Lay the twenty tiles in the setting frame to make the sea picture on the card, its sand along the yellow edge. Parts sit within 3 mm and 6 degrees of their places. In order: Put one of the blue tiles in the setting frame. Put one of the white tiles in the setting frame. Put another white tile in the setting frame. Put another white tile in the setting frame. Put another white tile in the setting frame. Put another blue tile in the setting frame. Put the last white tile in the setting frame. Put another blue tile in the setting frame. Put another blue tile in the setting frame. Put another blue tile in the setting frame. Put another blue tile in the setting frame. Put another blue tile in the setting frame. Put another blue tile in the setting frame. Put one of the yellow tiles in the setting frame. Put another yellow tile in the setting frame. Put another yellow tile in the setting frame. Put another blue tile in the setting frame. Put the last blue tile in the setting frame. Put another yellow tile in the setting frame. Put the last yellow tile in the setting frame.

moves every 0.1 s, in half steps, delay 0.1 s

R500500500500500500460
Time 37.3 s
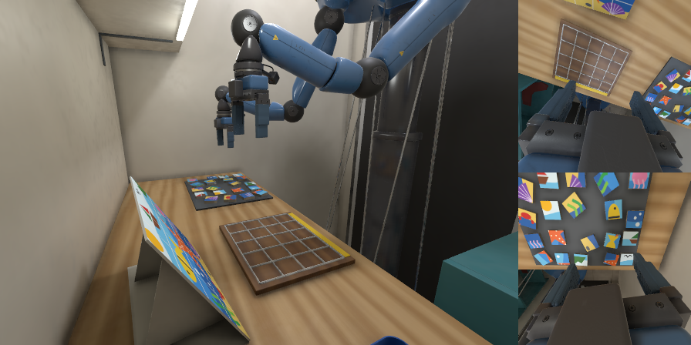C514 R460538524500600500444500583094e537498513 L493514394500600500444500583094e568479408

R499500502500500500460 L507500490499500504500
R496500505500500500460 L518504472497498512500
R491500510500502500500 L537508452494498515500
R488500513500504500469 L554512435491496510500
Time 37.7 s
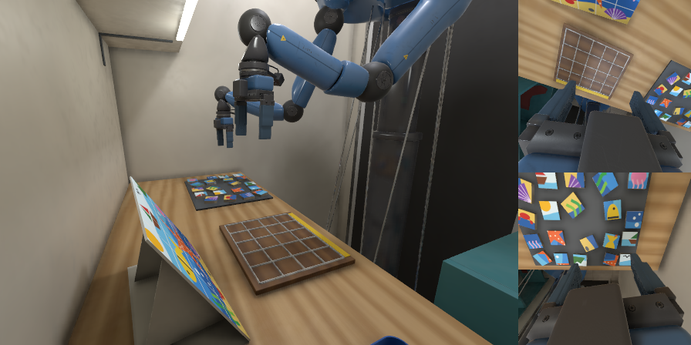C514 R459539525500600500444500583077e536498513 L496515390495600498443498582094e571482407

R487500517 L568516422490496505500
R486500519500504500500 L580518417490496505500
R483500522 L588518419491494504500
R483502522500504500500 L591518424491494502500
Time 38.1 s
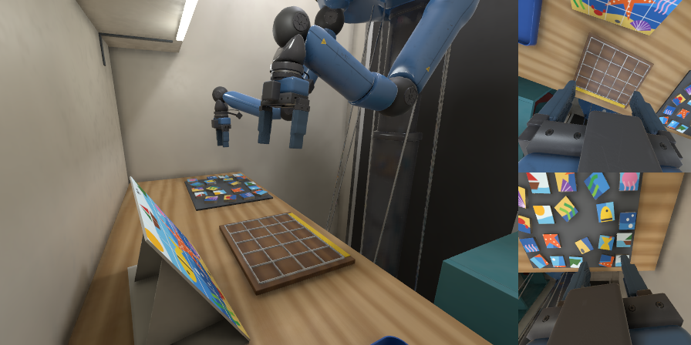C514 R456539529500600500447500585054e533497515 L512518373489599491441501580094e585491404

R483502522 L593518431494494498500
R483502522499504502500 L597518439495494496500
R485502523 L599518447494496498500
R485502523500504500500 L599518454494496500500
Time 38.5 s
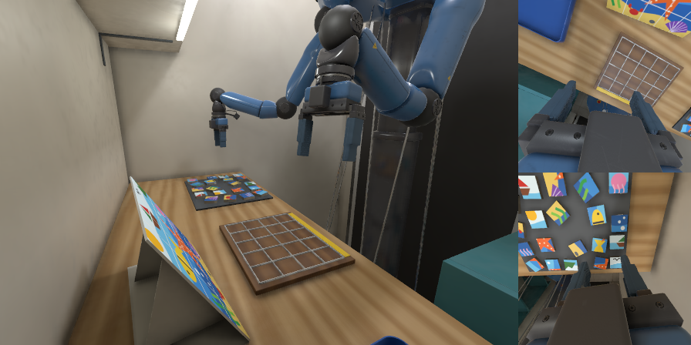C514 R453539533500600500449500586054e529495517 L530522360490599486438504578094e599498402

R485502523500504500500 L597518459493494502500
R485502525502504501500 L595518465493494504500
R485500525502504501500 L596518471493494504500
R485502525500504500500 L596518478493494504500
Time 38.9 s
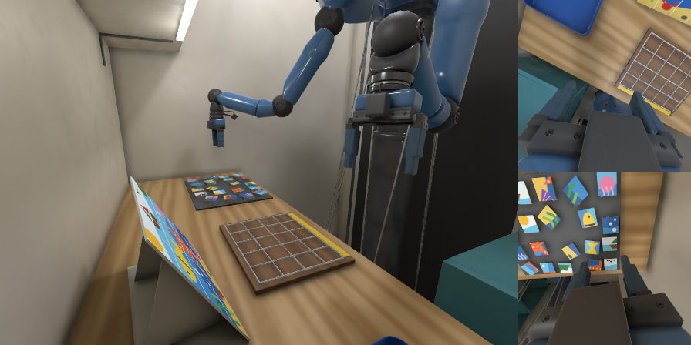C514 R449540539500600500451500587054e526493519 L554526350488597481434507575094e615502407

R485502525500504500500 L596518484492496506500
R486502525500504500500 L594516492492496506500
R486500525 L585516495493494504500
R488502521500504500500 L575514501493496504500
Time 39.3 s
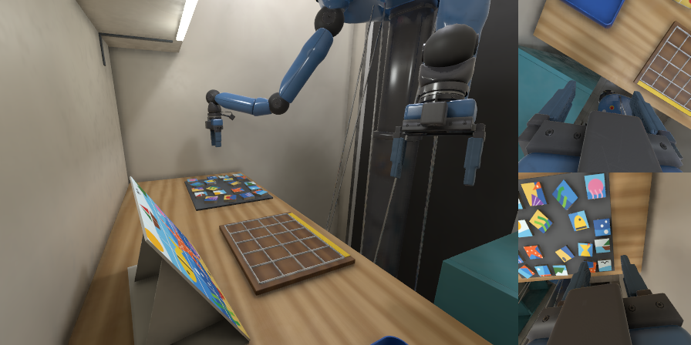C514 R446541544500600500454500589054e522490522 L573530347484596476432507573094e629504418

R491502516 L558512502493498502500
R493500510 L541508503495498503500
R496500507 L522504502498498501500
L508502500
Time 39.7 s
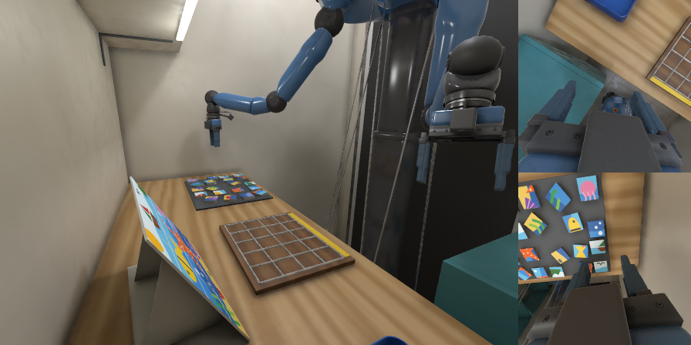C514 R443541548500600500455500589054e519488524 L587532347482594471430508571094e636504428

hold
hold
hold
B503502499
B510506495
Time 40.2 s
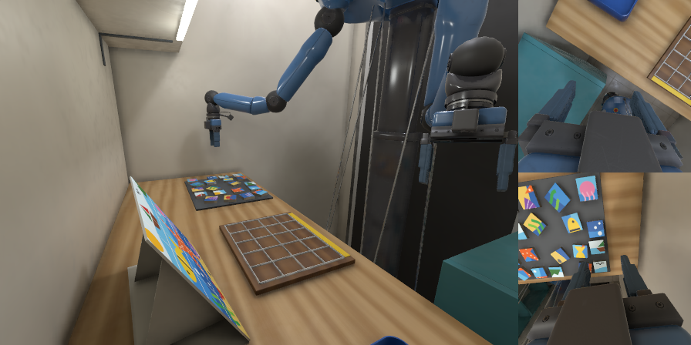C514 R443541548500600500455500589054e519488524 L587533347482594471430509570094e636504429

B519511490
B525515487
B528517487
B527516487
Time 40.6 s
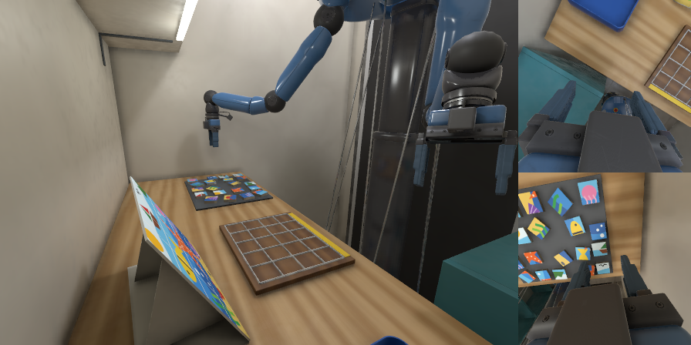C514 R442541545500600500458500591054e517488519 L579532340481594471432509573094e631504421

B522513489
B514508493
hold
hold
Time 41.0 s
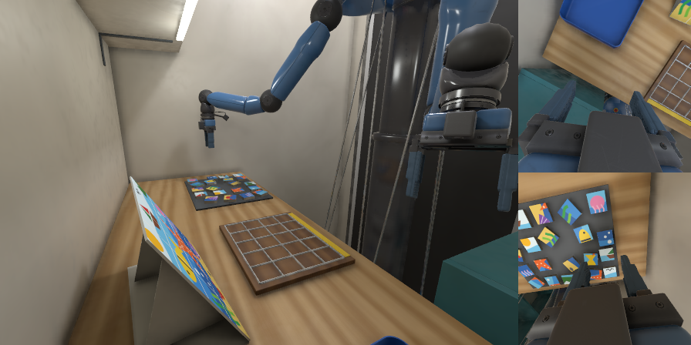C514 R438541539501600500461500592054e513488512 L570533330481594472434509574094e624504410

hold
hold
hold
hold
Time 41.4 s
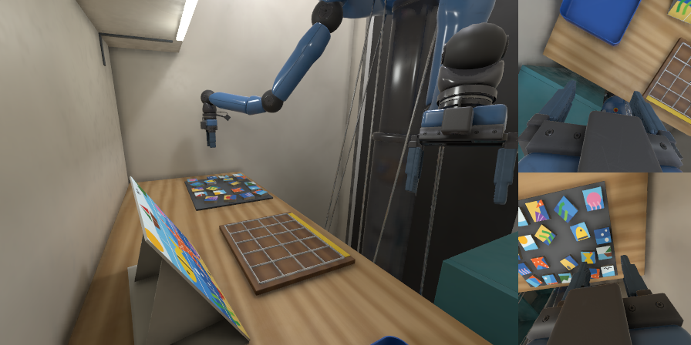C514 R440541542500600500461501592054e514488513 L571532333481594471434509574094e625504411

L497504495 B500500500
R500508500e500510500 L500508500e500510500
R503522505e500522500 L503518505e500522500
R503534505e500534500 L503530505e500534500
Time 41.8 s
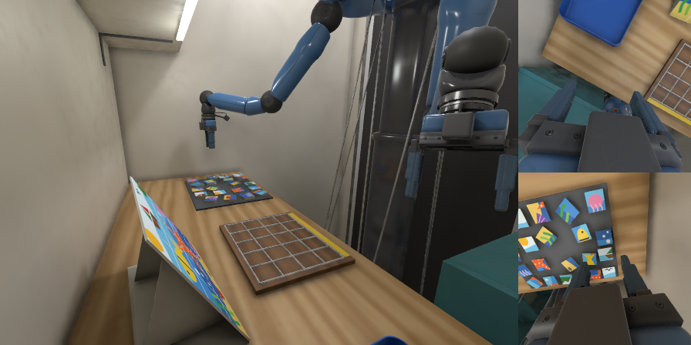C514 R439542541500600500461500592054e514488512 L571534331481594472434509574094e625504411

R500544502e500540500 L500544500e502540502
R498550498e500542500 L498552498e502542502
R498548498e500542500 L498550498e502540502
R500542498e500540500 L500542500e502540500
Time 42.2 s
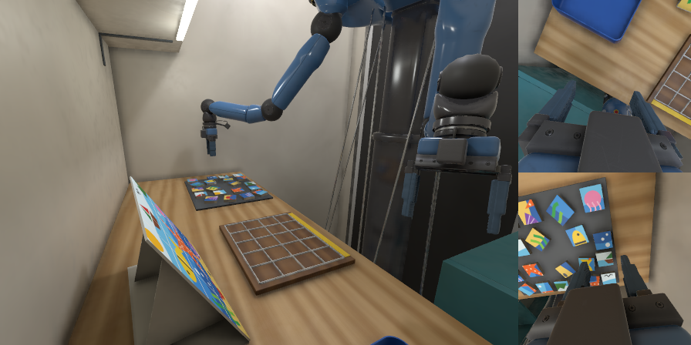C514 R440553541500600500461500592054e514497513 L571544332481594472434509574094e625513411

R502538500e500540500 L502538500e500540500
R502538502e500540500 L502538502e500540500
R500538502e500540500 L502538502e500540500
R500538500e500540500 L500536500e500540500
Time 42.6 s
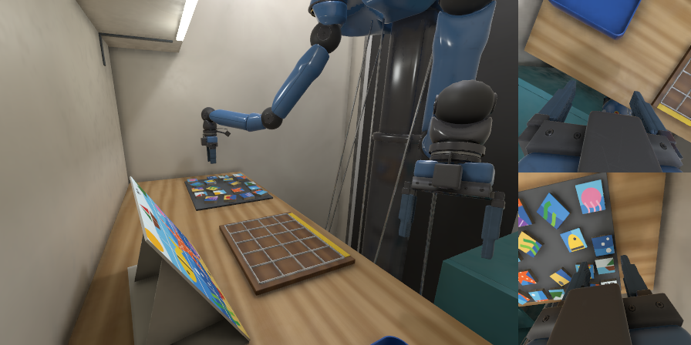C514 R440562541500600500461500592054e514506513 L571553332481594472434509574094e625522411

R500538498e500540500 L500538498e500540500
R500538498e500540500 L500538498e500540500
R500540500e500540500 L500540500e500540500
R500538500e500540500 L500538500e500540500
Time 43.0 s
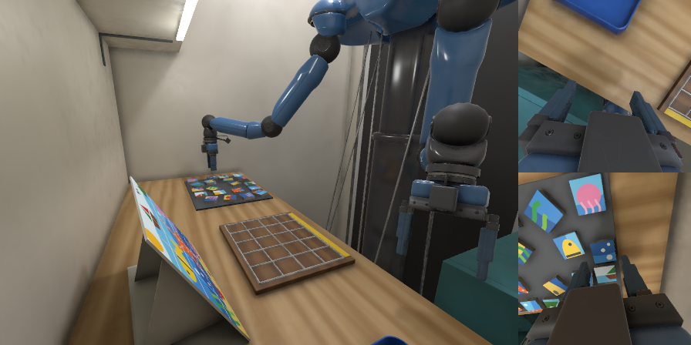C514 R439571541500600500461500592054e514515513 L571562332481594472434509574094e625530411

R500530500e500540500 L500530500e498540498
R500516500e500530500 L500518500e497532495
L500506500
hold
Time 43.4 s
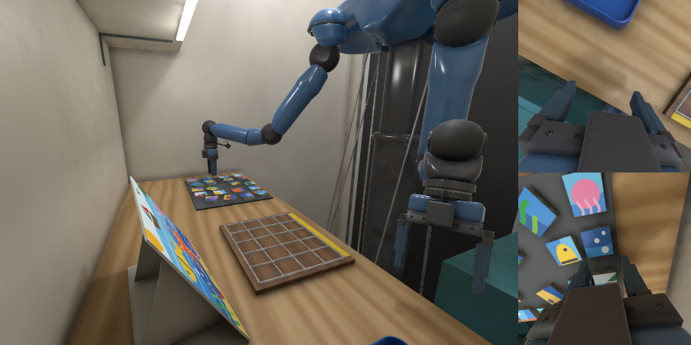C514 R439576541500600500461500592054e514523513 L571568332481594472434509574094e625539411

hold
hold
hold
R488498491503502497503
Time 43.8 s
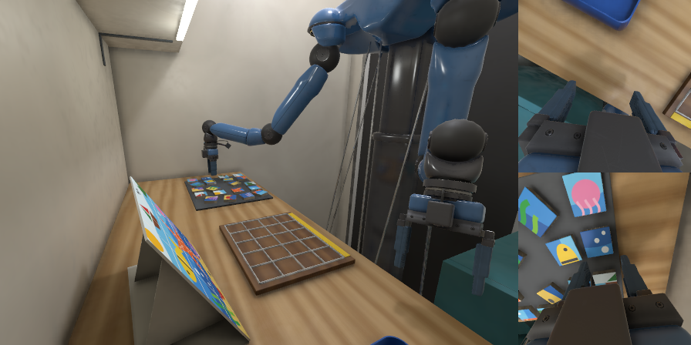C514 R439576541500600500461500592054e514523513 L571568332481594472434509574094e625539411

R478494481506502491500
R474494478509502490500
R476496480508504492500
R486496489
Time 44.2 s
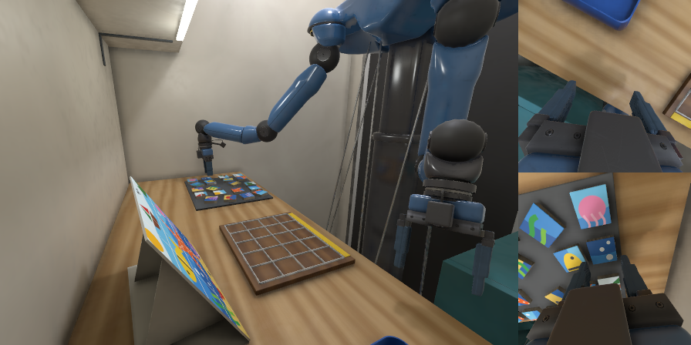C514 R435575537506600504462498593055e508519511 L571568332481594472434509574094e625539411

R497498497
hold
hold
hold
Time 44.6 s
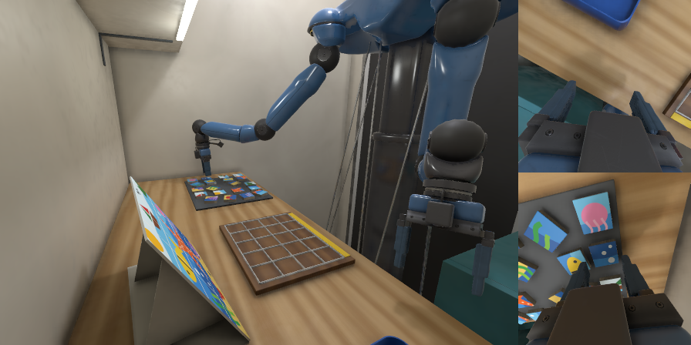C514 R434575536507600505463498593057e506518511 L571568332481594472434509574094e625539411

hold
R498500500500514502500
R498500500499530504500
R498500500499548506500
R498500500498562508500
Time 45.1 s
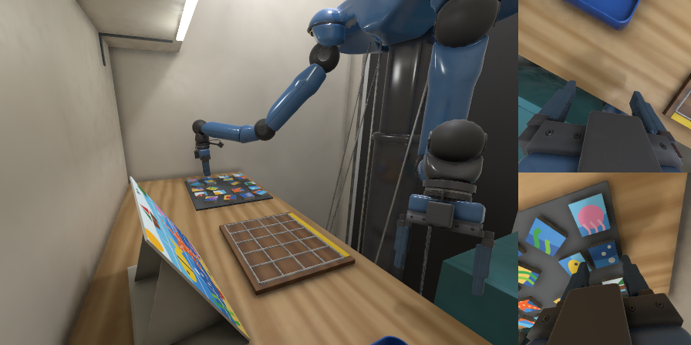C514 R433575536506600504474497596057e506518511 L571568332481594472434509574094e625539411

R498500500498568508500
R498500500499568506500
R498500500499568506500
R498498500499568506500
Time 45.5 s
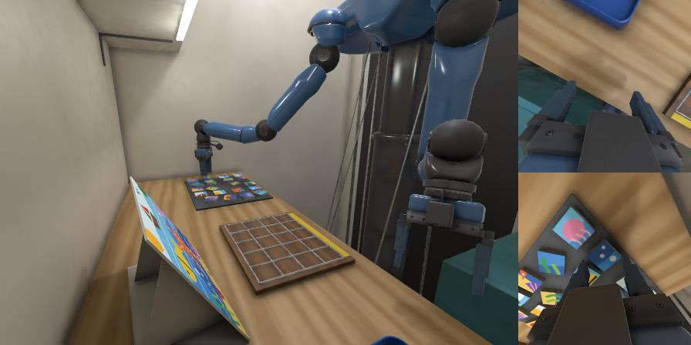C514 R433575536502600501523498597057e508519511 L571568332481594472434509574094e625539411

R498498500497568503500
R498500500498568500500
R498502502500566500500
R498506500500562500500
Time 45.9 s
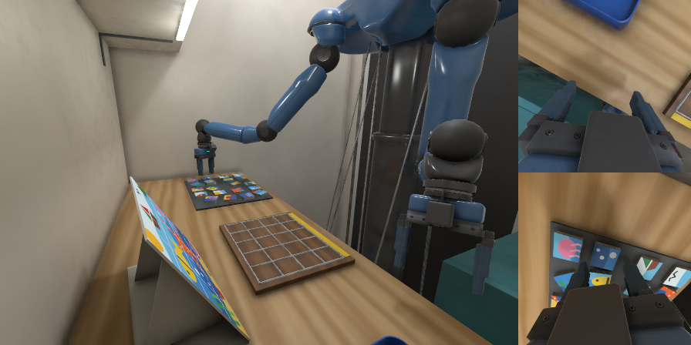C514 R433575536500600499569500573057e508519512 L571568332481594472434509574094e625539411

R500510500500550500500
R500510500500536500500
R500506500500518500500
R500502500500506500500
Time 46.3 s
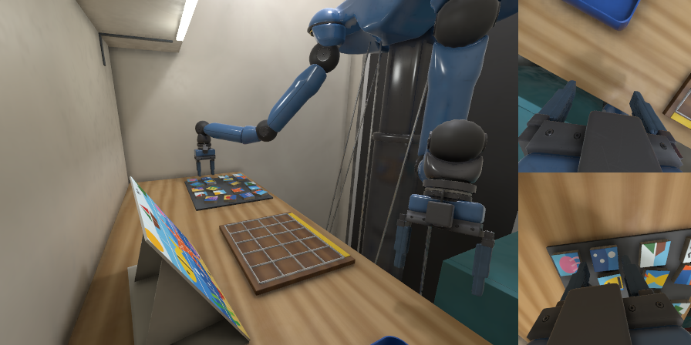C514 R432577536500600500591500541057e508519512 L571568332481594472434509574094e625539411

hold
hold
R500516500
R502530500
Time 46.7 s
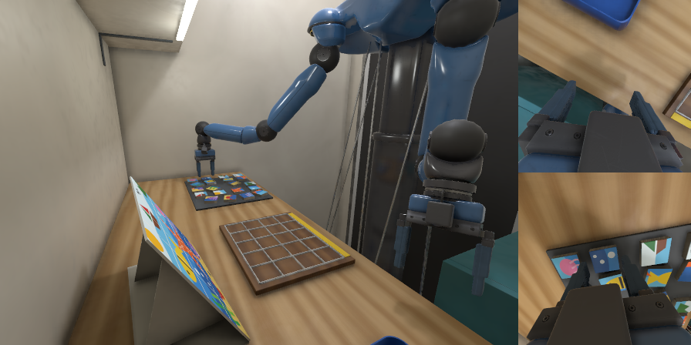C514 R432577536500600500592500539057e508519512 L571568332481594472434509574094e625539411

R502524500
R500510500
R500502500
R500500500
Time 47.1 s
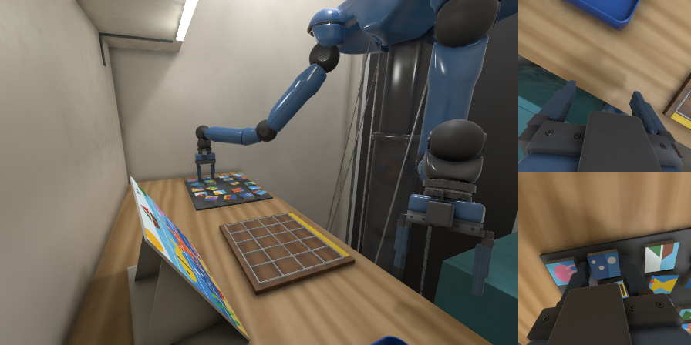C514 R432582536500600500592500539057e508519512 L571568332481594472434509574094e625539411

R500500500500498500484
hold
hold
hold
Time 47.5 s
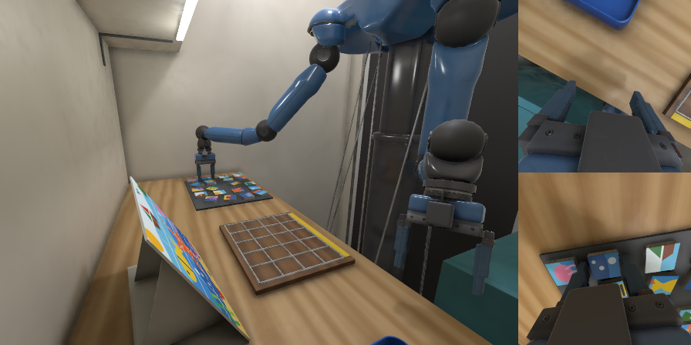C514 R432582536500600500592500540050e508519512 L571568332481594472434509574094e625539411

hold
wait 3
R502484500
R502470498
R512470484500488500500
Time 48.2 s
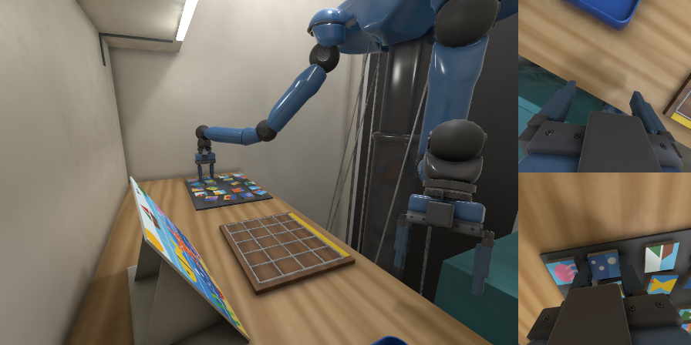C514 R432581536500600500592500540047e508519512 L571568332481594472434509574094e625539411

R522474464500474500500
R534480440500460500500
R543486419500448500500
R553494403500442500500
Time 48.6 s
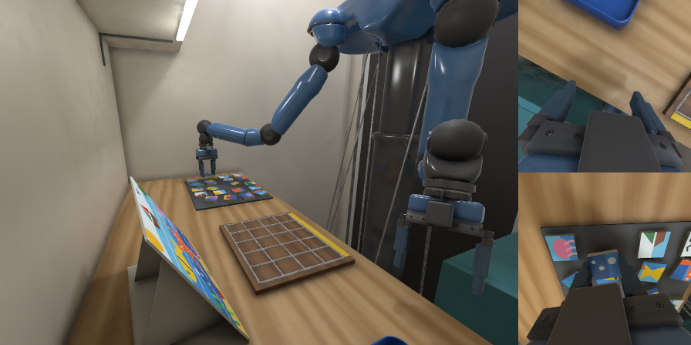C514 R437575529500600500583500556047e514524507 L571568332481594472434509574094e625539411

R558498396500442500500
R561500393500442498500
R561500393500442498500
R562502391498440500500
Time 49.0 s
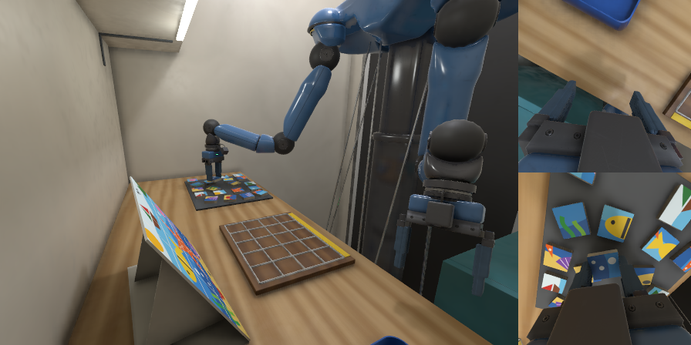C514 R449574506500600501551500586047e527532498 L571568332481594472434509574094e625539411

R560502390498442500500
R559500392500442500500
R559500392500442498500
R559500392498442498500
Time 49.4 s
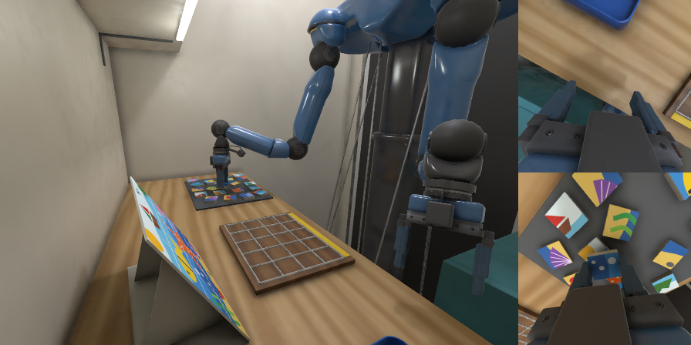C514 R463574483499600501508499600047e540537491 L571568332481594472434509574094e625539411

R560500390498442500500
R562502391498442500500
R560502390498440498500
R560500390498440498500
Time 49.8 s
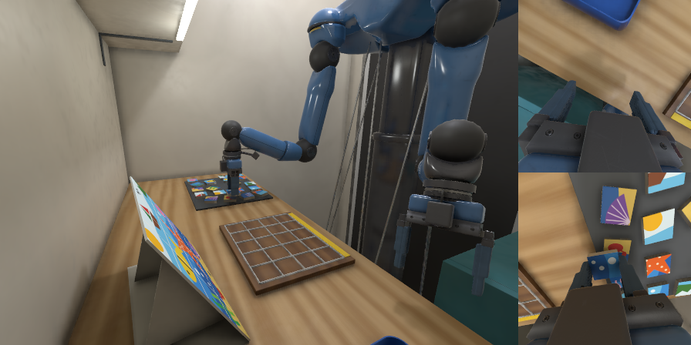C514 R476574459499600500464499593047e547538487 L571568332481594472434509574094e625539411

R560500390500442500500
R560500390500442500500
R560500390498442500500
R560500390498442500500
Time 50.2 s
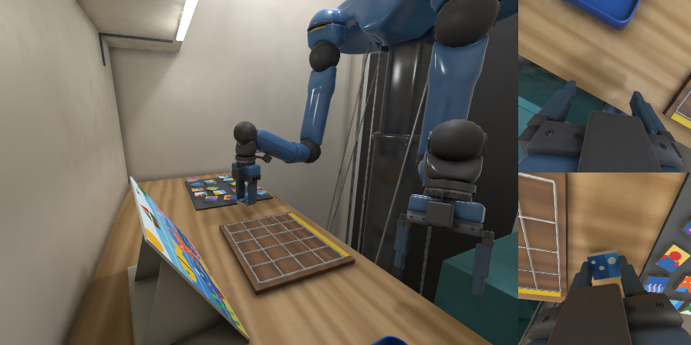C514 R489574435499600501427499568047e549538483 L571568332481594472434509574094e625539411

R560500390498442498500
R558500388498442498500
R558500388498442500500
R560500389498442500500
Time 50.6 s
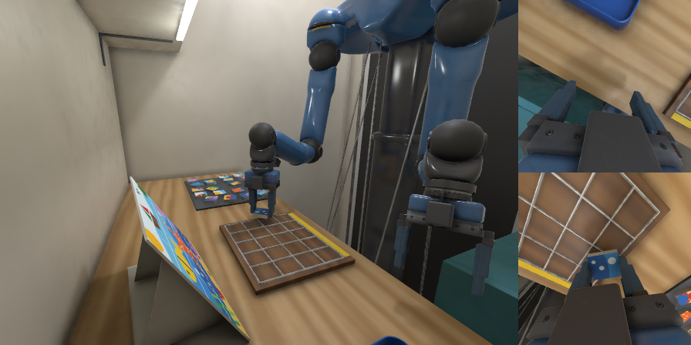C514 R503574411500600501404500530047e548536473 L571568332481594472434509574094e625539411

R560500390500440500500
R554500399500442500500
R546502414498446500500
R535506436498456500500
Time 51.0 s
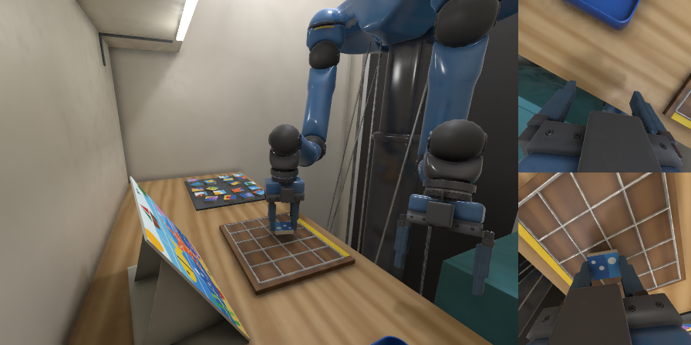C514 R515575388499600501401500485047e548532459 L571568332481594472434509574094e625539411

R524506456498470500500
R511504478498484500500
hold
hold
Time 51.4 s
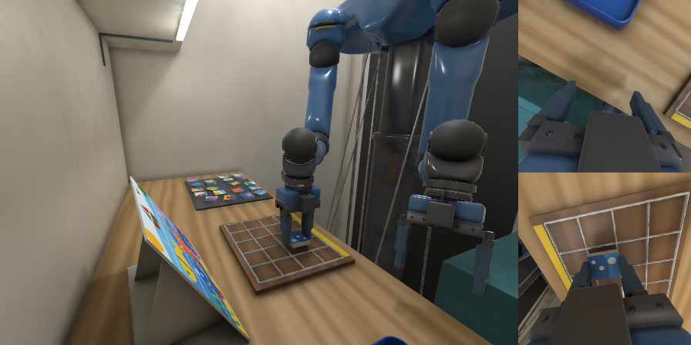C514 R521576378500600500408500462047e548528453 L571568332481594472434509574094e625539411

R500498500
hold
hold
R500512500
R500524500
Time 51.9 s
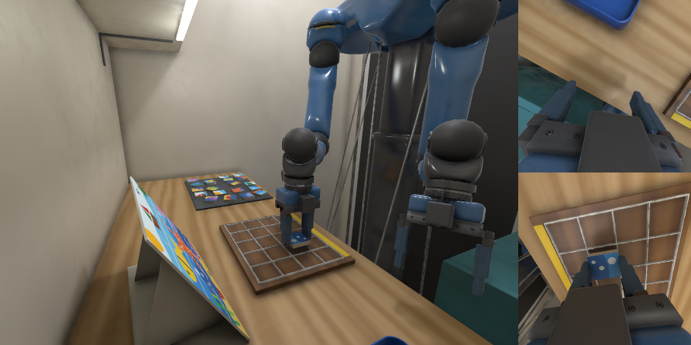C514 R521576378500600500408500461047e548528453 L571568332481594472434509574094e625539411

R502522502
R502514502500500500510
R500506500500500500509
hold
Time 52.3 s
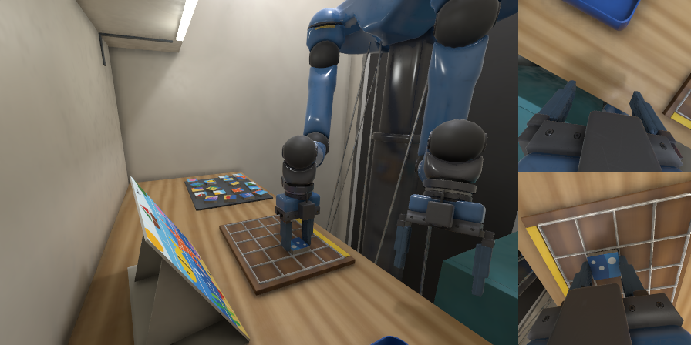C514 R521580378500600500408500461047e548529453 L571568332481594472434509574094e625539411

R500500500
hold
hold
R500488500
R499476504
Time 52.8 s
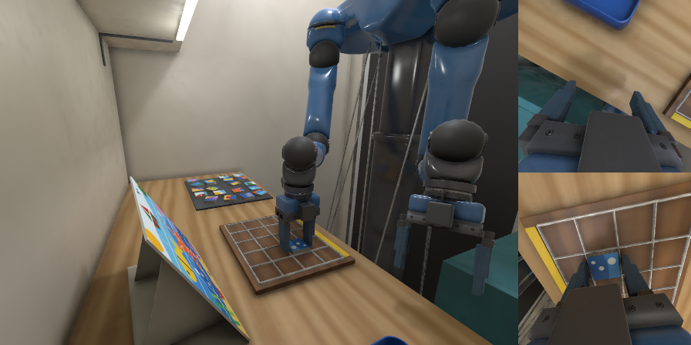C514 R521581378500600500408500461056e548529453 L571568332481594472434509574094e625539411

R490474516
R480480534
R464486558
R454490576
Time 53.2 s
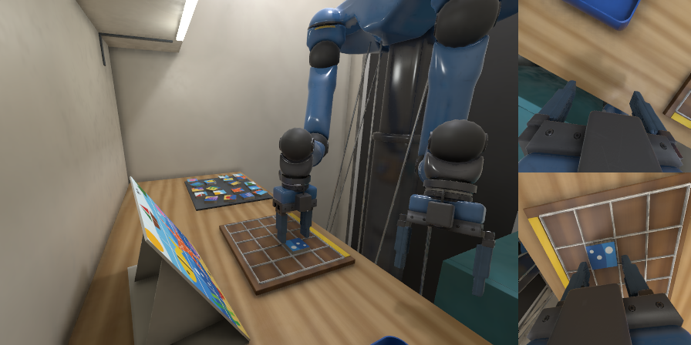C514 R519576382500600500408499461056e548530455 L571568332481594472434509574094e625539411

R445494590
R441498599
R440500601
R438500601
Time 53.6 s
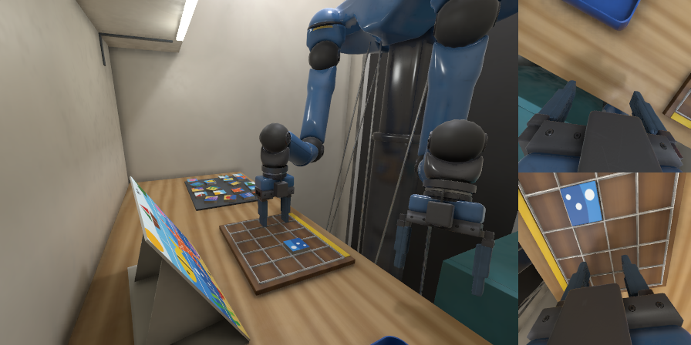C514 R507574401500600499408500461056e547534468 L571568332481594472434509574094e625539411

R438500601
R438502601
R438500601
R436500600
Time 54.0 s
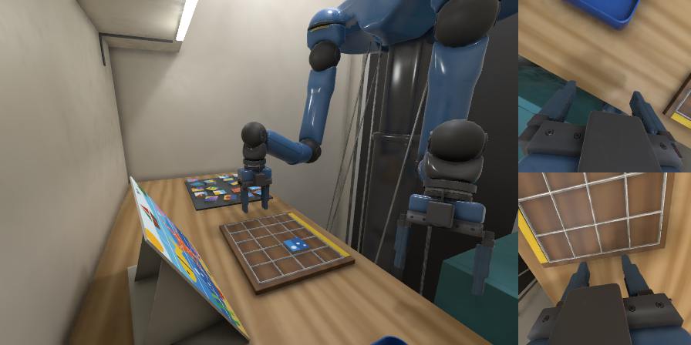C514 R495574420500600499408500461056e548537478 L571568332481594472434509574094e625539411

R436500600
R438500603
R438500601
R436500600
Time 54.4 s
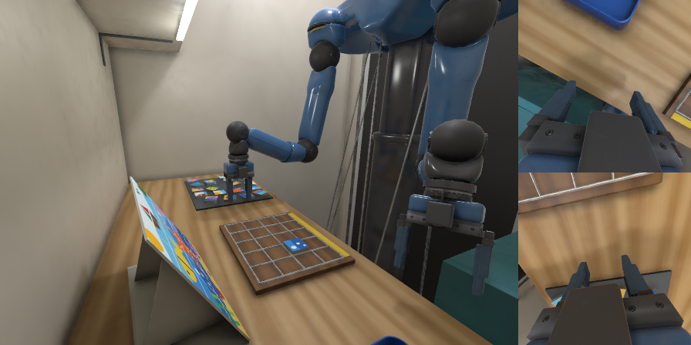C514 R480574446500600499408500461056e546538484 L571568332481594472434509574094e625539411

R436500600
R436500600
R442502592
R449506579
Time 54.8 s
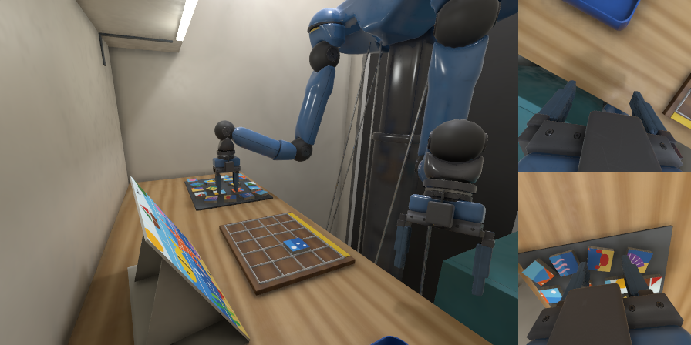C514 R467574468500600499408500461056e541537488 L571568332481594472434509574094e625539411

R462512559
R475514539
R487508520
hold
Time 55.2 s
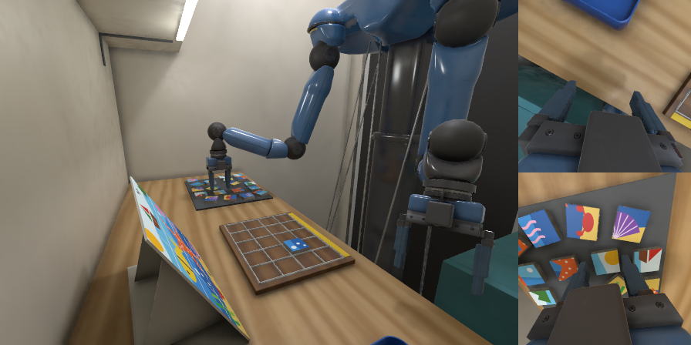C514 R458577481500600499408500461056e536535491 L571568332481594472434509574094e625539411

hold
R500500500
R500504500
R500518500
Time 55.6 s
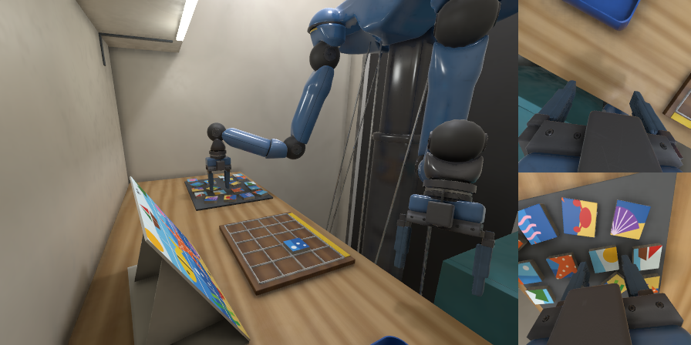C514 R458577482500600500408500461056e535535491 L571568332481594472434509574094e625539411

R500530500
R500524500
R500510500
hold
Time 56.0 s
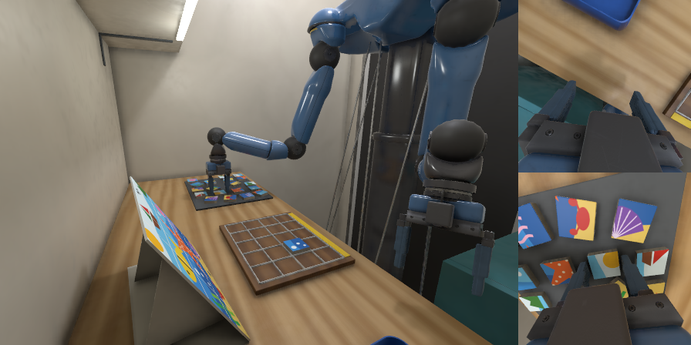C514 R458582482500600500408500461056e536536491 L571568332481594472434509574094e625539411

hold
R500498500500500500485
hold
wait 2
R500500500
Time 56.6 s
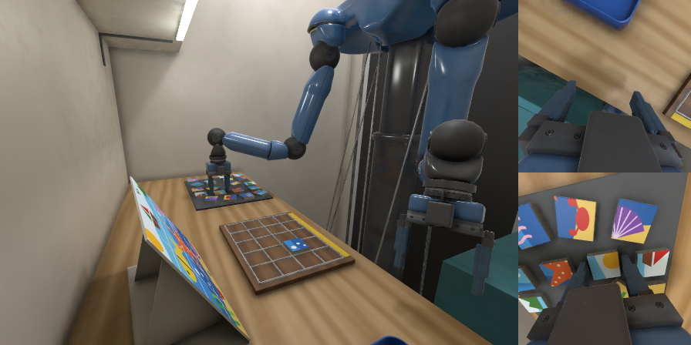C514 R458582482500600500408500461056e536536491 L571568332481594472434509574094e625539411

hold
hold
hold
R500486500
R501472496
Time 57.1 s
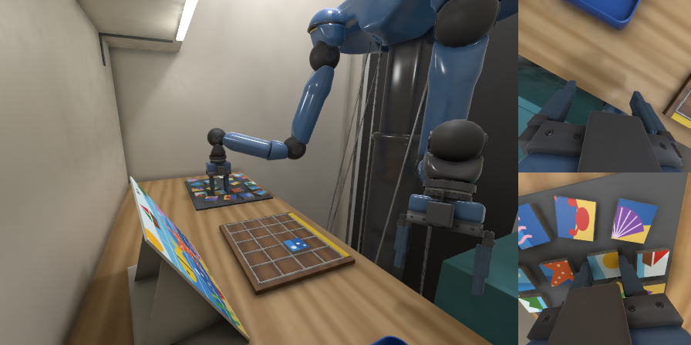C514 R458582482500600500408500461047e536536491 L571568332481594472434509574094e625539411

R506468481
R515472462
R522480437
R529486418
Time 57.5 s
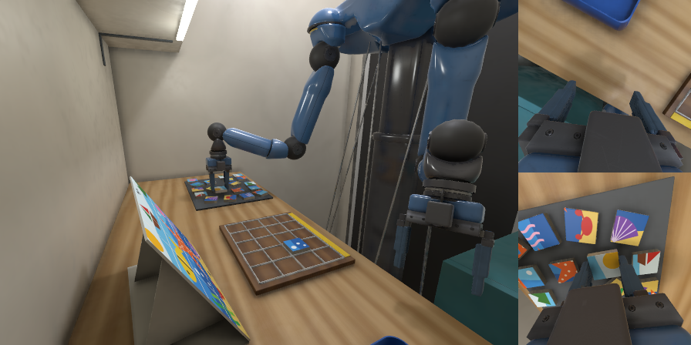C514 R459576478500600500408500461047e536536490 L571568332481594472434509574094e625539411

R535492401
R538498394
R539500390
R538500388
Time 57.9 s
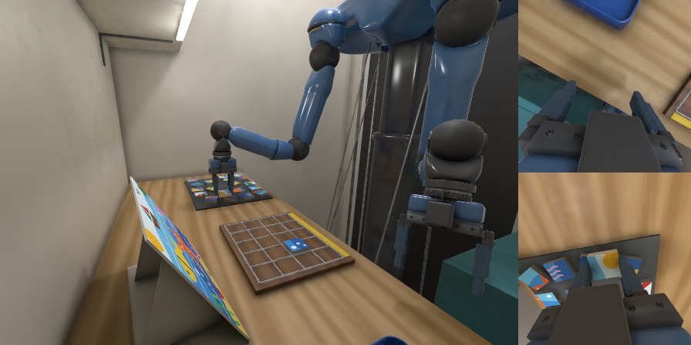C514 R465574460500600500408500461047e539536484 L571568332481594472434509574094e625539411

R537500390
R539500390
R539500390
R538500388
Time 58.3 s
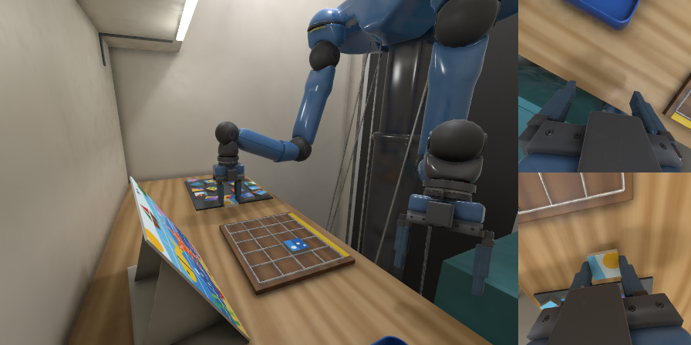C514 R475574433500600500408500461047e539535477 L571568332481594472434509574094e625539411

R538498388
R537498390
R537498390
R537498390
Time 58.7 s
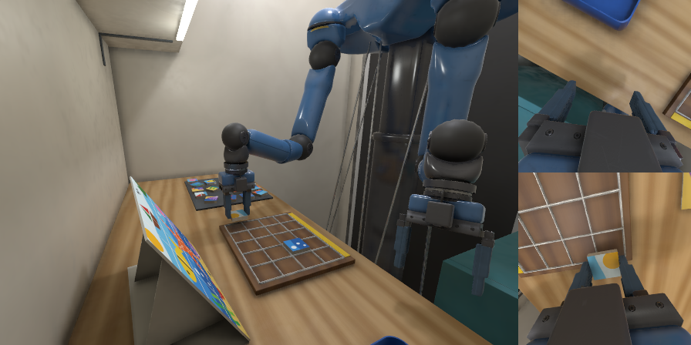C514 R483574408500600500408500461047e537531465 L571568332481594472434509574094e625539411

R539498390
R539498390
R537498390
R537498391
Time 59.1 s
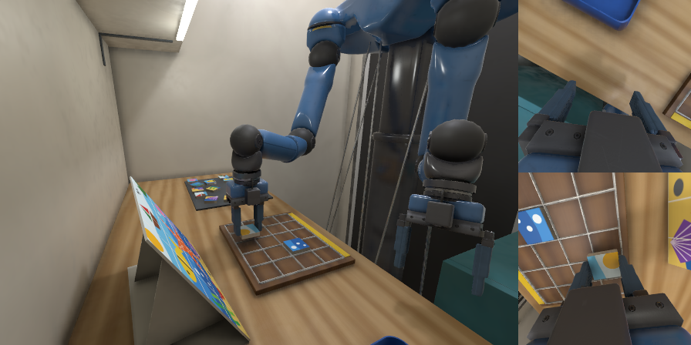C514 R492574383500600501408500461047e535524450 L571568332481594472434509574094e625539411

R533500401
R530502414
R521504435
R512506456
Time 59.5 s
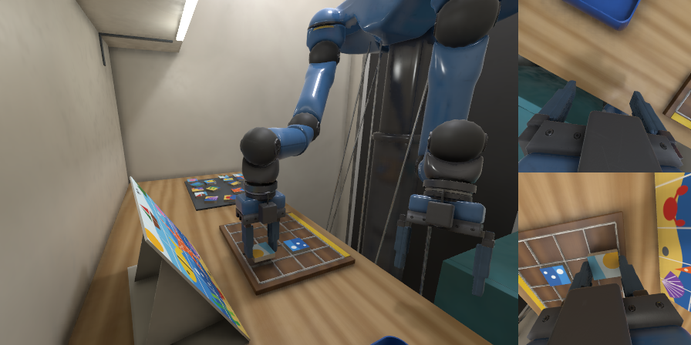C514 R500575361500600500408500461047e534510433 L571568332481594472434509574094e625539411

R505504479
hold
R500500502
hold
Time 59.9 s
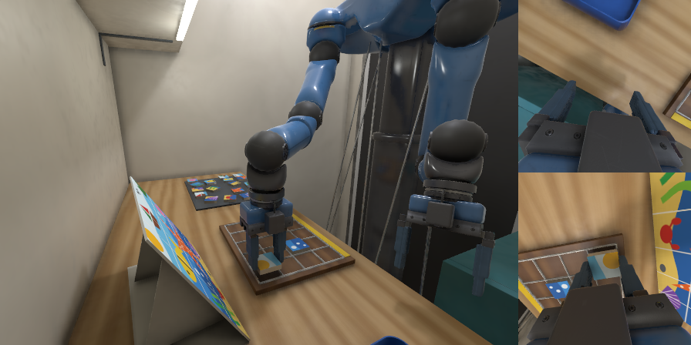C514 R502576355500600500408500461047e534504428 L571568332481594472434509574094e625539411

R500502502
R502512502
R501524504
R500522502500502500500
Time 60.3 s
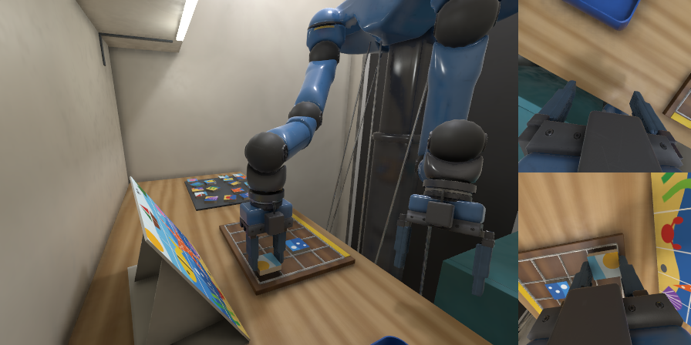C514 R502577356500600500408500461047e534504428 L571568332481594472434509574094e625539411

R500514502500502500510
R500506502500500500509
hold
hold
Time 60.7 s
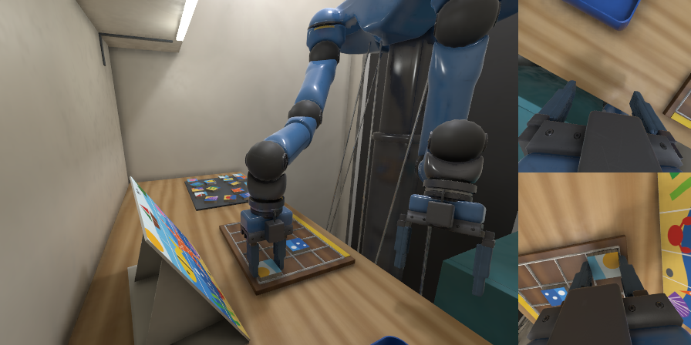C514 R502581356500600500408500462047e533503427 L571568332481594472434509574094e625539411

hold
hold
hold
hold
R502486498
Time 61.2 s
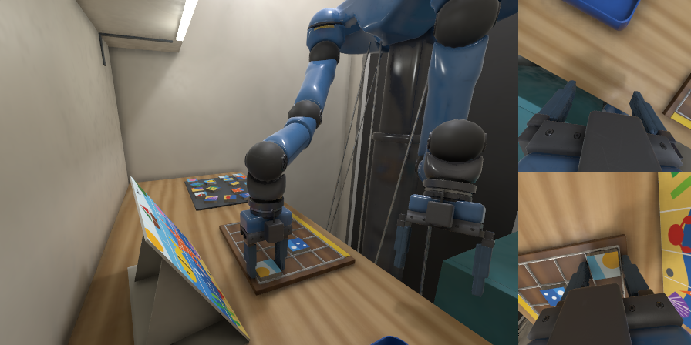C514 R502581356500600500408500462056e533503427 L571568332481594472434509574094e625539411

R500474500
R496474518
R491480541
R483484568
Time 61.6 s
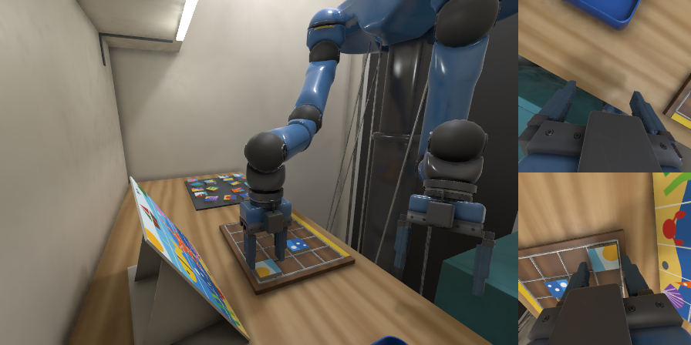C514 R501576358500600500408500462056e534507430 L571568332481594472434509574094e625539411

R477488591
R474496607
R470500616
R469500620
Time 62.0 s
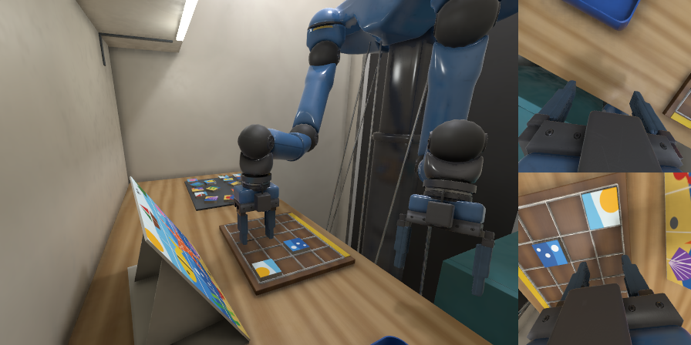C514 R496574379500600499408500462056e536521446 L571568332481594472434509574094e625539411

R469500620
R468502622
R468502622
R470502622
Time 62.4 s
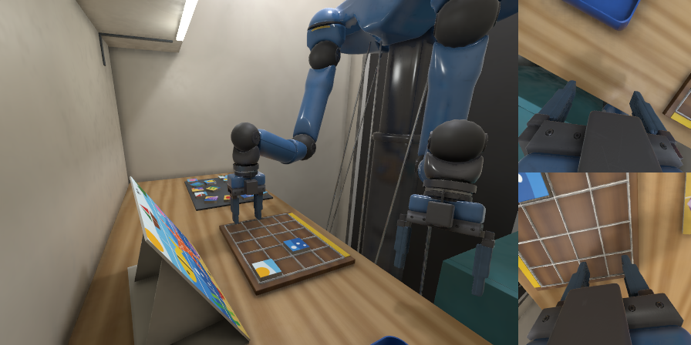C514 R489574406500600499408500462056e539531464 L571568332481594472434509574094e625539411

R469500620
R469500620
R468502622
R469502620
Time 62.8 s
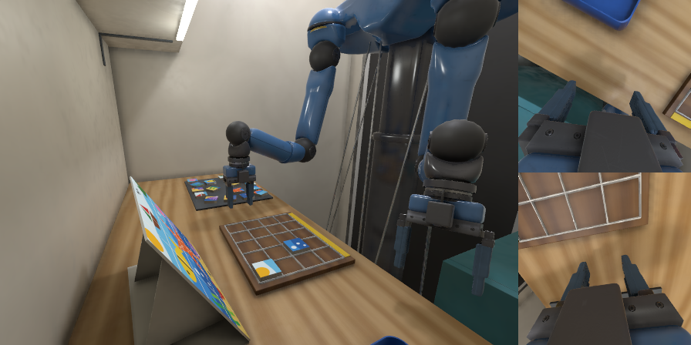C514 R482574432500600499408500462056e543536478 L571568332481594472434509574094e625539411

R469500620
R468500622
R468500622
R468502622
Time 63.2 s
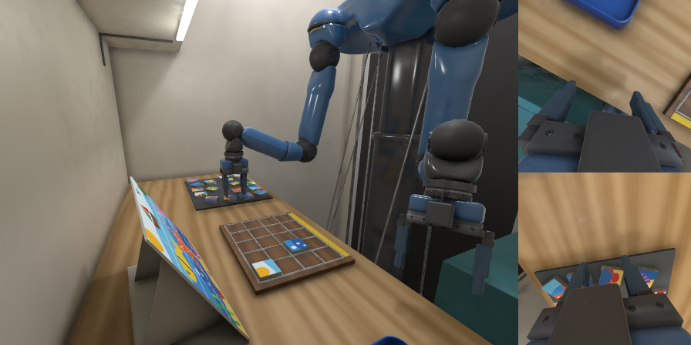C514 R476574458500600499408500462056e547538487 L571568332481594472434509574094e625539411

R466502622
R467500620
R466500622
R468500622
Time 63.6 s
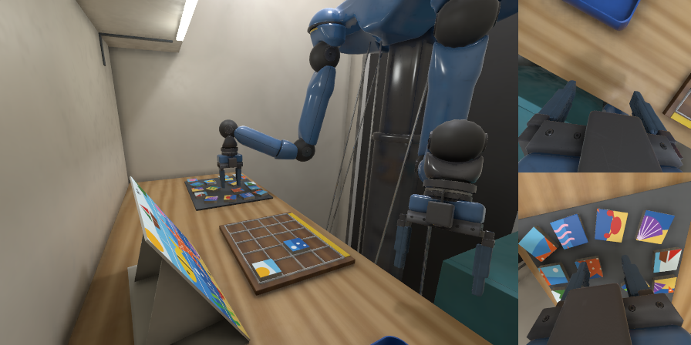C514 R469574485500600499408500462056e546538492 L571568332481594472434509574094e625539411

R468500622
R466500622
R466500622
R468500624
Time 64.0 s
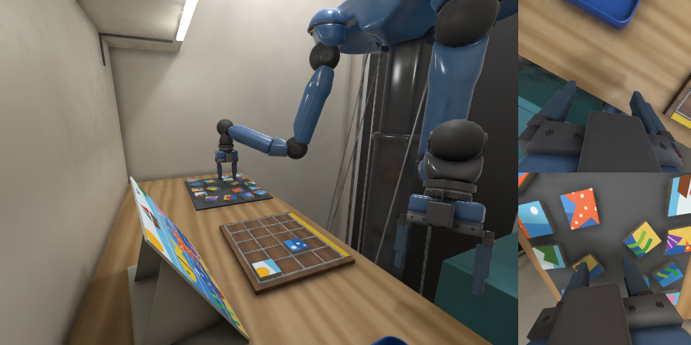C514 R462574511500600499408500462056e539536497 L571568332481594472434509574094e625539411

R468500622
R471502610
R474506595
R482510572
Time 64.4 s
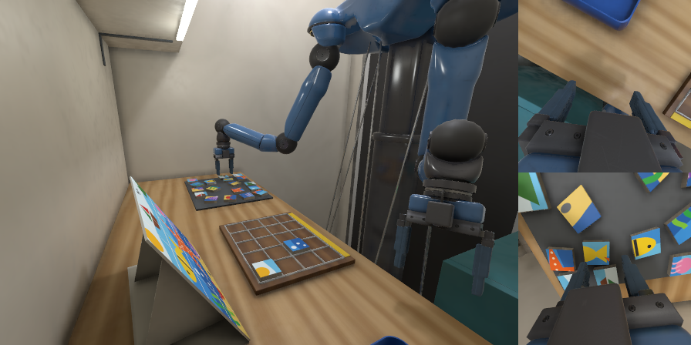C514 R456575536500600499408500462056e529532506 L571568332481594472434509574094e625539411

R487512550
R492508525
hold
R500500500
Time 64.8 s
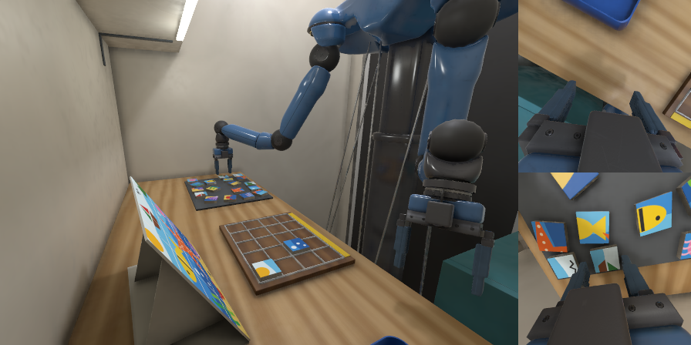C514 R453577545500600500408500462056e525529512 L571568332481594472434509574094e625539411

hold
R500504500
R498518500
R498532498
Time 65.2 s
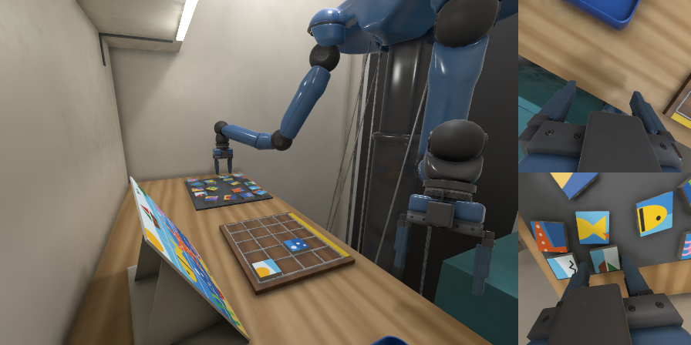C514 R453578545500600500408500462056e525529511 L571568332481594472434509574094e625539411

R498526498
R498512500
hold
hold
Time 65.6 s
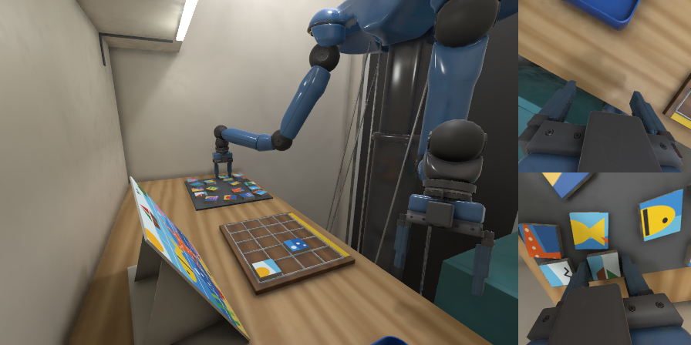C514 R453582545500600500408500462056e525530511 L571568332481594472434509574094e625539411

R500498500500500500485
hold
hold
hold
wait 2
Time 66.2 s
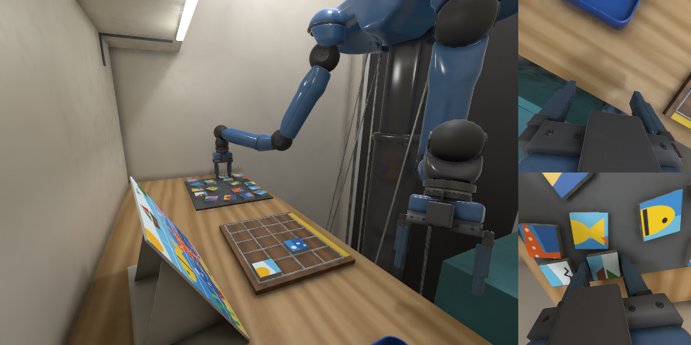C514 R453582545500600500408500462048e525530511 L571568332481594472434509574094e625539411

hold
hold
R502484500
R502470498
R506470481
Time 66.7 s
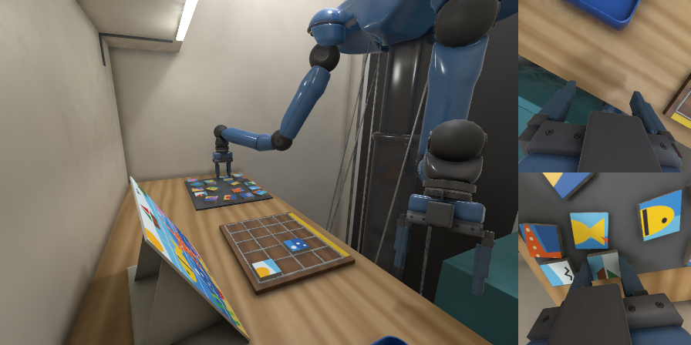C514 R453581545500600500408500462047e525530511 L571568332481594472434509574094e625539411

R511474459
R517480434
R522486411
R526492393
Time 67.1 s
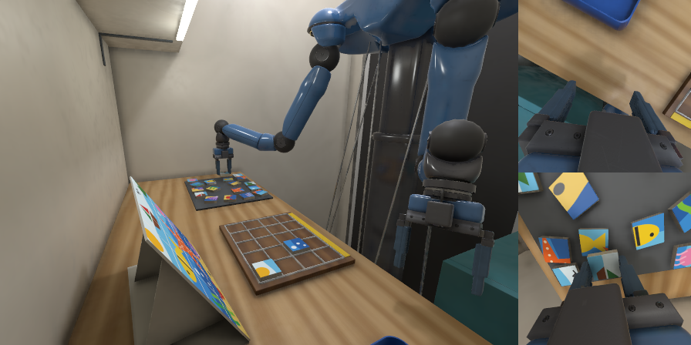C514 R455575536500600500408500462047e528532507 L571568332481594472434509574094e625539411

R528496383
R529500381
R529500380
R529500380
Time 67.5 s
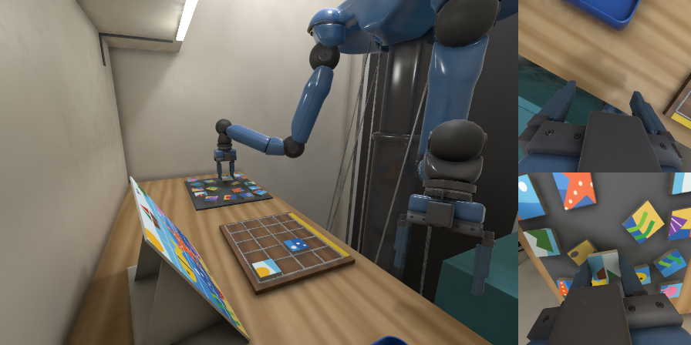C514 R461574511500600501408500462047e537536498 L571568332481594472434509574094e625539411

R529500380
R529500380
R529500380
R529500380
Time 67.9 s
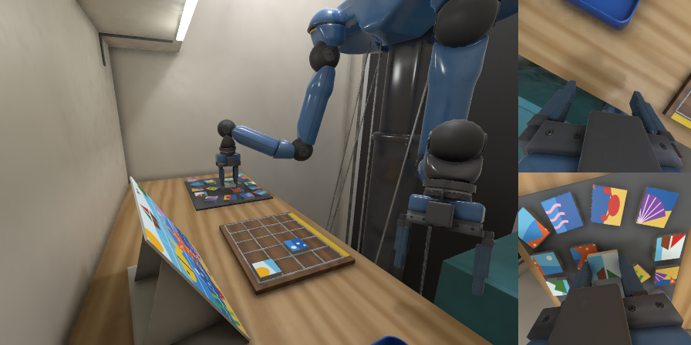C514 R467574488500600501408500462047e544538492 L571568332481594472434509574094e625539411

R529502380
R529500380
R530500378
R530500378
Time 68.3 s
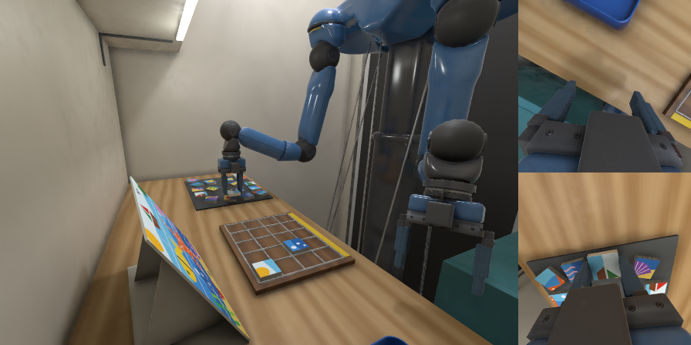C514 R475574458500600501408500462047e546538487 L571568332481594472434509574094e625539411

R527498379
R527500379
R528500377
R530498378
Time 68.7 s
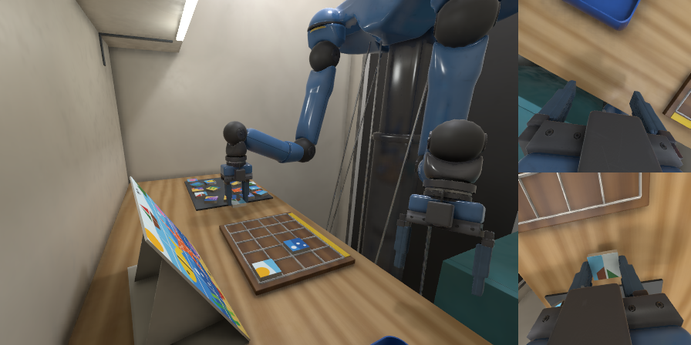C514 R481574432500600501408500462047e543536478 L571568332481594472434509574094e625539411

R530498378
R528500377
R528498377
R527498379
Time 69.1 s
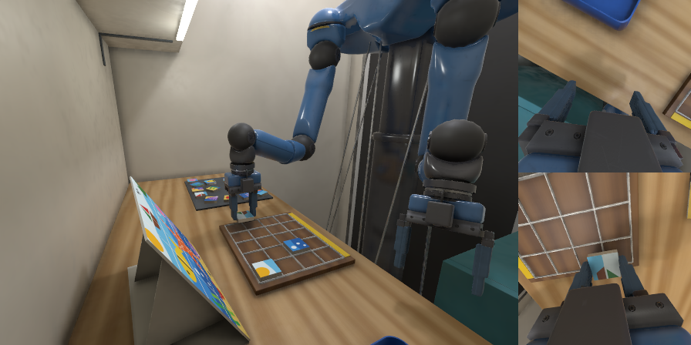C514 R488574405500600501408500462047e538531465 L571568332481594472434509574094e625539411

R527498379
R525500389
R522502404
R516504430
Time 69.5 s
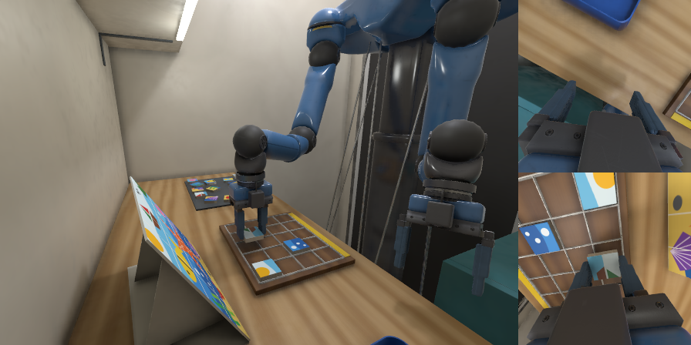C514 R494575379500600501408500462047e535522447 L571568332481594472434509574094e625539411

R511506451
R505504477
hold
R498498500
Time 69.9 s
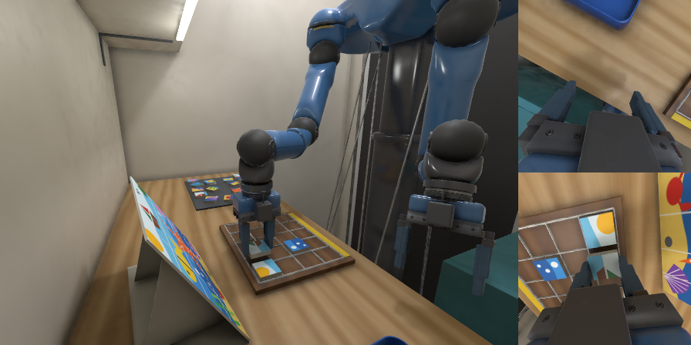C514 R497576368500600500408500462047e534515439 L571568332481594472434509574094e625539411

hold
R500502500
R500514500
R498524498
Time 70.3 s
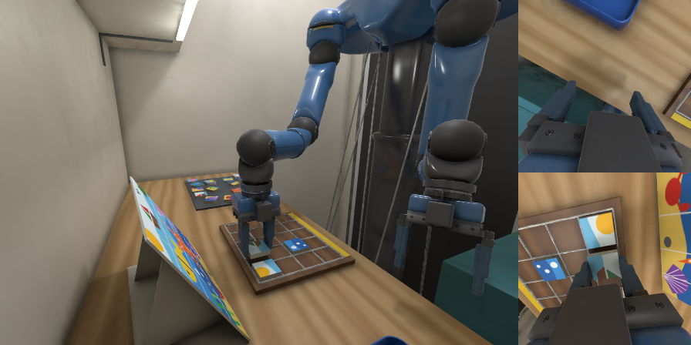C514 R497576368500600500408500462047e534515439 L571568332481594472434509574094e625539411

R498520498
R500512500500500500510
R500506500500500500509
hold
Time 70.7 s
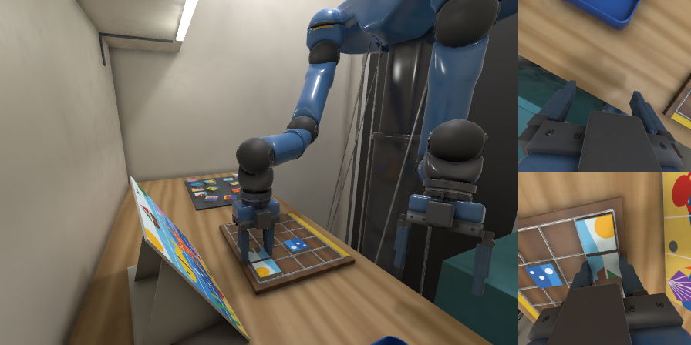C514 R497580368500600500408500462047e534515438 L571568332481594472434509574094e625539411

hold
hold
hold
hold
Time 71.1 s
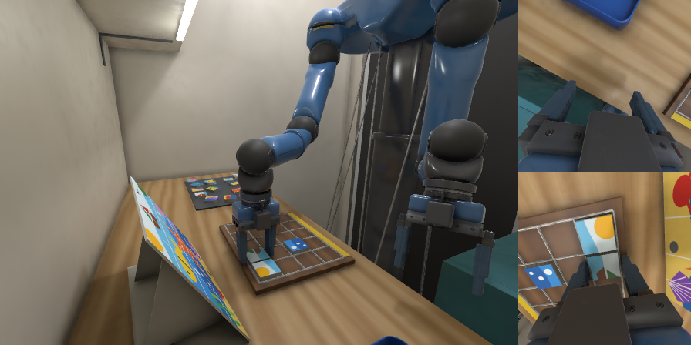C514 R497581368500600500408500462056e534514438 L571568332481594472434509574094e625539411

hold
R502488502
R501476506
R492474519
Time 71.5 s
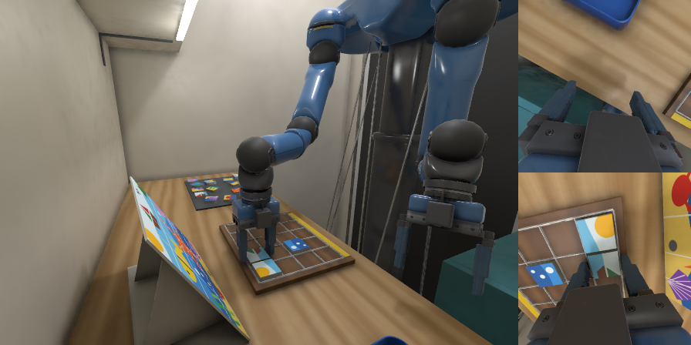C514 R497579368500600500408500462056e534515438 L571568332481594472434509574094e625539411

R481478537
R468484560
R460490579
R452494594500502500500
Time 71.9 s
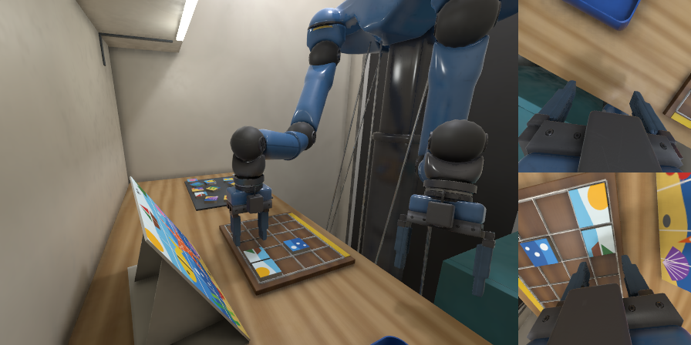C514 R491575378500600500408500462056e533519445 L571568332481594472434509574094e625539411

R446498603
R443500606
R443500606
R446500605
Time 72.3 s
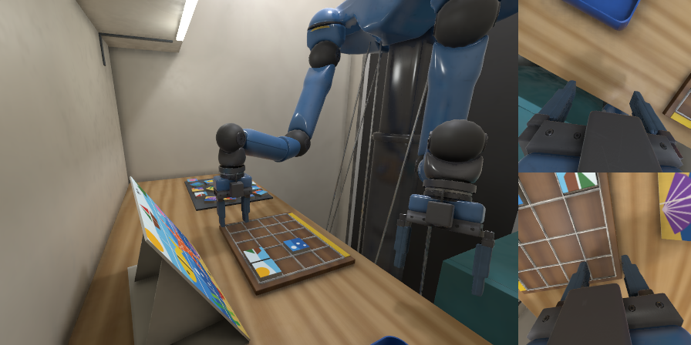C514 R479574401500600499407500463056e532527458 L571568332481594472434509574094e625539411

R446500605502502500500
R443500606
R443500606
R445500606
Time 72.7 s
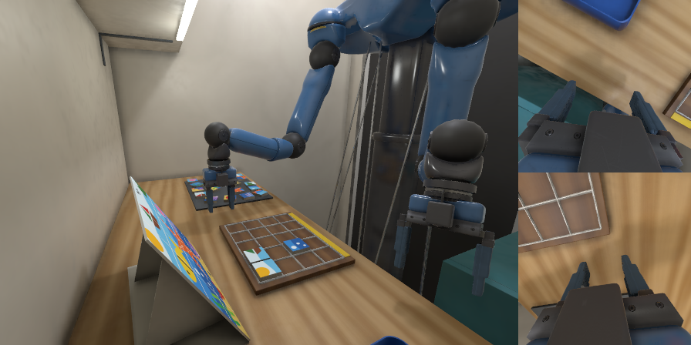C514 R467574424500600500407500463056e531530469 L571568332481594472434509574094e625539411

R446500605
R446500605
R444500604
R443500606502502500500
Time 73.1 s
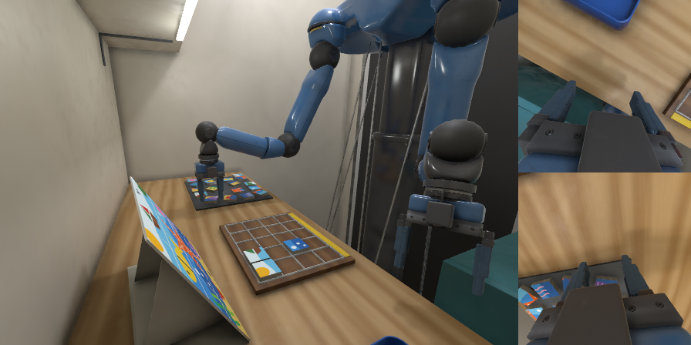C514 R455574448500600500407500463056e528531478 L571568332481594472434509574094e625539411

R446500605
R450502593
R457504581
R467510562500502502500
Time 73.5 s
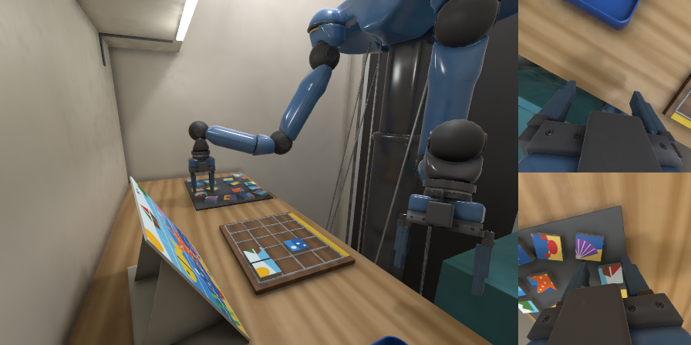C514 R444575467501600500407501464056e521529484 L571568332481594472434509574094e625539411

R478514542
R489510520
hold
hold
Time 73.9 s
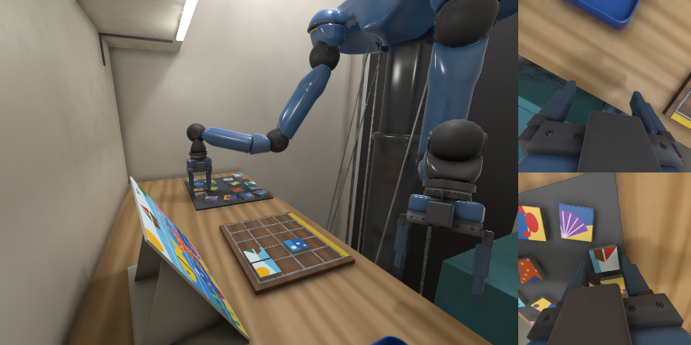C514 R439577478500600500406500465056e518528488 L571568332481594472434509574094e625539411

hold
hold
hold
R500516498
R500530498
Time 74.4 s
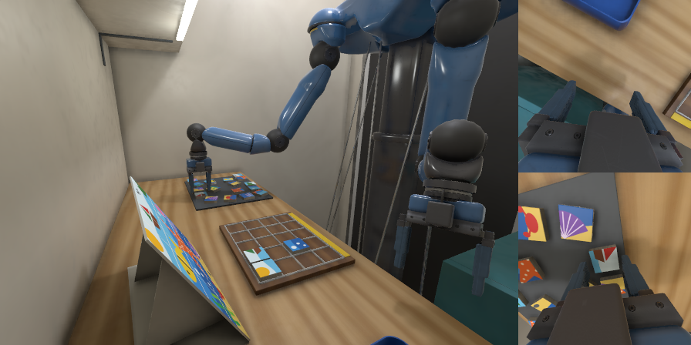C514 R439577477500600500406500465056e518528488 L571568332481594472434509574094e625539411

R500524500
R500510500
hold
hold
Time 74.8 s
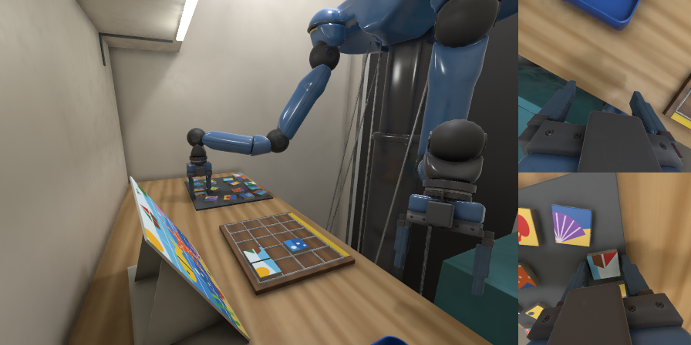C514 R439582477500600500406500465056e518528488 L571568332481594472434509574094e625539411

R500500500500500500485
hold
hold
hold
hold
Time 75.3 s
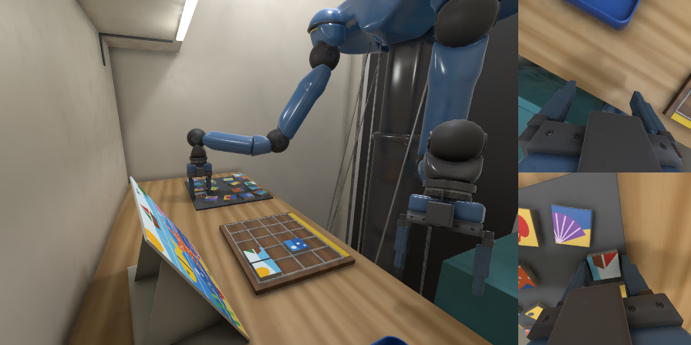C514 R439582477500600500406500465049e518528488 L571568332481594472434509574094e625539411

hold
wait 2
R502484500
R502470498
R510470484
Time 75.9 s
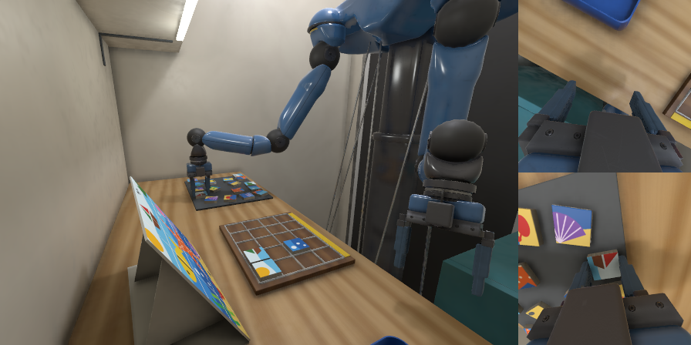C514 R439581477500600500406500465047e518528488 L571568332481594472434509574094e625539411

R521474464
R532480442
R542484421500498498500
R550492405
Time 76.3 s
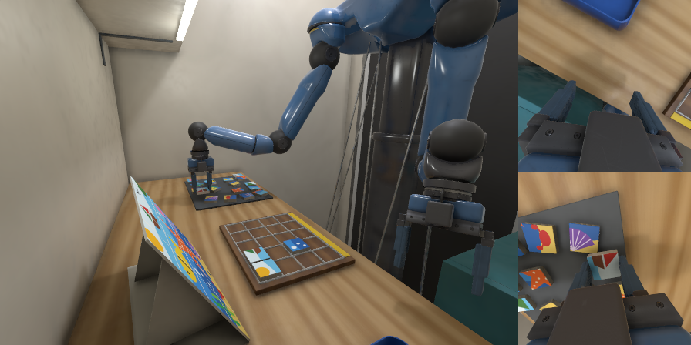C514 R443575470500600500406500465047e521529485 L571568332481594472434509574094e625539411

R556498398
R558500396
R557498394
R557500394498498500500
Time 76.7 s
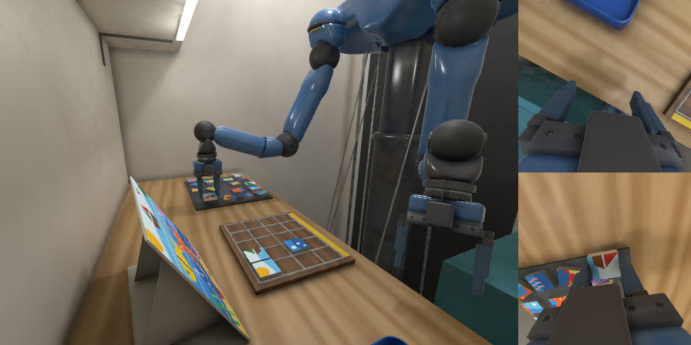C514 R455574448500600501407500464047e527531478 L571568332481594472434509574094e625539411

R556500396
R556500396
R557498394
R557498394500498500500
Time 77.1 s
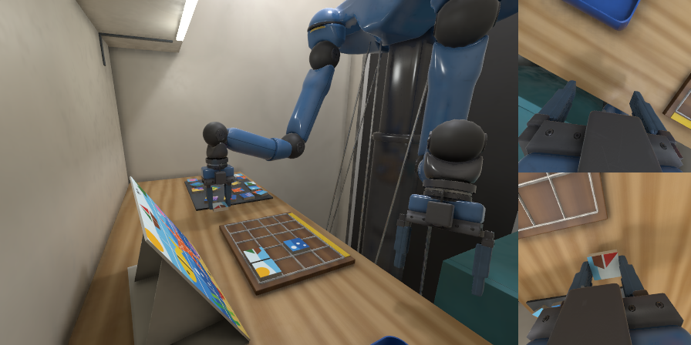C514 R468574424500600500407500463047e531531470 L571568332481594472434509574094e625539411

R557498394
R556498396
R556500398
R552502407
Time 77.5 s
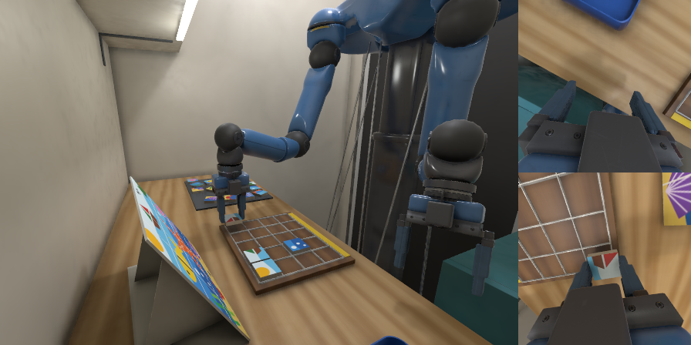C514 R481574401500600501407500463047e533527459 L571568332481594472434509574094e625539411

R543502419498498500500
R532506440
R522508458
R511504480
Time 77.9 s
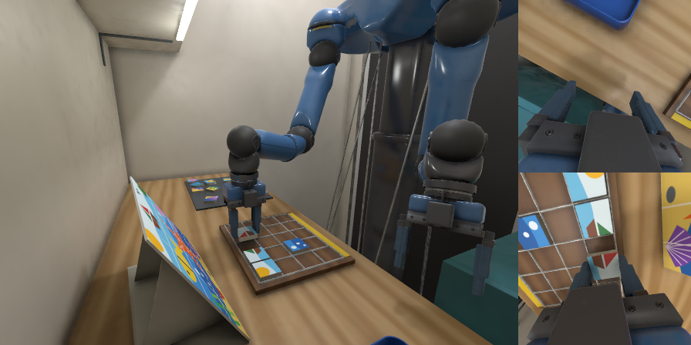C514 R490575383500600500408500462047e534523449 L571568332481594472434509574094e625539411

hold
hold
hold
hold
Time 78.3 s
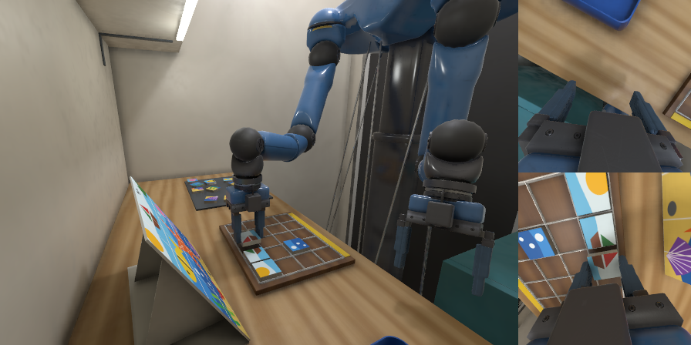C514 R492576380500600500408500462047e534522448 L571568332481594472434509574094e625539411

R500514500
R500526500
R500522500
R500514500500500500510
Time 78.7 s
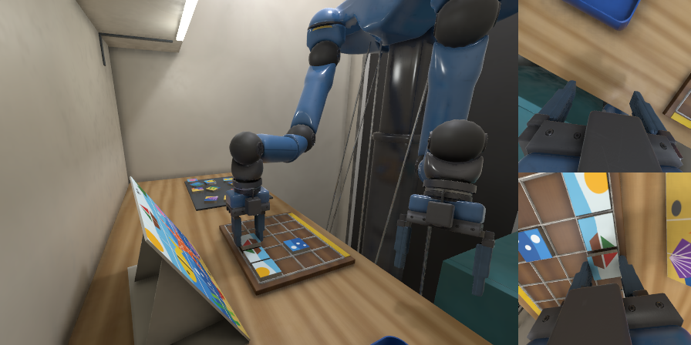C514 R492579380500600500408500462047e534522448 L571568332481594472434509574094e625539411

R500506500500500500509
hold
hold
hold
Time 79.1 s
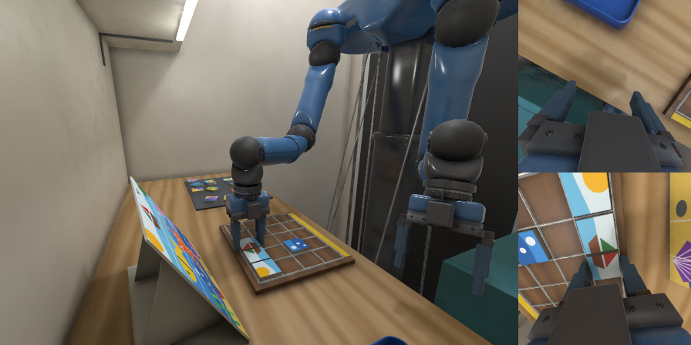C514 R492581380500600500408500462058e534522448 L571568332481594472434509574094e625539411

hold
hold
hold
R502486502
R501474506
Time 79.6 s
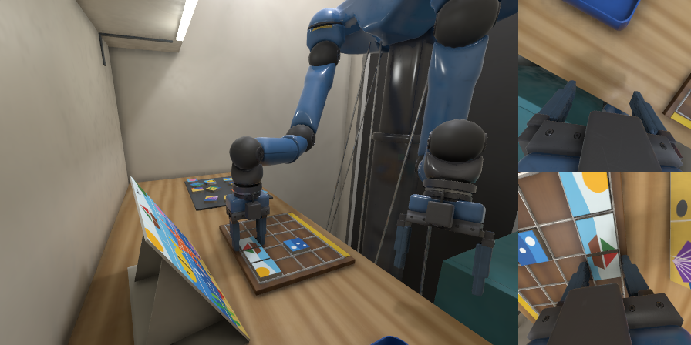C514 R492581380500600500408500462056e534522448 L571568332481594472434509574094e625539411

R498474520
R495480540
R494486564
R491490586
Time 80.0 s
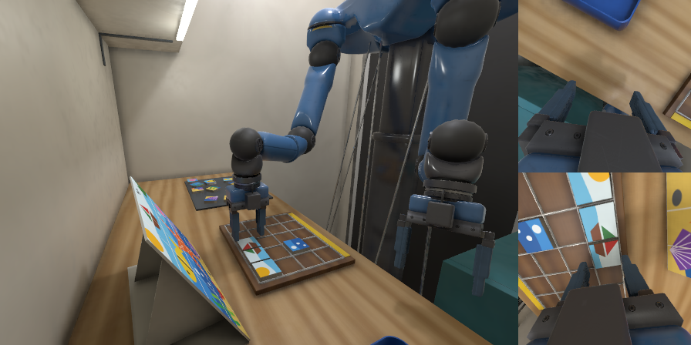C514 R491576385500600500408500462056e535524451 L571568332481594472434509574094e625539411

R487494604
R487498614
R486500616
R486500616
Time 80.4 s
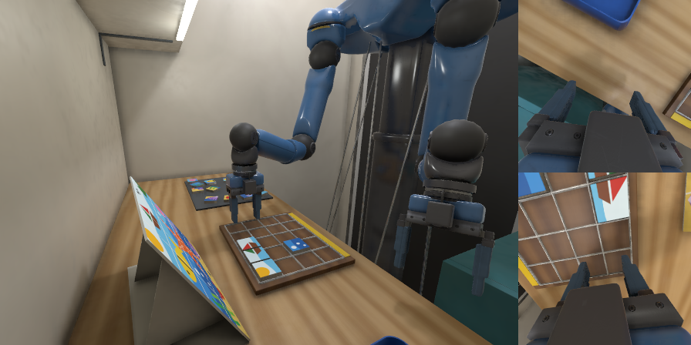C514 R489574407500600500408500462056e539532466 L571568332481594472434509574094e625539411

R486500618
R486502618
R486502618
R486500618
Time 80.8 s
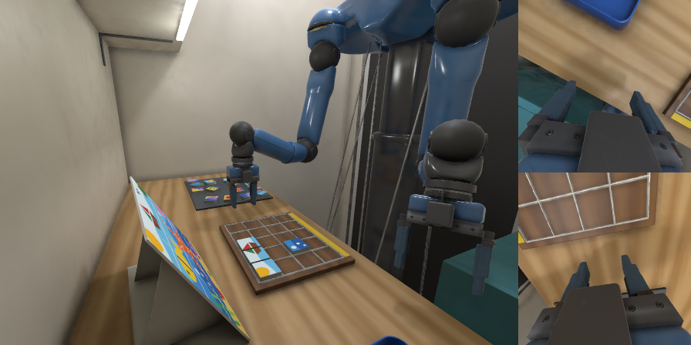C514 R486574432500600499408500462056e546537480 L571568332481594472434509574094e625539411

R486500618
R486500618
R484500617
R484502617
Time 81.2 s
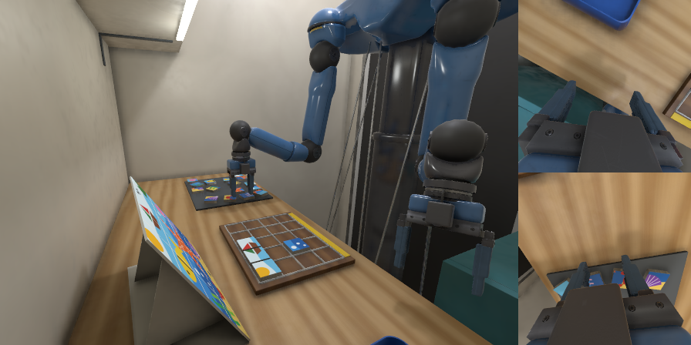C514 R483574458500600499408500462056e552539489 L571568332481594472434509574094e625539411

R484502617
R486500618
R486500618
R484500617
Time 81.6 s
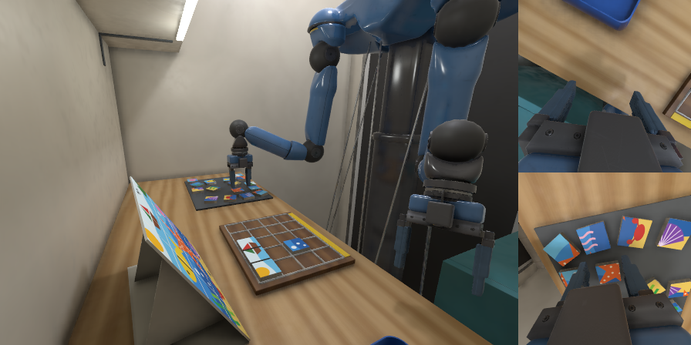C514 R480574484500600499408500462056e555539493 L571568332481594472434509574094e625539411

R483500619
R483500619
R483500619
R483500619
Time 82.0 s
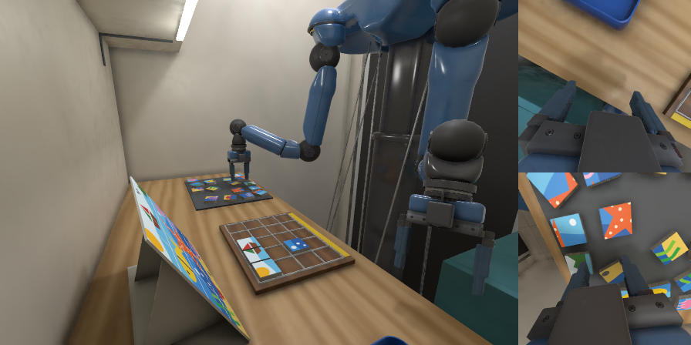C514 R477574510500600499408500462056e551539496 L571568332481594472434509574094e625539411

R483500619
R484502617
R486504608
R489506594
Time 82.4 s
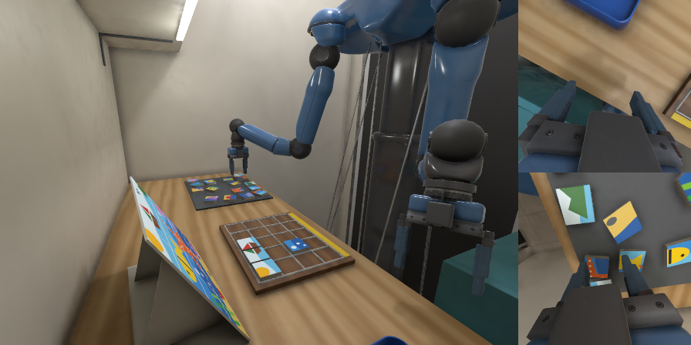C514 R474574535500600499408500462056e543537503 L571568332481594472434509574094e625539411

R490510572
R493512548
R494508525
R498502508
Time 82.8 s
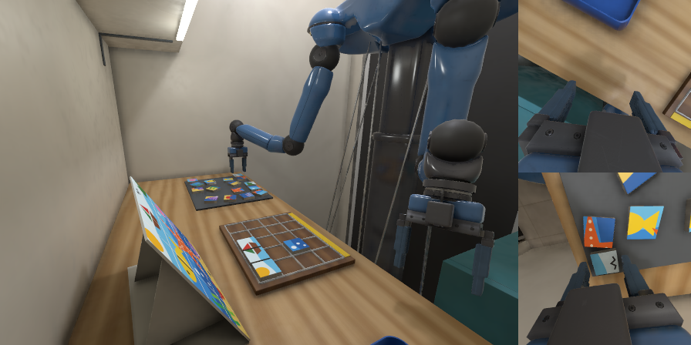C514 R472576550501600499408500462056e538535510 L571568332481594472434509574094e625539411

R500500500
hold
R498502500
R498518500
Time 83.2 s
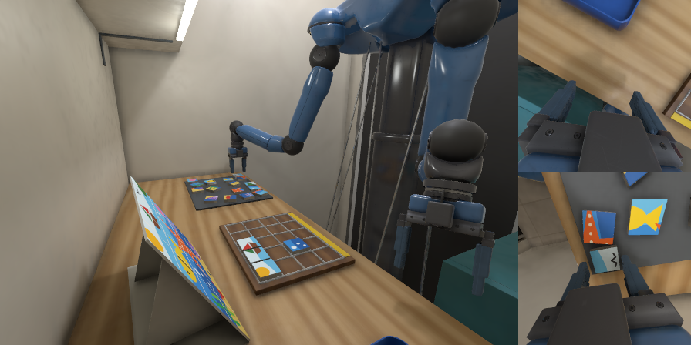C514 R472577552500600500408500462056e537534510 L571568332481594472434509574094e625539411

R498532500
R498524500
R498510500
hold
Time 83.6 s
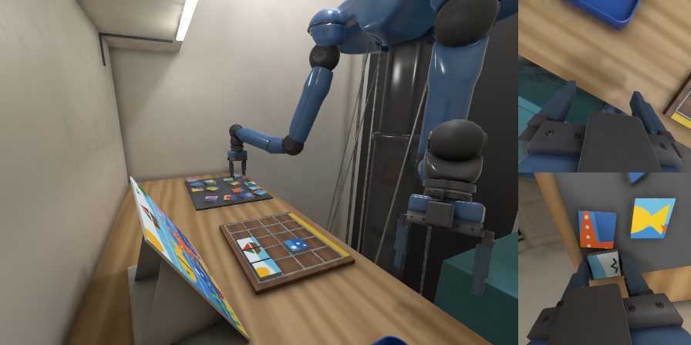C514 R471582552501600500408501462056e538535510 L571568332481594472434509574094e625539411

hold
R500500500500500502485
hold
R502500500500500500500
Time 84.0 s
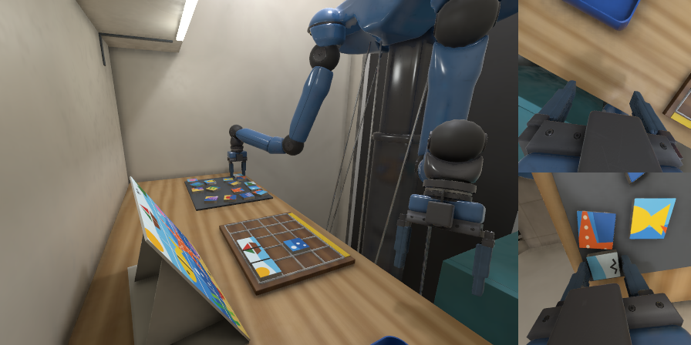C514 R471582552500600500408500462056e538535510 L571568332481594472434509574094e625539411

hold
hold
hold
hold
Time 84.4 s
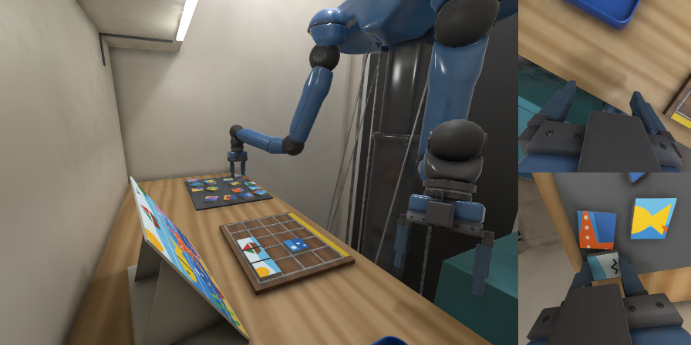C514 R471582552500600500408500462047e538535510 L571568332481594472434509574094e625539411

hold
R500484500
R501470496
R502468480
R503474460
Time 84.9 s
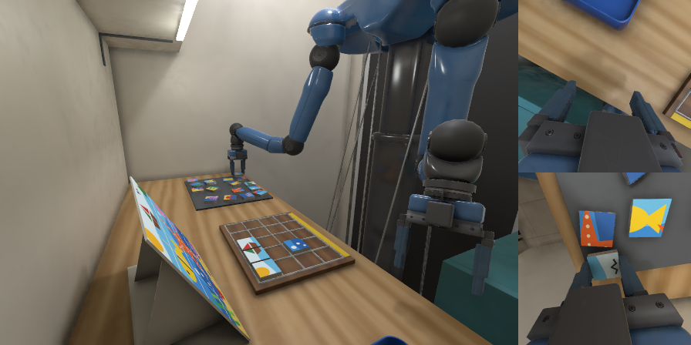C514 R471579552500600500408500462047e538535510 L571568332481594472434509574094e625539411

R506480436
R509486414
R509492395
R510496385
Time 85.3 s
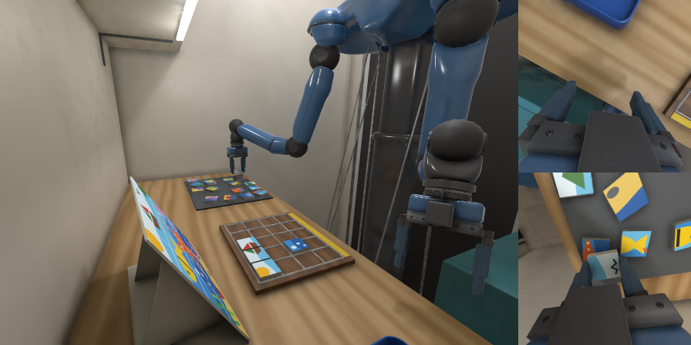C514 R473574538500600500408500462047e542537504 L571568332481594472434509574094e625539411

R512500384
R512500384
R510500381
R510500381
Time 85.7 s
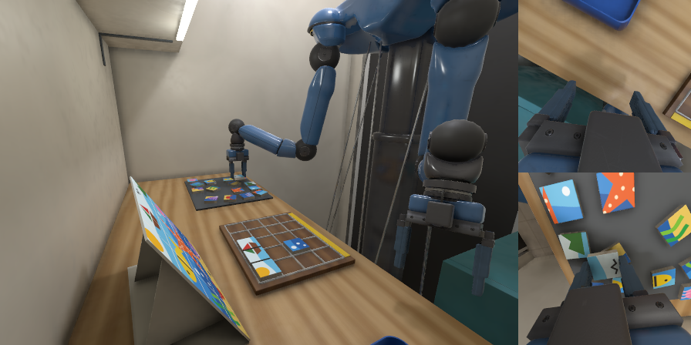C514 R475574513500600501408500462047e550539497 L571568332481594472434509574094e625539411

R512500382
R510500383
R510500383
R510500381
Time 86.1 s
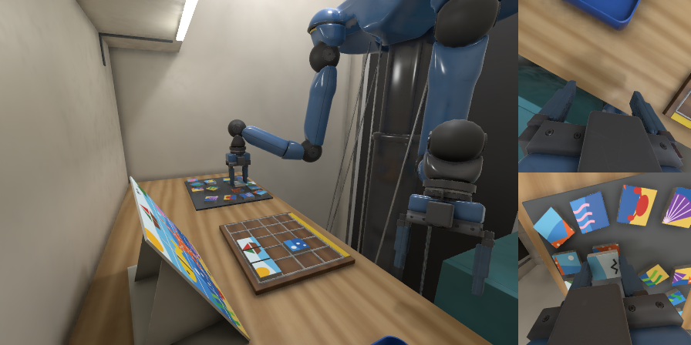C514 R478574487500600501408500462047e554539493 L571568332481594472434509574094e625539411

R510500381
R510500381
R509500381
R509500381
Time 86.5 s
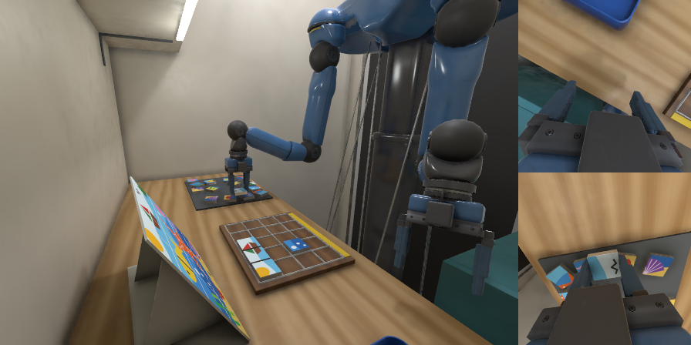C514 R480574461500600501408500462047e551539489 L571568332481594472434509574094e625539411

R509498381
R510498381
R510498381
R509500379
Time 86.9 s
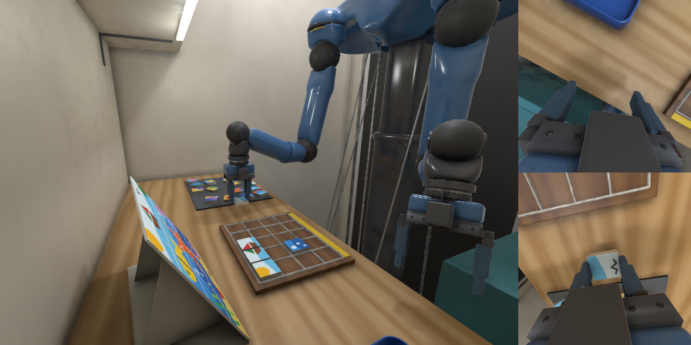C514 R483574435500600501408500462047e545537480 L571568332481594472434509574094e625539411

R509500381
R510498383
R508500393
R507502407
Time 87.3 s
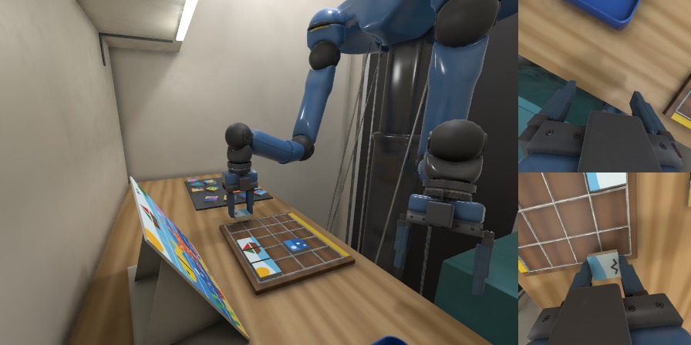C514 R485574409500600501408500462047e538532467 L571568332481594472434509574094e625539411

R506504430
R504506454
R501506478
hold
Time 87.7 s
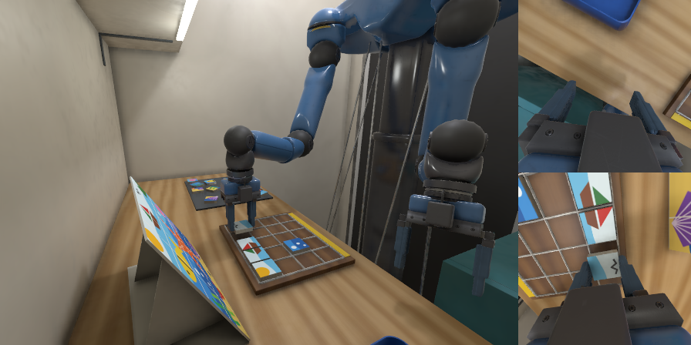C514 R486576393500600500408500462047e534527456 L571568332481594472434509574094e625539411

R500498500
hold
hold
hold
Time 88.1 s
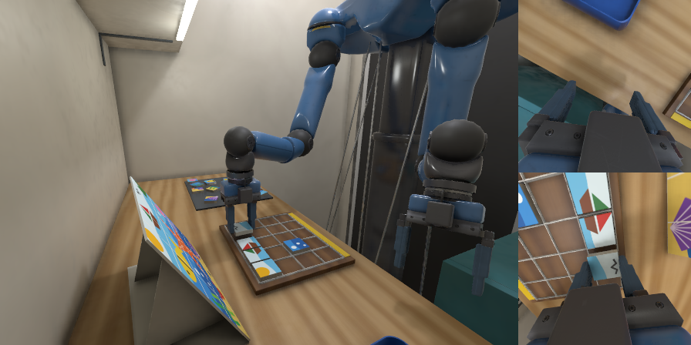C514 R487576392500600500408500462047e534526456 L571568332481594472434509574094e625539411

R500514500
R500526502
R500524502
R500514500500500500510
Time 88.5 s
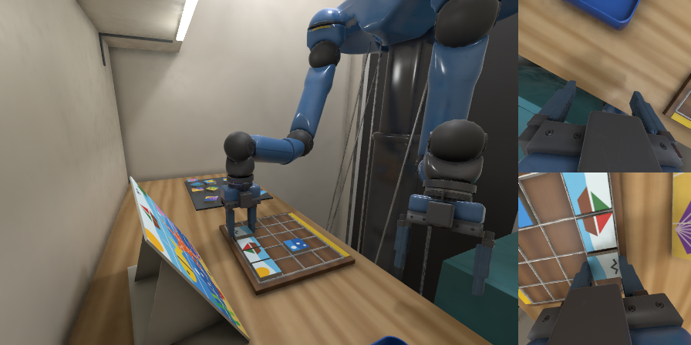C514 R487580392500600500408500462047e534526456 L571568332481594472434509574094e625539411

R500506500500500500509
hold
hold
hold
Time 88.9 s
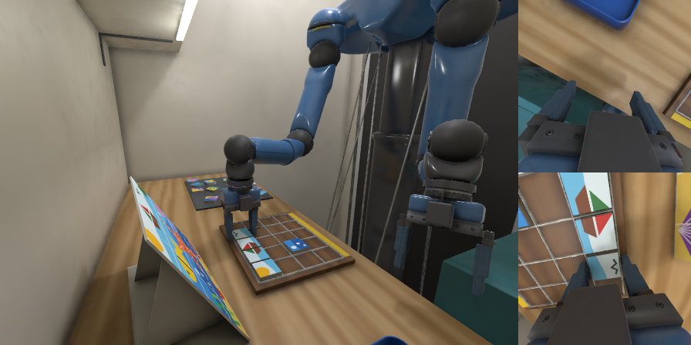C514 R486581392500600500408500462056e534527456 L571568332481594472434509574094e625539411

hold
R500488500
R499476504
R494474517500506500500
R484478535500512500500
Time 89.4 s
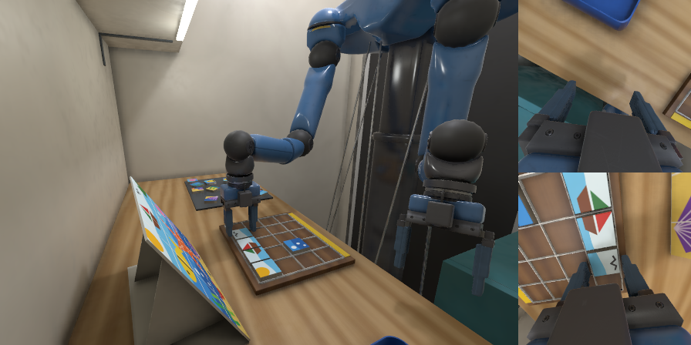C514 R486578393500600500407500462056e534527456 L571568332481594472434509574094e625539411

R470482559500516500500
R460488577500520500500
R454494592500524500500
R450498602500524500500
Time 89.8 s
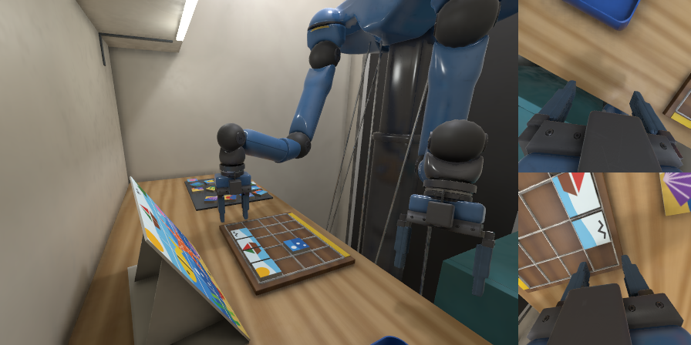C514 R479574407500600500403500475056e534529463 L571568332481594472434509574094e625539411

R447500605502524500500
R448500605502524498500
R448500603500522500500
R448500603500522500500
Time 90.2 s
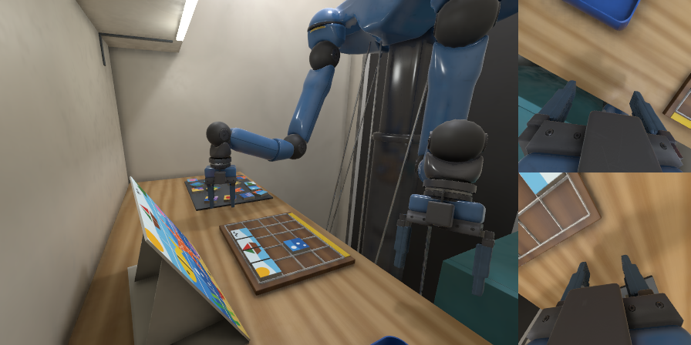C514 R467574430500600500400500494056e533532473 L571568332481594472434509574094e625539411

R447500605502524500500
R447498605502524500500
R448500603502524500500
R448500603502524500500
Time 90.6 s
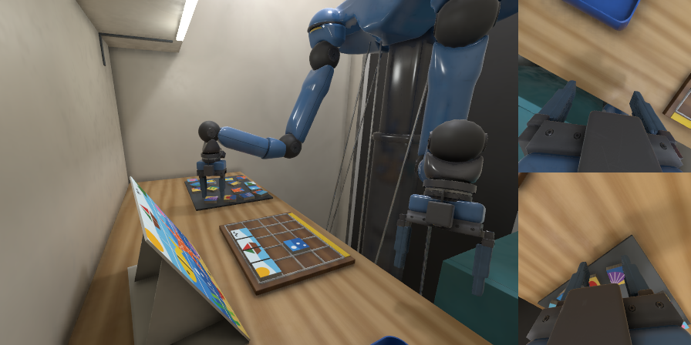C514 R456574454500600500401500512056e529532480 L571568332481594472434509574094e625539411

R448500603500522500500
R446498605500522502500
R447498605502524502500
R447500605502524500500
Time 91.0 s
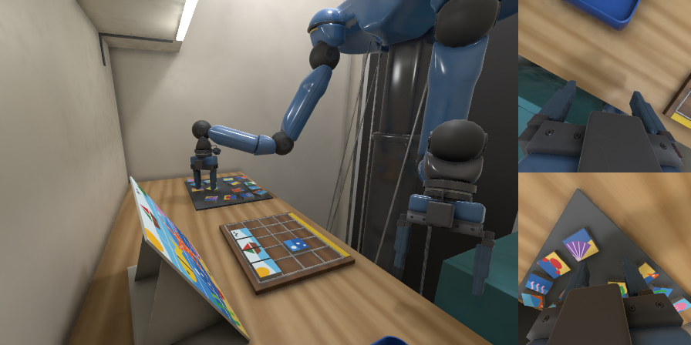C514 R444574477500600499404500529056e523530487 L571568332481594472434509574094e625539411

R448500603502524500500
R448498601502524500500
R453502592500522500500
R459506581500522500500
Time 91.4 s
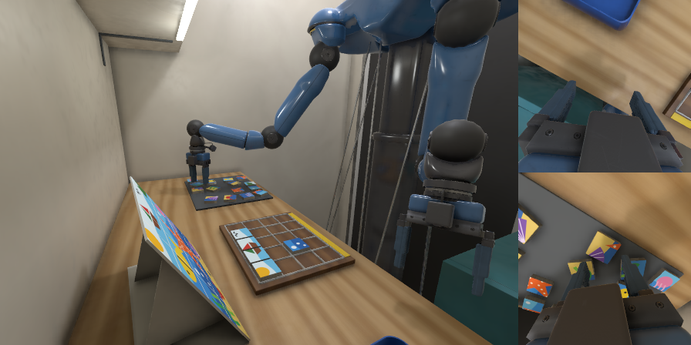C514 R433574500500600500411500546056e513525495 L571568332481594472434509574094e625539411

R472510561502518500500
R481512539502512502500
R490508518
hold
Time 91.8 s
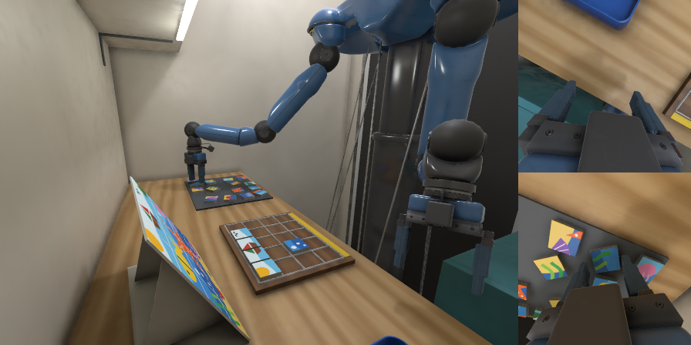C514 R427577512500600500418500557056e506519501 L571568332481594472434509574094e625539411

hold
hold
hold
R500518500
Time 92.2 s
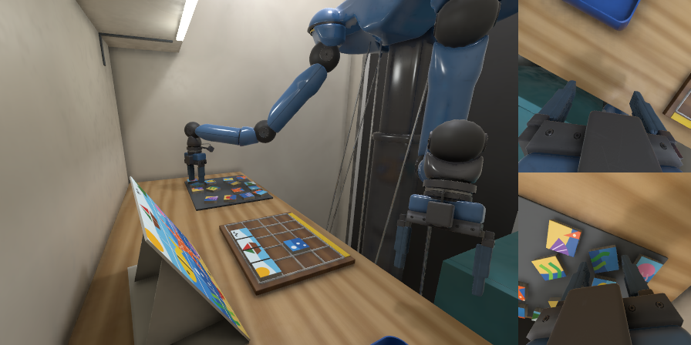C514 R427577512500600500417500556056e506519501 L571568332481594472434509574094e625539411

R500534500
R500526500
R500510500
hold
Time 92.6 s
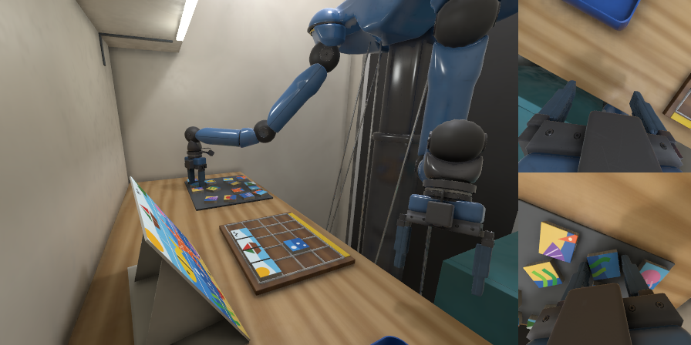C514 R426582512500600500417500556056e506519501 L571568332481594472434509574094e625539411

hold
R500500500500500500485
R500500500
hold
hold
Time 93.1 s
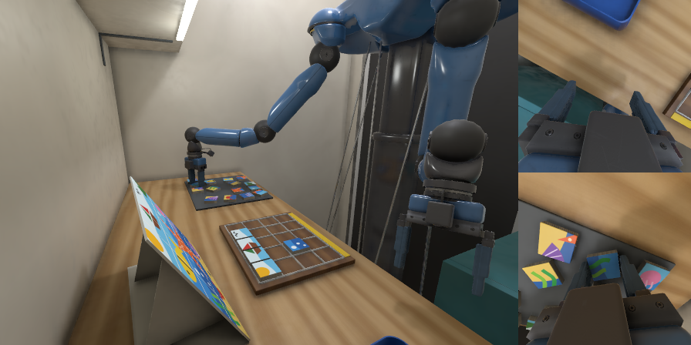C514 R426582512500600500417500556048e506519501 L571568332481594472434509574094e625539411

hold
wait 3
R502484498
R503468497
R512468484500496500500
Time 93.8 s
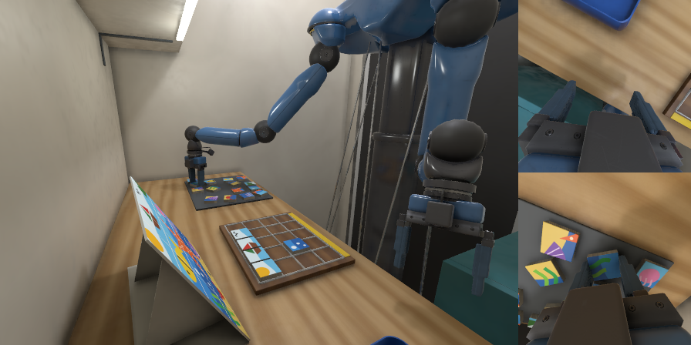C514 R427580511500600500417500556047e506519501 L571568332481594472434509574094e625539411

R524474466500492500500
R540480443500488500500
R549484427500484498500
R559492413500482498500
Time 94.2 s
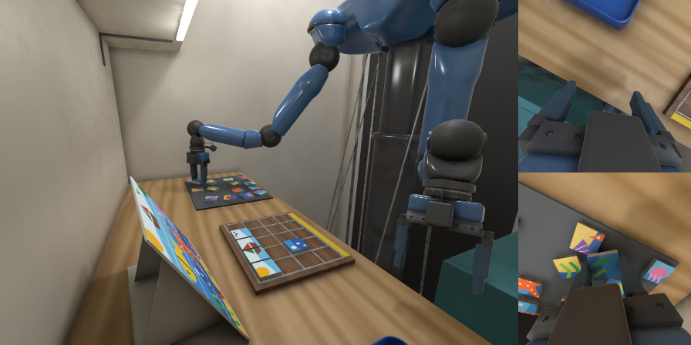C514 R433575502499600500414499550047e511524498 L571568332481594472434509574094e625539411

R565498404498482500500
R568500401498482500500
R568500401500480500500
R570500401500480498500
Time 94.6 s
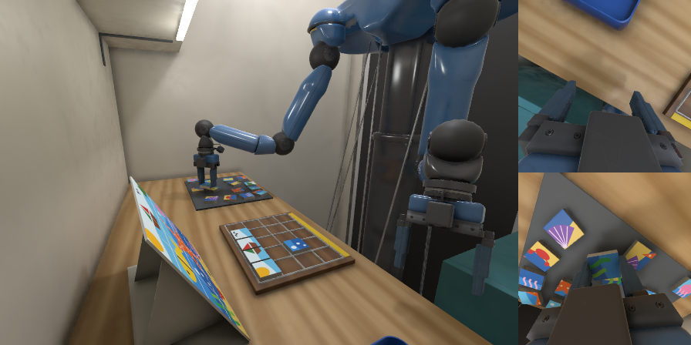C514 R447574481499600500407499537047e524531490 L571568332481594472434509574094e625539411

R567500402498482498500
R568500400498482500500
R568500400498482500500
R568500400498482500500
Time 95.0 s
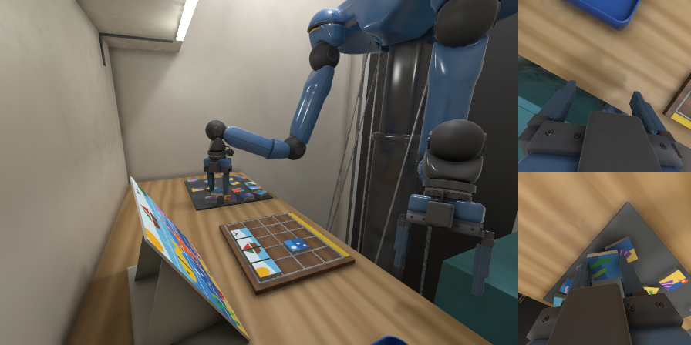C514 R463574459500600500403499524047e535535485 L571568332481594472434509574094e625539411

R568500400500482500500
R566500400500482498500
R566500400498480498500
R566500400498480500500
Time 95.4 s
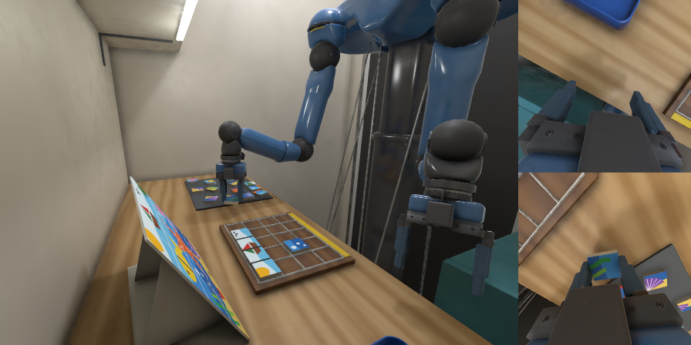C514 R478574437500600501400500510047e541536480 L571568332481594472434509574094e625539411

R568500400498482500500
R568500400498482500500
R566500398498482500500
R566500398500482500500
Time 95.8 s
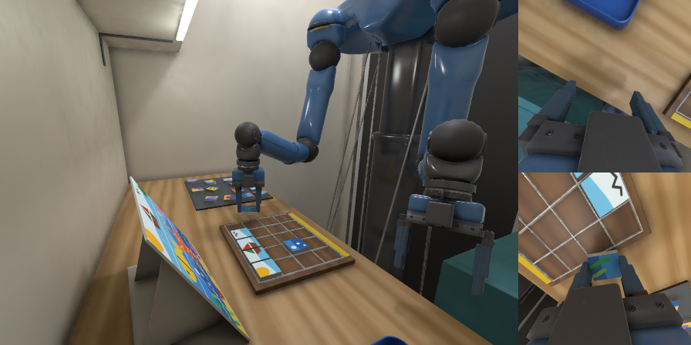C514 R493574416500600500400500495047e544536474 L571568332481594472434509574094e625539411

R568498399500482498500
R568498399498482498500
R566500400498482500500
R566500400498480500500
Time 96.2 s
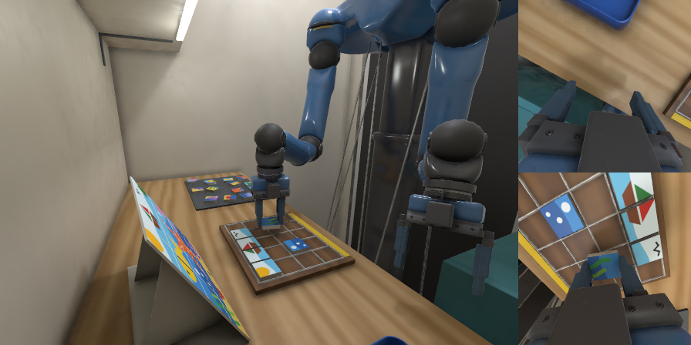C514 R508574393500600501402500482047e545532463 L571568332481594472434509574094e625539411

R566498400498480500500
R562500409498482500500
R553502422498484500500
R538504441500486500500
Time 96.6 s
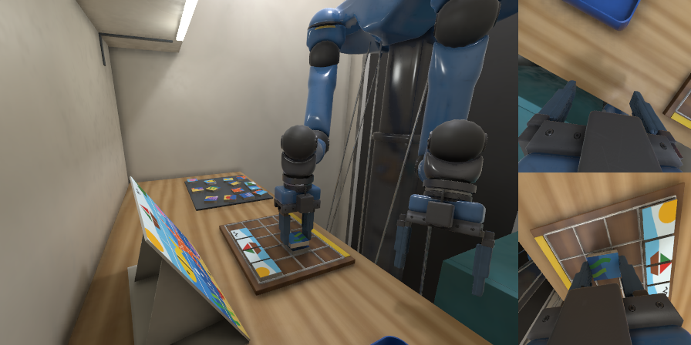C514 R522575373500600500405500468047e547526449 L571568332481594472434509574094e625539411

R525506461500490500500
R512504482
R503500495
hold
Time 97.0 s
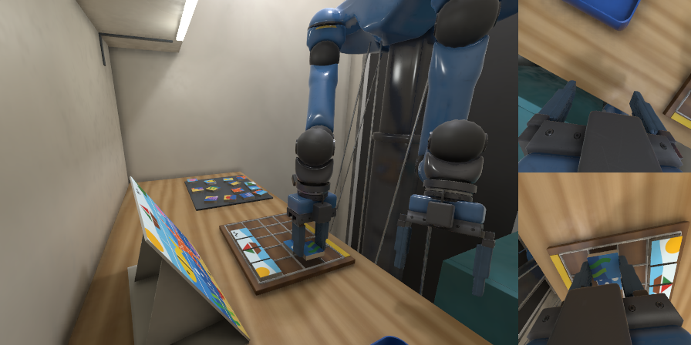C514 R526576366500600500408500462047e548522442 L571568332481594472434509574094e625539411

hold
R500514502
R499528504
R499526504500498500500
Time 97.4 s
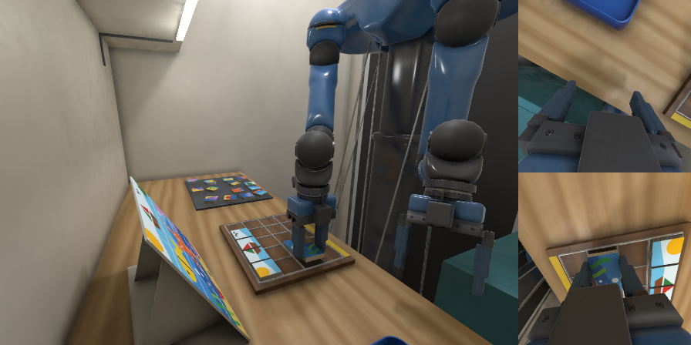C514 R526578366500600500407500462047e548522442 L571568332481594472434509574094e625539411

R500514502500498500510
R500506500500500500509
hold
hold
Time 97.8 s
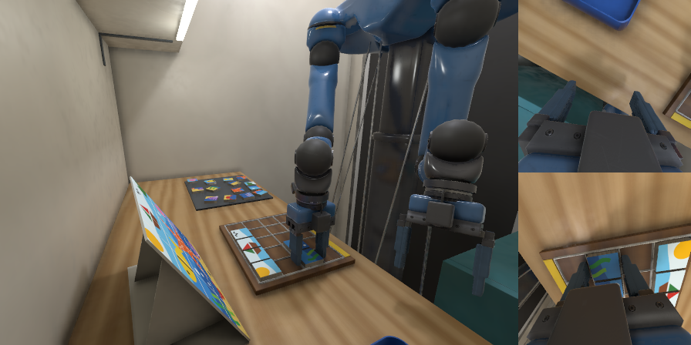C514 R526581366500600500408500461057e548523443 L571568332481594472434509574094e625539411

hold
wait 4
R500486500
R499474504
R496474520
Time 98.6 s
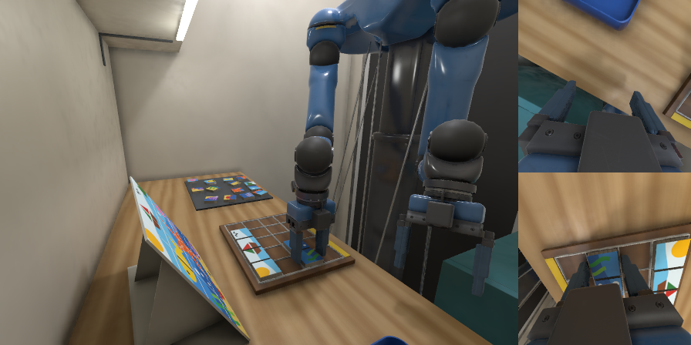C514 R526579366500600500408500461056e548523443 L571568332481594472434509574094e625539411

R491480541
R483484566500502500500
R478488587
R474494605500502500500
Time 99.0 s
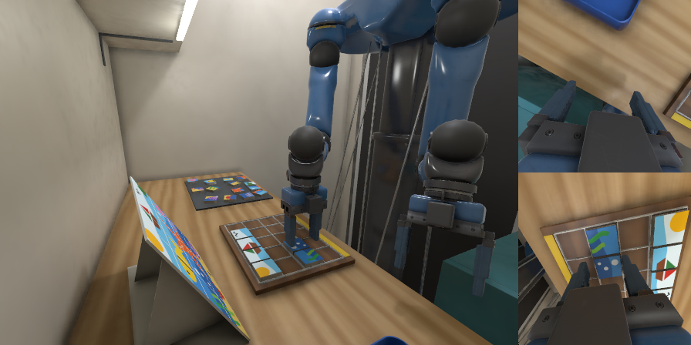C514 R523574377500600500407500462056e549527450 L571568332481594472434509574094e625539411

R470500614
R469502618
R469502618502502500500
R471502619
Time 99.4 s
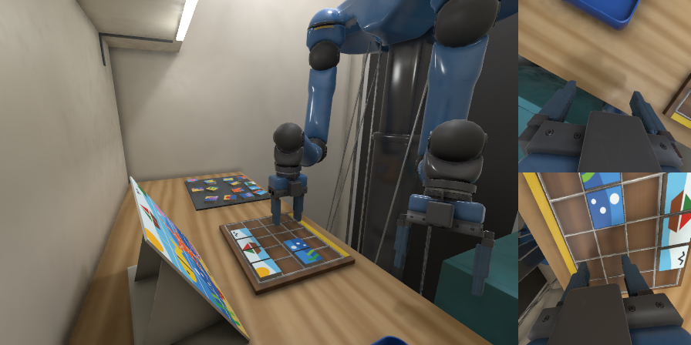C514 R518574399500600499407500463056e551535469 L571568332481594472434509574094e625539411

R471500619502502500500
R469500620
R469502620500502500500
R469502618
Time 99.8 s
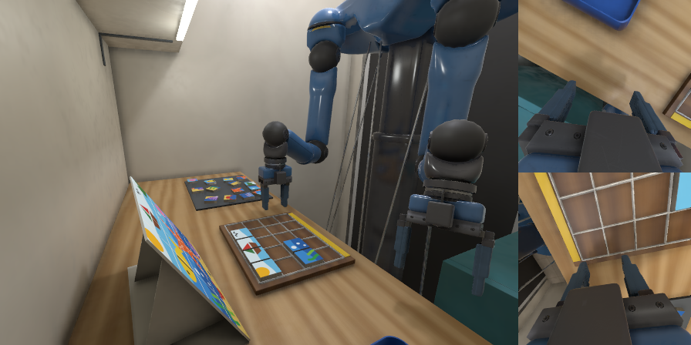C514 R510574428500600499407500464056e557539486 L571568332481594472434509574094e625539411

R469500618502502500500
R469500620
R469502620502502500500
R469502618502502500500
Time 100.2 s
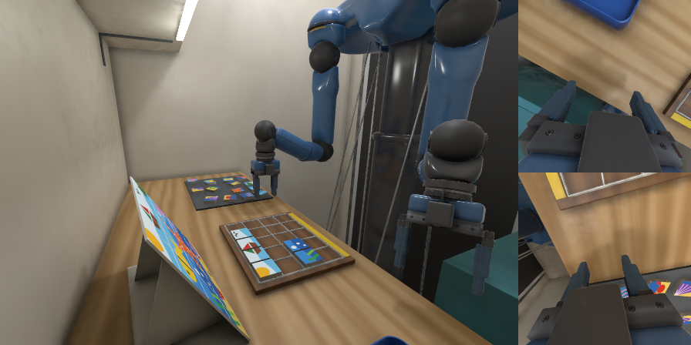C514 R504574454500600499406500466056e566540496 L571568332481594472434509574094e625539411

R469502618502502500500
R467502620
R466502622504502501500
R467500620
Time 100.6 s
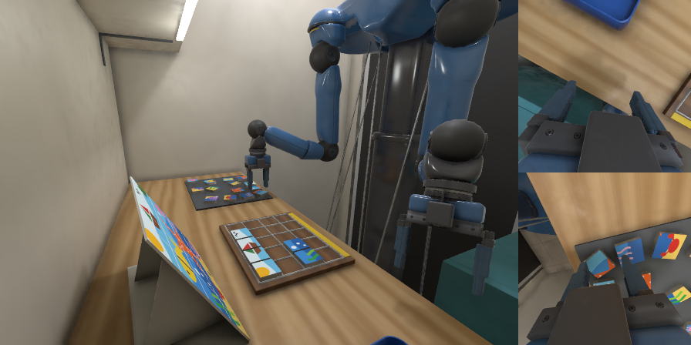C514 R497574480501600499406500467056e572539496 L571568332481594472434509574094e625539411

R469500618502502500500
R471504608
R474508595502502500500
R482512572
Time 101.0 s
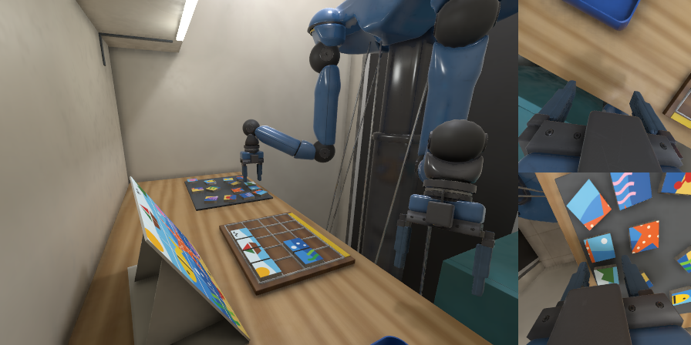C514 R491575504500600499405500468056e567540493 L571568332481594472434509574094e625539411

R487514548
R492510525
R498504510
R500500502
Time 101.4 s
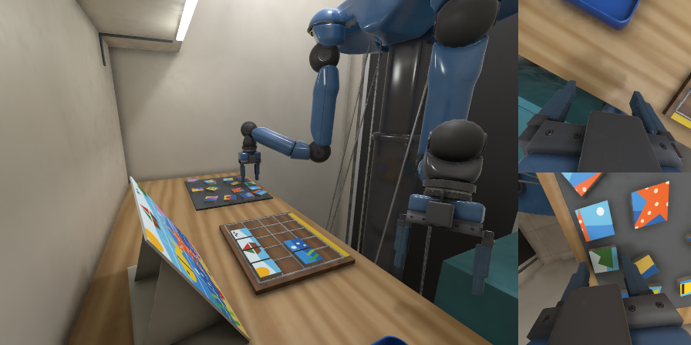C514 R489577513500600500405500469056e563540494 L571568332481594472434509574094e625539411

hold
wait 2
R500518500
R500534498500502500500
R500526498
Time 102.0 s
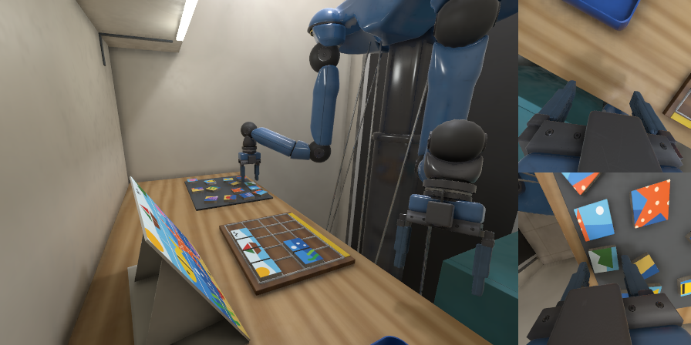C514 R489578513500600500405500469056e563540494 L571568332481594472434509574094e625539411

R500510500
hold
R500500500
R500500500500500500485
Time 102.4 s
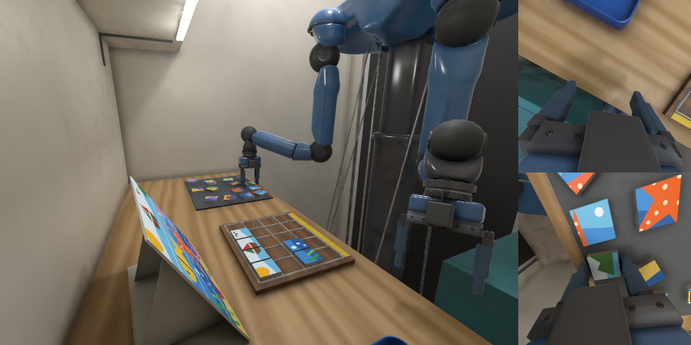C514 R489582513500600500405500469056e564540493 L571568332481594472434509574094e625539411

hold
hold
hold
hold
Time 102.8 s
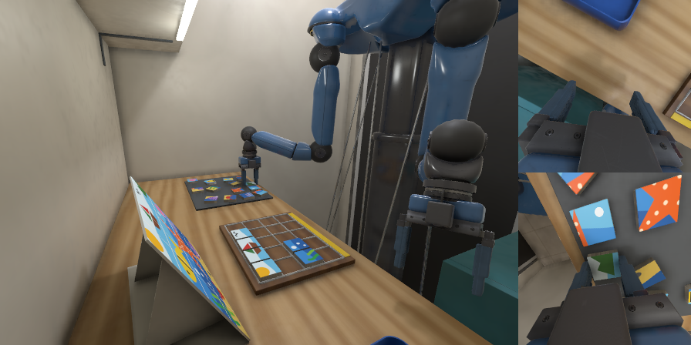C514 R489582513500600500405500469047e564540493 L571568332481594472434509574094e625539411

hold
R500484500
R500470498500502500500
R499468485500514500500
R497474469500532500500
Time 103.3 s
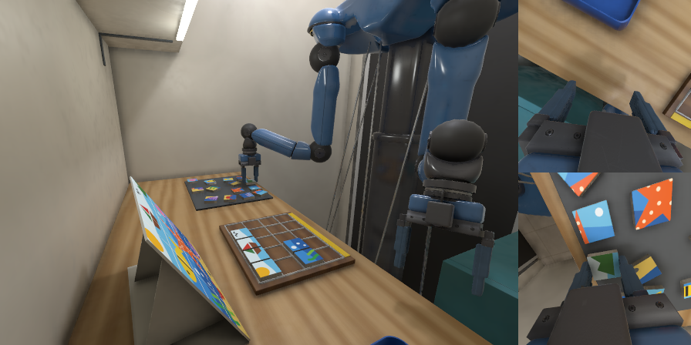C514 R489578513500600500404500472047e564540493 L571568332481594472434509574094e625539411

R496480446500552500500
R496486429500566500500
R494492417500572500500
R494496408498572500500
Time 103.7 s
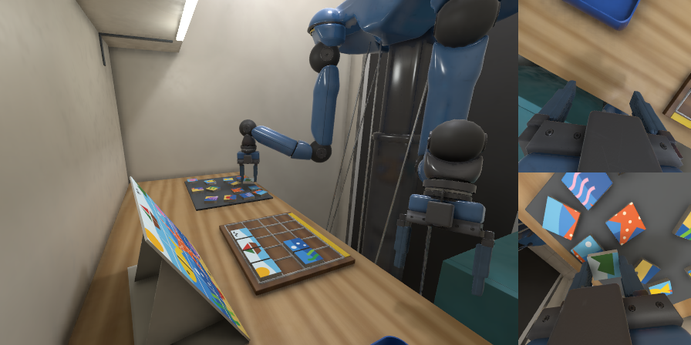C514 R488574502500600501400500506047e564540494 L571568332481594472434509574094e625539411

R493500404498572500500
R493500404498574500500
R495500405498574500500
R495500405498572500500
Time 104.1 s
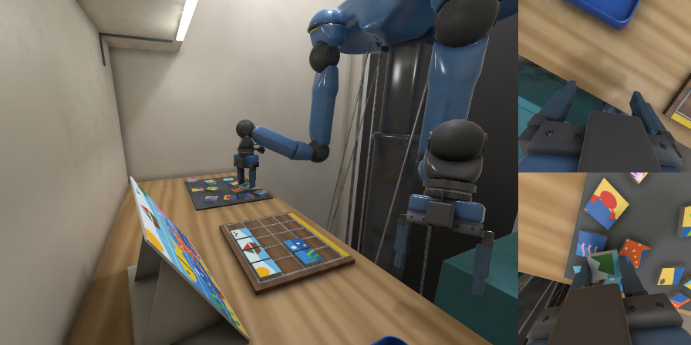C514 R486574479500600501423500564047e561540493 L571568332481594472434509574094e625539411

R493500404500572500500
R493500404500574500500
R493500404498574502500
R493500404498574502500
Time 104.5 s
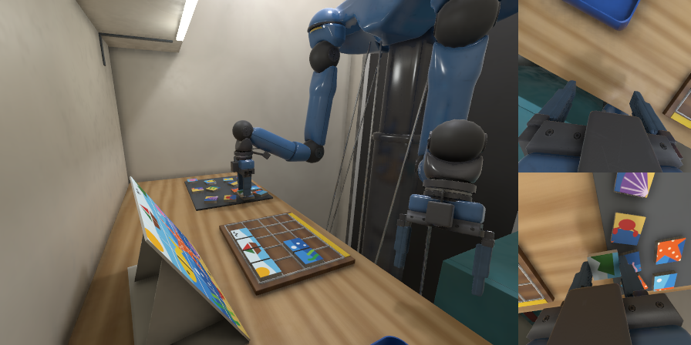C514 R485574458500600501468499595047e555539490 L571568332481594472434509574094e625539411

R493500404498574500500
R493498404498574500500
R493498404498572500500
R493500404498572500500
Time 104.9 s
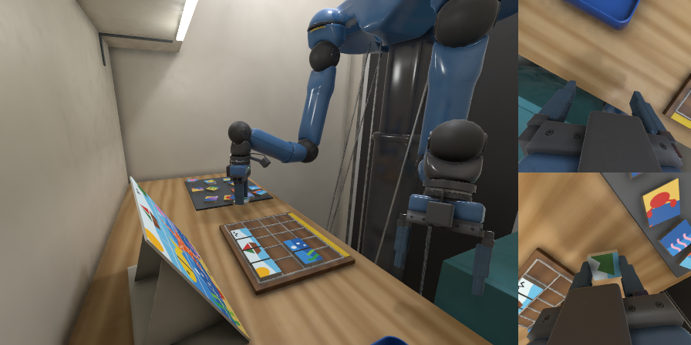C514 R484574436500600500524500597047e547538483 L571568332481594472434509574094e625539411

R493500404500574500500
R495498406500574500500
R495500415498572502500
R494502427498568502500
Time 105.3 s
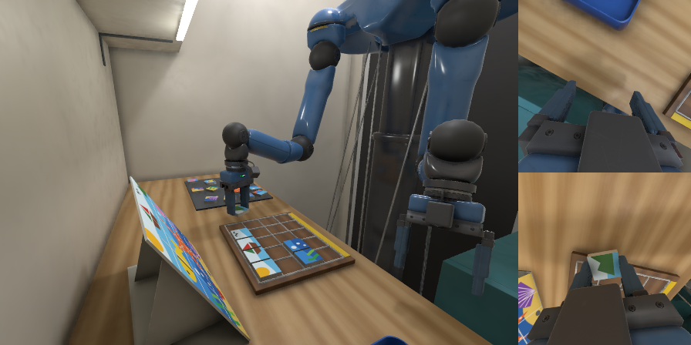C514 R482574416500600501572499570047e539533471 L571568332481594472434509574094e625539411

R496506446500556500500
R498508465500538500500
R500504484498520500500
R499500496
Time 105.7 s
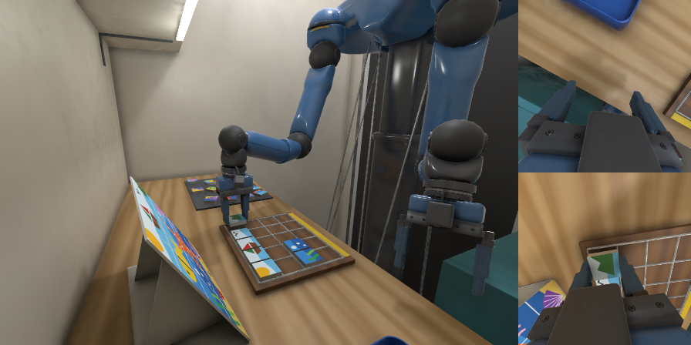C514 R481576405500600501592500540047e535530463 L571568332481594472434509574094e625539411

hold
hold
R502512502
R502526502
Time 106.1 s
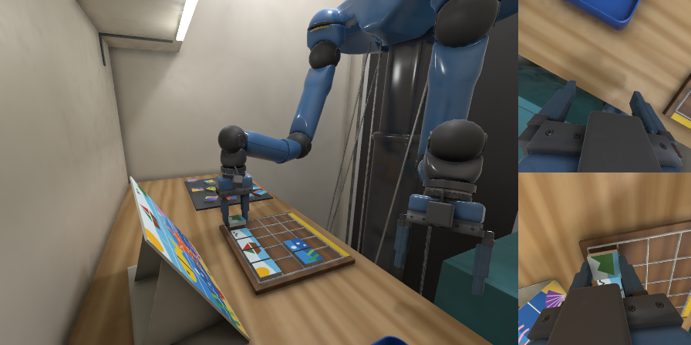C514 R481576405500600500592500538047e534529463 L571568332481594472434509574094e625539411

R502524500
R500514500500500502510
R500506500500500502509
hold
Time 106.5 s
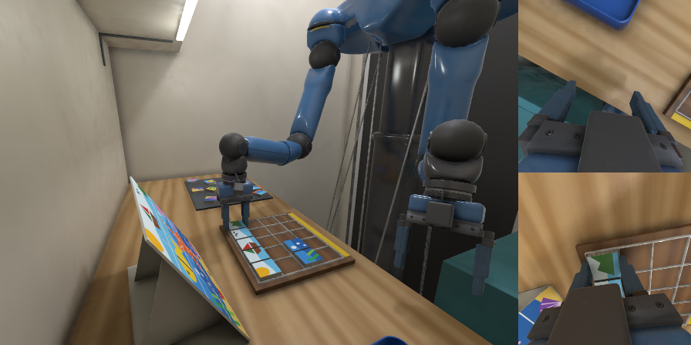C514 R482581405500600500592500538047e535530464 L571568332481594472434509574094e625539411

hold
hold
hold
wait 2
R500486500
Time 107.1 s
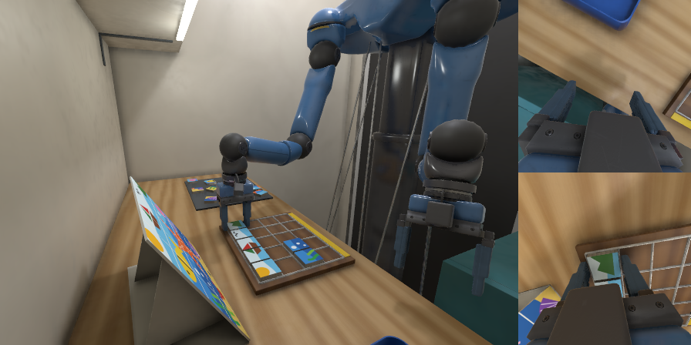C514 R482581405500600500592500538056e535530464 L571568332481594472434509574094e625539411

R500474502
R498472518500488500500
R497478542500474500500
R497486569500458500500
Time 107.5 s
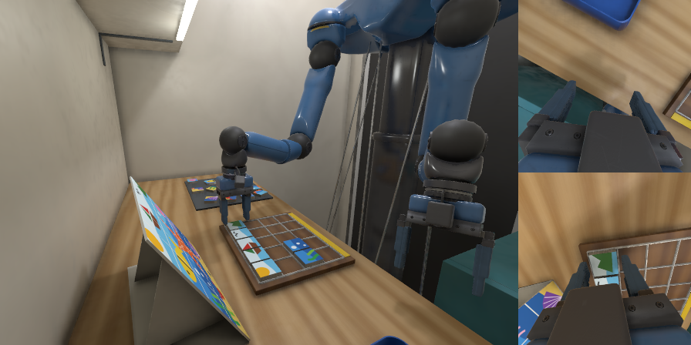C514 R481576408500600500590501544056e535530464 L571568332481594472434509574094e625539411

R496490591500446498500
R494494607502442498500
R492498617502442500500
R491502621500440500500
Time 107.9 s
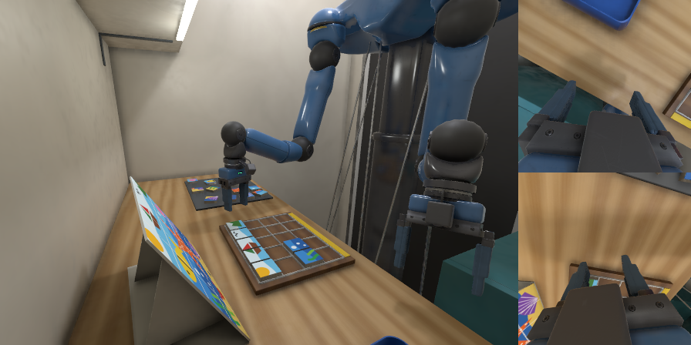C514 R480574425500600500569500572056e540535475 L571568332481594472434509574094e625539411

R493502621500440500500
R493500621502440500500
R493500623502440500500
R491500623502442500500
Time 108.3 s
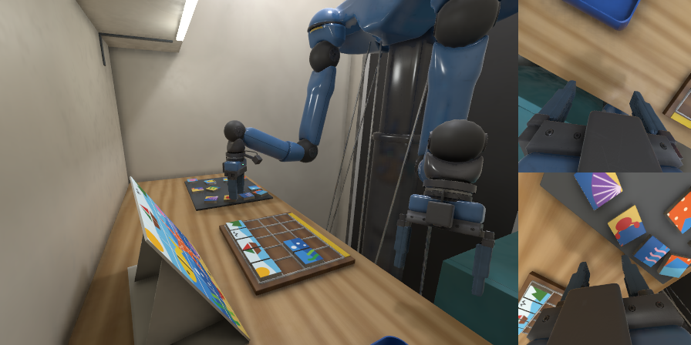C514 R478574455500600499524501597056e547538486 L571568332481594472434509574094e625539411

R491502621502442500500
R491504611502442500500
R493506595502444500500
R494512570502456500500
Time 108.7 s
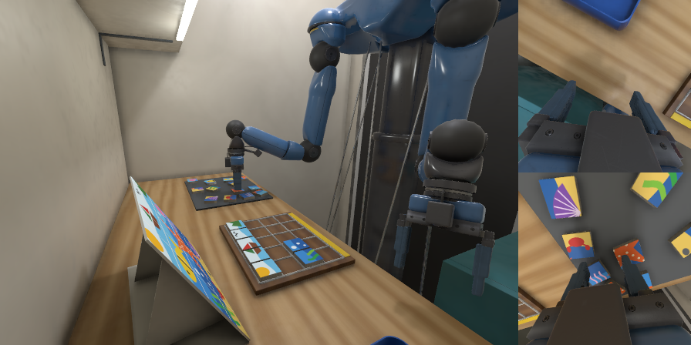C514 R477574481500600499480501598056e552539492 L571568332481594472434509574094e625539411

R497516549502468500500
R498510526502484500500
hold
hold
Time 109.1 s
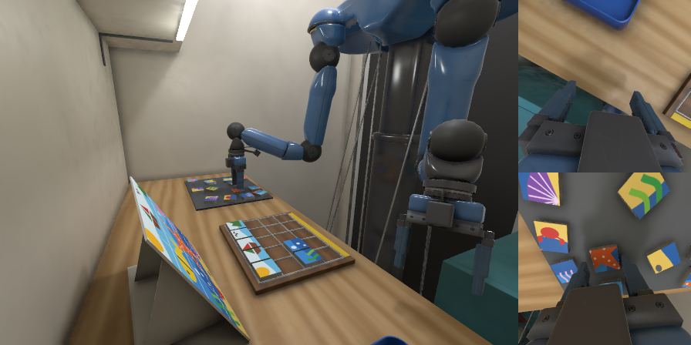C514 R476577490500600500461500592056e553539493 L571568332481594472434509574094e625539411

hold
R498518500
R498534500
R500526500
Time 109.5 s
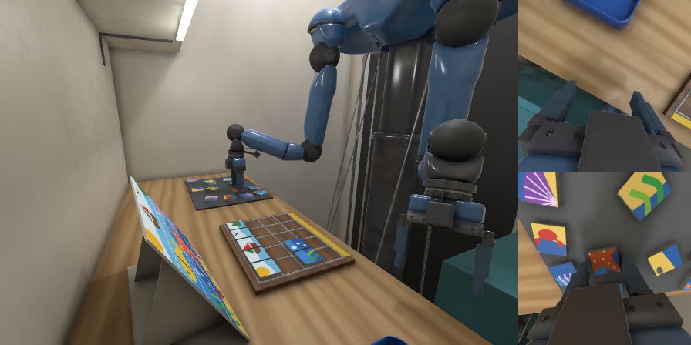C514 R476580490500600500462500592056e553539493 L571568332481594472434509574094e625539411

R500510500
hold
R500500500
R500500500500500500485
hold
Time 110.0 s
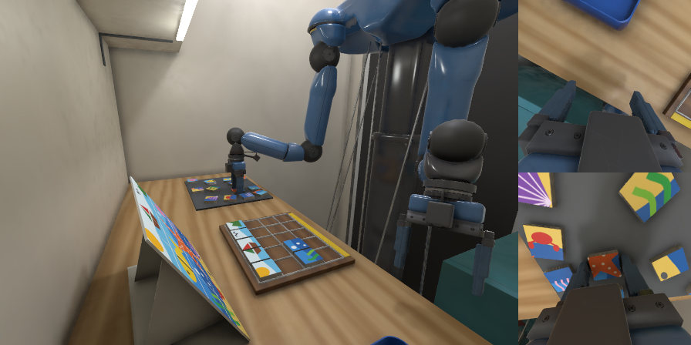C514 R476582490500600500462500592056e554539493 L571568332481594472434509574094e625539411

hold
hold
hold
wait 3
R500484502
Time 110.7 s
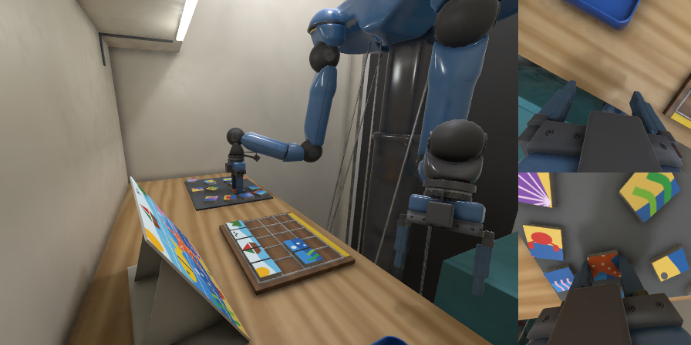C514 R476582490500600500462500592047e554539493 L571568332481594472434509574094e625539411

R502470500
R508470483500510500500
R517474463500520500500
R526480440500532500500
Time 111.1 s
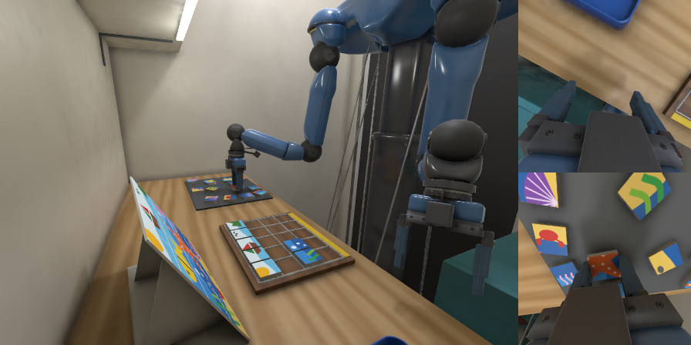C514 R476578489500600500463500593047e553539493 L571568332481594472434509574094e625539411

R533486419500542500500
R538492404498544500500
R542496395498546500500
R545500391498546500500
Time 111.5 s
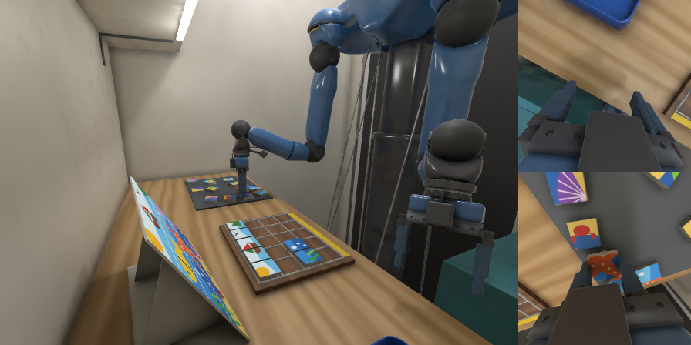C514 R483574472500600501493499600047e557539492 L571568332481594472434509574094e625539411

R545500391498546500500
R543500391498546500500
R544500389498546500500
R544500389498546500500
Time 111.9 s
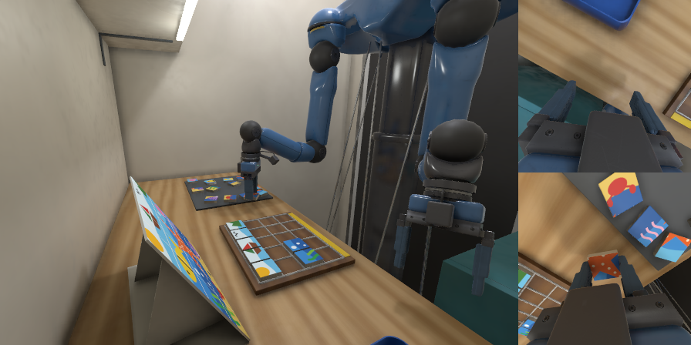C514 R493574448499600501528500596047e557539490 L571568332481594472434509574094e625539411

R543500391498546500500
R543500391498546500500
R543500391498546500500
R544498389498546500500
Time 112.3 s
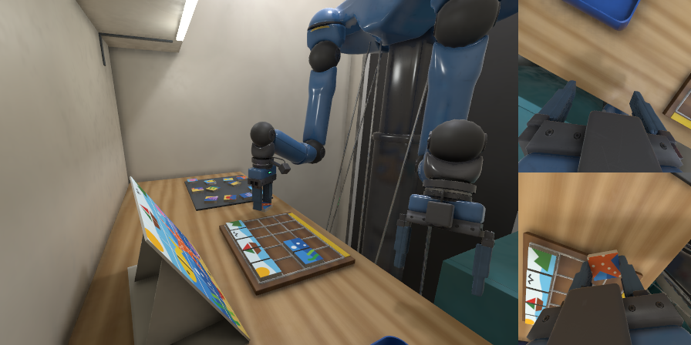C514 R503574424499600501559500581047e553538482 L571568332481594472434509574094e625539411

R543498391498546498500
R541500401498546500500
R534502413498544500500
R525506436498534500500
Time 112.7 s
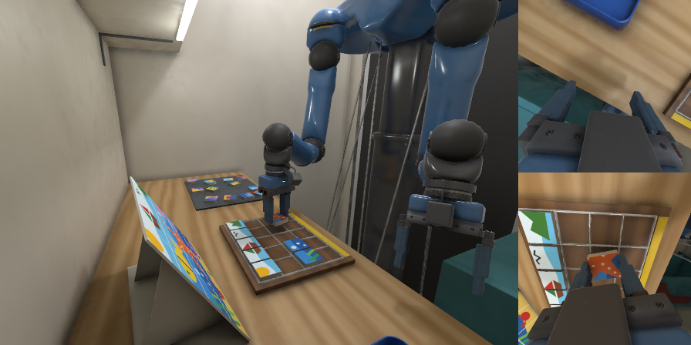C514 R512574401500600501583500555047e549535469 L571568332481594472434509574094e625539411

R516506456498524500500
R509504479
R503500495500504500500
R500500500
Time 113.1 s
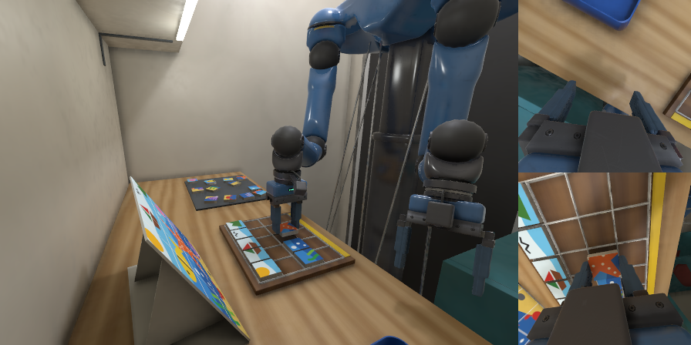C514 R516576391500600500592500539047e548533462 L571568332481594472434509574094e625539411

hold
R500502500
R498512500
R498524502500498500500
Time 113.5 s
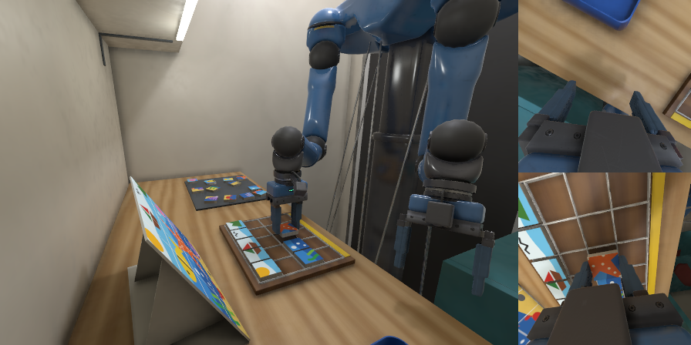C514 R516576390500600500593500538047e548533462 L571568332481594472434509574094e625539411

R500522502
R500514500500500500510
R500506500500500500509
R500502500
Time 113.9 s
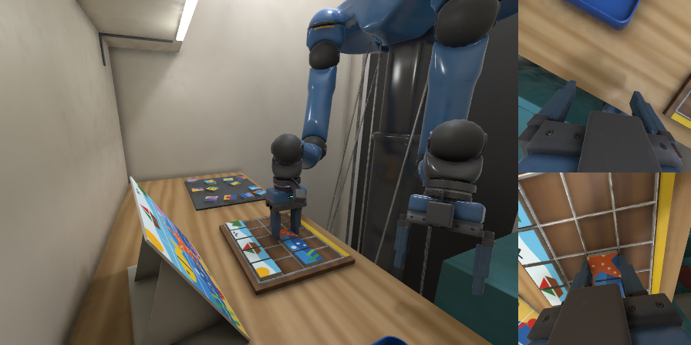C514 R516580391500600500592500538047e549533462 L571568332481594472434509574094e625539411

hold
hold
hold
hold
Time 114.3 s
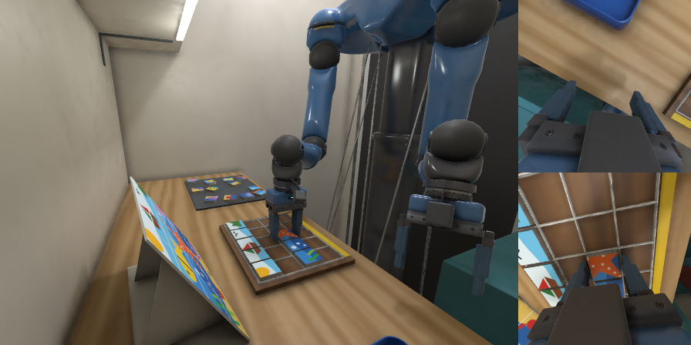C514 R516581391500600500592500539056e549533462 L571568332481594472434509574094e625539411

hold
R502486500
R501474504500498500500
R494472519500486500500
R485480540500472500500
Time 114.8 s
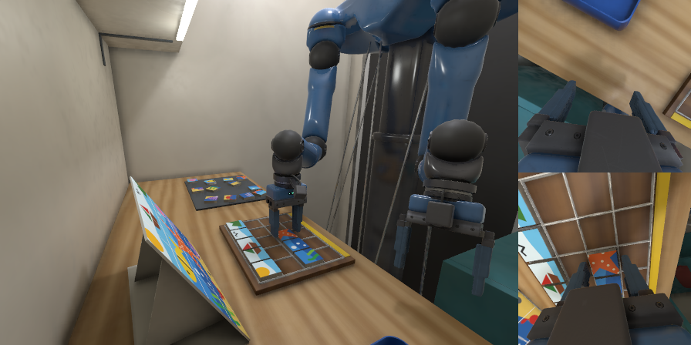C514 R516577391500600500591500541056e549533462 L571568332481594472434509574094e625539411

R477486566500456500500
R468488587500444500500
R462494604500440500500
R460500614500438500500
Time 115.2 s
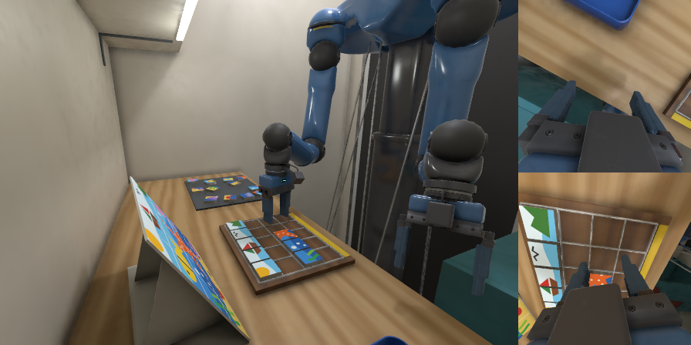C514 R510574407500600500571500570056e550536471 L571568332481594472434509574094e625539411

R459500618502436500500
R457500617502436500500
R457500617502438500500
R457500617502438500500
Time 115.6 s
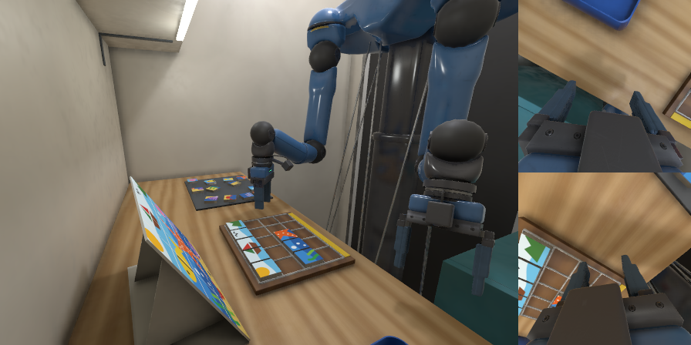C514 R501574433500600499531501595056e555539485 L571568332481594472434509574094e625539411

R457500619502436502500
R457502617502436502500
R459504608502438500500
R465508592502442500500
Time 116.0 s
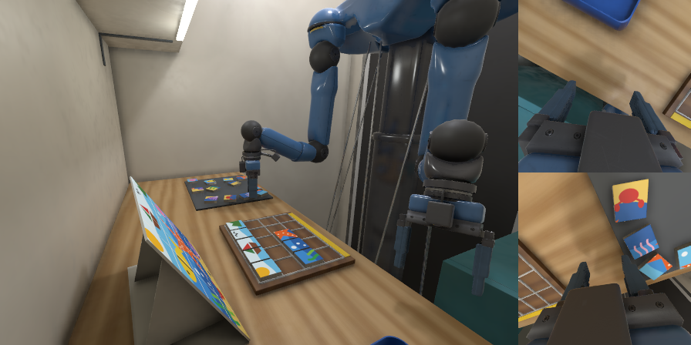C514 R492574459500600499483501599056e560540492 L571568332481594472434509574094e625539411

R474512570502454500500
R481516547502468500500
R490510524502482500500
hold
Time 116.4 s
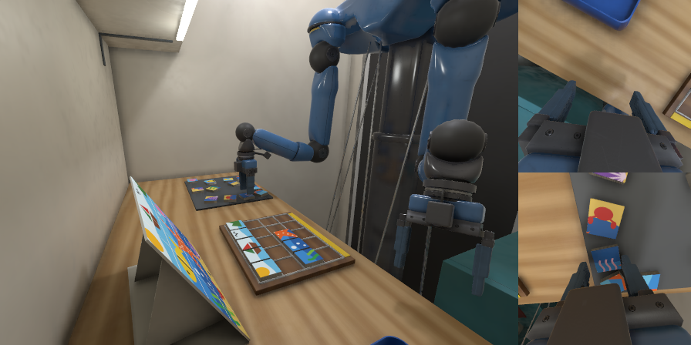C514 R487577472500600499455501589056e561540493 L571568332481594472434509574094e625539411

hold
hold
R498518498
R498534498
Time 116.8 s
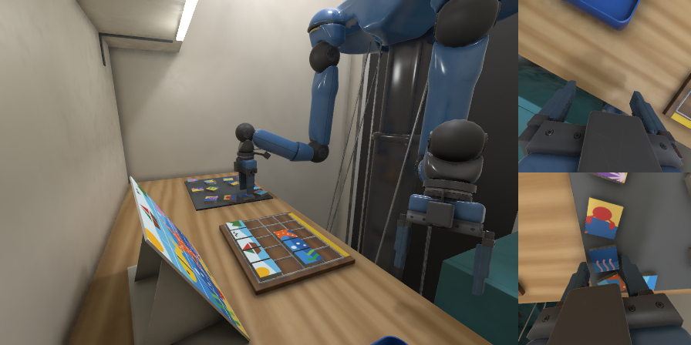C514 R486577473500600500452500588056e561540493 L571568332481594472434509574094e625539411

R500526500
R500510500
hold
R500500500
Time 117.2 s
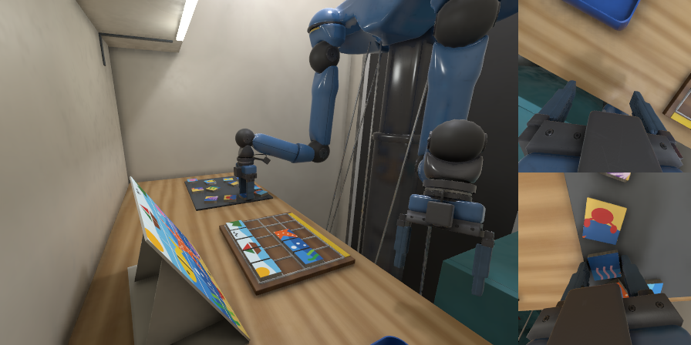C514 R486582473500600500453500588056e561540493 L571568332481594472434509574094e625539411

R500500500500500500485
hold
hold
hold
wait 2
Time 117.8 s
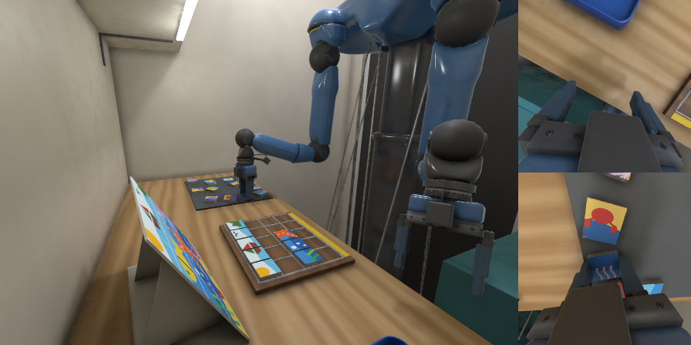C514 R486582472500600500453500588047e561540493 L571568332481594472434509574094e625539411

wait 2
R500484502
R502468502500498502500
R504468493500484500500
R508474483500468500500
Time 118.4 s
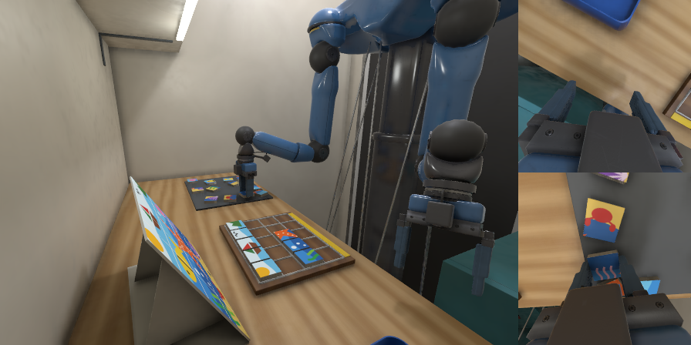C514 R486579473500600500452500588047e561540493 L571568332481594472434509574094e625539411

R511480472500450500500
R513486462500434500500
R514492456500428500500
R517496451500428500500
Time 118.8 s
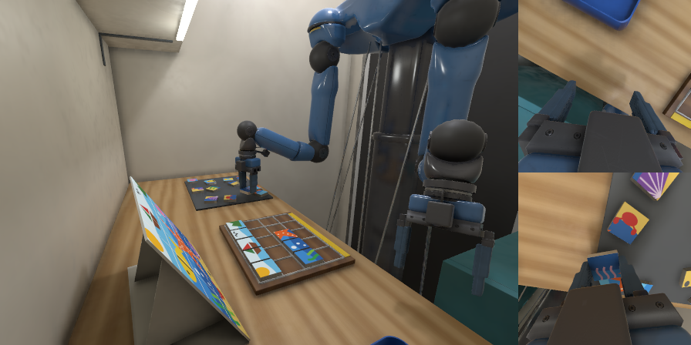C514 R489574467500600500424500565047e560540493 L571568332481594472434509574094e625539411

R518500449500428500500
R517500451500428500500
R517500451498428500500
R517500451498430498500
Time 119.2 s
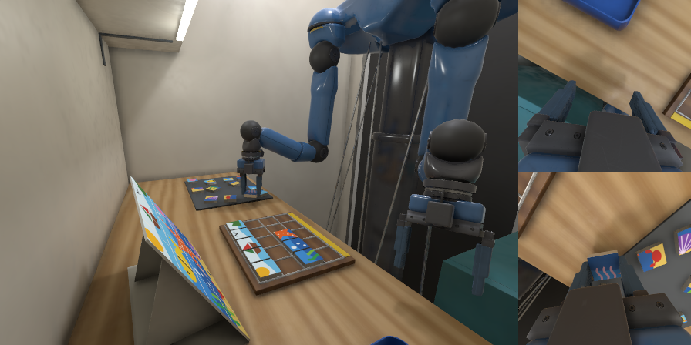C514 R492574456499600501401499514047e559540492 L571568332481594472434509574094e625539411

R516498448500430500500
R516498448500428500500
R517500451500428500500
R517500451498428500500
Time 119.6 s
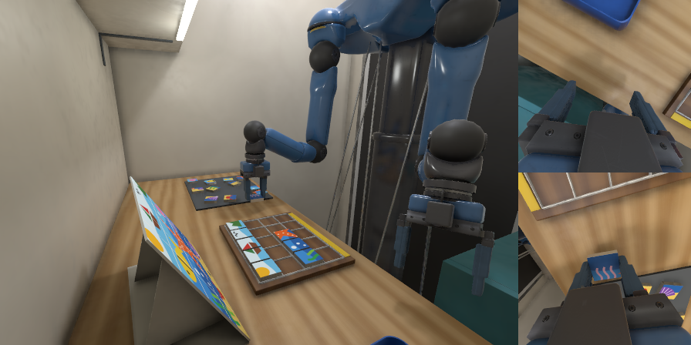C514 R496574444500600500408500460047e557539490 L571568332481594472434509574094e625539411

R517498451498428500500
R518498449500428500500
R518500449500428500500
R517500451500428500500
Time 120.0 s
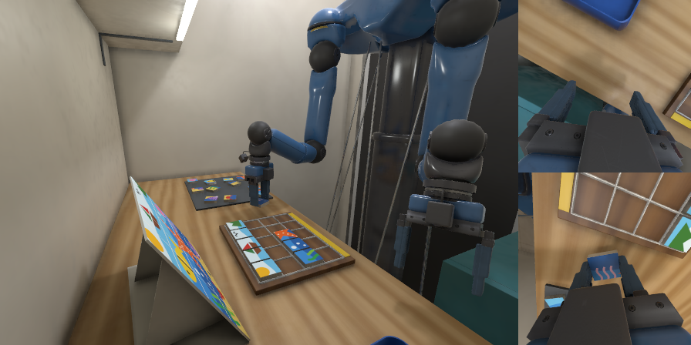C514 R499574435500600500438500422047e555539486 L571568332481594472434509574094e625539411

R517498451498428500500
R515498450498428500500
R515500454500430500500
R513502462500434500500
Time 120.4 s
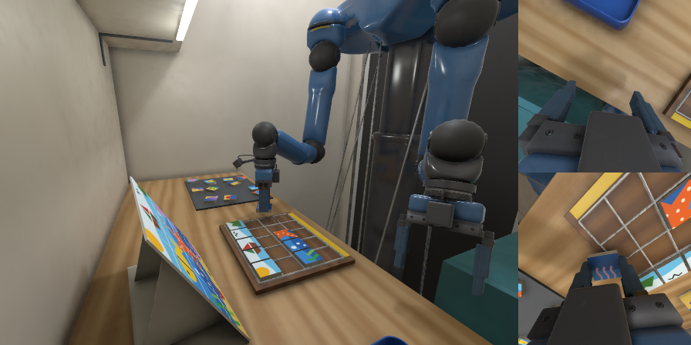C514 R503574422500600500496500400047e552538481 L571568332481594472434509574094e625539411

R511506472500446500500
R508508481500462500500
R504504491498480500500
hold
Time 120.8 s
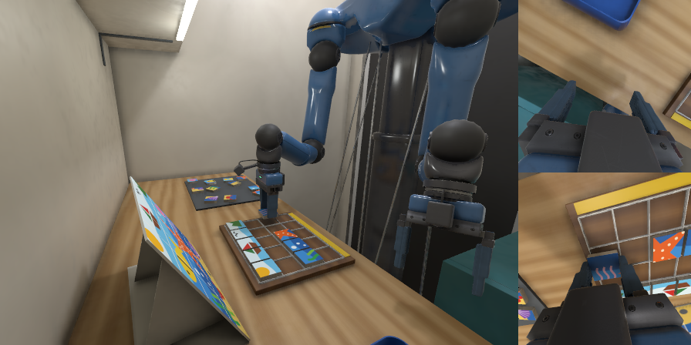C514 R506576415500600501536501407047e551537478 L571568332481594472434509574094e625539411

hold
R500514500
R500528500
R500524500
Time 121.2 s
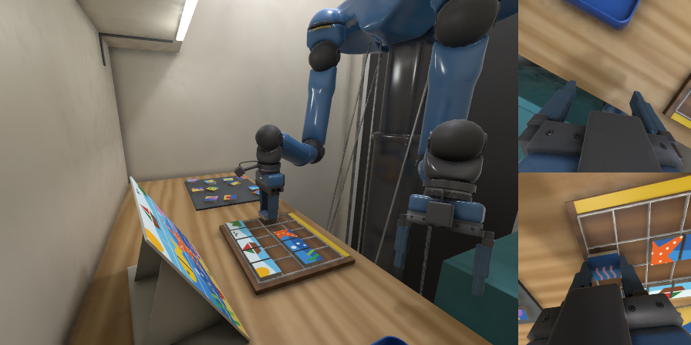C514 R506577415500600500539500408047e551538478 L571568332481594472434509574094e625539411

R500514500500500500510
R500506500500500500509
hold
hold
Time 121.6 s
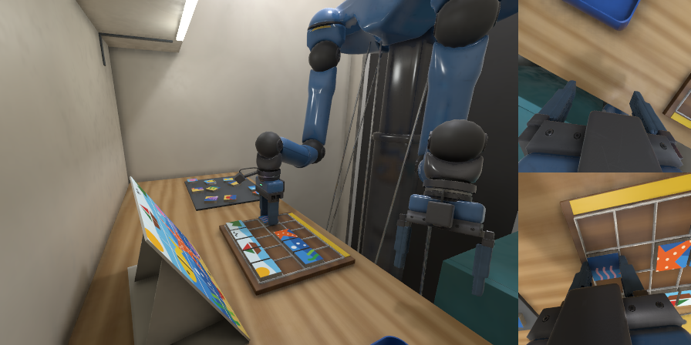C514 R506581415500600500539500408047e552538478 L571568332481594472434509574094e625539411

hold
hold
hold
hold
R502486500
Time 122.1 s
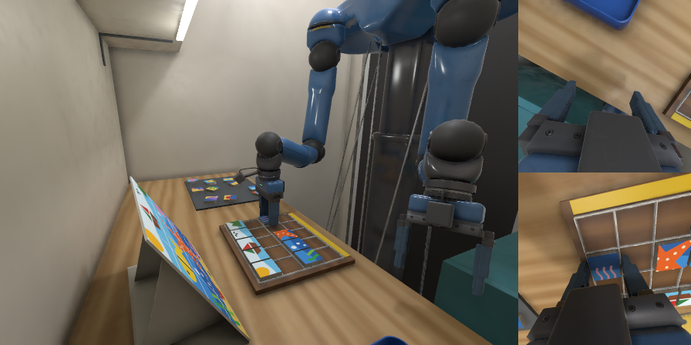C514 R506581415500600500538500408056e552538478 L571568332481594472434509574094e625539411

R502474502500502500500
R496474520500510500500
R491480541500522500500
R485486568500534500500
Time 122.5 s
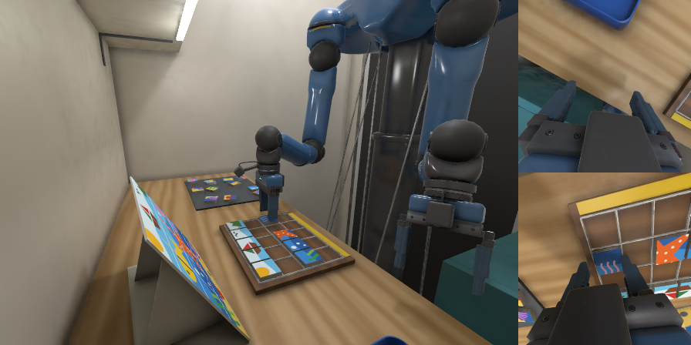C514 R505576418500600500533500406056e552538479 L571568332481594472434509574094e625539411

R480490590500542500500
R476494605502546500500
R473498617502548500500
R471500620500548500500
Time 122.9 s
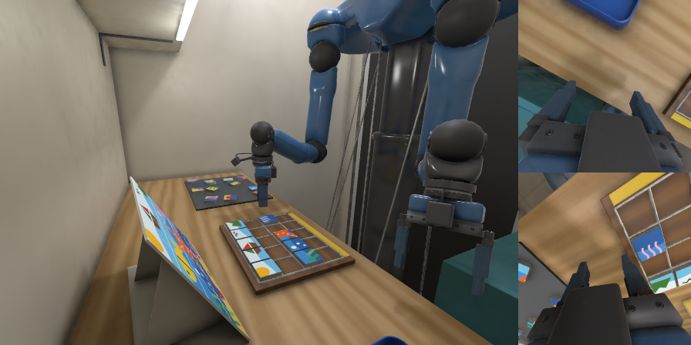C514 R501574438500600500501500400056e557539488 L571568332481594472434509574094e625539411

R471500620500548500500
R473500621502548500500
R472500623502548500500
R470500622502548500500
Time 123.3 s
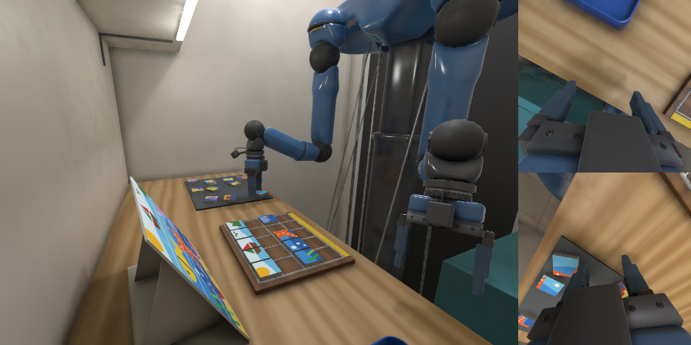C514 R495574462500600499469499405056e564540494 L571568332481594472434509574094e625539411

R470502622502546500500
R470500622502546500500
R471500620504548501500
R470500622504548499500
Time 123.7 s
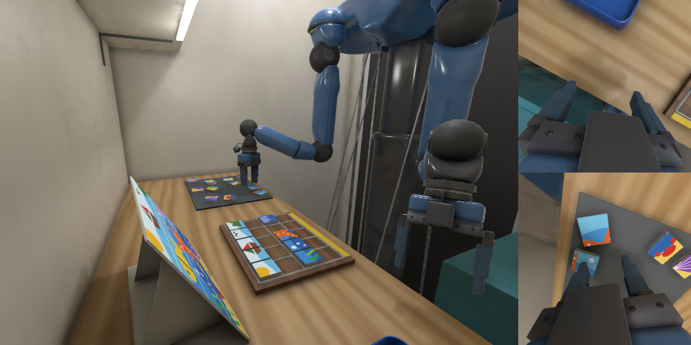C514 R488574492500600499434499425056e565540494 L571568332481594472434509574094e625539411

R470500622502548498500
R470500622502548500500
R471500620502548500500
R473504611502546500500
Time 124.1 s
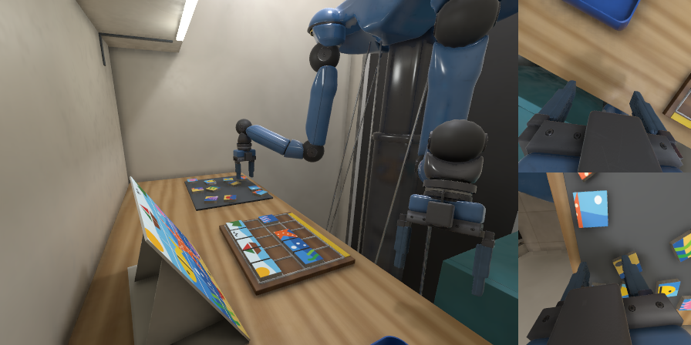C514 R482574518500600499411500454056e556539495 L571568332481594472434509574094e625539411

R476506595502544500500
R481510574502536500500
R487514550502524500500
R492510525502512500500
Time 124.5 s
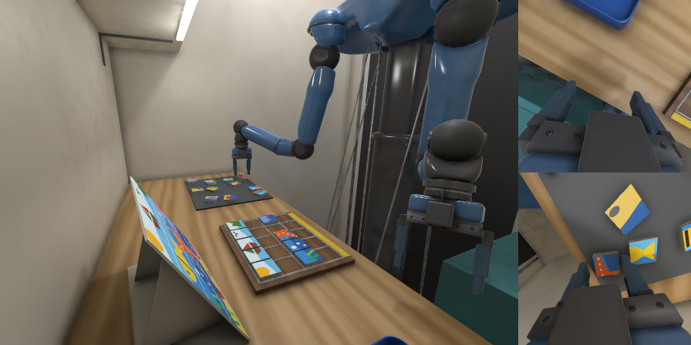C514 R478576537500600499402500482056e547538502 L571568332481594472434509574094e625539411

hold
R500498500
hold
R500502500
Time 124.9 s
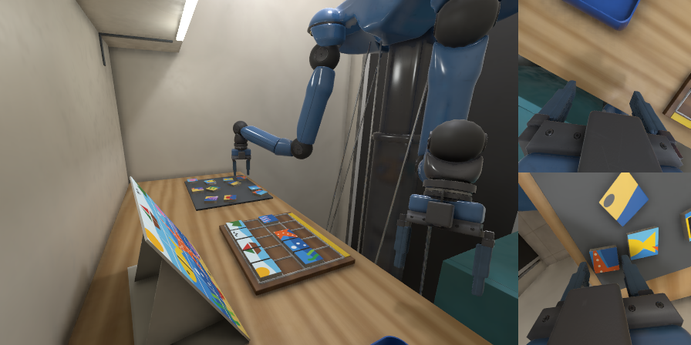C514 R477577539500600500401500485056e546538503 L571568332481594472434509574094e625539411

R500518500
R498530500
R498524500
R500510500500502500500
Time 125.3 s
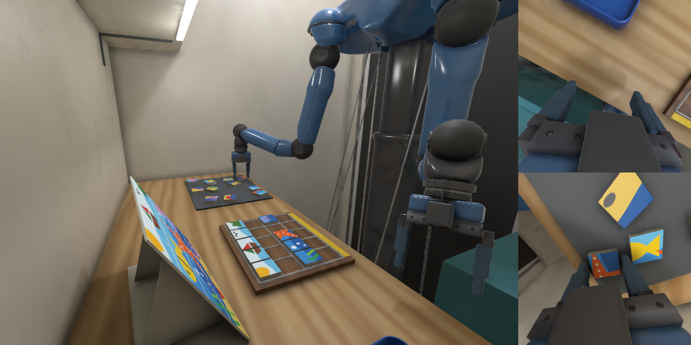C514 R477581539500600500401500485056e546538502 L571568332481594472434509574094e625539411

hold
R500500500500500500500
R500500500500500500485
hold
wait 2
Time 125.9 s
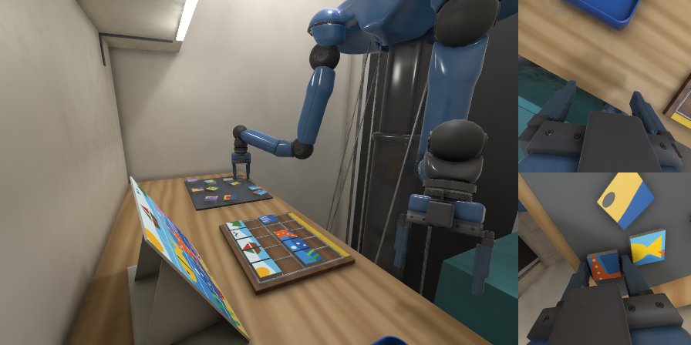C514 R477582539500600500401500486056e546538502 L571568332481594472434509574094e625539411

hold
hold
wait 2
R500484502
R502470498500502500500
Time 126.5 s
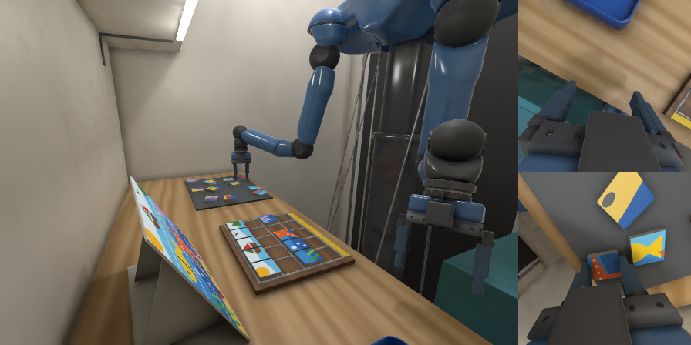C514 R477582539500600500401500486047e546538502 L571568332481594472434509574094e625539411

R506468481500514500500
R511474459500530500500
R517480434500548500500
R522486411500562500500
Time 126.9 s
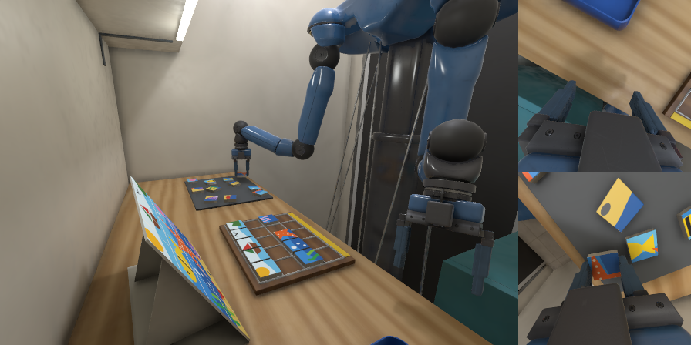C514 R478576535500600500400500498047e548538501 L571568332481594472434509574094e625539411

R526492393498566500500
R528498383498568500500
R529500381498570500500
R531500380498570500500
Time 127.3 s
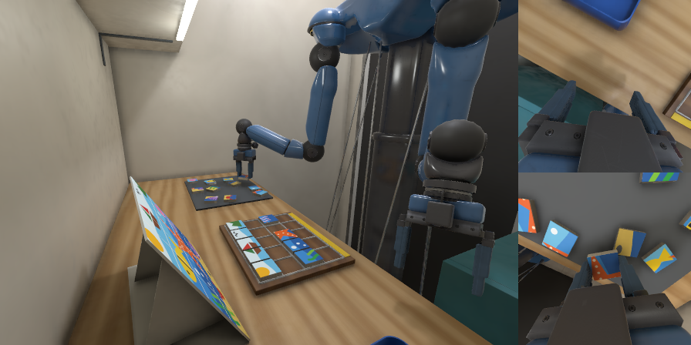C514 R483574515500600501408499539047e558540495 L571568332481594472434509574094e625539411

R531502380498568500500
R531502380498570500500
R529500380498570500500
R529500380498568500500
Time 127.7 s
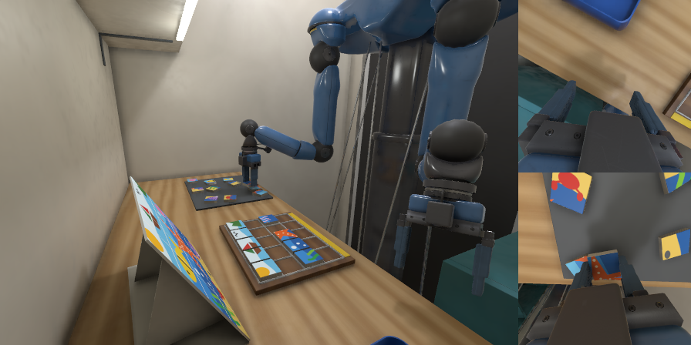C514 R490574486500600501446499584047e566540494 L571568332481594472434509574094e625539411

R529500380496568499500
R529500380496570499500
R530500378498570500500
R530500378498570500500
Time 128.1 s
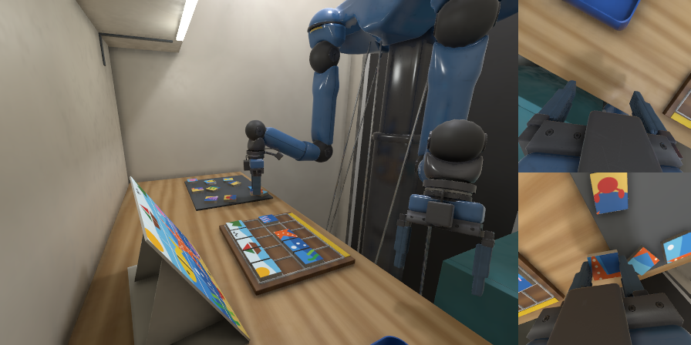C514 R497574460500600501496499600047e564540495 L571568332481594472434509574094e625539411

R530500378498568500500
R530500378498568500500
R530498378498570500500
R527498379498570500500
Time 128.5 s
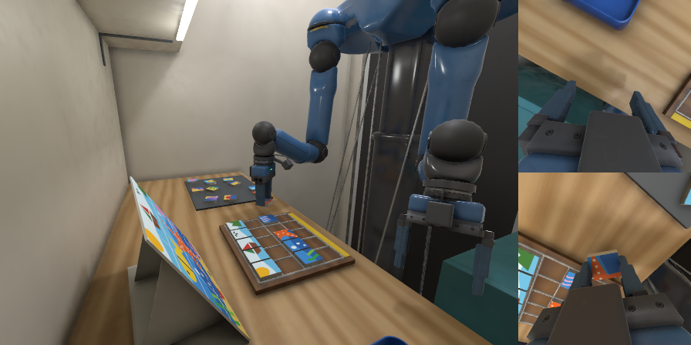C514 R504574433500600501547499588047e557539487 L571568332481594472434509574094e625539411

R525500391498568500500
R524502405498564500500
R518506428498552500500
R511508451498536500500
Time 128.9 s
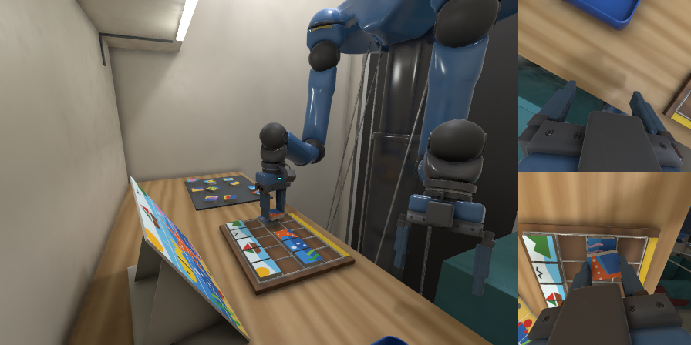C514 R510575409500600501584500554047e551537474 L571568332481594472434509574094e625539411

R504504474498520500500
hold
hold
hold
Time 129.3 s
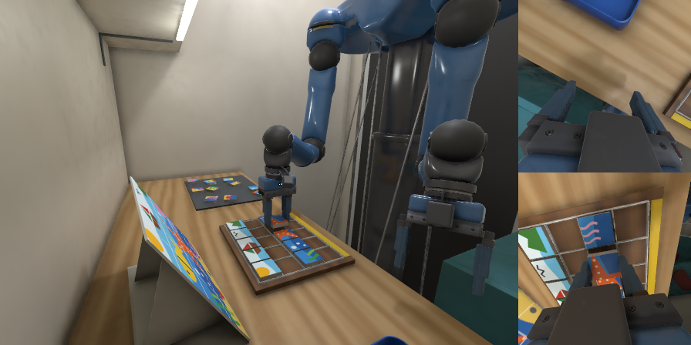C514 R511576403500600500593500538047e549536470 L571568332481594472434509574094e625539411

R500514502
R500526502
R500522502
R500514500500500502510
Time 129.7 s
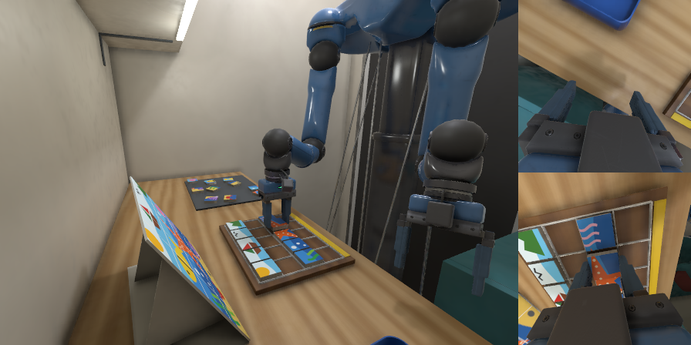C514 R511579403500600500592500538047e550536471 L571568332481594472434509574094e625539411

R500506500500500500509
hold
R500500500
hold
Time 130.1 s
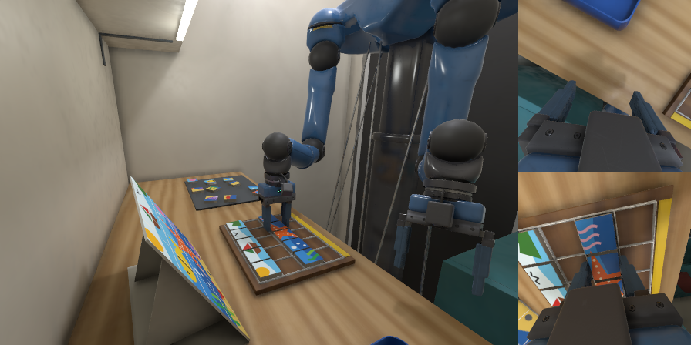C514 R511580403500600500592500538057e550536471 L571568332481594472434509574094e625539411

hold
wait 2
R500486500
R500474502
R492474517
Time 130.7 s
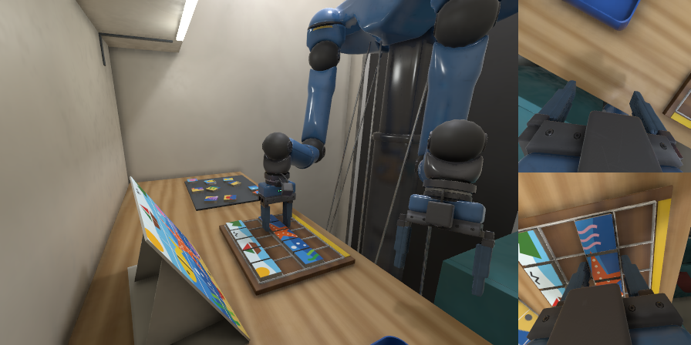C514 R511579403500600500592500538056e550536471 L571568332481594472434509574094e625539411

R479480536500498500500
R466486560
R454490578502498500500
R444494594502496500500
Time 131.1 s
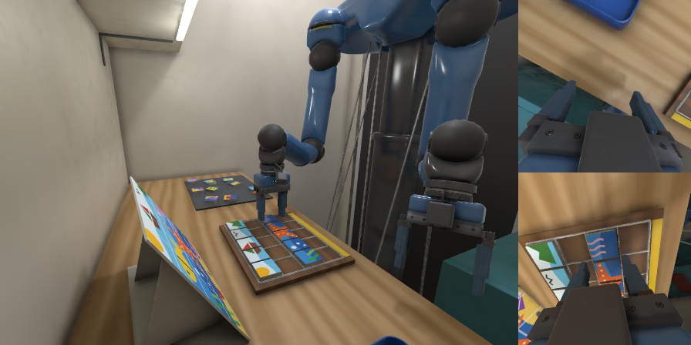C514 R508575408500600500592500539056e550537475 L571568332481594472434509574094e625539411

R438498601
R437500605500498500500
R437500605500496500500
R437500607502496502500
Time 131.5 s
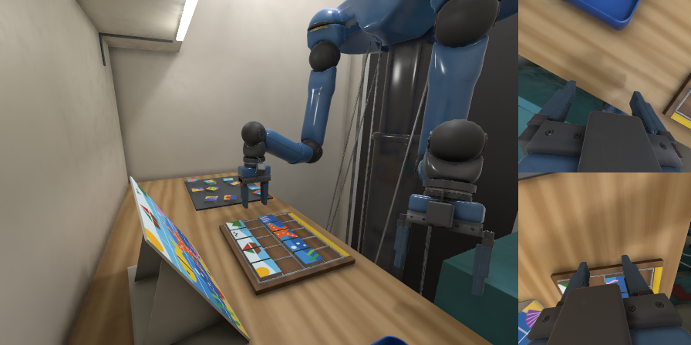C514 R495574429500600500591500541056e551538483 L571568332481594472434509574094e625539411

R437500607
R437500605502498500500
R435500604502496500500
R435500606
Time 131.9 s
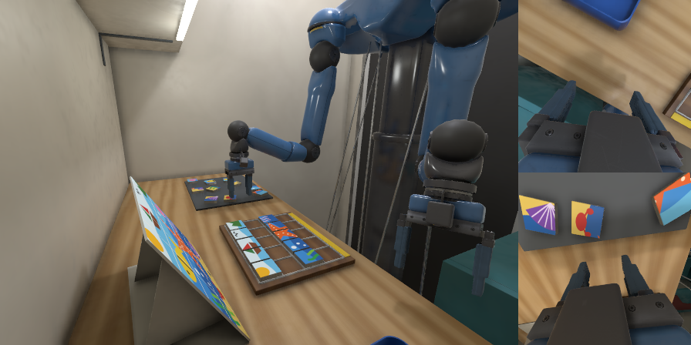C514 R480574455500600499590500543056e549538487 L571568332481594472434509574094e625539411

R435500606502496500500
R435500606
R435498606500498502500
R437498605500496502500
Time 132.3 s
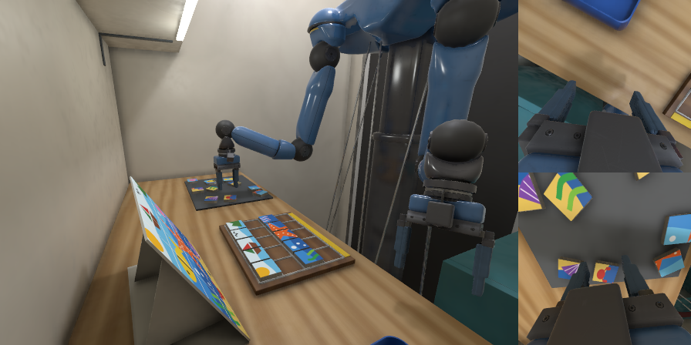C514 R466574479500600500589500545056e541537490 L571568332481594472434509574094e625539411

R437500607502496500500
R435500606
R435500604502498500500
R440502595502496502500
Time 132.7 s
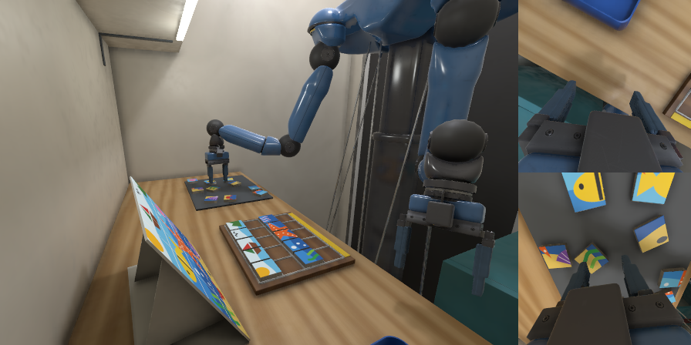C514 R452574502501600499588500547056e529533496 L571568332481594472434509574094e625539411

R448504583
R462508561502498500500
R475512539
R487508520
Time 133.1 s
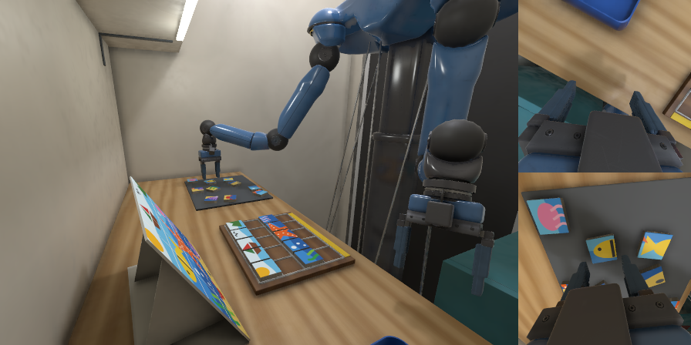C514 R441576520500600500587500549056e518527503 L571568332481594472434509574094e625539411

R497502505
hold
hold
R498518500
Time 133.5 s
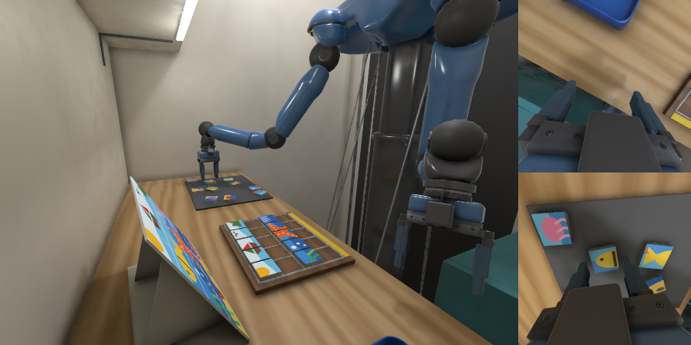C514 R440577523500600500587500549056e517526505 L571568332481594472434509574094e625539411

R498534500500498500500
R500526500
R500510500
hold
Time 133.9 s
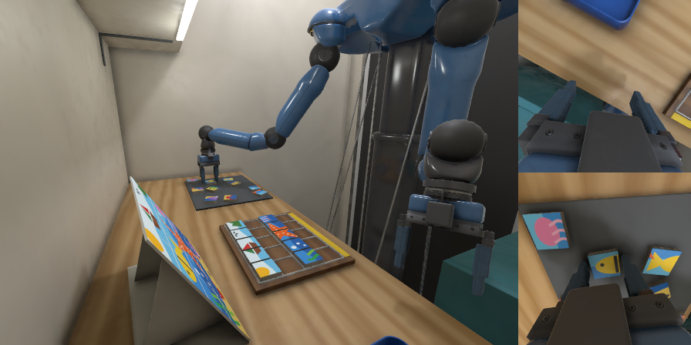C514 R439582523500600500587500550056e517527505 L571568332481594472434509574094e625539411

R502500500
R502500500500500500485
hold
hold
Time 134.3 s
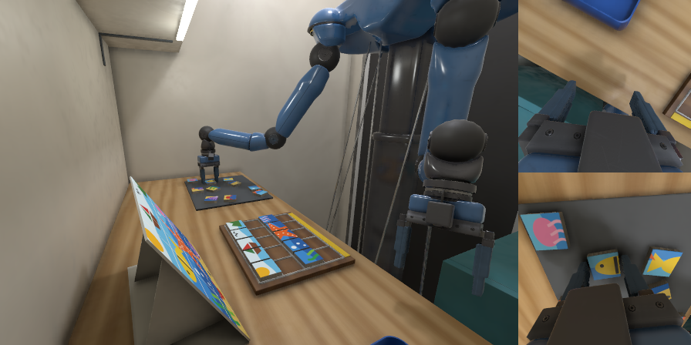C514 R440582523500600500587500550056e517527504 L571568332481594472434509574094e625539411

hold
hold
hold
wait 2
R500484500
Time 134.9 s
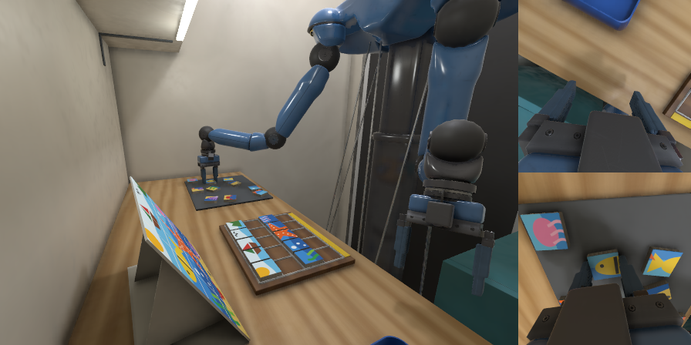C514 R439582523500600500587500550047e517527504 L571568332481594472434509574094e625539411

R500470498
R508468483500496500500
R519474463500488500500
R528480439500480500500
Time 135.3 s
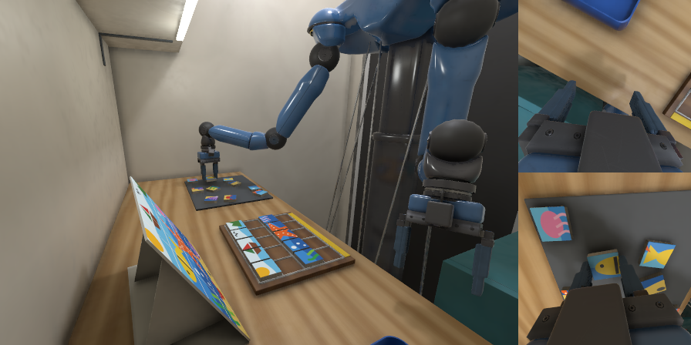C514 R441577520500600500585500552047e518527504 L571568332481594472434509574094e625539411

R537486418500476500500
R545492401500474500500
R549498392498474500500
R551500391498472500500
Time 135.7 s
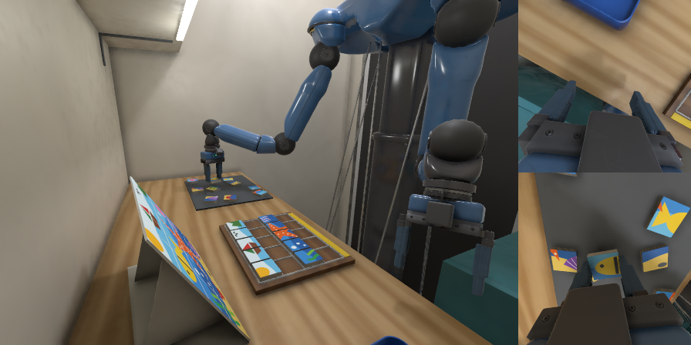C514 R449574501499600501574500567047e526532497 L571568332481594472434509574094e625539411

R551500391498472500500
R550500390500474498500
R550500390500474498500
R549500390498474500500
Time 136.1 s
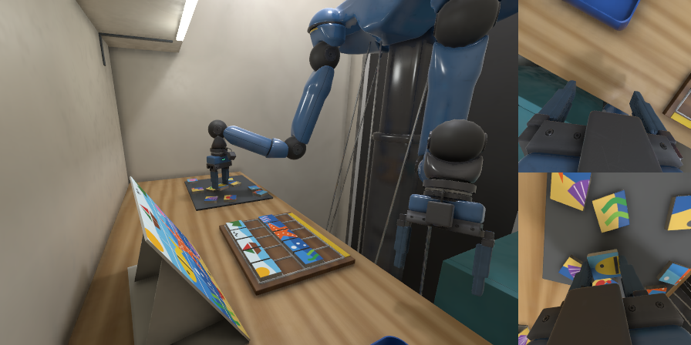C514 R461574477500600501559499581047e536536490 L571568332481594472434509574094e625539411

R551500391498474500500
R550500388498472500500
R550500388498472500500
R549500390498474500500
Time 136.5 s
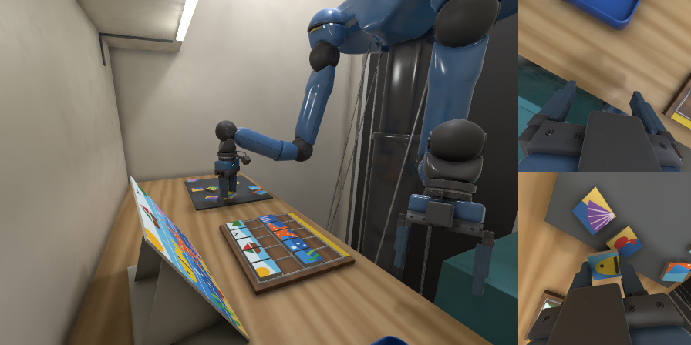C514 R472574453500600500540500591047e542537485 L571568332481594472434509574094e625539411

R550500388500474500500
R550500388500474500500
R550500388498474500500
R550498388498472500500
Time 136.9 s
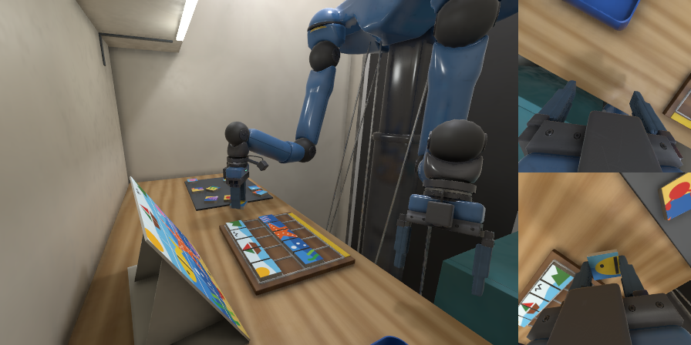C514 R483574428499600501521499598047e543536478 L571568332481594472434509574094e625539411

R550498388498472498500
R548498388498474498500
R548500388498474500500
R550500388498474500500
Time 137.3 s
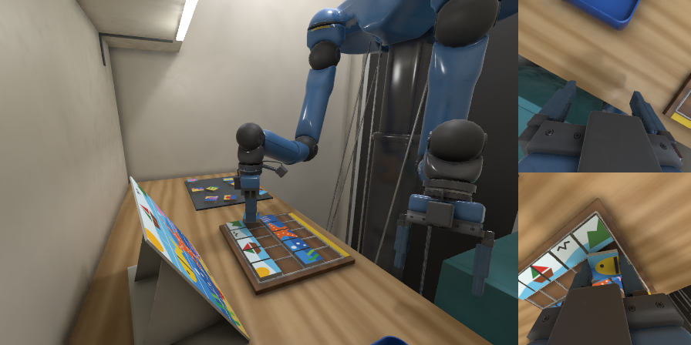C514 R494574404500600500501500600047e542533467 L571568332481594472434509574094e625539411

R550498388498474500500
R550498388498472500500
R549498392500472500500
R545500401500474500500
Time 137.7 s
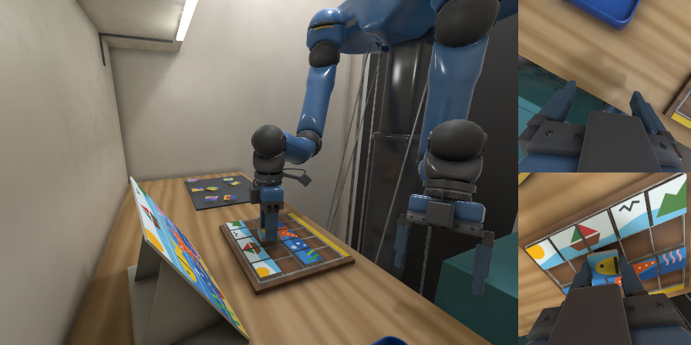C514 R506574380500600501480500598047e541527452 L571568332481594472434509574094e625539411

R538502412498476500500
R527504434498480500500
R518504457498486500500
R509504479
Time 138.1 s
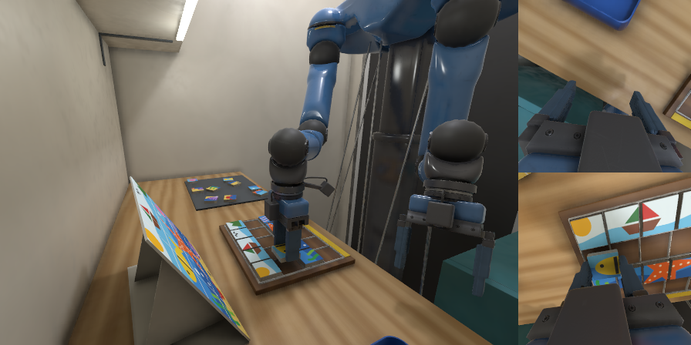C514 R514575363500600501463499593047e541517438 L571568332481594472434509574094e625539411

hold
R498498500
hold
hold
hold
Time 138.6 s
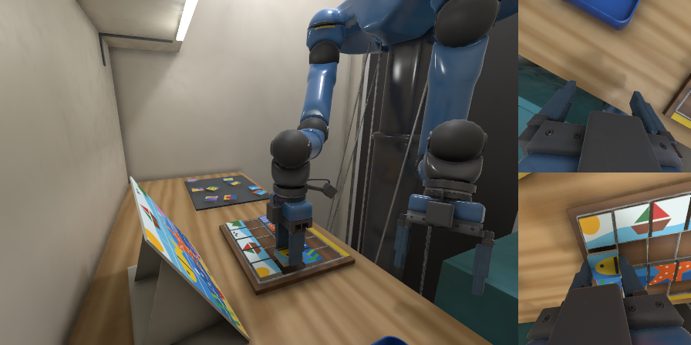C514 R514576361500600500462500593047e542516436 L571568332481594472434509574094e625539411

R500512500500498500500
R502526500
R502522500
R500514500500500502510
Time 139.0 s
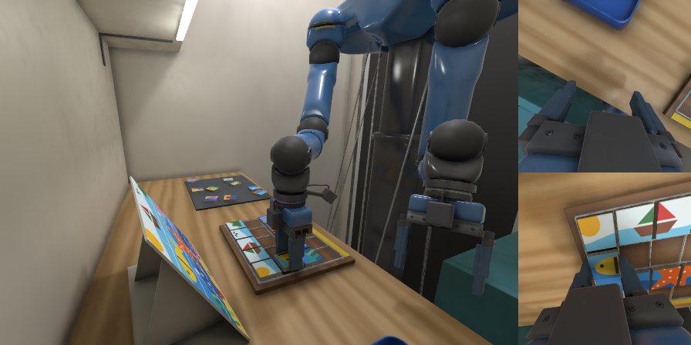C514 R514579361500600500461500592047e541515436 L571568332481594472434509574094e625539411

R500506500500500502509
hold
hold
hold
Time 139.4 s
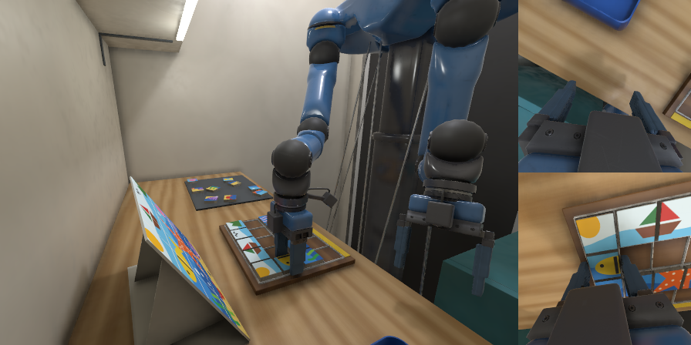C514 R514581361499600500461500592056e542516436 L571568332481594472434509574094e625539411

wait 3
R500486500
R499474504500498500500
R498474520500488500500
R495480540500476500500
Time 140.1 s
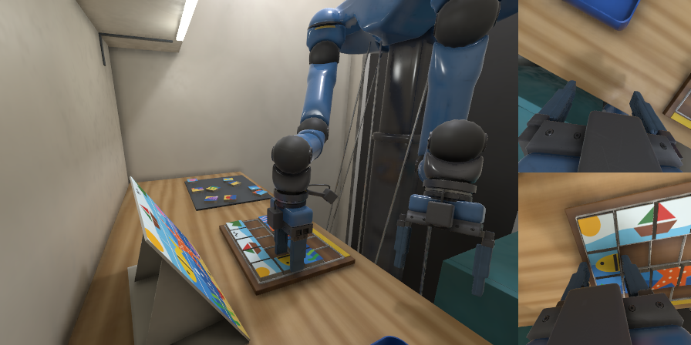C514 R514578361499600500461500592056e542516436 L571568332481594472434509574094e625539411

R493486566500464498500
R490490588500452498500
R489496604500446500500
R487500614502446500500
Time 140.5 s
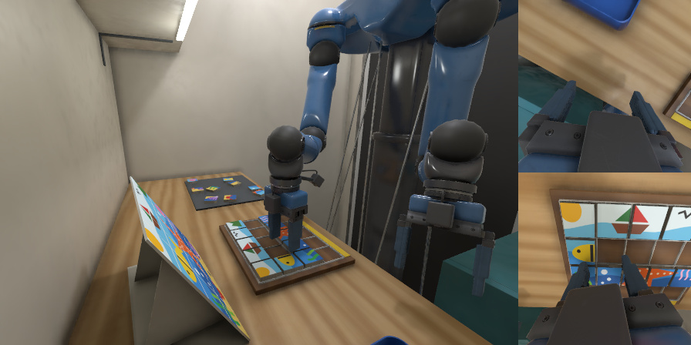C514 R513574375500600499438501578056e543525448 L571568332481594472434509574094e625539411

R486500618502448500500
R486500618502448500500
R488502618502446500500
R488502618502446500500
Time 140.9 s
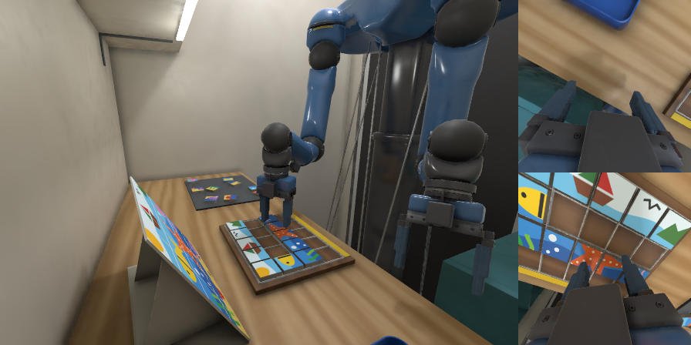C514 R510574400500600500412500547056e548535468 L571568332481594472434509574094e625539411

R485502620502446500500
R485502620500446500500
R488500618500446500500
R486500618502448500500
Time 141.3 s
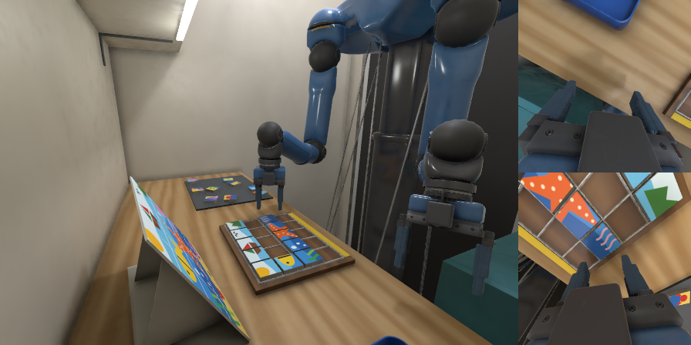C514 R507574426500600499400500508056e556539485 L571568332481594472434509574094e625539411

R486502618502448500500
R486502618502446500500
R485502620502446502500
R486502618502448502500
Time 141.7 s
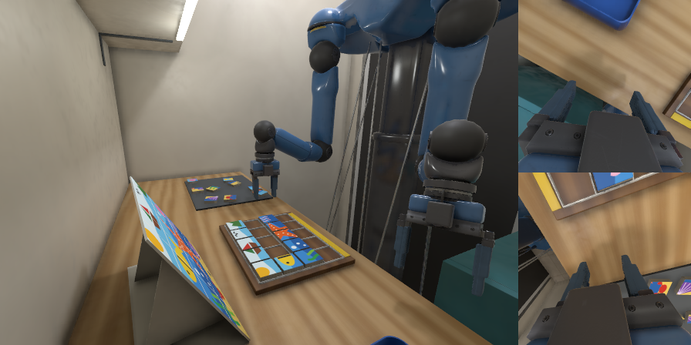C514 R504574452500600499405500468056e566540496 L571568332481594472434509574094e625539411

R486504608502448500500
R487508591502450500500
R490512570504460501500
R493514548504472501500
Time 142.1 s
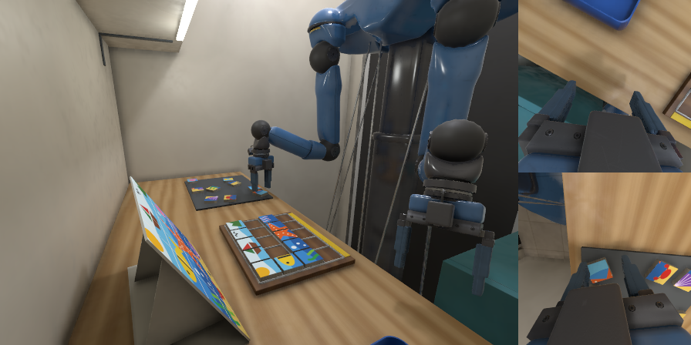C514 R501575475500600499425499434056e574539497 L571568332481594472434509574094e625539411

R497510524502484500500
R498504508
hold
hold
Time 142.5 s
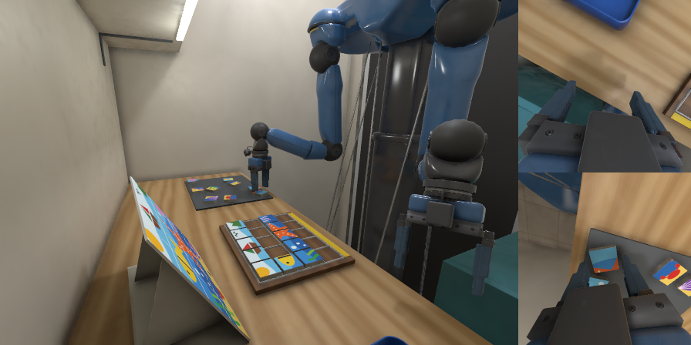C514 R500577481500600500435500424056e576539496 L571568332481594472434509574094e625539411

R500518500
R500534500
R502528500
R500512500
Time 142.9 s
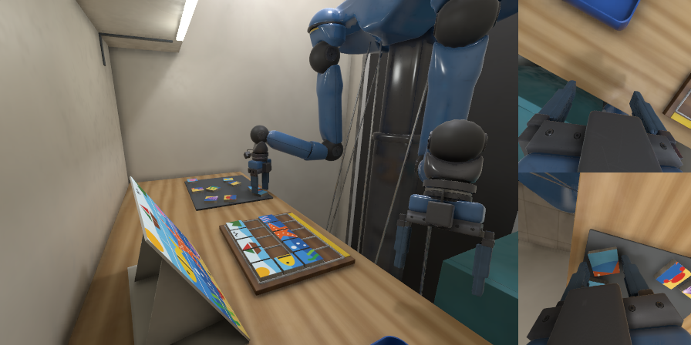C514 R500581481500600500435500424056e577539496 L571568332481594472434509574094e625539411

hold
hold
R500498500500500500485
hold
hold
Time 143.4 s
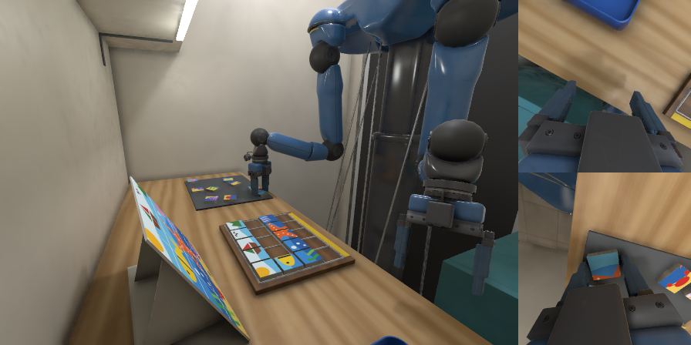C514 R500582481500600500435500424056e577538497 L571568332481594472434509574094e625539411

hold
hold
hold
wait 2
R502486498
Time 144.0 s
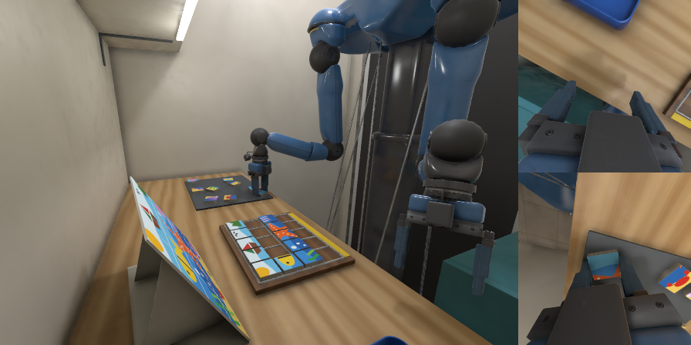C514 R500582481500600500435500424047e577538497 L571568332481594472434509574094e625539411

R503470497500502502500
R502468480500514502500
R503474460500530500500
R500480434500546498500
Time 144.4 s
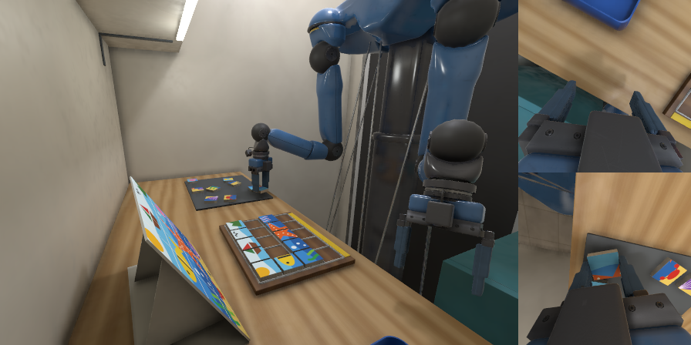C514 R501577478499600500429500430047e577539497 L571568332481594472434509574094e625539411

R501486412498560498500
R503492394498566500500
R504498384498568500500
R505500380498568500500
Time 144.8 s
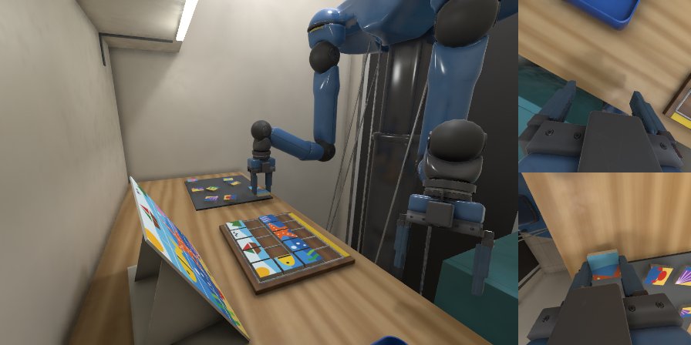C514 R501574458500600501405500468047e569539497 L571568332481594472434509574094e625539411

R505500380498566500500
R505500380498566500500
R505498380498568500500
R505498380498568500500
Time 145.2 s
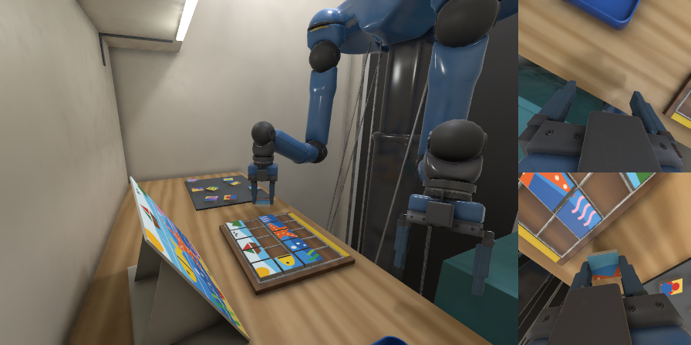C514 R502574432500600501402500519047e557539488 L571568332481594472434509574094e625539411

R503500380498566500500
R503500380498568500500
R504498382498568500500
R504500392498566500500
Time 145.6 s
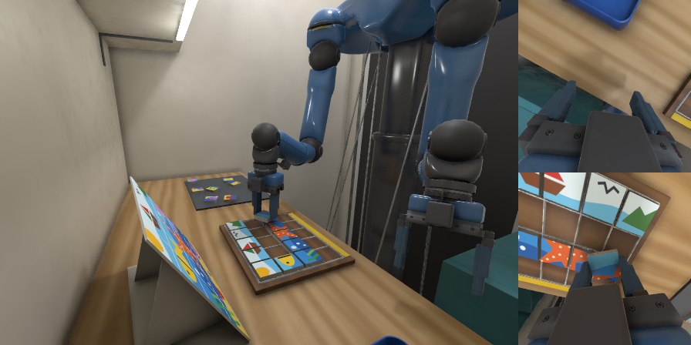C514 R503574405500600501424500565047e547536472 L571568332481594472434509574094e625539411

R503502406498562500500
R501506431498550500500
R500508453498536500500
R499504477500518500500
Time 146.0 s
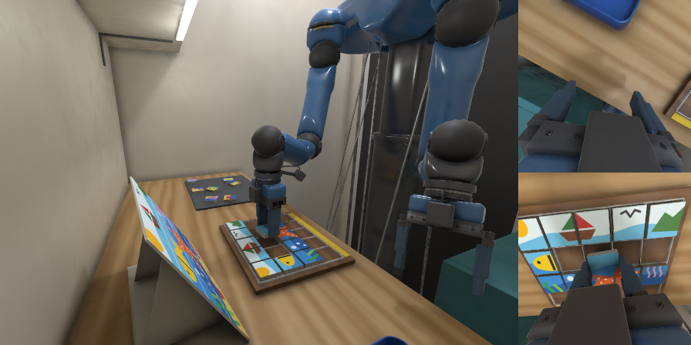C514 R504575387500600500457500590047e542529457 L571568332481594472434509574094e625539411

R499500494500506502500
hold
hold
R500514502
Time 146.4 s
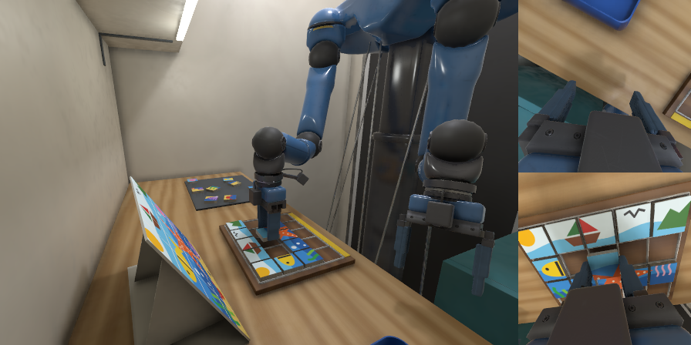C514 R504576385499600500462500592047e542528455 L571568332481594472434509574094e625539411

R500526502
R500524502
R498514502500500500510
R500506502500500500509
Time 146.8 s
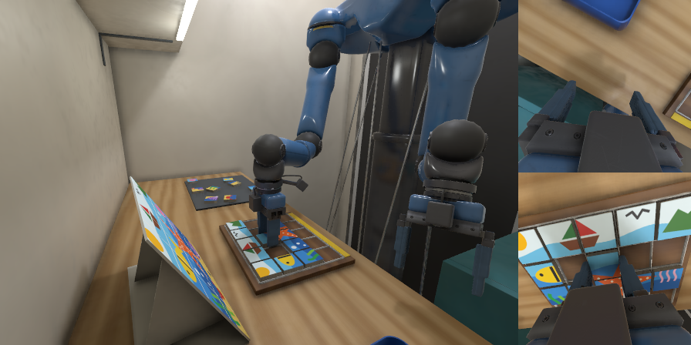C514 R504580385499600500462500592047e542529455 L571568332481594472434509574094e625539411

hold
hold
R500500500
hold
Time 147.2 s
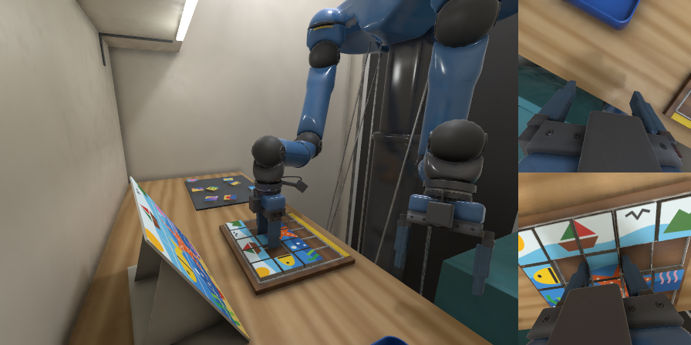C514 R504581386500600500462500592056e542529456 L571568332481594472434509574094e625539411

hold
hold
R500486500
R500474502
R490472516
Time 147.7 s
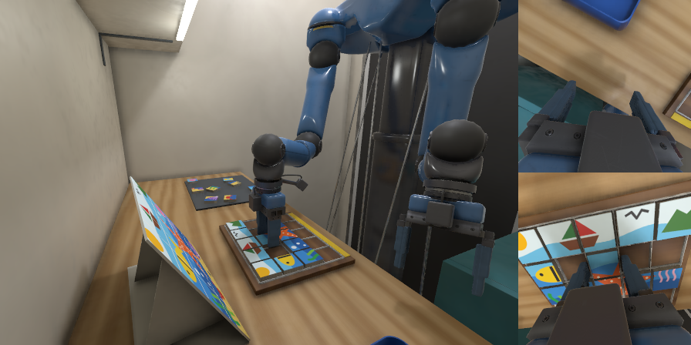C514 R504579386499600500462500592056e542529455 L571568332481594472434509574094e625539411

R478478536
R464484560
R453490580
R444494594
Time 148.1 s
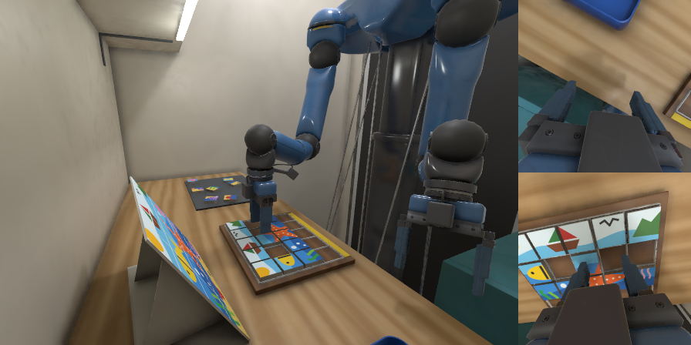C514 R498574395499600500462500592056e541530460 L571568332481594472434509574094e625539411

R438498603
R435500604
R437500605
R435500604
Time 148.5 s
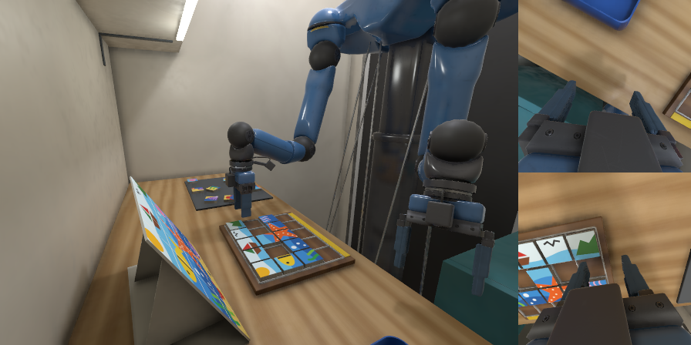C514 R484574418500600500462500592056e540534471 L571568332481594472434509574094e625539411

R435502606
R435500606
R435500606
R435500606
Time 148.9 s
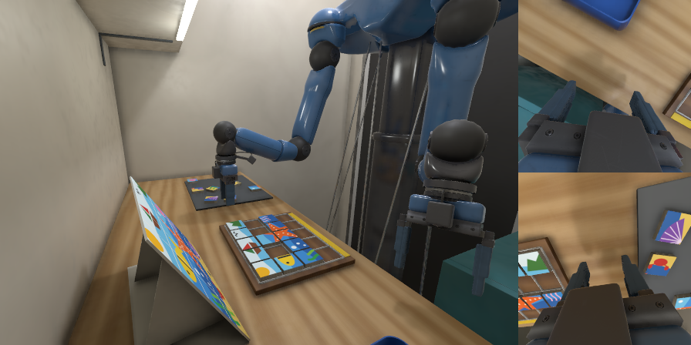C514 R470574441500600499462500592056e538535479 L571568332481594472434509574094e625539411

R435500606
R435498606
R433500604
R433500604
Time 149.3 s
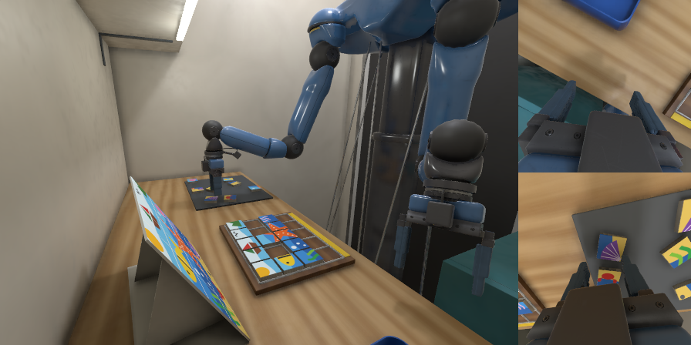C514 R456574465500600500462500592056e532534484 L571568332481594472434509574094e625539411

R435498606
R435498606
R433500606
R433498606
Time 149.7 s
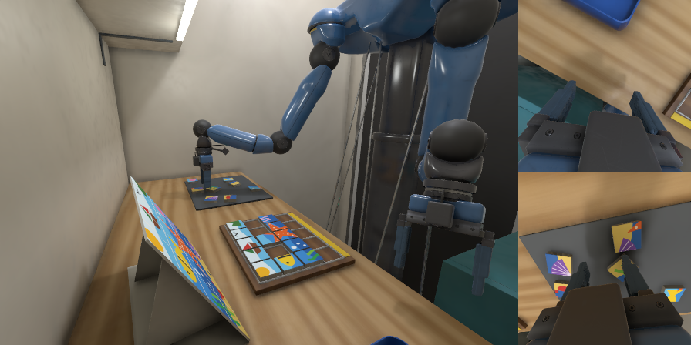C514 R442574488500600500462500592056e522530491 L571568332481594472434509574094e625539411

R435498604
R435498604
R436500602
R440502595
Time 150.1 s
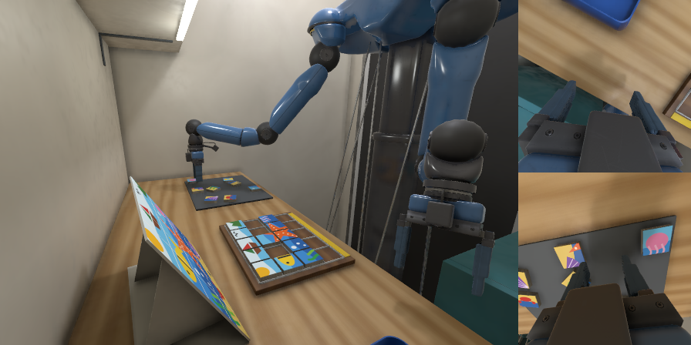C514 R427574512500600500462500592056e508521500 L571568332481594472434509574094e625539411

R448504583
R462508561
R473512539
R486508517
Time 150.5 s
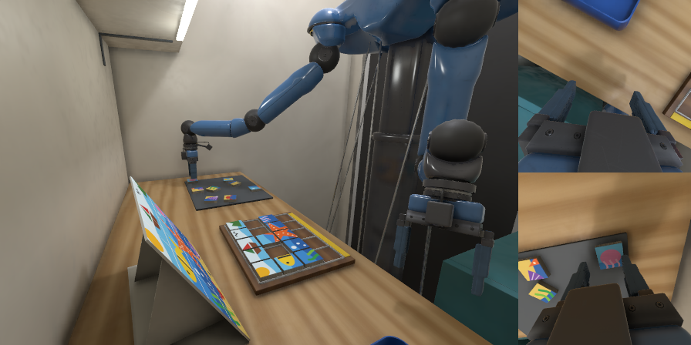C514 R417576528500600500462500592056e495508509 L571568332481594472434509574094e625539411

hold
hold
hold
hold
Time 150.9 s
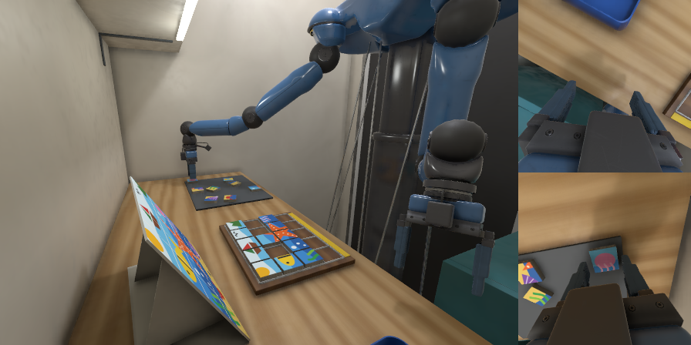C514 R416577529500600500462500592056e493505511 L571568332481594472434509574094e625539411

R500518500
R500534500
R500526500
R500510500
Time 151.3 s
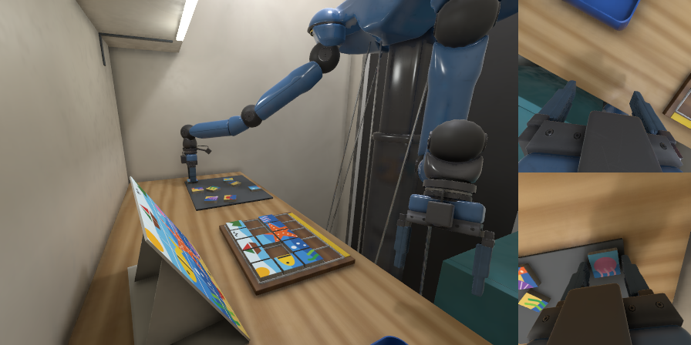C514 R416581529500600500462500592056e492503511 L571568332481594472434509574094e625539411

hold
hold
R500498500500500500485
hold
hold
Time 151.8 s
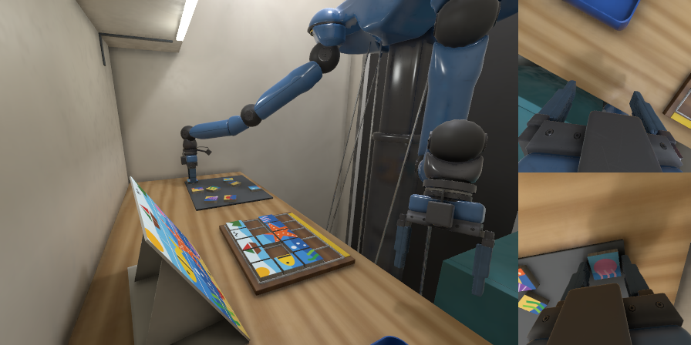C514 R416582529500600500462500592056e492503511 L571568332481594472434509574094e625539411

hold
R500500500
hold
hold
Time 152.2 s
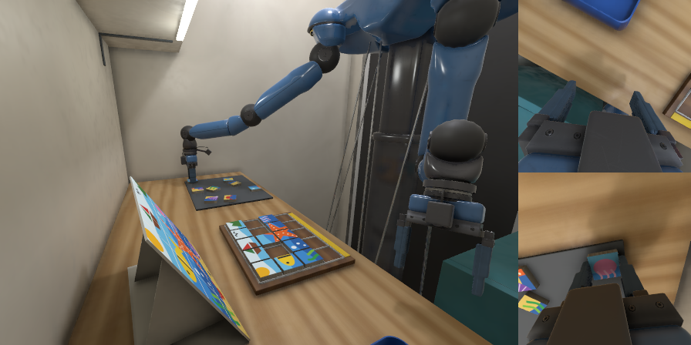C514 R416582529500600500462500592047e491502511 L571568332481594472434509574094e625539411

hold
R502486500
R502472498
R512470484
R524474465
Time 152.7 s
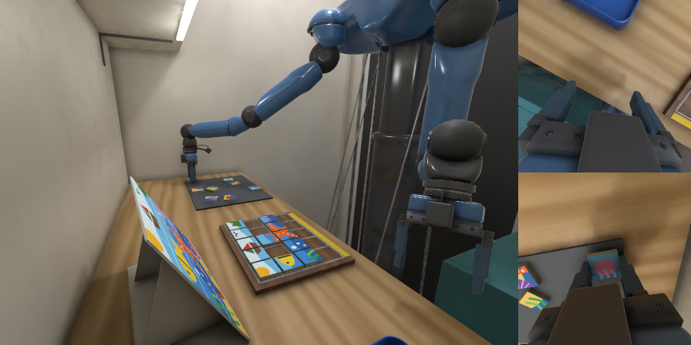C514 R416579529500600500462500592047e493504511 L571568332481594472434509574094e625539411

R538480441
R551486421
R560494407
R566498398
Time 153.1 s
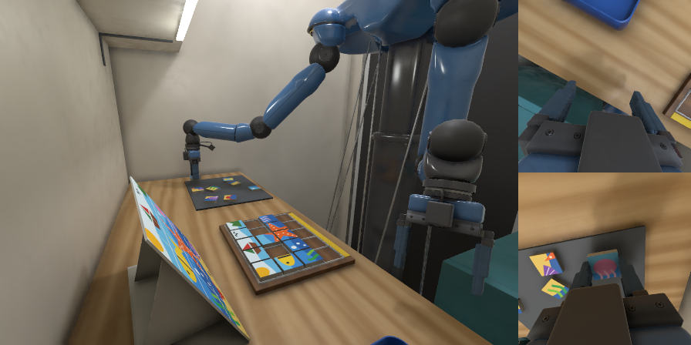C514 R424574517499600500462499592047e503517504 L571568332481594472434509574094e625539411

R569500395
R569500395
R569502393
R569502393
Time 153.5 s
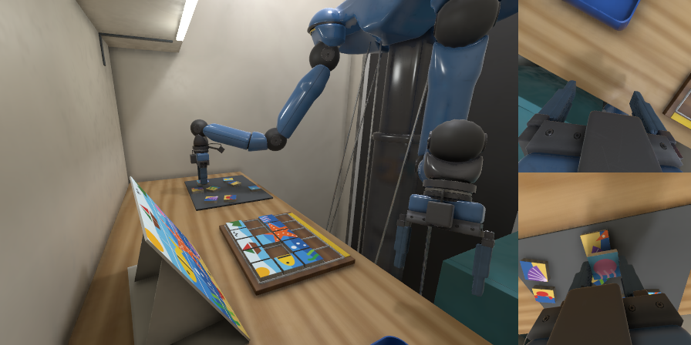C514 R439574495499600501462499592047e518528494 L571568332481594472434509574094e625539411

R567500394
R567500394
R569502395
R569502395
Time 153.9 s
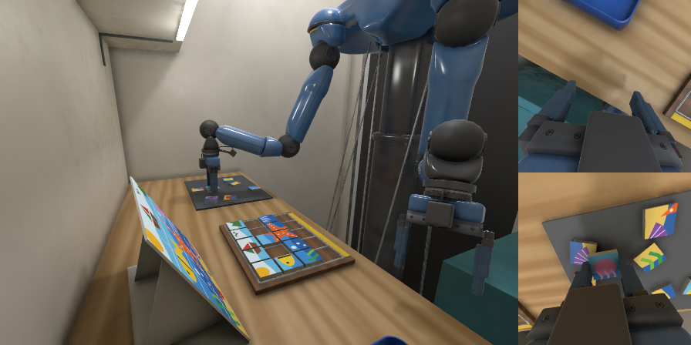C514 R454574471499600501462499592047e531533487 L571568332481594472434509574094e625539411

R567500392
R567500392
R569500393
R567500394
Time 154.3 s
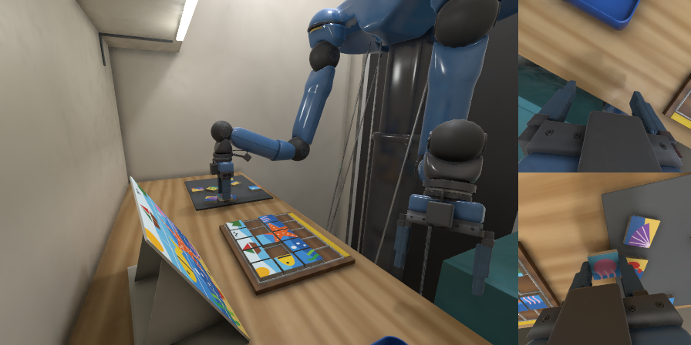C514 R469574448499600501462499592047e539536482 L571568332481594472434509574094e625539411

R567500394
R567500394
R561502403
R552504415
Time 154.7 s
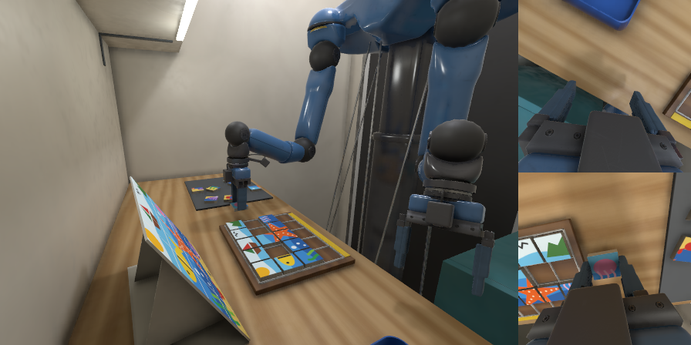C514 R484574425499600501462499592047e543536476 L571568332481594472434509574094e625539411

R539508437
R528510459
R513506478
R504500493
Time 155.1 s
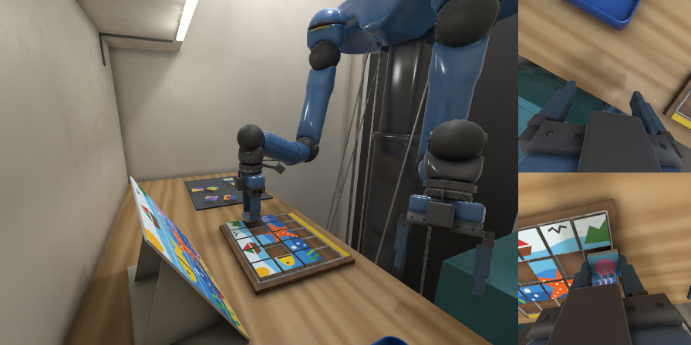C514 R493576411499600500462499592047e544535471 L571568332481594472434509574094e625539411

hold
hold
R498514500
R498526498
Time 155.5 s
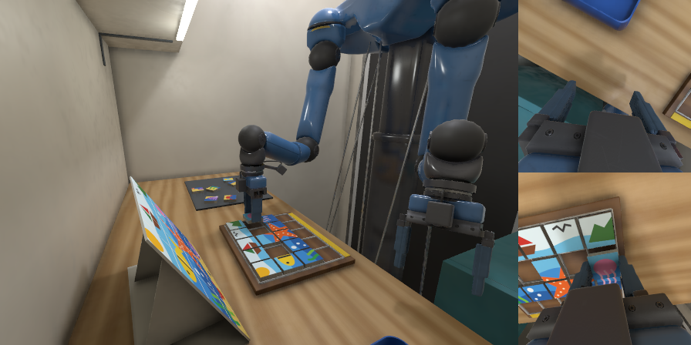C514 R494576410500600500462500592047e543534470 L571568332481594472434509574094e625539411

R498522500
R500512500500500500510
R500506500500500500509
hold
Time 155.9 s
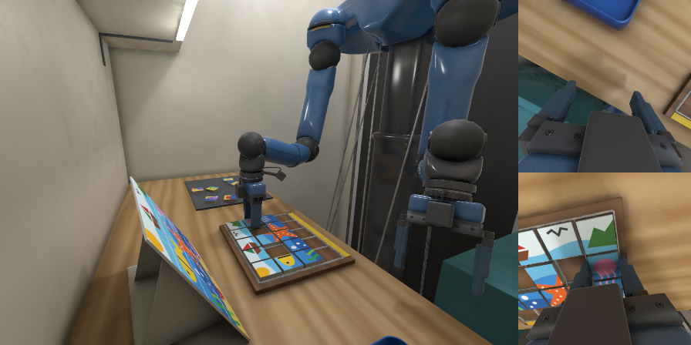C514 R493580410500600500462500592047e544535470 L571568332481594472434509574094e625539411

hold
hold
hold
hold
hold
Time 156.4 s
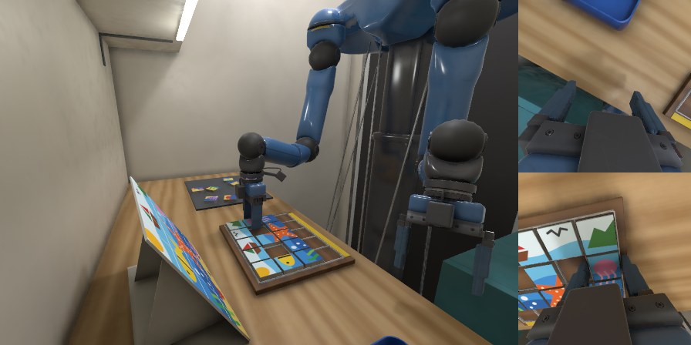C514 R493581410500600500462500592056e544535470 L571568332481594472434509574094e625539411

R500486500
R499474504
R492474519500496500500
R481480537500490500500
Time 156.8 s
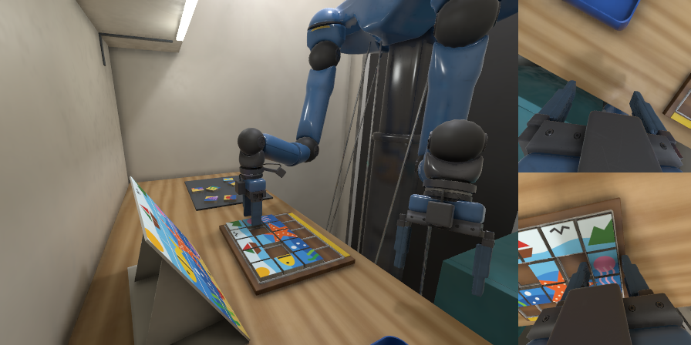C514 R493577410500600500461500592056e543534470 L571568332481594472434509574094e625539411

R468486558500486500500
R460490579500482500500
R452494596500480500500
R446498605500480500500
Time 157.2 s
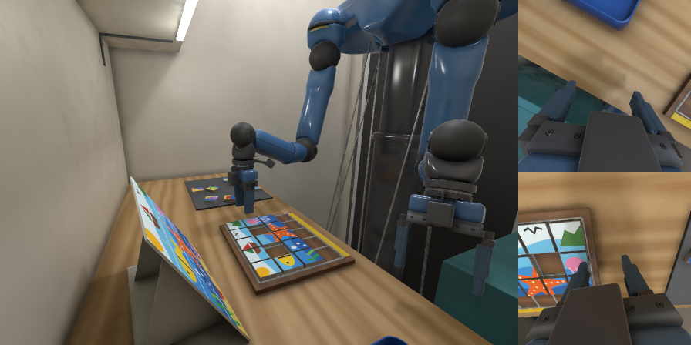C514 R486574425500600500451500587056e543536475 L571568332481594472434509574094e625539411

R443500606500480500500
R443500606502480500500
R445500608502480500500
R443500608502480500500
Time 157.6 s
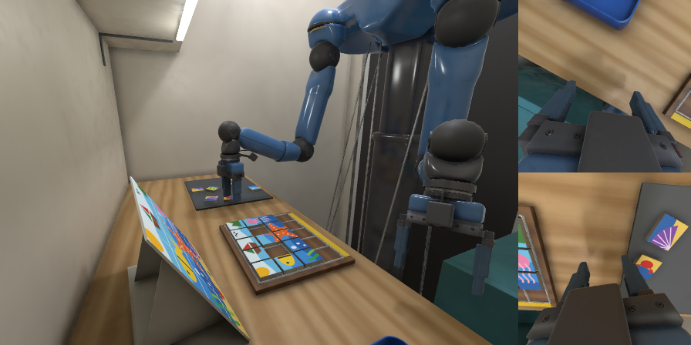C514 R473574448500600499438501578056e542537483 L571568332481594472434509574094e625539411

R443500608502478500500
R443500608502478502500
R443500608502480502500
R444500604502480500500
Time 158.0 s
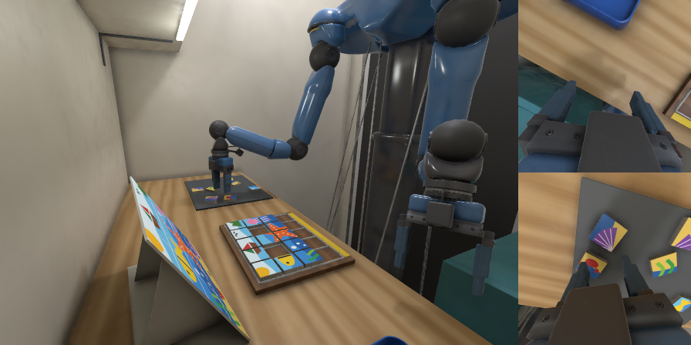C514 R461574472500600499426500567056e537536488 L571568332481594472434509574094e625539411

R448502595502480500500
R454506584502482500500
R465512564502486500500
R476514542500490502500
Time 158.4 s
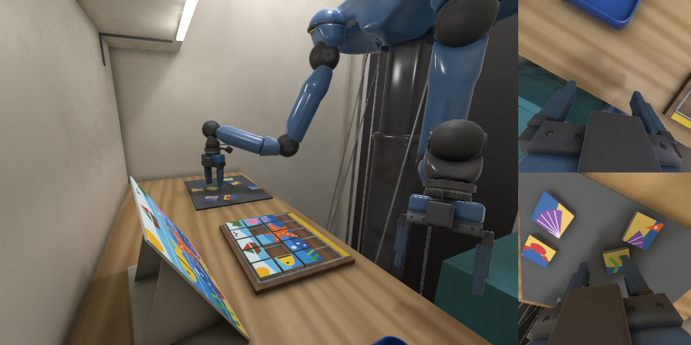C514 R450575492500600500417501556056e529533493 L571568332481594472434509574094e625539411

R489510520500494502500
hold
R500498500502500500500
hold
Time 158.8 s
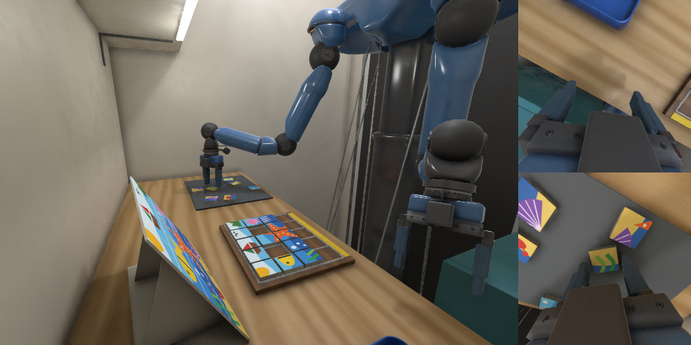C514 R448577496500600499415500552056e527532495 L571568332481594472434509574094e625539411

R500502498
R498518498
R498530500
R500524500
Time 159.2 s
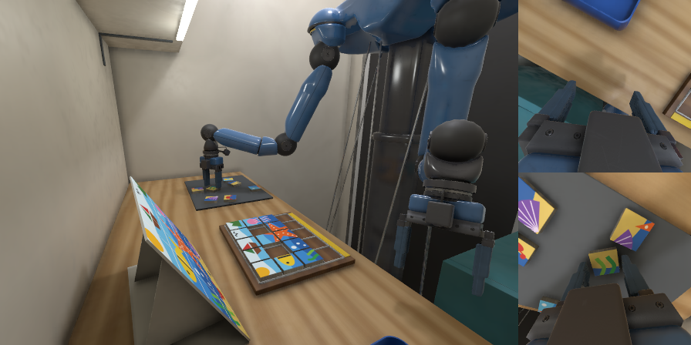C514 R448580496500600500415500553056e527532494 L571568332481594472434509574094e625539411

hold
R500502500
R500500500500500500485
hold
hold
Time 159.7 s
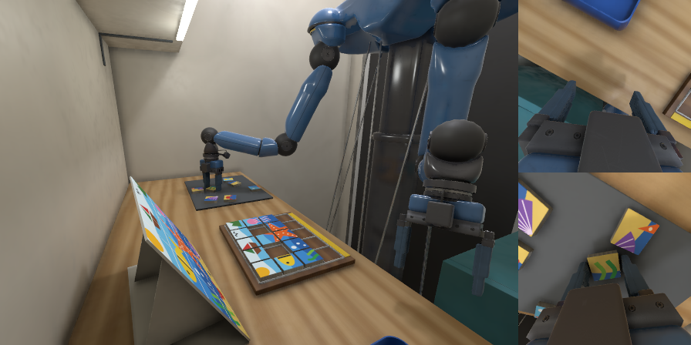C514 R448582496500600500415500553056e527532494 L571568332481594472434509574094e625539411

hold
hold
hold
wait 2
R500484500
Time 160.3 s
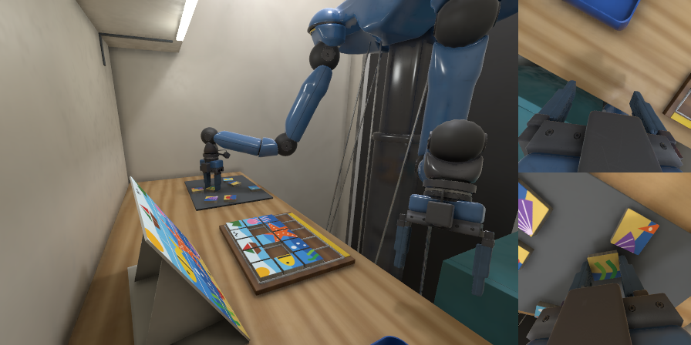C514 R448582496500600500415500553047e527532494 L571568332481594472434509574094e625539411

R502470498500498500500
R514468485500488500500
R526474467500476500500
R541480446500462500500
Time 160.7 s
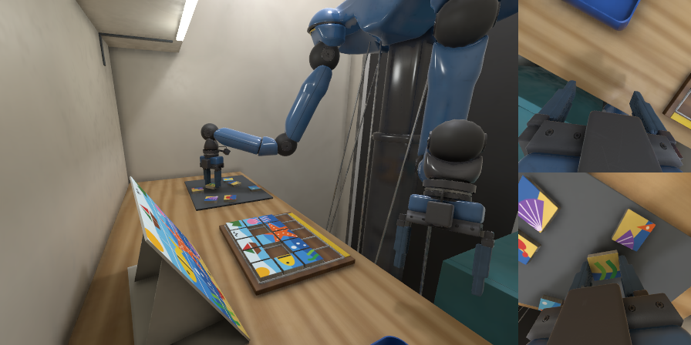C514 R449577495500600500413500549047e528533494 L571568332481594472434509574094e625539411

R554486426500450500500
R564492410500446500500
R569498403500446500500
R574500400498444498500
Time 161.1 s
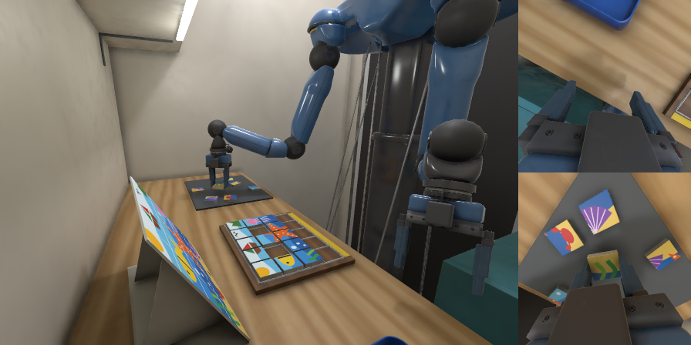C514 R458574482499600500402499522047e537536490 L571568332481594472434509574094e625539411

R574500400498444498500
R572500399498446500500
R572500399498446500500
R572500399500446500500
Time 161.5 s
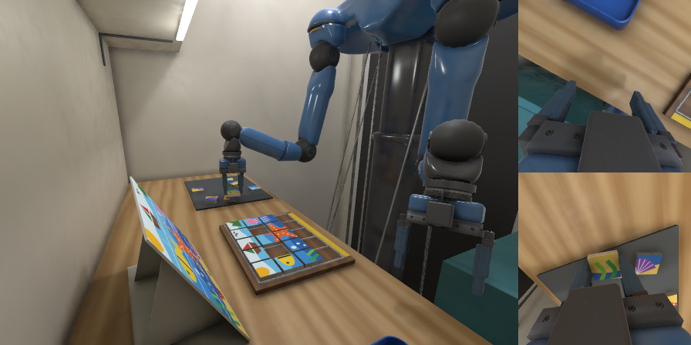C514 R476574457499600500403500474047e547538487 L571568332481594472434509574094e625539411

R572500399500446500500
R572500399498446498500
R572500399498446498500
R572500397498446500500
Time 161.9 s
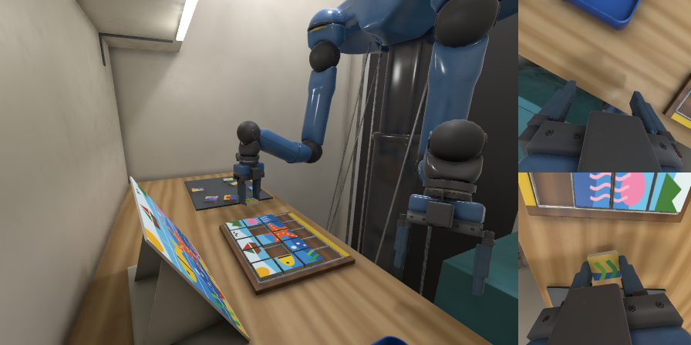C514 R490574438499600501419500441047e551538484 L571568332481594472434509574094e625539411

R572500397498446500500
R572498397498444498500
R572500397500444498500
R571500397500446500500
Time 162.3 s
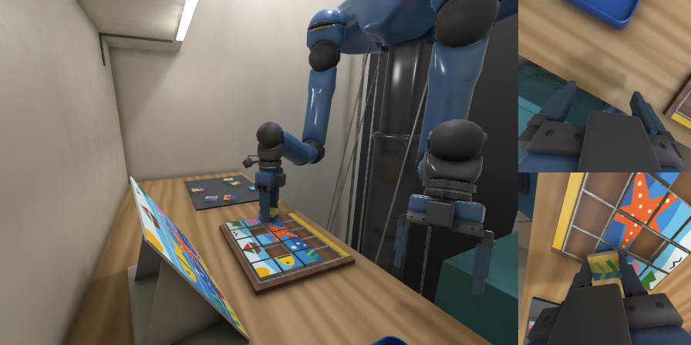C514 R508574413500600500455500411047e551537477 L571568332481594472434509574094e625539411

R571498397498446500500
R571498397498446500500
R570500399498446500500
R566500408498446500500
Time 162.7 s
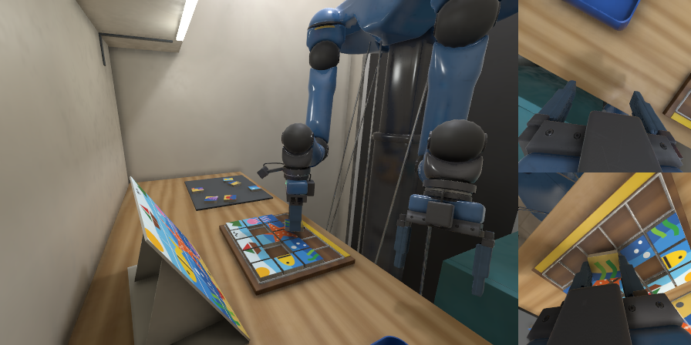C514 R524574391499600501495501400047e552534463 L571568332481594472434509574094e625539411

R557502421498450498500
R540504439498460498500
R528506459498472500500
R515504479500484500500
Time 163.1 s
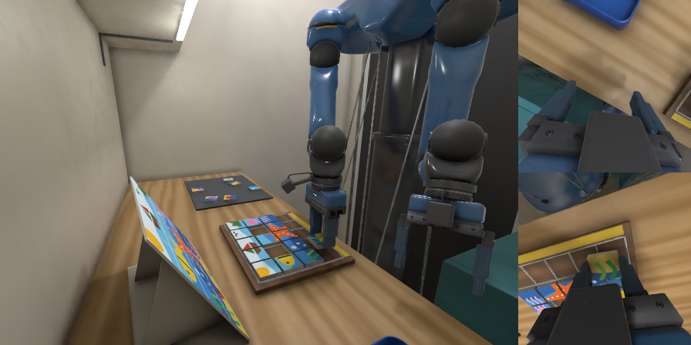C514 R537575374500600500532500405047e553528451 L571568332481594472434509574094e625539411

R503500495500496500500
R498498500
hold
hold
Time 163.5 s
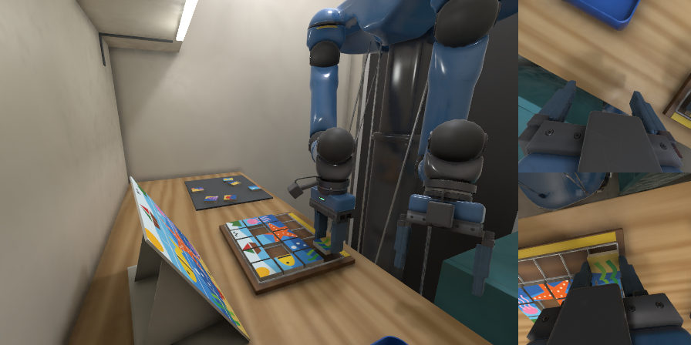C514 R538576371500600500538500408047e554527449 L571568332481594472434509574094e625539411

hold
R502514500
R504526501
R502524500
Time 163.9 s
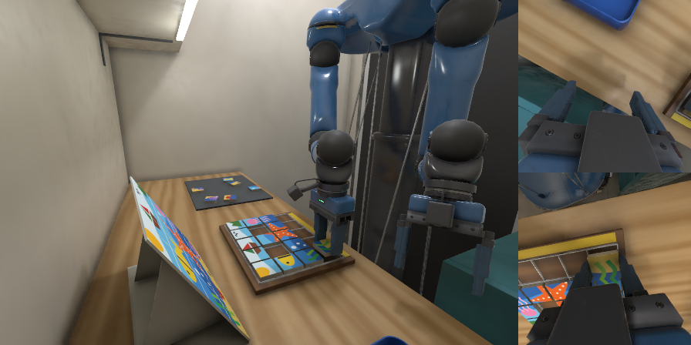C514 R539578371500600500538500408047e554527449 L571568332481594472434509574094e625539411

R500514500500500500510
R500506500500500500509
hold
hold
hold
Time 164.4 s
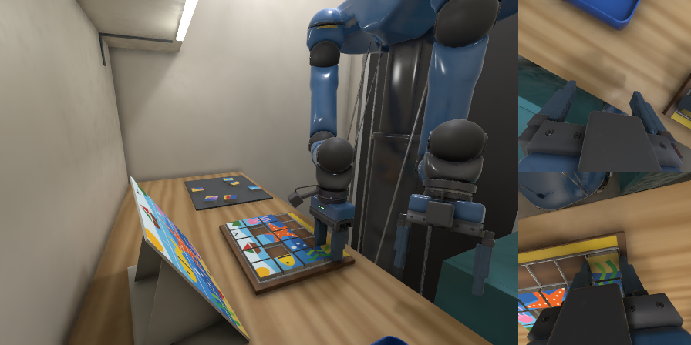C514 R539581371500600500538500408047e554527449 L571568332481594472434509574094e625539411

hold
hold
hold
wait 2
R500488502
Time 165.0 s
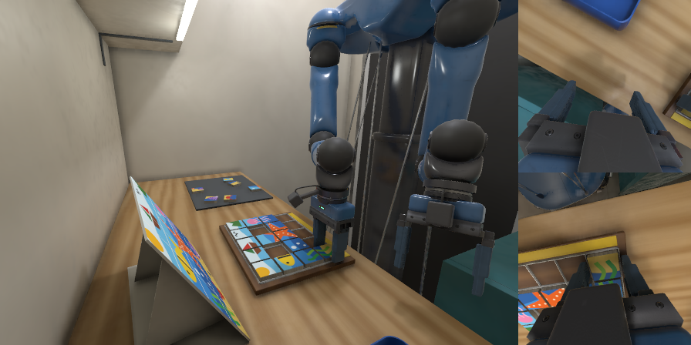C514 R539581371500600500538500408056e554527449 L571568332481594472434509574094e625539411

R499476506
R492474519500504500500
R483480537500510500500
R472486561500516500500
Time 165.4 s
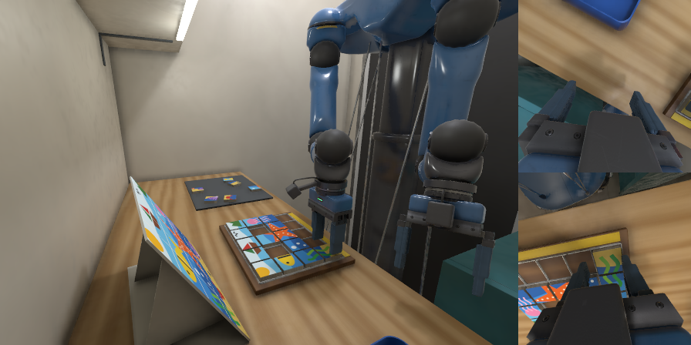C514 R538576374500600500536500407056e554528450 L571568332481594472434509574094e625539411

R463490580500522500500
R456494595500524500500
R450498602500524500500
R449502605502522500500
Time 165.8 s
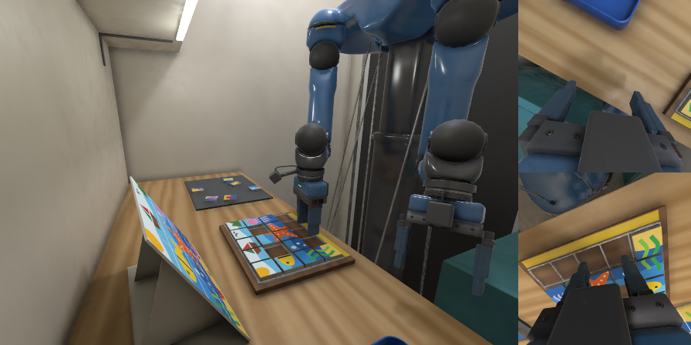C514 R529574392500600499520499402056e553534464 L571568332481594472434509574094e625539411

R449502605502522500500
R449500605502524500500
R449500607502524500500
R449502607502524500500
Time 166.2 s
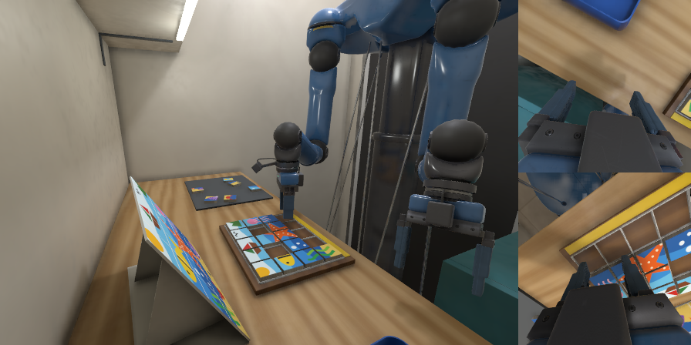C514 R518574416500600500502500400056e555538480 L571568332481594472434509574094e625539411

R449502605500524500500
R449500605500522502500
R447500607502522502500
R447502607502524500500
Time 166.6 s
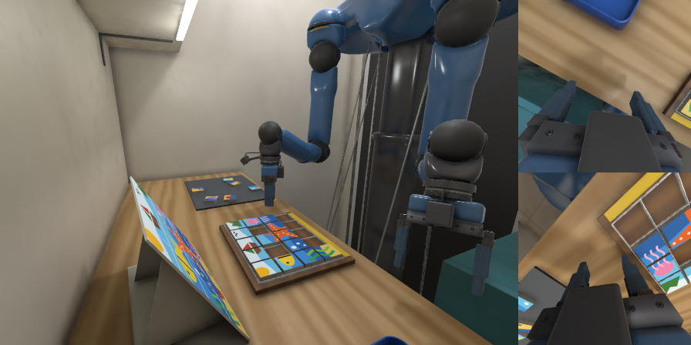C514 R507574439500600499485499401056e561540492 L571568332481594472434509574094e625539411

R447502607502524500500
R447500607502524500500
R447500607502524500500
R447500607502522500500
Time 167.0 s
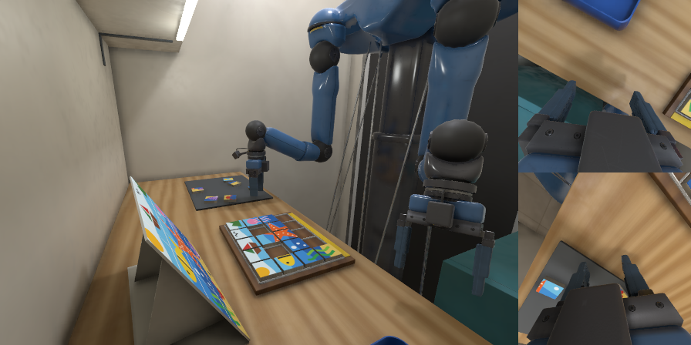C514 R495574463501600499467499406056e565540495 L571568332481594472434509574094e625539411

R447500607504522501500
R447500607503524503500
R447502607502524502500
R447502609502522500500
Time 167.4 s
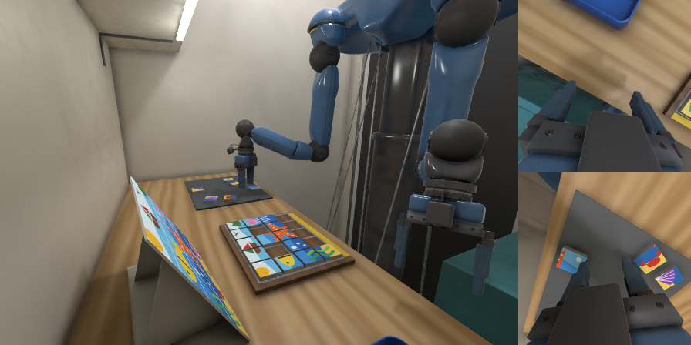C514 R485574486500600499450499413056e561540493 L571568332481594472434509574094e625539411

R447500607502522500500
R451502598502524500500
R456506584502522500500
R467512564502516500500
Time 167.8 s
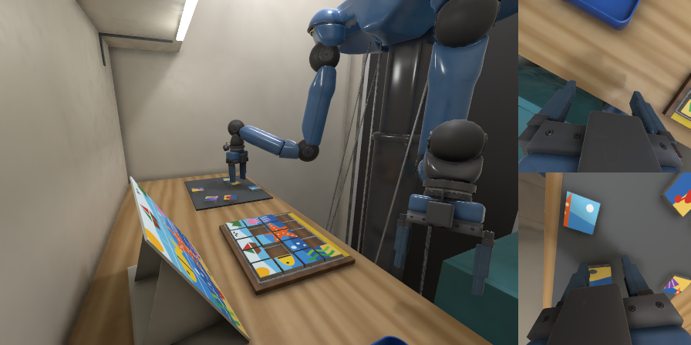C514 R474575508500600499436499423056e551539495 L571568332481594472434509574094e625539411

R478514544502512500500
R487508522
hold
R500500500
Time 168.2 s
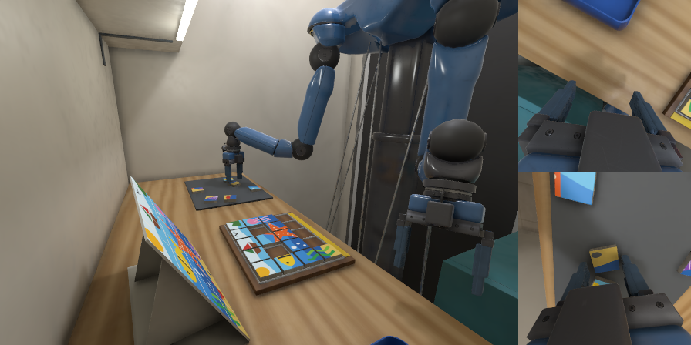C514 R470577516500600500430500428056e545538498 L571568332481594472434509574094e625539411

hold
R500502500
R500518498
R500530498
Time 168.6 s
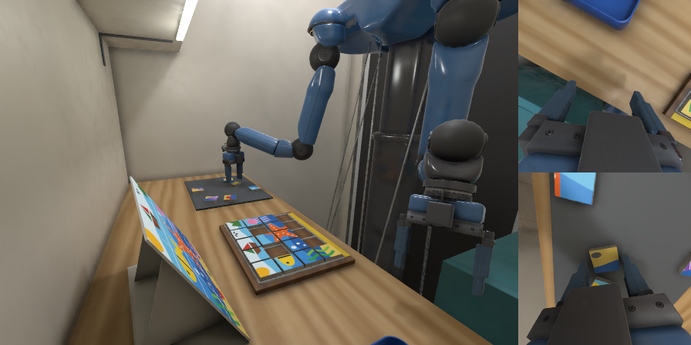C514 R470578516500600500430500428056e545538498 L571568332481594472434509574094e625539411

R500524498
hold
R500502500
R500500500500500500485
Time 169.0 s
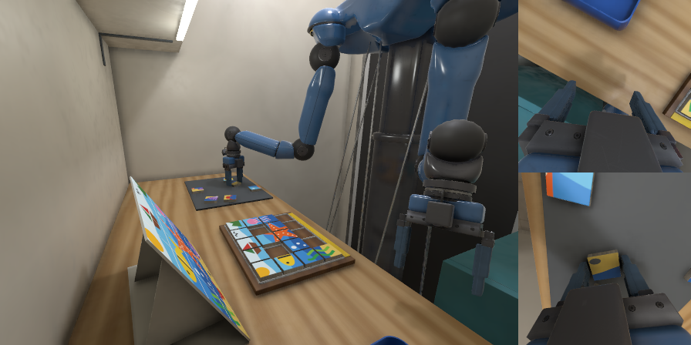C514 R470582516500600500430500428056e546538498 L571568332481594472434509574094e625539411

hold
hold
hold
hold
hold
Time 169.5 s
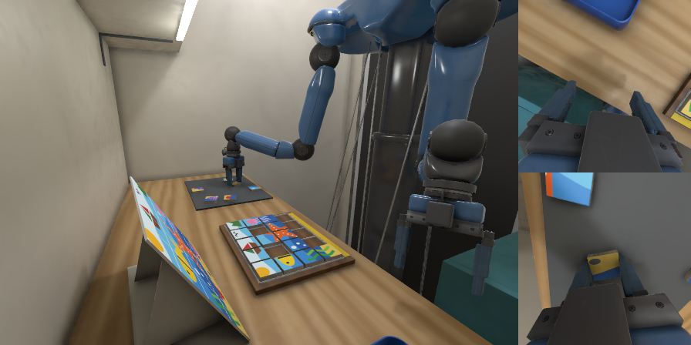C514 R470582516500600500430500428047e546538498 L571568332481594472434509574094e625539411

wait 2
R500484500
R500470498
R508468483500496500500
R519474463500488500500
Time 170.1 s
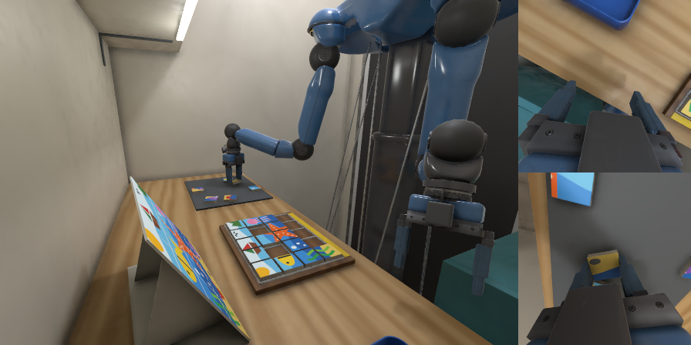C514 R470578515500600500431500428047e546538498 L571568332481594472434509574094e625539411

R528480441500480500500
R538486422500474500500
R546492408498472500500
R550498398498472500500
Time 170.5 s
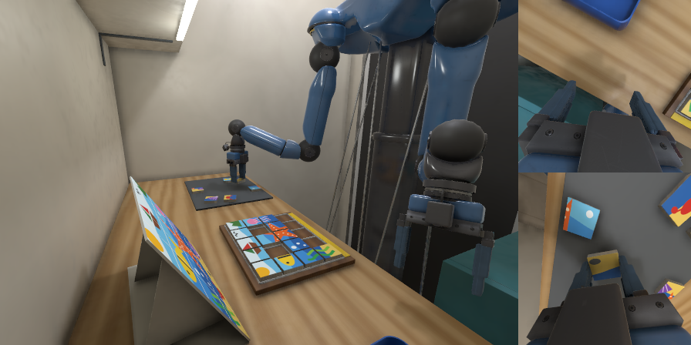C514 R477574501500600501443500417047e552539495 L571568332481594472434509574094e625539411

R551500395498474500500
R553500395498474500500
R553500393498472500500
R551500393498472500500
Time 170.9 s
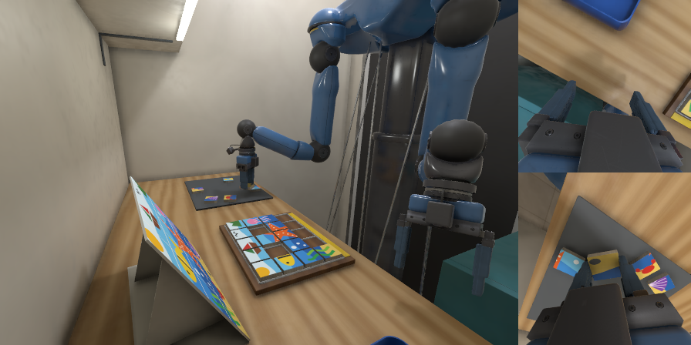C514 R488574478499600500462500408047e562540494 L571568332481594472434509574094e625539411

R551500393498472500500
R551500393498472498500
R551500395498472498500
R551500395498472500500
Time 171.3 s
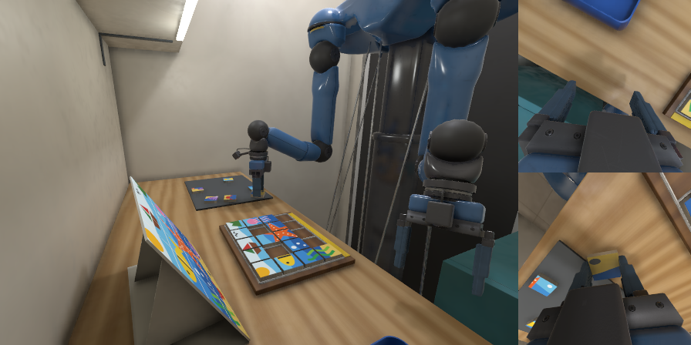C514 R500574454500600500483500402047e565540495 L571568332481594472434509574094e625539411

R553500393498474500500
R553500393498474500500
R551500393498472500500
R549500392500472498500
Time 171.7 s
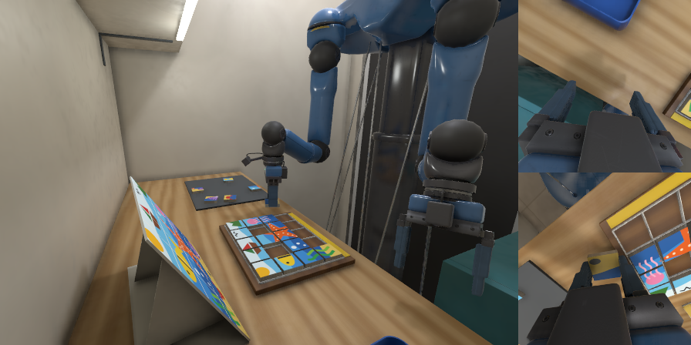C514 R511574431499600500504500400047e560540491 L571568332481594472434509574094e625539411

R551500391500472498500
R551498393498472500500
R546500404498474500500
R539502417498474500500
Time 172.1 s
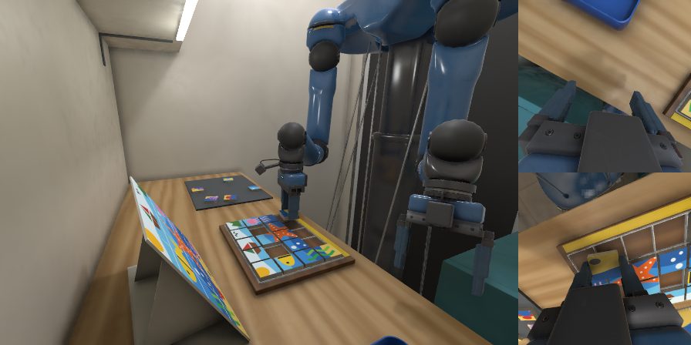C514 R522574408499600501525501403047e555538479 L571568332481594472434509574094e625539411

R529506437498480500500
R518508457498486500500
R509504477
R504500493
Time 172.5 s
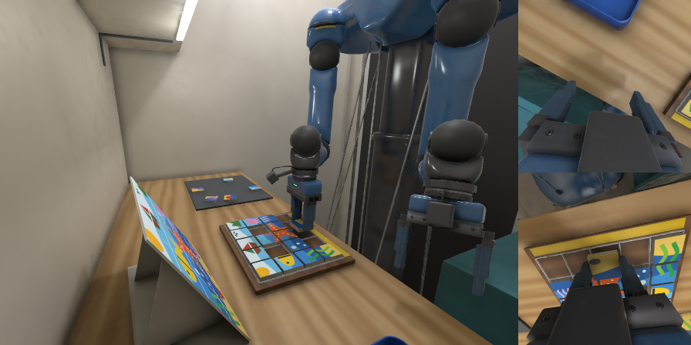C514 R528576396500600500538500407047e554536470 L571568332481594472434509574094e625539411

hold
hold
R500514500500498500500
R500526500
R500524502
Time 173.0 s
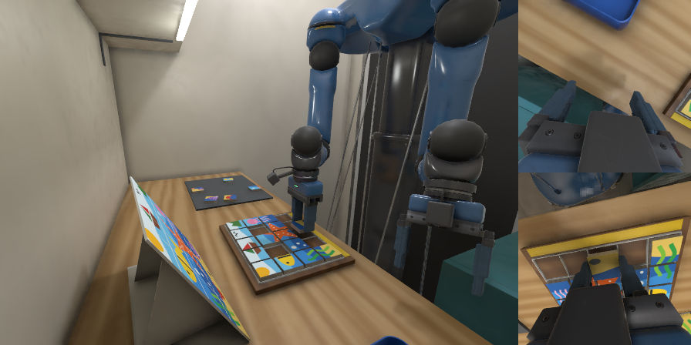C514 R528577395500600500538500408047e554536469 L571568332481594472434509574094e625539411

R500514502500500500510
R500506500500500500509
hold
R500500500
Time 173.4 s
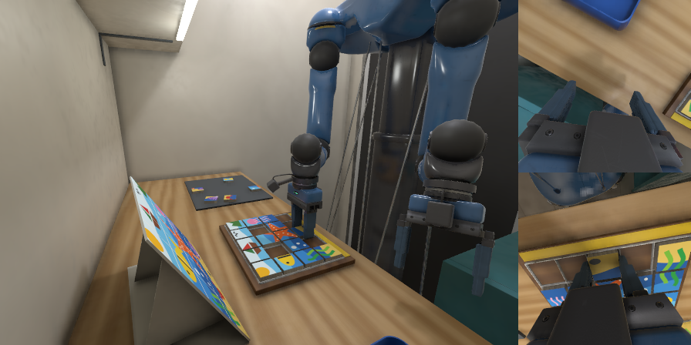C514 R528581396500600500539500408047e554536470 L571568332481594472434509574094e625539411

hold
hold
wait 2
R500486500
R498474502500502500500
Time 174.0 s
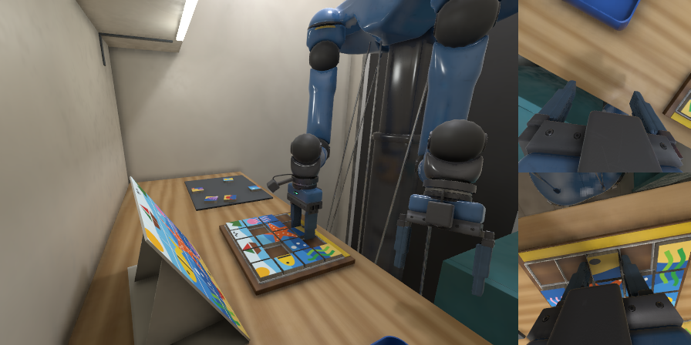C514 R528580396500600500539500408056e554536470 L571568332481594472434509574094e625539411

R487474511500512500500
R472480524500526500500
R453486543500540500500
R438488556500550500500
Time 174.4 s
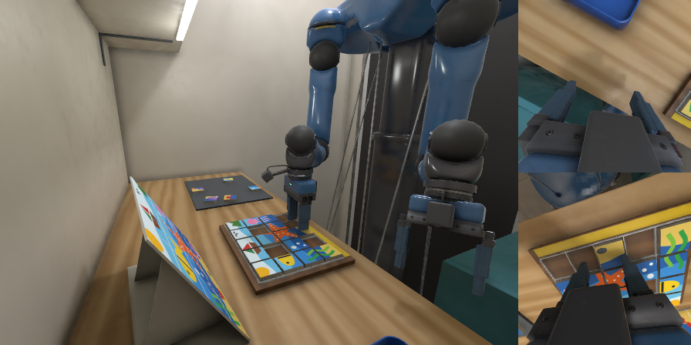C514 R524575399500600500525500403056e554536471 L571568332481594472434509574094e625539411

R428494566500554500500
R420498572500556500500
R418500574500556500500
R418500574502556500500
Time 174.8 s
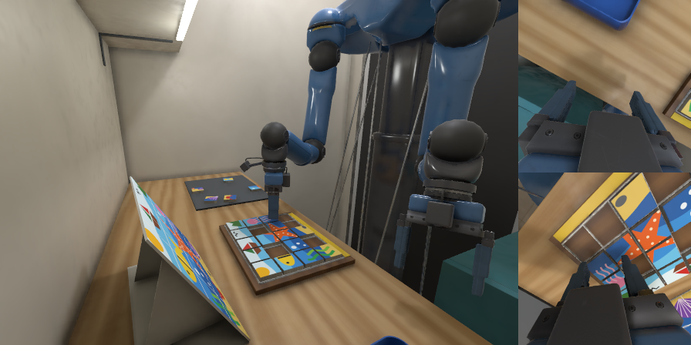C514 R507574414500600499484499401056e552537477 L571568332481594472434509574094e625539411

R418500574502556500500
R418500574502556500500
R416500573502554500500
R415498575502556502500
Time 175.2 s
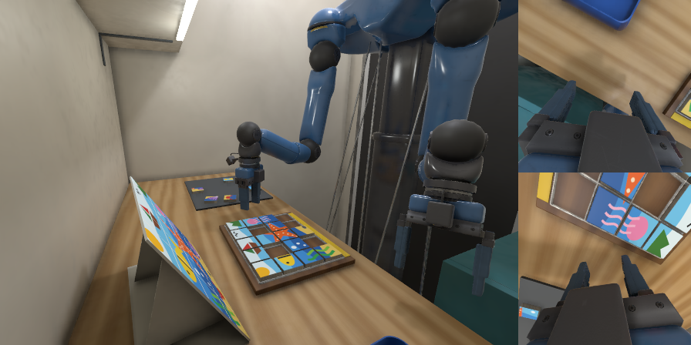C514 R489574431501600500444500417056e548537480 L571568332481594472434509574094e625539411

R417500576502556502500
R416500573500556500500
R416498573500556500500
R418500572502554500500
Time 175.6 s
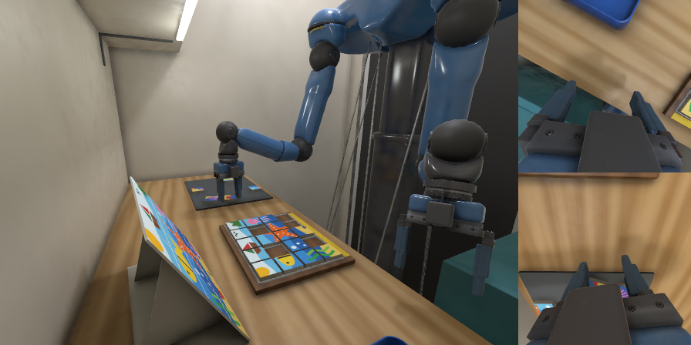C514 R471574447501600499414500449056e541536482 L571568332481594472434509574094e625539411

R425504567502554500500
R436506557502552502500
R451510542502540502500
R467512527500528500500
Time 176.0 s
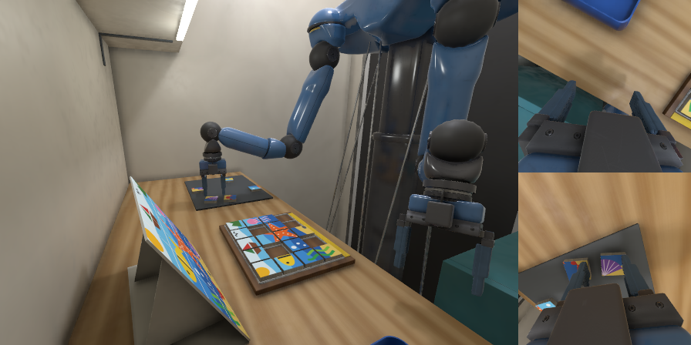C514 R455575461500600500401500486056e531533484 L571568332481594472434509574094e625539411

R484508515500516500500
hold
R500500500
hold
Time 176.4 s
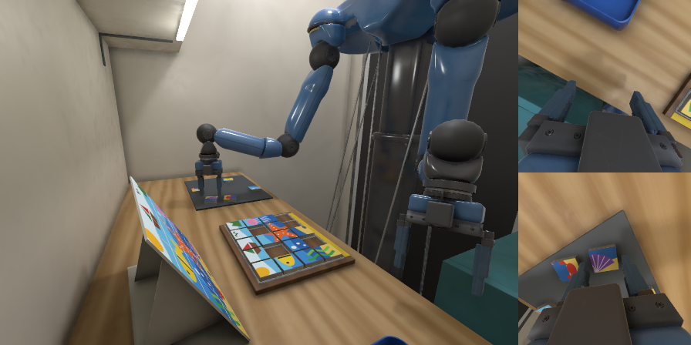C514 R452577464500600500400500496056e528532484 L571568332481594472434509574094e625539411

R500502498
R500516498
R502530498
R502524498
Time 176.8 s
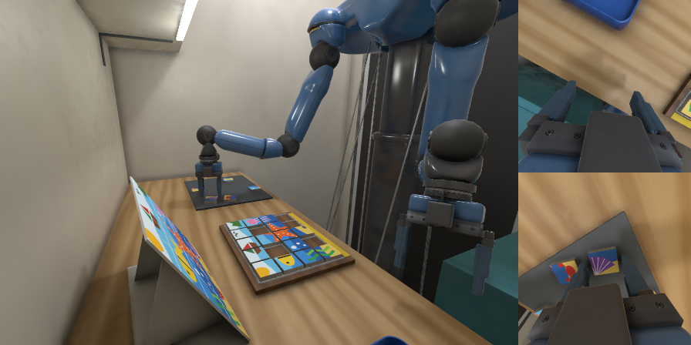C514 R452580464500600500400500496056e528532484 L571568332481594472434509574094e625539411

R500510500
R500502500
hold
R500500500500500500485
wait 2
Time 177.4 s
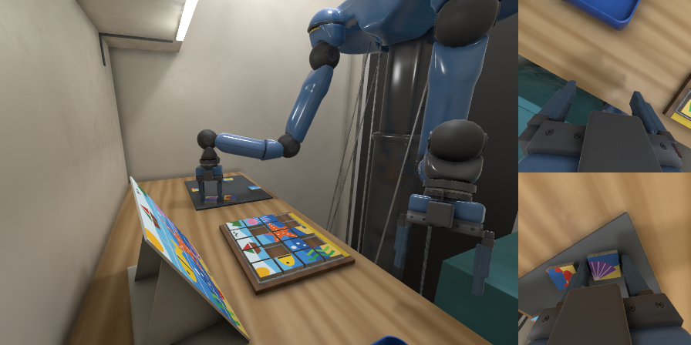C514 R452582463500600500400500496056e529533484 L571568332481594472434509574094e625539411

hold
hold
hold
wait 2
R502484500
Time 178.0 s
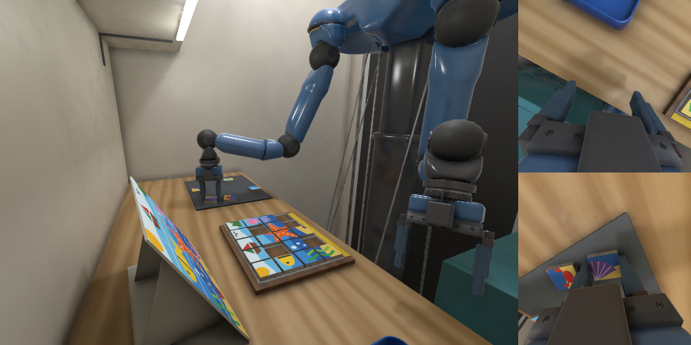C514 R452582463500600500400500496047e529532484 L571568332481594472434509574094e625539411

R504470499500502502500
R516468491500510500500
R533474481500520500500
R553480465500532500500
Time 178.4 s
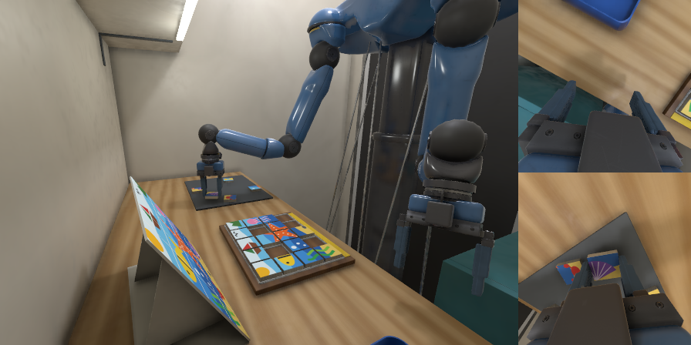C514 R455576462500600500400500501047e530533484 L571568332481594472434509574094e625539411

R570486452500540500500
R585492443500544498500
R592498439498546498500
R594500439498546500500
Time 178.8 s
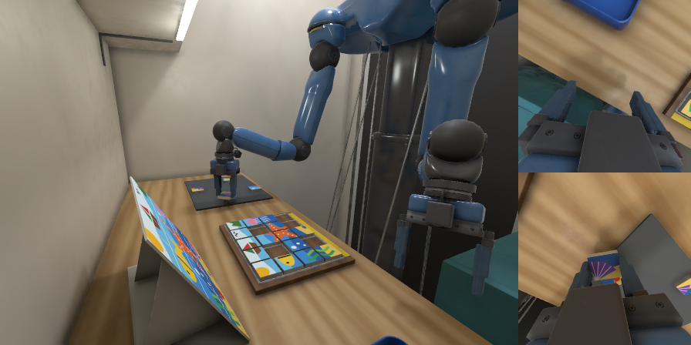C514 R471574451500600500405499532047e540536484 L571568332481594472434509574094e625539411

R594500437500546500500
R596500438500546498500
R596500438498546498500
R594502437498546498500
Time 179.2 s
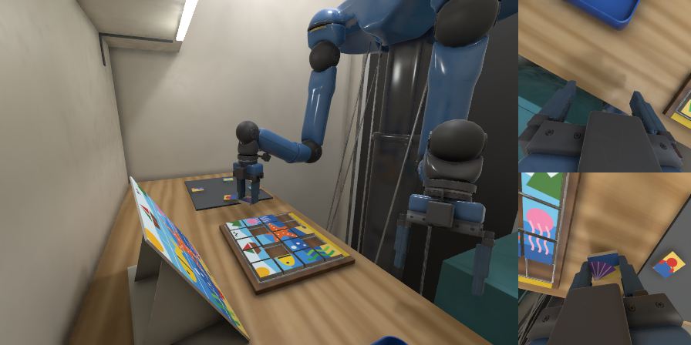C514 R489574439499600501419499559047e551538485 L571568332481594472434509574094e625539411

R592502437498546500500
R585502443498544500500
R573504451498542498500
R556506461498534498500
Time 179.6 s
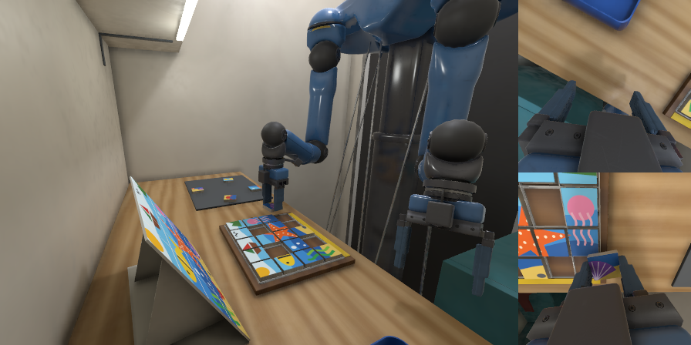C514 R510574426499600500445499583047e557539486 L571568332481594472434509574094e625539411

R537508473500524500500
R517506487500514500500
R505502497
hold
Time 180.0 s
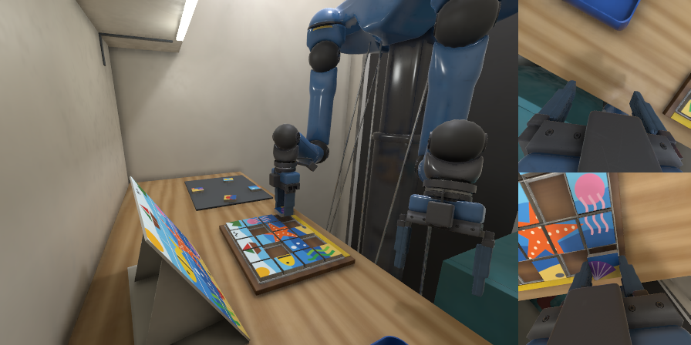C514 R518576420499600500462499592047e558539486 L571568332481594472434509574094e625539411

hold
R498512500
R498524500
R498522500
R498514500500500500510
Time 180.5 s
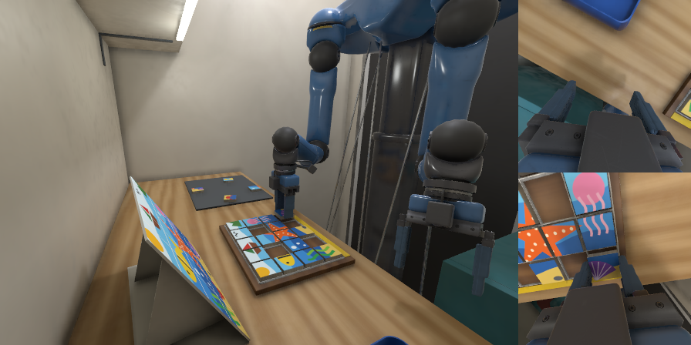C514 R518579420500600500462500592047e558539486 L571568332481594472434509574094e625539411

R500506500500500500509
hold
hold
R500500500
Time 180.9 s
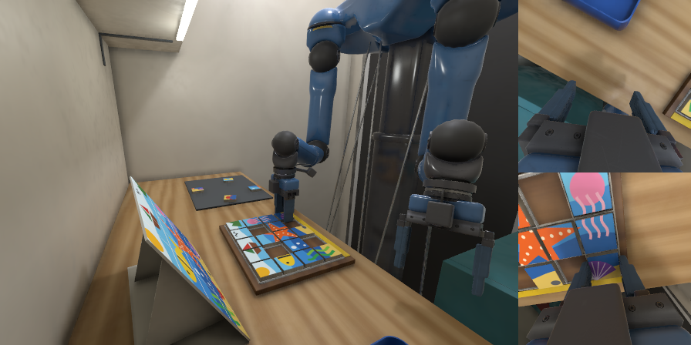C514 R518581420500600500462500592049e558539486 L571568332481594472434509574094e625539411

hold
hold
hold
R500486500
R499474504498498500500
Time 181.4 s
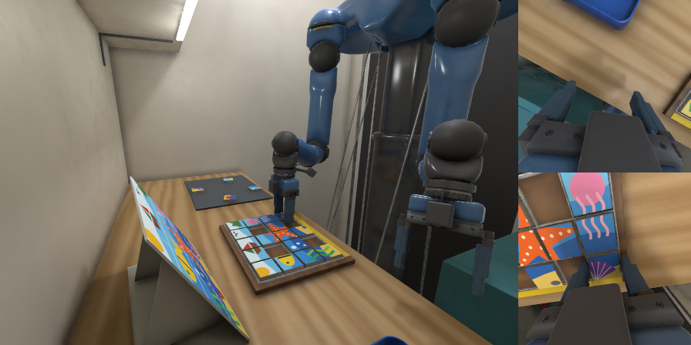C514 R518580420500600500462500592056e558539486 L571568332481594472434509574094e625539411

R492474519498492500500
R481482539500484500500
R468486560500474500500
R459490581502468500500
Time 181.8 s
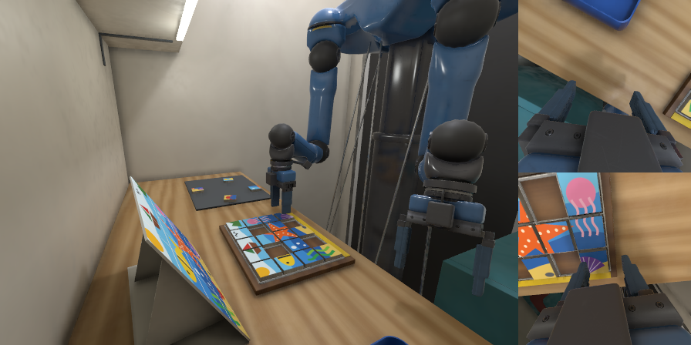C514 R515575426500600499454501589056e559539488 L571568332481594472434509574094e625539411

R452494596502464500500
R446498605500464500500
R445500608500464500500
R444500610502464502500
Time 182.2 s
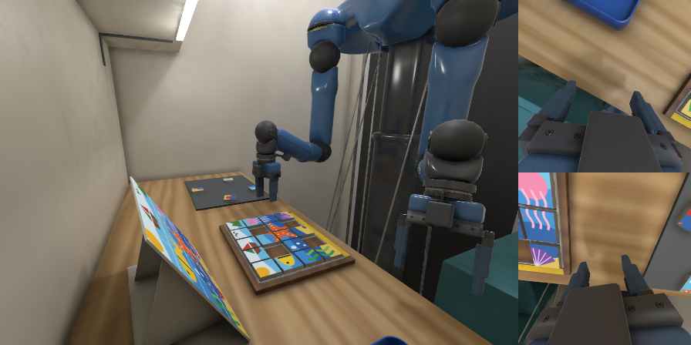C514 R504574447501600499432501573056e563540494 L571568332481594472434509574094e625539411

R442500610502462502500
R444502610502462500500
R445500608504464501500
R442500610503464503500
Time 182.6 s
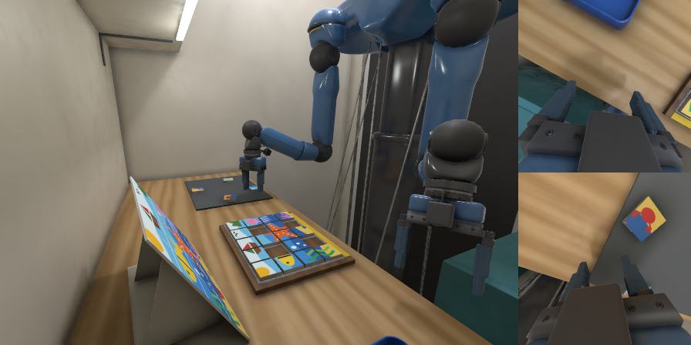C514 R492574471501600499414501551056e565540494 L571568332481594472434509574094e625539411

R442500610502464502500
R444500610502464500500
R442500612502464500500
R442500612502464500500
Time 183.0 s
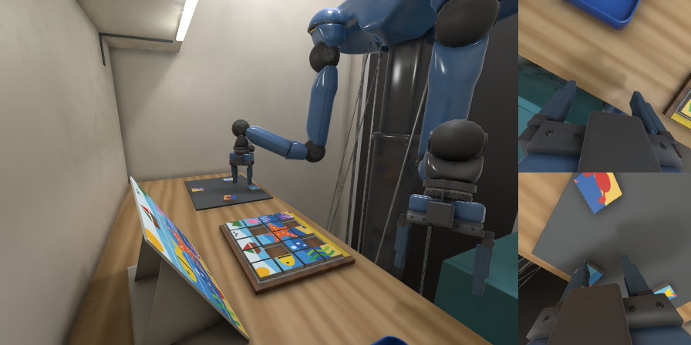C514 R480574495500600499403501525056e557539494 L571568332481594472434509574094e625539411

R442500610502464502500
R443500608502462502500
R449502599502464500500
R456504586502466500500
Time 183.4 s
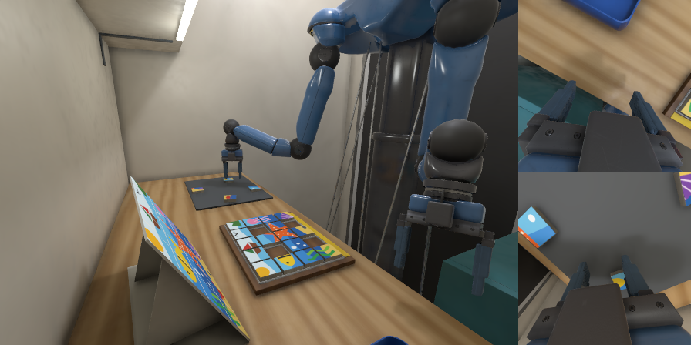C514 R467575519500600499400500497056e543537499 L571568332481594472434509574094e625539411

R465510566504472501500
R476514544502482500500
R487508522502490502500
hold
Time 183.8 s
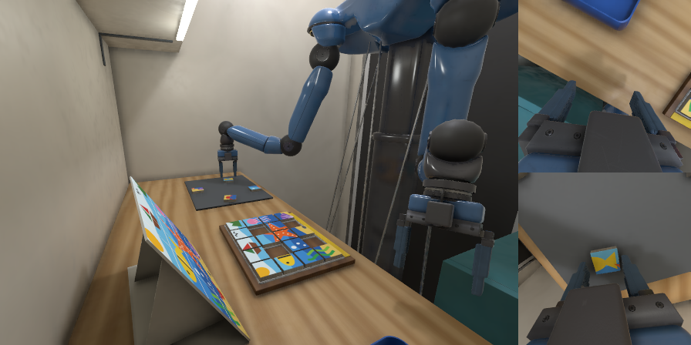C514 R461577532500600499402500479056e534534504 L571568332481594472434509574094e625539411

hold
hold
hold
R500516500
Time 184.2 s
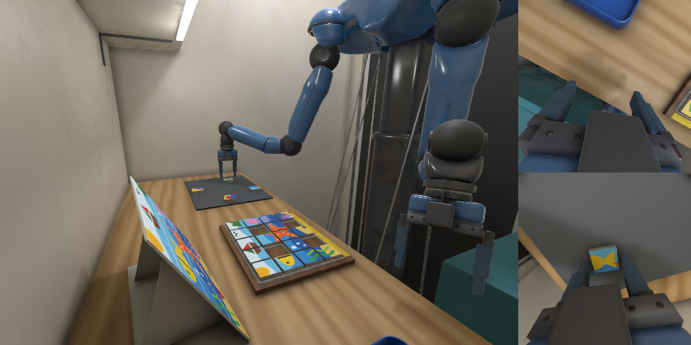C514 R461577532500600500402500478056e534534504 L571568332481594472434509574094e625539411

R500528500
R500522500
R500508500
hold
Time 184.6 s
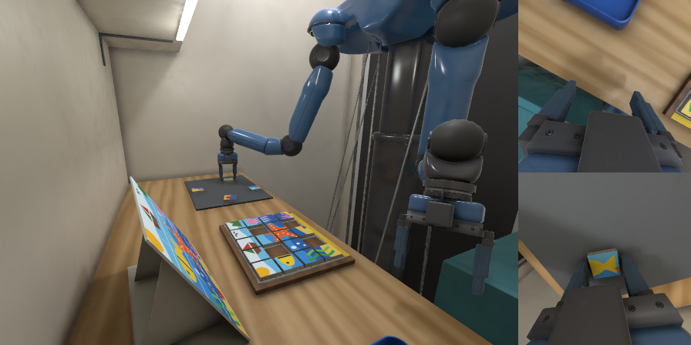C514 R461581532500600500402500479056e535535504 L571568332481594472434509574094e625539411

R500500500500500500485
hold
hold
hold
hold
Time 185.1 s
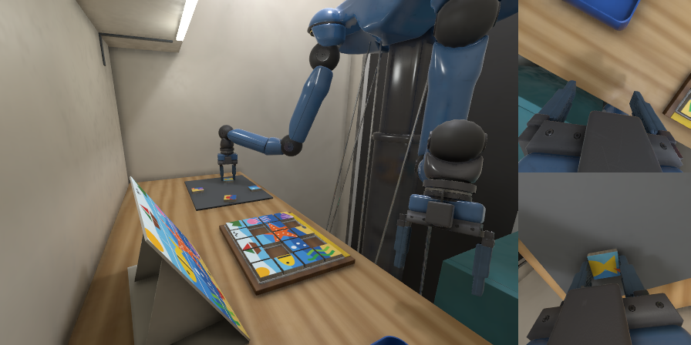C514 R461581532500600500402500479048e535535504 L571568332481594472434509574094e625539411

hold
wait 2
R500484500
R501470496500502500500
R506470481500506500500
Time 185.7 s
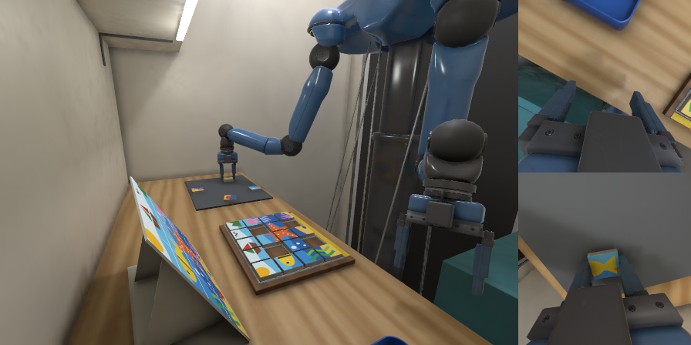C514 R461579532499600500402499479047e535535504 L571568332481594472434509574094e625539411

R513476460500512500500
R521484435500520500500
R528490414498526498500
R532494396498528498500
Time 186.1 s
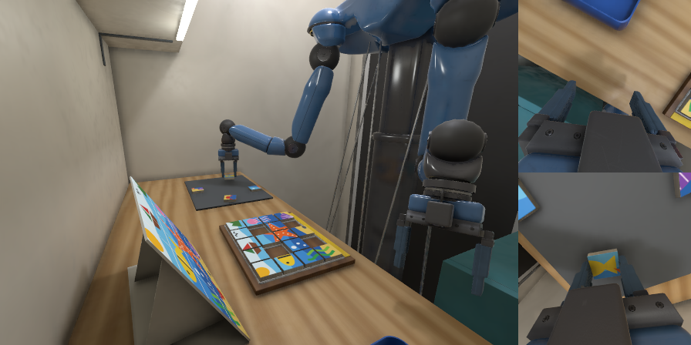C514 R464575521499600500400499491047e538536501 L571568332481594472434509574094e625539411

R534498387500526500500
R535500383500526500500
R537500383498528500500
R537500383498528500500
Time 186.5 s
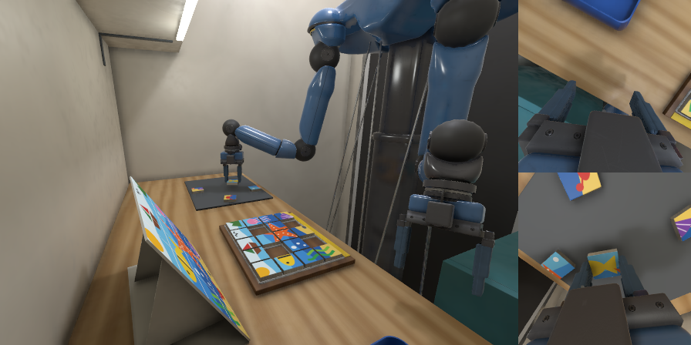C514 R471574496500600501401500512047e547538495 L571568332481594472434509574094e625539411

R534500385498528500500
R534500385498528500500
R535500383498528500500
R535500381498528500500
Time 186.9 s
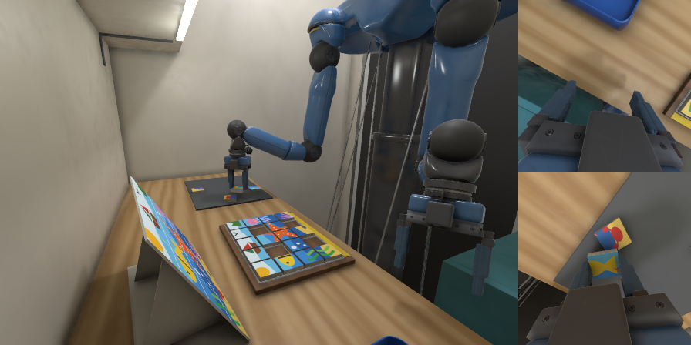C514 R479574470500600501405499533047e553539491 L571568332481594472434509574094e625539411

R535498381498528500500
R535498383498528500500
R535500383498528500500
R535500383498528500500
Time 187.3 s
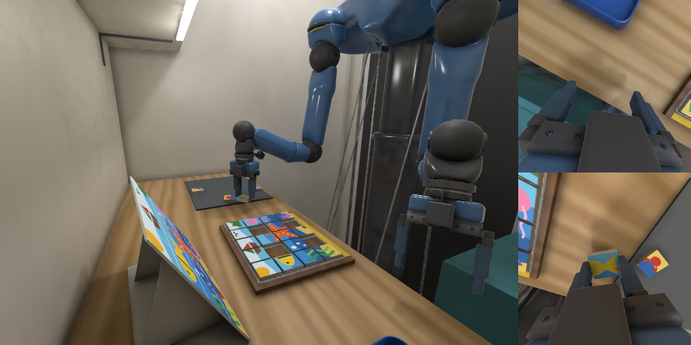C514 R487574445500600501415499552047e552539487 L571568332481594472434509574094e625539411

R535500383498528500500
R533500380498528500500
R533498380498528500500
R535498383498528500500
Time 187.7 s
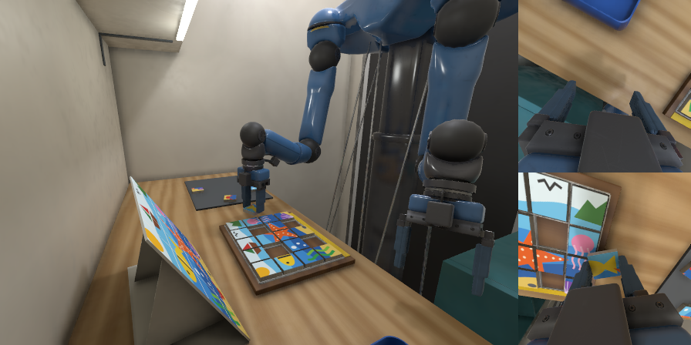C514 R495574419500600501428499569047e547537477 L571568332481594472434509574094e625539411

R535498381498528500500
R535498381498528500500
R533498382498528500500
R530500394498526500500
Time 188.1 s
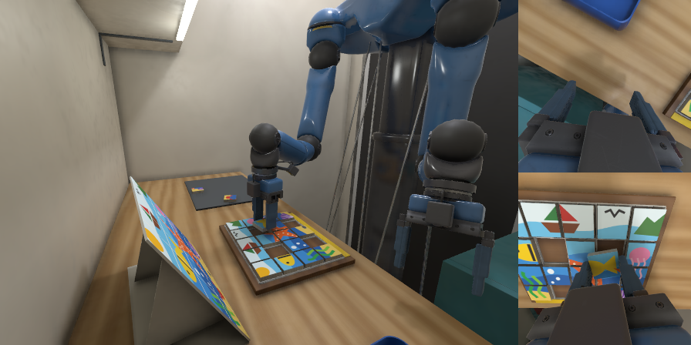C514 R503574393500600501445499583047e543532462 L571568332481594472434509574094e625539411

R527500408498526500500
R520500431498520500500
R513502454498514500500
R505502477
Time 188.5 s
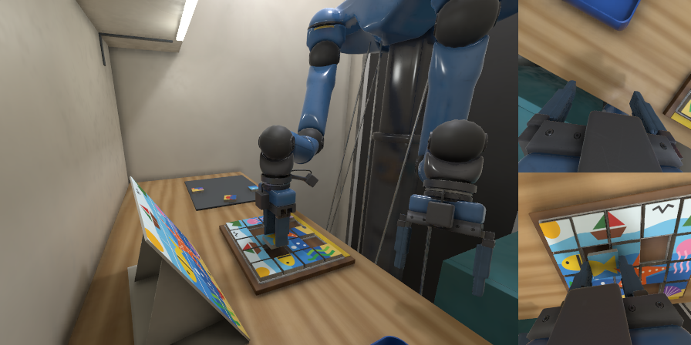C514 R509575375500600500459500591047e542525448 L571568332481594472434509574094e625539411

R500498492500502500500
R500498500
hold
R500502500
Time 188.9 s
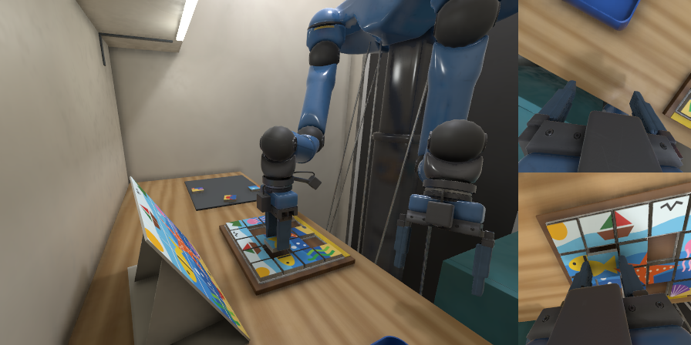C514 R509575373500600500462500592047e541523446 L571568332481594472434509574094e625539411

R500512500
R500522500
R500520502
R500510502500500500510
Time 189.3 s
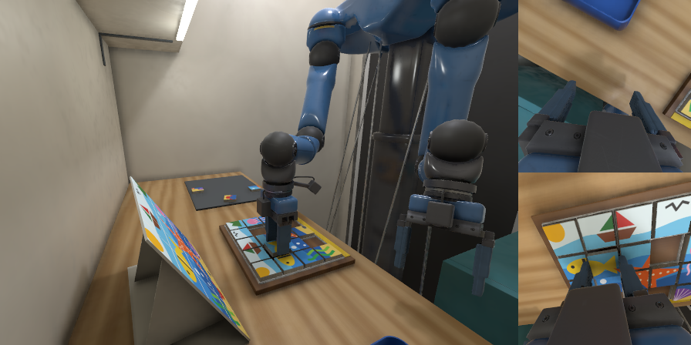C514 R509578373500600500461500592047e541523446 L571568332481594472434509574094e625539411

R500502500500500500509
hold
hold
hold
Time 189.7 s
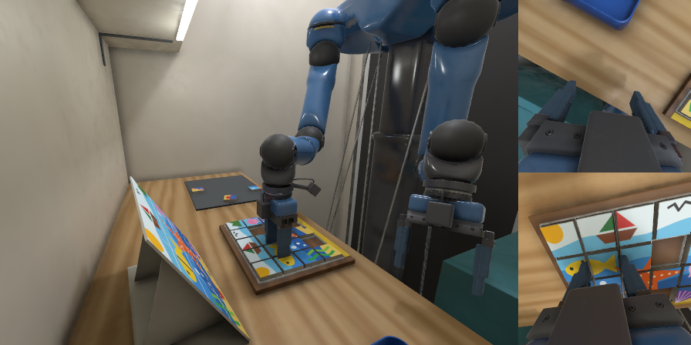C514 R509579373500600500461500592057e541523446 L571568332481594472434509574094e625539411

hold
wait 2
R500488500
R501478504500498500500
R498480520500492500500
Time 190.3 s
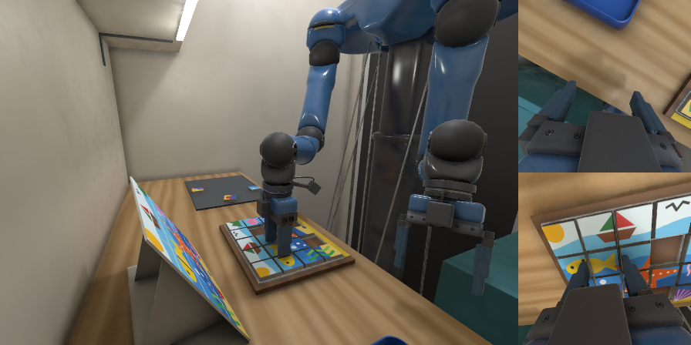C514 R509577373500600500461500592056e541523446 L571568332481594472434509574094e625539411

R495488542500482500500
R493492568500470500500
R490494590500464500500
R488498608500460500500
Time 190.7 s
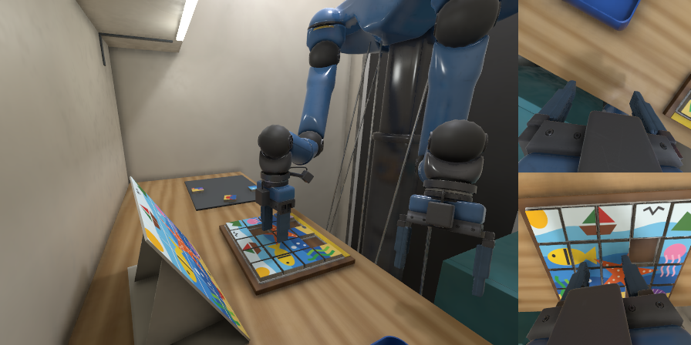C514 R508575382500600500449500586056e543528453 L571568332481594472434509574094e625539411

R486500616500458500500
R485502620500460500500
R487502622502460500500
R487502622502458500500
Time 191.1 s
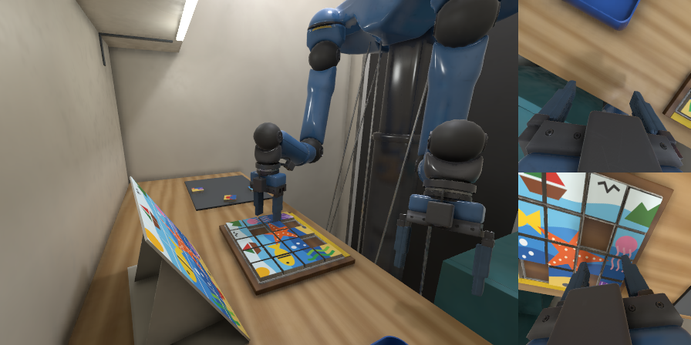C514 R505574410500600499423501564056e548536472 L571568332481594472434509574094e625539411

R485500620502458500500
R485500620502460500500
R485502622502460500500
R485502622502458500500
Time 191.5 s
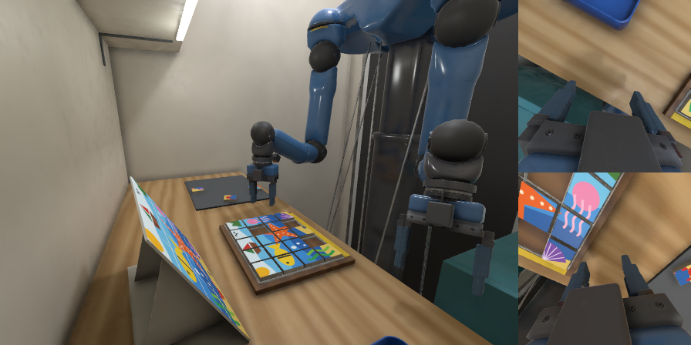C514 R502574437500600499407501536056e556539487 L571568332481594472434509574094e625539411

R485500622502458500500
R485500622502460502500
R485502622502460502500
R485502622502458500500
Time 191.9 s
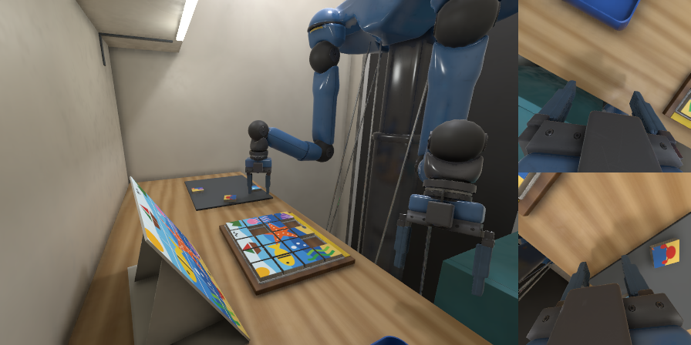C514 R499574464500600499400500506056e567540496 L571568332481594472434509574094e625539411

R483502621502458500500
R485504611502460500500
R487508595502462500500
R490512572504470501500
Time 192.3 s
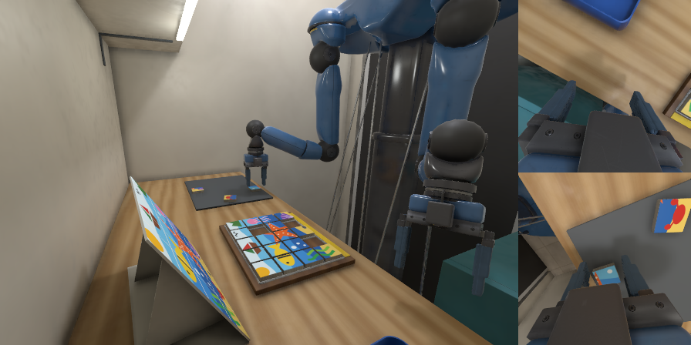C514 R496575489500600499403500474056e572539495 L571568332481594472434509574094e625539411

R493514550504480501500
R496510526502488500500
R496504507
hold
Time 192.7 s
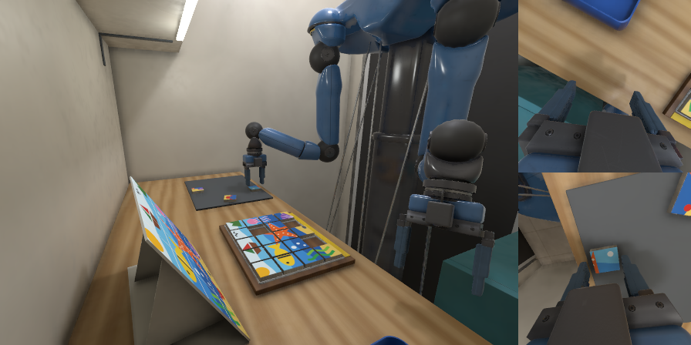C514 R495577497500600500408500461056e571539493 L571568332481594472434509574094e625539411

hold
R500514500
R498526500
R500520500
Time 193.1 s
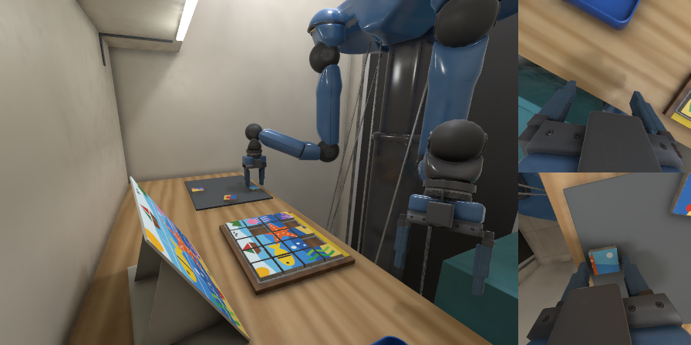C514 R494579497500600500408500461056e572539493 L571568332481594472434509574094e625539411

R500508500
hold
hold
R500500500500500500485
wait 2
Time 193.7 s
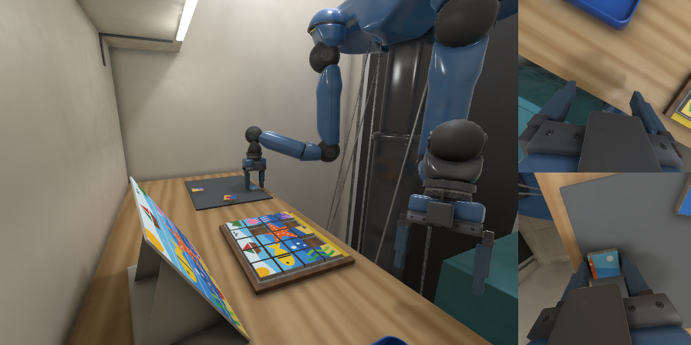C514 R494581497500600500408500461056e572539493 L571568332481594472434509574094e625539411

hold
hold
hold
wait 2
R500484500
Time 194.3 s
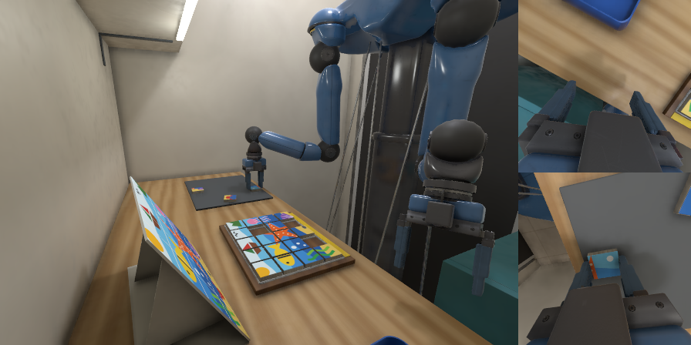C514 R494581497500600500408500461047e572539493 L571568332481594472434509574094e625539411

R501470496500502500500
R501470478500512500500
R501478457500522500500
R503484431500536500500
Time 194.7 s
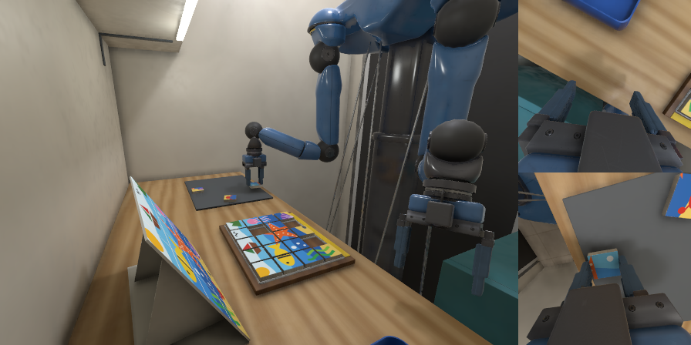C514 R494576494500600500405500467047e571539494 L571568332481594472434509574094e625539411

R504490409498546500500
R504494392498550500500
R507498380498552500500
R506498376498552500500
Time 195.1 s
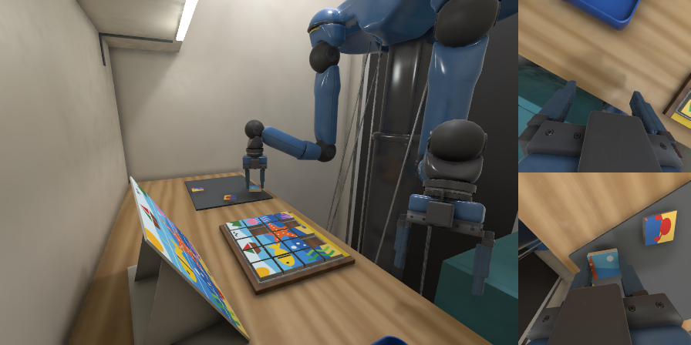C514 R495574473500600501400500502047e569539495 L571568332481594472434509574094e625539411

R506500376498552500500
R506500374498552500500
R506500374498552500500
R506498374498552500500
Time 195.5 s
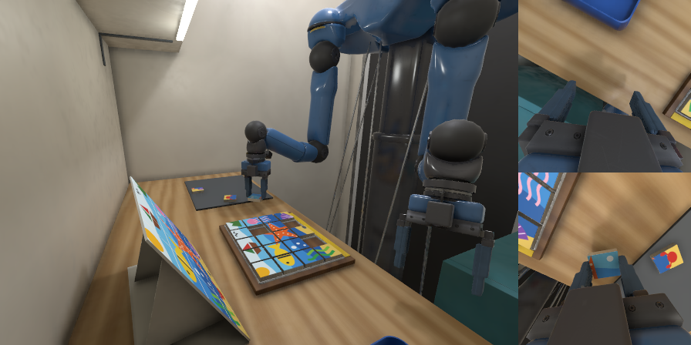C514 R497574446500600501409499540047e560540491 L571568332481594472434509574094e625539411

R506498376498552500500
R504498376498552500500
R505500378498552500500
R505500386498550500500
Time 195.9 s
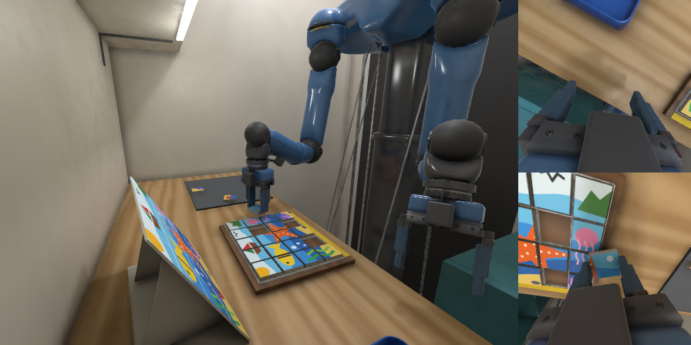C514 R498574418500600501431499573047e549537479 L571568332481594472434509574094e625539411

R504500402498548500500
R502502427498538500500
R501502451498526500500
R501502478500514500500
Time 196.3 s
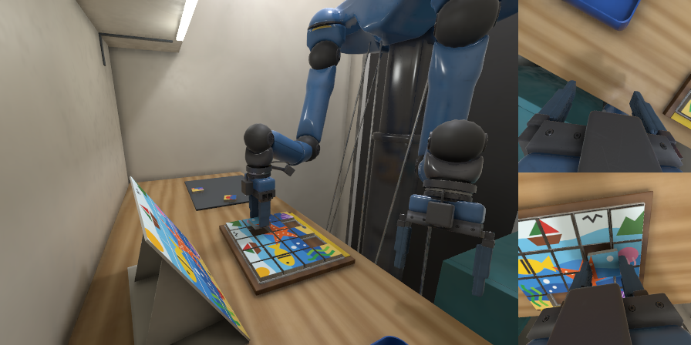C514 R499575399500600500458500591047e543533465 L571568332481594472434509574094e625539411

R499500494
hold
hold
R500510500
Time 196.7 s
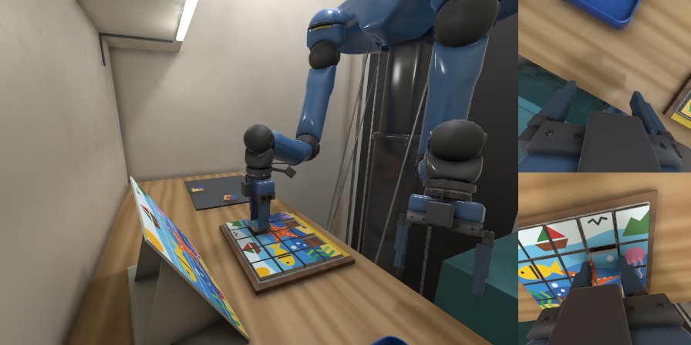C514 R499575398500600500461500592047e542532462 L571568332481594472434509574094e625539411

R502522502
R502520502
R500510500498500502510
R500504500500500500509
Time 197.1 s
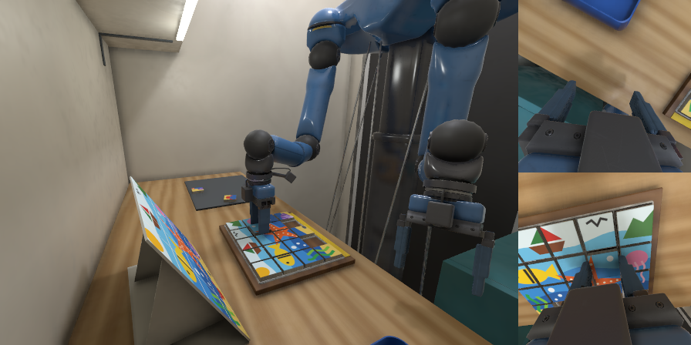C514 R499578398500600500461500592047e542532463 L571568332481594472434509574094e625539411

R502500502500500500500
R500498500
hold
hold
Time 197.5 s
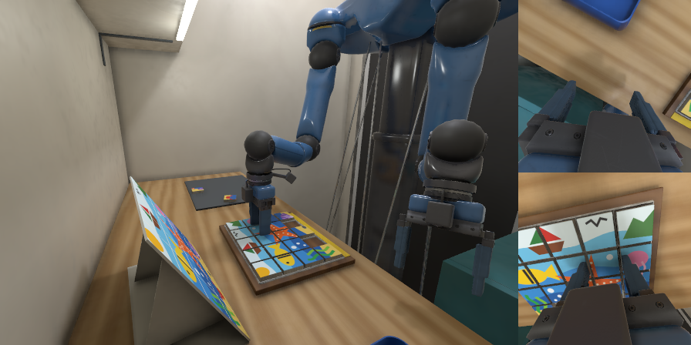C514 R499579398500600500461500592056e543532464 L571568332481594472434509574094e625539411

hold
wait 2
R502488500
R499476504
R494478517500490500500
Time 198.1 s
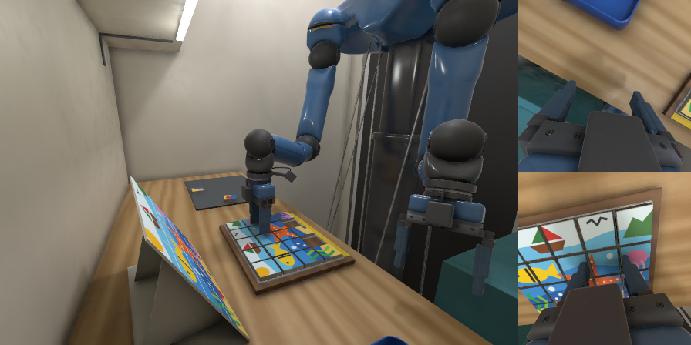C514 R499577398500600500461500592056e543532463 L571568332481594472434509574094e625539411

R486488534500478500500
R477494554500468500500
R469496573500458500500
R466498589500454500500
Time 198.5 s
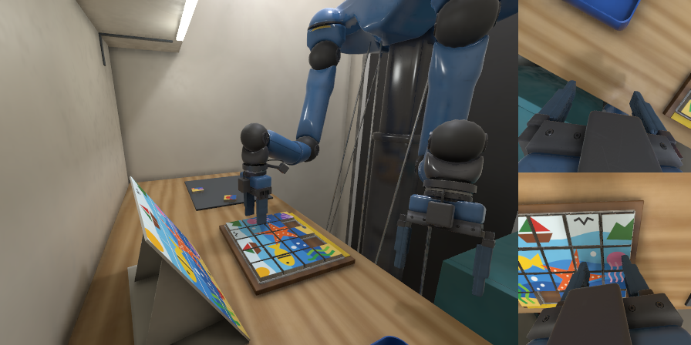C514 R495574407500600499444500583056e543533467 L571568332481594472434509574094e625539411

R462500596500454500500
R459500599502452500500
R459500599502452500500
R459500599502454500500
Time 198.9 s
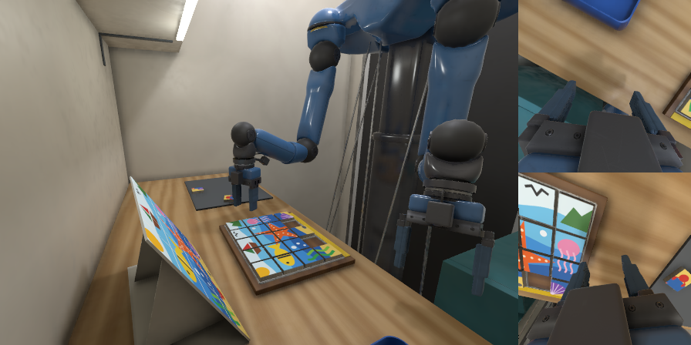C514 R486574428500600499418501558056e545536477 L571568332481594472434509574094e625539411

R459500599502454502500
R459500599502452502500
R459500597502452500500
R462502588502454500500
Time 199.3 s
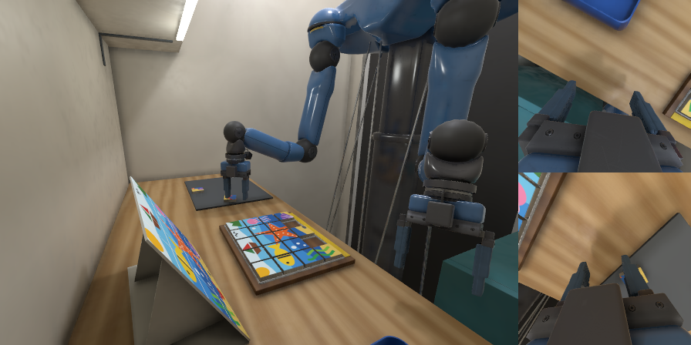C514 R479574447500600499405500530056e546538485 L571568332481594472434509574094e625539411

R468506577502456500500
R477512558500466500500
R483514539500476500500
R492510519502486500500
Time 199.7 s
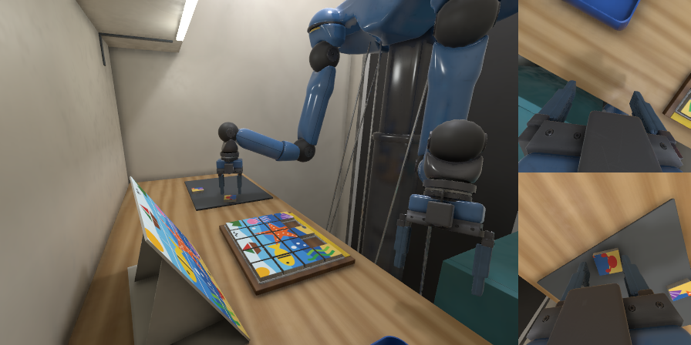C514 R471576465500600499400500496056e545538488 L571568332481594472434509574094e625539411

R497502505
hold
hold
R500514498
R498526498
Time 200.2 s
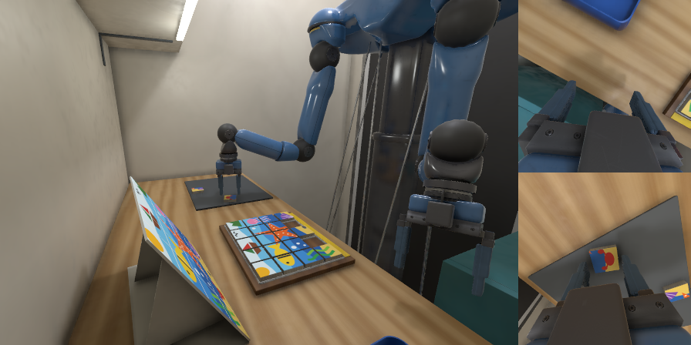C514 R471577467500600500400500492056e545538488 L571568332481594472434509574094e625539411

R500520500
R500508500
hold
R500500500
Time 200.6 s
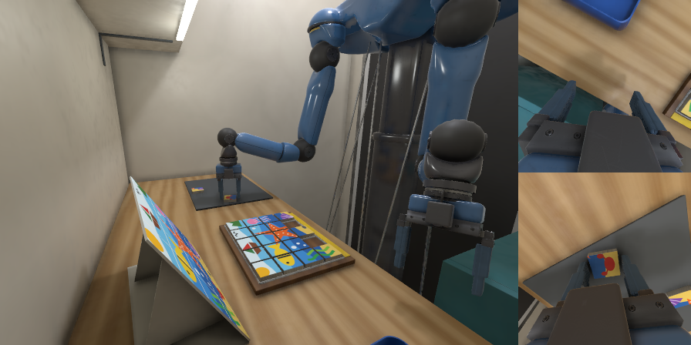C514 R470581467500600500400500492056e545538489 L571568332481594472434509574094e625539411

R500500500500502502485
hold
R502500500500500500500
hold
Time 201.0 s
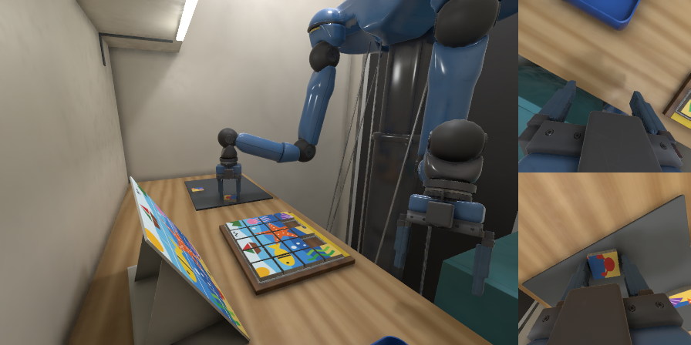C514 R470581467500600500400500493056e546538489 L571568332481594472434509574094e625539411

hold
hold
hold
hold
hold
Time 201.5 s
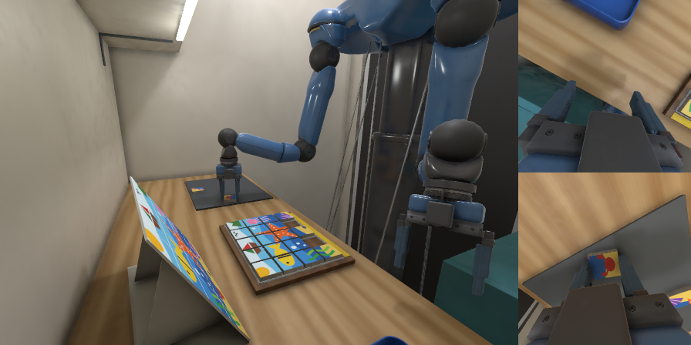C514 R470581467500600500400500493047e546538489 L571568332481594472434509574094e625539411

hold
R500484500
R500470500500502500500
R509470488500516500500
R521478472500532500500
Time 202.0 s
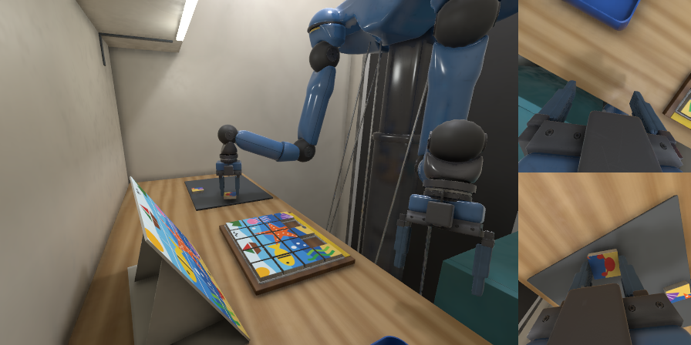C514 R471577466500600500400500495047e545538489 L571568332481594472434509574094e625539411

R533484454500552500500
R544488440500566500500
R555494428498572500500
R561498422498574500500
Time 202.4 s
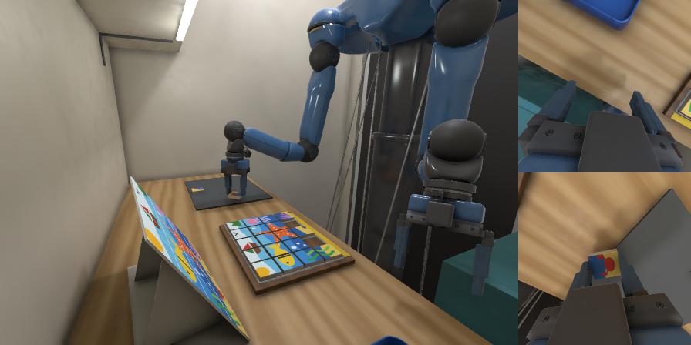C514 R479574455499600501407499537047e548538487 L571568332481594472434509574094e625539411

R561500420498574498500
R561500420498574498500
R561500420498574500500
R561498420498574500500
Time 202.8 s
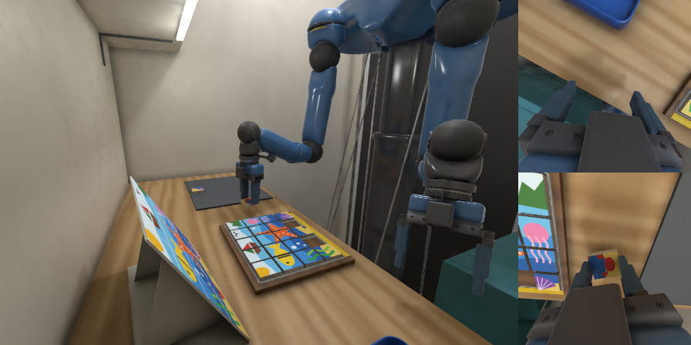C514 R493574437500600501441499581047e552539485 L571568332481594472434509574094e625539411

R560498417498576500500
R560500417498576500500
R562500418498574498500
R562500418498574498500
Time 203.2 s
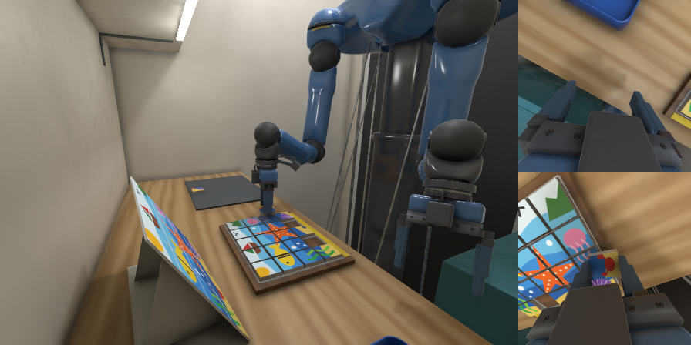C514 R506574420499600500494500600047e553538481 L571568332481594472434509574094e625539411

R560498417498574500500
R560498417498574500500
R561500420498574500500
R559500419500574500500
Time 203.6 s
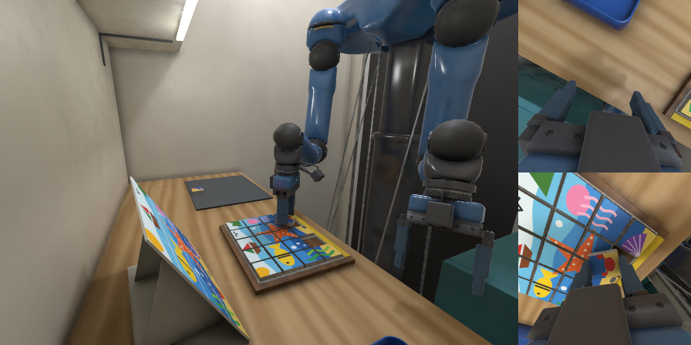C514 R520574401499600500549500587047e552537473 L571568332481594472434509574094e625539411

R554498426498574500500
R547500437498570500500
R535502453498556498500
R524502466498538498500
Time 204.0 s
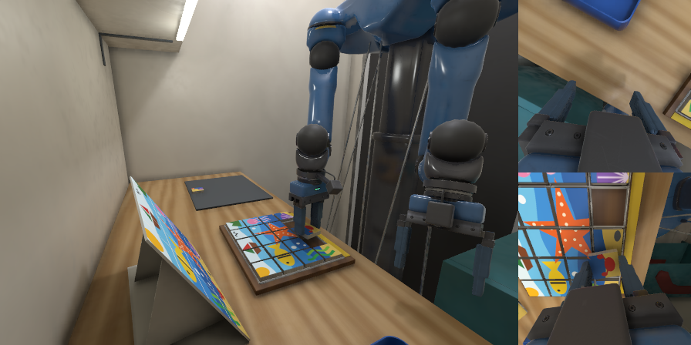C514 R531575386499600500586500550047e553533462 L571568332481594472434509574094e625539411

R512502484500520500500
hold
R500498500
hold
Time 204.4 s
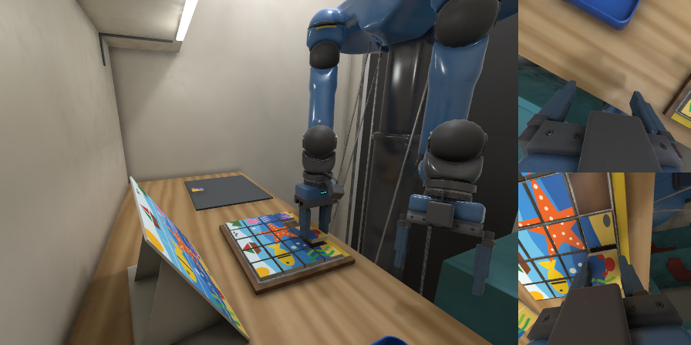C514 R533575383500600500592500538047e553532459 L571568332481594472434509574094e625539411

R500500500
R500512502
R502522502500502500500
R502518502
R500510500500500500510
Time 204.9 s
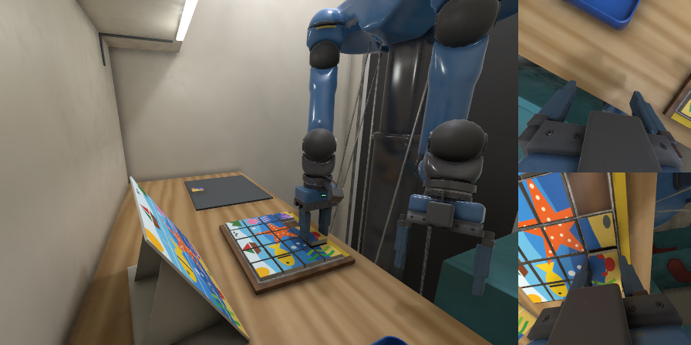C514 R533577383500600500593500538047e554532459 L571568332481594472434509574094e625539411

R500504500500500500509
hold
hold
hold
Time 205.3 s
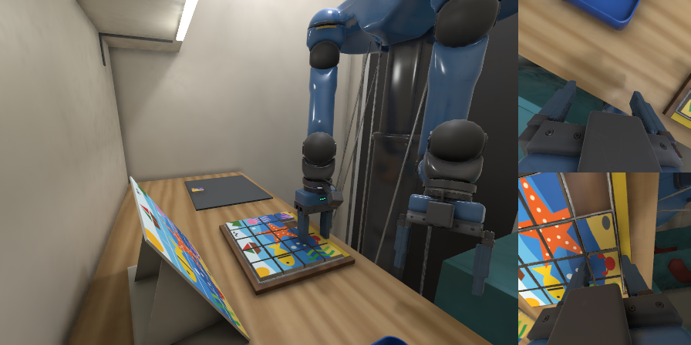C514 R533579383500600500593500538057e554532460 L571568332481594472434509574094e625539411

hold
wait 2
R500486500
R498476502
R487478513
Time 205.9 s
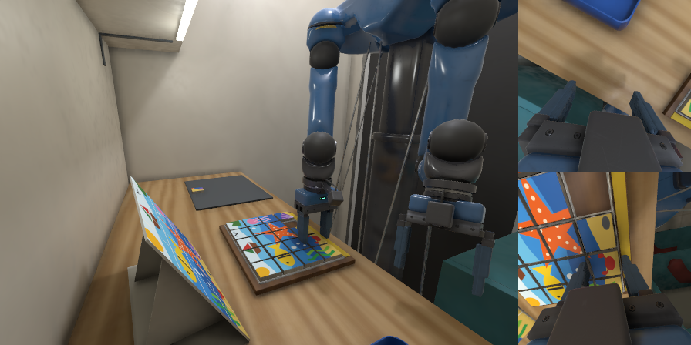C514 R533578384500600500593500538056e554532459 L571568332481594472434509574094e625539411

R473488531
R454494549
R440496566
R429498578
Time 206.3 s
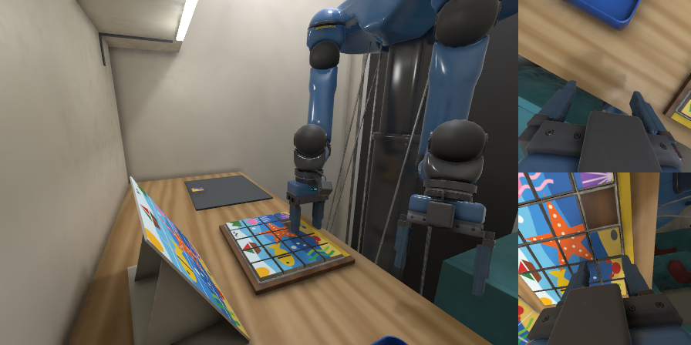C514 R527574390500600500593500538056e552534463 L571568332481594472434509574094e625539411

R421500585
R419500586
R419500586
R419500586
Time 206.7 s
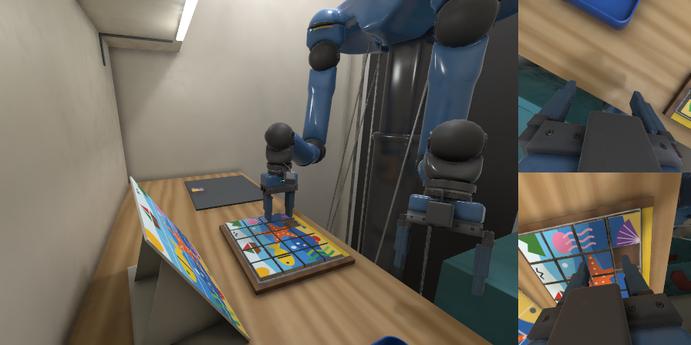C514 R510574408500600500593500538056e551537474 L571568332481594472434509574094e625539411

R418500588
R418500588
R418500588
R418500588
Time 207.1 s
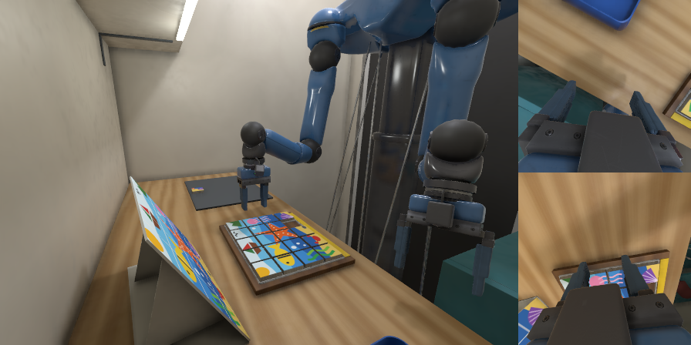C514 R493574427500600500593500538056e548537480 L571568332481594472434509574094e625539411

R418500588
R419500586
R417500586
R417500588
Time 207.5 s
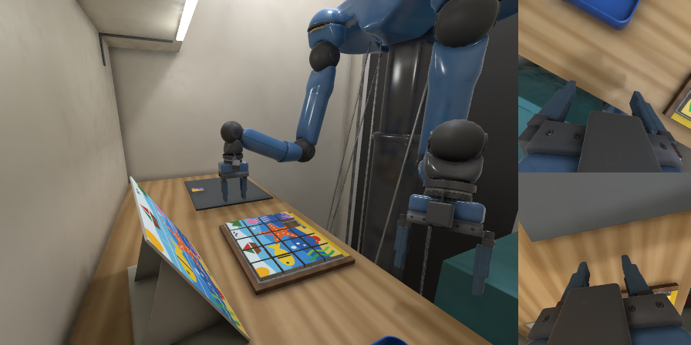C514 R475574447500600500593500538056e543537483 L571568332481594472434509574094e625539411

R417498588
R417498588
R417500588
R417500586
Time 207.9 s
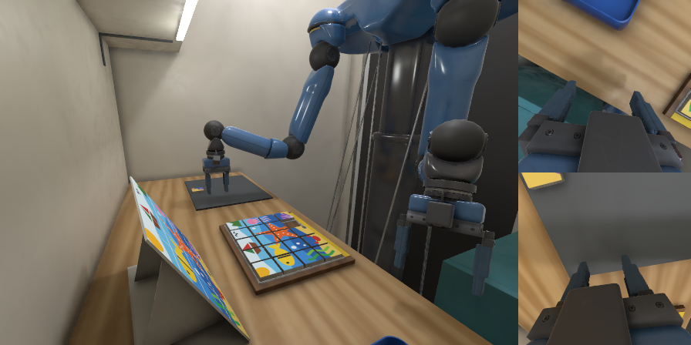C514 R459574464500600500593500538056e532534486 L571568332481594472434509574094e625539411

R419500584
R425502579500500502500
R435504567
R452508551
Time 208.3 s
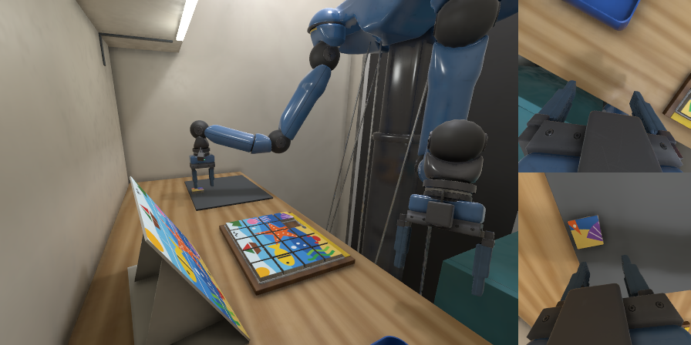C514 R440575485500600500593500538056e518528491 L571568332481594472434509574094e625539411

R468512534
R484508517
hold
hold
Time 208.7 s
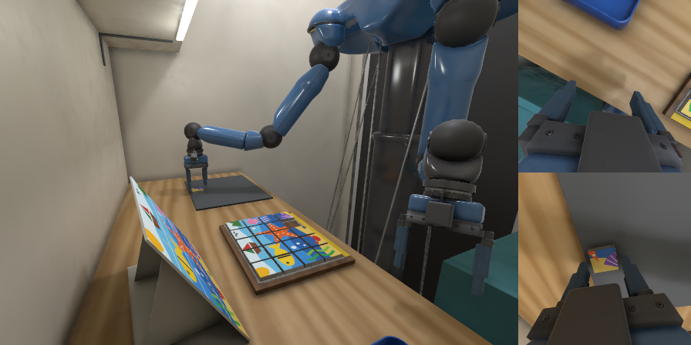C514 R432577493500600499593500538056e512524494 L571568332481594472434509574094e625539411

R500500498
R498502498
R498514498500498500500
R498526498
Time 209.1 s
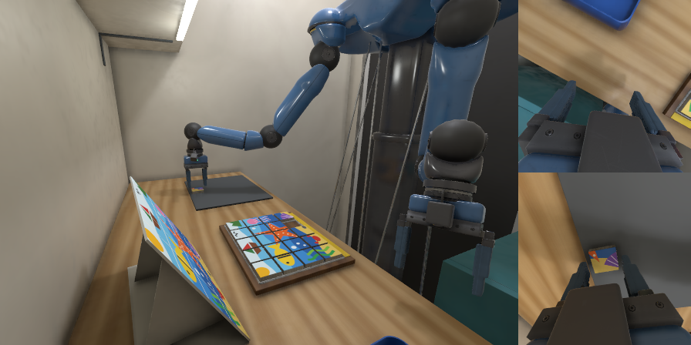C514 R432577493500600500593500538056e512524493 L571568332481594472434509574094e625539411

R500522498
hold
R502502500
R500500500500500500485
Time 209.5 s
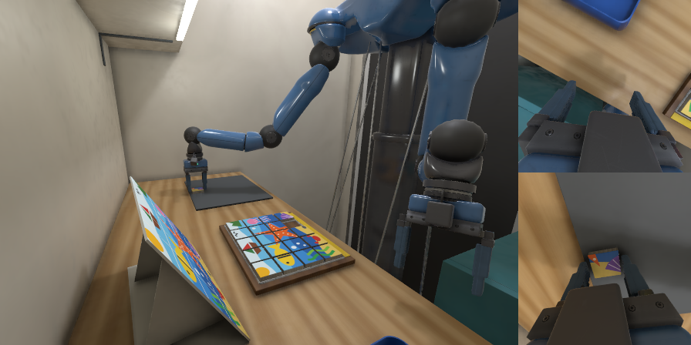C514 R432581492500600500592500539056e512524493 L571568332481594472434509574094e625539411

hold
hold
hold
hold
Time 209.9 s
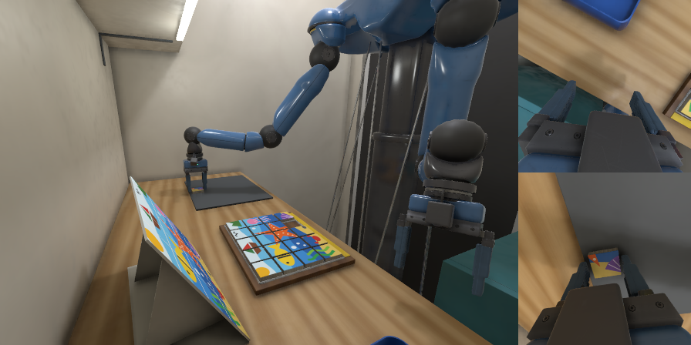C514 R431581492500600500592500539056e511524493 L571568332481594472434509574094e625539411

hold
hold
hold
R502484502
R506472501
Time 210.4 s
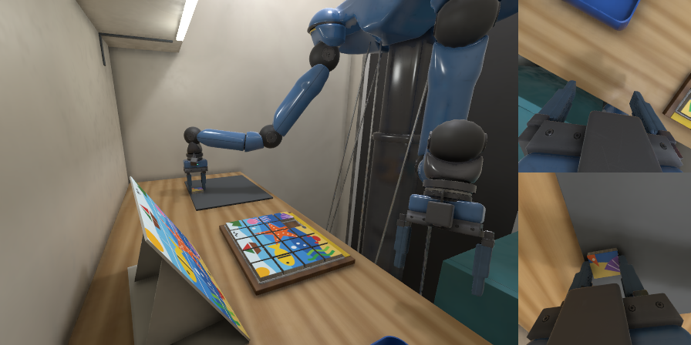C514 R431581492500600500592500539047e511524493 L571568332481594472434509574094e625539411

R517472487500492500500
R531478472500482500500
R549482454500470500500
R567488439500462500500
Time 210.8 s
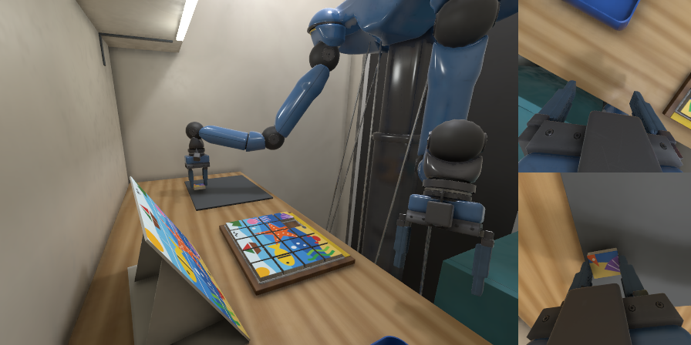C514 R435576490499600500589501545047e515526492 L571568332481594472434509574094e625539411

R580494428500460498500
R586498419500460498500
R588500418500460500500
R590500418500458500500
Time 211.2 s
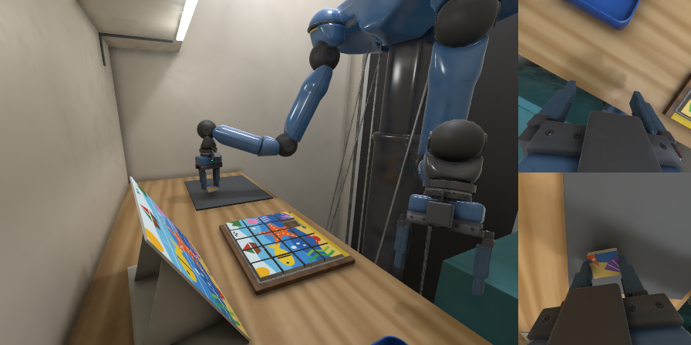C514 R452574474500600500572500569047e529533488 L571568332481594472434509574094e625539411

R590500418498458498500
R588502418498460498500
R589502416500460500500
R589500416500458500500
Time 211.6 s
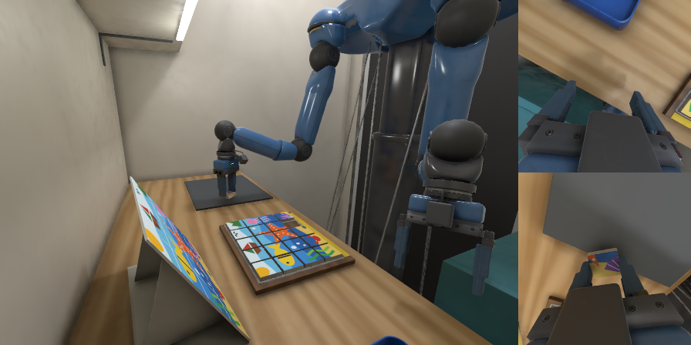C514 R472574456500600500547500588047e543537485 L571568332481594472434509574094e625539411

R588500418498458498500
R588500418498460498500
R589500416498460498500
R591500416500460500500
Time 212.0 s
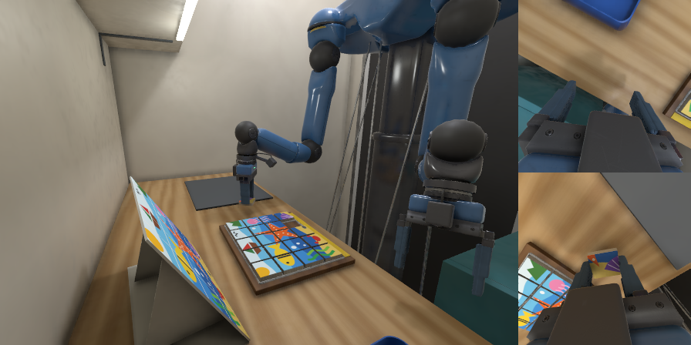C514 R491574438499600500517500598047e552539485 L571568332481594472434509574094e625539411

R589500416500460500500
R586500417498458498500
R579502424498460498500
R568502433498462500500
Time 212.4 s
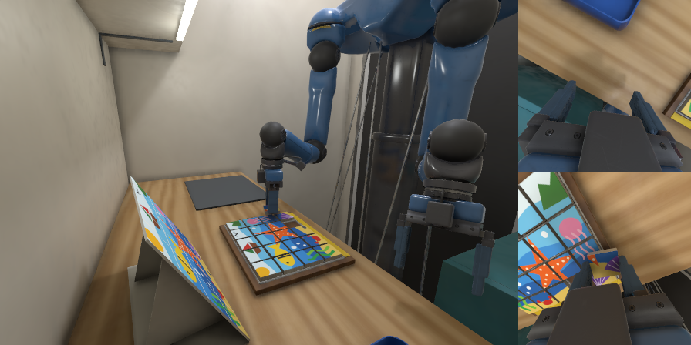C514 R511574420499600500486499599047e555539482 L571568332481594472434509574094e625539411

R553504448498470500500
R537504465500478498500
R519502482
R505500495498496500500
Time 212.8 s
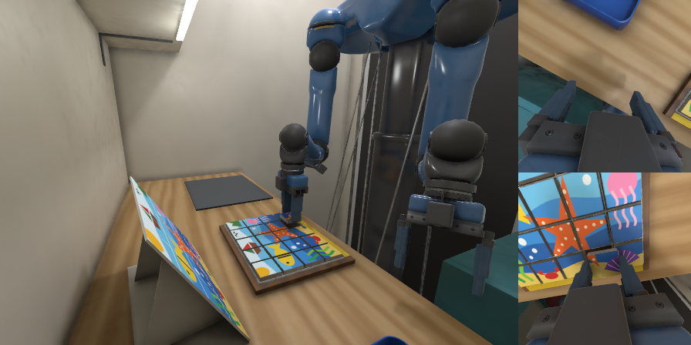C514 R523575409500600500463500593047e556538478 L571568332481594472434509574094e625539411

hold
hold
R498512500
R498522500
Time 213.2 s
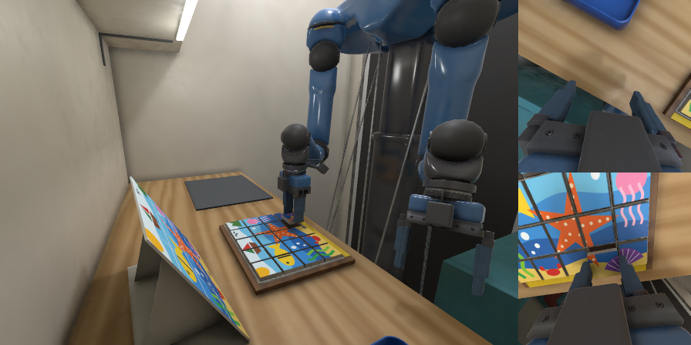C514 R524575408500600499462500592047e556538478 L571568332481594472434509574094e625539411

R498518500
R498510500500500500510
R500504500500500500509
hold
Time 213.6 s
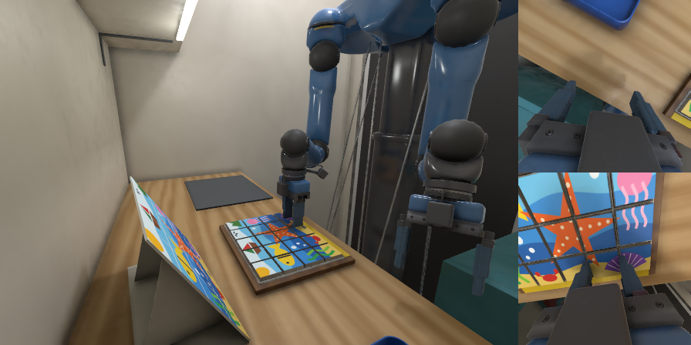C514 R523579408500600500462500592047e556538479 L571568332481594472434509574094e625539411

hold
hold
hold
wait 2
R502486500
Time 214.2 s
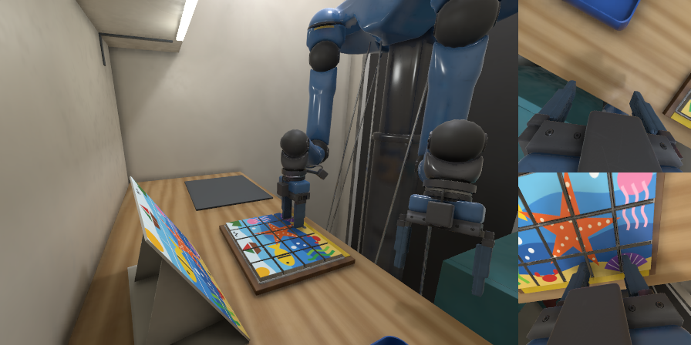C514 R523579408500600500462500592056e556538479 L571568332481594472434509574094e625539411

R500474502500500500538
R489470512498500502500
R476468525493500505500
R458470542490500506500
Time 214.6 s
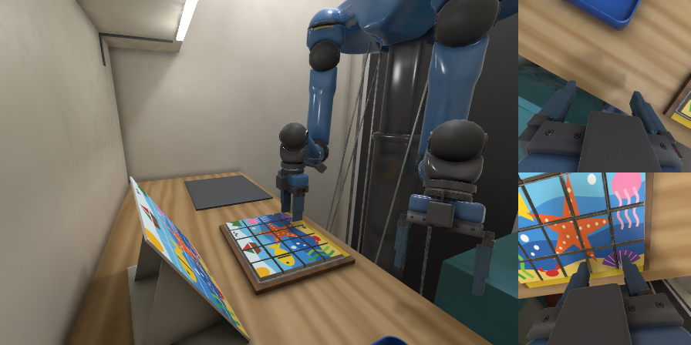C514 R522574410499600498462501592058e556538479 L571568332481594472434509574094e625539411

R444470557490500508500
R435472569492500508500
R427474576494500509500
R425476577496500509500
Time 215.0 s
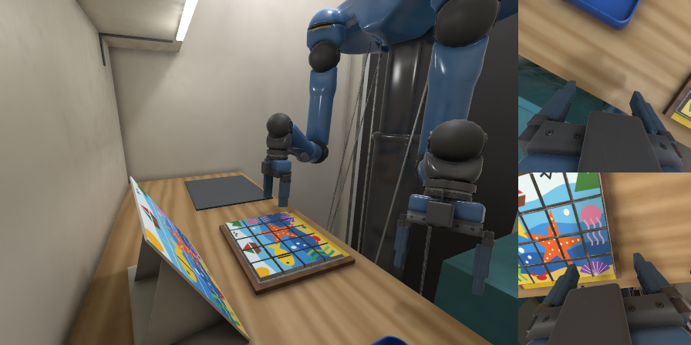C514 R509567423493599491461506592094e557539486 L571568332481594472434509574094e625539411

R425478579500500510500
R425478579502500511500
R427480578502502511500
R432484573502502509500
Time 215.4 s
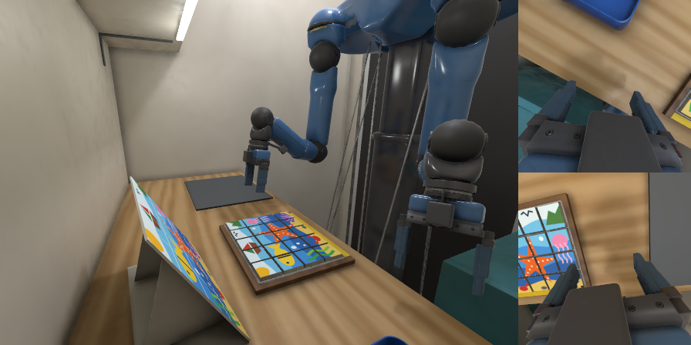C514 R492562440486598489461505592094e558539490 L571568332481594472434509574094e625539411

R441486562503500507500
R456490548503500505500
R470492532503500505500
R484496517
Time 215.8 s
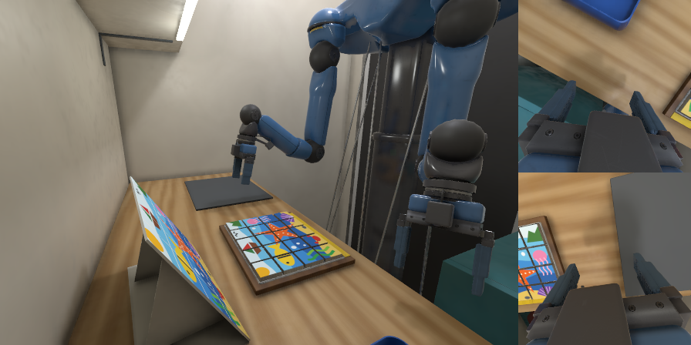C514 R481559453482598490461502592094e555539490 L571568332481594472434509574094e625539411

hold
hold
hold
hold
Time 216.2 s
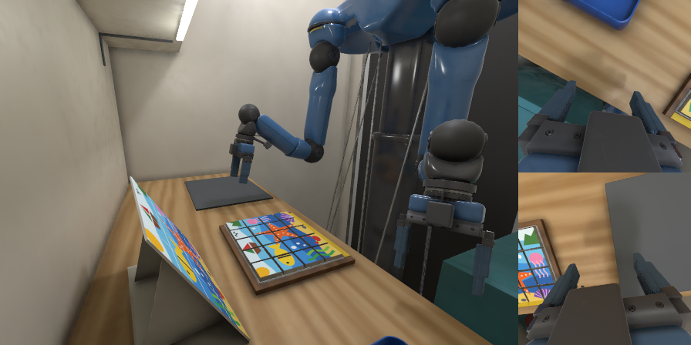C514 R480559454481598491461501592094e554539490 L571568332481594472434509574094e625539411

hold
hold
hold
hold
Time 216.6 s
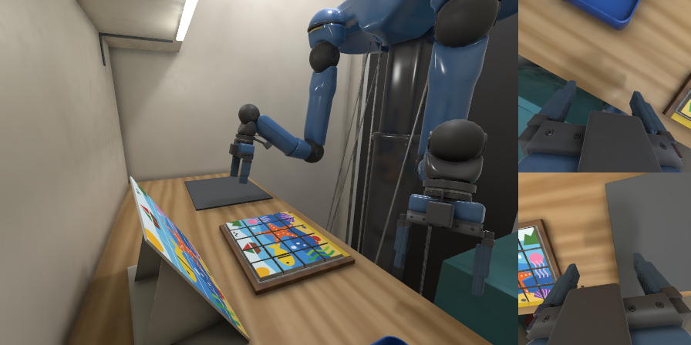C514 R480559454481598491461501592094e554539490 L571568332481594472434509574094e625539411

hold
hold
hold
hold
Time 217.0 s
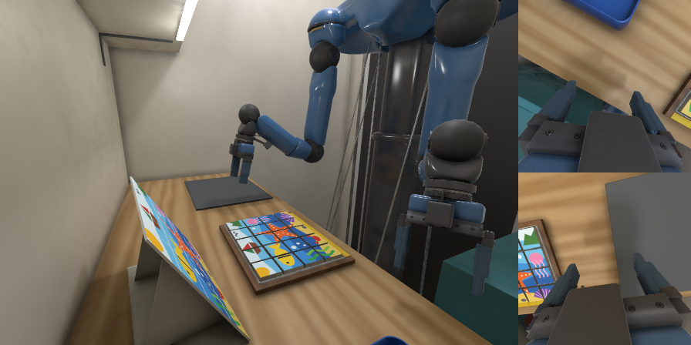C514 R480559454481598491461501592094e554539490 L571568332481594472434509574094e625539411

done
